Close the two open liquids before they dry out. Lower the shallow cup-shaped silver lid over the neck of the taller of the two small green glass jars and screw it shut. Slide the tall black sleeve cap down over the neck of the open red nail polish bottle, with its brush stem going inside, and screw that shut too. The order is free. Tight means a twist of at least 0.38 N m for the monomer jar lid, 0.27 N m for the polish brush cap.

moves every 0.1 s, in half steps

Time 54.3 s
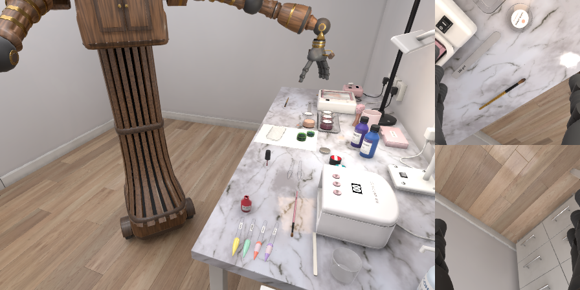C528 R362567342500600500591500541126t500425645i523574647m500574647r477574647e346521425 L619575564500600500409500459126t500576645i523426647m500426647r477426647e539490580

hold
Ri500503499r500503499
Ri500511495r500511495
Ri500517491r500517491
Ri500519489r500519489
Ri500514491r500514491
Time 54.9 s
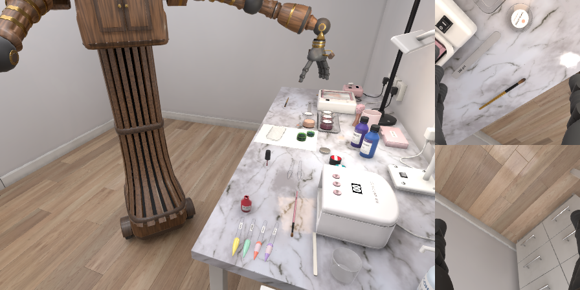C528 R362567342500600500591500541126t500425645i523588640m500574647r477588640e346521425 L619575564500600500409500459126t500576645i523426647m500426647r477426647e539490580

Ri500512491r500512491
Ri500509493r500509493
hold
Ri500504497r500504497
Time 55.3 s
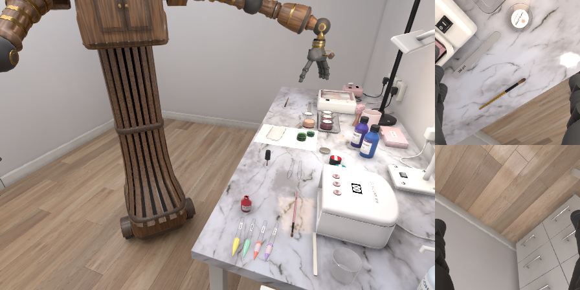C528 R362567342500600500591500541126t500424645i523602630m500574647r477602630e346521425 L619575564500600500409500459126t500576645i523426647m500426647r477426647e539490580

Li500498499r500498499
Li500490495r500490495
Li500486493r500486493
Li500480489r500480489
Li500484491r500484491
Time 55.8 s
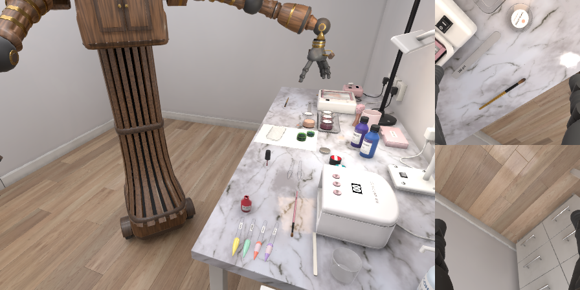C528 R362567342500600500591500541126t500424645i523603629m500574647r477603629e346521425 L619575564500600500409500459126t500576645i523413640m500426647r477413640e539490580

Li500487491r500487491
Li500491492r500491492
hold
Rt500501500m500499500 Lt500499500m500501500
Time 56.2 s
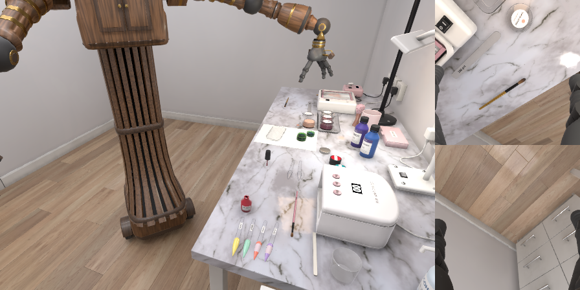C528 R362567342500600500591500541126t500424645i523603629m500574647r477603629e346521425 L619575564500600500409500459126t500576645i523400631m500426647r477400631e539490580

R500498502t500509500m500491500 L500500498498496500500t500491500m500509500
R503498504504502497500t500512500m500488500 L498502492494490499500t500488500m500512500
R508498507507506494500t500511500m500489500 L499506484490480500500t500489500m500511500
R510496508509510494500t500509499m500490499 L501508473484468501500t500491499m500511499
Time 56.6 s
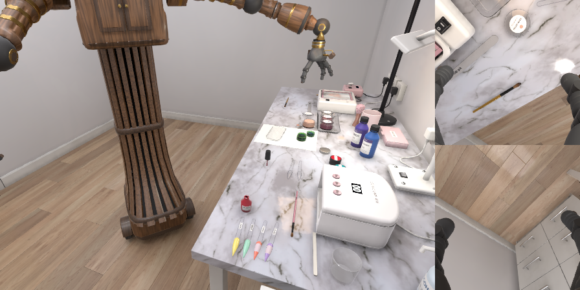C528 R363566343502600503592497539109t500435646i523603629m500562647r477603629e346521425 L619576562500600496413498451110t500565645i523398629m500437647r477398629e539491580

R513498512513514493500t500507499m500489499 L500512463476456503500t500492500m500511500
R517496513514516491500t500506500m500489500 L501510457472446504500t500493500m500511500
R517496515516516488500t500506500m500488500 L502510451471440506500t500494500m500512500
R515496515516514488500t500507500m500487500 L502508451469440509500t500493500m500512497
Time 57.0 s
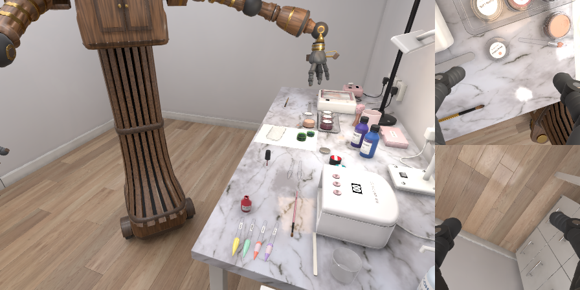C528 R367566346511598514596486526088t500442645i523603629m500548647r477603629e348517422 L619579550503596474443480420087t500557646i523398629m500452647r477398629e538494581

R515496515514514491500t500508500 L504506452468440511500t500493499m500512492
R517494515514516491500t500509500m500495500 L507504454468440515500t500492499m500513486
R518496517516516488500t500509500m500498500 L508504451469442517500t500491499m500505493
R517496515516516488500t500509500m500499500 L508506451467442517500t500491496m500504493
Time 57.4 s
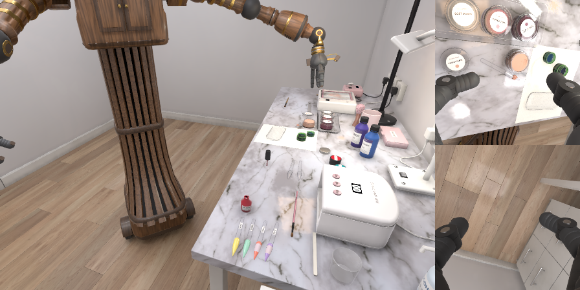C528 R370565349519596523596478514073t500450645i523603629m500541646r477603629e348515421 L621579541509590456481458411067t500550645i523398629m500466635r477398629e537497580

R517496515516516488500t500498500m500498500 L509504453467442517500t500490493
R515496515514514489500t500504500i500498502m500488499r500498502 L509502453467444519500t500490490
R513496516514514491500t500501499i500500499m500499500r500500499 L509502453466444521500t500493491m500501498
R515496515516516490500t500504499m500502500 L509502453464446522500m500500499
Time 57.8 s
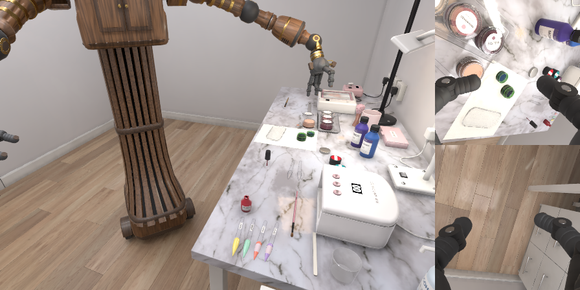C528 R374564353529591531595469500063t500454645i523602630m500534646r477602630e348513420 L623580530519578440526437426053t500538636i523398629m500467633r477398629e535500581

R517496515516516488500t500503500 L509504455464448524500t500498495
R517496515516516488500t500504500i500502498r500502498 L509504455465448526500t500498497
R517496515516516490500i500502498r500502498 L509502455463448526500t500500503i500500501m500504499r500500501
R516496517514514491500 L509502457463448526500t500501502m500501500
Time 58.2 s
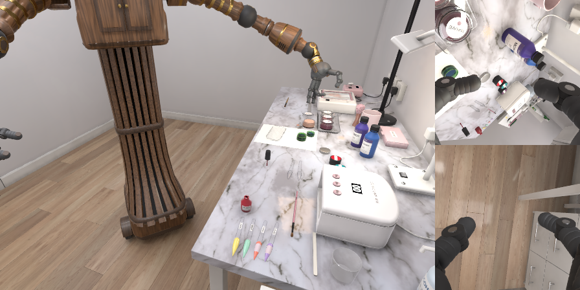C528 R378563356540584537592463484065t500457645i523599632m500540646r477599632e347513420 L626580519532564430562430464050t500535631i523397629m500467632r477397629e533506581

R516498517514514489500 L509502457463450526500t500500501m500501500
R516498517516516488500 L509502457461450527500t500499497m500498500
R517496515516516488500i500502498r500502498 L508504460461450527500
R517496515516516488500 L509504463461452529500
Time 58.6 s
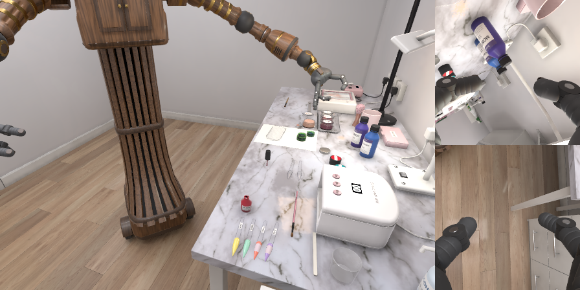C528 R382562360551575541586459469064t500458645i523598634m500540646r477598634e345515421 L628581510548551429580442512049t500535631i523398629m500468632r477398629e530512581

R516498517516516490500 L507502464461454529500
R516498517516514490500i500503498r500503498 L507500464461452529500
R515496515514514489500 L507502466459452529500
R516496517514516489500i500504497r500504497 L505502466459454527500
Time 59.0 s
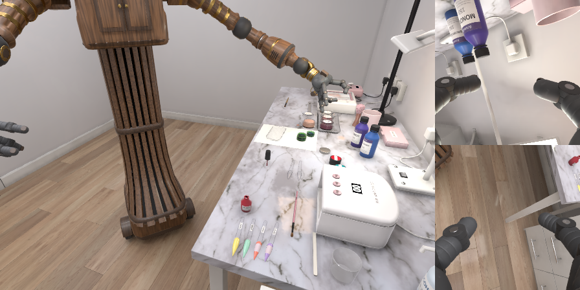C528 R386562363562566543578457454064t500458645i523598633m500540646r477598633e343519424 L631581502563542434578471556050t500534630i523398630m500467632r477398630e527518578

R516496517516516488500i500505496r500505496 L504502469459454529500
R518498517516516488500 L504500471459454529500
R518498517516516488500 L502502471459454529500
R518496517516516490500 L500502471459454529500
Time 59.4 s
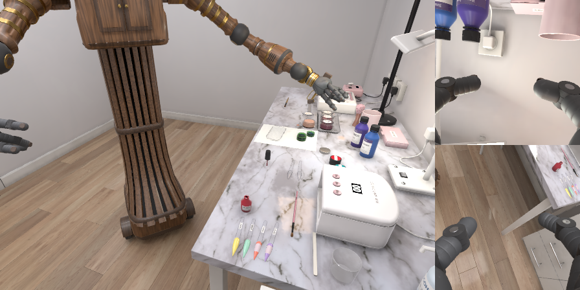C528 R390561367572555542568458440064t500458645i523602630m500540646r477602630e340524428 L632582496576538447554509584050t500534630i523398630m500467632r477398630e524525573

R516496517516516490500 L498500472459454529500
R516498517516514488500 L497502474459454531500
R516498517514514489500 L492504473459454531500
R518496517514516489500 L492504473459454531500
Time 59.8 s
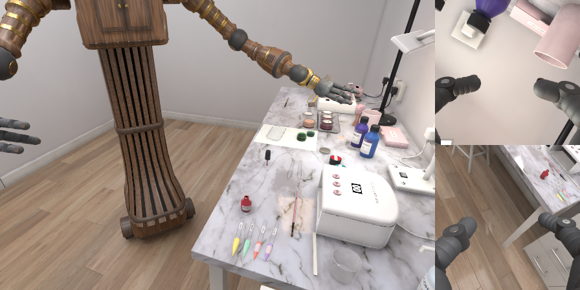C528 R394560371580545539557461428064t500458645i523603629m500540646r477603629e337529433 L631583490583542463516546587050t500534630i523398630m500467632r477398630e522530565

R518498517516516488500 L490502473461456531500
R516498517516516488500 L488502474461456531500
R516498517516516488500 L486504472459454531500
R516496517516516488500 L484504473459454531500
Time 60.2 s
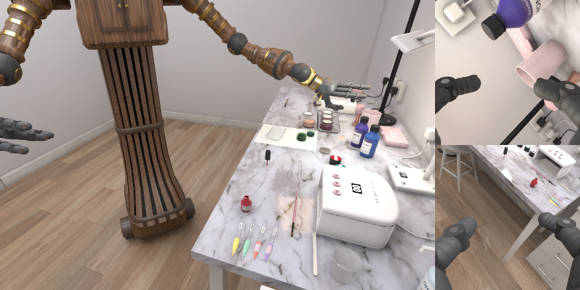C528 R398559374588533534544467417064t500458645i523603629m500540646r477603629e333535439 L629584484582552477474570567050t500534630i523398630m500467632r477398630e521533555

R518496517516516490500 L480504474462454532500
R518498519514514491500 L480502474462454532500
R518498519514514489500 L478504472464452532500
R516498517516516488500 L476504474464452532500
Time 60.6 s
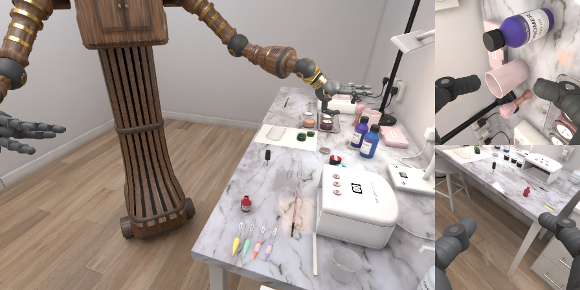C528 R402559378594523526532474409064t500458645i523603629m500540646r477603629e330540447 L624585478574566488439574529050t500534630i523398630m500467632r477398630e521533545

R516498517516516488500 L474502473464452534500
R518496519514516489500 L474500475466452534500
R518496519514516489500 L474500475468450533500
R518496519516516488500 L472500473468450533500
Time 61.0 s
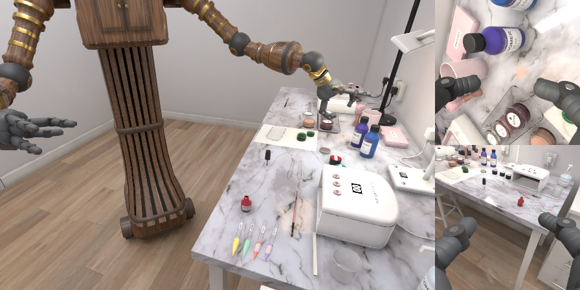C528 R406558382598513517519483403064t500458645i523603629m500540646r477603629e327545455 L618586472559581494420557483050t500534630i523398630m500467632r477398630e523531536

R518496517516516488500 L472496473468448533500
R518498519516514488500 L470494476470448533500
R516498519514514491500 L468492476474448534500
R515496515512514491500 L468490474475448536500
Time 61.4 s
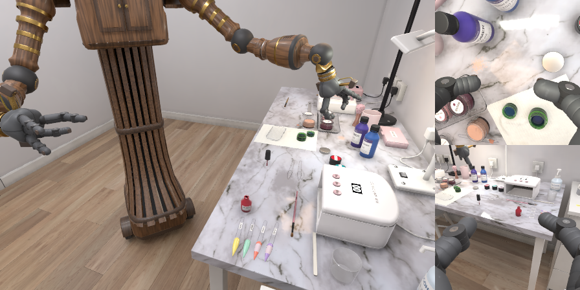C528 R410557386600504506506494400064t500458645i523603629m500540646r477603629e326549463 L611586466539592493425528440050t500534630i523398630m500467632r477398630e525526528

R513498512509510494500 L470488476478452533500
R508500509507506494500 L474490481483458528500
R503498504 L479492486490470520500
L486494491495482513500
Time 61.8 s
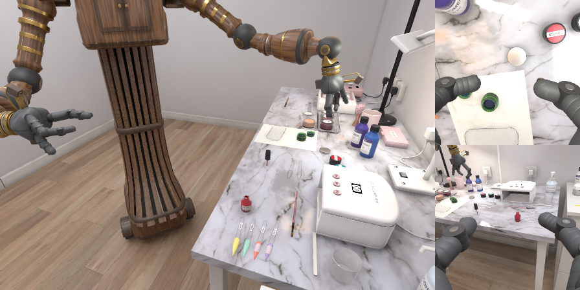C528 R412557387600500501501500400064t500458645i523603629m500540646r477603629e326550467 L605584461522597490444504417050t500534630i523398630m500467632r477398630e527522523

L492494493495490507500
hold
hold
hold
hold
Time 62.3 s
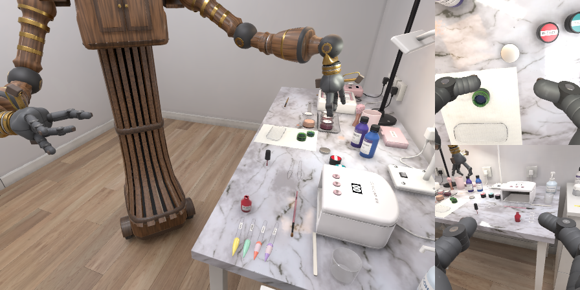C528 R412557387600500501501500400064t500458645i523603629m500540646r477603629e325550467 L604583461519598489448501415050t500534630i523398630m500467632r477398630e527521522

R500502500 L500500500
R500508500e500510502 L500508500e500508498
R500520502e498524502 L500522500e500522498
R500534502e498536502 L500536502e500536500
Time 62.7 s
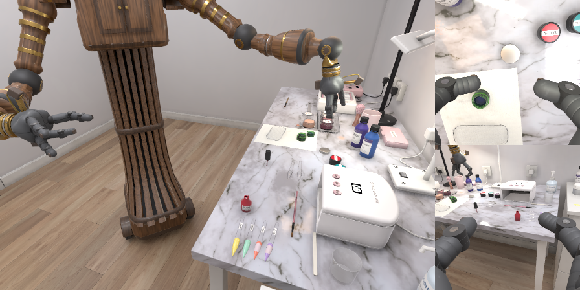C528 R412560387600500501501500400064t500458645i523603629m500540646r477603629e326555468 L604587461519598489448501415050t500534630i523398630m500467632r477398630e527526522

R500546500e502542502 L500546500e500540498
R500552500e504542501 L500552500e499542496
R500546500e502542500 L500544500e500540498
R500538500e498540500 L500536500e500540500
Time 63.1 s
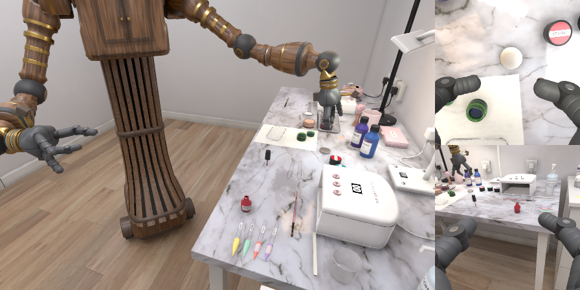C528 R412570387600500501501500400064t500458645i523603629m500540646r477603629e326562468 L604596460519598489448501415050t500534630i523398630m500467632r477398630e527533521

R500538500e498540500 L500538502e500540500
R498538500e498540500 L500538502e500540500
R500538500e498540500 L500538500e500540500
R500540500e498540502 L500538500e500540500
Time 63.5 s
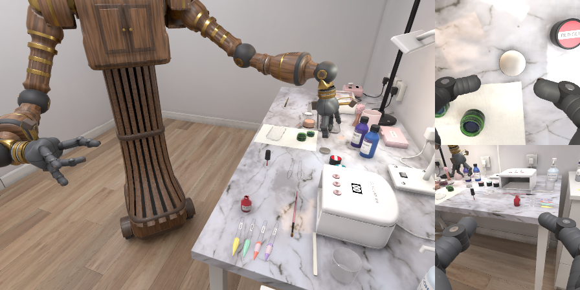C528 R412579387600500501501500400064t500458645i523603629m500540646r477603629e326571467 L604605461519598489448501415050t500534630i523398630m500467632r477398630e527542521

R500538500e498540502 L498538500e500540500
R500534500e498540500 L498534500e500540500
R500524500e494538501 L500524500e502538502
R498510500 L500510502
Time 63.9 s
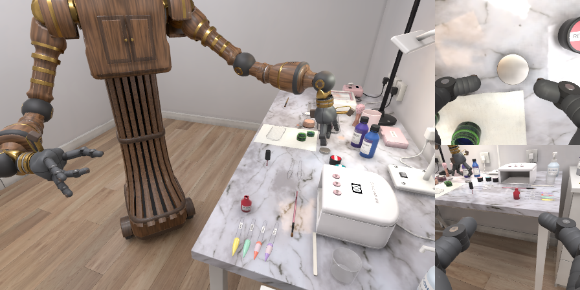C528 R412586387600500501501500400064t500458645i523603629m500540646r477603629e326580467 L604613460519598489448501415050t500534630i523398630m500467632r477398630e527551522

hold
hold
L498502500
hold
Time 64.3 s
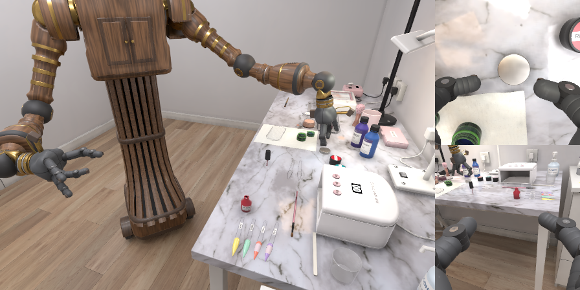C528 R412586387600500501501500400064t500458645i523603629m500540646r477603629e325580467 L604613461519598489448501415050t500534630i523398630m500467632r477398630e527551522

hold
L500508498
R500500502 L499516494
L498524492
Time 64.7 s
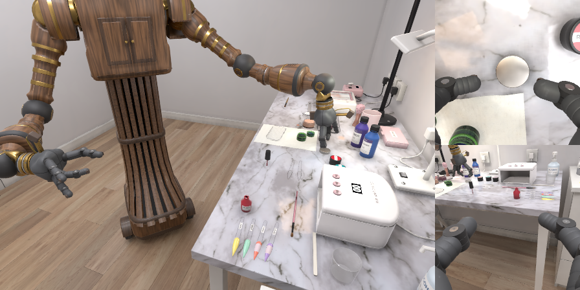C528 R412586387600500501501500400064t500458645i523603629m500540646r477603629e326580467 L604615460519598489448501415050t500534630i523398630m500467632r477398630e526551521

L498530492
L497532495
L498528498
L500518500
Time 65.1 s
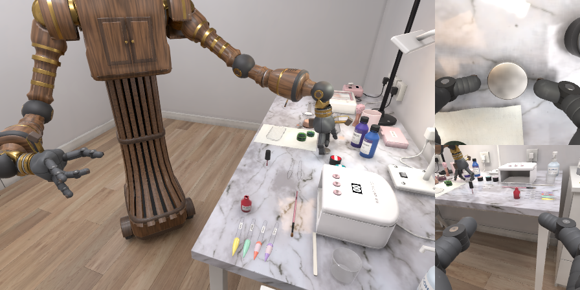C528 R412587387600500501501500400064t500458645i523603629m500540646r477603629e326580468 L603621459519598489448501415050t500534630i523398630m500467632r477398630e525550517

L500512502
Lr500499499
Lr500499499
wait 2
L500504502t500495499m500505499
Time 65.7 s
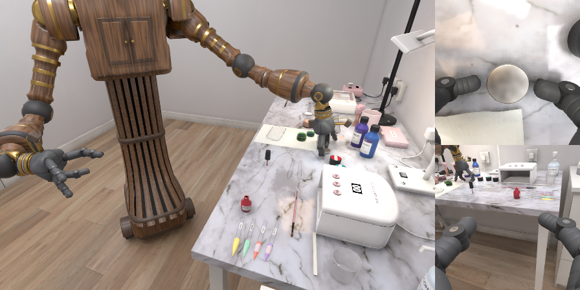C528 R412587387600500501501500400064t500458645i523603629m500540646r477603629e326580467 L603622459519597489448501415050t500534630i523398630m500467631r477397629e525550517

hold
hold
Lt500497500m500505500
Lt500493500m500505500r500501500
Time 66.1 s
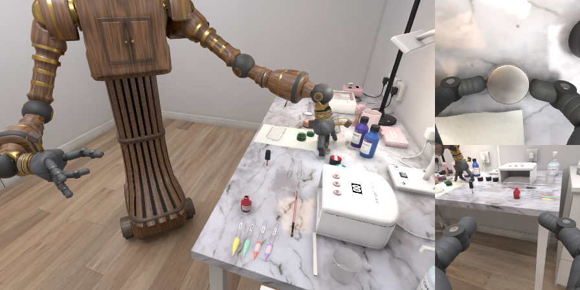C528 R412587387600500501501500400064t500458645i523603629m500540646r477603629e326580467 L603623459519598490448501415039t500530629i523398630m500473631r477397629e525550517

Lm500505500
Lt500499500m500501500
Lt500499499i500501501m500505498r500501500
Lt500498498i500505504m500508496r500504503
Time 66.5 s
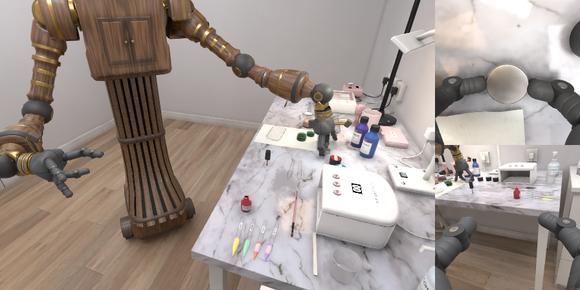C528 R412587387600500501501500400064t500458645i523603629m500540646r477603629e326580467 L603623459520598490448502415037t500528629i523398630m500474631r477399631e525550516

Li500508506r500507506
Lt500496499i500507506m500507498r500509507
Lt500496499i500506505r500509507
Li500507505r500510507
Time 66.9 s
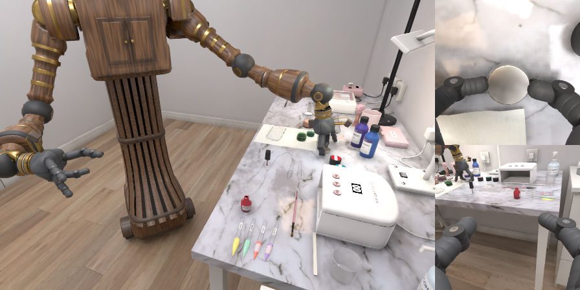C528 R412587387600500501501500400064t500458645i523603629m500540646r477603629e326580467 L604622459520598491448502415036t500528629i523406636m500475630r477402633e525550516

Lm500506498r500509507
hold
Li500504503
L497502495i500505503r500508506
L497494495496500503500
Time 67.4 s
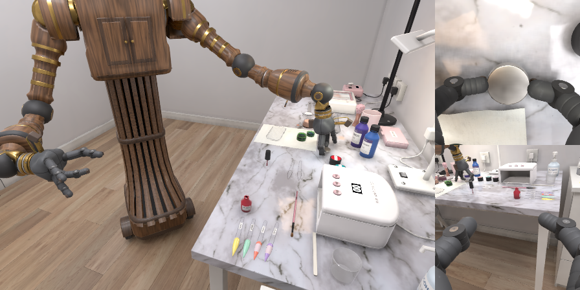C528 R412587387600500501501500400064t500458645i523603629m500540646r477603629e326580467 L604622459520598491448503415036t500528629i523413641m500475630r477404635e525550516

L499482496i500500499
L499470504496496501500i500501500r500506504
L493458516498488500500i500502501m500505499
L484456530500478500500t500498499m500503499r500497498
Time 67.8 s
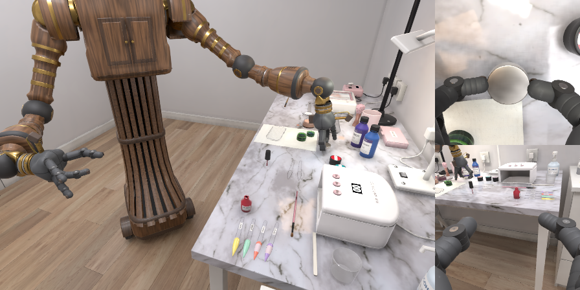C528 R412587387600500501501500400064t500458645i523603629m500540646r477603629e326580467 L603616460520598491452502412036t500528629i523416642m500475630r477414642e526552521

L473462547500466500500i500499499r500493495
L462472563500456500500i500496498r500491494
L456482573500448502500t500497499m500505499
L454490573500446502500i500499499m500505498r500495497
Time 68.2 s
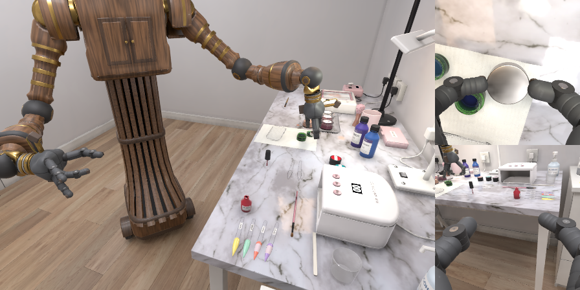C528 R412587387600500501501500400064t500458645i523603629m500540646r477603629e326580467 L595609473522597498482502402036t500528629i523413641m500474631r477409639e526558539

L459496566502450502500t500496499m500506498r500499499
L466500552502458502500i500502501r500502501
L476502534500472500500i500505502m500506498r500503502
L486502519500484500500t500495499i500506503m500507498r500505503
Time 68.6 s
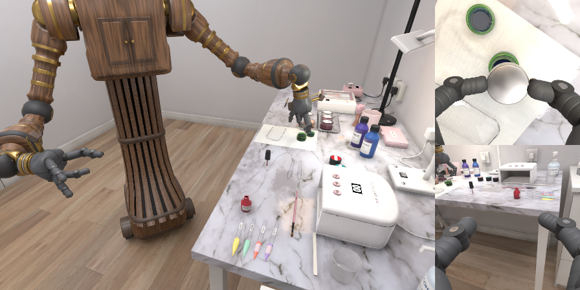C528 R412587387600500501501500400064t500458645i523603629m500540646r477603629e326580467 L587609485522597505514502401036t500528629i523417643m500474631r477409639e526558553

Lt500496499m500506498r500506504
L500500502500498502500t500498499i500500501m500504499r500503502
Li500495498r500500499
L500498500i500493496r500497498
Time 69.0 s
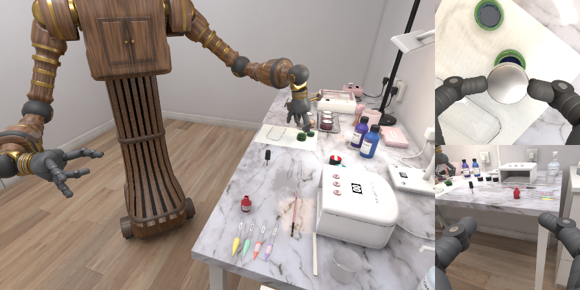C528 R412587387600500501501500400064t500458645i523603629m500540646r477603629e326580467 L587609486521598506516503401036t500528629i523417643m500474631r477413641e526558553

Li500493496
hold
hold
L500498502i500498498r500499499
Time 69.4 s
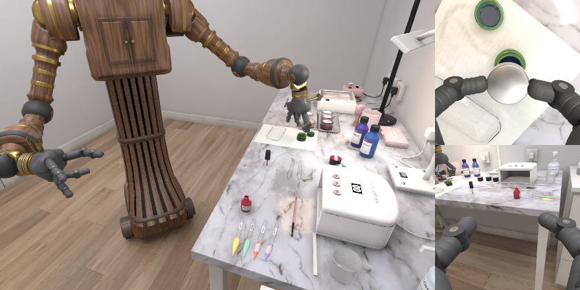C528 R412587387600500501501500400064t500458645i523603629m500540646r477603629e326580467 L586609486521598506516503401036t500528629i523411640m500474631r477410639e526558553

hold
hold
hold
L504504499499500506500
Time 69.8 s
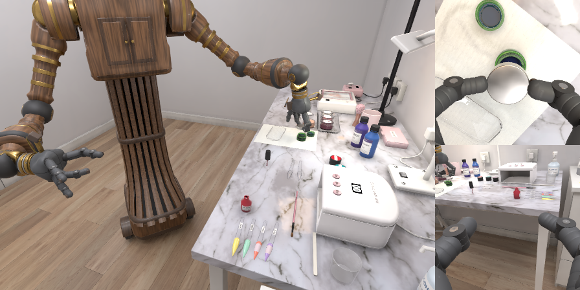C528 R412587387600500501501500400064t500458645i523603629m500540646r477603629e326580467 L587609486520598506516503401036t500528629i523410638m500474631r477410638e526558553

L508510498499500515500
L510516500496500521500
L513518501495500524500
L511516502496500521500
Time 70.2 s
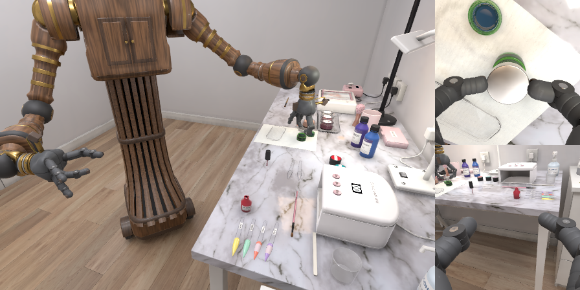C528 R412587387600500501501500400064t500458645i523603629m500540646r477603629e326580467 L589613486505600503516502401036t500528629i523410638m500474631r477409638e528556548

L506514501497500515500
L500512500
L498508500500500502500
L496504501
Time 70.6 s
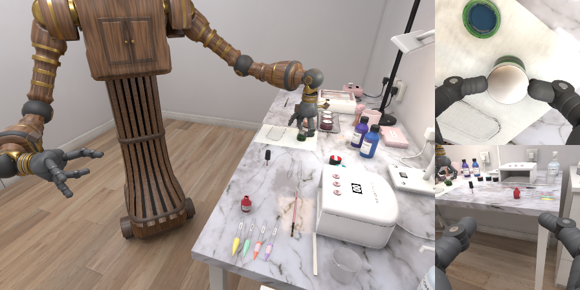C528 R412587387600500501501500400064t500458645i523603629m500540646r477603629e326580468 L589615486499600502515502401036t500528629i523410638m500474631r477409638e528555545

L494502499500500498500
L494502499501500494500
L494502499501500487500
L492502500502500481500
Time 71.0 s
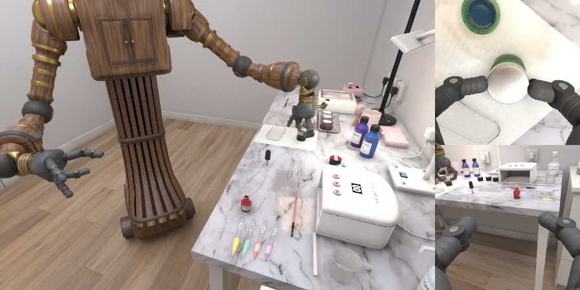C528 R412587387600500501501500400064t500458645i523603629m500540646r477603629e326580467 L588616486506600503515502401036t500528629i523410638m500474631r477409638e527557547

L494502499504500479500
L494504501504500481500
L496504501503500483500
L498504498501500487500
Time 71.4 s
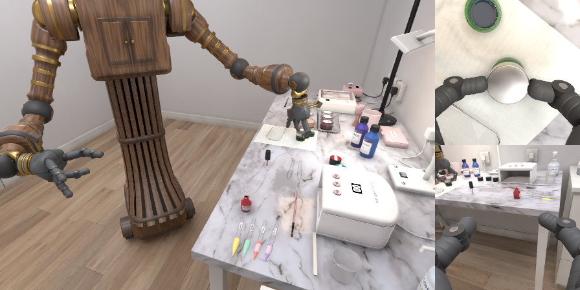C528 R412587387600500501501500400064t500458645i523603629m500540646r477603629e326580467 L587617486520598506516503401036t500528629i523410638m500474631r477409638e524560551

L498504498501500494500
L498502500
hold
hold
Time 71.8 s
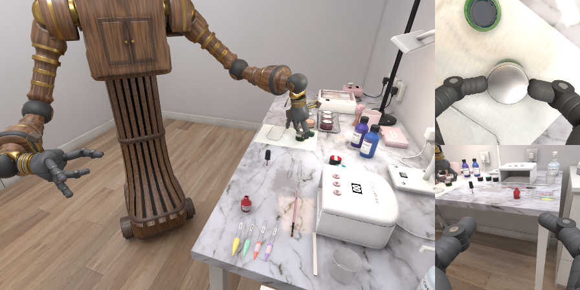C528 R412587387600500501501500400064t500458645i523603629m500540646r477603629e326580467 L587617486522597506516503401036t500528629i523410638m500474631r477409638e523561551

L500500500
hold
hold
hold
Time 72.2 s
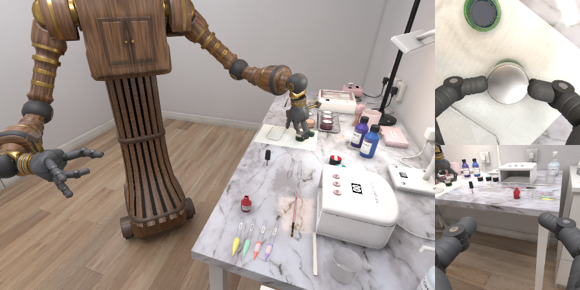C528 R412587387600500501501500400064t500458645i523603629m500540646r477603629e326580467 L587617485522597506516503401036t500528629i523410638m500474631r477409638e523561551

hold
hold
hold
Lt500499500m500502499
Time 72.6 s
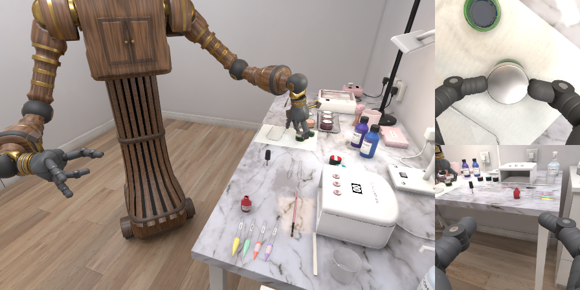C528 R412587387600500501501500400064t500458645i523603629m500540646r477603629e326580467 L587617485522597506516503401036t500528629i523410638m500474631r477409638e523561551

Lt500501500m500499500
Lt500502500m500498500
Lt500503500m500497500
Lt500505501m500496500
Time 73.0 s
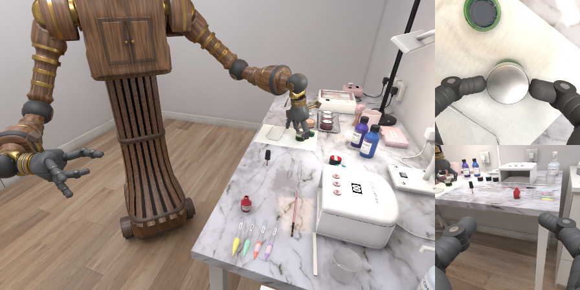C528 R412587387600500501501500400064t500458645i523603629m500540646r477603629e326580467 L587617485522597506516503401041t500530629i523410638m500472631r477409638e523561551

Lt500506503i500496497m500493503r500496497
Li500492495r500492494
Li500492494r500491493
L500498500498500502500i500493495r500492494
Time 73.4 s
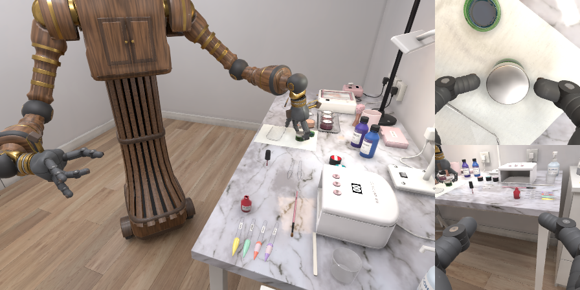C528 R412587387600500501501500400064t500458645i523603629m500540646r477603629e326580467 L587617485521598506516502401052t500535632i523402633m500466634r477401632e523561551

L500494502498500509500t500501501i500495496r500495496
L500486502495500517500r500497497
L500482500493500524500i500498498
L500484502495498524500i500499499r500499499
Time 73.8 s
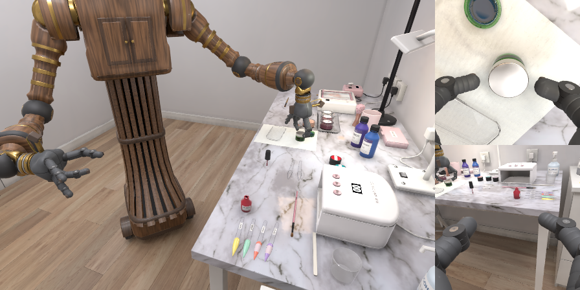C528 R412587387600500501501500400064t500458645i523603629m500540646r477603629e326580467 L586614486508600502516501401052t500536633i523398630m500466634r477399630e526558550

L500486502496498519500
L500490500497500513500
hold
hold
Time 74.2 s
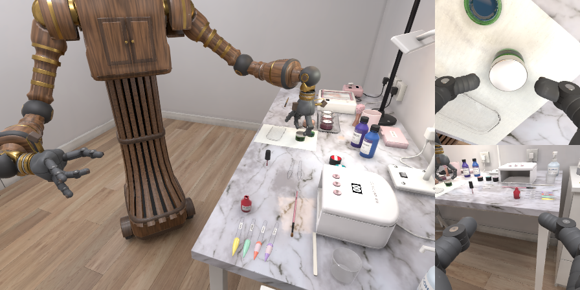C528 R412587387600500501501500400064t500458645i523603629m500540646r477603629e326580467 L586613486500600500516500401052t500536632i523397629m500466634r477398629e528555549

hold
hold
Lt500503502i500502501m500498502r500501501
Lt500512509i500509507m500488509r500508507
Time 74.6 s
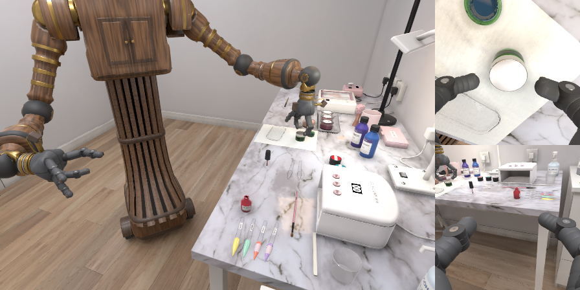C528 R412587387600500501501500400064t500458645i523603629m500540646r477603629e326580467 L586613486500600500516500401055t500537633i523399630m500464635r477398630e528555549

Lt500526513i500518513m500474513r500519513
Lt500533511i500523514m500470511r500524515
Lt500529505i500521512m500476505r500522512
Lt500516501
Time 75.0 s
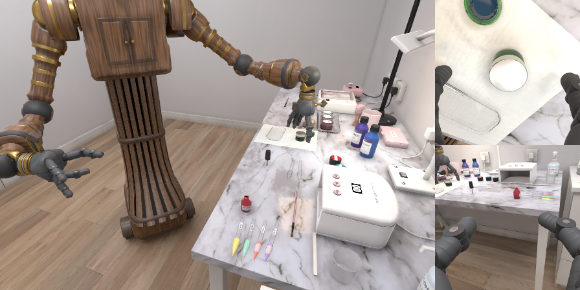C528 R412587387600500501501500400064t500458645i523603629m500540646r477603629e326580467 L586613486500600500516500401121t500570646i523422645m500432647r477422645e528555549

Lt500509499m500492499
hold
hold
hold
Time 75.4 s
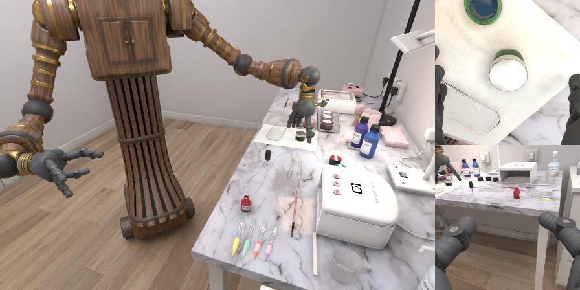C528 R412587387600500501501500400064t500458645i523603629m500540646r477603629e326580467 L586613486500600500516500401126t500576645i523425647m500426647r477426647e528555549

Lt500499500i500501500m500501500r500501500
Lt500490500i500510500m500509500r500509500
Lt500488500i500512500m500512500r500512500
Lt500489500i500511500m500511500r500511500
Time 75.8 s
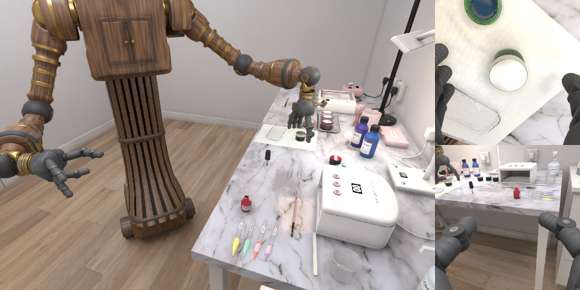C528 R412587387600500501501500400064t500458645i523603629m500540646r477603629e326580467 L586613486500600500516500401113t500567646i523436647m500436647r477436647e528555549

Lt500492499i500510499m500511499r500510499
Lt500493500i500511500m500511500r500511500
Lt500494500i500511500m500511500r500511500
Lt500494499i500512500m500512500r500512500
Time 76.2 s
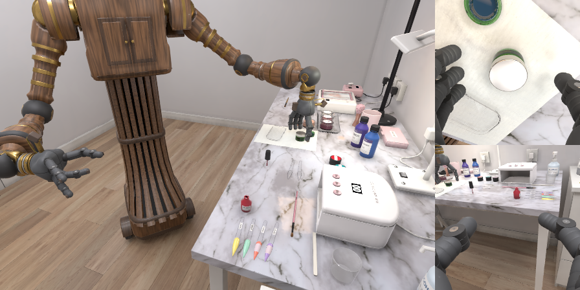C528 R412587387600500501501500400064t500458645i523603629m500540646r477603629e326580467 L586613486500600500516500401093t500559646i523448647m500449647r477448647e528555549

Lt500493499i500511500m500512500r500511500
Lt500492499i500511500m500512500r500511500
Lt500491500i500512500m500512500r500512500
Lt500490500i500511500m500505500r500511500
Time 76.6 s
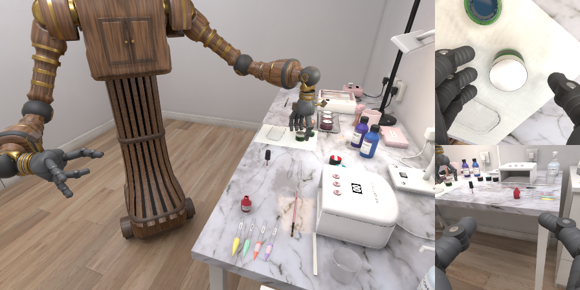C528 R412587387600500501501500400064t500458645i523603629m500540646r477603629e326580467 L586613486500600500516500401071t500551645i523461647m500462647r477461647e528555549

Lt500490500i500505500m500505500r500505500
Lt500489500i500504500m500504500r500504500
Lt500490500
Lt500499500m500501500
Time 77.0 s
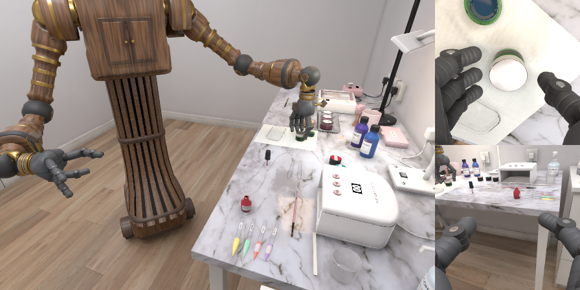C528 R412587387600500501501500400064t500458645i523603629m500540646r477603629e326580467 L586613486500600500516500401056t500540645i523466647m500466647r477466647e528555549

Lt500494499i500505499m500505499r500505499
Lt500496500i500501500m500501500r500501500
Lt500495500
Lt500496500i500501500m500501500r500501500
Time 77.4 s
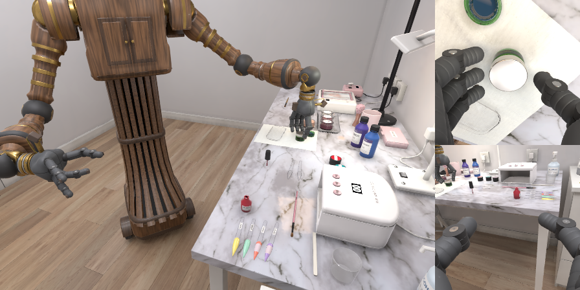C528 R412587387600500501501500400064t500458645i523603629m500540646r477603629e326580467 L586613486500600500516500401051t500536645i523468647m500468647r477468647e528555549

Lt500498500i500499500m500499500r500499500
hold
L500500500
L500502500
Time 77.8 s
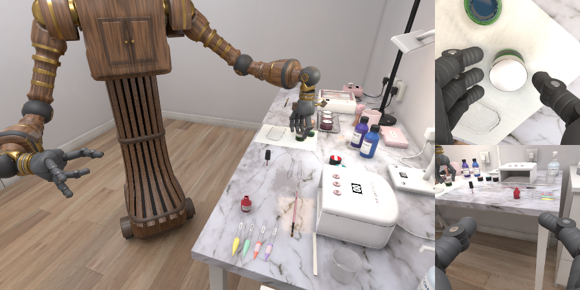C528 R412587387600500501501500400064t500458645i523603629m500540646r477603629e326580467 L586613485500600500516500401050t500535645i523468647m500467646r477468647e528555549

hold
L500502500
L500502502
L500502502
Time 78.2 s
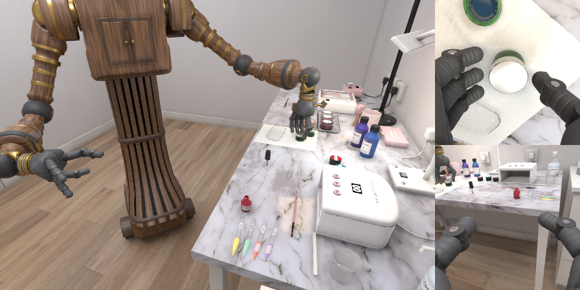C528 R412587387600500501501500400064t500458645i523603629m500540646r477603629e326580467 L586614486500600500516500401050t500535645i523467647m500467646r477467647e528556549

L500502500
hold
L500500500
hold
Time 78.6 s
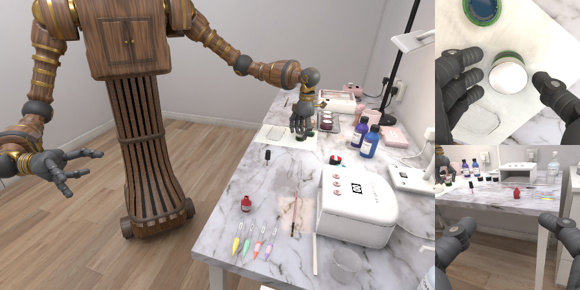C528 R412587387600500501501500400064t500458645i523603629m500540646r477603629e326580467 L586614486500600500516500401050t500535645i523467647m500467646r477467647e528556548

hold
hold
hold
L498500500t500495500i500505500m500505500r500505500
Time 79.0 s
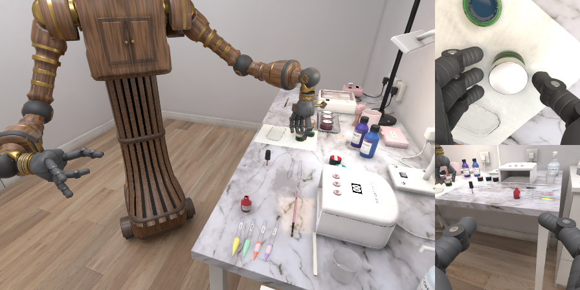C528 R412587387600500501501500400064t500458645i523603629m500540646r477603629e326580467 L586614486500600500516500401050t500535645i523467647m500467646r477468647e528556548

hold
L500500500t500495500i500505500r500505500
Lt500495500i500505500m500505500r500505500
Lt500495500i500505500m500505500r500505500
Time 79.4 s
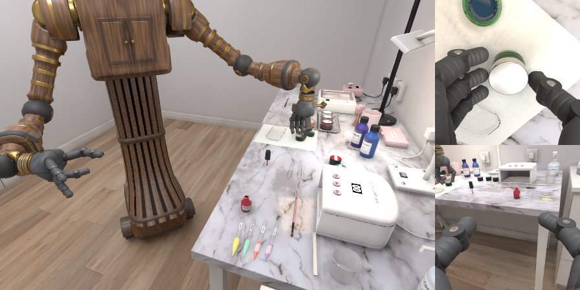C528 R412587387600500501501500400064t500458645i523603629m500540646r477603629e326580467 L586614486500600500516500401039t500530645i523473647m500473646r477473647e528556548

Lt500495500i500505500m500505500r500505500
Lt500499500i500505500m500499500r500505500
Lt500501500i500505500r500505500
Li500505500r500505500
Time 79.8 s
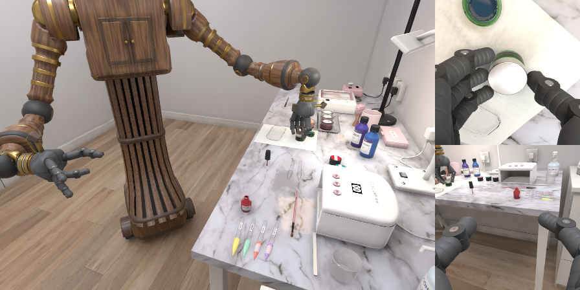C528 R412587387600500501501500400064t500458645i523603629m500540646r477603629e326580467 L586614486500600500516500401039t500529645i523479647m500473647r477479647e528556548

Li500505500m500501500r500505500
Li500505500r500505500
Li500505500r500505500
Li500505500r500505500
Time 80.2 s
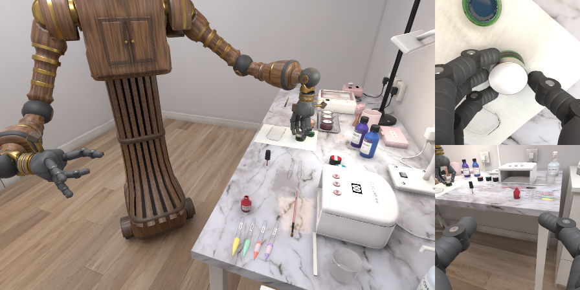C528 R412587387600500501501500400064t500458645i523603629m500540646r477603629e326580467 L586614486500600500516500401039t500530645i523484647m500473647r477485647e528556548

Li500505500r500505500
Li500503500r500505500
Li500500499r500505500
Lr500505500
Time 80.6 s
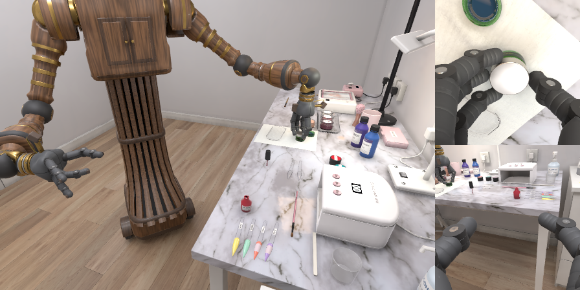C528 R412587387600500501501500400064t500458645i523603629m500540646r477603629e326580467 L586614486500600500516500401039t500530645i523486647m500473647r477489647e528556548

Lr500506500
Lm500499500r500506500
Lt500490498i500505499m500505499r500505498
Lt500482494i500509497m500509497r500508495
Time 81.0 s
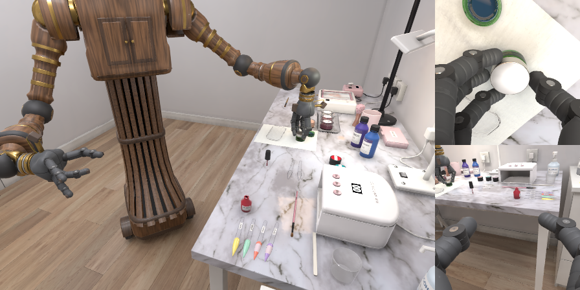C528 R412587387600500501501500400064t500458645i523603629m500540646r477603629e326580467 L586614486500600500516500401036t500529645i523487646m500475646r477492647e528556548

Lt500485496i500507498m500508498r500506496
L500498500500502500500t500485495i500508497m500507498r500507496
L500498500500508500500t500485496i500509497
L500498500500518500500
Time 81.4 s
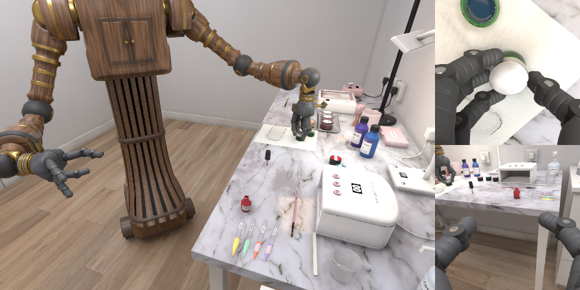C528 R412587387600500501501500400064t500458645i523603629m500540646r477603629e326580467 L586614486500600500511500401035t500528645i523487646m500475646r477493646e528556548

L500500500500532500500m500508498
L500500500500542500500
L500498502500546500500
L500498502500544500500
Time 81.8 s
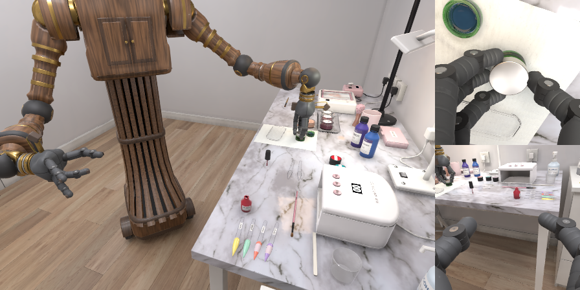C528 R412587387600500501501500400064t500458645i523603629m500540646r477603629e326580467 L587614486500600500480500402035t500528645i523487646m500475646r477493646e528556548

L500498500500534500500
L500500500500520500500
L500500500500510500500
hold
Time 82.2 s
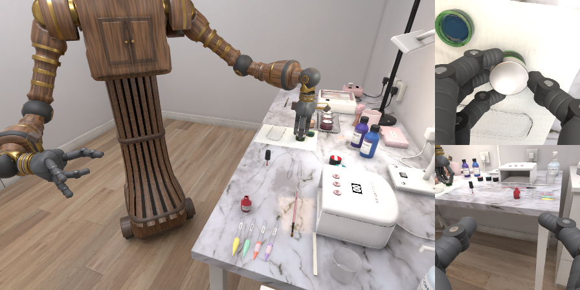C528 R412587387600500501501500400064t500458645i523603629m500540646r477603629e326580467 L587614486500600500466500406035t500528645i523487646m500475646r477493646e528556548

hold
hold
hold
Li500509496r500506498
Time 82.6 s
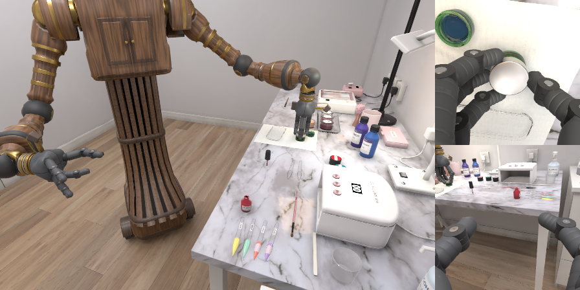C528 R412587387600500501501500400064t500458645i523603629m500540646r477603629e326580467 L587614486500600500466500406035t500528645i523487646m500475646r477493646e528556548

hold
hold
R504500499 L500496500
R508500500 L498490500
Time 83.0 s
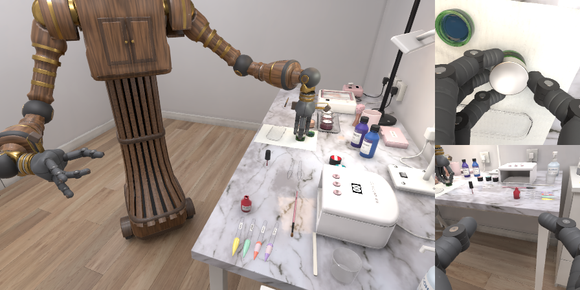C528 R413587387600500501501500400064t500458645i523603629m500540646r477603629e326580467 L586614485500600500466500406035t500528645i523487646m500475646r477492647e528556548

R516500501 L500480500
R526500499500498498500 L500470500
R536500497502496498500 L496460493500498500500
R542500497502496498500 L491454477
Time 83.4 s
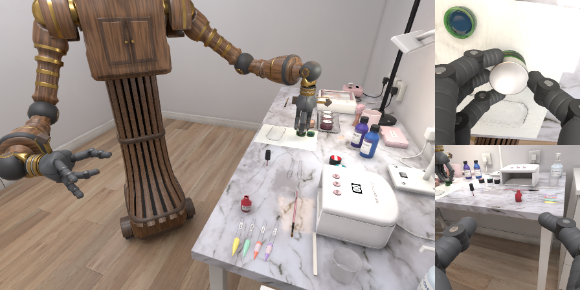C528 R419587387600499503503500400064t500458645i523603629m500540646r477603629e332581466 L586607484500600500467500406035t500528645i523487646m500475646r477492647e529554549

R544502497500496498500 L482456455500496500500t500482494i500511496m500509498r500507497
R542502497500496498500 L470462433500494500500t500480493i500512495m500510497r500508496
R542502497500496500500 L460466414500494500500t500478492i500513495m500512497r500509496
R544502497500496500500 L453472404500492500500
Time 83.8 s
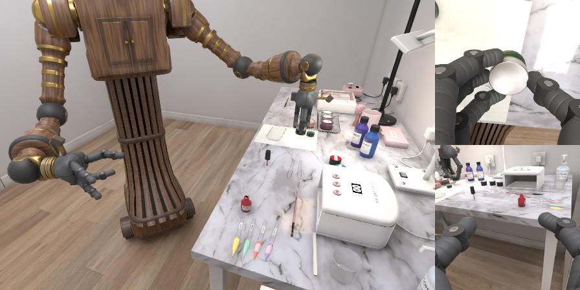C528 R429587387600497506506500400064t500458645i523603629m500540646r477603629e341582464 L579599468500600500471500404034t500527644i523487646m500475646r477493646e527556537

R544502497502496498500 L449476400502490500500
R542502497502496498500 L443476404502492498500i500513494
R543502499500496498500 L437476405500492498500
R543502499500496498500 L434478408500492500500
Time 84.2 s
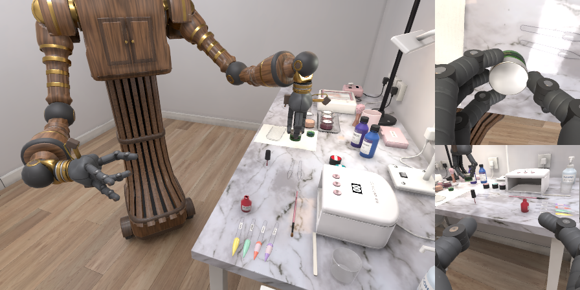C528 R439588386599495509509501400064t500458645i523603629m500540646r477603629e350581461 L566594446501600501478501402034t500527644i523487646m500475646r477493646e519558516

R544500497500496498500 L428480411500492500500
R544502497500496498500 L424480412500490498500
R544502497500496498500 L421480414500490498500
R543502499500496498500 L417480417500492500500
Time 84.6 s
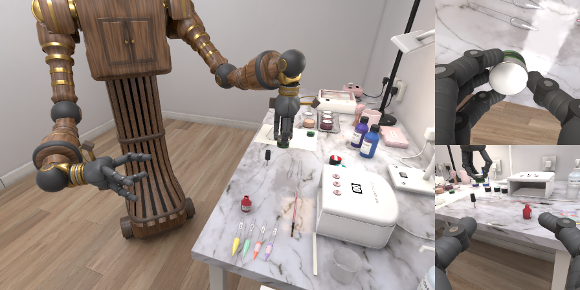C528 R449589386599493512513500401064t500458645i523603629m500540646r477603629e359579458 L550590426502600501485501401034t500527644i523487646m500475646r477493646e507556498

R543500499500496500500 L412480422500492500500
R544500497500496500500 L409482425500492500500
R544502497502496498500 L406482430500492500500
R542502497502496498500 L404482434500492498500
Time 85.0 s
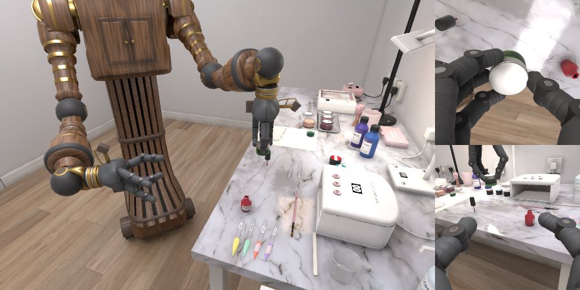C528 R459589385598492516516501401064t500458645i523603629m500540646r477603629e367575453 L529586410502600502491502400034t500527644i523487646m500475646r477493646e494552484

R543502499500496498500 L403484438500492498500
R545500499500496498500 L400486443500492500500
R545500499500496498500 L401484447498492500500
R545500499 L400486453500492500500i500514494m500512496r500508497
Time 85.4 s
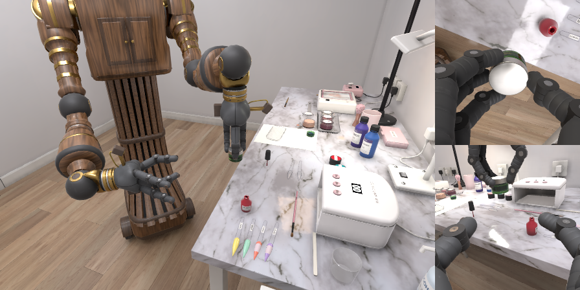C528 R469590385598490519519500402064t500458645i523603629m500540646r477603629e376569448 L508583397502600501497502400034t500527644i523487646m500475646r477493646e480548475

R543500501500498500500 L405490458500492500500
R544496505 L413492465500494500500
R546496507 L433492475500496500500
R549494508 L456494485500496500500t500485496i500510496m500509498r500504499
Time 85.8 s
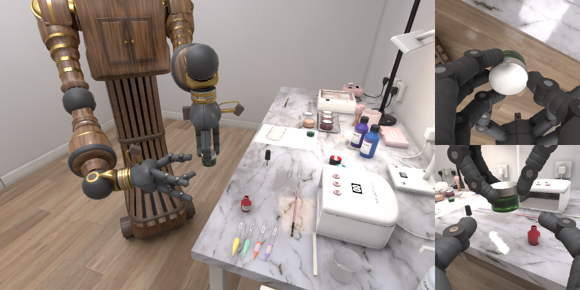C528 R479589386598490520520500402064t500458645i523603629m500540646r477603629e383563444 L491581390503600502502502400034t500527644i523487646m500476646r477493647e469543470

R544494507 L478498494t500486496
R540496508
R530496506 L500498500r500505498
R519496504
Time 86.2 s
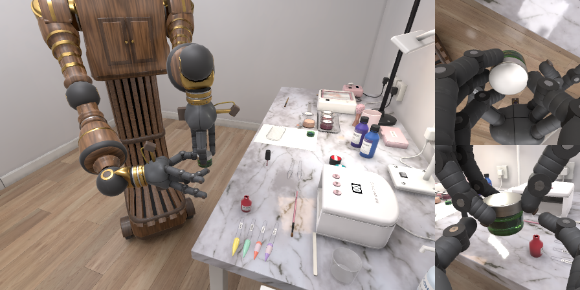C528 R487588388598490519520500402064t500458645i523603629m500540646r477603629e388558442 L489581389503600502503502400035t500528644i523487646m500475646r477492647e467543469

R509498504
hold
R500500500
hold
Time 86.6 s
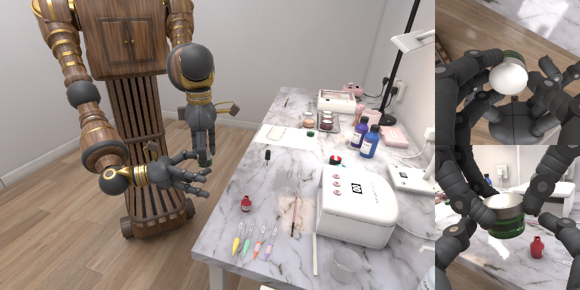C528 R488588388598490519520500402064t500458645i523603629m500540646r477603629e389557442 L489581389503600502502502400035t500528644i523487646m500475646r477492647e467543469

hold
hold
hold
hold
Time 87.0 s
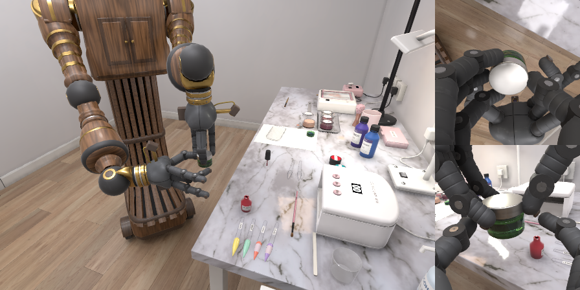C528 R488588388598490519520500402064t500458645i523603629m500540646r477603629e389557442 L489581389503600502502502400035t500528644i523487646m500475646r477492647e467543469

hold
hold
hold
hold
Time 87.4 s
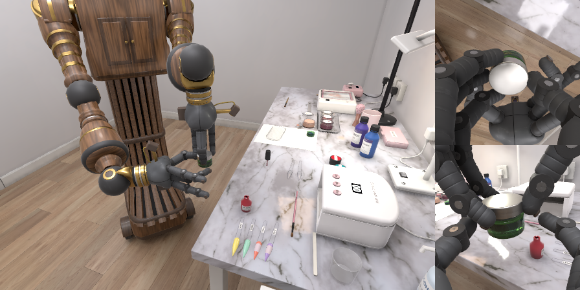C528 R488588388598490519520500402064t500458645i523603629m500540646r477603629e389557442 L489581389503600502502502400035t500528644i523487646m500475646r477492647e467543469

hold
R498500502t500505500m500495500
R498502502
R498500500500498500500t500505500m500495500
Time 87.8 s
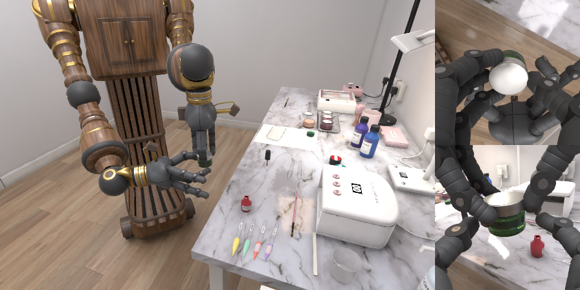C528 R488589388598490520520500402057t500461645i523603629m500536646r477603629e389557442 L489581389503600502502502400035t500528644i523487646m500475646r477492647e467543469

Rt500505500m500495500
Rt500505500m500495500
Rt500505500m500495500
Rt500505500m500495500
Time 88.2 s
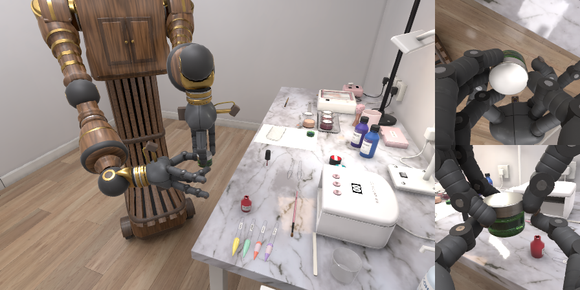C528 R488588388597490520520500402047t500466645i523603629m500531646r477603629e389556441 L489581389503600502502502400035t500528644i523487646m500475646r477492647e467543469

Rt500505500m500495500
Rt500505500m500495500
Rt500505500m500495500
Rt500505500m500495500
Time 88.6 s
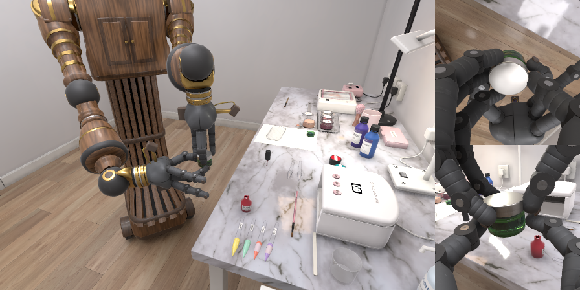C528 R488589388597490520520500402037t500471645i523603629m500526646r477603629e389556441 L489581389503600502502502400035t500528644i523487646m500475646r477492647e467543469

R498498502t500500499m500495500
Rt500504499m500495499
Rt500513496i500497503m500481494r500497503
Rt500522493i500494505m500470487r500494505
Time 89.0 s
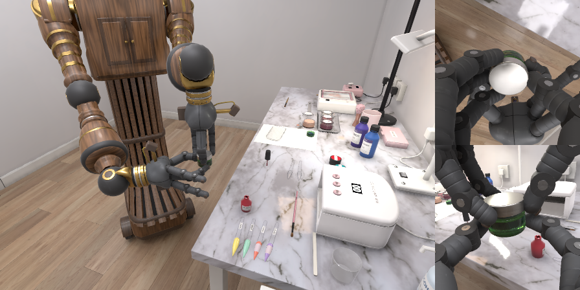C528 R487588388597490520520501402034t500472645i523602630m500524646r477602630e389557442 L489581389503600502502502400035t500528644i523487646m500475646r477492647e467543469

Rt500524491i500494505m500466484r500494505
Rt500524491i500494505m500466484r500494505
Ri500494505r500494505
Rt500523492i500494505r500494505
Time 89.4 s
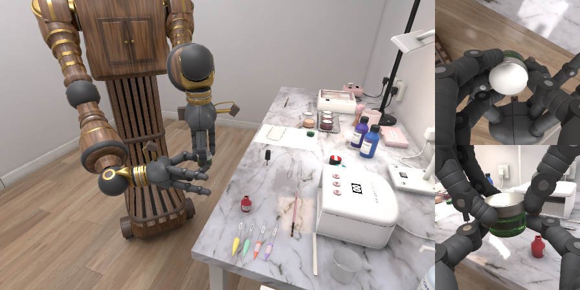C528 R488588388597490520520500402032t500474644i523595636m500524646r477595636e389557442 L489581389502600502502502400035t500528644i523487646m500475646r477492647e467543469

Ri500493505r500493505
hold
R500500500
hold
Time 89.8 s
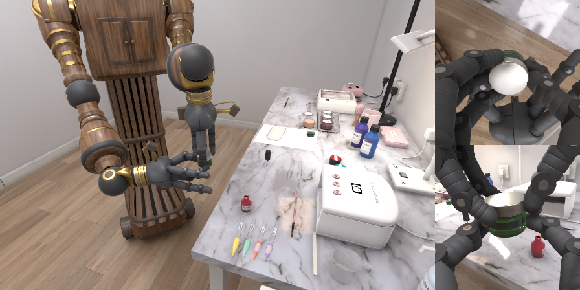C528 R488588388597490520520500402032t500474644i523589640m500524646r477589640e389556441 L489581389503600502502502400035t500528644i523487646m500475646r477492647e467543469

Ri500498501r500498501
hold
Ri500498501m500465484r500498501
Ri500497502r500497502
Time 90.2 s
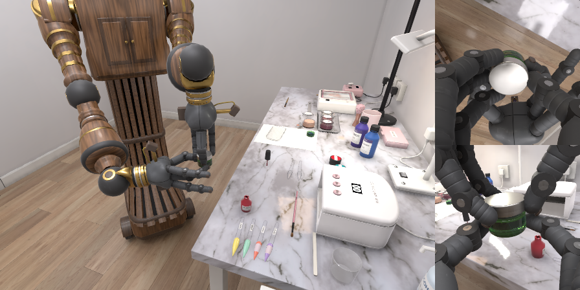C528 R488588388597490520520500402032t500474644i523587641m500524646r477587641e389556441 L489581389503600502502502400035t500528644i523487646m500475646r477492647e467543469

L498498502500506500500
L498498502500518500500
L500500500500536500500
L500500500500558500500t500483495i500512495m500510497
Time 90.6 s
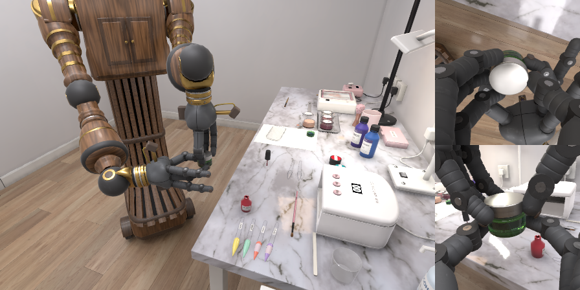C528 R488589388597490520520500402032t500473644i523585643m500524646r477585643e389556441 L489581389503600502482502402034t500528644i523487646m500476646r477492647e467543469

Ri500501499m500466484r500501499 L500498502500578500500t500486496i500511495m500509497r500504498
L500498500500592500500
L500498500500600500500r500503499
Ri500498501r500498501 L500498500498602500500
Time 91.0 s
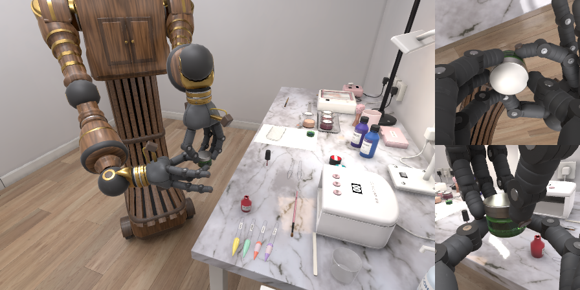C528 R487589388597490520520500402032t500473644i523585642m500524646r477585642e389556441 L489581389503600500422502437035t500528645i523487645m500476646r477492647e467544470

L500498500498602500500
L500498500500602500500
Ri500497501r500497501 L500498500500602500500t500484495m500510497r500504498
L500500498500602500500t500482495i500512495m500511497r500506498
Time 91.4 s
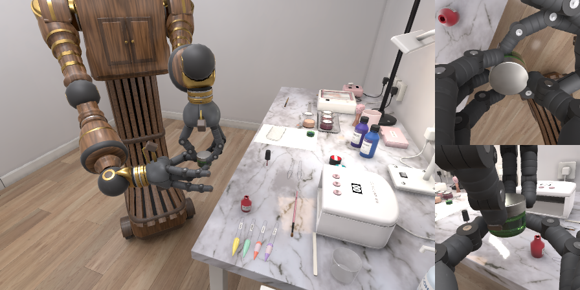C528 R487589388597490520520500402032t500473644i523582644m500524646r477582644e389556441 L489581389502600498401502510034t500528644i523487646m500476646r477492647e467545471

L498500498500602500500t500480493i500514494m500512496r500507497
Ri500497501r500497501 L498498498500602500500t500479493m500513496
L498498500500602502500t500478493i500515494m500514496r500508497
L498498500500602502500
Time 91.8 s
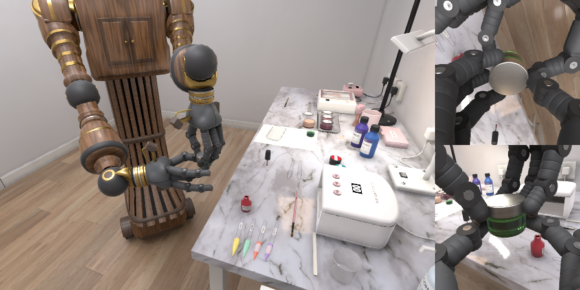C528 R487589388597490520520500402032t500473644i523579644m500523646r477579644e389556441 L489582389500600498436502577034t500527645i523487646m500476646r477493647e468545470

L498498500498602500500
L498498498498600500500
L496498501500600500500t500477491i500512496m500512497r500511494
L496498501500602500500
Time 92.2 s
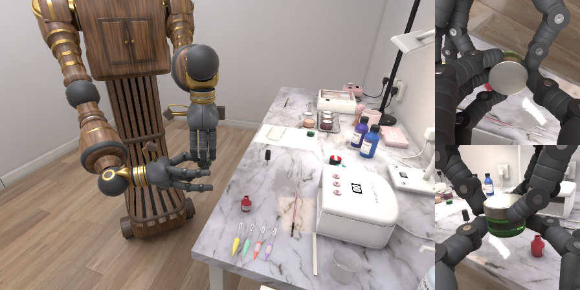C528 R487589388597490520520500402032t500473645i523579645m500523646r477579645e389557441 L489582388498600498508502600034t500527645i523486646m500475646r477495646e469544470

L496498501500602502500
L496498501502602502500
L496498501502602500500
L496498501500602500500
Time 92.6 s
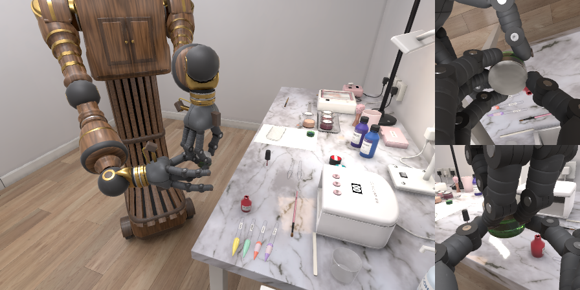C528 R487589388597490520520500402032t500473645i523579645m500523645r477579645e389557441 L489582388497600501582501558034t500526644i523486647m500475646r477495645e469542469

L496498503500602500500
L496498503500602500500
L496498503500602502500
L498498502500602502500
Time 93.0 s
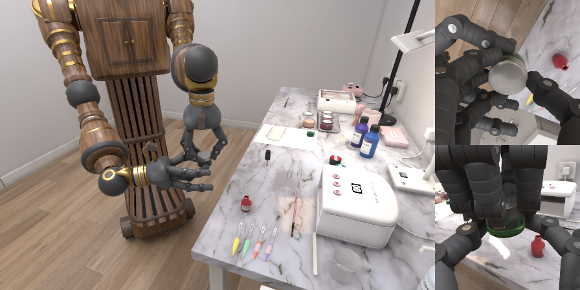C528 R487589388597490520520500402032t500472645i523579645m500522645r477579645e389557441 L489582389498600503600502493034t500526644i523486647m500475646r477495645e469542469

L498498502500602500500
L498498502500602500500
L498498502500596500500
L498498502500588500500
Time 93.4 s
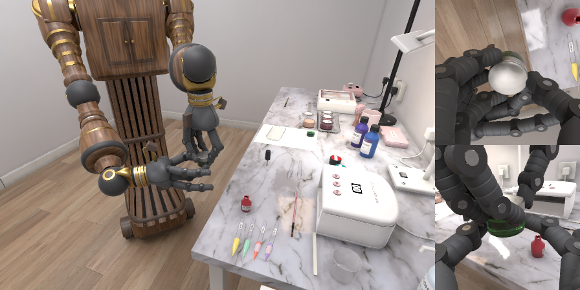C528 R488589388597490520520500402032t500472645i523579645m500522645r477579645e389556441 L489582389500600503569502427034t500526644i523486647m500475646r477495645e469541469

R500498500 L498500502500570500500
L498498502500546498500
Ri500499501m500468486r500499501 L498498502500526498500
L500498502500510500500
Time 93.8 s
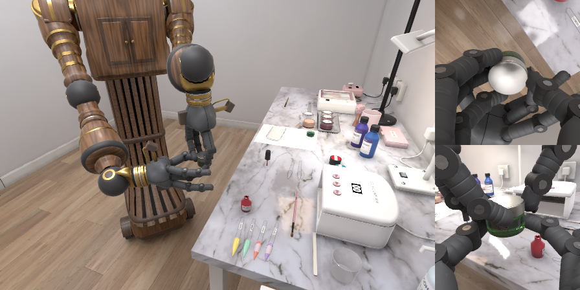C528 R487588388597490520520500402032t500472645i523579645m500523645r477579645e389557441 L489582389502600503543502410034t500526644i523486647m500475646r477495645e468542469

hold
hold
hold
hold
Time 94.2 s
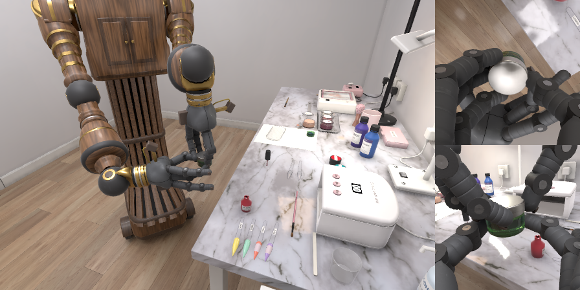C528 R488589388597490520520500402032t500472645i523578645m500523645r477578645e389557441 L489582389502600503543502410034t500526644i523486647m500475646r477495645e468542469

hold
Lt500478492i500514494m500514496r500508497
hold
Rt500519494m500475491
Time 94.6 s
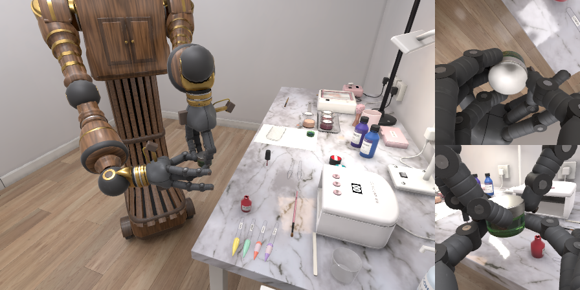C528 R488589388597490520520500402032t500472645i523578645m500523645r477578645e389557441 L489582389502600503543502410034t500526644i523486647m500475646r477495645e468542469

Rt500507499m500491498
Rt500499500m500501500
Rt500498500m500502500
Rt500497500m500503500 Lt500481494i500512496m500512497
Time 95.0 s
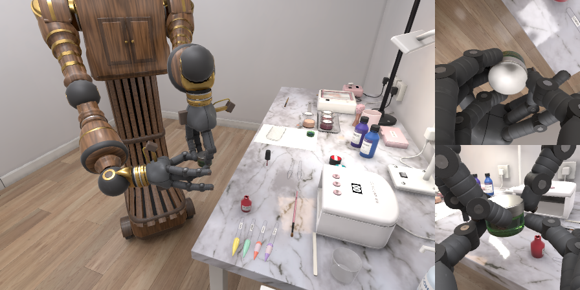C528 R488588388597490520520500402037t500470645i523578645m500525646r477578645e389556441 L489582389502600503543502410034t500526644i523486647m500475646r477495646e468542469

Rt500497500m500504500 Lt500485496i500510497m500510498r500506498
Rt500495499i500512493m500507500r500512493
Rt500495499i500514492r500514492
Rt500497500i500516491r500516491 Lt500484495i500510496
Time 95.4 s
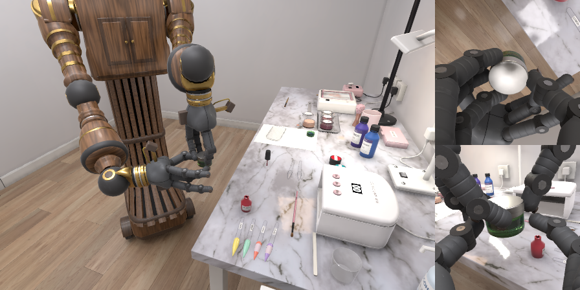C528 R488588388597490520520500402047t500465645i523588640m500531646r477588640e389556441 L489582389502600503543502410034t500527645i523486647m500475647r477495646e468542469

Rt500499500i500515490m500502501r500515490
Rt500501500i500511491r500511491 L500500500500498500500
L500500500500488500500
Ri500504496r500504496 L500498500500474500500
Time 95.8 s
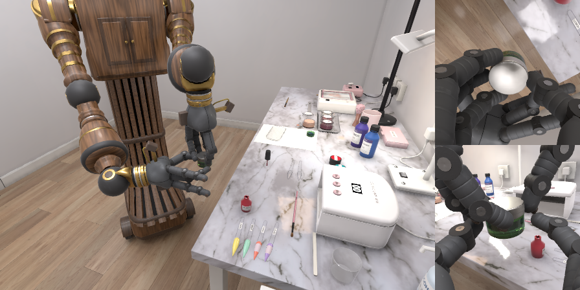C528 R488588388597490520520500402049t500465645i523598633m500532647r477598633e389556441 L489582389501600503549502413034t500527645i523486647m500475647r477495646e468542469

L500498500500450500500
Ri500504496r500504496 L500498500500428500500
L498498500500414500500t500483494i500510496m500510497r500506497
L498498500500404500500t500479493i500512495m500512496r500508496
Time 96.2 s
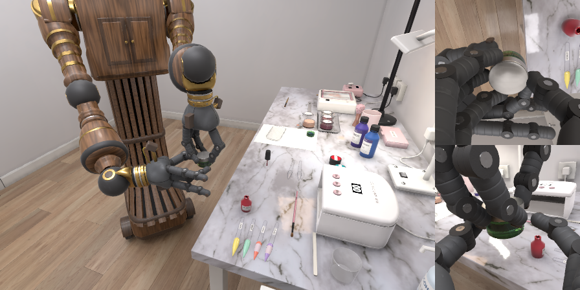C528 R488588388597490520520500402049t500465645i523598633m500532647r477598633e389556441 L488582389500600503588502453034t500527645i523486647m500475647r477495646e469541469

L500498500500400500500t500477492i500513495m500513496r500509496
Ri500507494r500507494 L500498500500400500500
L500500500500406500500r500509496
Ri500504496r500504496 L500500500500416500500
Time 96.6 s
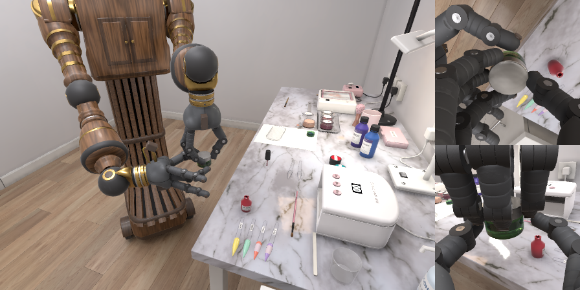C528 R488588388597490520520500402049t500466645i523602629m500532647r477602629e389556441 L489582389498600502597502525034t500527645i523486647m500475646r477495646e469542469

L500498500500438500500
L500498500500460500500
Ri500503497 L500498502500478500500t500479492r500508496
Ri500504496 Lt500484495i500510496m500509497r500505497
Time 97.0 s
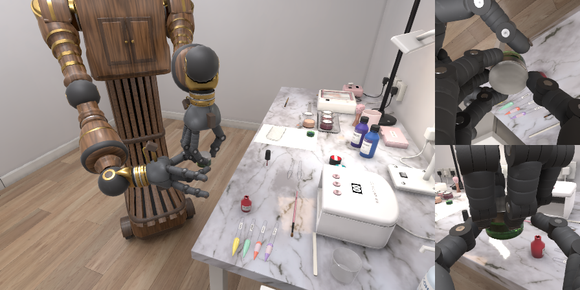C528 R488588388597490520520500402049t500466645i523599632m500532647r477602629e389556441 L489582389497600502587502550034t500527645i523486647m500475646r477495646e469542469

Ri500504496 L498498500
Ri500504496
Ri500504496
Ri500504496
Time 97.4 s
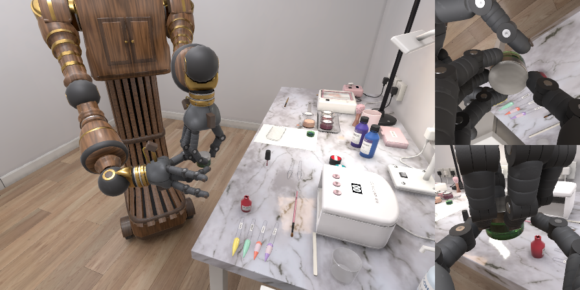C528 R488588388597490520520500402049t500466645i523599633m500532647r477602629e389556441 L488582389497600502587502550034t500527645i523486647m500475646r477495645e469542469

hold
hold
Rt500505500m500494500
Ri500504496
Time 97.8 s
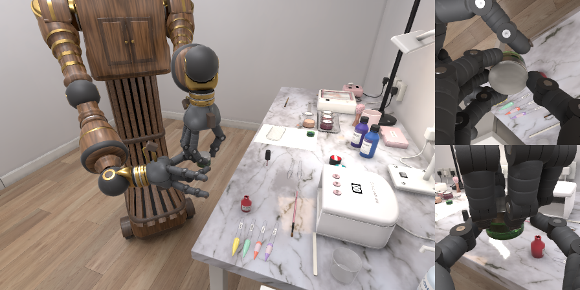C528 R488588388597490520520500402045t500467645i523598633m500530647r477602629e389556441 L488582389497600502587502550034t500527645i523486647m500475646r477495645e469542469

hold
Rt500505500m500494500
Rt500499500m500494500
Rt500499500m500494500
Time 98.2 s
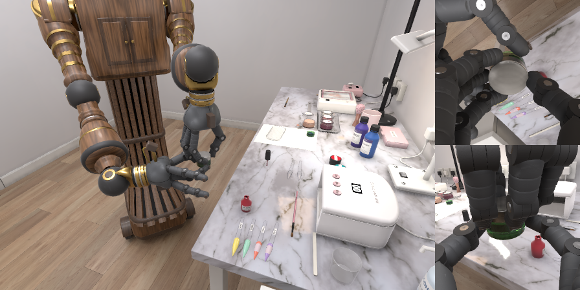C528 R488588388597490520520500402037t500469645i523598633m500524647r477602629e389556441 L488582389497600502587502550034t500527645i523486647m500475646r477495645e469542469

Rt500502500m500497499
Rt500513497i500502498m500484494r500498502
Rt500522494i500499500m500473488r500495504
Rt500526491i500496503m500467484r500494505
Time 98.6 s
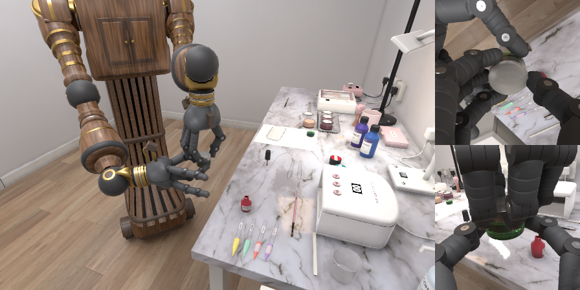C528 R488588388597490520520500402033t500471645i523595635m500522646r477600631e389556441 L488582389497600502587502550034t500527645i523486647m500475646r477495645e469542469

Ri500495503r500494505
Ri500497502m500466484r500494505
Ri500498501r500493505
Rr500493504
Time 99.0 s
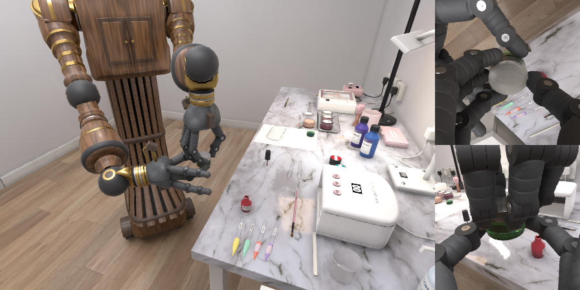C528 R488588388597490520521500402032t500472645i523587642m500522646r477592637e389556441 L488582388497600502587502549034t500527645i523486647m500475646r477495645e469542469

Rr500493504
Ri500503498r500493504 L500498502500502500500
Rr500493504 L500498502500506500500
L500500502500514500500t500483495m500510498r500506498
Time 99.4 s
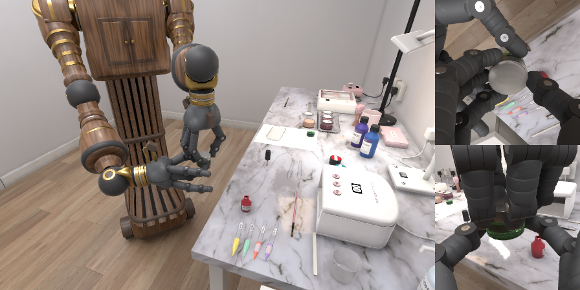C528 R488588388597490520520500402032t500471645i523585642m500522646r477584642e389556441 L488582389497600502589502546034t500527645i523486647m500475646r477495645e469542469

Rr500494503 L500500502500526500500t500481493i500512495m500512497r500507497
Rr500494503 L500498502500538500500t500479493i500513495m500513497r500508497
L500498502500546500500t500478492i500514494m500514496r500509496
L500498502500552500500i500515494r500507497
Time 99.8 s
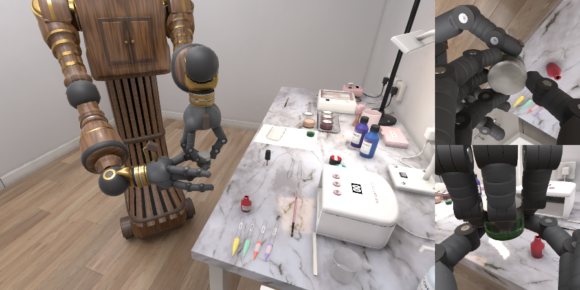C528 R488588388598490520520500402032t500471645i523586642m500521645r477578645e389557442 L489582389497600502598502518034t500526644i523485647m500475646r477497644e469542469

L498498502500554500500
Rm500469486 L498498502500552500500
L500498502500548498500r500503499
L500498500500538498500
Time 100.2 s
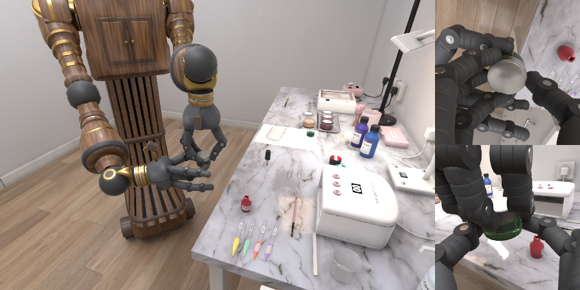C528 R488589388598490519519500402032t500469646i523586642m500519644r477578645e389557442 L488582389499600503598502482034t500526644i523485647m500475646r477499644e469542469

R496498503500498500500m500471488 L500498500500526500500
L500498502500518500500
hold
Rt500527490m500472489
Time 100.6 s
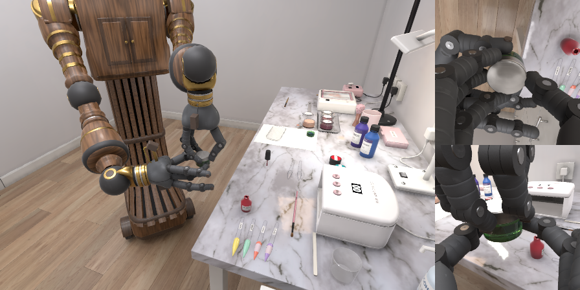C528 R488588388598490519519500402031t500470645i523586642m500519644r477578645e389558443 L488582389499600503596502473034t500526644i523485647m500474646r477499644e469541469

hold
hold
Li500517493m500516495r500502499
R496498499 Lt500478491i500515494m500515496r500506497
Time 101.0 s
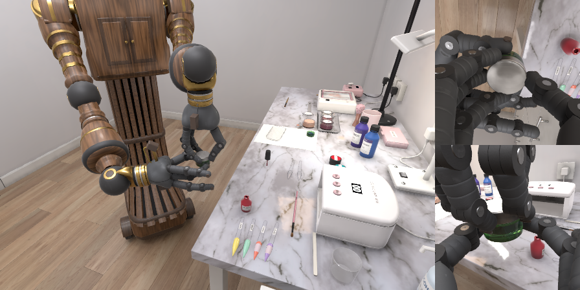C528 R488588388598490519519500402031t500470645i523586642m500519644r477578645e389558442 L488582389499600503596502473034t500526644i523485647m500474646r477499644e469541469

hold
L502498502500506498500
L502498502500514498500
L502498502500522500500
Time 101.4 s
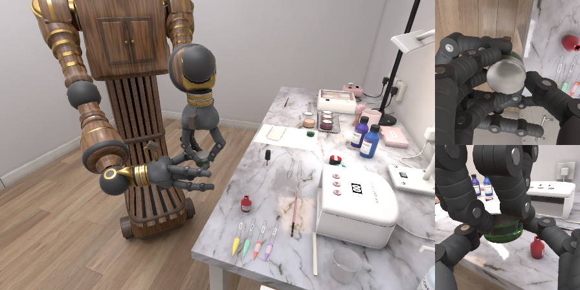C528 R488588388598490519519500402030t500471645i523586642m500519644r477578645e389557442 L488582389499600503594502466034t500525644i523485647m500474647r477499644e468542469

L504500501500528500500
L504500501500528498500
L505500503500522498500
L507500503500514498500
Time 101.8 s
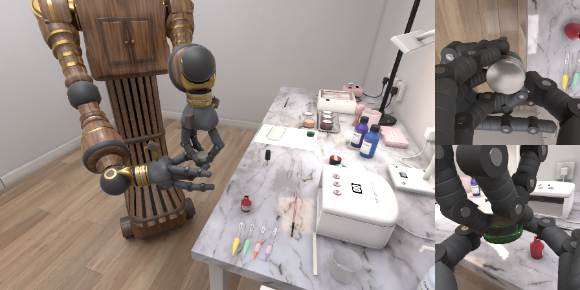C528 R488589388598490519519500402029t500471645i523586642m500518644r477578645e389557442 L488582389499600503587503450034t500525644i523484647m500473647r477499644e468541469

L507498503
Rt500525490m500473490
hold
hold
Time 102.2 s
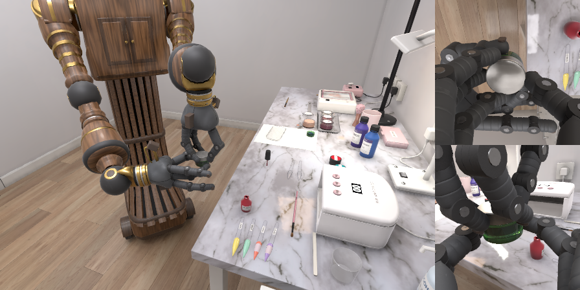C528 R488588388598490519519500402029t500471645i523586642m500518645r477578645e389558443 L488582389499600503587502450034t500525644i523484647m500473647r477500644e468541469

hold
hold
L505500503500510498500
L505500503500518498500
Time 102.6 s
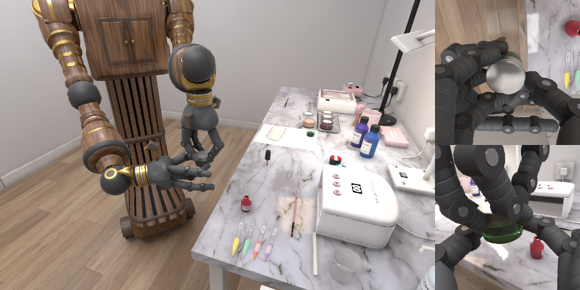C528 R489589388598490519519500402028t500472645i523586642m500518645r477578645e389558443 L488582389499600503585502447034t500525644i523484647m500473647r477499644e468542469

L505500503500524498500t500479492i500517494m500516496r500503499
L509500504500528498500
L509500504502526498500
L511500504502520498500
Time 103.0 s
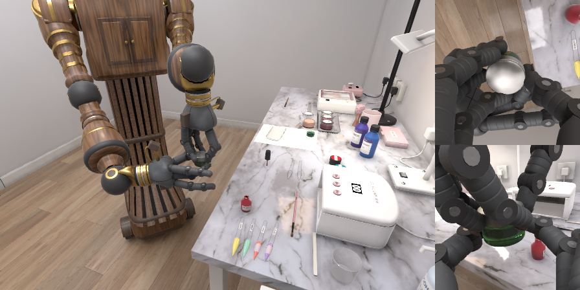C528 R489588389598490519519500402025t500474644i523586642m500516645r477578645e390557443 L487582389499600503574503432034t500525644i523484648m500473647r477500643e468542469

L511500504502512498500
hold
hold
hold
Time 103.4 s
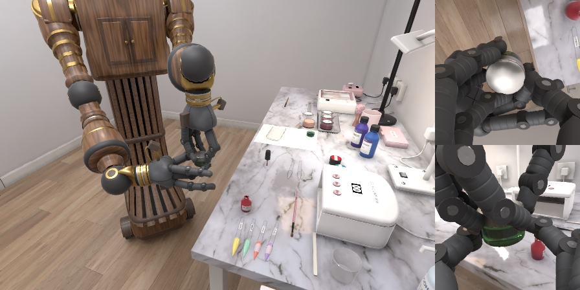C528 R489588389598490519519500402025t500474644i523586642m500516645r477578645e390557443 L487582389499600503572503430034t500525644i523484648m500473647r477500643e468541468

hold
hold
hold
hold
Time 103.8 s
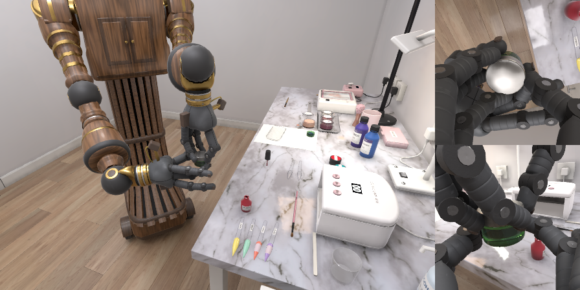C528 R489588389598490519519500402025t500474644i523586642m500516645r477578645e390557443 L487582389499600503572503430034t500525644i523484648m500473647r477500643e468541468

hold
hold
Rt500518494i500502499m500482493
Rt500506498i500501500m500493498
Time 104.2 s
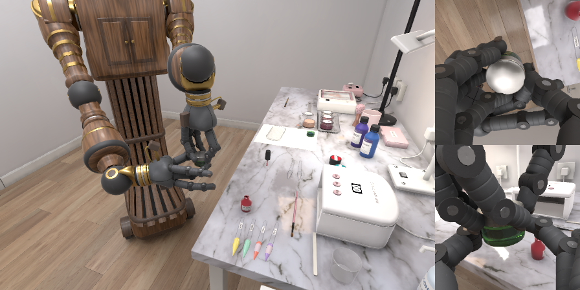C528 R489588389598490519519500402025t500474644i523587641m500516645r477578645e390557443 L487582389499600503572503430034t500525644i523484648m500473647r477500643e468541468

Rt500499500m500501500
Rt500498500i500499500m500502500
Rt500498500m500503500 L509500504499502496500
Rt500498499m500502499 L507500503
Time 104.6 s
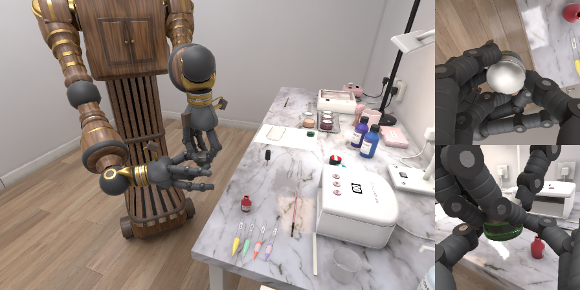C528 R488588388598490520520500402035t500468645i523583644m500521647r477578645e389557442 L488582389500600503571502430034t500525644i523485647m500474647r477499644e468542469

Rt500493499i500510494m500512499r500512494
Rt500493499i500516489m500514499r500517491
Rt500493499i500514490m500512500r500518489 Lt500482494i500515494m500515496r500503499
Rt500498500i500508494m500504500r500512491 Lt500486496i500512495m500513497r500501500
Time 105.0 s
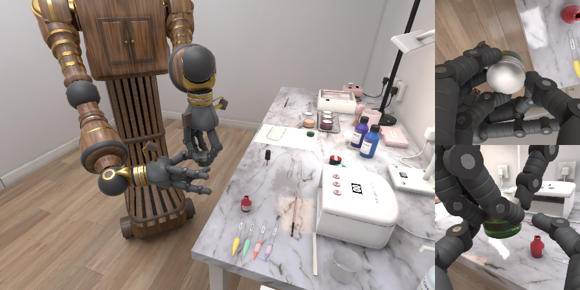C528 R487588388597490520520500402055t500461644i523593637m500534646r477594636e389557442 L489582389501600503571502430034t500525644i523485647m500474647r477499644e468542469

Rt500503501i500510492m500500501r500508493 L498498500500498500500
Rt500505501i500510492r500507494 L498498500500488500500
L500498500500474500500m500512497
Ri500504496m500499500 L500498500500454500500
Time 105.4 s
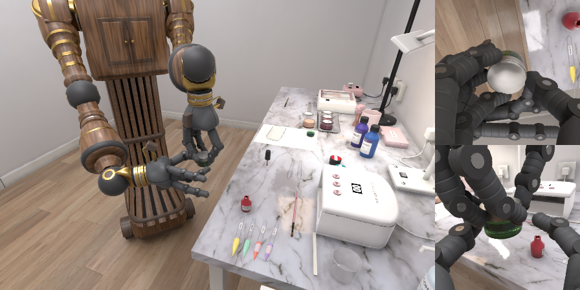C528 R487588388597490520520500402050t500465645i523602630m500533647r477601630e389557442 L489582389500600503581502441034t500526645i523486647m500474647r477499644e468542469

Rt500501500 L500498500500434500500
Ri500501499 L500498500500418500500t500483494
L500500500500408500500t500481493i500513495m500514496r500502499
L498500500500412500500t500483495i500512496m500512497
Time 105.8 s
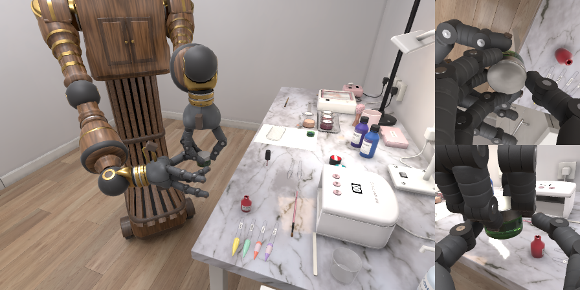C528 R487588388597490520520500402049t500466645i523603629m500533646r477602629e389557442 L489582389498600503600502500034t500526644i523486647m500474647r477499644e469542469

L500500500500424500500t500481493i500513495m500514496r500503499
L500498500500446500500t500479492i500514494m500515495r500504498
L500498500500466500500t500478492i500515494
L498498500500484500500t500480493i500514495m500514496r500503499
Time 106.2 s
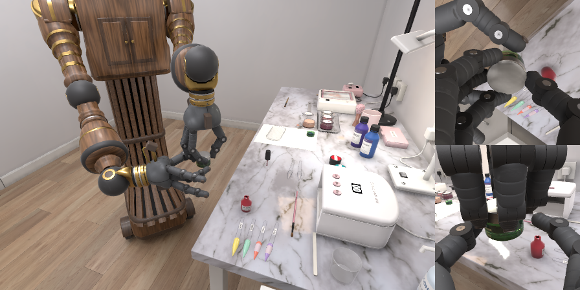C528 R488588388597490520520500402049t500466645i523603629m500533646r477602629e389557442 L489582389498600502593502536034t500526644i523486647m500474647r477499644e469542469

Lt500485495i500511496m500512497r500501500
hold
L500498500500500500500
hold
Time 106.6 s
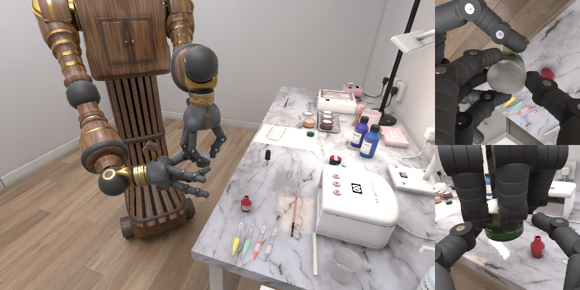C528 R488588388597490520520500402049t500466645i523603629m500533646r477602629e389557442 L488582389498600502593501536034t500526644i523486647m500474647r477499645e469542469

hold
hold
Rt500505500m500495500
hold
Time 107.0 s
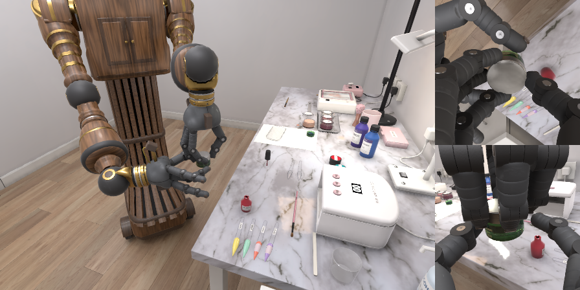C528 R488588388597490520520500402044t500468645i523603629m500530647r477602629e389557442 L488582389498600502593502536034t500526644i523486647m500474647r477499645e469542469

Rt500505500m500495500
Rt500506500m500495500
Rt500501500m500495500
Rm500495500
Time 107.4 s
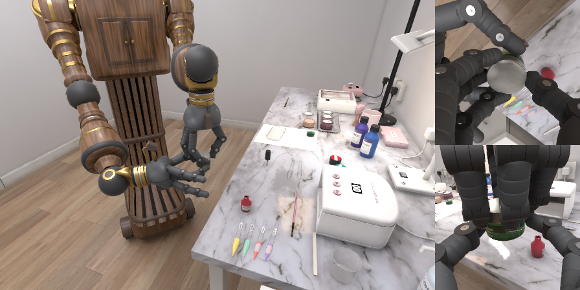C528 R488588388597490520520500402037t500470645i523603629m500525647r477602629e389557442 L489582389498600502593502536034t500526644i523486647m500474647r477499645e469542469

Rt500499499m500495500 Lt500484494r500502499
Rm500495500 Lt500485495r500501499
Rt500507498i500499501m500493498
Rt500517496i500495504m500481493r500496503
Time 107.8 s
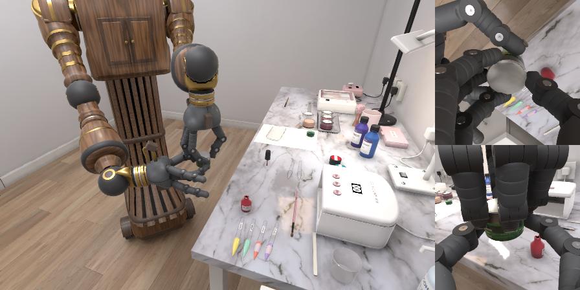C528 R488588388597490520520500402035t500470645i523603629m500522647r477602630e389557442 L488582389498600502593502536034t500526644i523486647m500474647r477499644e469542469

Rt500525492i500494505m500470486r500494505
Rt500525491i500494505m500468484r500494505
Rt500525491i500494505m500467484r500494505
Ri500494505r500493505 Lt500483494i500512495m500513496r500503499
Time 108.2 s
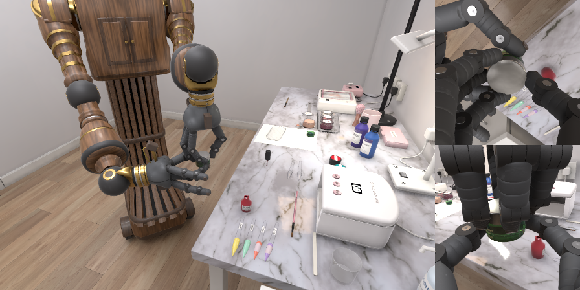C528 R488588388597490520520500402032t500472644i523596635m500522646r477595635e389557442 L488582388497600502593502536034t500526644i523486647m500474647r477498644e469542469

Rt500524492i500493505r500493505 Lt500480493i500513495m500514496r500504499
Ri500493505r500493504 Lt500478492i500515494m500516495r500505498
Rr500493504
Ri500496503r500493504
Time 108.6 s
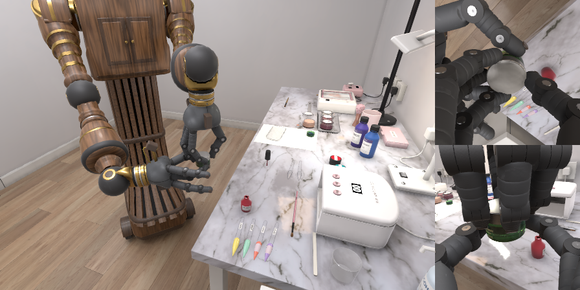C528 R488588388597490520520500402032t500472644i523589640m500522646r477587640e389557442 L488582388497600502593502536034t500525644i523486647m500474647r477498644e469542469

Rr500493504
Ri500499500r500493503 L500500502500500500500
Ri500501499r500494503 L500500502500506500500
L500498502500516500500
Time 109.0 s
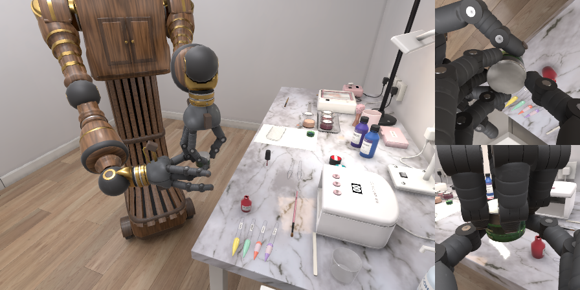C528 R488588388597490520520500402032t500472644i523585643m500522646r477579644e389557442 L488582388497600502594502533034t500525644i523486647m500474647r477498644e469542469

L500498502500534500500
L500498502500548500500
R498500500 L501498504500552500500
Rm500470486 L503498504500552498500
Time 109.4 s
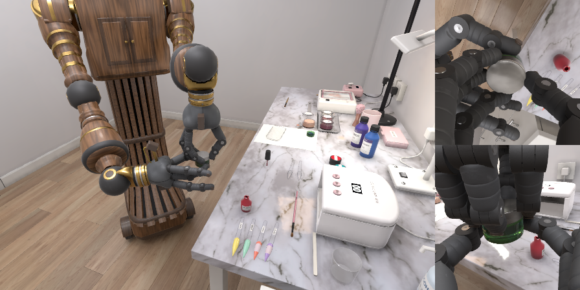C528 R488588388598490519520500402030t500471645i523584643m500519644r477578645e389557442 L488582389498600502600503500034t500525644i523485647m500473647r477499644e469542469

L502500502500540498500
Rm500472489 L502498502502526498500
L504498501502516498500
hold
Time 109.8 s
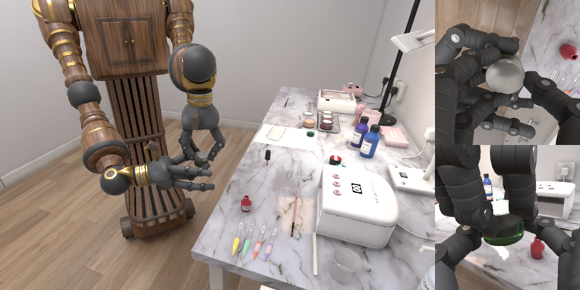C528 R488588388598490519519500402027t500473645i523584643m500518644r477578645e389557442 L488582389498600503599502483034t500524644i523484647m500473647r477499644e469541468

Rt500525490 L507500503500502498500
hold
hold
hold
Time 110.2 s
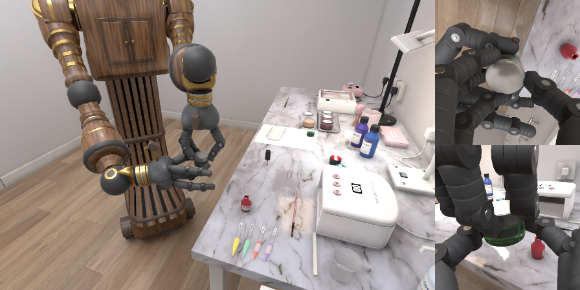C528 R489588389598490519519500402026t500474645i523584643m500518645r477578645e390557442 L488582388498600503599502483034t500524644i523484647m500473647r477499644e469541469

hold
L507498505500508498500
L507498505500516498500
L507500505502526498500
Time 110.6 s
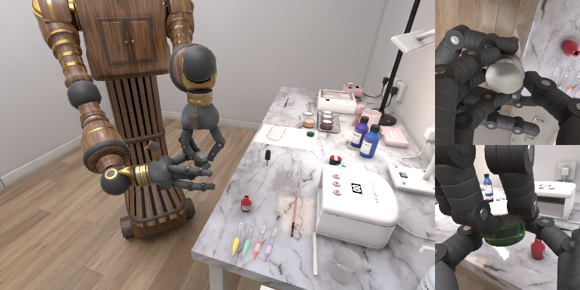C528 R489588389598490519519500402026t500474645i523584643m500518645r477578645e390557442 L487582389498600502597503476034t500524644i523484648m500473647r477499644e469542469

L507500505502530498500t500480492i500518493m500518495r500503499
L509500502502526498500
L509500504502520498500
L511500506501512496500
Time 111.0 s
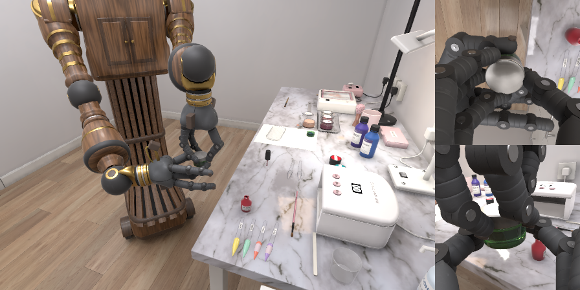C528 R489588389598490520520500402021t500476644i523584643m500515644r477578645e390557442 L487582388498600503592503460034t500524644i523484648m500473647r477499644e468541468

hold
hold
hold
hold
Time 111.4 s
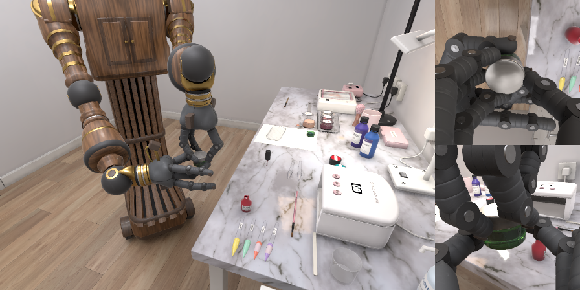C528 R489588389598490520520500402021t500476644i523584643m500515644r477578645e390557442 L487582388498600503591503459034t500524644i523484648m500473647r477499644e468541468

hold
hold
hold
hold
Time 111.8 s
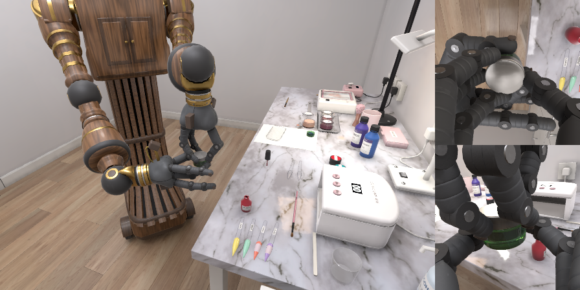C528 R489588389598490520520500402021t500476644i523584643m500515644r477578645e390557442 L487582389498600503591503459034t500524644i523484648m500473647r477499644e468541468

hold
Rt500519493m500480491
Rt500508498i500502499m500491497
Rt500499500i500501500m500501500
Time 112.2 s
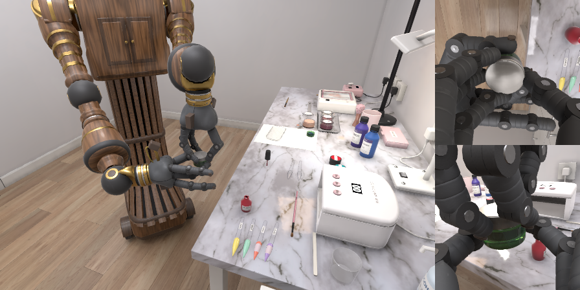C528 R489588389598490520520500402023t500475645i523584643m500515645r477578645e390557442 L487582389498600503591503459034t500524644i523484648m500473647r477499644e468541469

Rt500498500m500502500
Rt500498499m500502499
Rt500498499m500502499
Rt500492499i500507495m500512500r500510495
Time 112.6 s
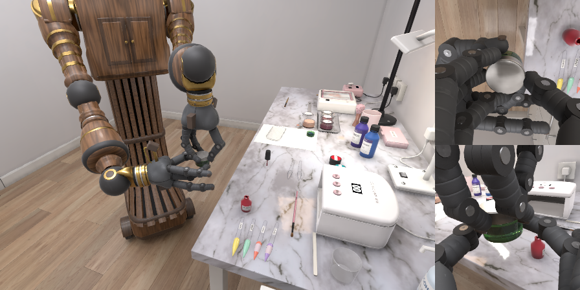C528 R488589388598490520520500402034t500468645i523585643m500521645r477578645e389557442 L488582389499600503591502459034t500524644i523484648m500473647r477499644e468542469

Rt500490499i500511493m500517500r500514492
Rt500490499i500513490m500515501r500514492
Rt500492500i500511492m500508501r500513491 Lt500481493i500516493m500517495r500503499
Rt500497500i500508493m500502501r500511492 Lt500486496i500513495m500514497r500500501
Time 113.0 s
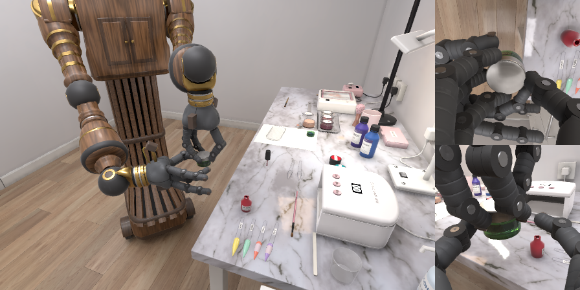C528 R488588388597490520520500402059t500459645i523598633m500536646r477594636e389557442 L489582389500600504591502459034t500525644i523485647m500473647r477499644e469542469

Rt500503500i500506495r500509493
Rt500505500m500499500r500506495 Lm500513496
R498498500i500504496 L500498500500494502500t500485495
R496498501498500500500r500502498 L500498500500486502500
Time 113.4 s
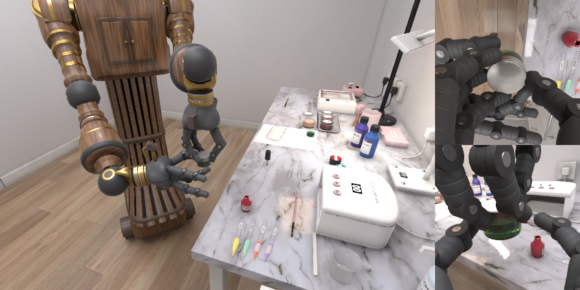C528 R487588388597490520520500402055t500462645i523600631m500535647r477602630e389557442 L489582389499600504593502462034t500526645i523486647m500474647r477499645e469541469

R492500502496500499500i500503497 L500498500500472502500
R488500502496500499500i500504497 L500500502502456502500
R490498500 L502498502505444503500
R494500501498500500500i500503497 L502498502505436503500t500484494r500501499
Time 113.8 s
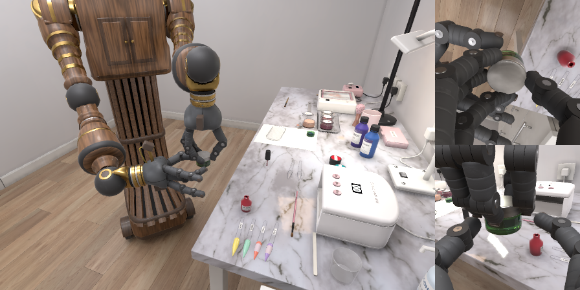C528 R485588388597490520520498402054t500463645i523603629m500535647r477602629e387559443 L489582389496600505600505497034t500526645i523486647m500474647r477499645e470540468

R496498501i500501499 L502498502503438504500t500481493i500514494m500514496r500502498
L500500502503446504500t500479492i500515494m500515496r500503498
L500498502502460502500t500478491m500516495r500504498
L500498500502474502500t500480492r500503499
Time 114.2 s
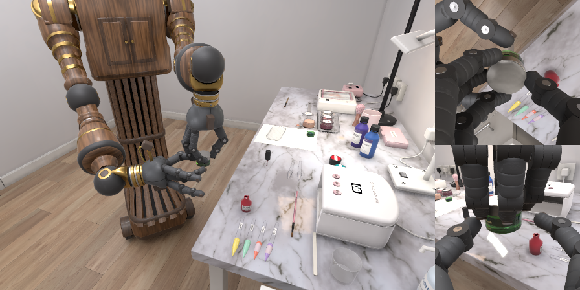C528 R485588388597490520520497402054t500463645i523603629m500535647r477602629e387560444 L489582389492600505594506533034t500525645i523486647m500474647r477499644e472540468

L500498500500488502500t500485495i500512495m500512496r500500501
Lt500486495
hold
L500498502500500498500m500513497
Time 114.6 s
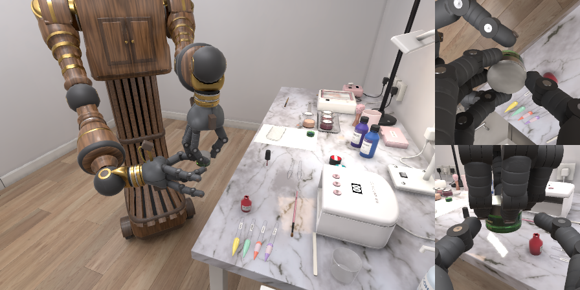C528 R485588388597490520520497402054t500463645i523603629m500535647r477602629e387560444 L489582389491600505593506536034t500526645i523486647m500474646r477499645e472540468

hold
R500500500 L498500500500500500500
hold
L500498500
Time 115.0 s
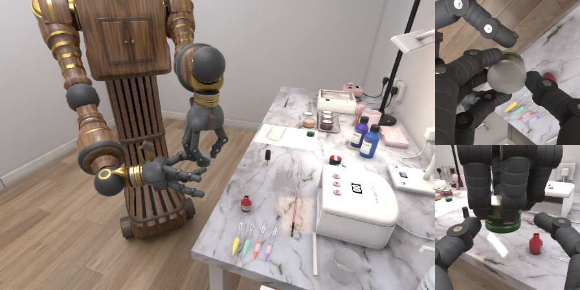C528 R485589388597490520520497402054t500463645i523603629m500535647r477602629e387560443 L489582389492600505593506536034t500526644i523486647m500474647r477499645e472540468

hold
hold
hold
Li500511496m500512497r500500499
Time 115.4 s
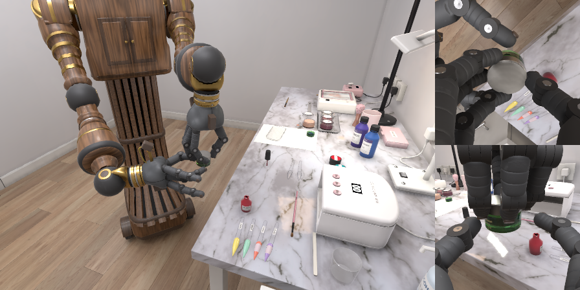C528 R485589388597490520520497402054t500463645i523603629m500535647r477602629e387560443 L489582389492600505593506536034t500526644i523486647m500474647r477499645e472540468

hold
hold
hold
hold
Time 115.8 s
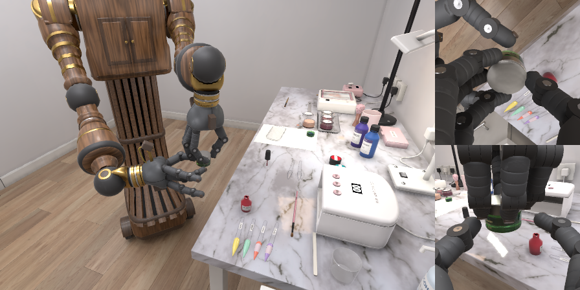C528 R485588388597490520520497402054t500463645i523603629m500535647r477602629e387560443 L489582389492600505593506536034t500526644i523486647m500474647r477499644e472540468

hold
hold
hold
Rm500499500
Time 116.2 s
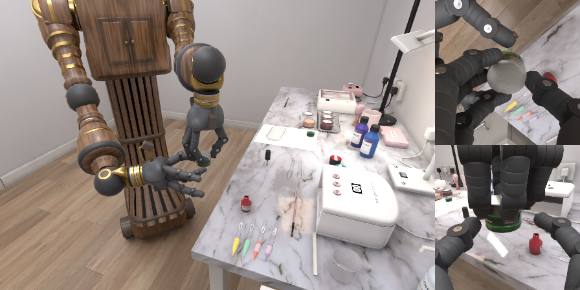C528 R485589388597490520520497402054t500463645i523603629m500535647r477602629e387560443 L489582389492600505593506536034t500526644i523486647m500474647r477499644e472540468

R501498504t500505500m500495500
R499498506
Rm500495500
Rt500505500m500495500
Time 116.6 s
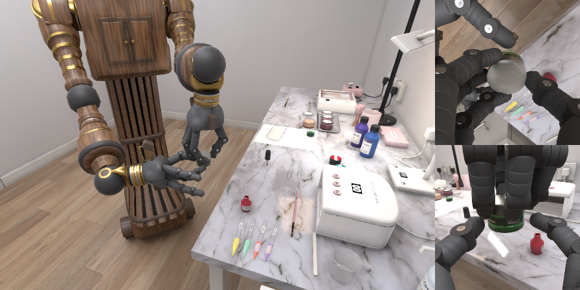C528 R485588389597491520520497402046t500467645i523603629m500531647r477602629e387561445 L489582389492600505593506536034t500526644i523486647m500474647r477499644e472540468

Rt500505500m500495500
Rm500495500
Rt500505500m500495500
Rt500505500m500495500
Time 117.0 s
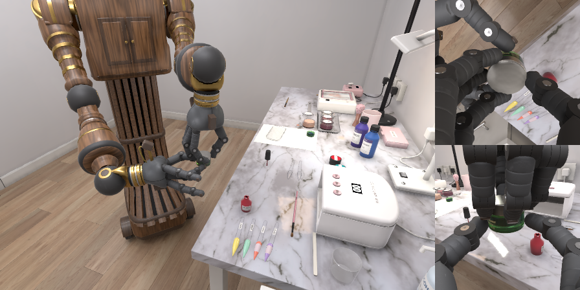C528 R485588389597490520520497402036t500471645i523603629m500525647r477602629e387561445 L489582389492600504593506536034t500526644i523486647m500474647r477499644e472540468

Rt500499500m500495500
Rt500504499i500499501m500494498r500500501
Rt500513496i500495504m500481493r500498502
Rt500522493i500494505m500470487r500494505
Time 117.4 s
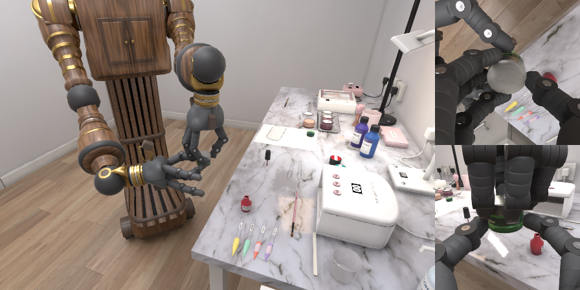C528 R485588389597490520520497402033t500472645i523601631m500523646r477602630e387561445 L489582389492600505593506536034t500526644i523486647m500474647r477499644e472540468

Rt500524491i500494505m500467484r500494505
Rt500524492i500494505m500467485r500494505 Lt500483495r500501500
Ri500494505r500494505 Lt500481493i500513495m500514496r500502499
Rt500523492i500493505r500493505 Lt500479493i500514495m500515496r500504499
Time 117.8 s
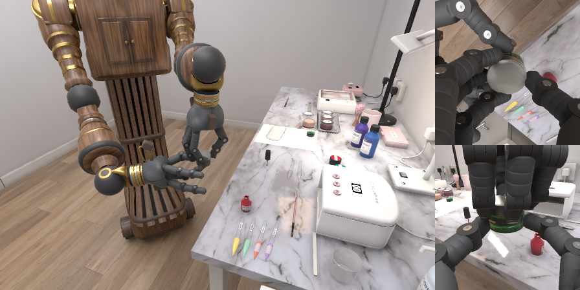C528 R485588389597490521520497402031t500474644i523594636m500522646r477595636e387561444 L489582389492600504593506536034t500526644i523486647m500474647r477499644e472540468

Ri500493505r500493505 Lt500478491i500515494m500516495r500504498
Ri500494504r500493504 Lt500478492
Ri500494504r500493504
Rr500493504
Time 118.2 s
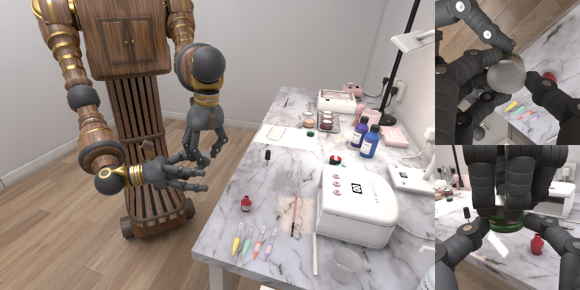C528 R485588389597490521520497402031t500474644i523587641m500522646r477586641e387561444 L489582389492600504593506536034t500525644i523486647m500474647r477499644e472540468

Rr500493504
hold
hold
Rr500497501
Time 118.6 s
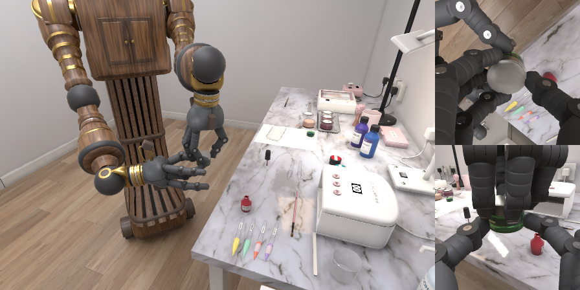C528 R485588389597490521520497402031t500474644i523585642m500522646r477581644e387561444 L489582389492600504593506536034t500525644i523486647m500474647r477499644e472540468

hold
hold
L500498502500504500500
L500498500500512500500
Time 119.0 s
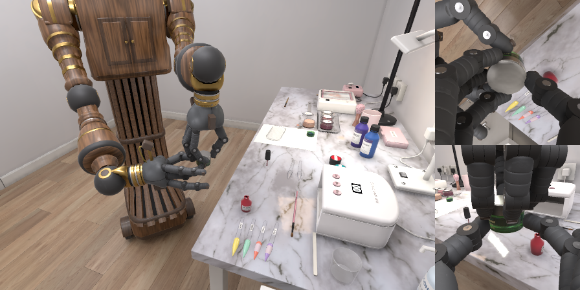C528 R485588389597490521520497402031t500474644i523585642m500522646r477579645e387561444 L489582389492600505594506534034t500525644i523486647m500474647r477499644e472540468

L498498500498524500500t500480493i500513495m500515496r500503499
L498498500498534500500t500485495i500511496m500512496r500500501
L498500500498544500500t500483494i500512495m500514496r500501500
L498498500496550501500t500480493i500514494m500515495r500502499
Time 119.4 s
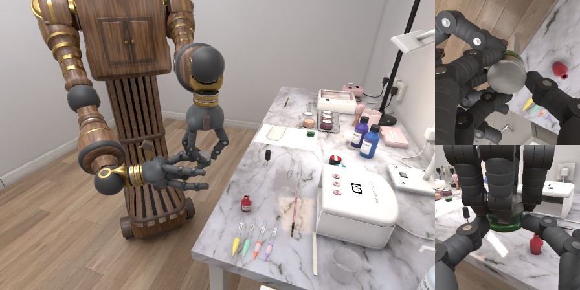C528 R485588389598490520520497402029t500473645i523585642m500520645r477579645e387561445 L489582389493600505600507506034t500526644i523485647m500474647r477500644e472539468

L496498501496548501500t500478492i500515494m500516495r500502499
Rt500525491m500471488r500499500 L496498501496542499500
L496498499498532500500
L494498499498520500500
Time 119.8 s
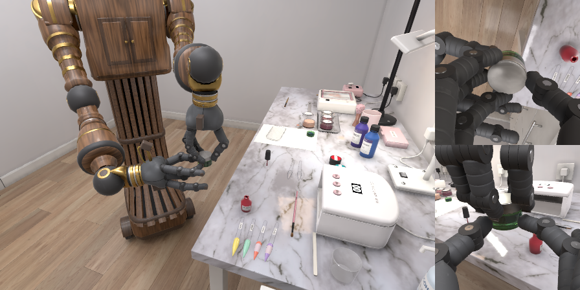C528 R484588388598490520519497402025t500476644i523585642m500518644r477577645e386562445 L489582389495600505598506479034t500526644i523486647m500474647r477500644e471540468

L494496499498510500500
hold
hold
L494498499500502502500
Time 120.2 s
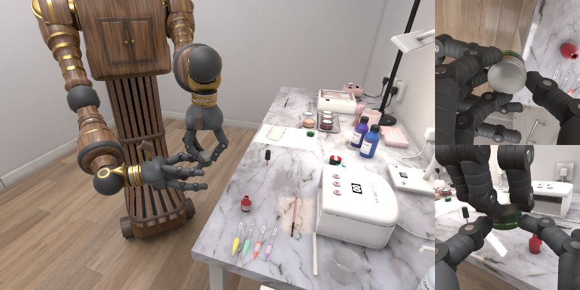C528 R484589388598490519519497402024t500476644i523585642m500518644r477577645e386562445 L489582389496600504597505477034t500526644i523486647m500474647r477500644e471540468

hold
hold
hold
hold
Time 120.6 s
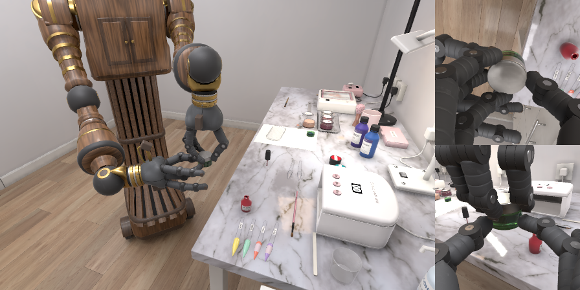C528 R484589388598490519519497402024t500476644i523585642m500518644r477577645e386562445 L489582389496600505597505477034t500526644i523486647m500474647r477500644e471540468

hold
hold
hold
hold
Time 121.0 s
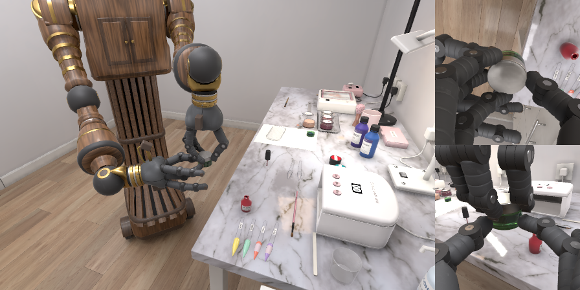C528 R484589388598490519519497402024t500476644i523585642m500518644r477577645e386562445 L489582389496600505597505477034t500526644i523486647m500474647r477500644e471540468

Rt500514495m500483494
Rt500502499m500497499
Rt500499500m500501500
Rt500497500m500503500
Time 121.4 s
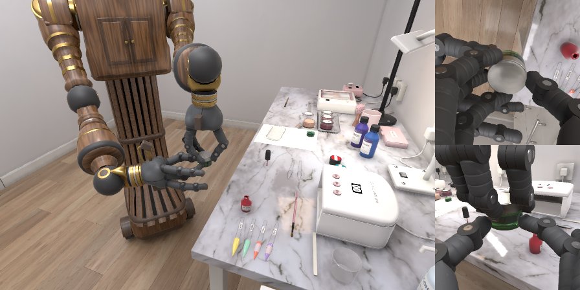C528 R484589388598490520519497402027t500474644i523585642m500519644r477577645e386562445 L489582389496600505597505476034t500526644i523486647m500474647r477500644e471540468

Rt500497500m500504501
R505498503t500494500i500503498m500508501r500505498
Rt500491500i500509494m500512502r500515492
Rt500491500i500510493m500513502r500515492
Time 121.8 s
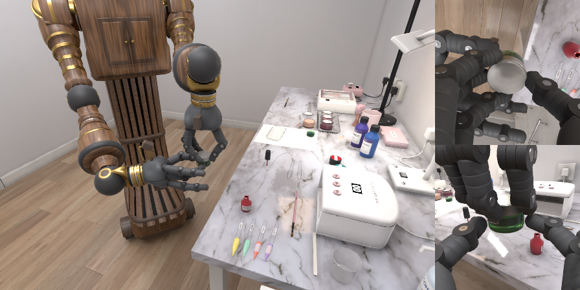C528 R485588389597490520520497402042t500468645i523589640m500528646r477586641e387561445 L489582389495600505597506476034t500526644i523486647m500474646r477499644e471540468

Rt500496500i500510493m500508501r500514492 L500498502t500482494i500512496m500513496r500501500
Ri500509493m500503501r500511492 Lt500485495i500510496m500512497r500499500
Ri500508493m500499500r500509493
Rt500501500r500507494
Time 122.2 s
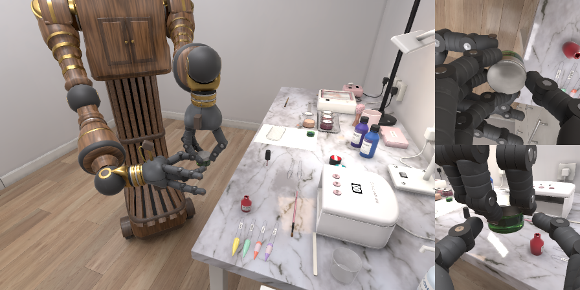C528 R485588389597490520520497402050t500465644i523599633m500533647r477599632e387561444 L489582389495600505597506476034t500526644i523486647m500474647r477499644e471540468

Ri500504496 L500498500500498500500
R502498502i500503498 L500498500500492500500
R504498501 L500498502500480500500
R504498501i500504496 L500498502502466502500
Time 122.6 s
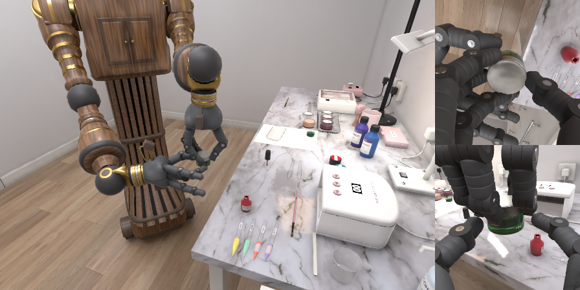C528 R486588389597490520520497402049t500465644i523600631m500533646r477602629e387561444 L489582389494600504599506487034t500526644i523486647m500474647r477499644e471540468

R502500502 L502500502504454501500
R502500502i500502498 L502498500504442499500
L500498500504438499500t500483495i500512496r500500501
L500498502504446501500t500481494i500513495m500514496r500501500
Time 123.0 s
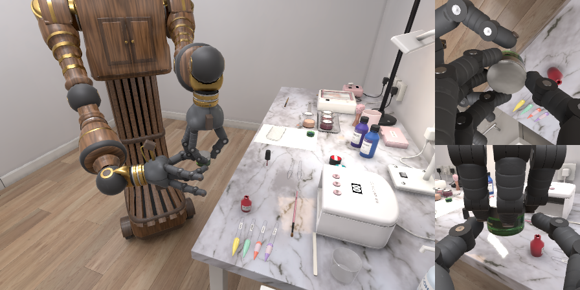C528 R486588389597490520520497402049t500465644i523603629m500533646r477602629e388560444 L489582389492600505595506530034t500526644i523486647m500474647r477499644e472540468

L500498502502456502500t500479492i500514494m500515495r500503499
L500498502502470500500t500483495i500512496m500513497r500501500
L500500502502484500500t500485495i500511496r500500501
L498500500500492500500
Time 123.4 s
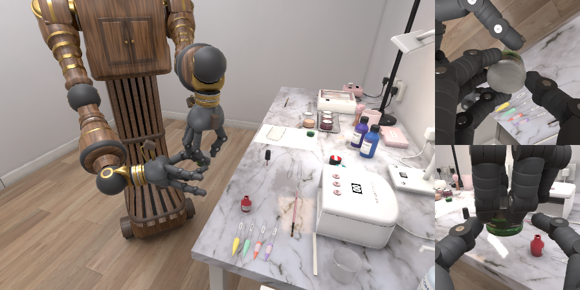C528 R486588389597490520520497402049t500465644i523603629m500533646r477602629e388560444 L489582389491599504587506549034t500526644i523485647m500474647r477499645e472540468

Lm500513496r500500499
L500498500
hold
hold
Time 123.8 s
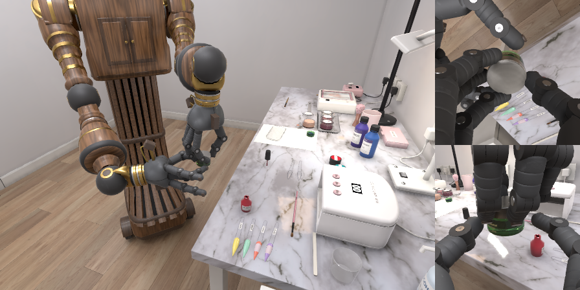C528 R486588389597490520520497402049t500465644i523603629m500533646r477602629e388560444 L489582389491600504587506549034t500526644i523485647m500474647r477498644e472540468

hold
hold
hold
hold
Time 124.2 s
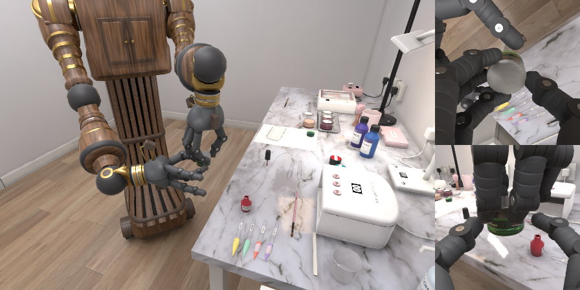C528 R486588389597490520520497402049t500465644i523603629m500533646r477602629e388560444 L489582389491600504587506548034t500526644i523485647m500474647r477498644e472540468

hold
hold
Rt500503500m500497500
Rt500504500m500495500
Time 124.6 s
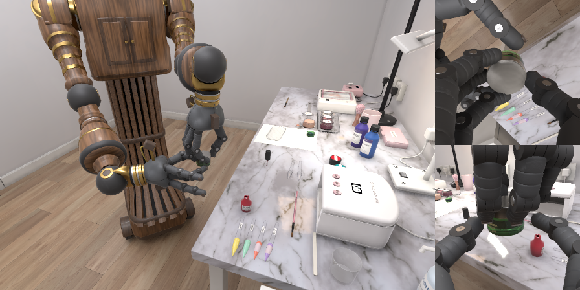C528 R486588389597490520520497402047t500466645i523603629m500532646r477602629e388560444 L489582389491600504587506548034t500526644i523485647m500474647r477498644e472540468

Rt500504500
Rt500504500m500495500
Rt500504500m500495500
Rt500504500m500495500
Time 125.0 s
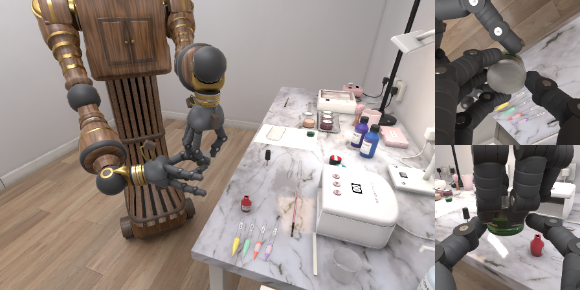C528 R486588389597490520520497402038t500470645i523603629m500526646r477602629e388560444 L489582389491600504587506548034t500526644i523485647m500474647r477498644e472540468

Rt500499500m500495500
Rt500501500m500499500
Rt500508498i500497502m500488496r500498502
Rt500518495i500494505m500476491r500494505
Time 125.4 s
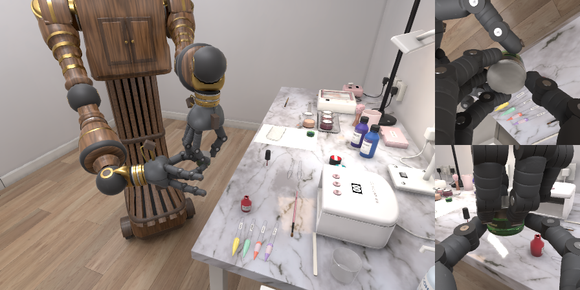C528 R486588389597490520520497402035t500471645i523601630m500524646r477602630e388560444 L489582389491600504587506548034t500526644i523485647m500474647r477498644e472540468

Rt500524492i500494505m500467485
Ri500494505r500494505
Rt500524492i500494505m500467485r500494505
Ri500493505r500493505 Lt500483494i500513495m500514496r500501500
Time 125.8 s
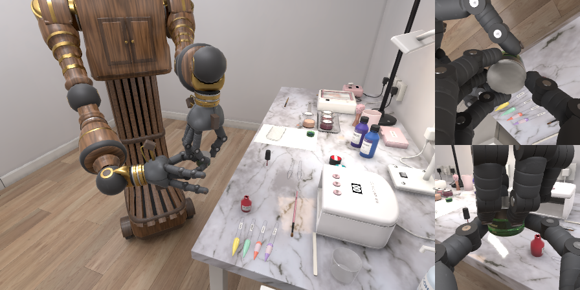C528 R486588389597490520520497402032t500473644i523594636m500523646r477595636e388560444 L489582389491600504587506548034t500526644i523485647m500474647r477498644e472540468

Rt500523492i500493504 Lt500485495i500511495m500513496r500500501
Ri500493504r500495503
Ri500493504r500494503 Li500511496
Ri500493504r500494504
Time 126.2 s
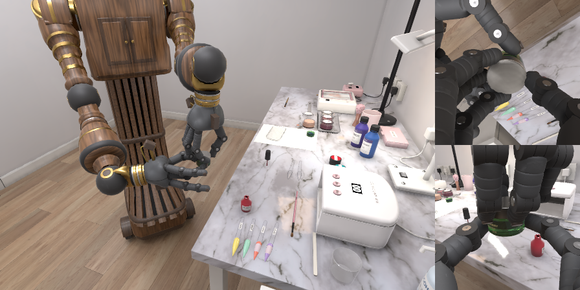C528 R486588389597490520520497402032t500473644i523586641m500523646r477587641e388560444 L489582389491600504587506548034t500526644i523485647m500474647r477499644e472540469

Ri500493504r500494504 L498498502502500500500t500484494i500512495
Ri500493503r500494503 Lt500485495
Ri500495503r500498501 Lt500484494
Lt500481494i500513495m500514496r500502500
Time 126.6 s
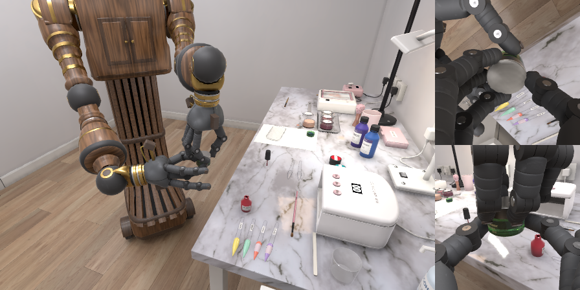C528 R486588389597490520520497402032t500473644i523579645m500523646r477582644e388560444 L489582389491600504587506548034t500526644i523485647m500474647r477499644e472540468

Rr500499500 Lt500479492i500514494m500516495r500503499
Lt500478492i500515494
hold
Rr500498501
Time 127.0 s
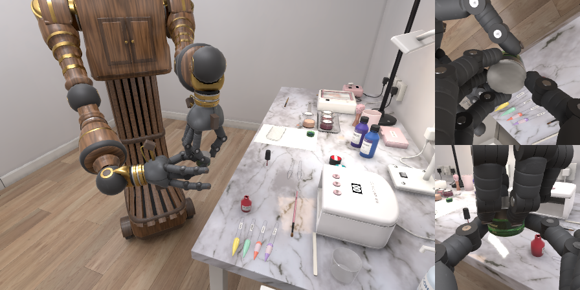C528 R486588389597490520520498402032t500473644i523578645m500523646r477580644e388560444 L489582389491600504587506548034t500525644i523486647m500474647r477499644e472540468

hold
hold
hold
hold
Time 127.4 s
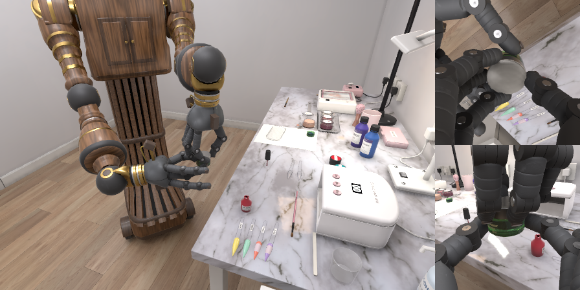C528 R486588389597490520520498402032t500473644i523578645m500523646r477579645e388560444 L489582389491600504587506548034t500525644i523486647m500474647r477499644e472540468

L500498500500504500500
L500498500500510500500
L500498502500518500500t500481493i500513495m500515496r500502499
L498498502500526500500t500485495i500511496m500513496r500500501
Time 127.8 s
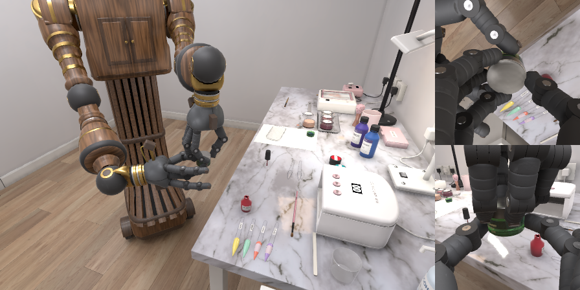C528 R486588389597490520520497402032t500472645i523578645m500522646r477579645e388560444 L489582389492600504592506539034t500526644i523485647m500474647r477499644e472540468

L498498500498528500500t500483494i500513495m500514496r500501500
R498498500 L498498500498528500500t500480493i500514495m500515496
L500498500500522500500t500478492i500516494m500516495r500502499
Rt500525491m500470488r500499500 L500498500500514500500
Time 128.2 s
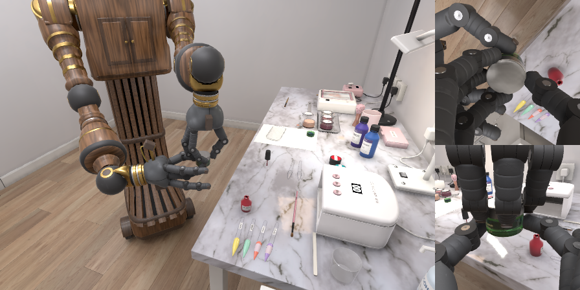C528 R486588389598490519519497402032t500471645i523578645m500521644r477579645e387561445 L489582389492600505597506523034t500526644i523485648m500474647r477500644e472539468

L500498502498508500500m500517495
L500498502
hold
hold
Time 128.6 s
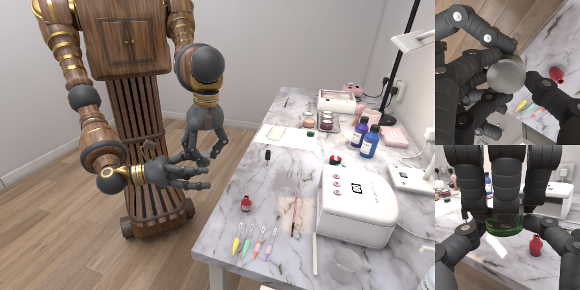C528 R486588389598490519519497402032t500471645i523578645m500521644r477578645e387561445 L489582389492600505597507522034t500526644i523485648m500474647r477500644e472540468

hold
hold
R498498502500498500500 L500498500500508500500r500500501
L500498500500514500500
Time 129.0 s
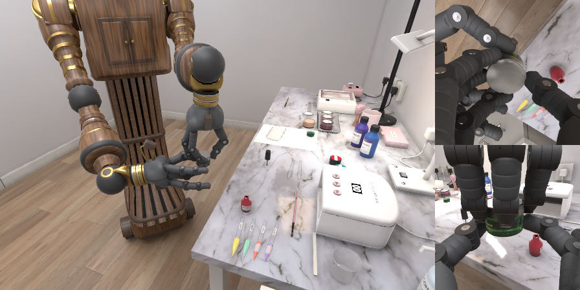C528 R486588389598490519518497402032t500471645i523578645m500521644r477578645e387561445 L489582389492600505598507519034t500526644i523485648m500474647r477501644e472540468

Rt500526490m500471489 L500498502500516500500
L498498500498518498500
R498500500 L498498500498518498500
L498498502500514500500i500519492r500498500
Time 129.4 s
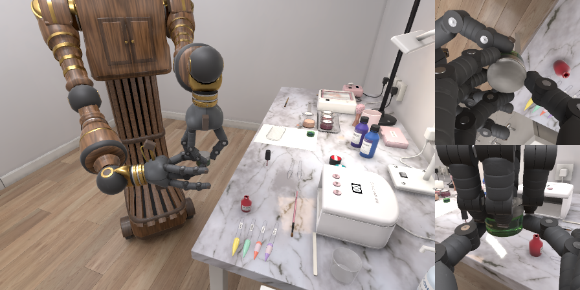C528 R486588389598490519519497402032t500471645i523578645m500521644r477578645e387561445 L489582389493600505599506508034t500525644i523484648m500474647r477502644e471540468

R498498500 L500498502500510500500
hold
hold
Rm500472490
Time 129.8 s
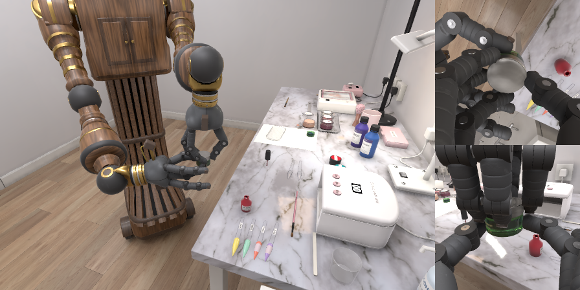C528 R486588389598490519518497402032t500471645i523578645m500521644r477578645e387561445 L489582389493600505600507506034t500525644i523484648m500474647r477502643e471540468

hold
hold
R496498501 L500498502500506500500
L500498502500510500500
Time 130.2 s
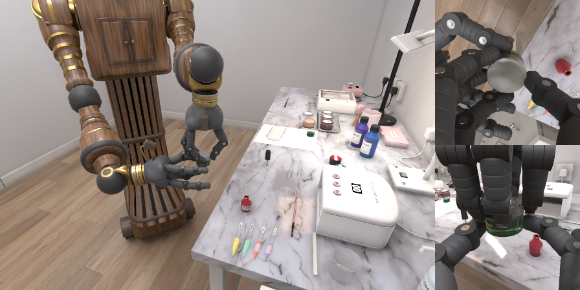C528 R486588389598490519518497402032t500471645i523578645m500521644r477578645e387562446 L489582389493600505600507505034t500525644i523483648m500474647r477502643e471540468

R496498499 L500498502500514500500
L500498502500516500500
L500498502500514498500r500497501
L501498504500512498500
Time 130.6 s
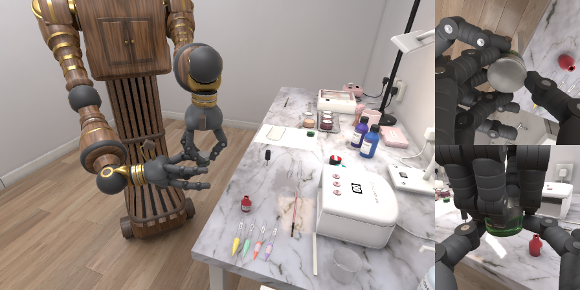C528 R486588389598490519518497402032t500470645i523578645m500521644r477578645e387562445 L488582389494600505600506496034t500525644i523483648m500474647r477501644e471539468

R496500501
Rt500527489m500474491 L503498504500506500500
hold
hold
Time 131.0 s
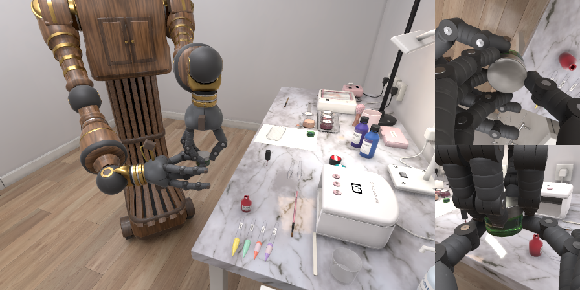C528 R486588389598490519518497402032t500470645i523578645m500520644r477578645e387562446 L488582389493600505600507494034t500525644i523483648m500474647r477500644e471540468

hold
hold
L502498502500506500500
L502498502500510500500
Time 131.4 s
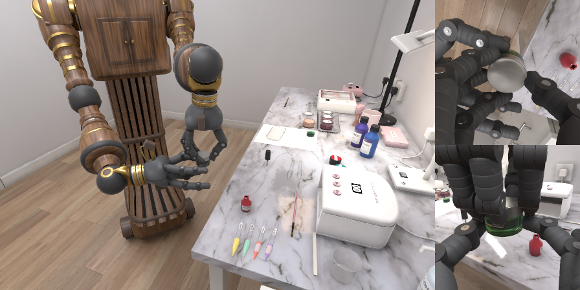C528 R486589389598490519518497402032t500470645i523578645m500521644r477578645e387562446 L488582389493600505599507493034t500525644i523483648m500474647r477500644e471540468

L502498502500514498500
L500498502498516498500
L500498502498514498500
L500498502500512500500
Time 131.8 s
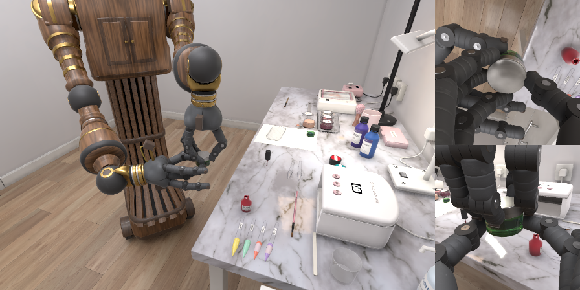C528 R486589389598490519518497402032t500471645i523578645m500521645r477578645e387562445 L488582389494600505598507484034t500525644i523483648m500474647r477501643e471540468

Li500520491r500498502
L502498502
L502498502500504498500
hold
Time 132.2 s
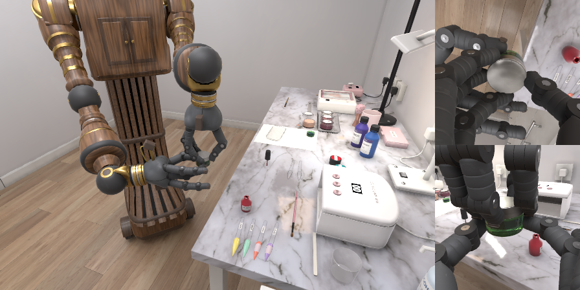C528 R486589389598490519518497402032t500471645i523578645m500521645r477578645e387562445 L488582389494600505598507483034t500525644i523483648m500474647r477501644e471540468

hold
hold
hold
hold
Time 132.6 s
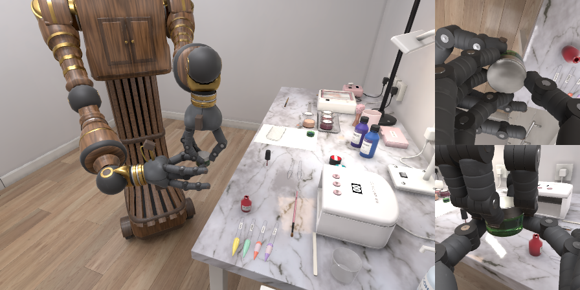C528 R486589389598490519518497402032t500471645i523578645m500521645r477578645e387562445 L488582389494600505598506483034t500525644i523483648m500474647r477501644e471540468

L502498502500506500500
L500498502500510500500
L501498504500512500500
L503498504498514498500
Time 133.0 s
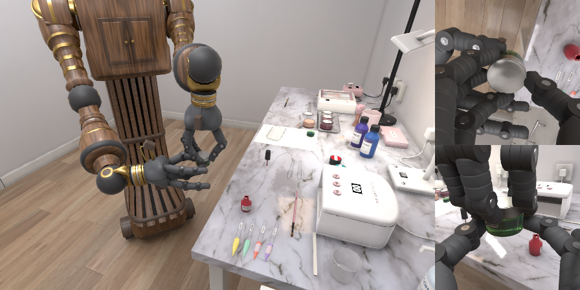C528 R486589389598490519518497402032t500471645i523578645m500521645r477578645e387562445 L488582389494600505597507478034t500525644i523483648m500474647r477502644e471540468

Rm500474492 L502498502498512498500i500521491r500495502
L500498502500510500500
L500498502500508500500
hold
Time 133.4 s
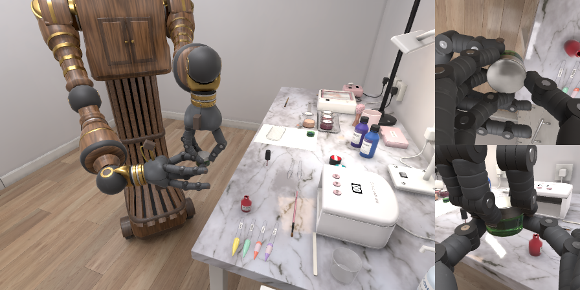C528 R486589389598490518518497402032t500471645i523578645m500521645r477578645e387562446 L488582389494600504596507474033t500525644i523483648m500474647r477502644e471540468

hold
L500496502500510500500
L500498502500516500500
L500498502498522498500
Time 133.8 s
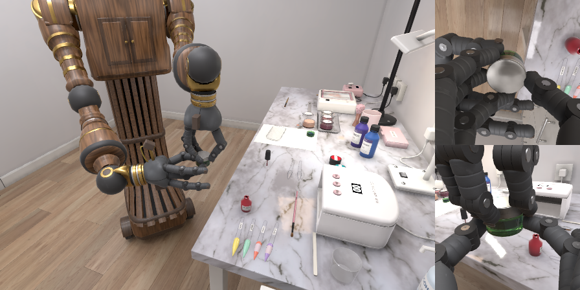C528 R486589389598490518518497402032t500471645i523578645m500521645r477578645e387562446 L488582389495600505594507468033t500525644i523483648m500474647r477502644e471540468

L500498502498526498500
L500498502498524500500
L500496502498520500500i500521491r500492503
hold
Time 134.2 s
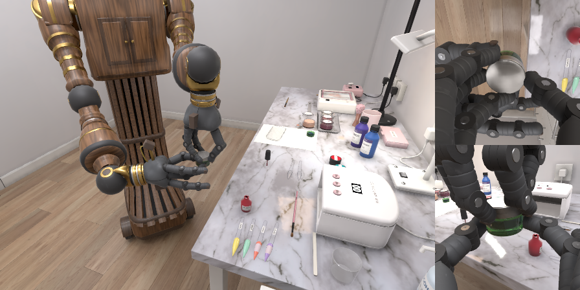C528 R486588389598490518518497402032t500471645i523578645m500521645r477578645e387562446 L488582389495600504589506455034t500525644i523484647m500473647r477503643e470541468

L500498502
hold
Rt500527488m500475492
hold
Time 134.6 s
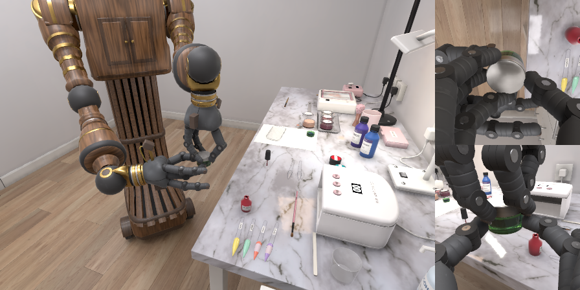C528 R485589389598490519519497402031t500473644i523578646m500521646r477578645e387562446 L489582389496600504589506455034t500525644i523485647m500473647r477503643e470541469

L496498501500504500500
Rt500525489m500472490
L496496503500504500500
L496496503500508500500
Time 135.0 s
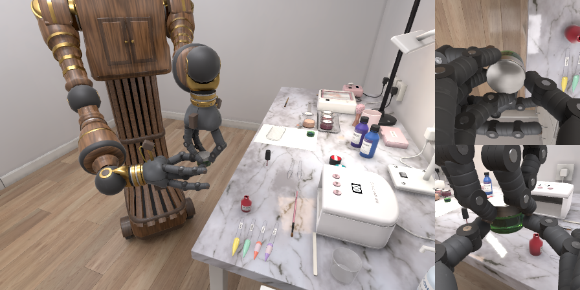C528 R485588389598490519519497402030t500474644i523578646m500522646r477578645e387561445 L489582389496600504588505453034t500525644i523485647m500473647r477503643e470541469

L496498503500514502500
L496498503500518502500
L495498503500520500500
L494498501500518500500r500491504
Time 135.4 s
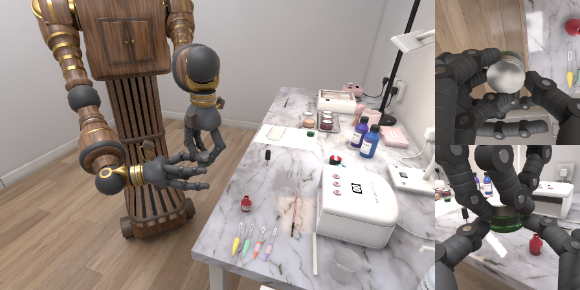C528 R485589389598490519519497402029t500474644i523578646m500521646r477578645e387561445 L489582389497600504582504443034t500525644i523484647m500474647r477503643e470541469

L494498501500514502500
hold
R502498502
Rt500522491m500475491
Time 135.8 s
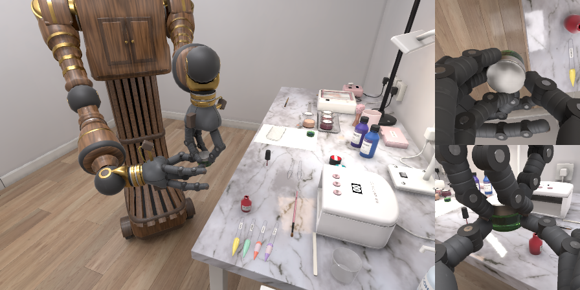C528 R485589388598490519519497402026t500476643i523578646m500520646r477578645e387562445 L489582389497600504580505440034t500525644i523485647m500474647r477502644e470541469

Rt500517494i500501499m500480493r500501499
Rt500512497i500503498m500486496r500504498
Rt500507499i500506497m500491498r500506497
Rt500503500i500509495m500497499r500509496
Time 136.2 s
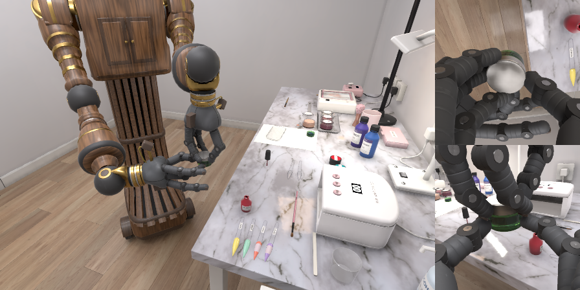C528 R485589388598490520519497402028t500474644i523582643m500520646r477582643e387561445 L489582389497600504580505440033t500525644i523485647m500474647r477502644e470541469

Ri500510494r500510495
Ri500510494r500510495
Ri500508495r500507495
Rr500505497
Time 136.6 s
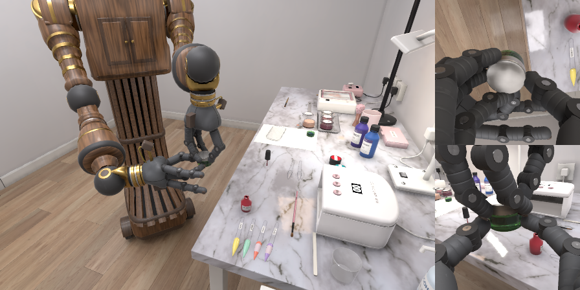C528 R485589388598490520520497402029t500473644i523592637m500521646r477593637e387561445 L489582389497600504579505439033t500525644i523485647m500474647r477502644e470541469

Ri500503498r500505496
hold
hold
hold
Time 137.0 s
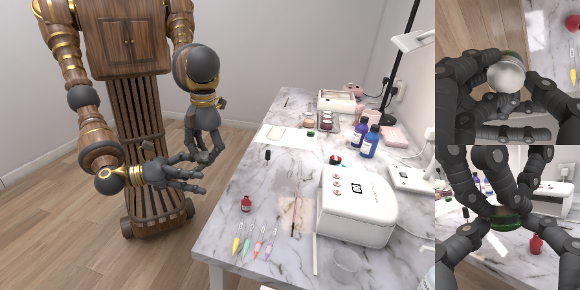C528 R485589388598490520520497402029t500473644i523594636m500521646r477596635e387561445 L489582389497600504579505439033t500525644i523485647m500474647r477502644e470541469

Rt500503500m500498500
Rt500501500m500499500r500501500 L494498501
Rt500499500m500501500r500499500
Rt500498500m500502500r500499501
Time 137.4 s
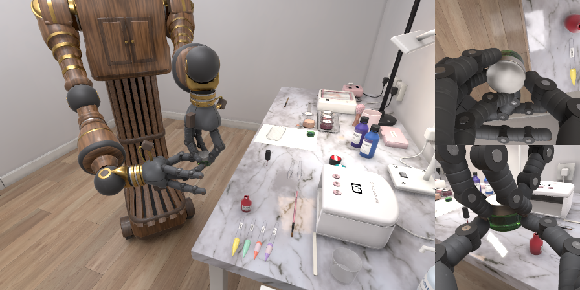C528 R485589388598490520520497402031t500472644i523594636m500522646r477595636e387561444 L489582389497600504579505439033t500525644i523485647m500474647r477502644e470541469

Rt500497500m500504500r500499501
Rt500496500m500505500r500501500
Rt500486500i500504497m500516500r500503497
Rt500483500i500506495m500517500r500505496 Lt500482493i500518492m500516495r500491504
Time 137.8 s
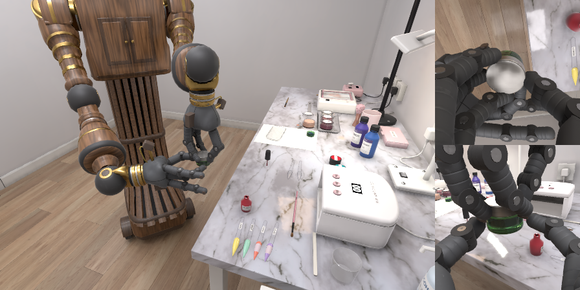C528 R485588389598490520520497402048t500465644i523596635m500531646r477595636e387561444 L488582389496600504579505439033t500524644i523485647m500473647r477502644e470541468

Rt500487500i500507495m500513500r500504497 Lt500486495i500516493m500514496r500490504
Rt500496500i500505496
Rr500504496
R494498499i500501499m500500501r500504496 L500498502498500500500
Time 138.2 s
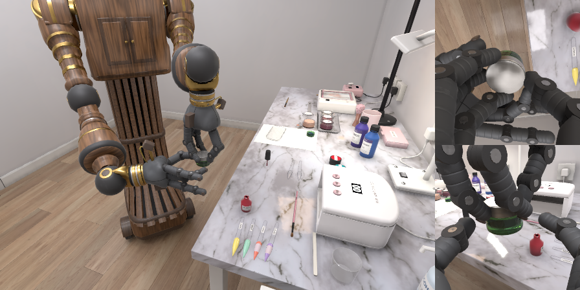C528 R485588389598490520520497402065t500457644i523602630m500540646r477599632e387561444 L488582389496600504579505439034t500524644i523484647m500473647r477501644e470541468

R485498499i500501499
R473500497 L507498503
R464500493 L517498503500498500500
R453500491 L535498509500488500500
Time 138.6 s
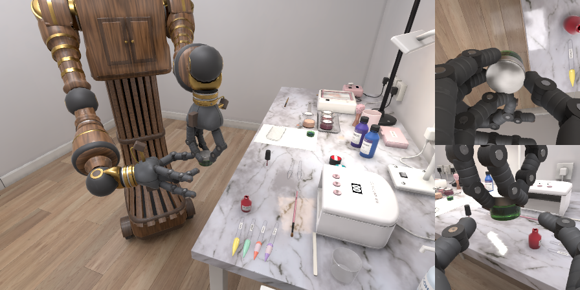C528 R479588387598491520520497402064t500458644i523602629m500540647r477602629e384564446 L491582390496600503580505441034t500524644i523484647m500473647r477501644e471542469

R447498491 L552500516500474498500
R445500491 L566502523500452498500t500484495i500517493m500516496r500492504
R445498489 L578502531500430500500t500482493i500518492m500517495r500493503
R451498492 L583502538502412500500t500480492i500520491m500518494r500494502
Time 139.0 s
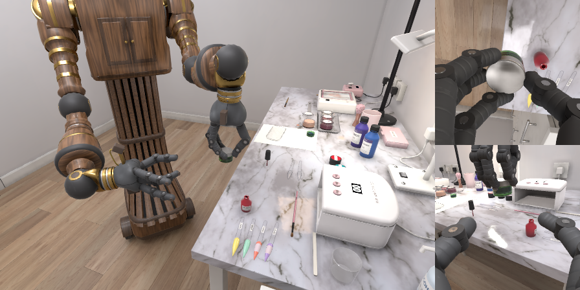C528 R467588385598491520520497402064t500458644i523602629m500540647r477602629e376569447 L507582396496600502598504480034t500524644i523484647m500473647r477501644e479544472

R460498494 L584506542502400500500
R471500496 L583508544500396500500t500479492m500519494r500494503
R483498497 L581508546502396500500
R492500500 L580510551502396500500
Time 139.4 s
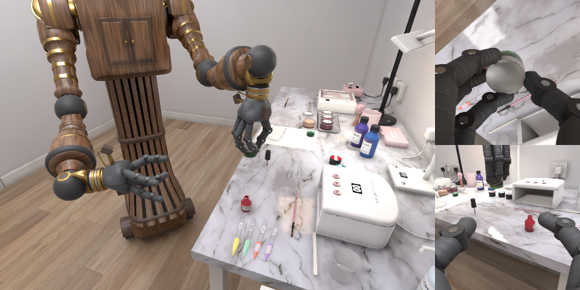C528 R461588384598490520520497402064t500458644i523602629m500540647r477602629e371570448 L525584406496600499583504556033t500524644i523485647m500473647r477502644e490549480

L578510551502394500500
R500500500 L577512553502394500500
L575510556502396500500
L570512559500396500500
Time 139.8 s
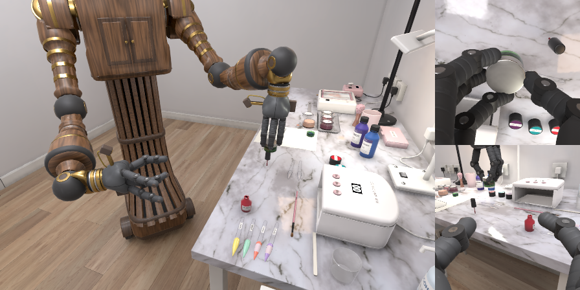C528 R461589384598490520520497402064t500458644i523602629m500540647r477602629e371570448 L542587418497600497517503598033t500524644i523485647m500473647r477502644e501553489

L568512561500396500500
L566514564500396500500
L564514564500394502500
L561514565500394502500
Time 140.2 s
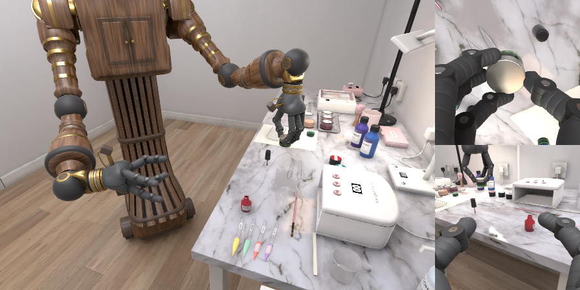C528 R461589384598490520520497402064t500458644i523602629m500540647r477602629e371570448 L556591432499600496441503580033t500524644i523485647m500473647r477502644e510557502

L559514567500396500500
L556516570500396500500
L554516572500394502500
L552516573500394502500
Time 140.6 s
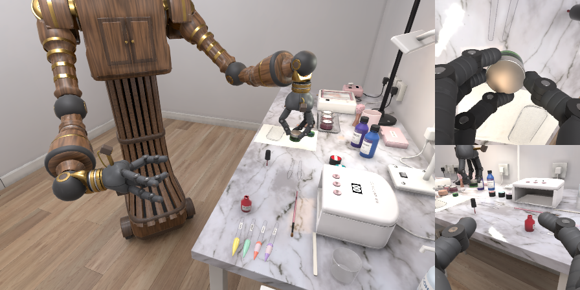C528 R461588384598490520520497402064t500458644i523602629m500540647r477602629e371570448 L569594448502600497401502513033t500524644i523485647m500473647r477502644e518558516

L548516572500396500500
L544518573498398500500
L542518573498400500500
L538518576500400500500
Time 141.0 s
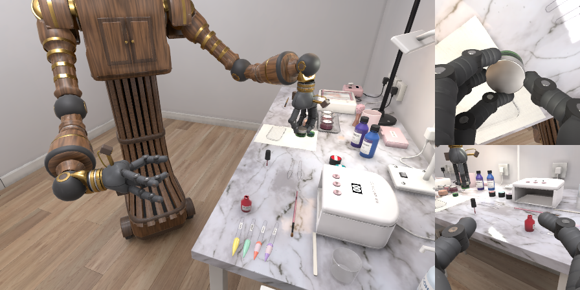C528 R461588384598490520520497402064t500458644i523602629m500540647r477602629e371570448 L578599464504600498420502439033t500524644i523485647m500473647r477502644e524557531

L536520574500400500500
L534522573500402500500
L531524571500404498500
L525530560500420498500
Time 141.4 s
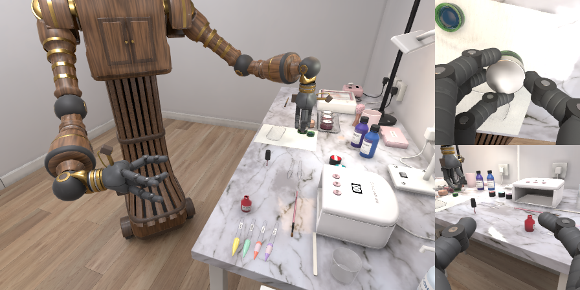C528 R461588384598490520520497402064t500458644i523602629m500540647r477602629e371570448 L585604481505600501482502402033t500524644i523485647m500473647r477502644e528555545

L516536546500442500500
L510538527500466500500
L504538509500486500500t500484494i500518492m500517495r500491504
L500530500500496500500t500486496i500517493m500515496
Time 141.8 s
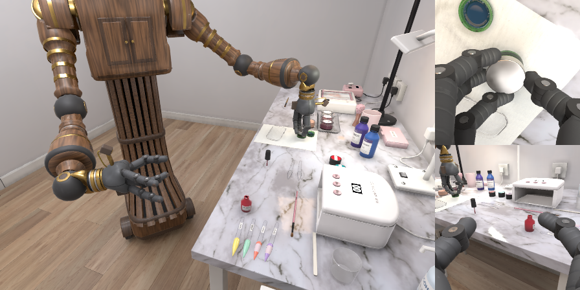C528 R461588384598490520520497402064t500458644i523602629m500540647r477602629e371570448 L587613485504600501504501400033t500524644i523485647m500473647r477501644e528556549

L498520500
L500512500
L498508502
hold
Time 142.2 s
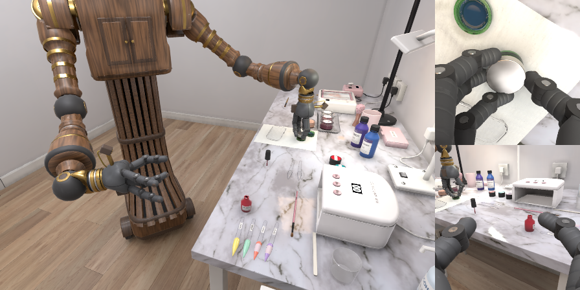C528 R461588384598490520520497402064t500458644i523602629m500540647r477602629e371570448 L587615485504600502504501400034t500525644i523485647m500473647r477502644e527557548

Lt500483494i500518492m500516495r500492504
hold
Lt500484495m500516496r500491504
L500500500t500482493i500518492m500517495r500492503
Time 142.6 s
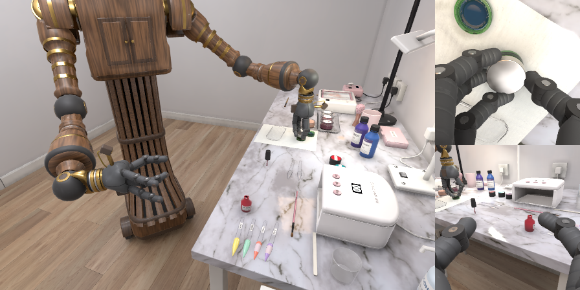C528 R461588384598490520520497402064t500458644i523602629m500540647r477602629e371570448 L587615485504600502504502400034t500525644i523485647m500473646r477502644e527557548

Lt500480492i500520491m500518495r500493503
Lt500480493i500519492
Lt500486495i500517493m500515496r500490504
hold
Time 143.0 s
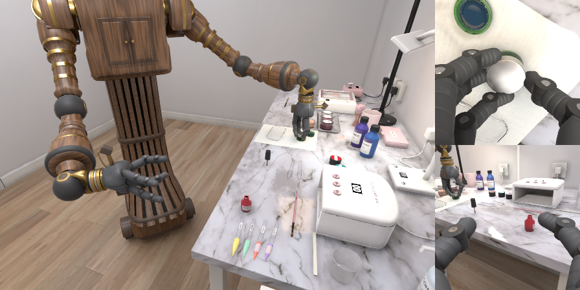C528 R461588384598490520520497402064t500458644i523602629m500540647r477602629e371570448 L587615485504600502504502400034t500525644i523485647m500473646r477502644e527557548

hold
hold
hold
hold
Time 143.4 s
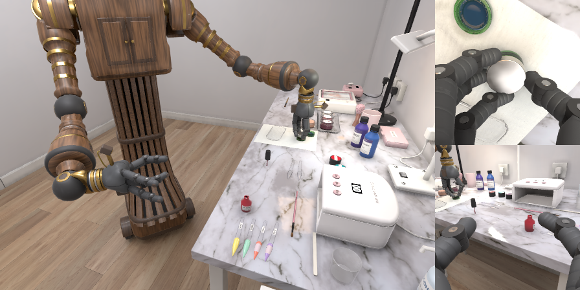C528 R461588384598490520520497402064t500458644i523602629m500540647r477602629e371570448 L587615485504600502504502400034t500525644i523485647m500473646r477502644e527557548

Lt500485495
hold
Li500512496r500495502
Lt500489498i500509497m500511498r500484506
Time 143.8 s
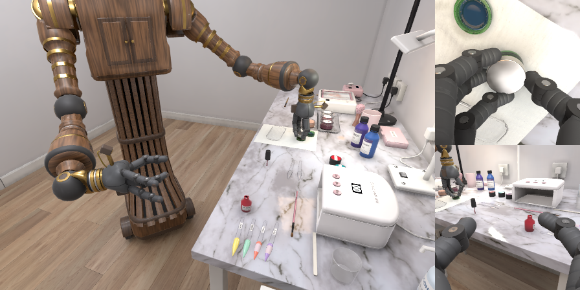C528 R461588384598490520520497402064t500458644i523602629m500540647r477602629e371570448 L587615485504600502504502400034t500525644i523485647m500473646r477502644e527557548

Lt500506504i500492503m500496503r500459510
Lt500529506i500450502m500479504r500424503
Lt500546502i500428491m500460501r500411494
L500506502t500544498i500434485m500466498r500420479
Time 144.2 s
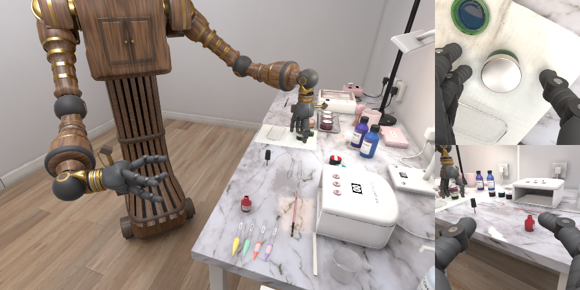C528 R461589384598490520520497402064t500458644i523602629m500540647r477602629e371570448 L587615485504600502504502400088t500552651i523432649m500446651r477429649e527557548

Lm500475496
Lt500515496i500483490m500486497r500480486
Lt500508497i500487490m500492498r500491493
Lt500506498i500490492r500495496
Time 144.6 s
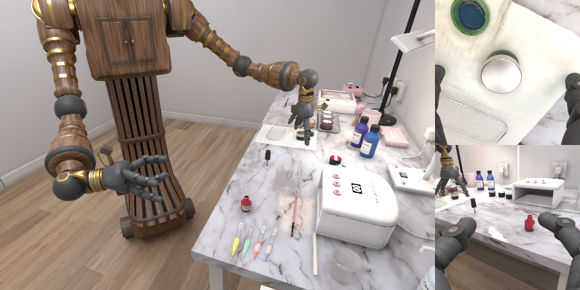C528 R461588384598490520520497402064t500458644i523602629m500540647r477602629e371570448 L587615485504600502504501400126t500573646i523403634m500427647r477399630e527557548

hold
Lt500502499i500496497
L500496500t500494500m500506500
L500490500t500488500m500512500
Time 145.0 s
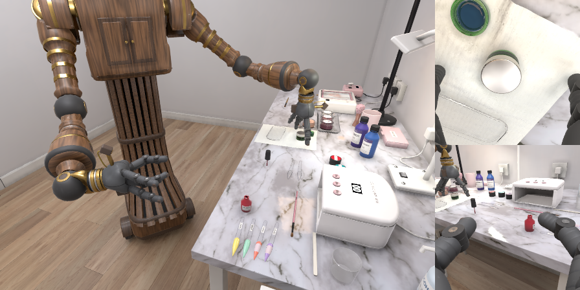C528 R461588384598490520520497402064t500458644i523602629m500540647r477602629e371570448 L587615485504600502504501400126t500573645i523397629m500430647r477397629e527557548

L500480500t500489500m500511500
L498464500t500490499m500510499
L500450500t500492499m500510499
L500442502t500493500m500511500
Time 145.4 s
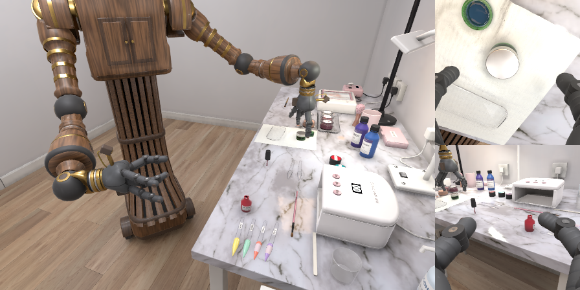C528 R461588384598490520520497402064t500458644i523602629m500540647r477602629e371570448 L587606485504600502504501400099t500561645i523397629m500444646r477397629e529554550

L500442500t500494500m500512500
L500456500t500494500m500513500
L498472500t500493500m500511500
L500486500t500492500m500505500
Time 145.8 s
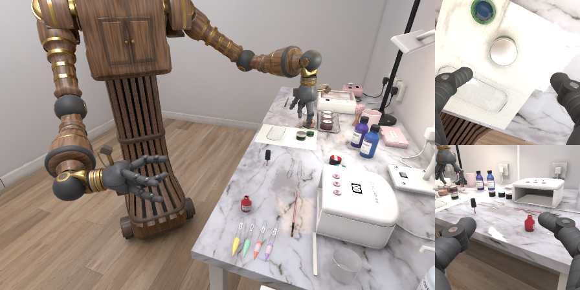C528 R461588384598490520520497402064t500458644i523602629m500540647r477602629e371570448 L587598485504600502504501400079t500554645i523397629m500457647r477397629e531551551

Lt500491500m500503500
Lt500491500m500502500
Lt500494500m500501500
Lt500496500i500501501m500512499r500501501
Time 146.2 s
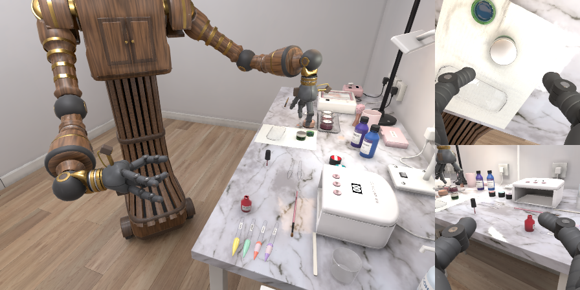C528 R461588384598490520520497402064t500458644i523602629m500540647r477602629e371570448 L587598485504600502504501400070t500546645i523397629m500459647r477397629e532551551

Lt500499500i500501500m500501500r500501500
Lt500496499m500501500
L494500493500504498500t500489499i500499499m500505500
L486500481499510496500t500489500m500505500r500497498
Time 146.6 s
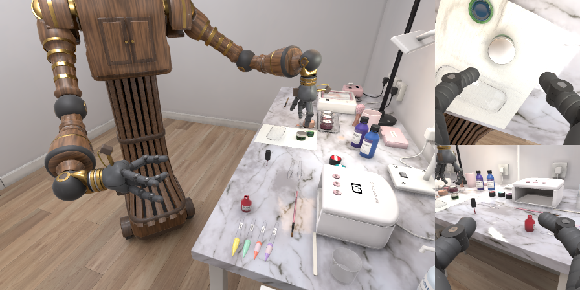C528 R461588384598490520520497402064t500458644i523602629m500540647r477602629e371570448 L586598484505600501501501400058t500541645i523401632m500465646r477402633e531551551

L471500459499520494500t500488500
L456500436498530492500t500495500m500505500
L442500420498540490500t500495500i500498498m500505500
L430500408498546488500m500505499
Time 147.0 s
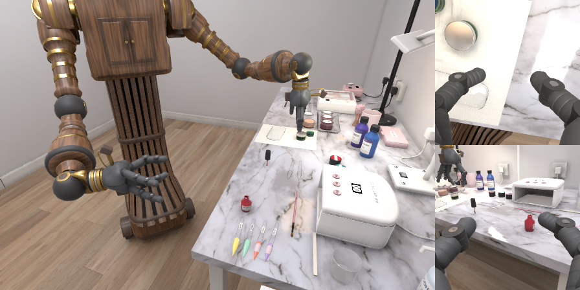C528 R461589384598490520520497402064t500458644i523602629m500540647r477602629e371570448 L576598469512599498476501403045t500533645i523399631m500470646r477398629e526558543

L422502408495548487500t500490498i500501501m500514497r500504503
L416502411493550487500t500499500i500498498m500501500r500499500
L413500416492550489500t500499500i500497497
L409500419492550491500i500497497
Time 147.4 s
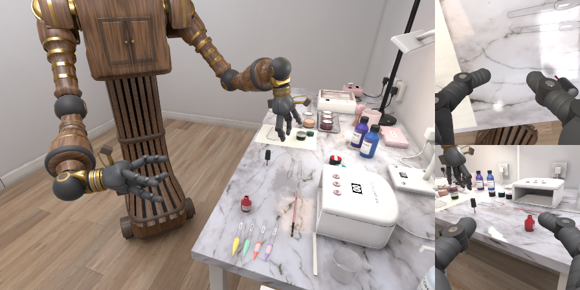C528 R461588384598490520520497402064t500458644i523602629m500540647r477602629e371570448 L558599449518598487441500419038t500529645i523400631m500474646r477398629e513568530

L414502430492546491500i500497497r500499499
L422502441492540491500
L442500457493530495500
L464500475495520497500
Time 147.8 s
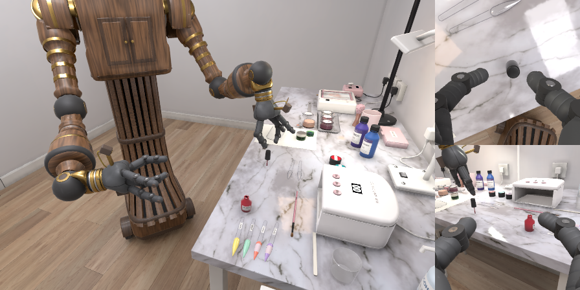C528 R461589384598490520520497402064t500458644i523602629m500540647r477602629e371570448 L543599437518596478421500438040t500530645i523400631m500472646r477398629e500575523

L481500488498510498500
hold
hold
hold
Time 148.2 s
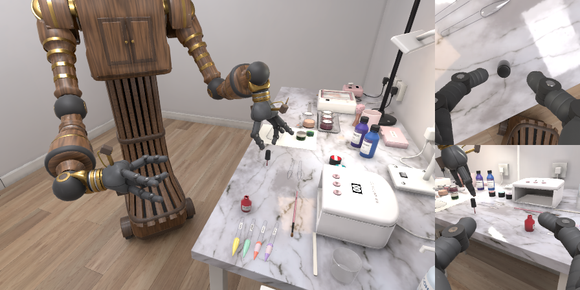C528 R461589384598490520520497402064t500458644i523602629m500540647r477602629e371570448 L541599435518596477420500440040t500530645i523400631m500472646r477398629e498576522

hold
hold
L500502502
hold
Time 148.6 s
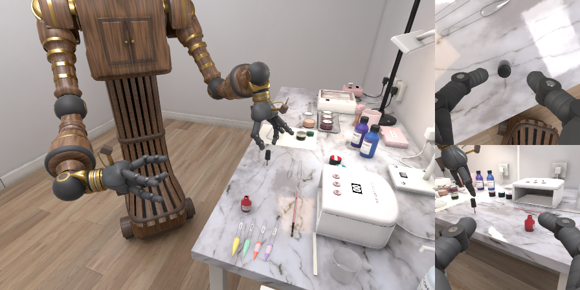C528 R461588384598490520520497402064t500458644i523602629m500540647r477602629e371570448 L541599436518596477420500440040t500530645i523400631m500472646r477398629e498576522

hold
L500502502
L501508504
L503516504
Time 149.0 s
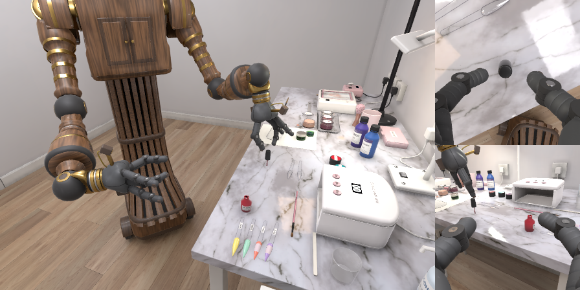C528 R461588384598490520520497402064t500458644i523602629m500540647r477602629e371570448 L541601436518596477420500440040t500530645i523400631m500472646r477398629e498576522

L503520505
L503524504
L500528502
L498528500
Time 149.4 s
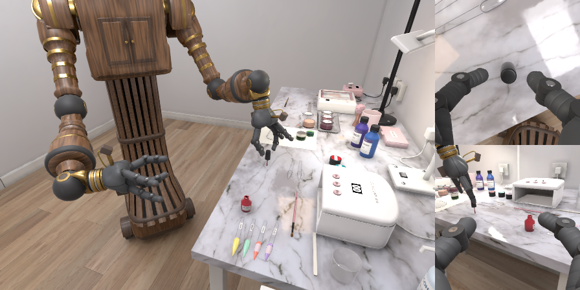C528 R461588384598490520520497402064t500458644i523602629m500540647r477602629e371570448 L542607437518596477420500440040t500530645i523400631m500472646r477398629e497577524

L498524502
L500516500
L500510500
L500504500
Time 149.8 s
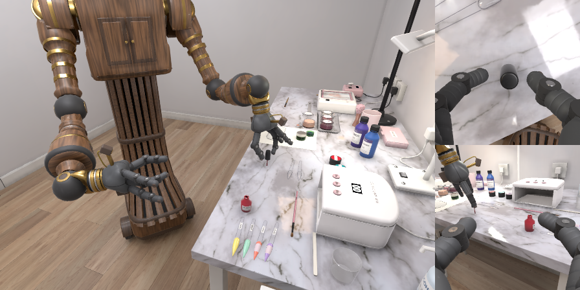C528 R461588384598490520520497402064t500458644i523602629m500540647r477602629e371570448 L542610437518596477420500440040t500530645i523400631m500472646r477398629e496578525

hold
hold
hold
hold
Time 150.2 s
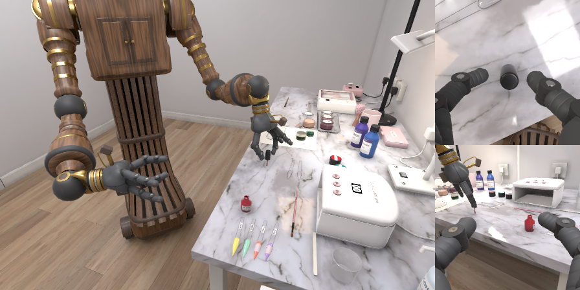C528 R461588384598490520520497402064t500458644i523602629m500540647r477602629e371570448 L542610437518596477420500440040t500530645i523400631m500472646r477398629e496578525

hold
hold
hold
Lt500495500i500497498m500504500
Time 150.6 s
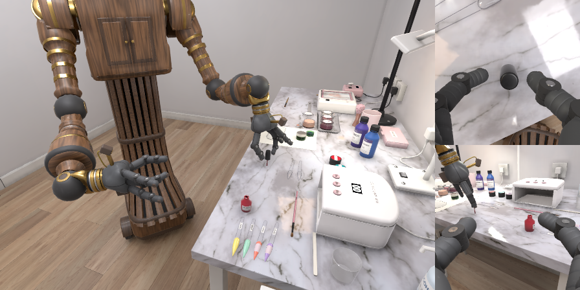C528 R461588384598490520520497402064t500458644i523602629m500540647r477602629e371570448 L542610437518596477420500440040t500530645i523400631m500472646r477398629e496578525

L500498498
Lm500504500
Lt500495500m500504500
Lt500496500m500504500
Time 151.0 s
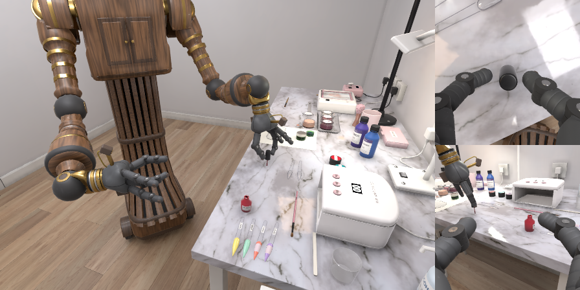C528 R461589384598490520520497402064t500458644i523602629m500540647r477602629e371570448 L542610436518596477420500440029t500524645i523398629m500477646r477398629e496578525

Lt500496500m500504500
Lt500496500m500504500
Lt500496500m500504500
Lt500496500m500504500
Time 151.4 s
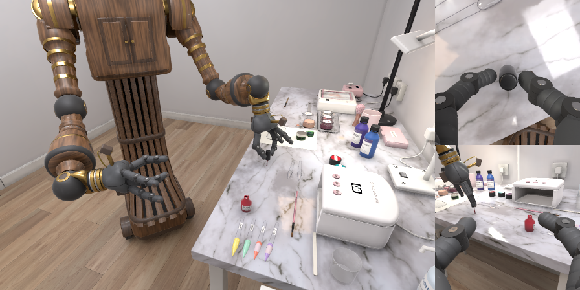C528 R461588384598490520520497402064t500458644i523602629m500540647r477602629e371570448 L542610436518596477420500440021t500520645i523397629m500482646r477398629e496578525

Lt500496500m500504500
Lt500496500m500504500
Lt500496500m500504500
Lt500497499m500506498r500500501
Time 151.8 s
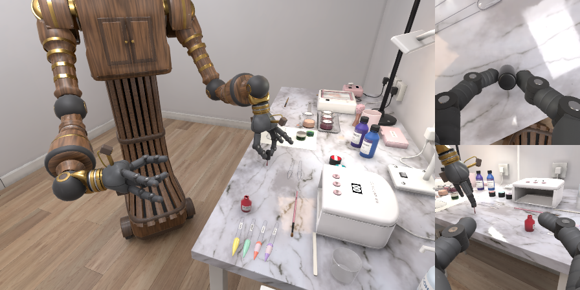C528 R461588384598490520520497402064t500458644i523602629m500540647r477602629e371570448 L542610436518596477420500440015t500517645i523397629m500484647r477398629e496578525

Lt500489495i500505504m500519492r500503503
Lt500481491i500506505m500530484r500506505
Lt500479489i500506505m500532482r500506505
Lt500478490i500506505m500532482r500506505
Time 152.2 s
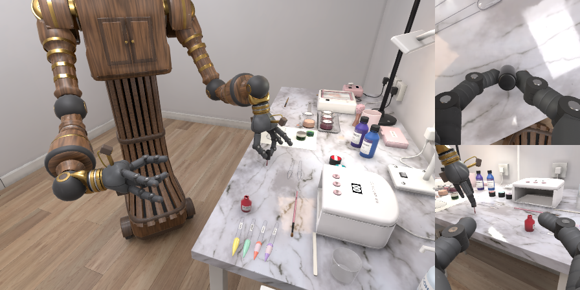C528 R461588384598490520520497402064t500458644i523602629m500540647r477602629e371570448 L542610436518596477420500440012t500515644i523403634m500486646r477403633e496578525

Lt500479490i500506505r500506505
Li500507505r500507505
Li500507504r500507505
Li500507504r500507504
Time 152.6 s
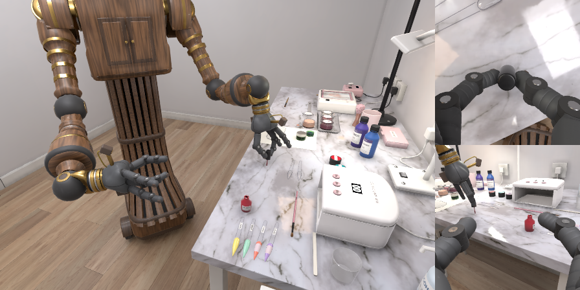C528 R461588384598490520520497402064t500458644i523602629m500540647r477602629e371570448 L542610436518596477420500440012t500515644i523411639m500486646r477410639e496578525

Li500507504r500507504
Li500507504
Li500507504r500506503
hold
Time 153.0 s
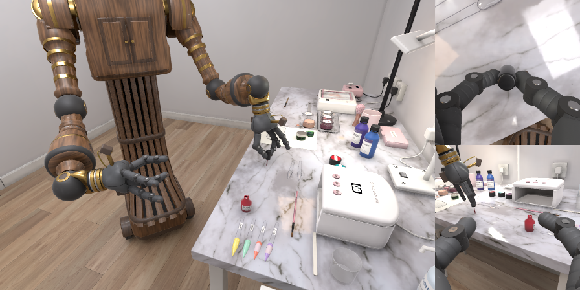C528 R461588384598490520520497402064t500458644i523602629m500540647r477602629e371570448 L542610436518596477420500440012t500515644i523419644m500486646r477417643e496578525

Li500504502r500505502
Lr500504502
hold
hold
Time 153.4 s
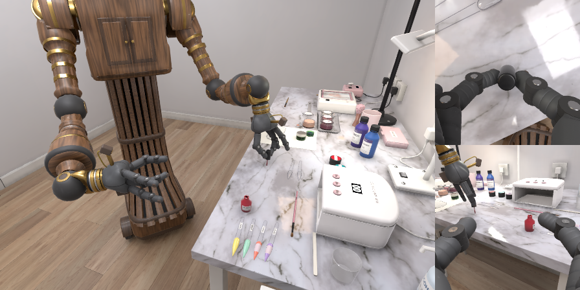C528 R461588384598490520520497402064t500458644i523602629m500540647r477602629e371570448 L542610436518596477420500440012t500515644i523421645m500486646r477421645e496578525

Li500500499r500502500
Li500509503r500508503
Li500510504r500511504
Li500512504r500512504
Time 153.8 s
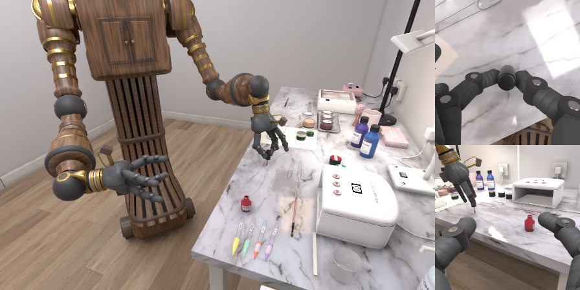C528 R461588384598490520520497402064t500458644i523602629m500540647r477602629e371570448 L542610436518596477420500440012t500515644i523429648m500486646r477429648e496578525

Li500509503
Lr500506501
Li500505501r500505501
Lr500505500
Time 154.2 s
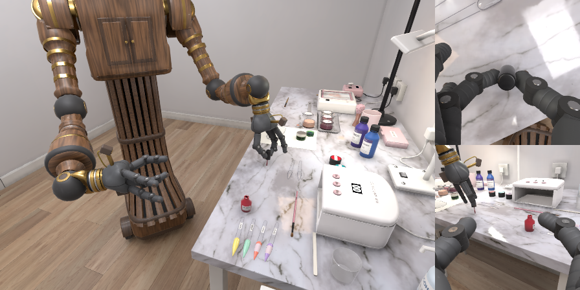C528 R461588384598490520520497402064t500458644i523602629m500540647r477602629e371570448 L542610436518596477420500440012t500515644i523437650m500486646r477437650e496578525

hold
hold
L498496500
L498490500
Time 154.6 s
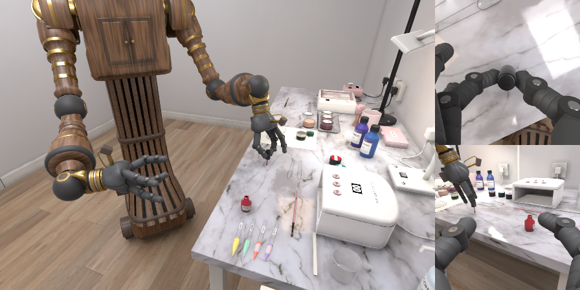C528 R461588384598490520520497402064t500458644i523602629m500540647r477602629e371570448 L542609436518596477420500440012t500515644i523438650m500486646r477440649e496578525

L500480500
L500472500
L499464494500502500500
L494458483500504500500
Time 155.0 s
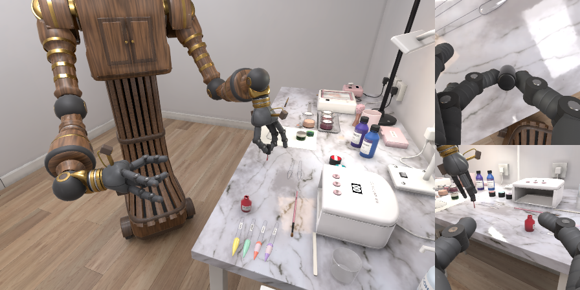C528 R461588384598490520520497402064t500458644i523602629m500540647r477602629e371570448 L541603435518596476419500441012t500515644i523438650m500486646r477440649e497576523

L490460463500506500500
L485468446500508500500
L479478431500510500500
L475484419500512500500
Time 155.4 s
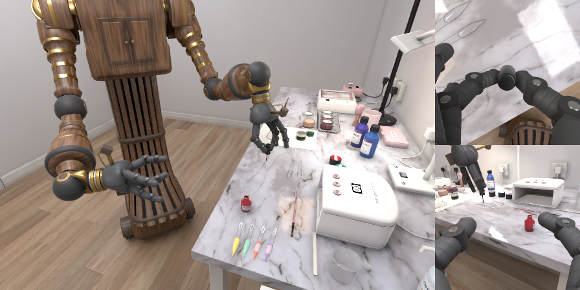C528 R461588384598490520520497402064t500458644i523602629m500540647r477602629e371570448 L538597422516596475415500447012t500515644i523438650m500486646r477440649e494573511

L470488414500514500500
L466490415500514500500
L462492416500514500500
L460494416498512498500
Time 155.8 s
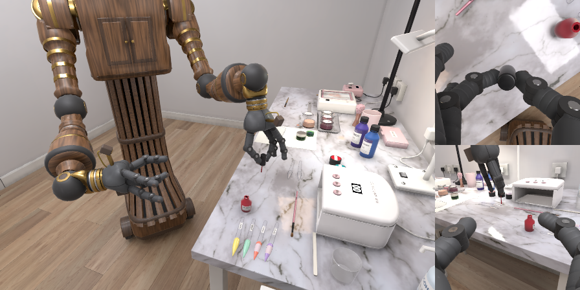C528 R461589384598490520520497402064t500458644i523602629m500540647r477602629e371570448 L530595403513596474410500456012t500515644i523438650m500486646r477440649e488565494

L456496417498512498500
L455498422500512500500
L459500431500512500500
L463502442498510500500
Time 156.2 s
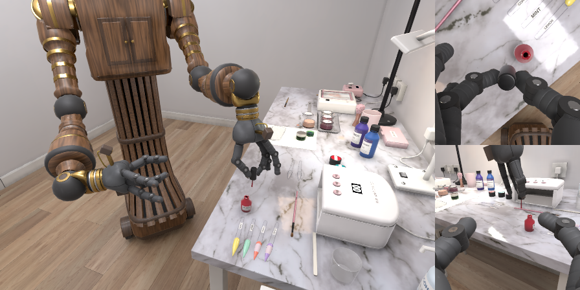C528 R461589384598490520520497402064t500458644i523602629m500540647r477602629e371570448 L521595386511596473407500465012t500515644i523438650m500486646r477440649e483555481

L473500459498506500500
L483498477500504500500
L492500491
hold
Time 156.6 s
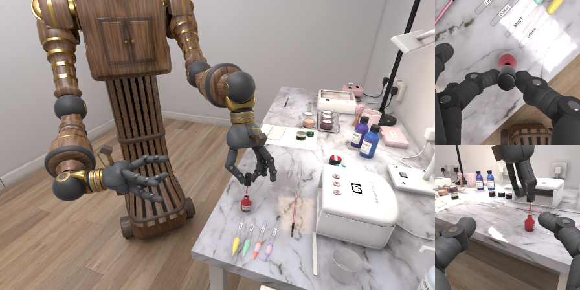C528 R461589384598490520520497402064t500458644i523602629m500540647r477602629e371570448 L518595381510596473406500467012t500515644i523438650m500486646r477440649e482549477

L500500500
hold
hold
L500500500502500500500
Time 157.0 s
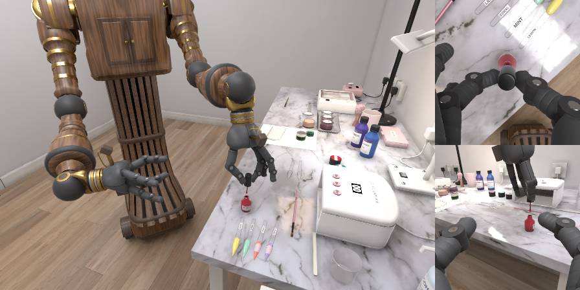C528 R461589384598490520520497402064t500458644i523602629m500540647r477602629e371570448 L518595381510596473406500467012t500515644i523438650m500486646r477440649e482549477

L498504500504500499500
L496510501506500501500
L494512501506500501500
L496510501504500499500
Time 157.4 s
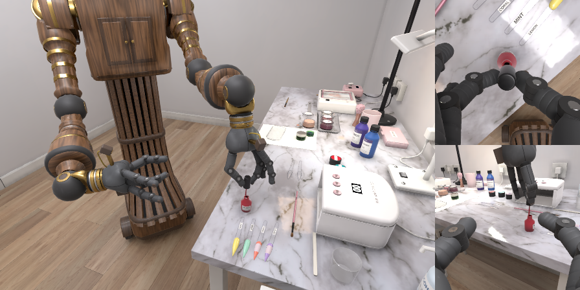C528 R461589384598490520520497402064t500458644i523602629m500540647r477602629e371570448 L517598381510597477406502467012t500515644i523438650m500486646r477440649e482547475

L498510500502500500500
L500508500
hold
L500504502
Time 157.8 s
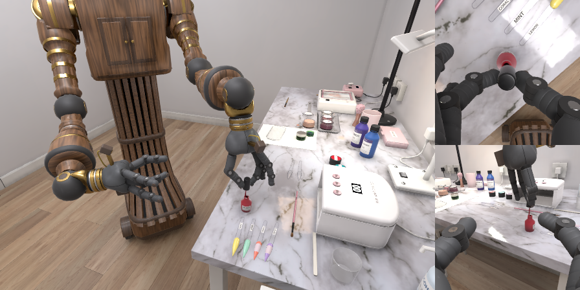C528 R461588384598490520520497402064t500458644i523602629m500540647r477602629e371570448 L517599381510597477406502467011t500515644i523438650m500486646r477440649e482547475

hold
hold
L498498502
L498490502
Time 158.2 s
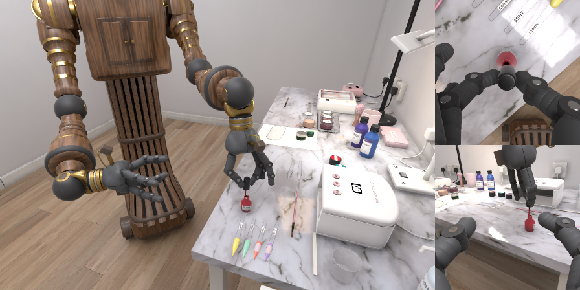C528 R461589384598490520520497402064t500458644i523602629m500540647r477602629e371570448 L517598381510597478406502467012t500515644i523438650m500486646r477440649e482547475

L500484500
L500482500
L500488500
hold
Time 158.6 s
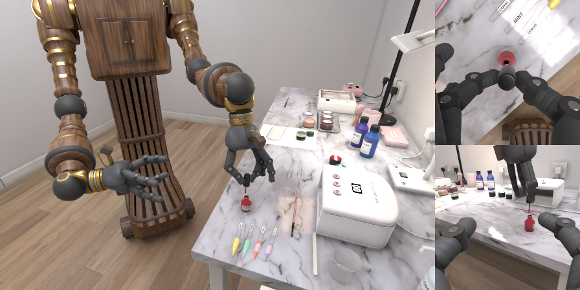C528 R461588384598490520520497402064t500458644i523602629m500540647r477602629e371570448 L517596381510597478406502467012t500515644i523438650m500486646r477440649e482546474

hold
hold
L500502502500500498500
L500504502497500496500
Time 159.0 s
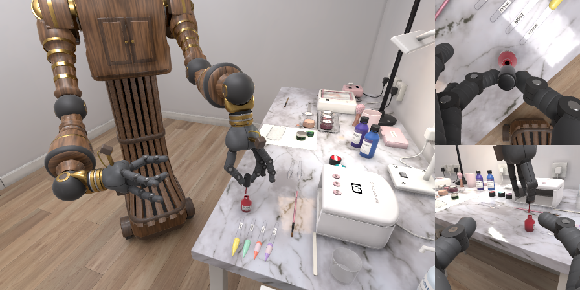C528 R461588384598490520520497402064t500458644i523602629m500540647r477602629e371570448 L517596381511597477406503467012t500515644i523438650m500486646r477440649e482547475

L500508500495500497500
L500510500495500497500
L500512500
L500510500
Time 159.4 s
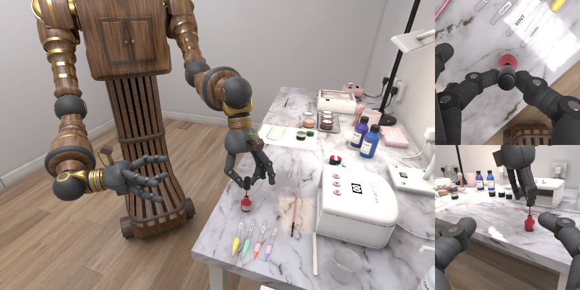C528 R461588384598490520520497402064t500458644i523602629m500540647r477602629e371570448 L517599381512596475406503467012t500515644i523438650m500486646r477440649e480549476

L500506500
L500504500
hold
hold
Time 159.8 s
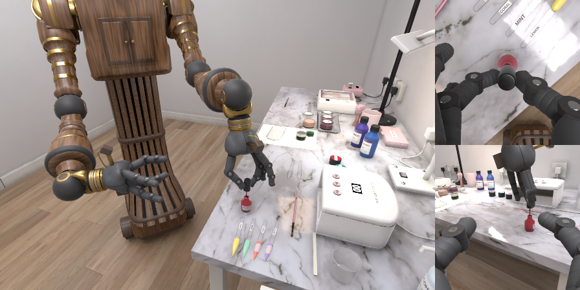C528 R461588384598490520520497402064t500458644i523602629m500540647r477602629e371570448 L517599381512596475406503467012t500515644i523438650m500486646r477440649e481549476

hold
L496504501501500494500
L494508499503500487500
L491510498506500480500
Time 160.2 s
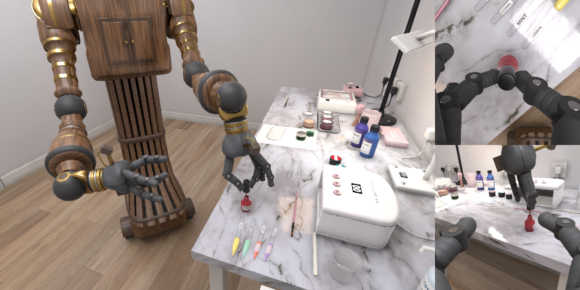C528 R461588384598490520520497402064t500458644i523602629m500540647r477602629e371570448 L517601381519595477406510467012t500515644i523438650m500486646r477440649e479550476

L491512498507500476500
L489516498507500476500
L491514498508500478500
L498510498507500482500
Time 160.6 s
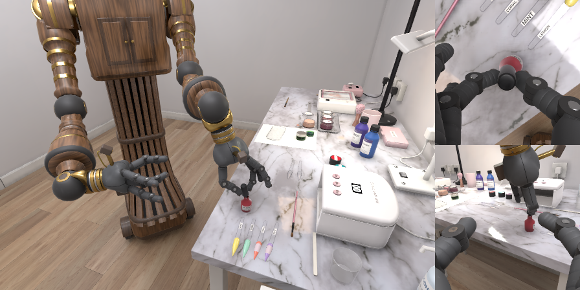C528 R461588384598490520520497402064t500458644i523602629m500540647r477602629e371570448 L515604380535592482409528468012t500515644i523438650m500486646r477440649e473549474

L500508502504500489500
L503506504
L505506503
L507504503
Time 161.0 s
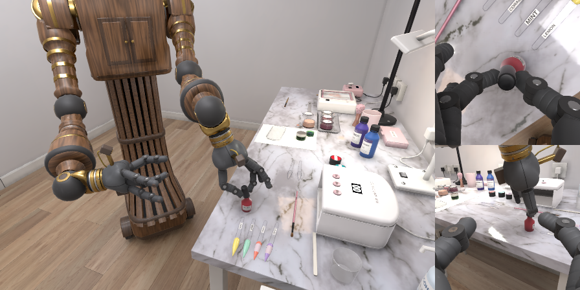C528 R461588384598490520520497402064t500458644i523602629m500540647r477602629e371570448 L516605381538591483410531469012t500515644i523438650m500486646r477440649e472548473

L505504503498500502500
L505502503496500509500
L507500503495500515500
L509498502494500520500
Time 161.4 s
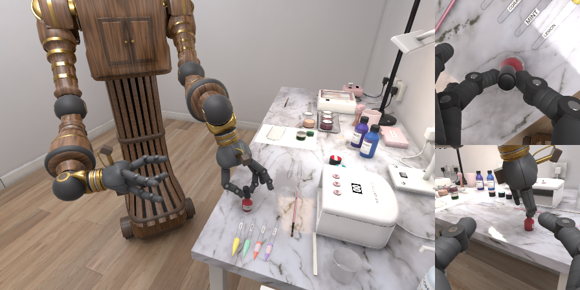C528 R461588384598490520520497402064t500458644i523602629m500540647r477602629e371570448 L517606381530593481408523468012t500515644i523438650m500486646r477440649e474549474

L511500504492500522500
L509502504492500522500
L509502502494500520500
L507502503495500515500
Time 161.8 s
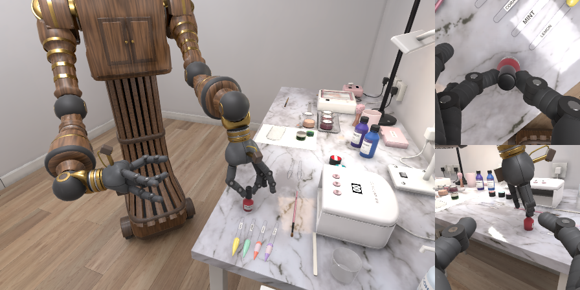C528 R461588384598490520520497402064t500458644i523602629m500540647r477602629e371570448 L519607381516596476406507467012t500515644i523438650m500486646r477440649e480550476

L504502501496500509500
hold
hold
hold
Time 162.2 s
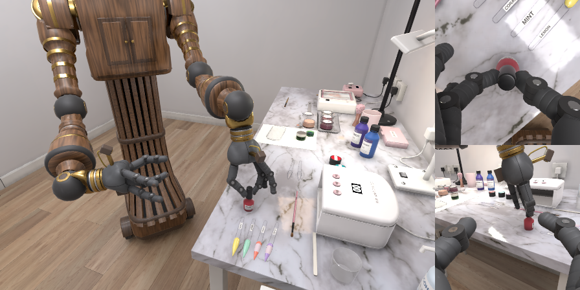C528 R461588384598490520520497402064t500458644i523602629m500540647r477602629e371570448 L519607381513596474406504467012t500515644i523438650m500486646r477440649e481550477

hold
hold
L500502502
hold
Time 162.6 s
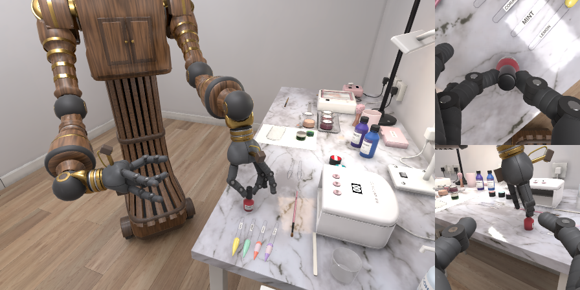C528 R461588384598490520520497402064t500458644i523602629m500540647r477602629e371570448 L519607382513596474406504467012t500515644i523438650m500486646r477440649e481550477

hold
Li500496497r500500498
Li500498498r500514502
Li500499498r500514502
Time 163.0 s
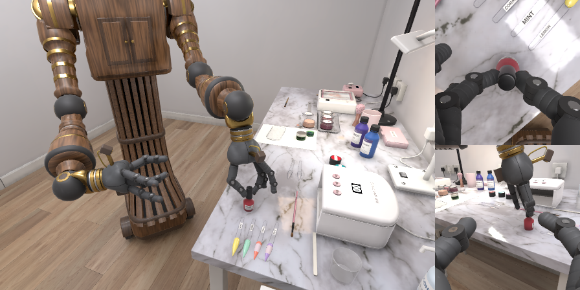C528 R461588384598490520520497402064t500458644i523602629m500540647r477602629e371570448 L519607382513596474406504467011t500515644i523436648m500486646r477446650e481550477

Li500503500r500514501
Li500504500r500514500
Li500505500r500514500
Li500504500r500514499
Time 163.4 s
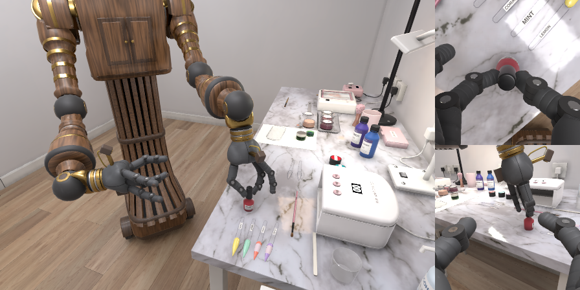C528 R461588384598490520520497402064t500458644i523602629m500540647r477602629e371570448 L519607382513596474406504467011t500515644i523441648m500486646r477463650e481550477

Li500504500r500514499
Li500504499r500514498
hold
hold
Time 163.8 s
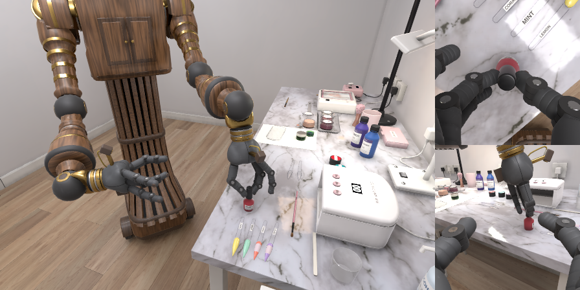C528 R461588384598490520520497402064t500458644i523602629m500540647r477602629e371570448 L519607382513596474406504467011t500515644i523446647m500486646r477477649e481550477

L500504500
L500506500
L500508502500504502500
L500506502500510502500
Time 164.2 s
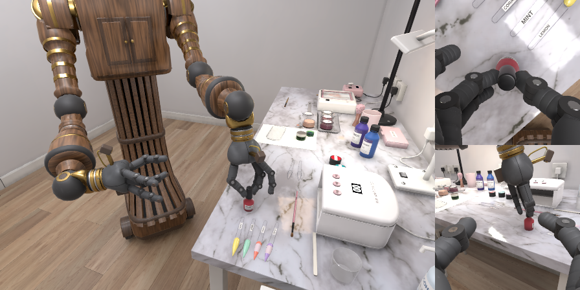C528 R461588384598490520520497402064t500458644i523602629m500540647r477602629e371570448 L519607382512596474405503469011t500515644i523446647m500486646r477478648e482550477

L500506502502518500500
L500506502502526500500
L502506502500528500500
L502506502500528500500
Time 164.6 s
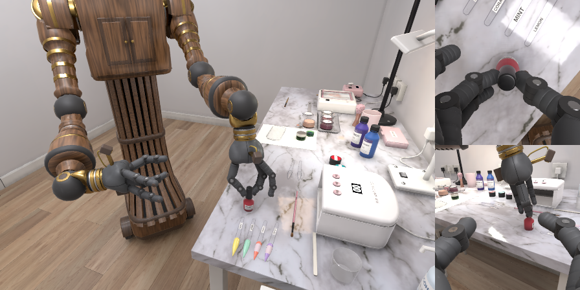C528 R461588384598490520520497402064t500458644i523602629m500540647r477602629e371570448 L519607382508596472401504487011t500515644i523446647m500486646r477478648e483550478

L500506502500522500500
L500506502500514502500
L500502500
L500496502
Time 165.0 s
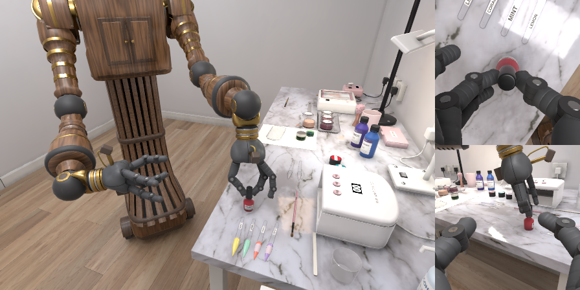C528 R461588384598490520520497402064t500458644i523602629m500540647r477602629e371570448 L519607382505596472400504496011t500515644i523446647m500486646r477478648e484550478

L504488509
L508482519
L515484534
L522490548
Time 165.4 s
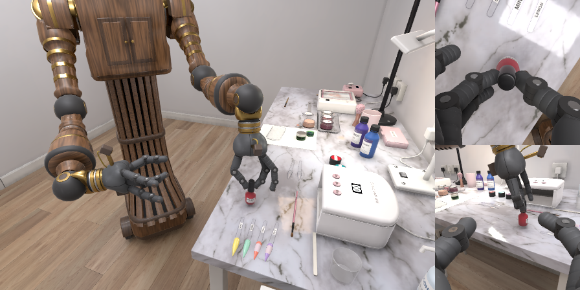C528 R461588384598490520520497402064t500458644i523602629m500540647r477602629e371570448 L522604387505596472400503496011t500515644i523446647m500486646r477478648e485554481

L526496556
L526498558
L524502554
L520504545
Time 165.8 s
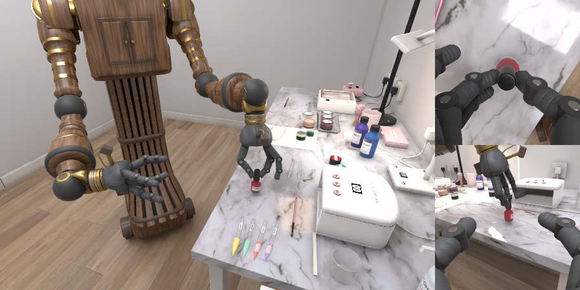C528 R461588384598490520520497402064t500458644i523602629m500540647r477602629e371570448 L528604401504596471400503496011t500515644i523446647m500486646r477478648e488565493

L512510528
L507512513
L501512504
L500508502
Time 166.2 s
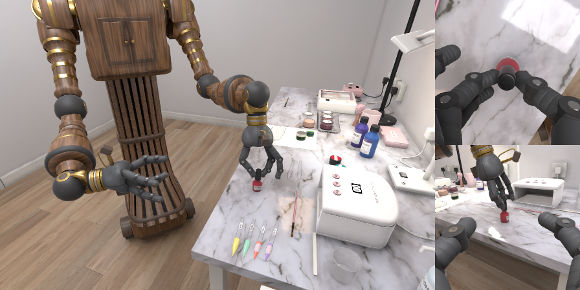C528 R461589384598490520520497402064t500458644i523602629m500540647r477602629e371570448 L528607402504596472400503496011t500515644i523446647m500486646r477478648e488566495

hold
hold
hold
Lt500513500i500505499m500494499r500512497
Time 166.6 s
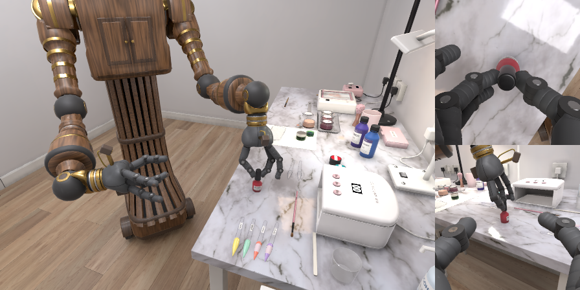C528 R461588384598490520520497402064t500458644i523602629m500540647r477602629e371570448 L528607402504596472400503496012t500515644i523446647m500486646r477479648e488566495

Lt500512499
Lr500511497
L500500500t500509499m500492500r500510498
Lt500503501m500495501
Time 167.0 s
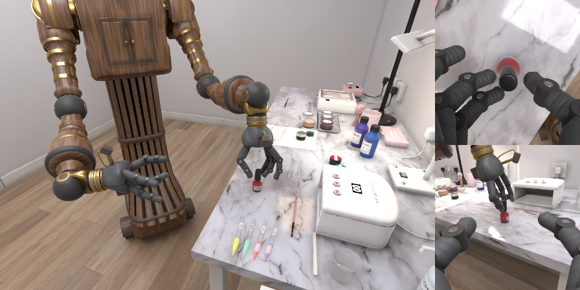C528 R461589384598490520520497402064t500458644i523602629m500540647r477602629e371570448 L528607402504596472400503496030t500527643i523451646m500479645r477492645e489566495

Lt500500502r500505499
Lm500499502
Lm500500501
hold
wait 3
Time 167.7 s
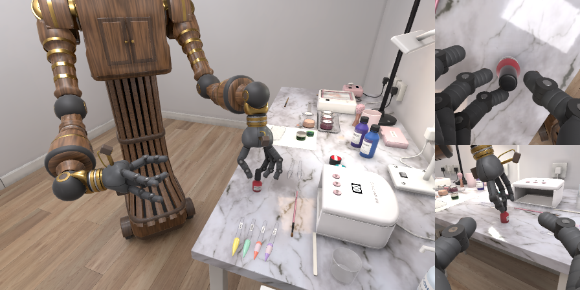C528 R461588384598490520520497402064t500458644i523602629m500540647r477602629e371570448 L528607402504596472400503496032t500526645i523451646m500477646r477495645e489566495

L500498500502494500500
L500498500504484501500
L498500498507470503500
L498500498509456504500
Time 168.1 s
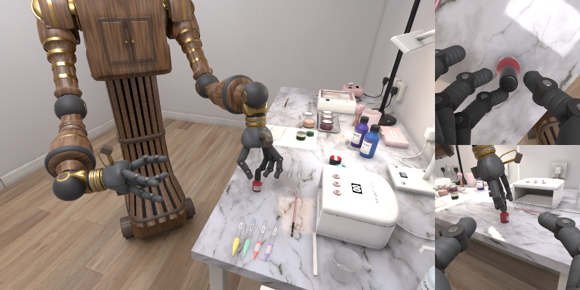C528 R461588384598490520520497402064t500458644i523602629m500540647r477602629e371570448 L528607402507597476402502479032t500526645i523451646m500477646r477495645e488565493

L500500498511444506500
L501498496514436507500
L500500498514434509500
L502500498513434512500
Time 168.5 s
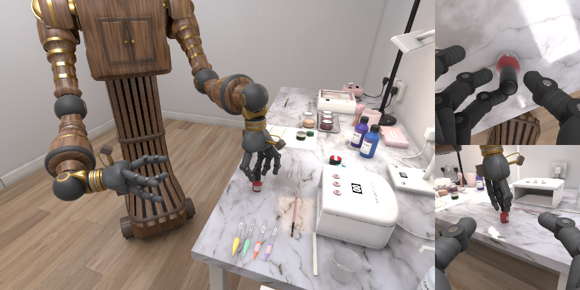C528 R461589384598490520520497402064t500458644i523602629m500540647r477602629e371570448 L528608402509599491423501436032t500526645i523451646m500477646r477495645e487558486

L502500500509432512500
L502498500506430511500
L502500502506430509500
L504500501504432507500
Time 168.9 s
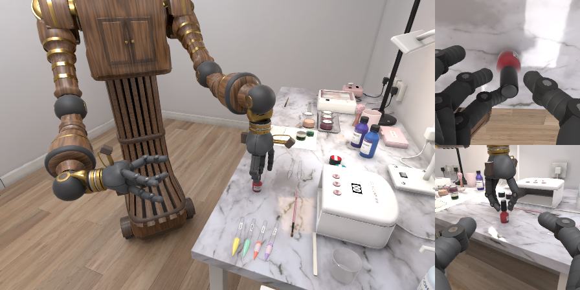C528 R461588384598490520520497402064t500458644i523602629m500540647r477602629e371570448 L529608402503600499467500406032t500526645i523451646m500477646r477495645e490550481

L502500502501438506500
L502500502501448504500
L500498502501464504500
L500498502498478502500
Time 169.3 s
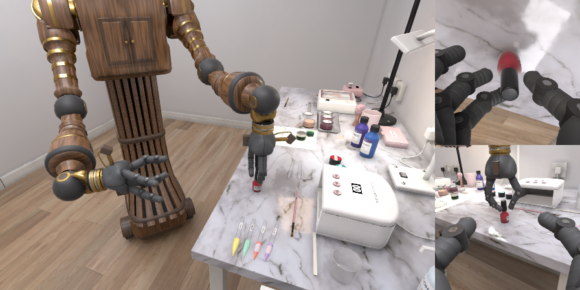C528 R461589384598490520520497402064t500458644i523602629m500540647r477602629e371570448 L529608402500600500501500400032t500526645i523451646m500477646r477495645e492548479

L500500500500490500500
L500500500500498500500
hold
L498500502500500500500
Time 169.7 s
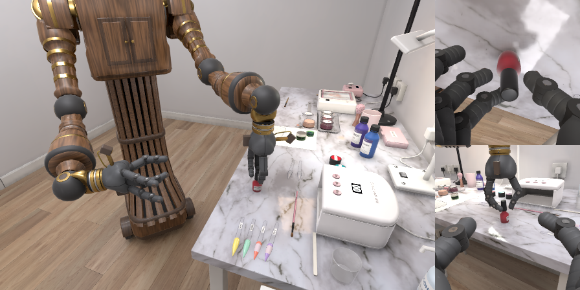C528 R461589384598490520520497402064t500458644i523602629m500540647r477602629e371570448 L529608402500600500503500400032t500526645i523451646m500477646r477495645e492548480

hold
L500500500
L504498499
L506496499
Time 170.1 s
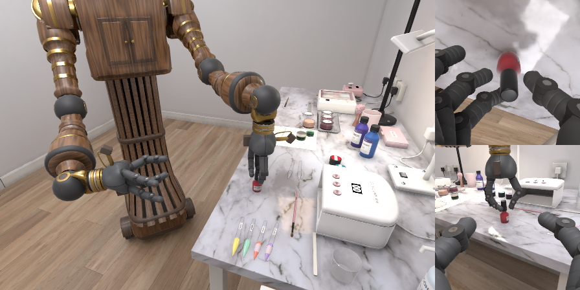C528 R461588384598490520520497402064t500458644i523602629m500540647r477602629e371570448 L530608402500600500503500400032t500526645i523451646m500477646r477495645e492547479

hold
hold
hold
Lt500487500m500508500r500502498
Lt500481495m500513496
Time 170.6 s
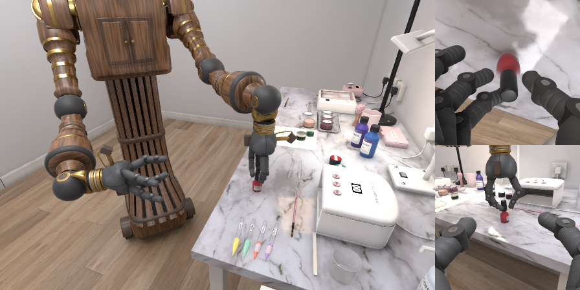C528 R461588384598490520520497402064t500458644i523602629m500540647r477602629e371570448 L530608402500600500503500400024t500522645i523451646m500480647r477496644e492547479

Lt500481494m500513496
Lt500480492m500513495
Lt500481492m500512495r500501500
Lt500481491r500503500
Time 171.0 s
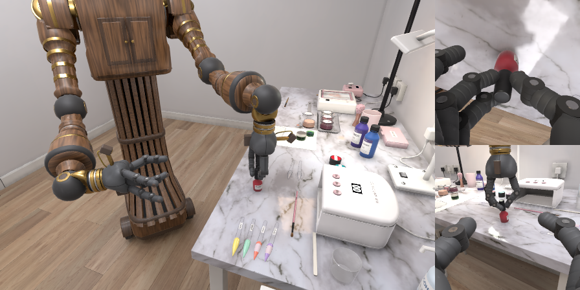C528 R461588384598490520520497402064t500458644i523602629m500540647r477602629e371570448 L530607402500600500503500400009t500511642i523451646m500483645r477496643e492547479

Lt500482491r500504499
Lt500484492m500515494r500506499
Lm500517493r500506498
Lr500506498
hold
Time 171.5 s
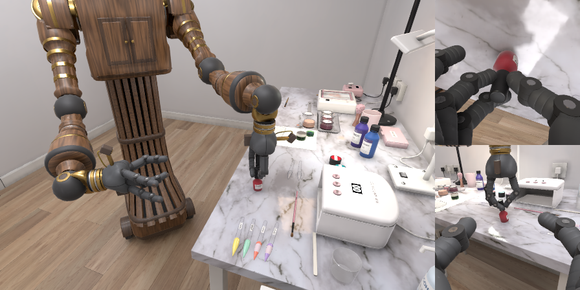C528 R461588384598490520520497402064t500458644i523602629m500540647r477602629e371570448 L530607402500600500503500400009t500508642i523451646m500482645r477499643e492547479

hold
Lt500511500m500501500r500497500
Lt500509499r500495499
Lt500508497r500494500
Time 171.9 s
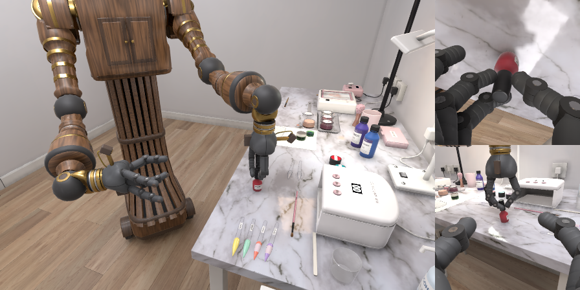C528 R461588384598490520520497402064t500458644i523602629m500540647r477602629e371570448 L530608402500600500503500400015t500515641i523451646m500482645r477498642e492547479

Lt500508498r500493500
Lt500503501r500494502
Lt500500502r500497503
hold
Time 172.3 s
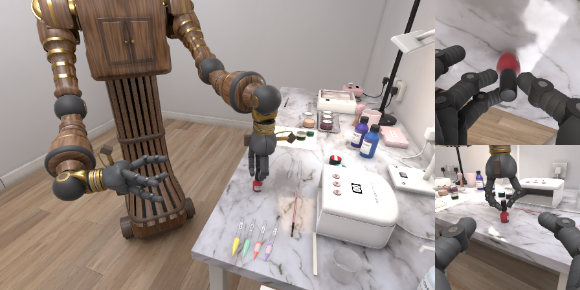C528 R461589384598490520520497402064t500458644i523602629m500540647r477602629e371570448 L530608402500600500503500400018t500518642i523451646m500482645r477492645e492547479

Lr500505500
Lt500499501
hold
Lr500502499
Lt500499500
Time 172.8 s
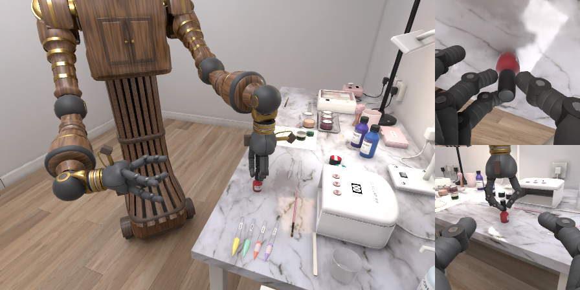C528 R461588384598490520520497402064t500458644i523602629m500540647r477602629e371570448 L530608402500600500503500400017t500517642i523451646m500482645r477497643e492547479

Lt500494502m500506501
Lt500484495m500512495
Lt500484495m500513495
Lt500482493m500513495
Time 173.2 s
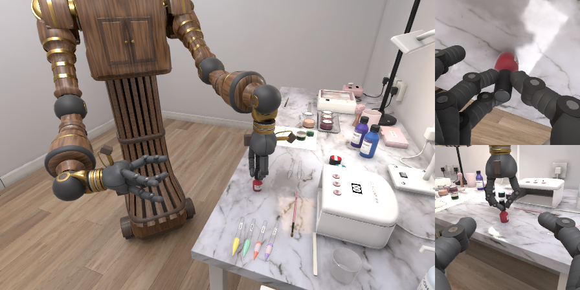C528 R461588384598490520520497402064t500458644i523602629m500540647r477602629e371570448 L530607402500600500503500400010t500511643i523451646m500483646r477497643e492547479

Lt500482492
Lt500482491r500501499
Lt500484492r500502499
Lm500517494r500503499
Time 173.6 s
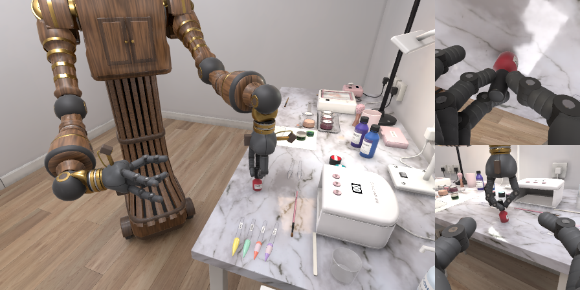C528 R461588384598490520520497402064t500458644i523602629m500540647r477602629e371570448 L530607402500600500503500400009t500507642i523451646m500480647r477497643e492547479

Lt500487493m500518493r500504499
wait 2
Lt500491496i500499501m500514496r500496502
Lt500510506i500494502m500499502r500485506
Lt500533511i500488502m500479505r500455509
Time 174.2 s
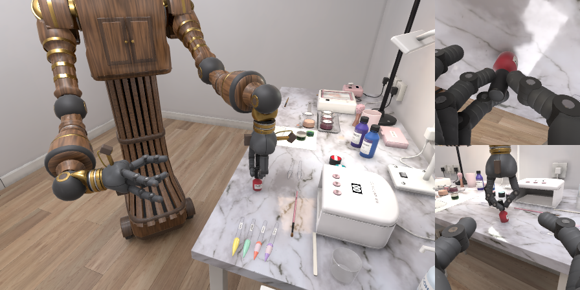C528 R461588384598490520520497402064t500458644i523602629m500540647r477602629e371570448 L530607402500600500503500400021t500515646i523445648m500476649r477487648e492547479

Lt500557506i500480500m500452501r500444506
Lt500555501i500486500m500451498r500441499
Lt500541495
Lt500524494i500494499m500483496r500479495
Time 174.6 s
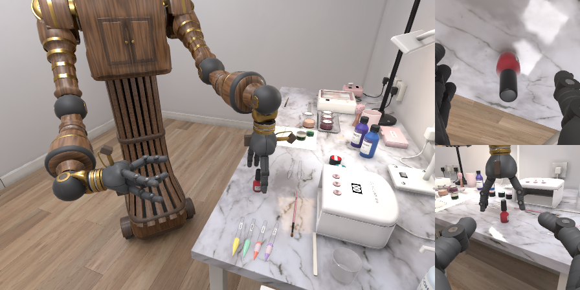C528 R461589384598490520520497402064t500458644i523602629m500540647r477602629e371570448 L530608402500600500503500400117t500565649i523430648m500430648r477432649e492547479

Lt500514495
Lm500497499
Lt500497498i500508499m500508499r500507499
Lt500491499i500511500m500512500r500511500
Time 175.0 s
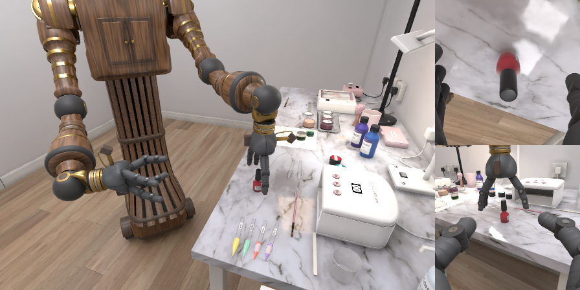C528 R461589384598490520520497402064t500458644i523602629m500540647r477602629e371570448 L530608402500600500503500400122t500570646i523432647m500431647r477431647e492547479

Lt500490499i500511499r500510499
Lt500491499i500511499m500510499r500510499
Lt500493499i500511499m500510499r500510499
Lt500494500i500512500m500511500r500511500
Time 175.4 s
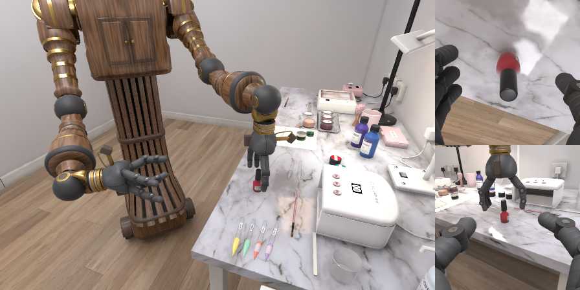C528 R461588384598490520520497402064t500458644i523602629m500540647r477602629e371570448 L530608402500600500503500400098t500560645i523446646m500444646r477444646e492547479

Lt500494500i500513500m500512500r500512500
Lt500493500i500513500m500512500r500513500
Lt500492500i500513500m500512500r500512500
Lt500491500i500512500m500512500r500512500
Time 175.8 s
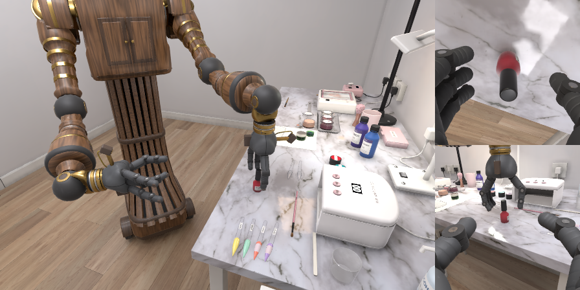C528 R461588384598490520520497402064t500458644i523602629m500540647r477602629e371570448 L530608402500600500503500400075t500552645i523462646m500459647r477460647e492547479

Lt500491500i500512500m500512500r500512500
Lt500490500i500512500m500512500r500512500
Lt500490500i500511500m500512500r500512500
Lt500490500i500505500m500505500r500505500
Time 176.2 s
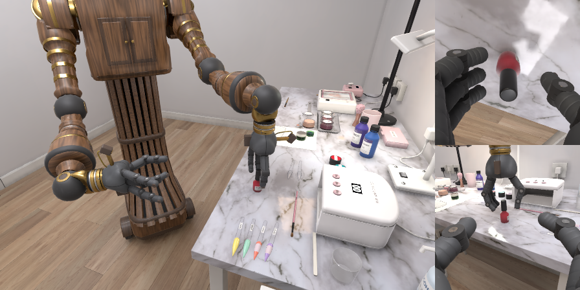C528 R461588384598490520520497402064t500458644i523602629m500540647r477602629e371570448 L530608402500600500503500400054t500543645i523473646m500471647r477471647e492547479

Lt500489500i500504500m500505500r500505500
Lt500488500m500504500r500504500
Lt500488500
Lt500497499m500502500r500502500
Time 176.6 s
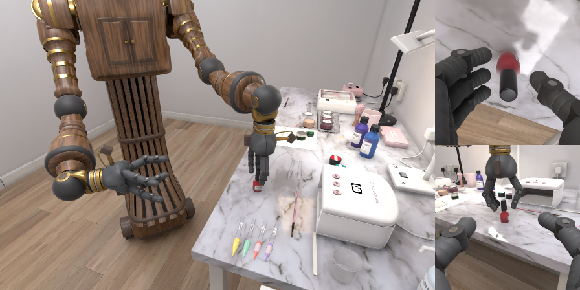C528 R461588384598490520520497402064t500458644i523602629m500540647r477602629e371570448 L530608402500600500503500400038t500531645i523476646m500475647r477476647e492547479

Lt500491498i500505499m500506499r500506499
Lt500497499i500499500m500501500r500501500
Lt500491498i500503499m500504499r500503499
Lt500498501i500498501m500498501r500498501
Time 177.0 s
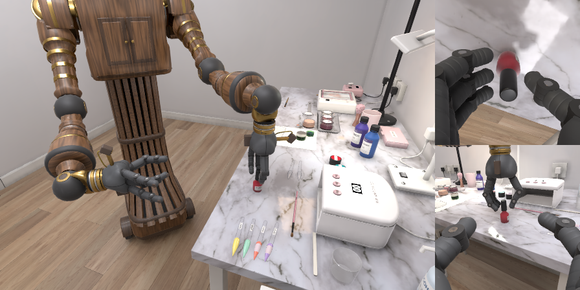C528 R461588384598490520520497402064t500458644i523602629m500540647r477602629e371570448 L530608402500600500503500400030t500526644i523477646m500478646r477478646e492547479

L498498502t500497500i500501500m500501500r500501500
Lt500501501i500498501m500498501r500498501
L498498500m500498500
Lr500498500
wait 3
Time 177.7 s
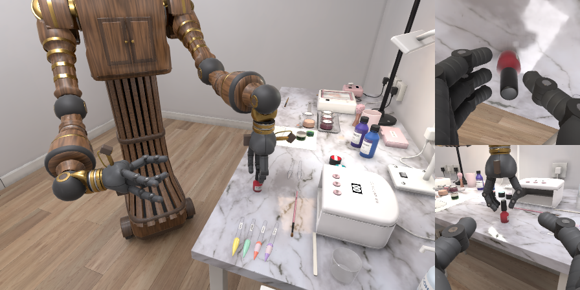C528 R461588384598490520520497402064t500458644i523602629m500540647r477602629e371570448 L530607402500600500503500400032t500525645i523476647m500476647r477476647e492548480

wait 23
L500500500t500495500i500505500m500505500r500505500
L502500498
Li500505500m500505500r500505500
Lt500495500i500505500m500505500r500505500
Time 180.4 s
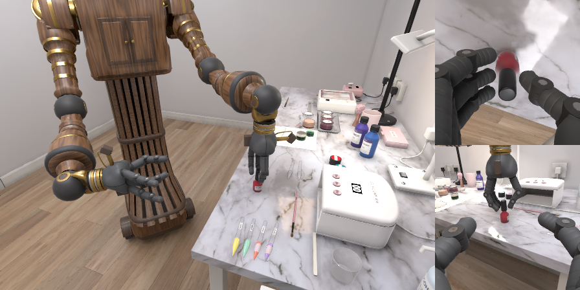C528 R461589384598490520520497402064t500458644i523602629m500540647r477602629e371570448 L530608402500600500503500400023t500521645i523481647m500480647r477481647e492547479

Lt500496500i500505500m500505500r500505500
Lt500496500i500505500m500505500r500505500
Lt500496500i500505500m500505500r500505500
Lt500496500i500505500m500503500r500505500
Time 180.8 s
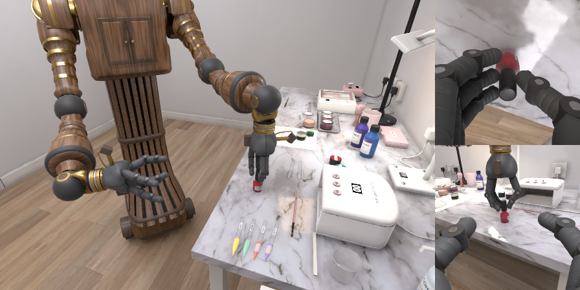C528 R461588384598490520520497402064t500458644i523602629m500540647r477602629e371570448 L530607402500600500503500400015t500518645i523486647m500484647r477486647e492547479

Lt500501500i500505500m500500499r500505500
Li500506500m500500499r500505500
Li500506500r500505500
Li500506500r500505500
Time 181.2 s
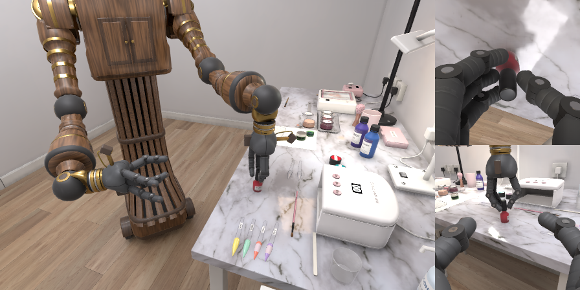C528 R461589384598490520520497402064t500458644i523602629m500540647r477602629e371570448 L530607402500600500503500400017t500519645i523492647m500484647r477492647e492547479

Lt500499500i500501500r500501500
Lt500491497i500504498m500505499r500503498
L500498500t500486495i500505497m500508498r500505497
Lt500489496i500504498m500506498r500504498
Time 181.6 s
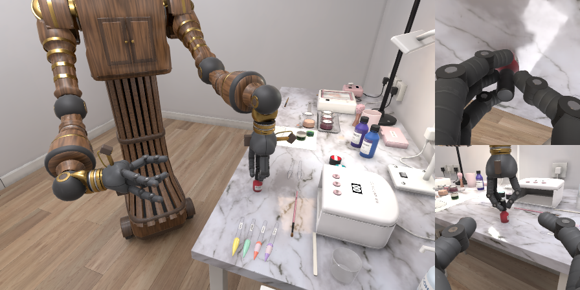C528 R461588384598490520520497402064t500458644i523602629m500540647r477602629e371570448 L530607402500600500503500400013t500514644i523497645m500484647r477496645e492547479

Lt500492497m500508497
Li500502500m500510497r500502500
Lt500490496i500503499m500513496r500504499
Lt500488495i500504498m500513495r500505498
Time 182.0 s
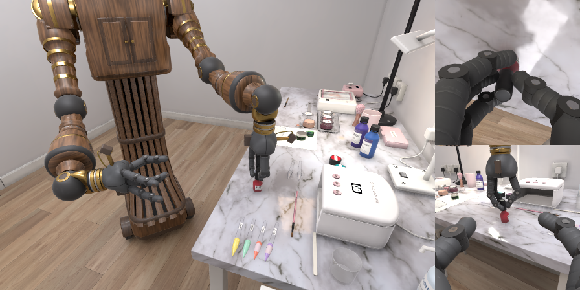C528 R461588384598490520520497402064t500458644i523602629m500540647r477602629e371570448 L530607402500600500503500400012t500513643i523500644m500484647r477498645e492547479

Lm500513495r500504498
Lt500488495m500514495r500502499
Lr500502500
Li500501500m500515495
Lm500516494r500502499
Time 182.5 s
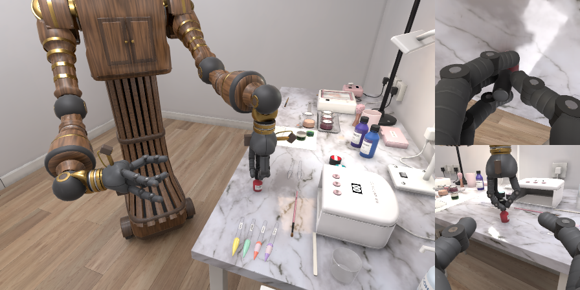C528 R461588384598490520520497402064t500458644i523602629m500540647r477602629e371570448 L530607402500600500503500400011t500512643i523502643m500483647r477501644e492547479

Lt500488495i500502500m500517494r500502499
Lr500502499
Lt500491496m500513495
Lt500497499i500499500m500505499r500500501
Lt500501500i500498500m500499500r500498500
Lt500503500i500496500m500498500r500497500
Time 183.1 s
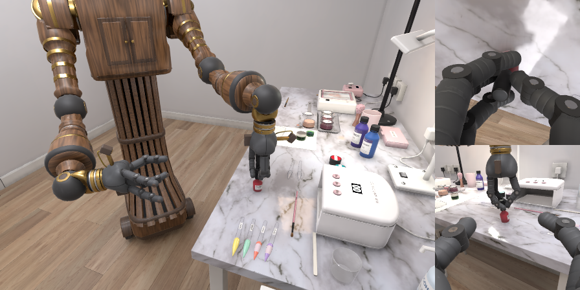C528 R461588384598490520520497402064t500458644i523602629m500540647r477602629e371570448 L530607402500600500503500400014t500512644i523503643m500481648r477502643e492547479

Lt500504500i500495501m500497500r500495500
Lt500505500i500495501m500497500r500494501
Lt500511501i500485502m500493499r500484502
Li500484502m500497499r500483503
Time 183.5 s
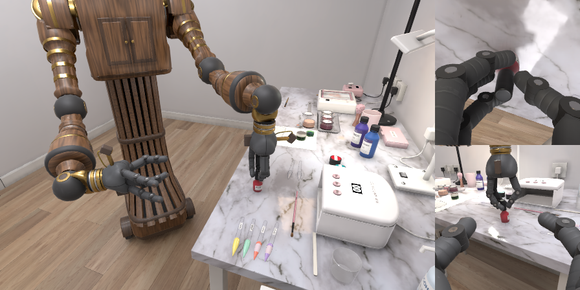C528 R461589384598490520520497402064t500458644i523602629m500540647r477602629e371570448 L530607402500600500503500400022t500517644i523496644m500478648r477495644e492547479

Li500484502m500501499r500485502
Lt500503501i500490502r500491502
Lt500499500m500503500
Li500497501
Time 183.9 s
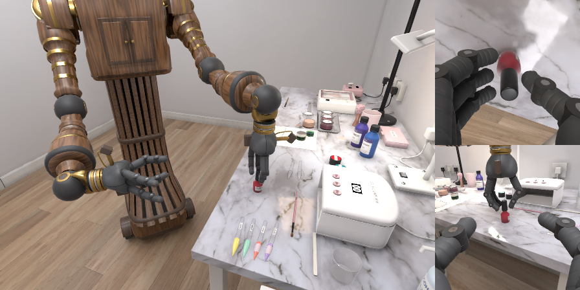C528 R461588384598490520520497402064t500458644i523602629m500540647r477602629e371570448 L530607402500600500503500400027t500523645i523481646m500479647r477481646e492547479

L502498502t500498500
L504498501
L506498501
hold
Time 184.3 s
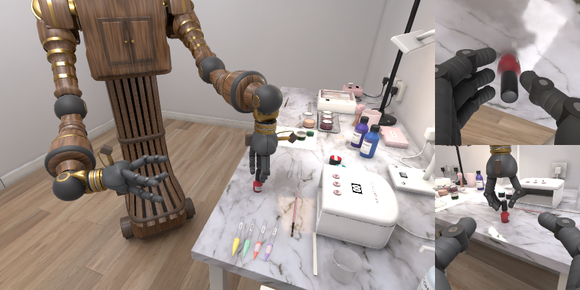C528 R461588384598490520520497402064t500458644i523602629m500540647r477602629e371570448 L531607402500600500503500400025t500522645i523480647m500479647r477480647e493546479

L502500500
L502500500
hold
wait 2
L500498500t500496500i500505500m500505500r500505500
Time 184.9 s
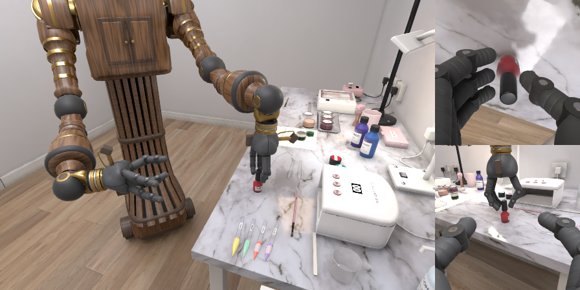C528 R461588384598490520520497402064t500458644i523602629m500540647r477602629e371570448 L531607402500600500503500400025t500522645i523480647m500479647r477480647e493546479

L500498498
Lt500496500i500505500m500505500r500505500
Lt500496500i500505500m500506500r500505500
L500500500t500496500i500505500m500505500r500505500
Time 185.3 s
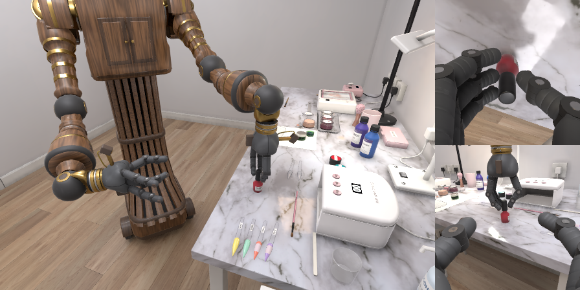C528 R461589384598490520520497402064t500458644i523602629m500540647r477602629e371570448 L531607401500600500503500400016t500518645i523485647m500485647r477485647e493545478

Lt500496500i500505500m500505500r500505500
Lt500496500i500505500m500506500r500505500
Lt500501500i500505500m500501500r500506500
Lt500501500i500505500r500501500
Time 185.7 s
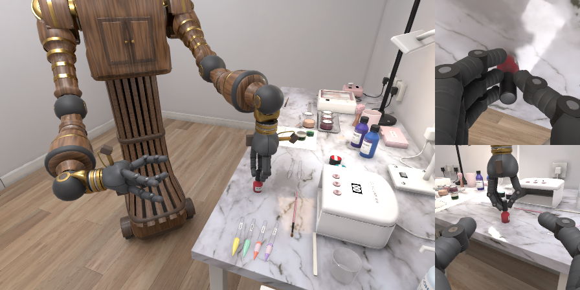C528 R461588384598490520520497402064t500458644i523602629m500540647r477602629e371570448 L531607401500600500503500400010t500516645i523491647m500488648r477490647e493545478

Lt500499500i500503500m500502499r500502499
Lt500489496i500503498m500507497r500505497
Lt500482492i500506496m500511496r500509496
Lt500479490i500508495m500512495r500511495
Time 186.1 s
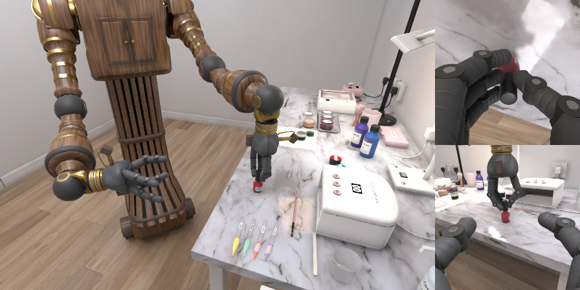C528 R461588384598490520520497402064t500458644i523602629m500540647r477602629e371570448 L531607401500600500503500400006t500513644i523497644m500490647r477491646e493545478

Lt500486494i500503498m500510496r500508497
Lt500489495i500501500
Lt500488495m500511496r500509497
hold
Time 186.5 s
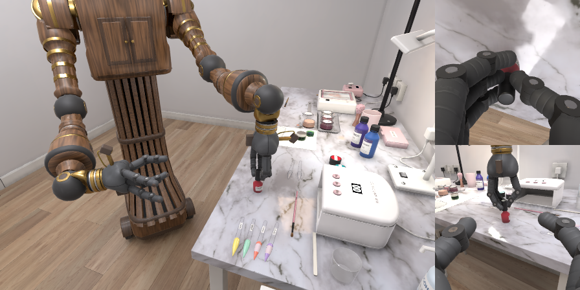C528 R461588384598490520520497402064t500458644i523602629m500540647r477602629e371570448 L531607401500600500503500400004t500512644i523499643m500490647r477491646e493545478

Lt500487494i500501500m500512496r500510496
Lt500485493i500502499m500513495r500511496
Lt500484493i500503499
Lt500483492m500513494r500512495
Li500502499m500514494
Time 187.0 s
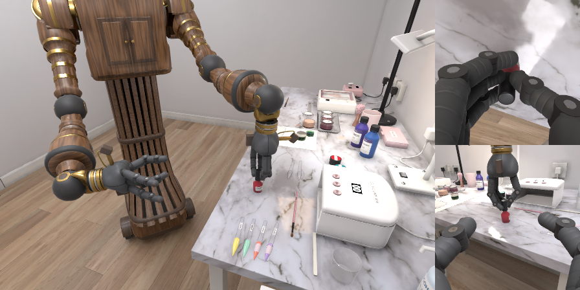C528 R461588384598490520520497402064t500458644i523602629m500540647r477602629e371570448 L531607402500600500503500400004t500511644i523501643m500490647r477491647e493545478

Lt500482491i500502499m500515494r500513494
hold
hold
L502506498503500504500t500481490m500516493r500514493
L503508495505502505500
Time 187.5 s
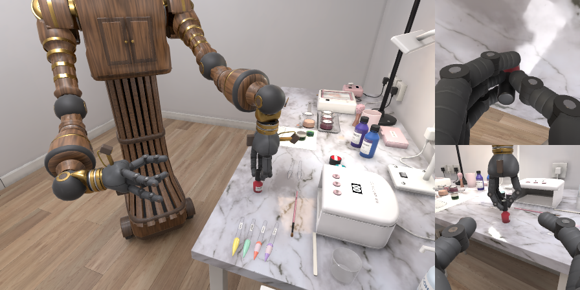C528 R461588384598490520520497402064t500458644i523602629m500540647r477602629e371570448 L532607401498600502503502400003t500511644i523503642m500490647r477492647e494543477

L501508496503512504500
L500506498500526502500
L499506496500548500500
L498508492500572500500
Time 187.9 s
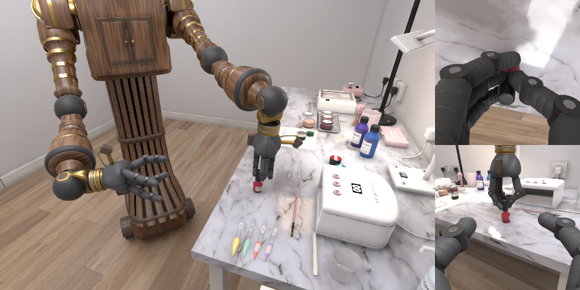C528 R461588384598490520520497402064t500458644i523602629m500540647r477602629e371570448 L532607400498600503475503403002t500511644i523503642m500491647r477492646e495537474

L496508491500590500500
L494508491500600498500
L492508493498604498500
L491508494498604500500
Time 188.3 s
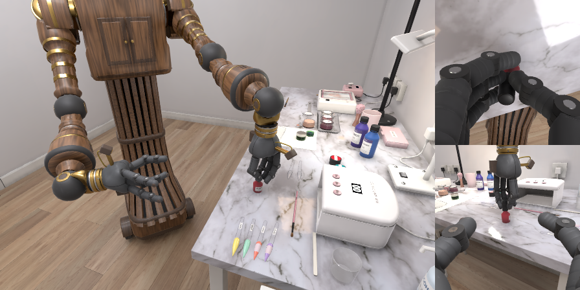C528 R461588384598490520520497402064t500458644i523602629m500540647r477602629e371570448 L530607399501600504416503446002t500510644i523503642m500491647r477492646e494534473

L489508496500606500500
L489508498500606500500
L488508500500602500500
L488508502500600500500t500483491i500501500r500514494
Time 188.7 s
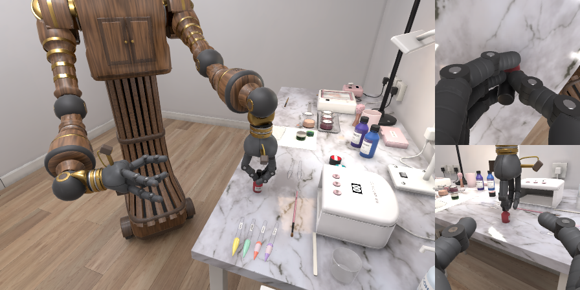C528 R461588384598490520520497402064t500458644i523602629m500540647r477602629e371570448 L528607398504600502402503521002t500510643i523503642m500491647r477492646e491539474

L489508504500600502500
L491508506500600502500
L491508508500602502500
L492508510500602502500
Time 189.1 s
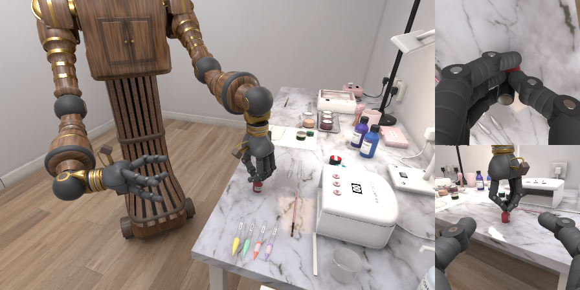C528 R461588384598490520520497402064t500458644i523602629m500540647r477602629e371570448 L527607399504600499444503583001t500510643i523504642m500491647r477492646e489546477

L494508511500600502500
L496508511500600502500
L499508513500600502500
L500508512500600502500
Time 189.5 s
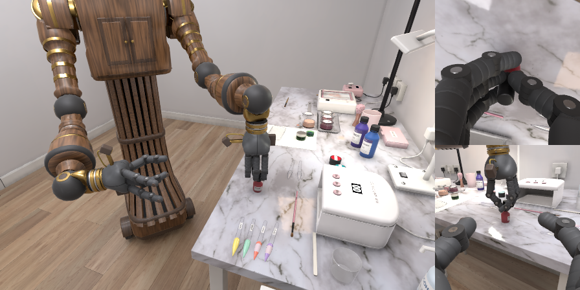C528 R461588384598490520520497402064t500458644i523602629m500540647r477602629e371570448 L526607401503600496516503599001t500510643i523504642m500491647r477492646e489552481

L502508512502600500500
L504508511502600500500
L506508509502600502500
L508508509502600502500
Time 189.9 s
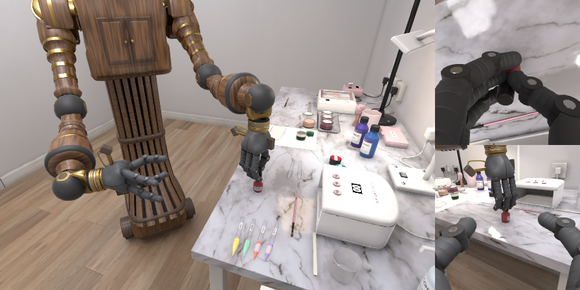C528 R461588384598490520520497402064t500458644i523602629m500540647r477602629e371570448 L527608403500600495579503561001t500510643i523504642m500491647r477492646e490553483

L509508506502600500500
L509508504502600500500
L509510504502598500500t500484493m500516493
L509510502502590500500
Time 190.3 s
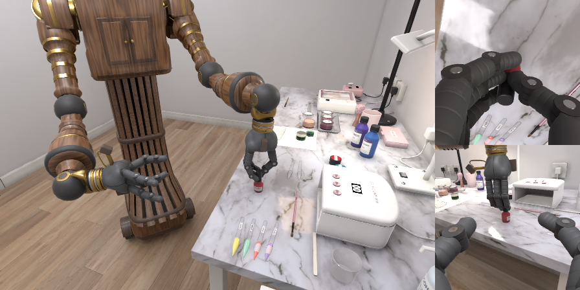C528 R461588384598490520520497402064t500458644i523602629m500540647r477602629e371570448 L529608404497600497600502492001t500510643i523504642m500491647r477492646e492551482

L508510500502578500500
L506510501502556502500
L504510501502534502500
Lm500517492r500515494
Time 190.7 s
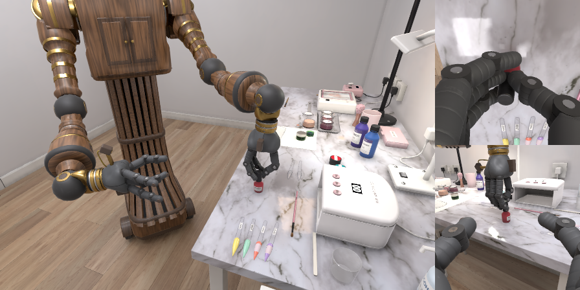C528 R461588384598490520520497402064t500458644i523602629m500540647r477602629e371570448 L530608403496600498590503457001t500510643i523504642m500491647r477492646e494548481

hold
hold
R502500500t500505501m500495500 L498506502
R504500499 L498500502
R508502500 L500488502
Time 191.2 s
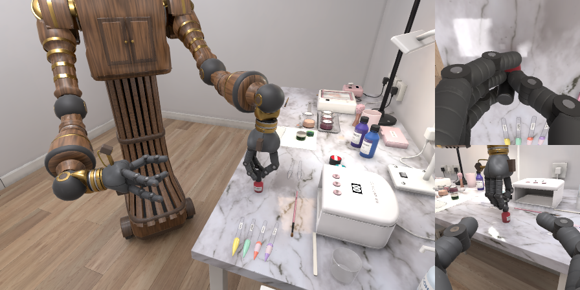C528 R461588384598490520520497402059t500460645i523602629m500537647r477602629e371570448 L530607404495600498590503457001t500510644i523504642m500491647r477492647e494548481

R511502502500502500500t500506499i500499501m500492498r500499501 L500474500500496498500
R511500504500502502500t500502500i500501500m500499500r500501500 L497462496500482498500t500489495i500498501m500513494r500512494
R511500506 L491460498500464500500t500490496r500512495
R513502505500502502500 L489466494500442500500t500488495i500499501m500514494r500513494
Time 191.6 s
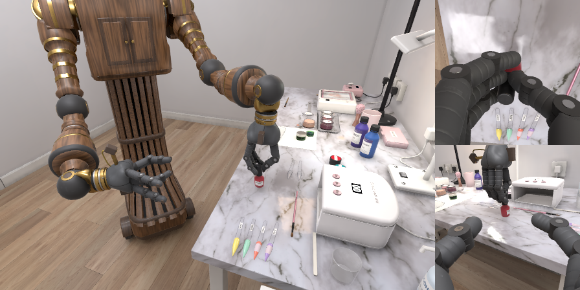C528 R464589384598491519519497402052t500464645i523603629m500533647r477603628e373570448 L529601403496600498595503470000t500510644i523503642m500492646r477492647e493549481

R515502503 L486476493500422500500t500485493i500501500m500515493r500514494
R515502503500502502500 L484480493500410500500t500482491i500503499r500515493
R513502503 L484484493500404502500
R511502504500502502500 L482484492500404502500
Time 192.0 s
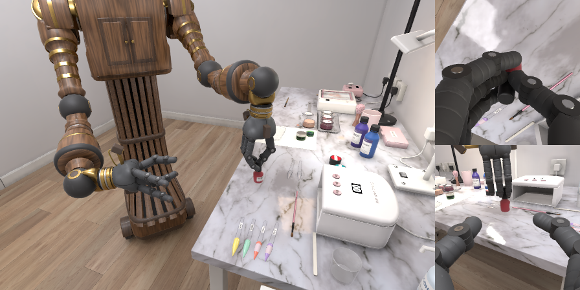C528 R467590385598492518518498402053t500464645i523602630m500534647r477601630e375570449 L526596401498600496594503535000t500510644i523504642m500493647r477493647e491550481

R513500503 L482484492500404500500m500515492
R513502503500502502500 L482486492500404500500
R513502503 L482486492498404500500
R513502503500502502500 L484484491498402498500
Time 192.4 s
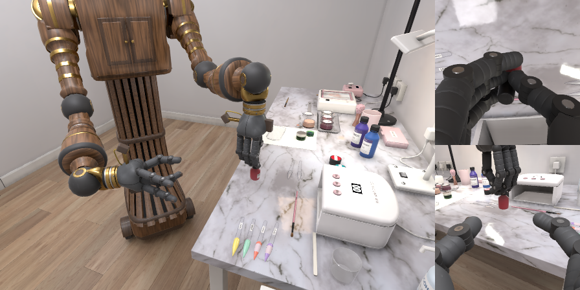C528 R470590386598494516516498401053t500464645i523602630m500534647r477601630e376570450 L522593399501600495546504589000t500510644i523505642m500493647r477493647e487550479

R513500503 L484486491500402500500
R511500504498502502500 L482486492500404500500
R513502503498502502500 L482488492500404500500
R513502503500502502500 L482486493500404500500
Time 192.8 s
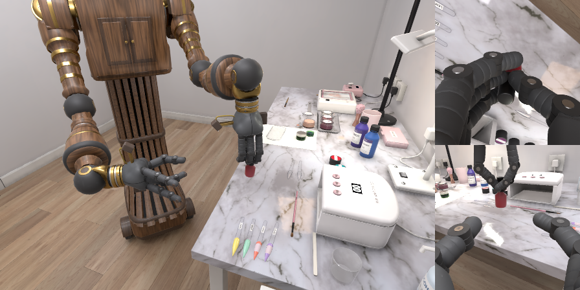C528 R473591386599495515515498401053t500464645i523602630m500534647r477601630e378570451 L519590397505600498474504596000t500510644i523505642m500493647r477493647e484549477

R513500503 L482486492500404498500
R513500503500502502500 L482486492500402498500
R513502503500502502500 L482486492500402500500
R513502503500502502500 L484486491500404500500
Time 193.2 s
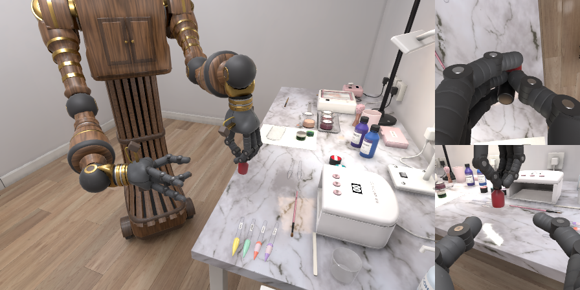C528 R476591387599497513513499401053t500464645i523602630m500534647r477601630e380570452 L514587395506600502411504545000t500510644i523505642m500493647r477493647e482543473

R513502503500502502500 L482488493500404500500
R513502503500502502500 L482488493500402498500
R513502503 L484488493500402498500
R513500503500502502500 L484488493500404500500
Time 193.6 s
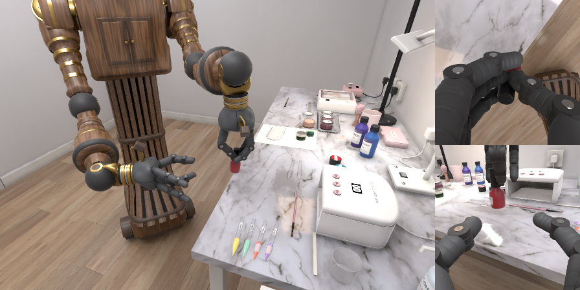C528 R479592387599498512512500401053t500464645i523602630m500534647r477601630e381570453 L511585394504600505402505482000t500510644i523505642m500493647r477493647e481540471

R513500503 L482486492500404500500
R513502503500502502500 L482488493502404500500
R515502503 L482488493500404500500
R517500505500502502500 L482490493500404500500
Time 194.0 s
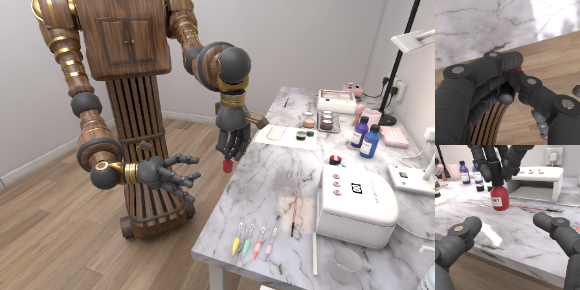C528 R482592388599499511511500401053t500464645i523602630m500534647r477601630e383570453 L507583392499600507439505421000t500510644i523505642m500493647r477493647e481536469

R524500505 L485490495500410502500
R532500506 L487490497500420502500
R540498504 L491492498500442500500
R544498505 L493496497502464500500
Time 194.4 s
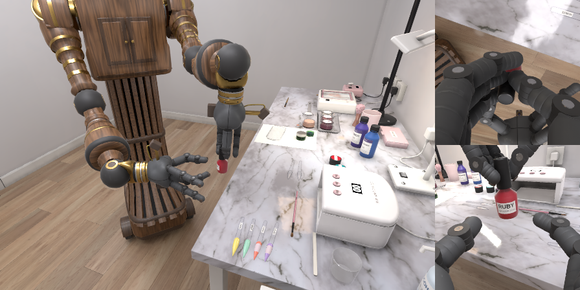C528 R489592389599499510510500401053t500464645i523602630m500534647r477601630e387567452 L504581391495600505493505400000t500510644i523505642m500493647r477493647e481536468

R544500503 L496498499500482500500t500485493i500499500m500514493
R537500502 L498498500500494500500t500490496i500496501m500512494r500512494
R527498504
R517498503
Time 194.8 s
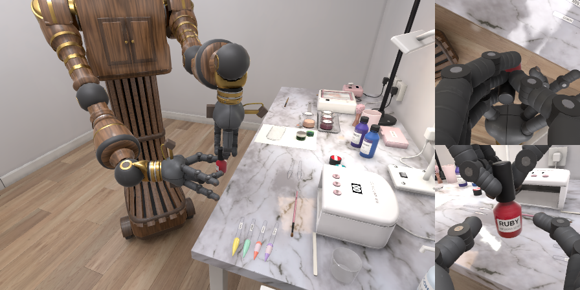C528 R497592390599499510510500401053t500464645i523602630m500534647r477601630e393561449 L504581391495600506502506400000t500511645i523502642m500493647r477493647e480536468

Lt500489495
R502498500
hold
hold
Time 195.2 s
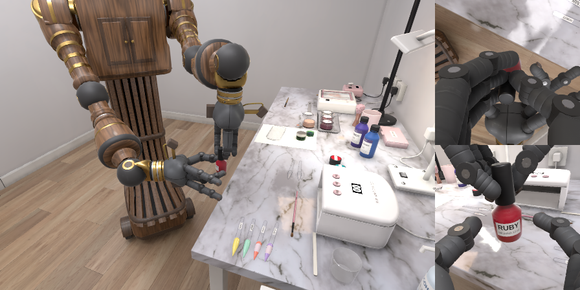C528 R498592390599500510510500401053t500464645i523602630m500534647r477601630e393559448 L504581391495600506502506400000t500511645i523501643m500493646r477493647e480536468

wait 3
L500496500
hold
hold
L500500502
hold
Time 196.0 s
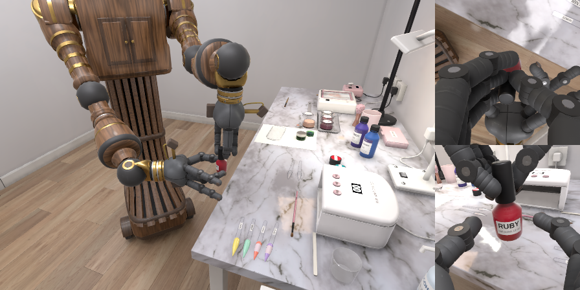C528 R498592390599500510510500401053t500464645i523602630m500534647r477601630e393559448 L504581391495600506502506400000t500511645i523501643m500493646r477493647e481535468

Rt500505500m500495500
R502500498
Rt500505500m500495500
R502498498t500505500m500494500
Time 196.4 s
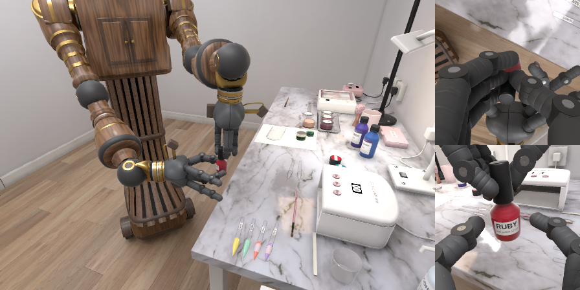C528 R499593390599500510510500401045t500467645i523602630m500530647r477601630e394558447 L504581391495600506502506400000t500511645i523501643m500493646r477493647e481535468

Rt500505500m500494500
Rt500506500m500494500
Rt500506500m500494500
Rt500506500m500494500
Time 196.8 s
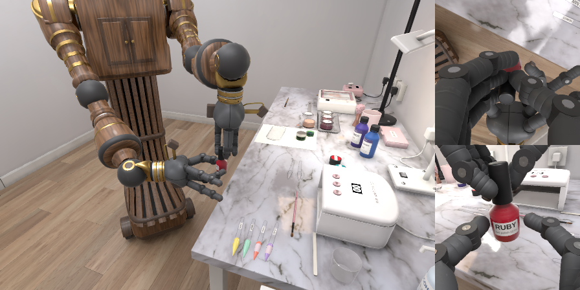C528 R499593389599500510510500401033t500473645i523602630m500524647r477601630e394558446 L504581391495600506502506400000t500511645i523501643m500493646r477493647e481535468

Rt500506500m500494500
Rt500501500m500494500
Rt500502499m500498499
Rt500509497i500499500m500486495r500499500
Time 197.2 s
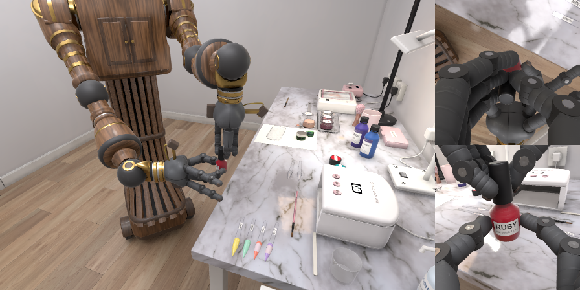C528 R499593389599500510510500401027t500475645i523602630m500520647r477601630e394558446 L504581391495600506502506400000t500511645i523501643m500493646r477493647e481535468

Rt500519493i500496503m500475488r500497502
Rt500525490i500494505m500466482r500494505
Ri500494505r500494504
Ri500495503r500495503
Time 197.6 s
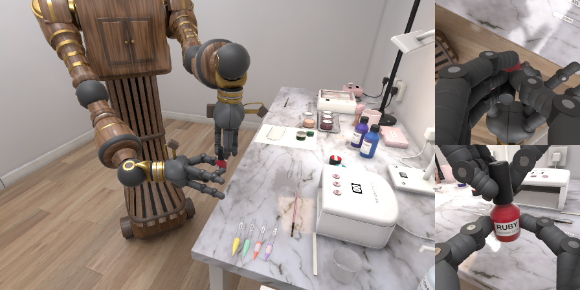C528 R499593389599500510510500401023t500477645i523594637m500518646r477593637e394558447 L504581391495600505502506400000t500511645i523501643m500493646r477493647e481535468

Ri500496503r500497502
Rr500499500 L500498500500504500500
Ri500495503 L500498500500514500500
Ri500498501 L498498498500532500500
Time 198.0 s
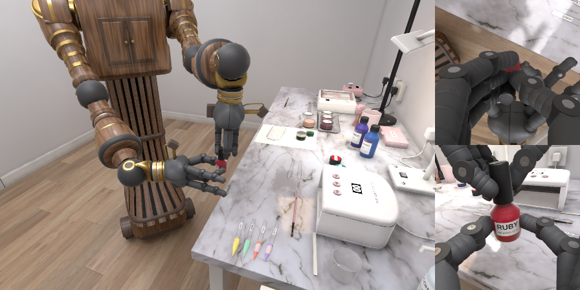C528 R499593389599500510510500401023t500478645i523590640m500518646r477586642e394558447 L504581390495600506497506400000t500511645i523501643m500493646r477493647e481535468

L497498495502554500500
Ri500498501r500504497 L496498493502572498500t500486494i500502500r500513494
Ri500496502 L494498493502586498500t500484492i500503499m500513494r500514493
L492500493502596500500t500482491i500504498m500514493r500515492
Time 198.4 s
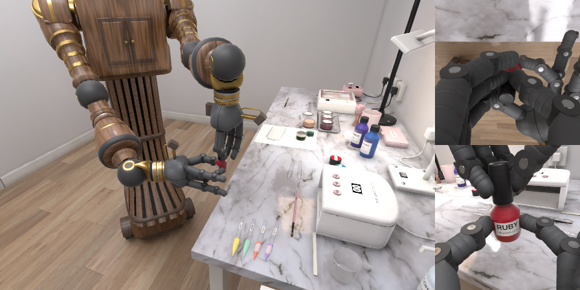C528 R499593389599500510510500401023t500478645i523586641m500518646r477584643e394558447 L503581389500600508448507415000t500511645i523502643m500493646r477493647e479531466

Ri500496502 L491500494502600500500
Ri500496502 L491498496502600500500i500501499
L489498498502598498500
R500498500 L488500500502598498500
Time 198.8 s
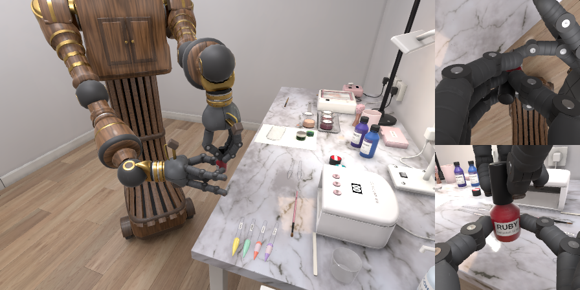C528 R499592390599499510510500401023t500478645i523582644m500518646r477584643e394558447 L502581387507600507404508474000t500510644i523505641m500493646r477493647e476533466

Ri500497501r500505497 L488500502504600497500
L491500504504600499500
L491500506504598499500
L491500508504598497500
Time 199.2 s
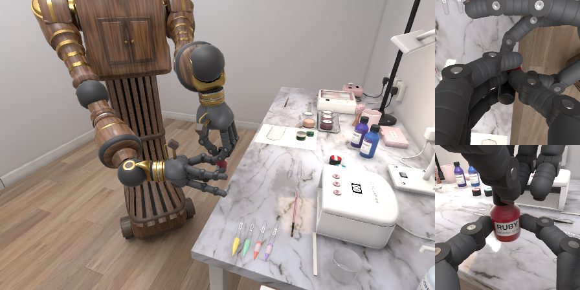C528 R499593390599500510510500401023t500478645i523579645m500518646r477588641e394558447 L499581387511599502413509548000t500510644i523504641m500493646r477493647e471540468

L492500510504598497500
L494500511504598497500
L496500511502600500500
L498500511502594500500
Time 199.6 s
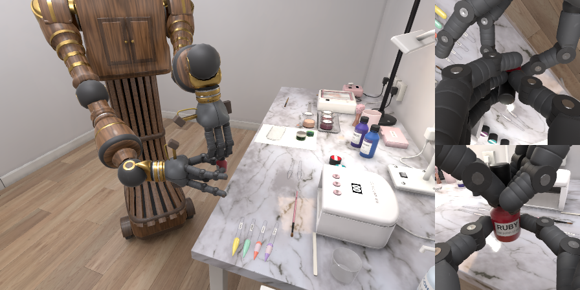C528 R499592390599500510510500401023t500478645i523579645m500518646r477589640e394558447 L498581389511599494469509595000t500510644i523504641m500493646r477493647e469547472

L500500510504582497500
L502500510504566497500t500485493i500499501
L501498506502544498500t500484492
L501498504500526500500t500483492i500500501r500516492
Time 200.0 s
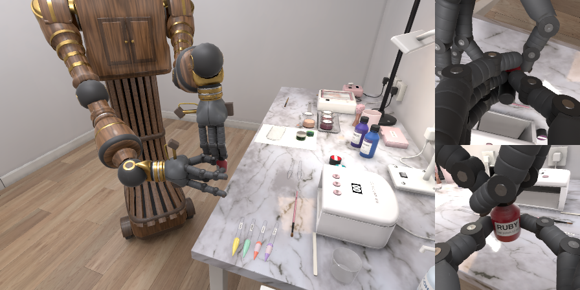C528 R499592390599500510510500401023t500478645i523579645m500518646r477589640e394558447 L497581391508599490519508598000t500510644i523504642m500493646r477493647e469551474

Li500501500
hold
hold
L500500502502508498500
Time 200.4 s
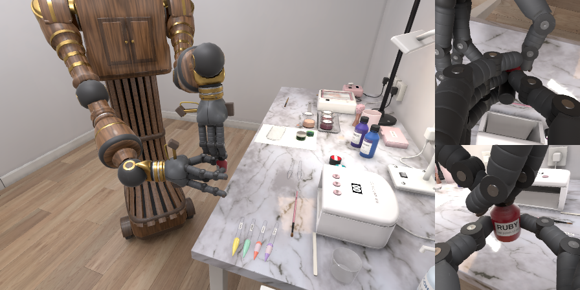C528 R499592390599500510510500401023t500478645i523579645m500518646r477589640e394558447 L498581391507599490524508597000t500510644i523505642m500493646r477493647e469551474

L501500504502518498500
L503498505502532500500
L503498505502546500500
L503500505500552498500
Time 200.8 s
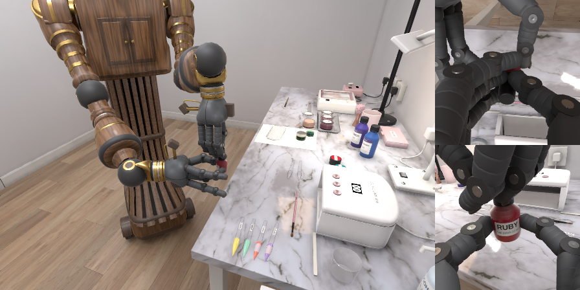C528 R499592390599500510510500401023t500478645i523579645m500518646r477589640e394558447 L498581391505599489546507588000t500510644i523505642m500493646r477493647e470551475

L503500505500550498500
L503498505502538498500
L503498504502524500500
L502498502500512500500
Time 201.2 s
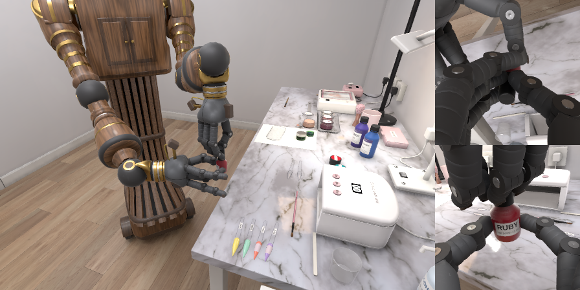C528 R499592390599500510510500401023t500478645i523579645m500518646r477589640e394558447 L498581392502599488570507571000t500510644i523505642m500493646r477493647e471552476

hold
hold
L500498502502506498500
L502498502502516498500
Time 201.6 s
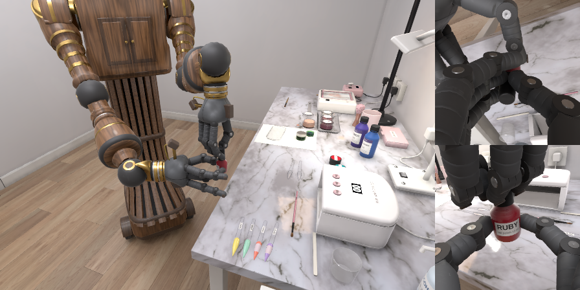C528 R499592390599500510510500401023t500478645i523579645m500518646r477589640e394558447 L498581392502599488573506568000t500510644i523505642m500493646r477493647e471552476

L502500502500530500500
L505500503500542500500
L505498505502546498500
L505498503502544498500
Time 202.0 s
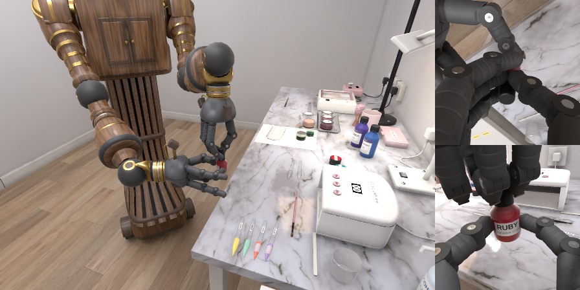C528 R499592389599500510510500401023t500478645i523579645m500518646r477589640e394558447 L499581393499599489589506545000t500510644i523505642m500493646r477493647e473552476

L504498501502534500500
L502498502500522500500
L500500502500512500500
L500500502
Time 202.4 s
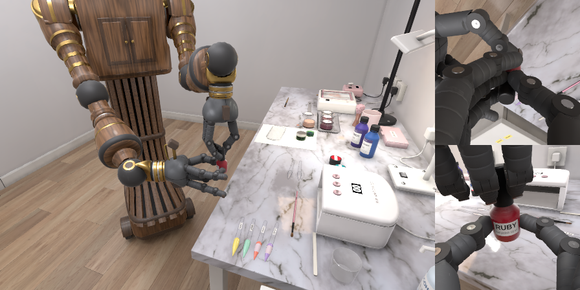C528 R499593389600500510510500400023t500477645i523579645m500518646r477589640e394558447 L500581393497599489596506528000t500510644i523505642m500493646r477493647e474552476

hold
hold
L500498502500504498500
L500498502500510498500
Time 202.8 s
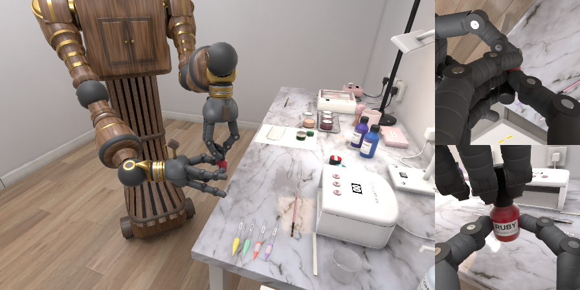C528 R499593389600500510510500400023t500477645i523579645m500518646r477589640e394558447 L500581393497599489596505526000t500510644i523505642m500493646r477493647e474552476

L502498502500518500500
Ri500499500m500468485 L502498502502524500500
L502498500502526500500
L502498500500526500500
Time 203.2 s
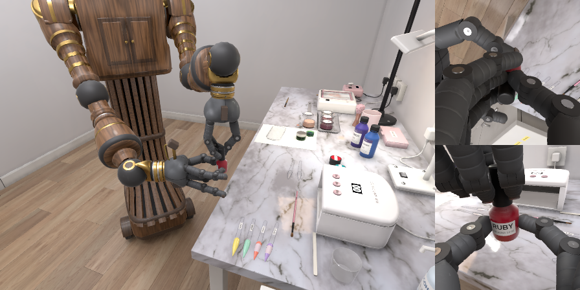C528 R499593389600500510510500400022t500477645i523578645m500517645r477589640e394558447 L500581393496599491599505509000t500510644i523505642m500493646r477493647e475551476

L502498500500520498500
L502498502500514498500
Rt500525489m500470486
hold
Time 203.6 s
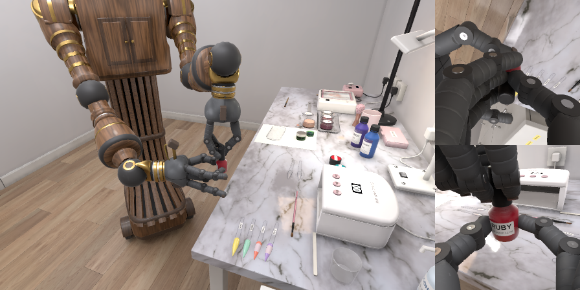C528 R499592389600500510510500400022t500477645i523578645m500516645r477589640e394558447 L500581394495600491600505501000t500509644i523505642m500493646r477493647e476550476

hold
L500500500500508500500
L502498500500516500500
L502498500500524500500
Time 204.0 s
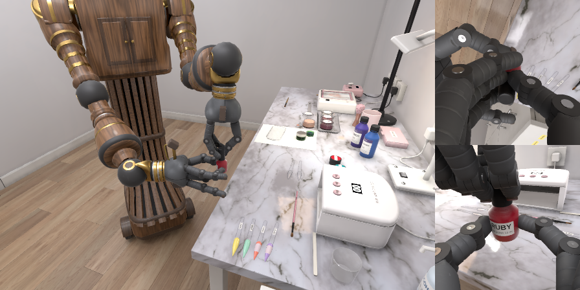C528 R499592389600500510510500400022t500477645i523578645m500516645r477589640e394558447 L501581393494600492600505493000t500509644i523505642m500493646r477493647e476550475

L504498499500528500500t500481489m500513495r500513494
L502500500500526498500
Rm500472487 L502500500500518498500
L500498502500510500500
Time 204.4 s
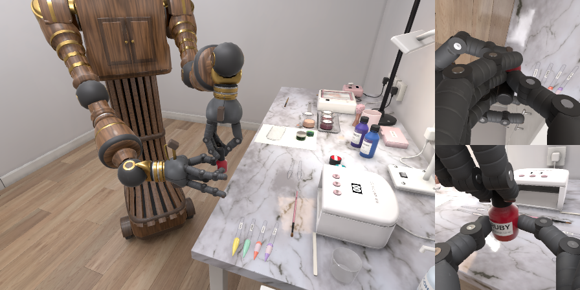C528 R499593389600500510510500400021t500477645i523578645m500516645r477589640e394558447 L501581393494600493597504478000t500508643i523505642m500492647r477492647e477549475

hold
hold
hold
L500498500500508500500
L500498500500514500500
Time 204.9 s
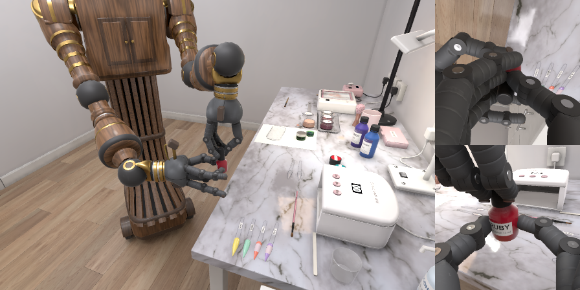C528 R499593389600499510510500400021t500477645i523578645m500516644r477589640e394558447 L501581393493600493597505475000t500508643i523505642m500492647r477492647e477549475

L502498500500520498500t500481490i500501500m500515494r500515494
Rm500473489 L502498500500524498500
L502498500500522500500
L502498500500518500500
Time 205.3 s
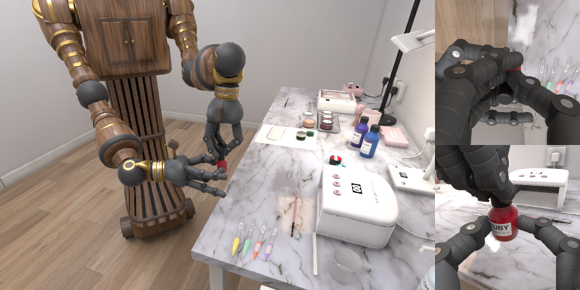C528 R499593389600500509509500400021t500476645i523578645m500515644r477589640e394558447 L502581393493600494592504461000t500508644i523505642m500492647r477492647e478548474

hold
hold
hold
Rt500526488m500474490 L500498500500508500500
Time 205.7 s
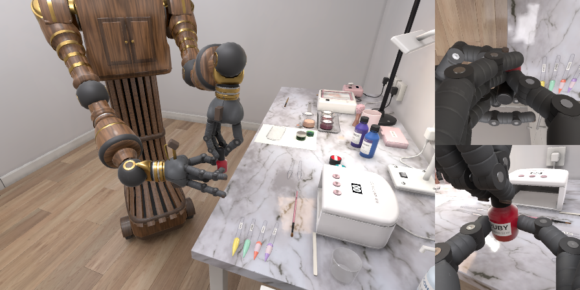C528 R499593389600500509509500400021t500476645i523578645m500515644r477589640e394558447 L502581393493600494591504458000t500508644i523506642m500492647r477492648e478548474

L500498500502512500500
L502498500502518500500
L502500500500526498500
L502498500500530498500
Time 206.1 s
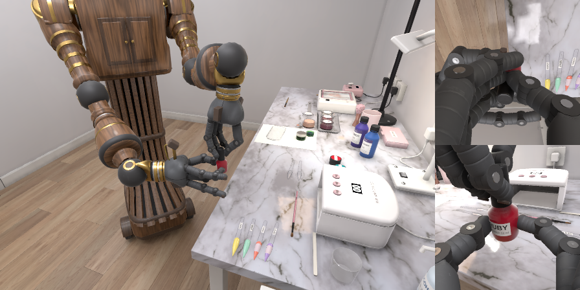C528 R499593389600500509509500400021t500476645i523578645m500515644r477589640e394559447 L502581393492600496585504447000t500508644i523506642m500492647r477492648e479546473

L502498500500528500500
L502498500500522500500
L502498500500516500500
Rm500475491
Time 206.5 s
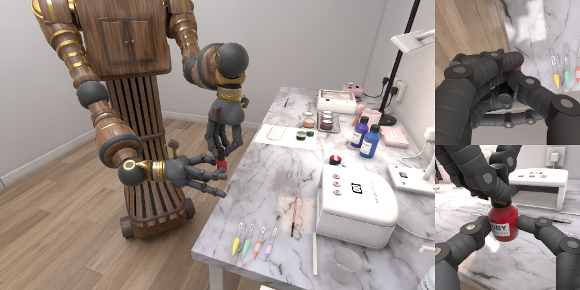C528 R499593389600500509509500400021t500476645i523578645m500515644r477589640e394559447 L502581393492600497576505435000t500508644i523506642m500492647r477493648e479545473

hold
hold
L500498500500510498500
L502498500500516498500
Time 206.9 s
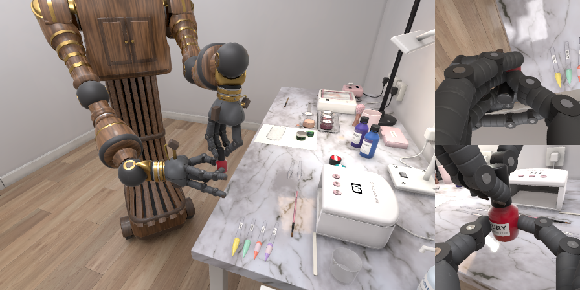C528 R499593389600500509509500400021t500476645i523578645m500515644r477589640e394559447 L503581393492600498573504432000t500508644i523506642m500492647r477493648e479545473

L502498500500522500500
L502498500500528500500
L502498500500526500500
L502498500500520500500
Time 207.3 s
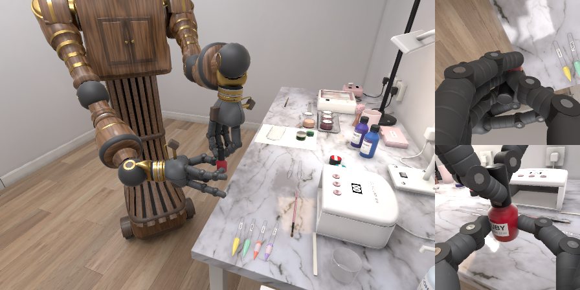C528 R499593389600500509509500400021t500476645i523578645m500515644r477589640e394559448 L503581392492600499562505421000t500508644i523506642m500492647r477493648e480543472

L500498500
Rt500527487m500476492 L500498500500506498500
hold
hold
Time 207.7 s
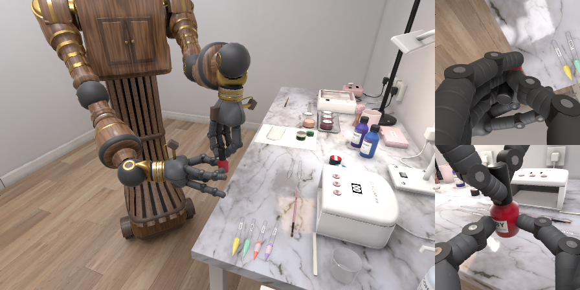C528 R499593389600500509509500400018t500480644i523578645m500516646r477589640e394559447 L504581392493600499559504420000t500508644i523506642m500492647r477492648e480543472

Rt500518492m500480492
Rt500505499m500492498
Rt500497501m500500499
Rt500496501m500501499
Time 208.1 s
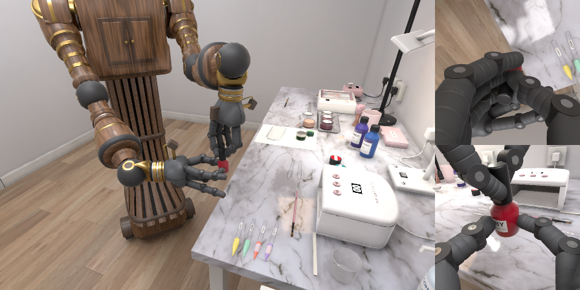C528 R498593389600500510510500400021t500478644i523578645m500517646r477589640e394558447 L504581392493600499559504419000t500508644i523506642m500492647r477492648e480543472

Rt500496500m500503499
Rt500495500m500504500
Rt500487500i500511494m500515501r500507495
Ri500517491m500516501r500506496
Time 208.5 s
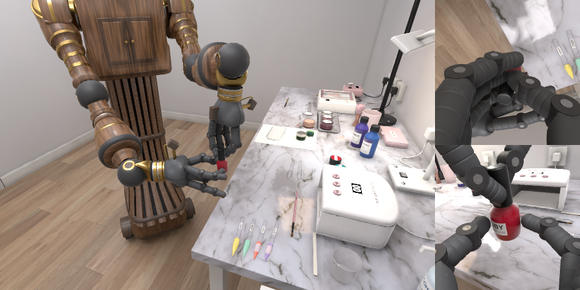C528 R499592389599500510510500401037t500471645i523582643m500525646r477591638e394558447 L503581392493600500558504419000t500508644i523506642m500493647r477492648e480543472

Rt500493500m500513501r500510492
Ri500515490m500504500r500508493
R498498500i500510492r500506495 L500498500500498502500
R492498500r500505495
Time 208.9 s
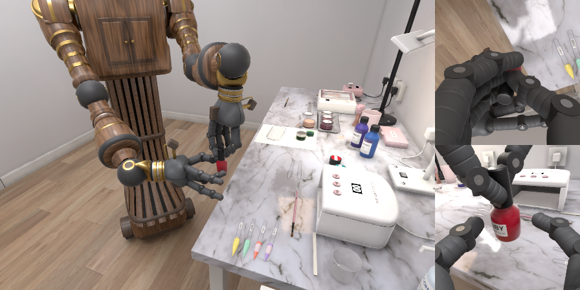C528 R498592389599500510510500401049t500466644i523599632m500533646r477600632e394558447 L503581392492600500559505419000t500508644i523506642m500493647r477492648e480542472

R484498499i500504496
R471498498 L505500503
R459496498r500502499 L511502504500498498500
R448494497 L521504502500490500500
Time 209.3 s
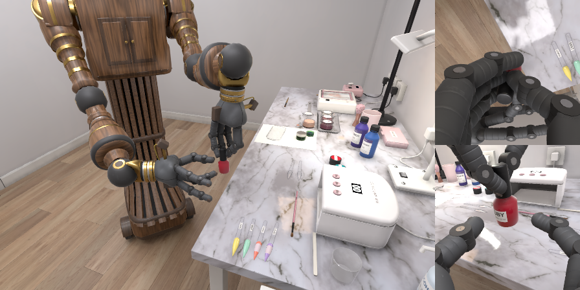C528 R490592389599500510510500401049t500466644i523602629m500533646r477603629e388566452 L506582393492600499562505421000t500508644i523506642m500493647r477492648e482542472

R442492496 L526506499500478500500
R438494495 L528512496500460500500
R438494497 L521520494498440500500
R444494495 L516524490498420500500
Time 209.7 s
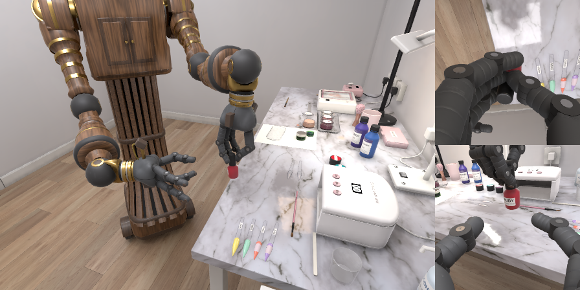C528 R476591387599500510510500401049t500466644i523602629m500533646r477603629e379573455 L511586391493600495589504456000t500508644i523506642m500493647r477492648e484542473

R454494497 L512526487500408502500
R469496498 L510528488500404502500
R481498498 L510530488498404500500
R491498498 L506532489498402500500
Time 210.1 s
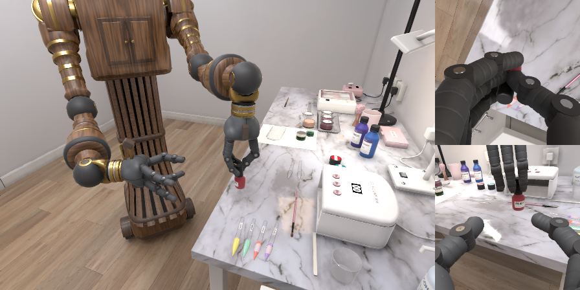C528 R471590387599500510510500401049t500466644i523602629m500533646r477603629e376574456 L513592388496600491598505518000t500508644i523506642m500493647r477492648e484543473

R498498500 L503530487498402502500
L504532489498406502500
L502532489498414500500
L500534492500430500500
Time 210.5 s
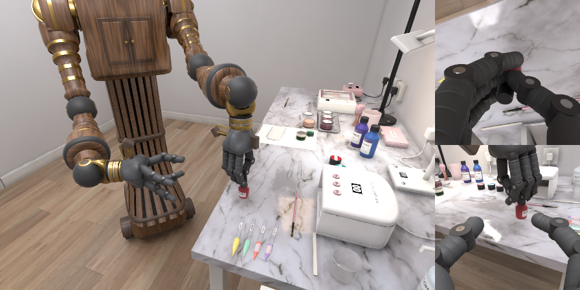C528 R471590387599500510510500401049t500466644i523602629m500533646r477603629e375574456 L513600386502599490565506576000t500508644i523506642m500493647r477492648e483543473

L501534494500450502500
L502532498498472500500
L502526500498488500500
L498520500500496500500
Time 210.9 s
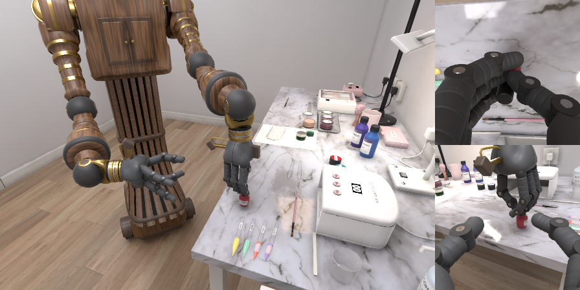C528 R471590387599500510510500401049t500466644i523602629m500533646r477603629e376574456 L514607385503599490549507587000t500508644i523506642m500493647r477492648e483540471

L500512500
R498498500 L498508500
L500504500
hold
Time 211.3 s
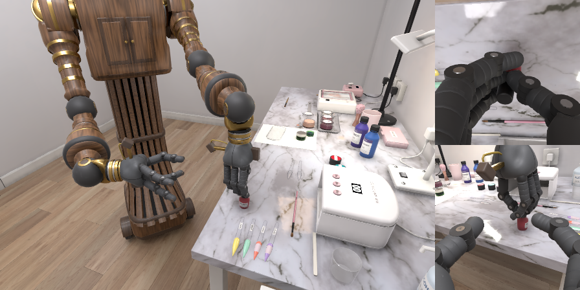C528 R471590387599499510510500401049t500466644i523602629m500533646r477603629e375574456 L514608385504599490549507587000t500508644i523506642m500493647r477492648e483540471

hold
hold
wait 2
R502500498
hold
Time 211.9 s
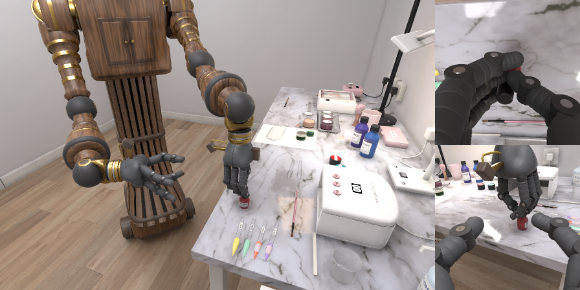C528 R471590386599499510510500401049t500466644i523602629m500533646r477603629e376574456 L514608385504599490549507587000t500508644i523506642m500493647r477492648e483540471

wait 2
Lt500490495m500507497r500508497
Lt500500499m500501500r500501500
Lt500502500i500498500m500498500r500499500
Lt500502500i500497500m500497500r500497500
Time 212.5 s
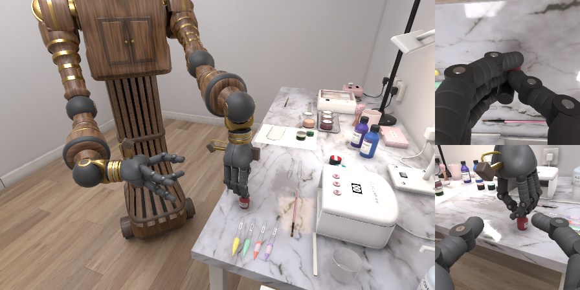C528 R471590386599500510510500401049t500466644i523602629m500533646r477603629e376574456 L514608385504599490549507587000t500510644i523505642m500493647r477490649e483540471

Lt500503500i500495501m500495500r500496500
L498504502t500508500i500486502m500490500r500491499
Lt500519500i500476503m500482499r500486498
Lt500521500i500478503m500482499r500487497
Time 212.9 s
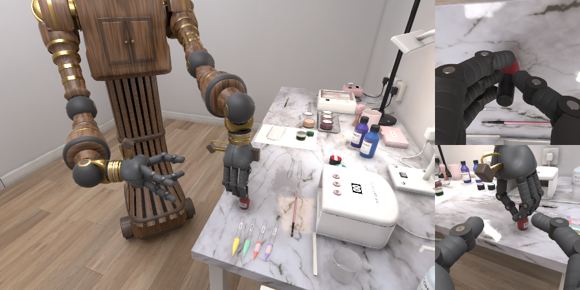C528 R471590386599500510510500401049t500466644i523602629m500533646r477603629e376574456 L514609385503599490549507587015t500517644i523494643m500484647r477483647e483540471

Lt500512501i500482503m500489500r500489499
Lt500504500i500489502r500495500
hold
Lm500501500
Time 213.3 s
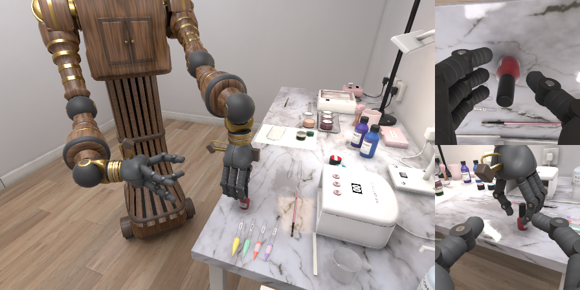C528 R471590386599500510510500401049t500466644i523602629m500533646r477603629e376574456 L514609385503599490549507587038t500529645i523476646m500473647r477473646e483540471

L500496500t500499500m500501500
L500492500
L500484502
L500476502
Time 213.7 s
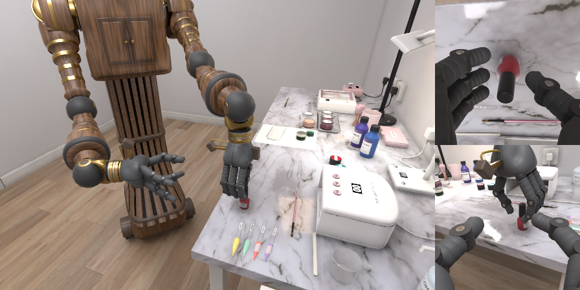C528 R471590386599500510510500401049t500466644i523602629m500533646r477603629e376574456 L514607385503599490549507587036t500528645i523475647m500474647r477473646e483540471

L498464502
L497452507
L495444513
L492440520
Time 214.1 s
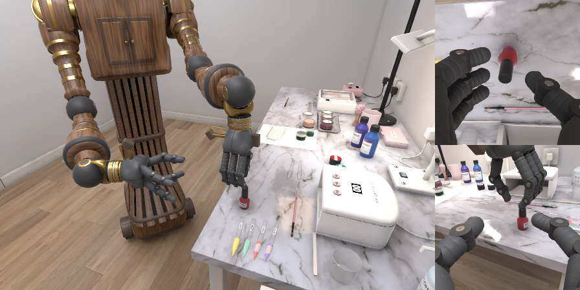C528 R471590386599500510510500401049t500466644i523602629m500533646r477603629e376574456 L513597387503599490549507587036t500528645i523475647m500474647r477473646e482544473

L492440522
L493446524
L494458520
L495474513
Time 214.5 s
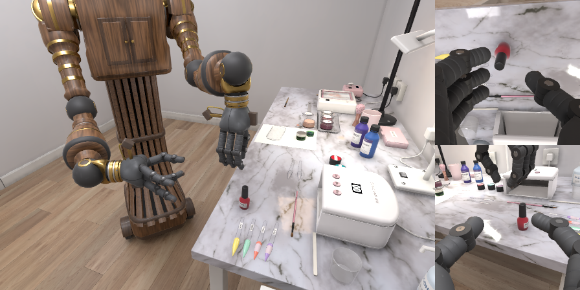C528 R471590386599500510510500401049t500466644i523602629m500533646r477603629e376574456 L511585392503599490549507587036t500528645i523475647m500474647r477473646e480549476

L497484507
hold
L500498500
hold
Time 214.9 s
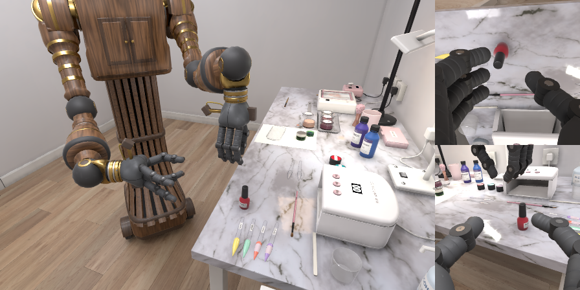C528 R471590386599500510510500401049t500466644i523602629m500533646r477603629e376574456 L511584392503599490549507587036t500528645i523475647m500474647r477473646e480549475

hold
hold
hold
hold
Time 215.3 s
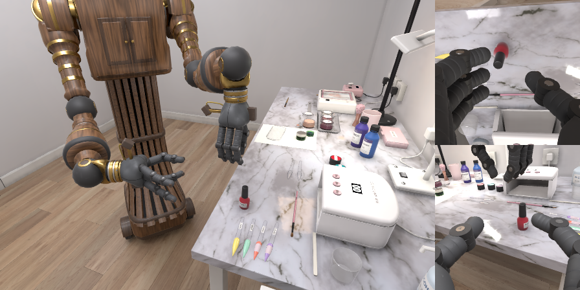C528 R471590386599500510510500401049t500466644i523602629m500533646r477603629e376574456 L511584392503599490549507587036t500528645i523475647m500474647r477473646e480549475

hold
hold
hold
hold
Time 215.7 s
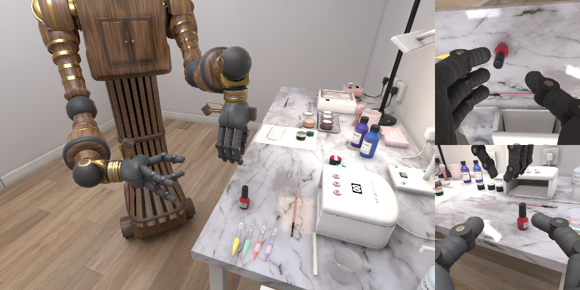C528 R471590386599500510510500401049t500466644i523602629m500533646r477603629e376574456 L511584392503599490549507587036t500528645i523475647m500474647r477473646e480549475

done
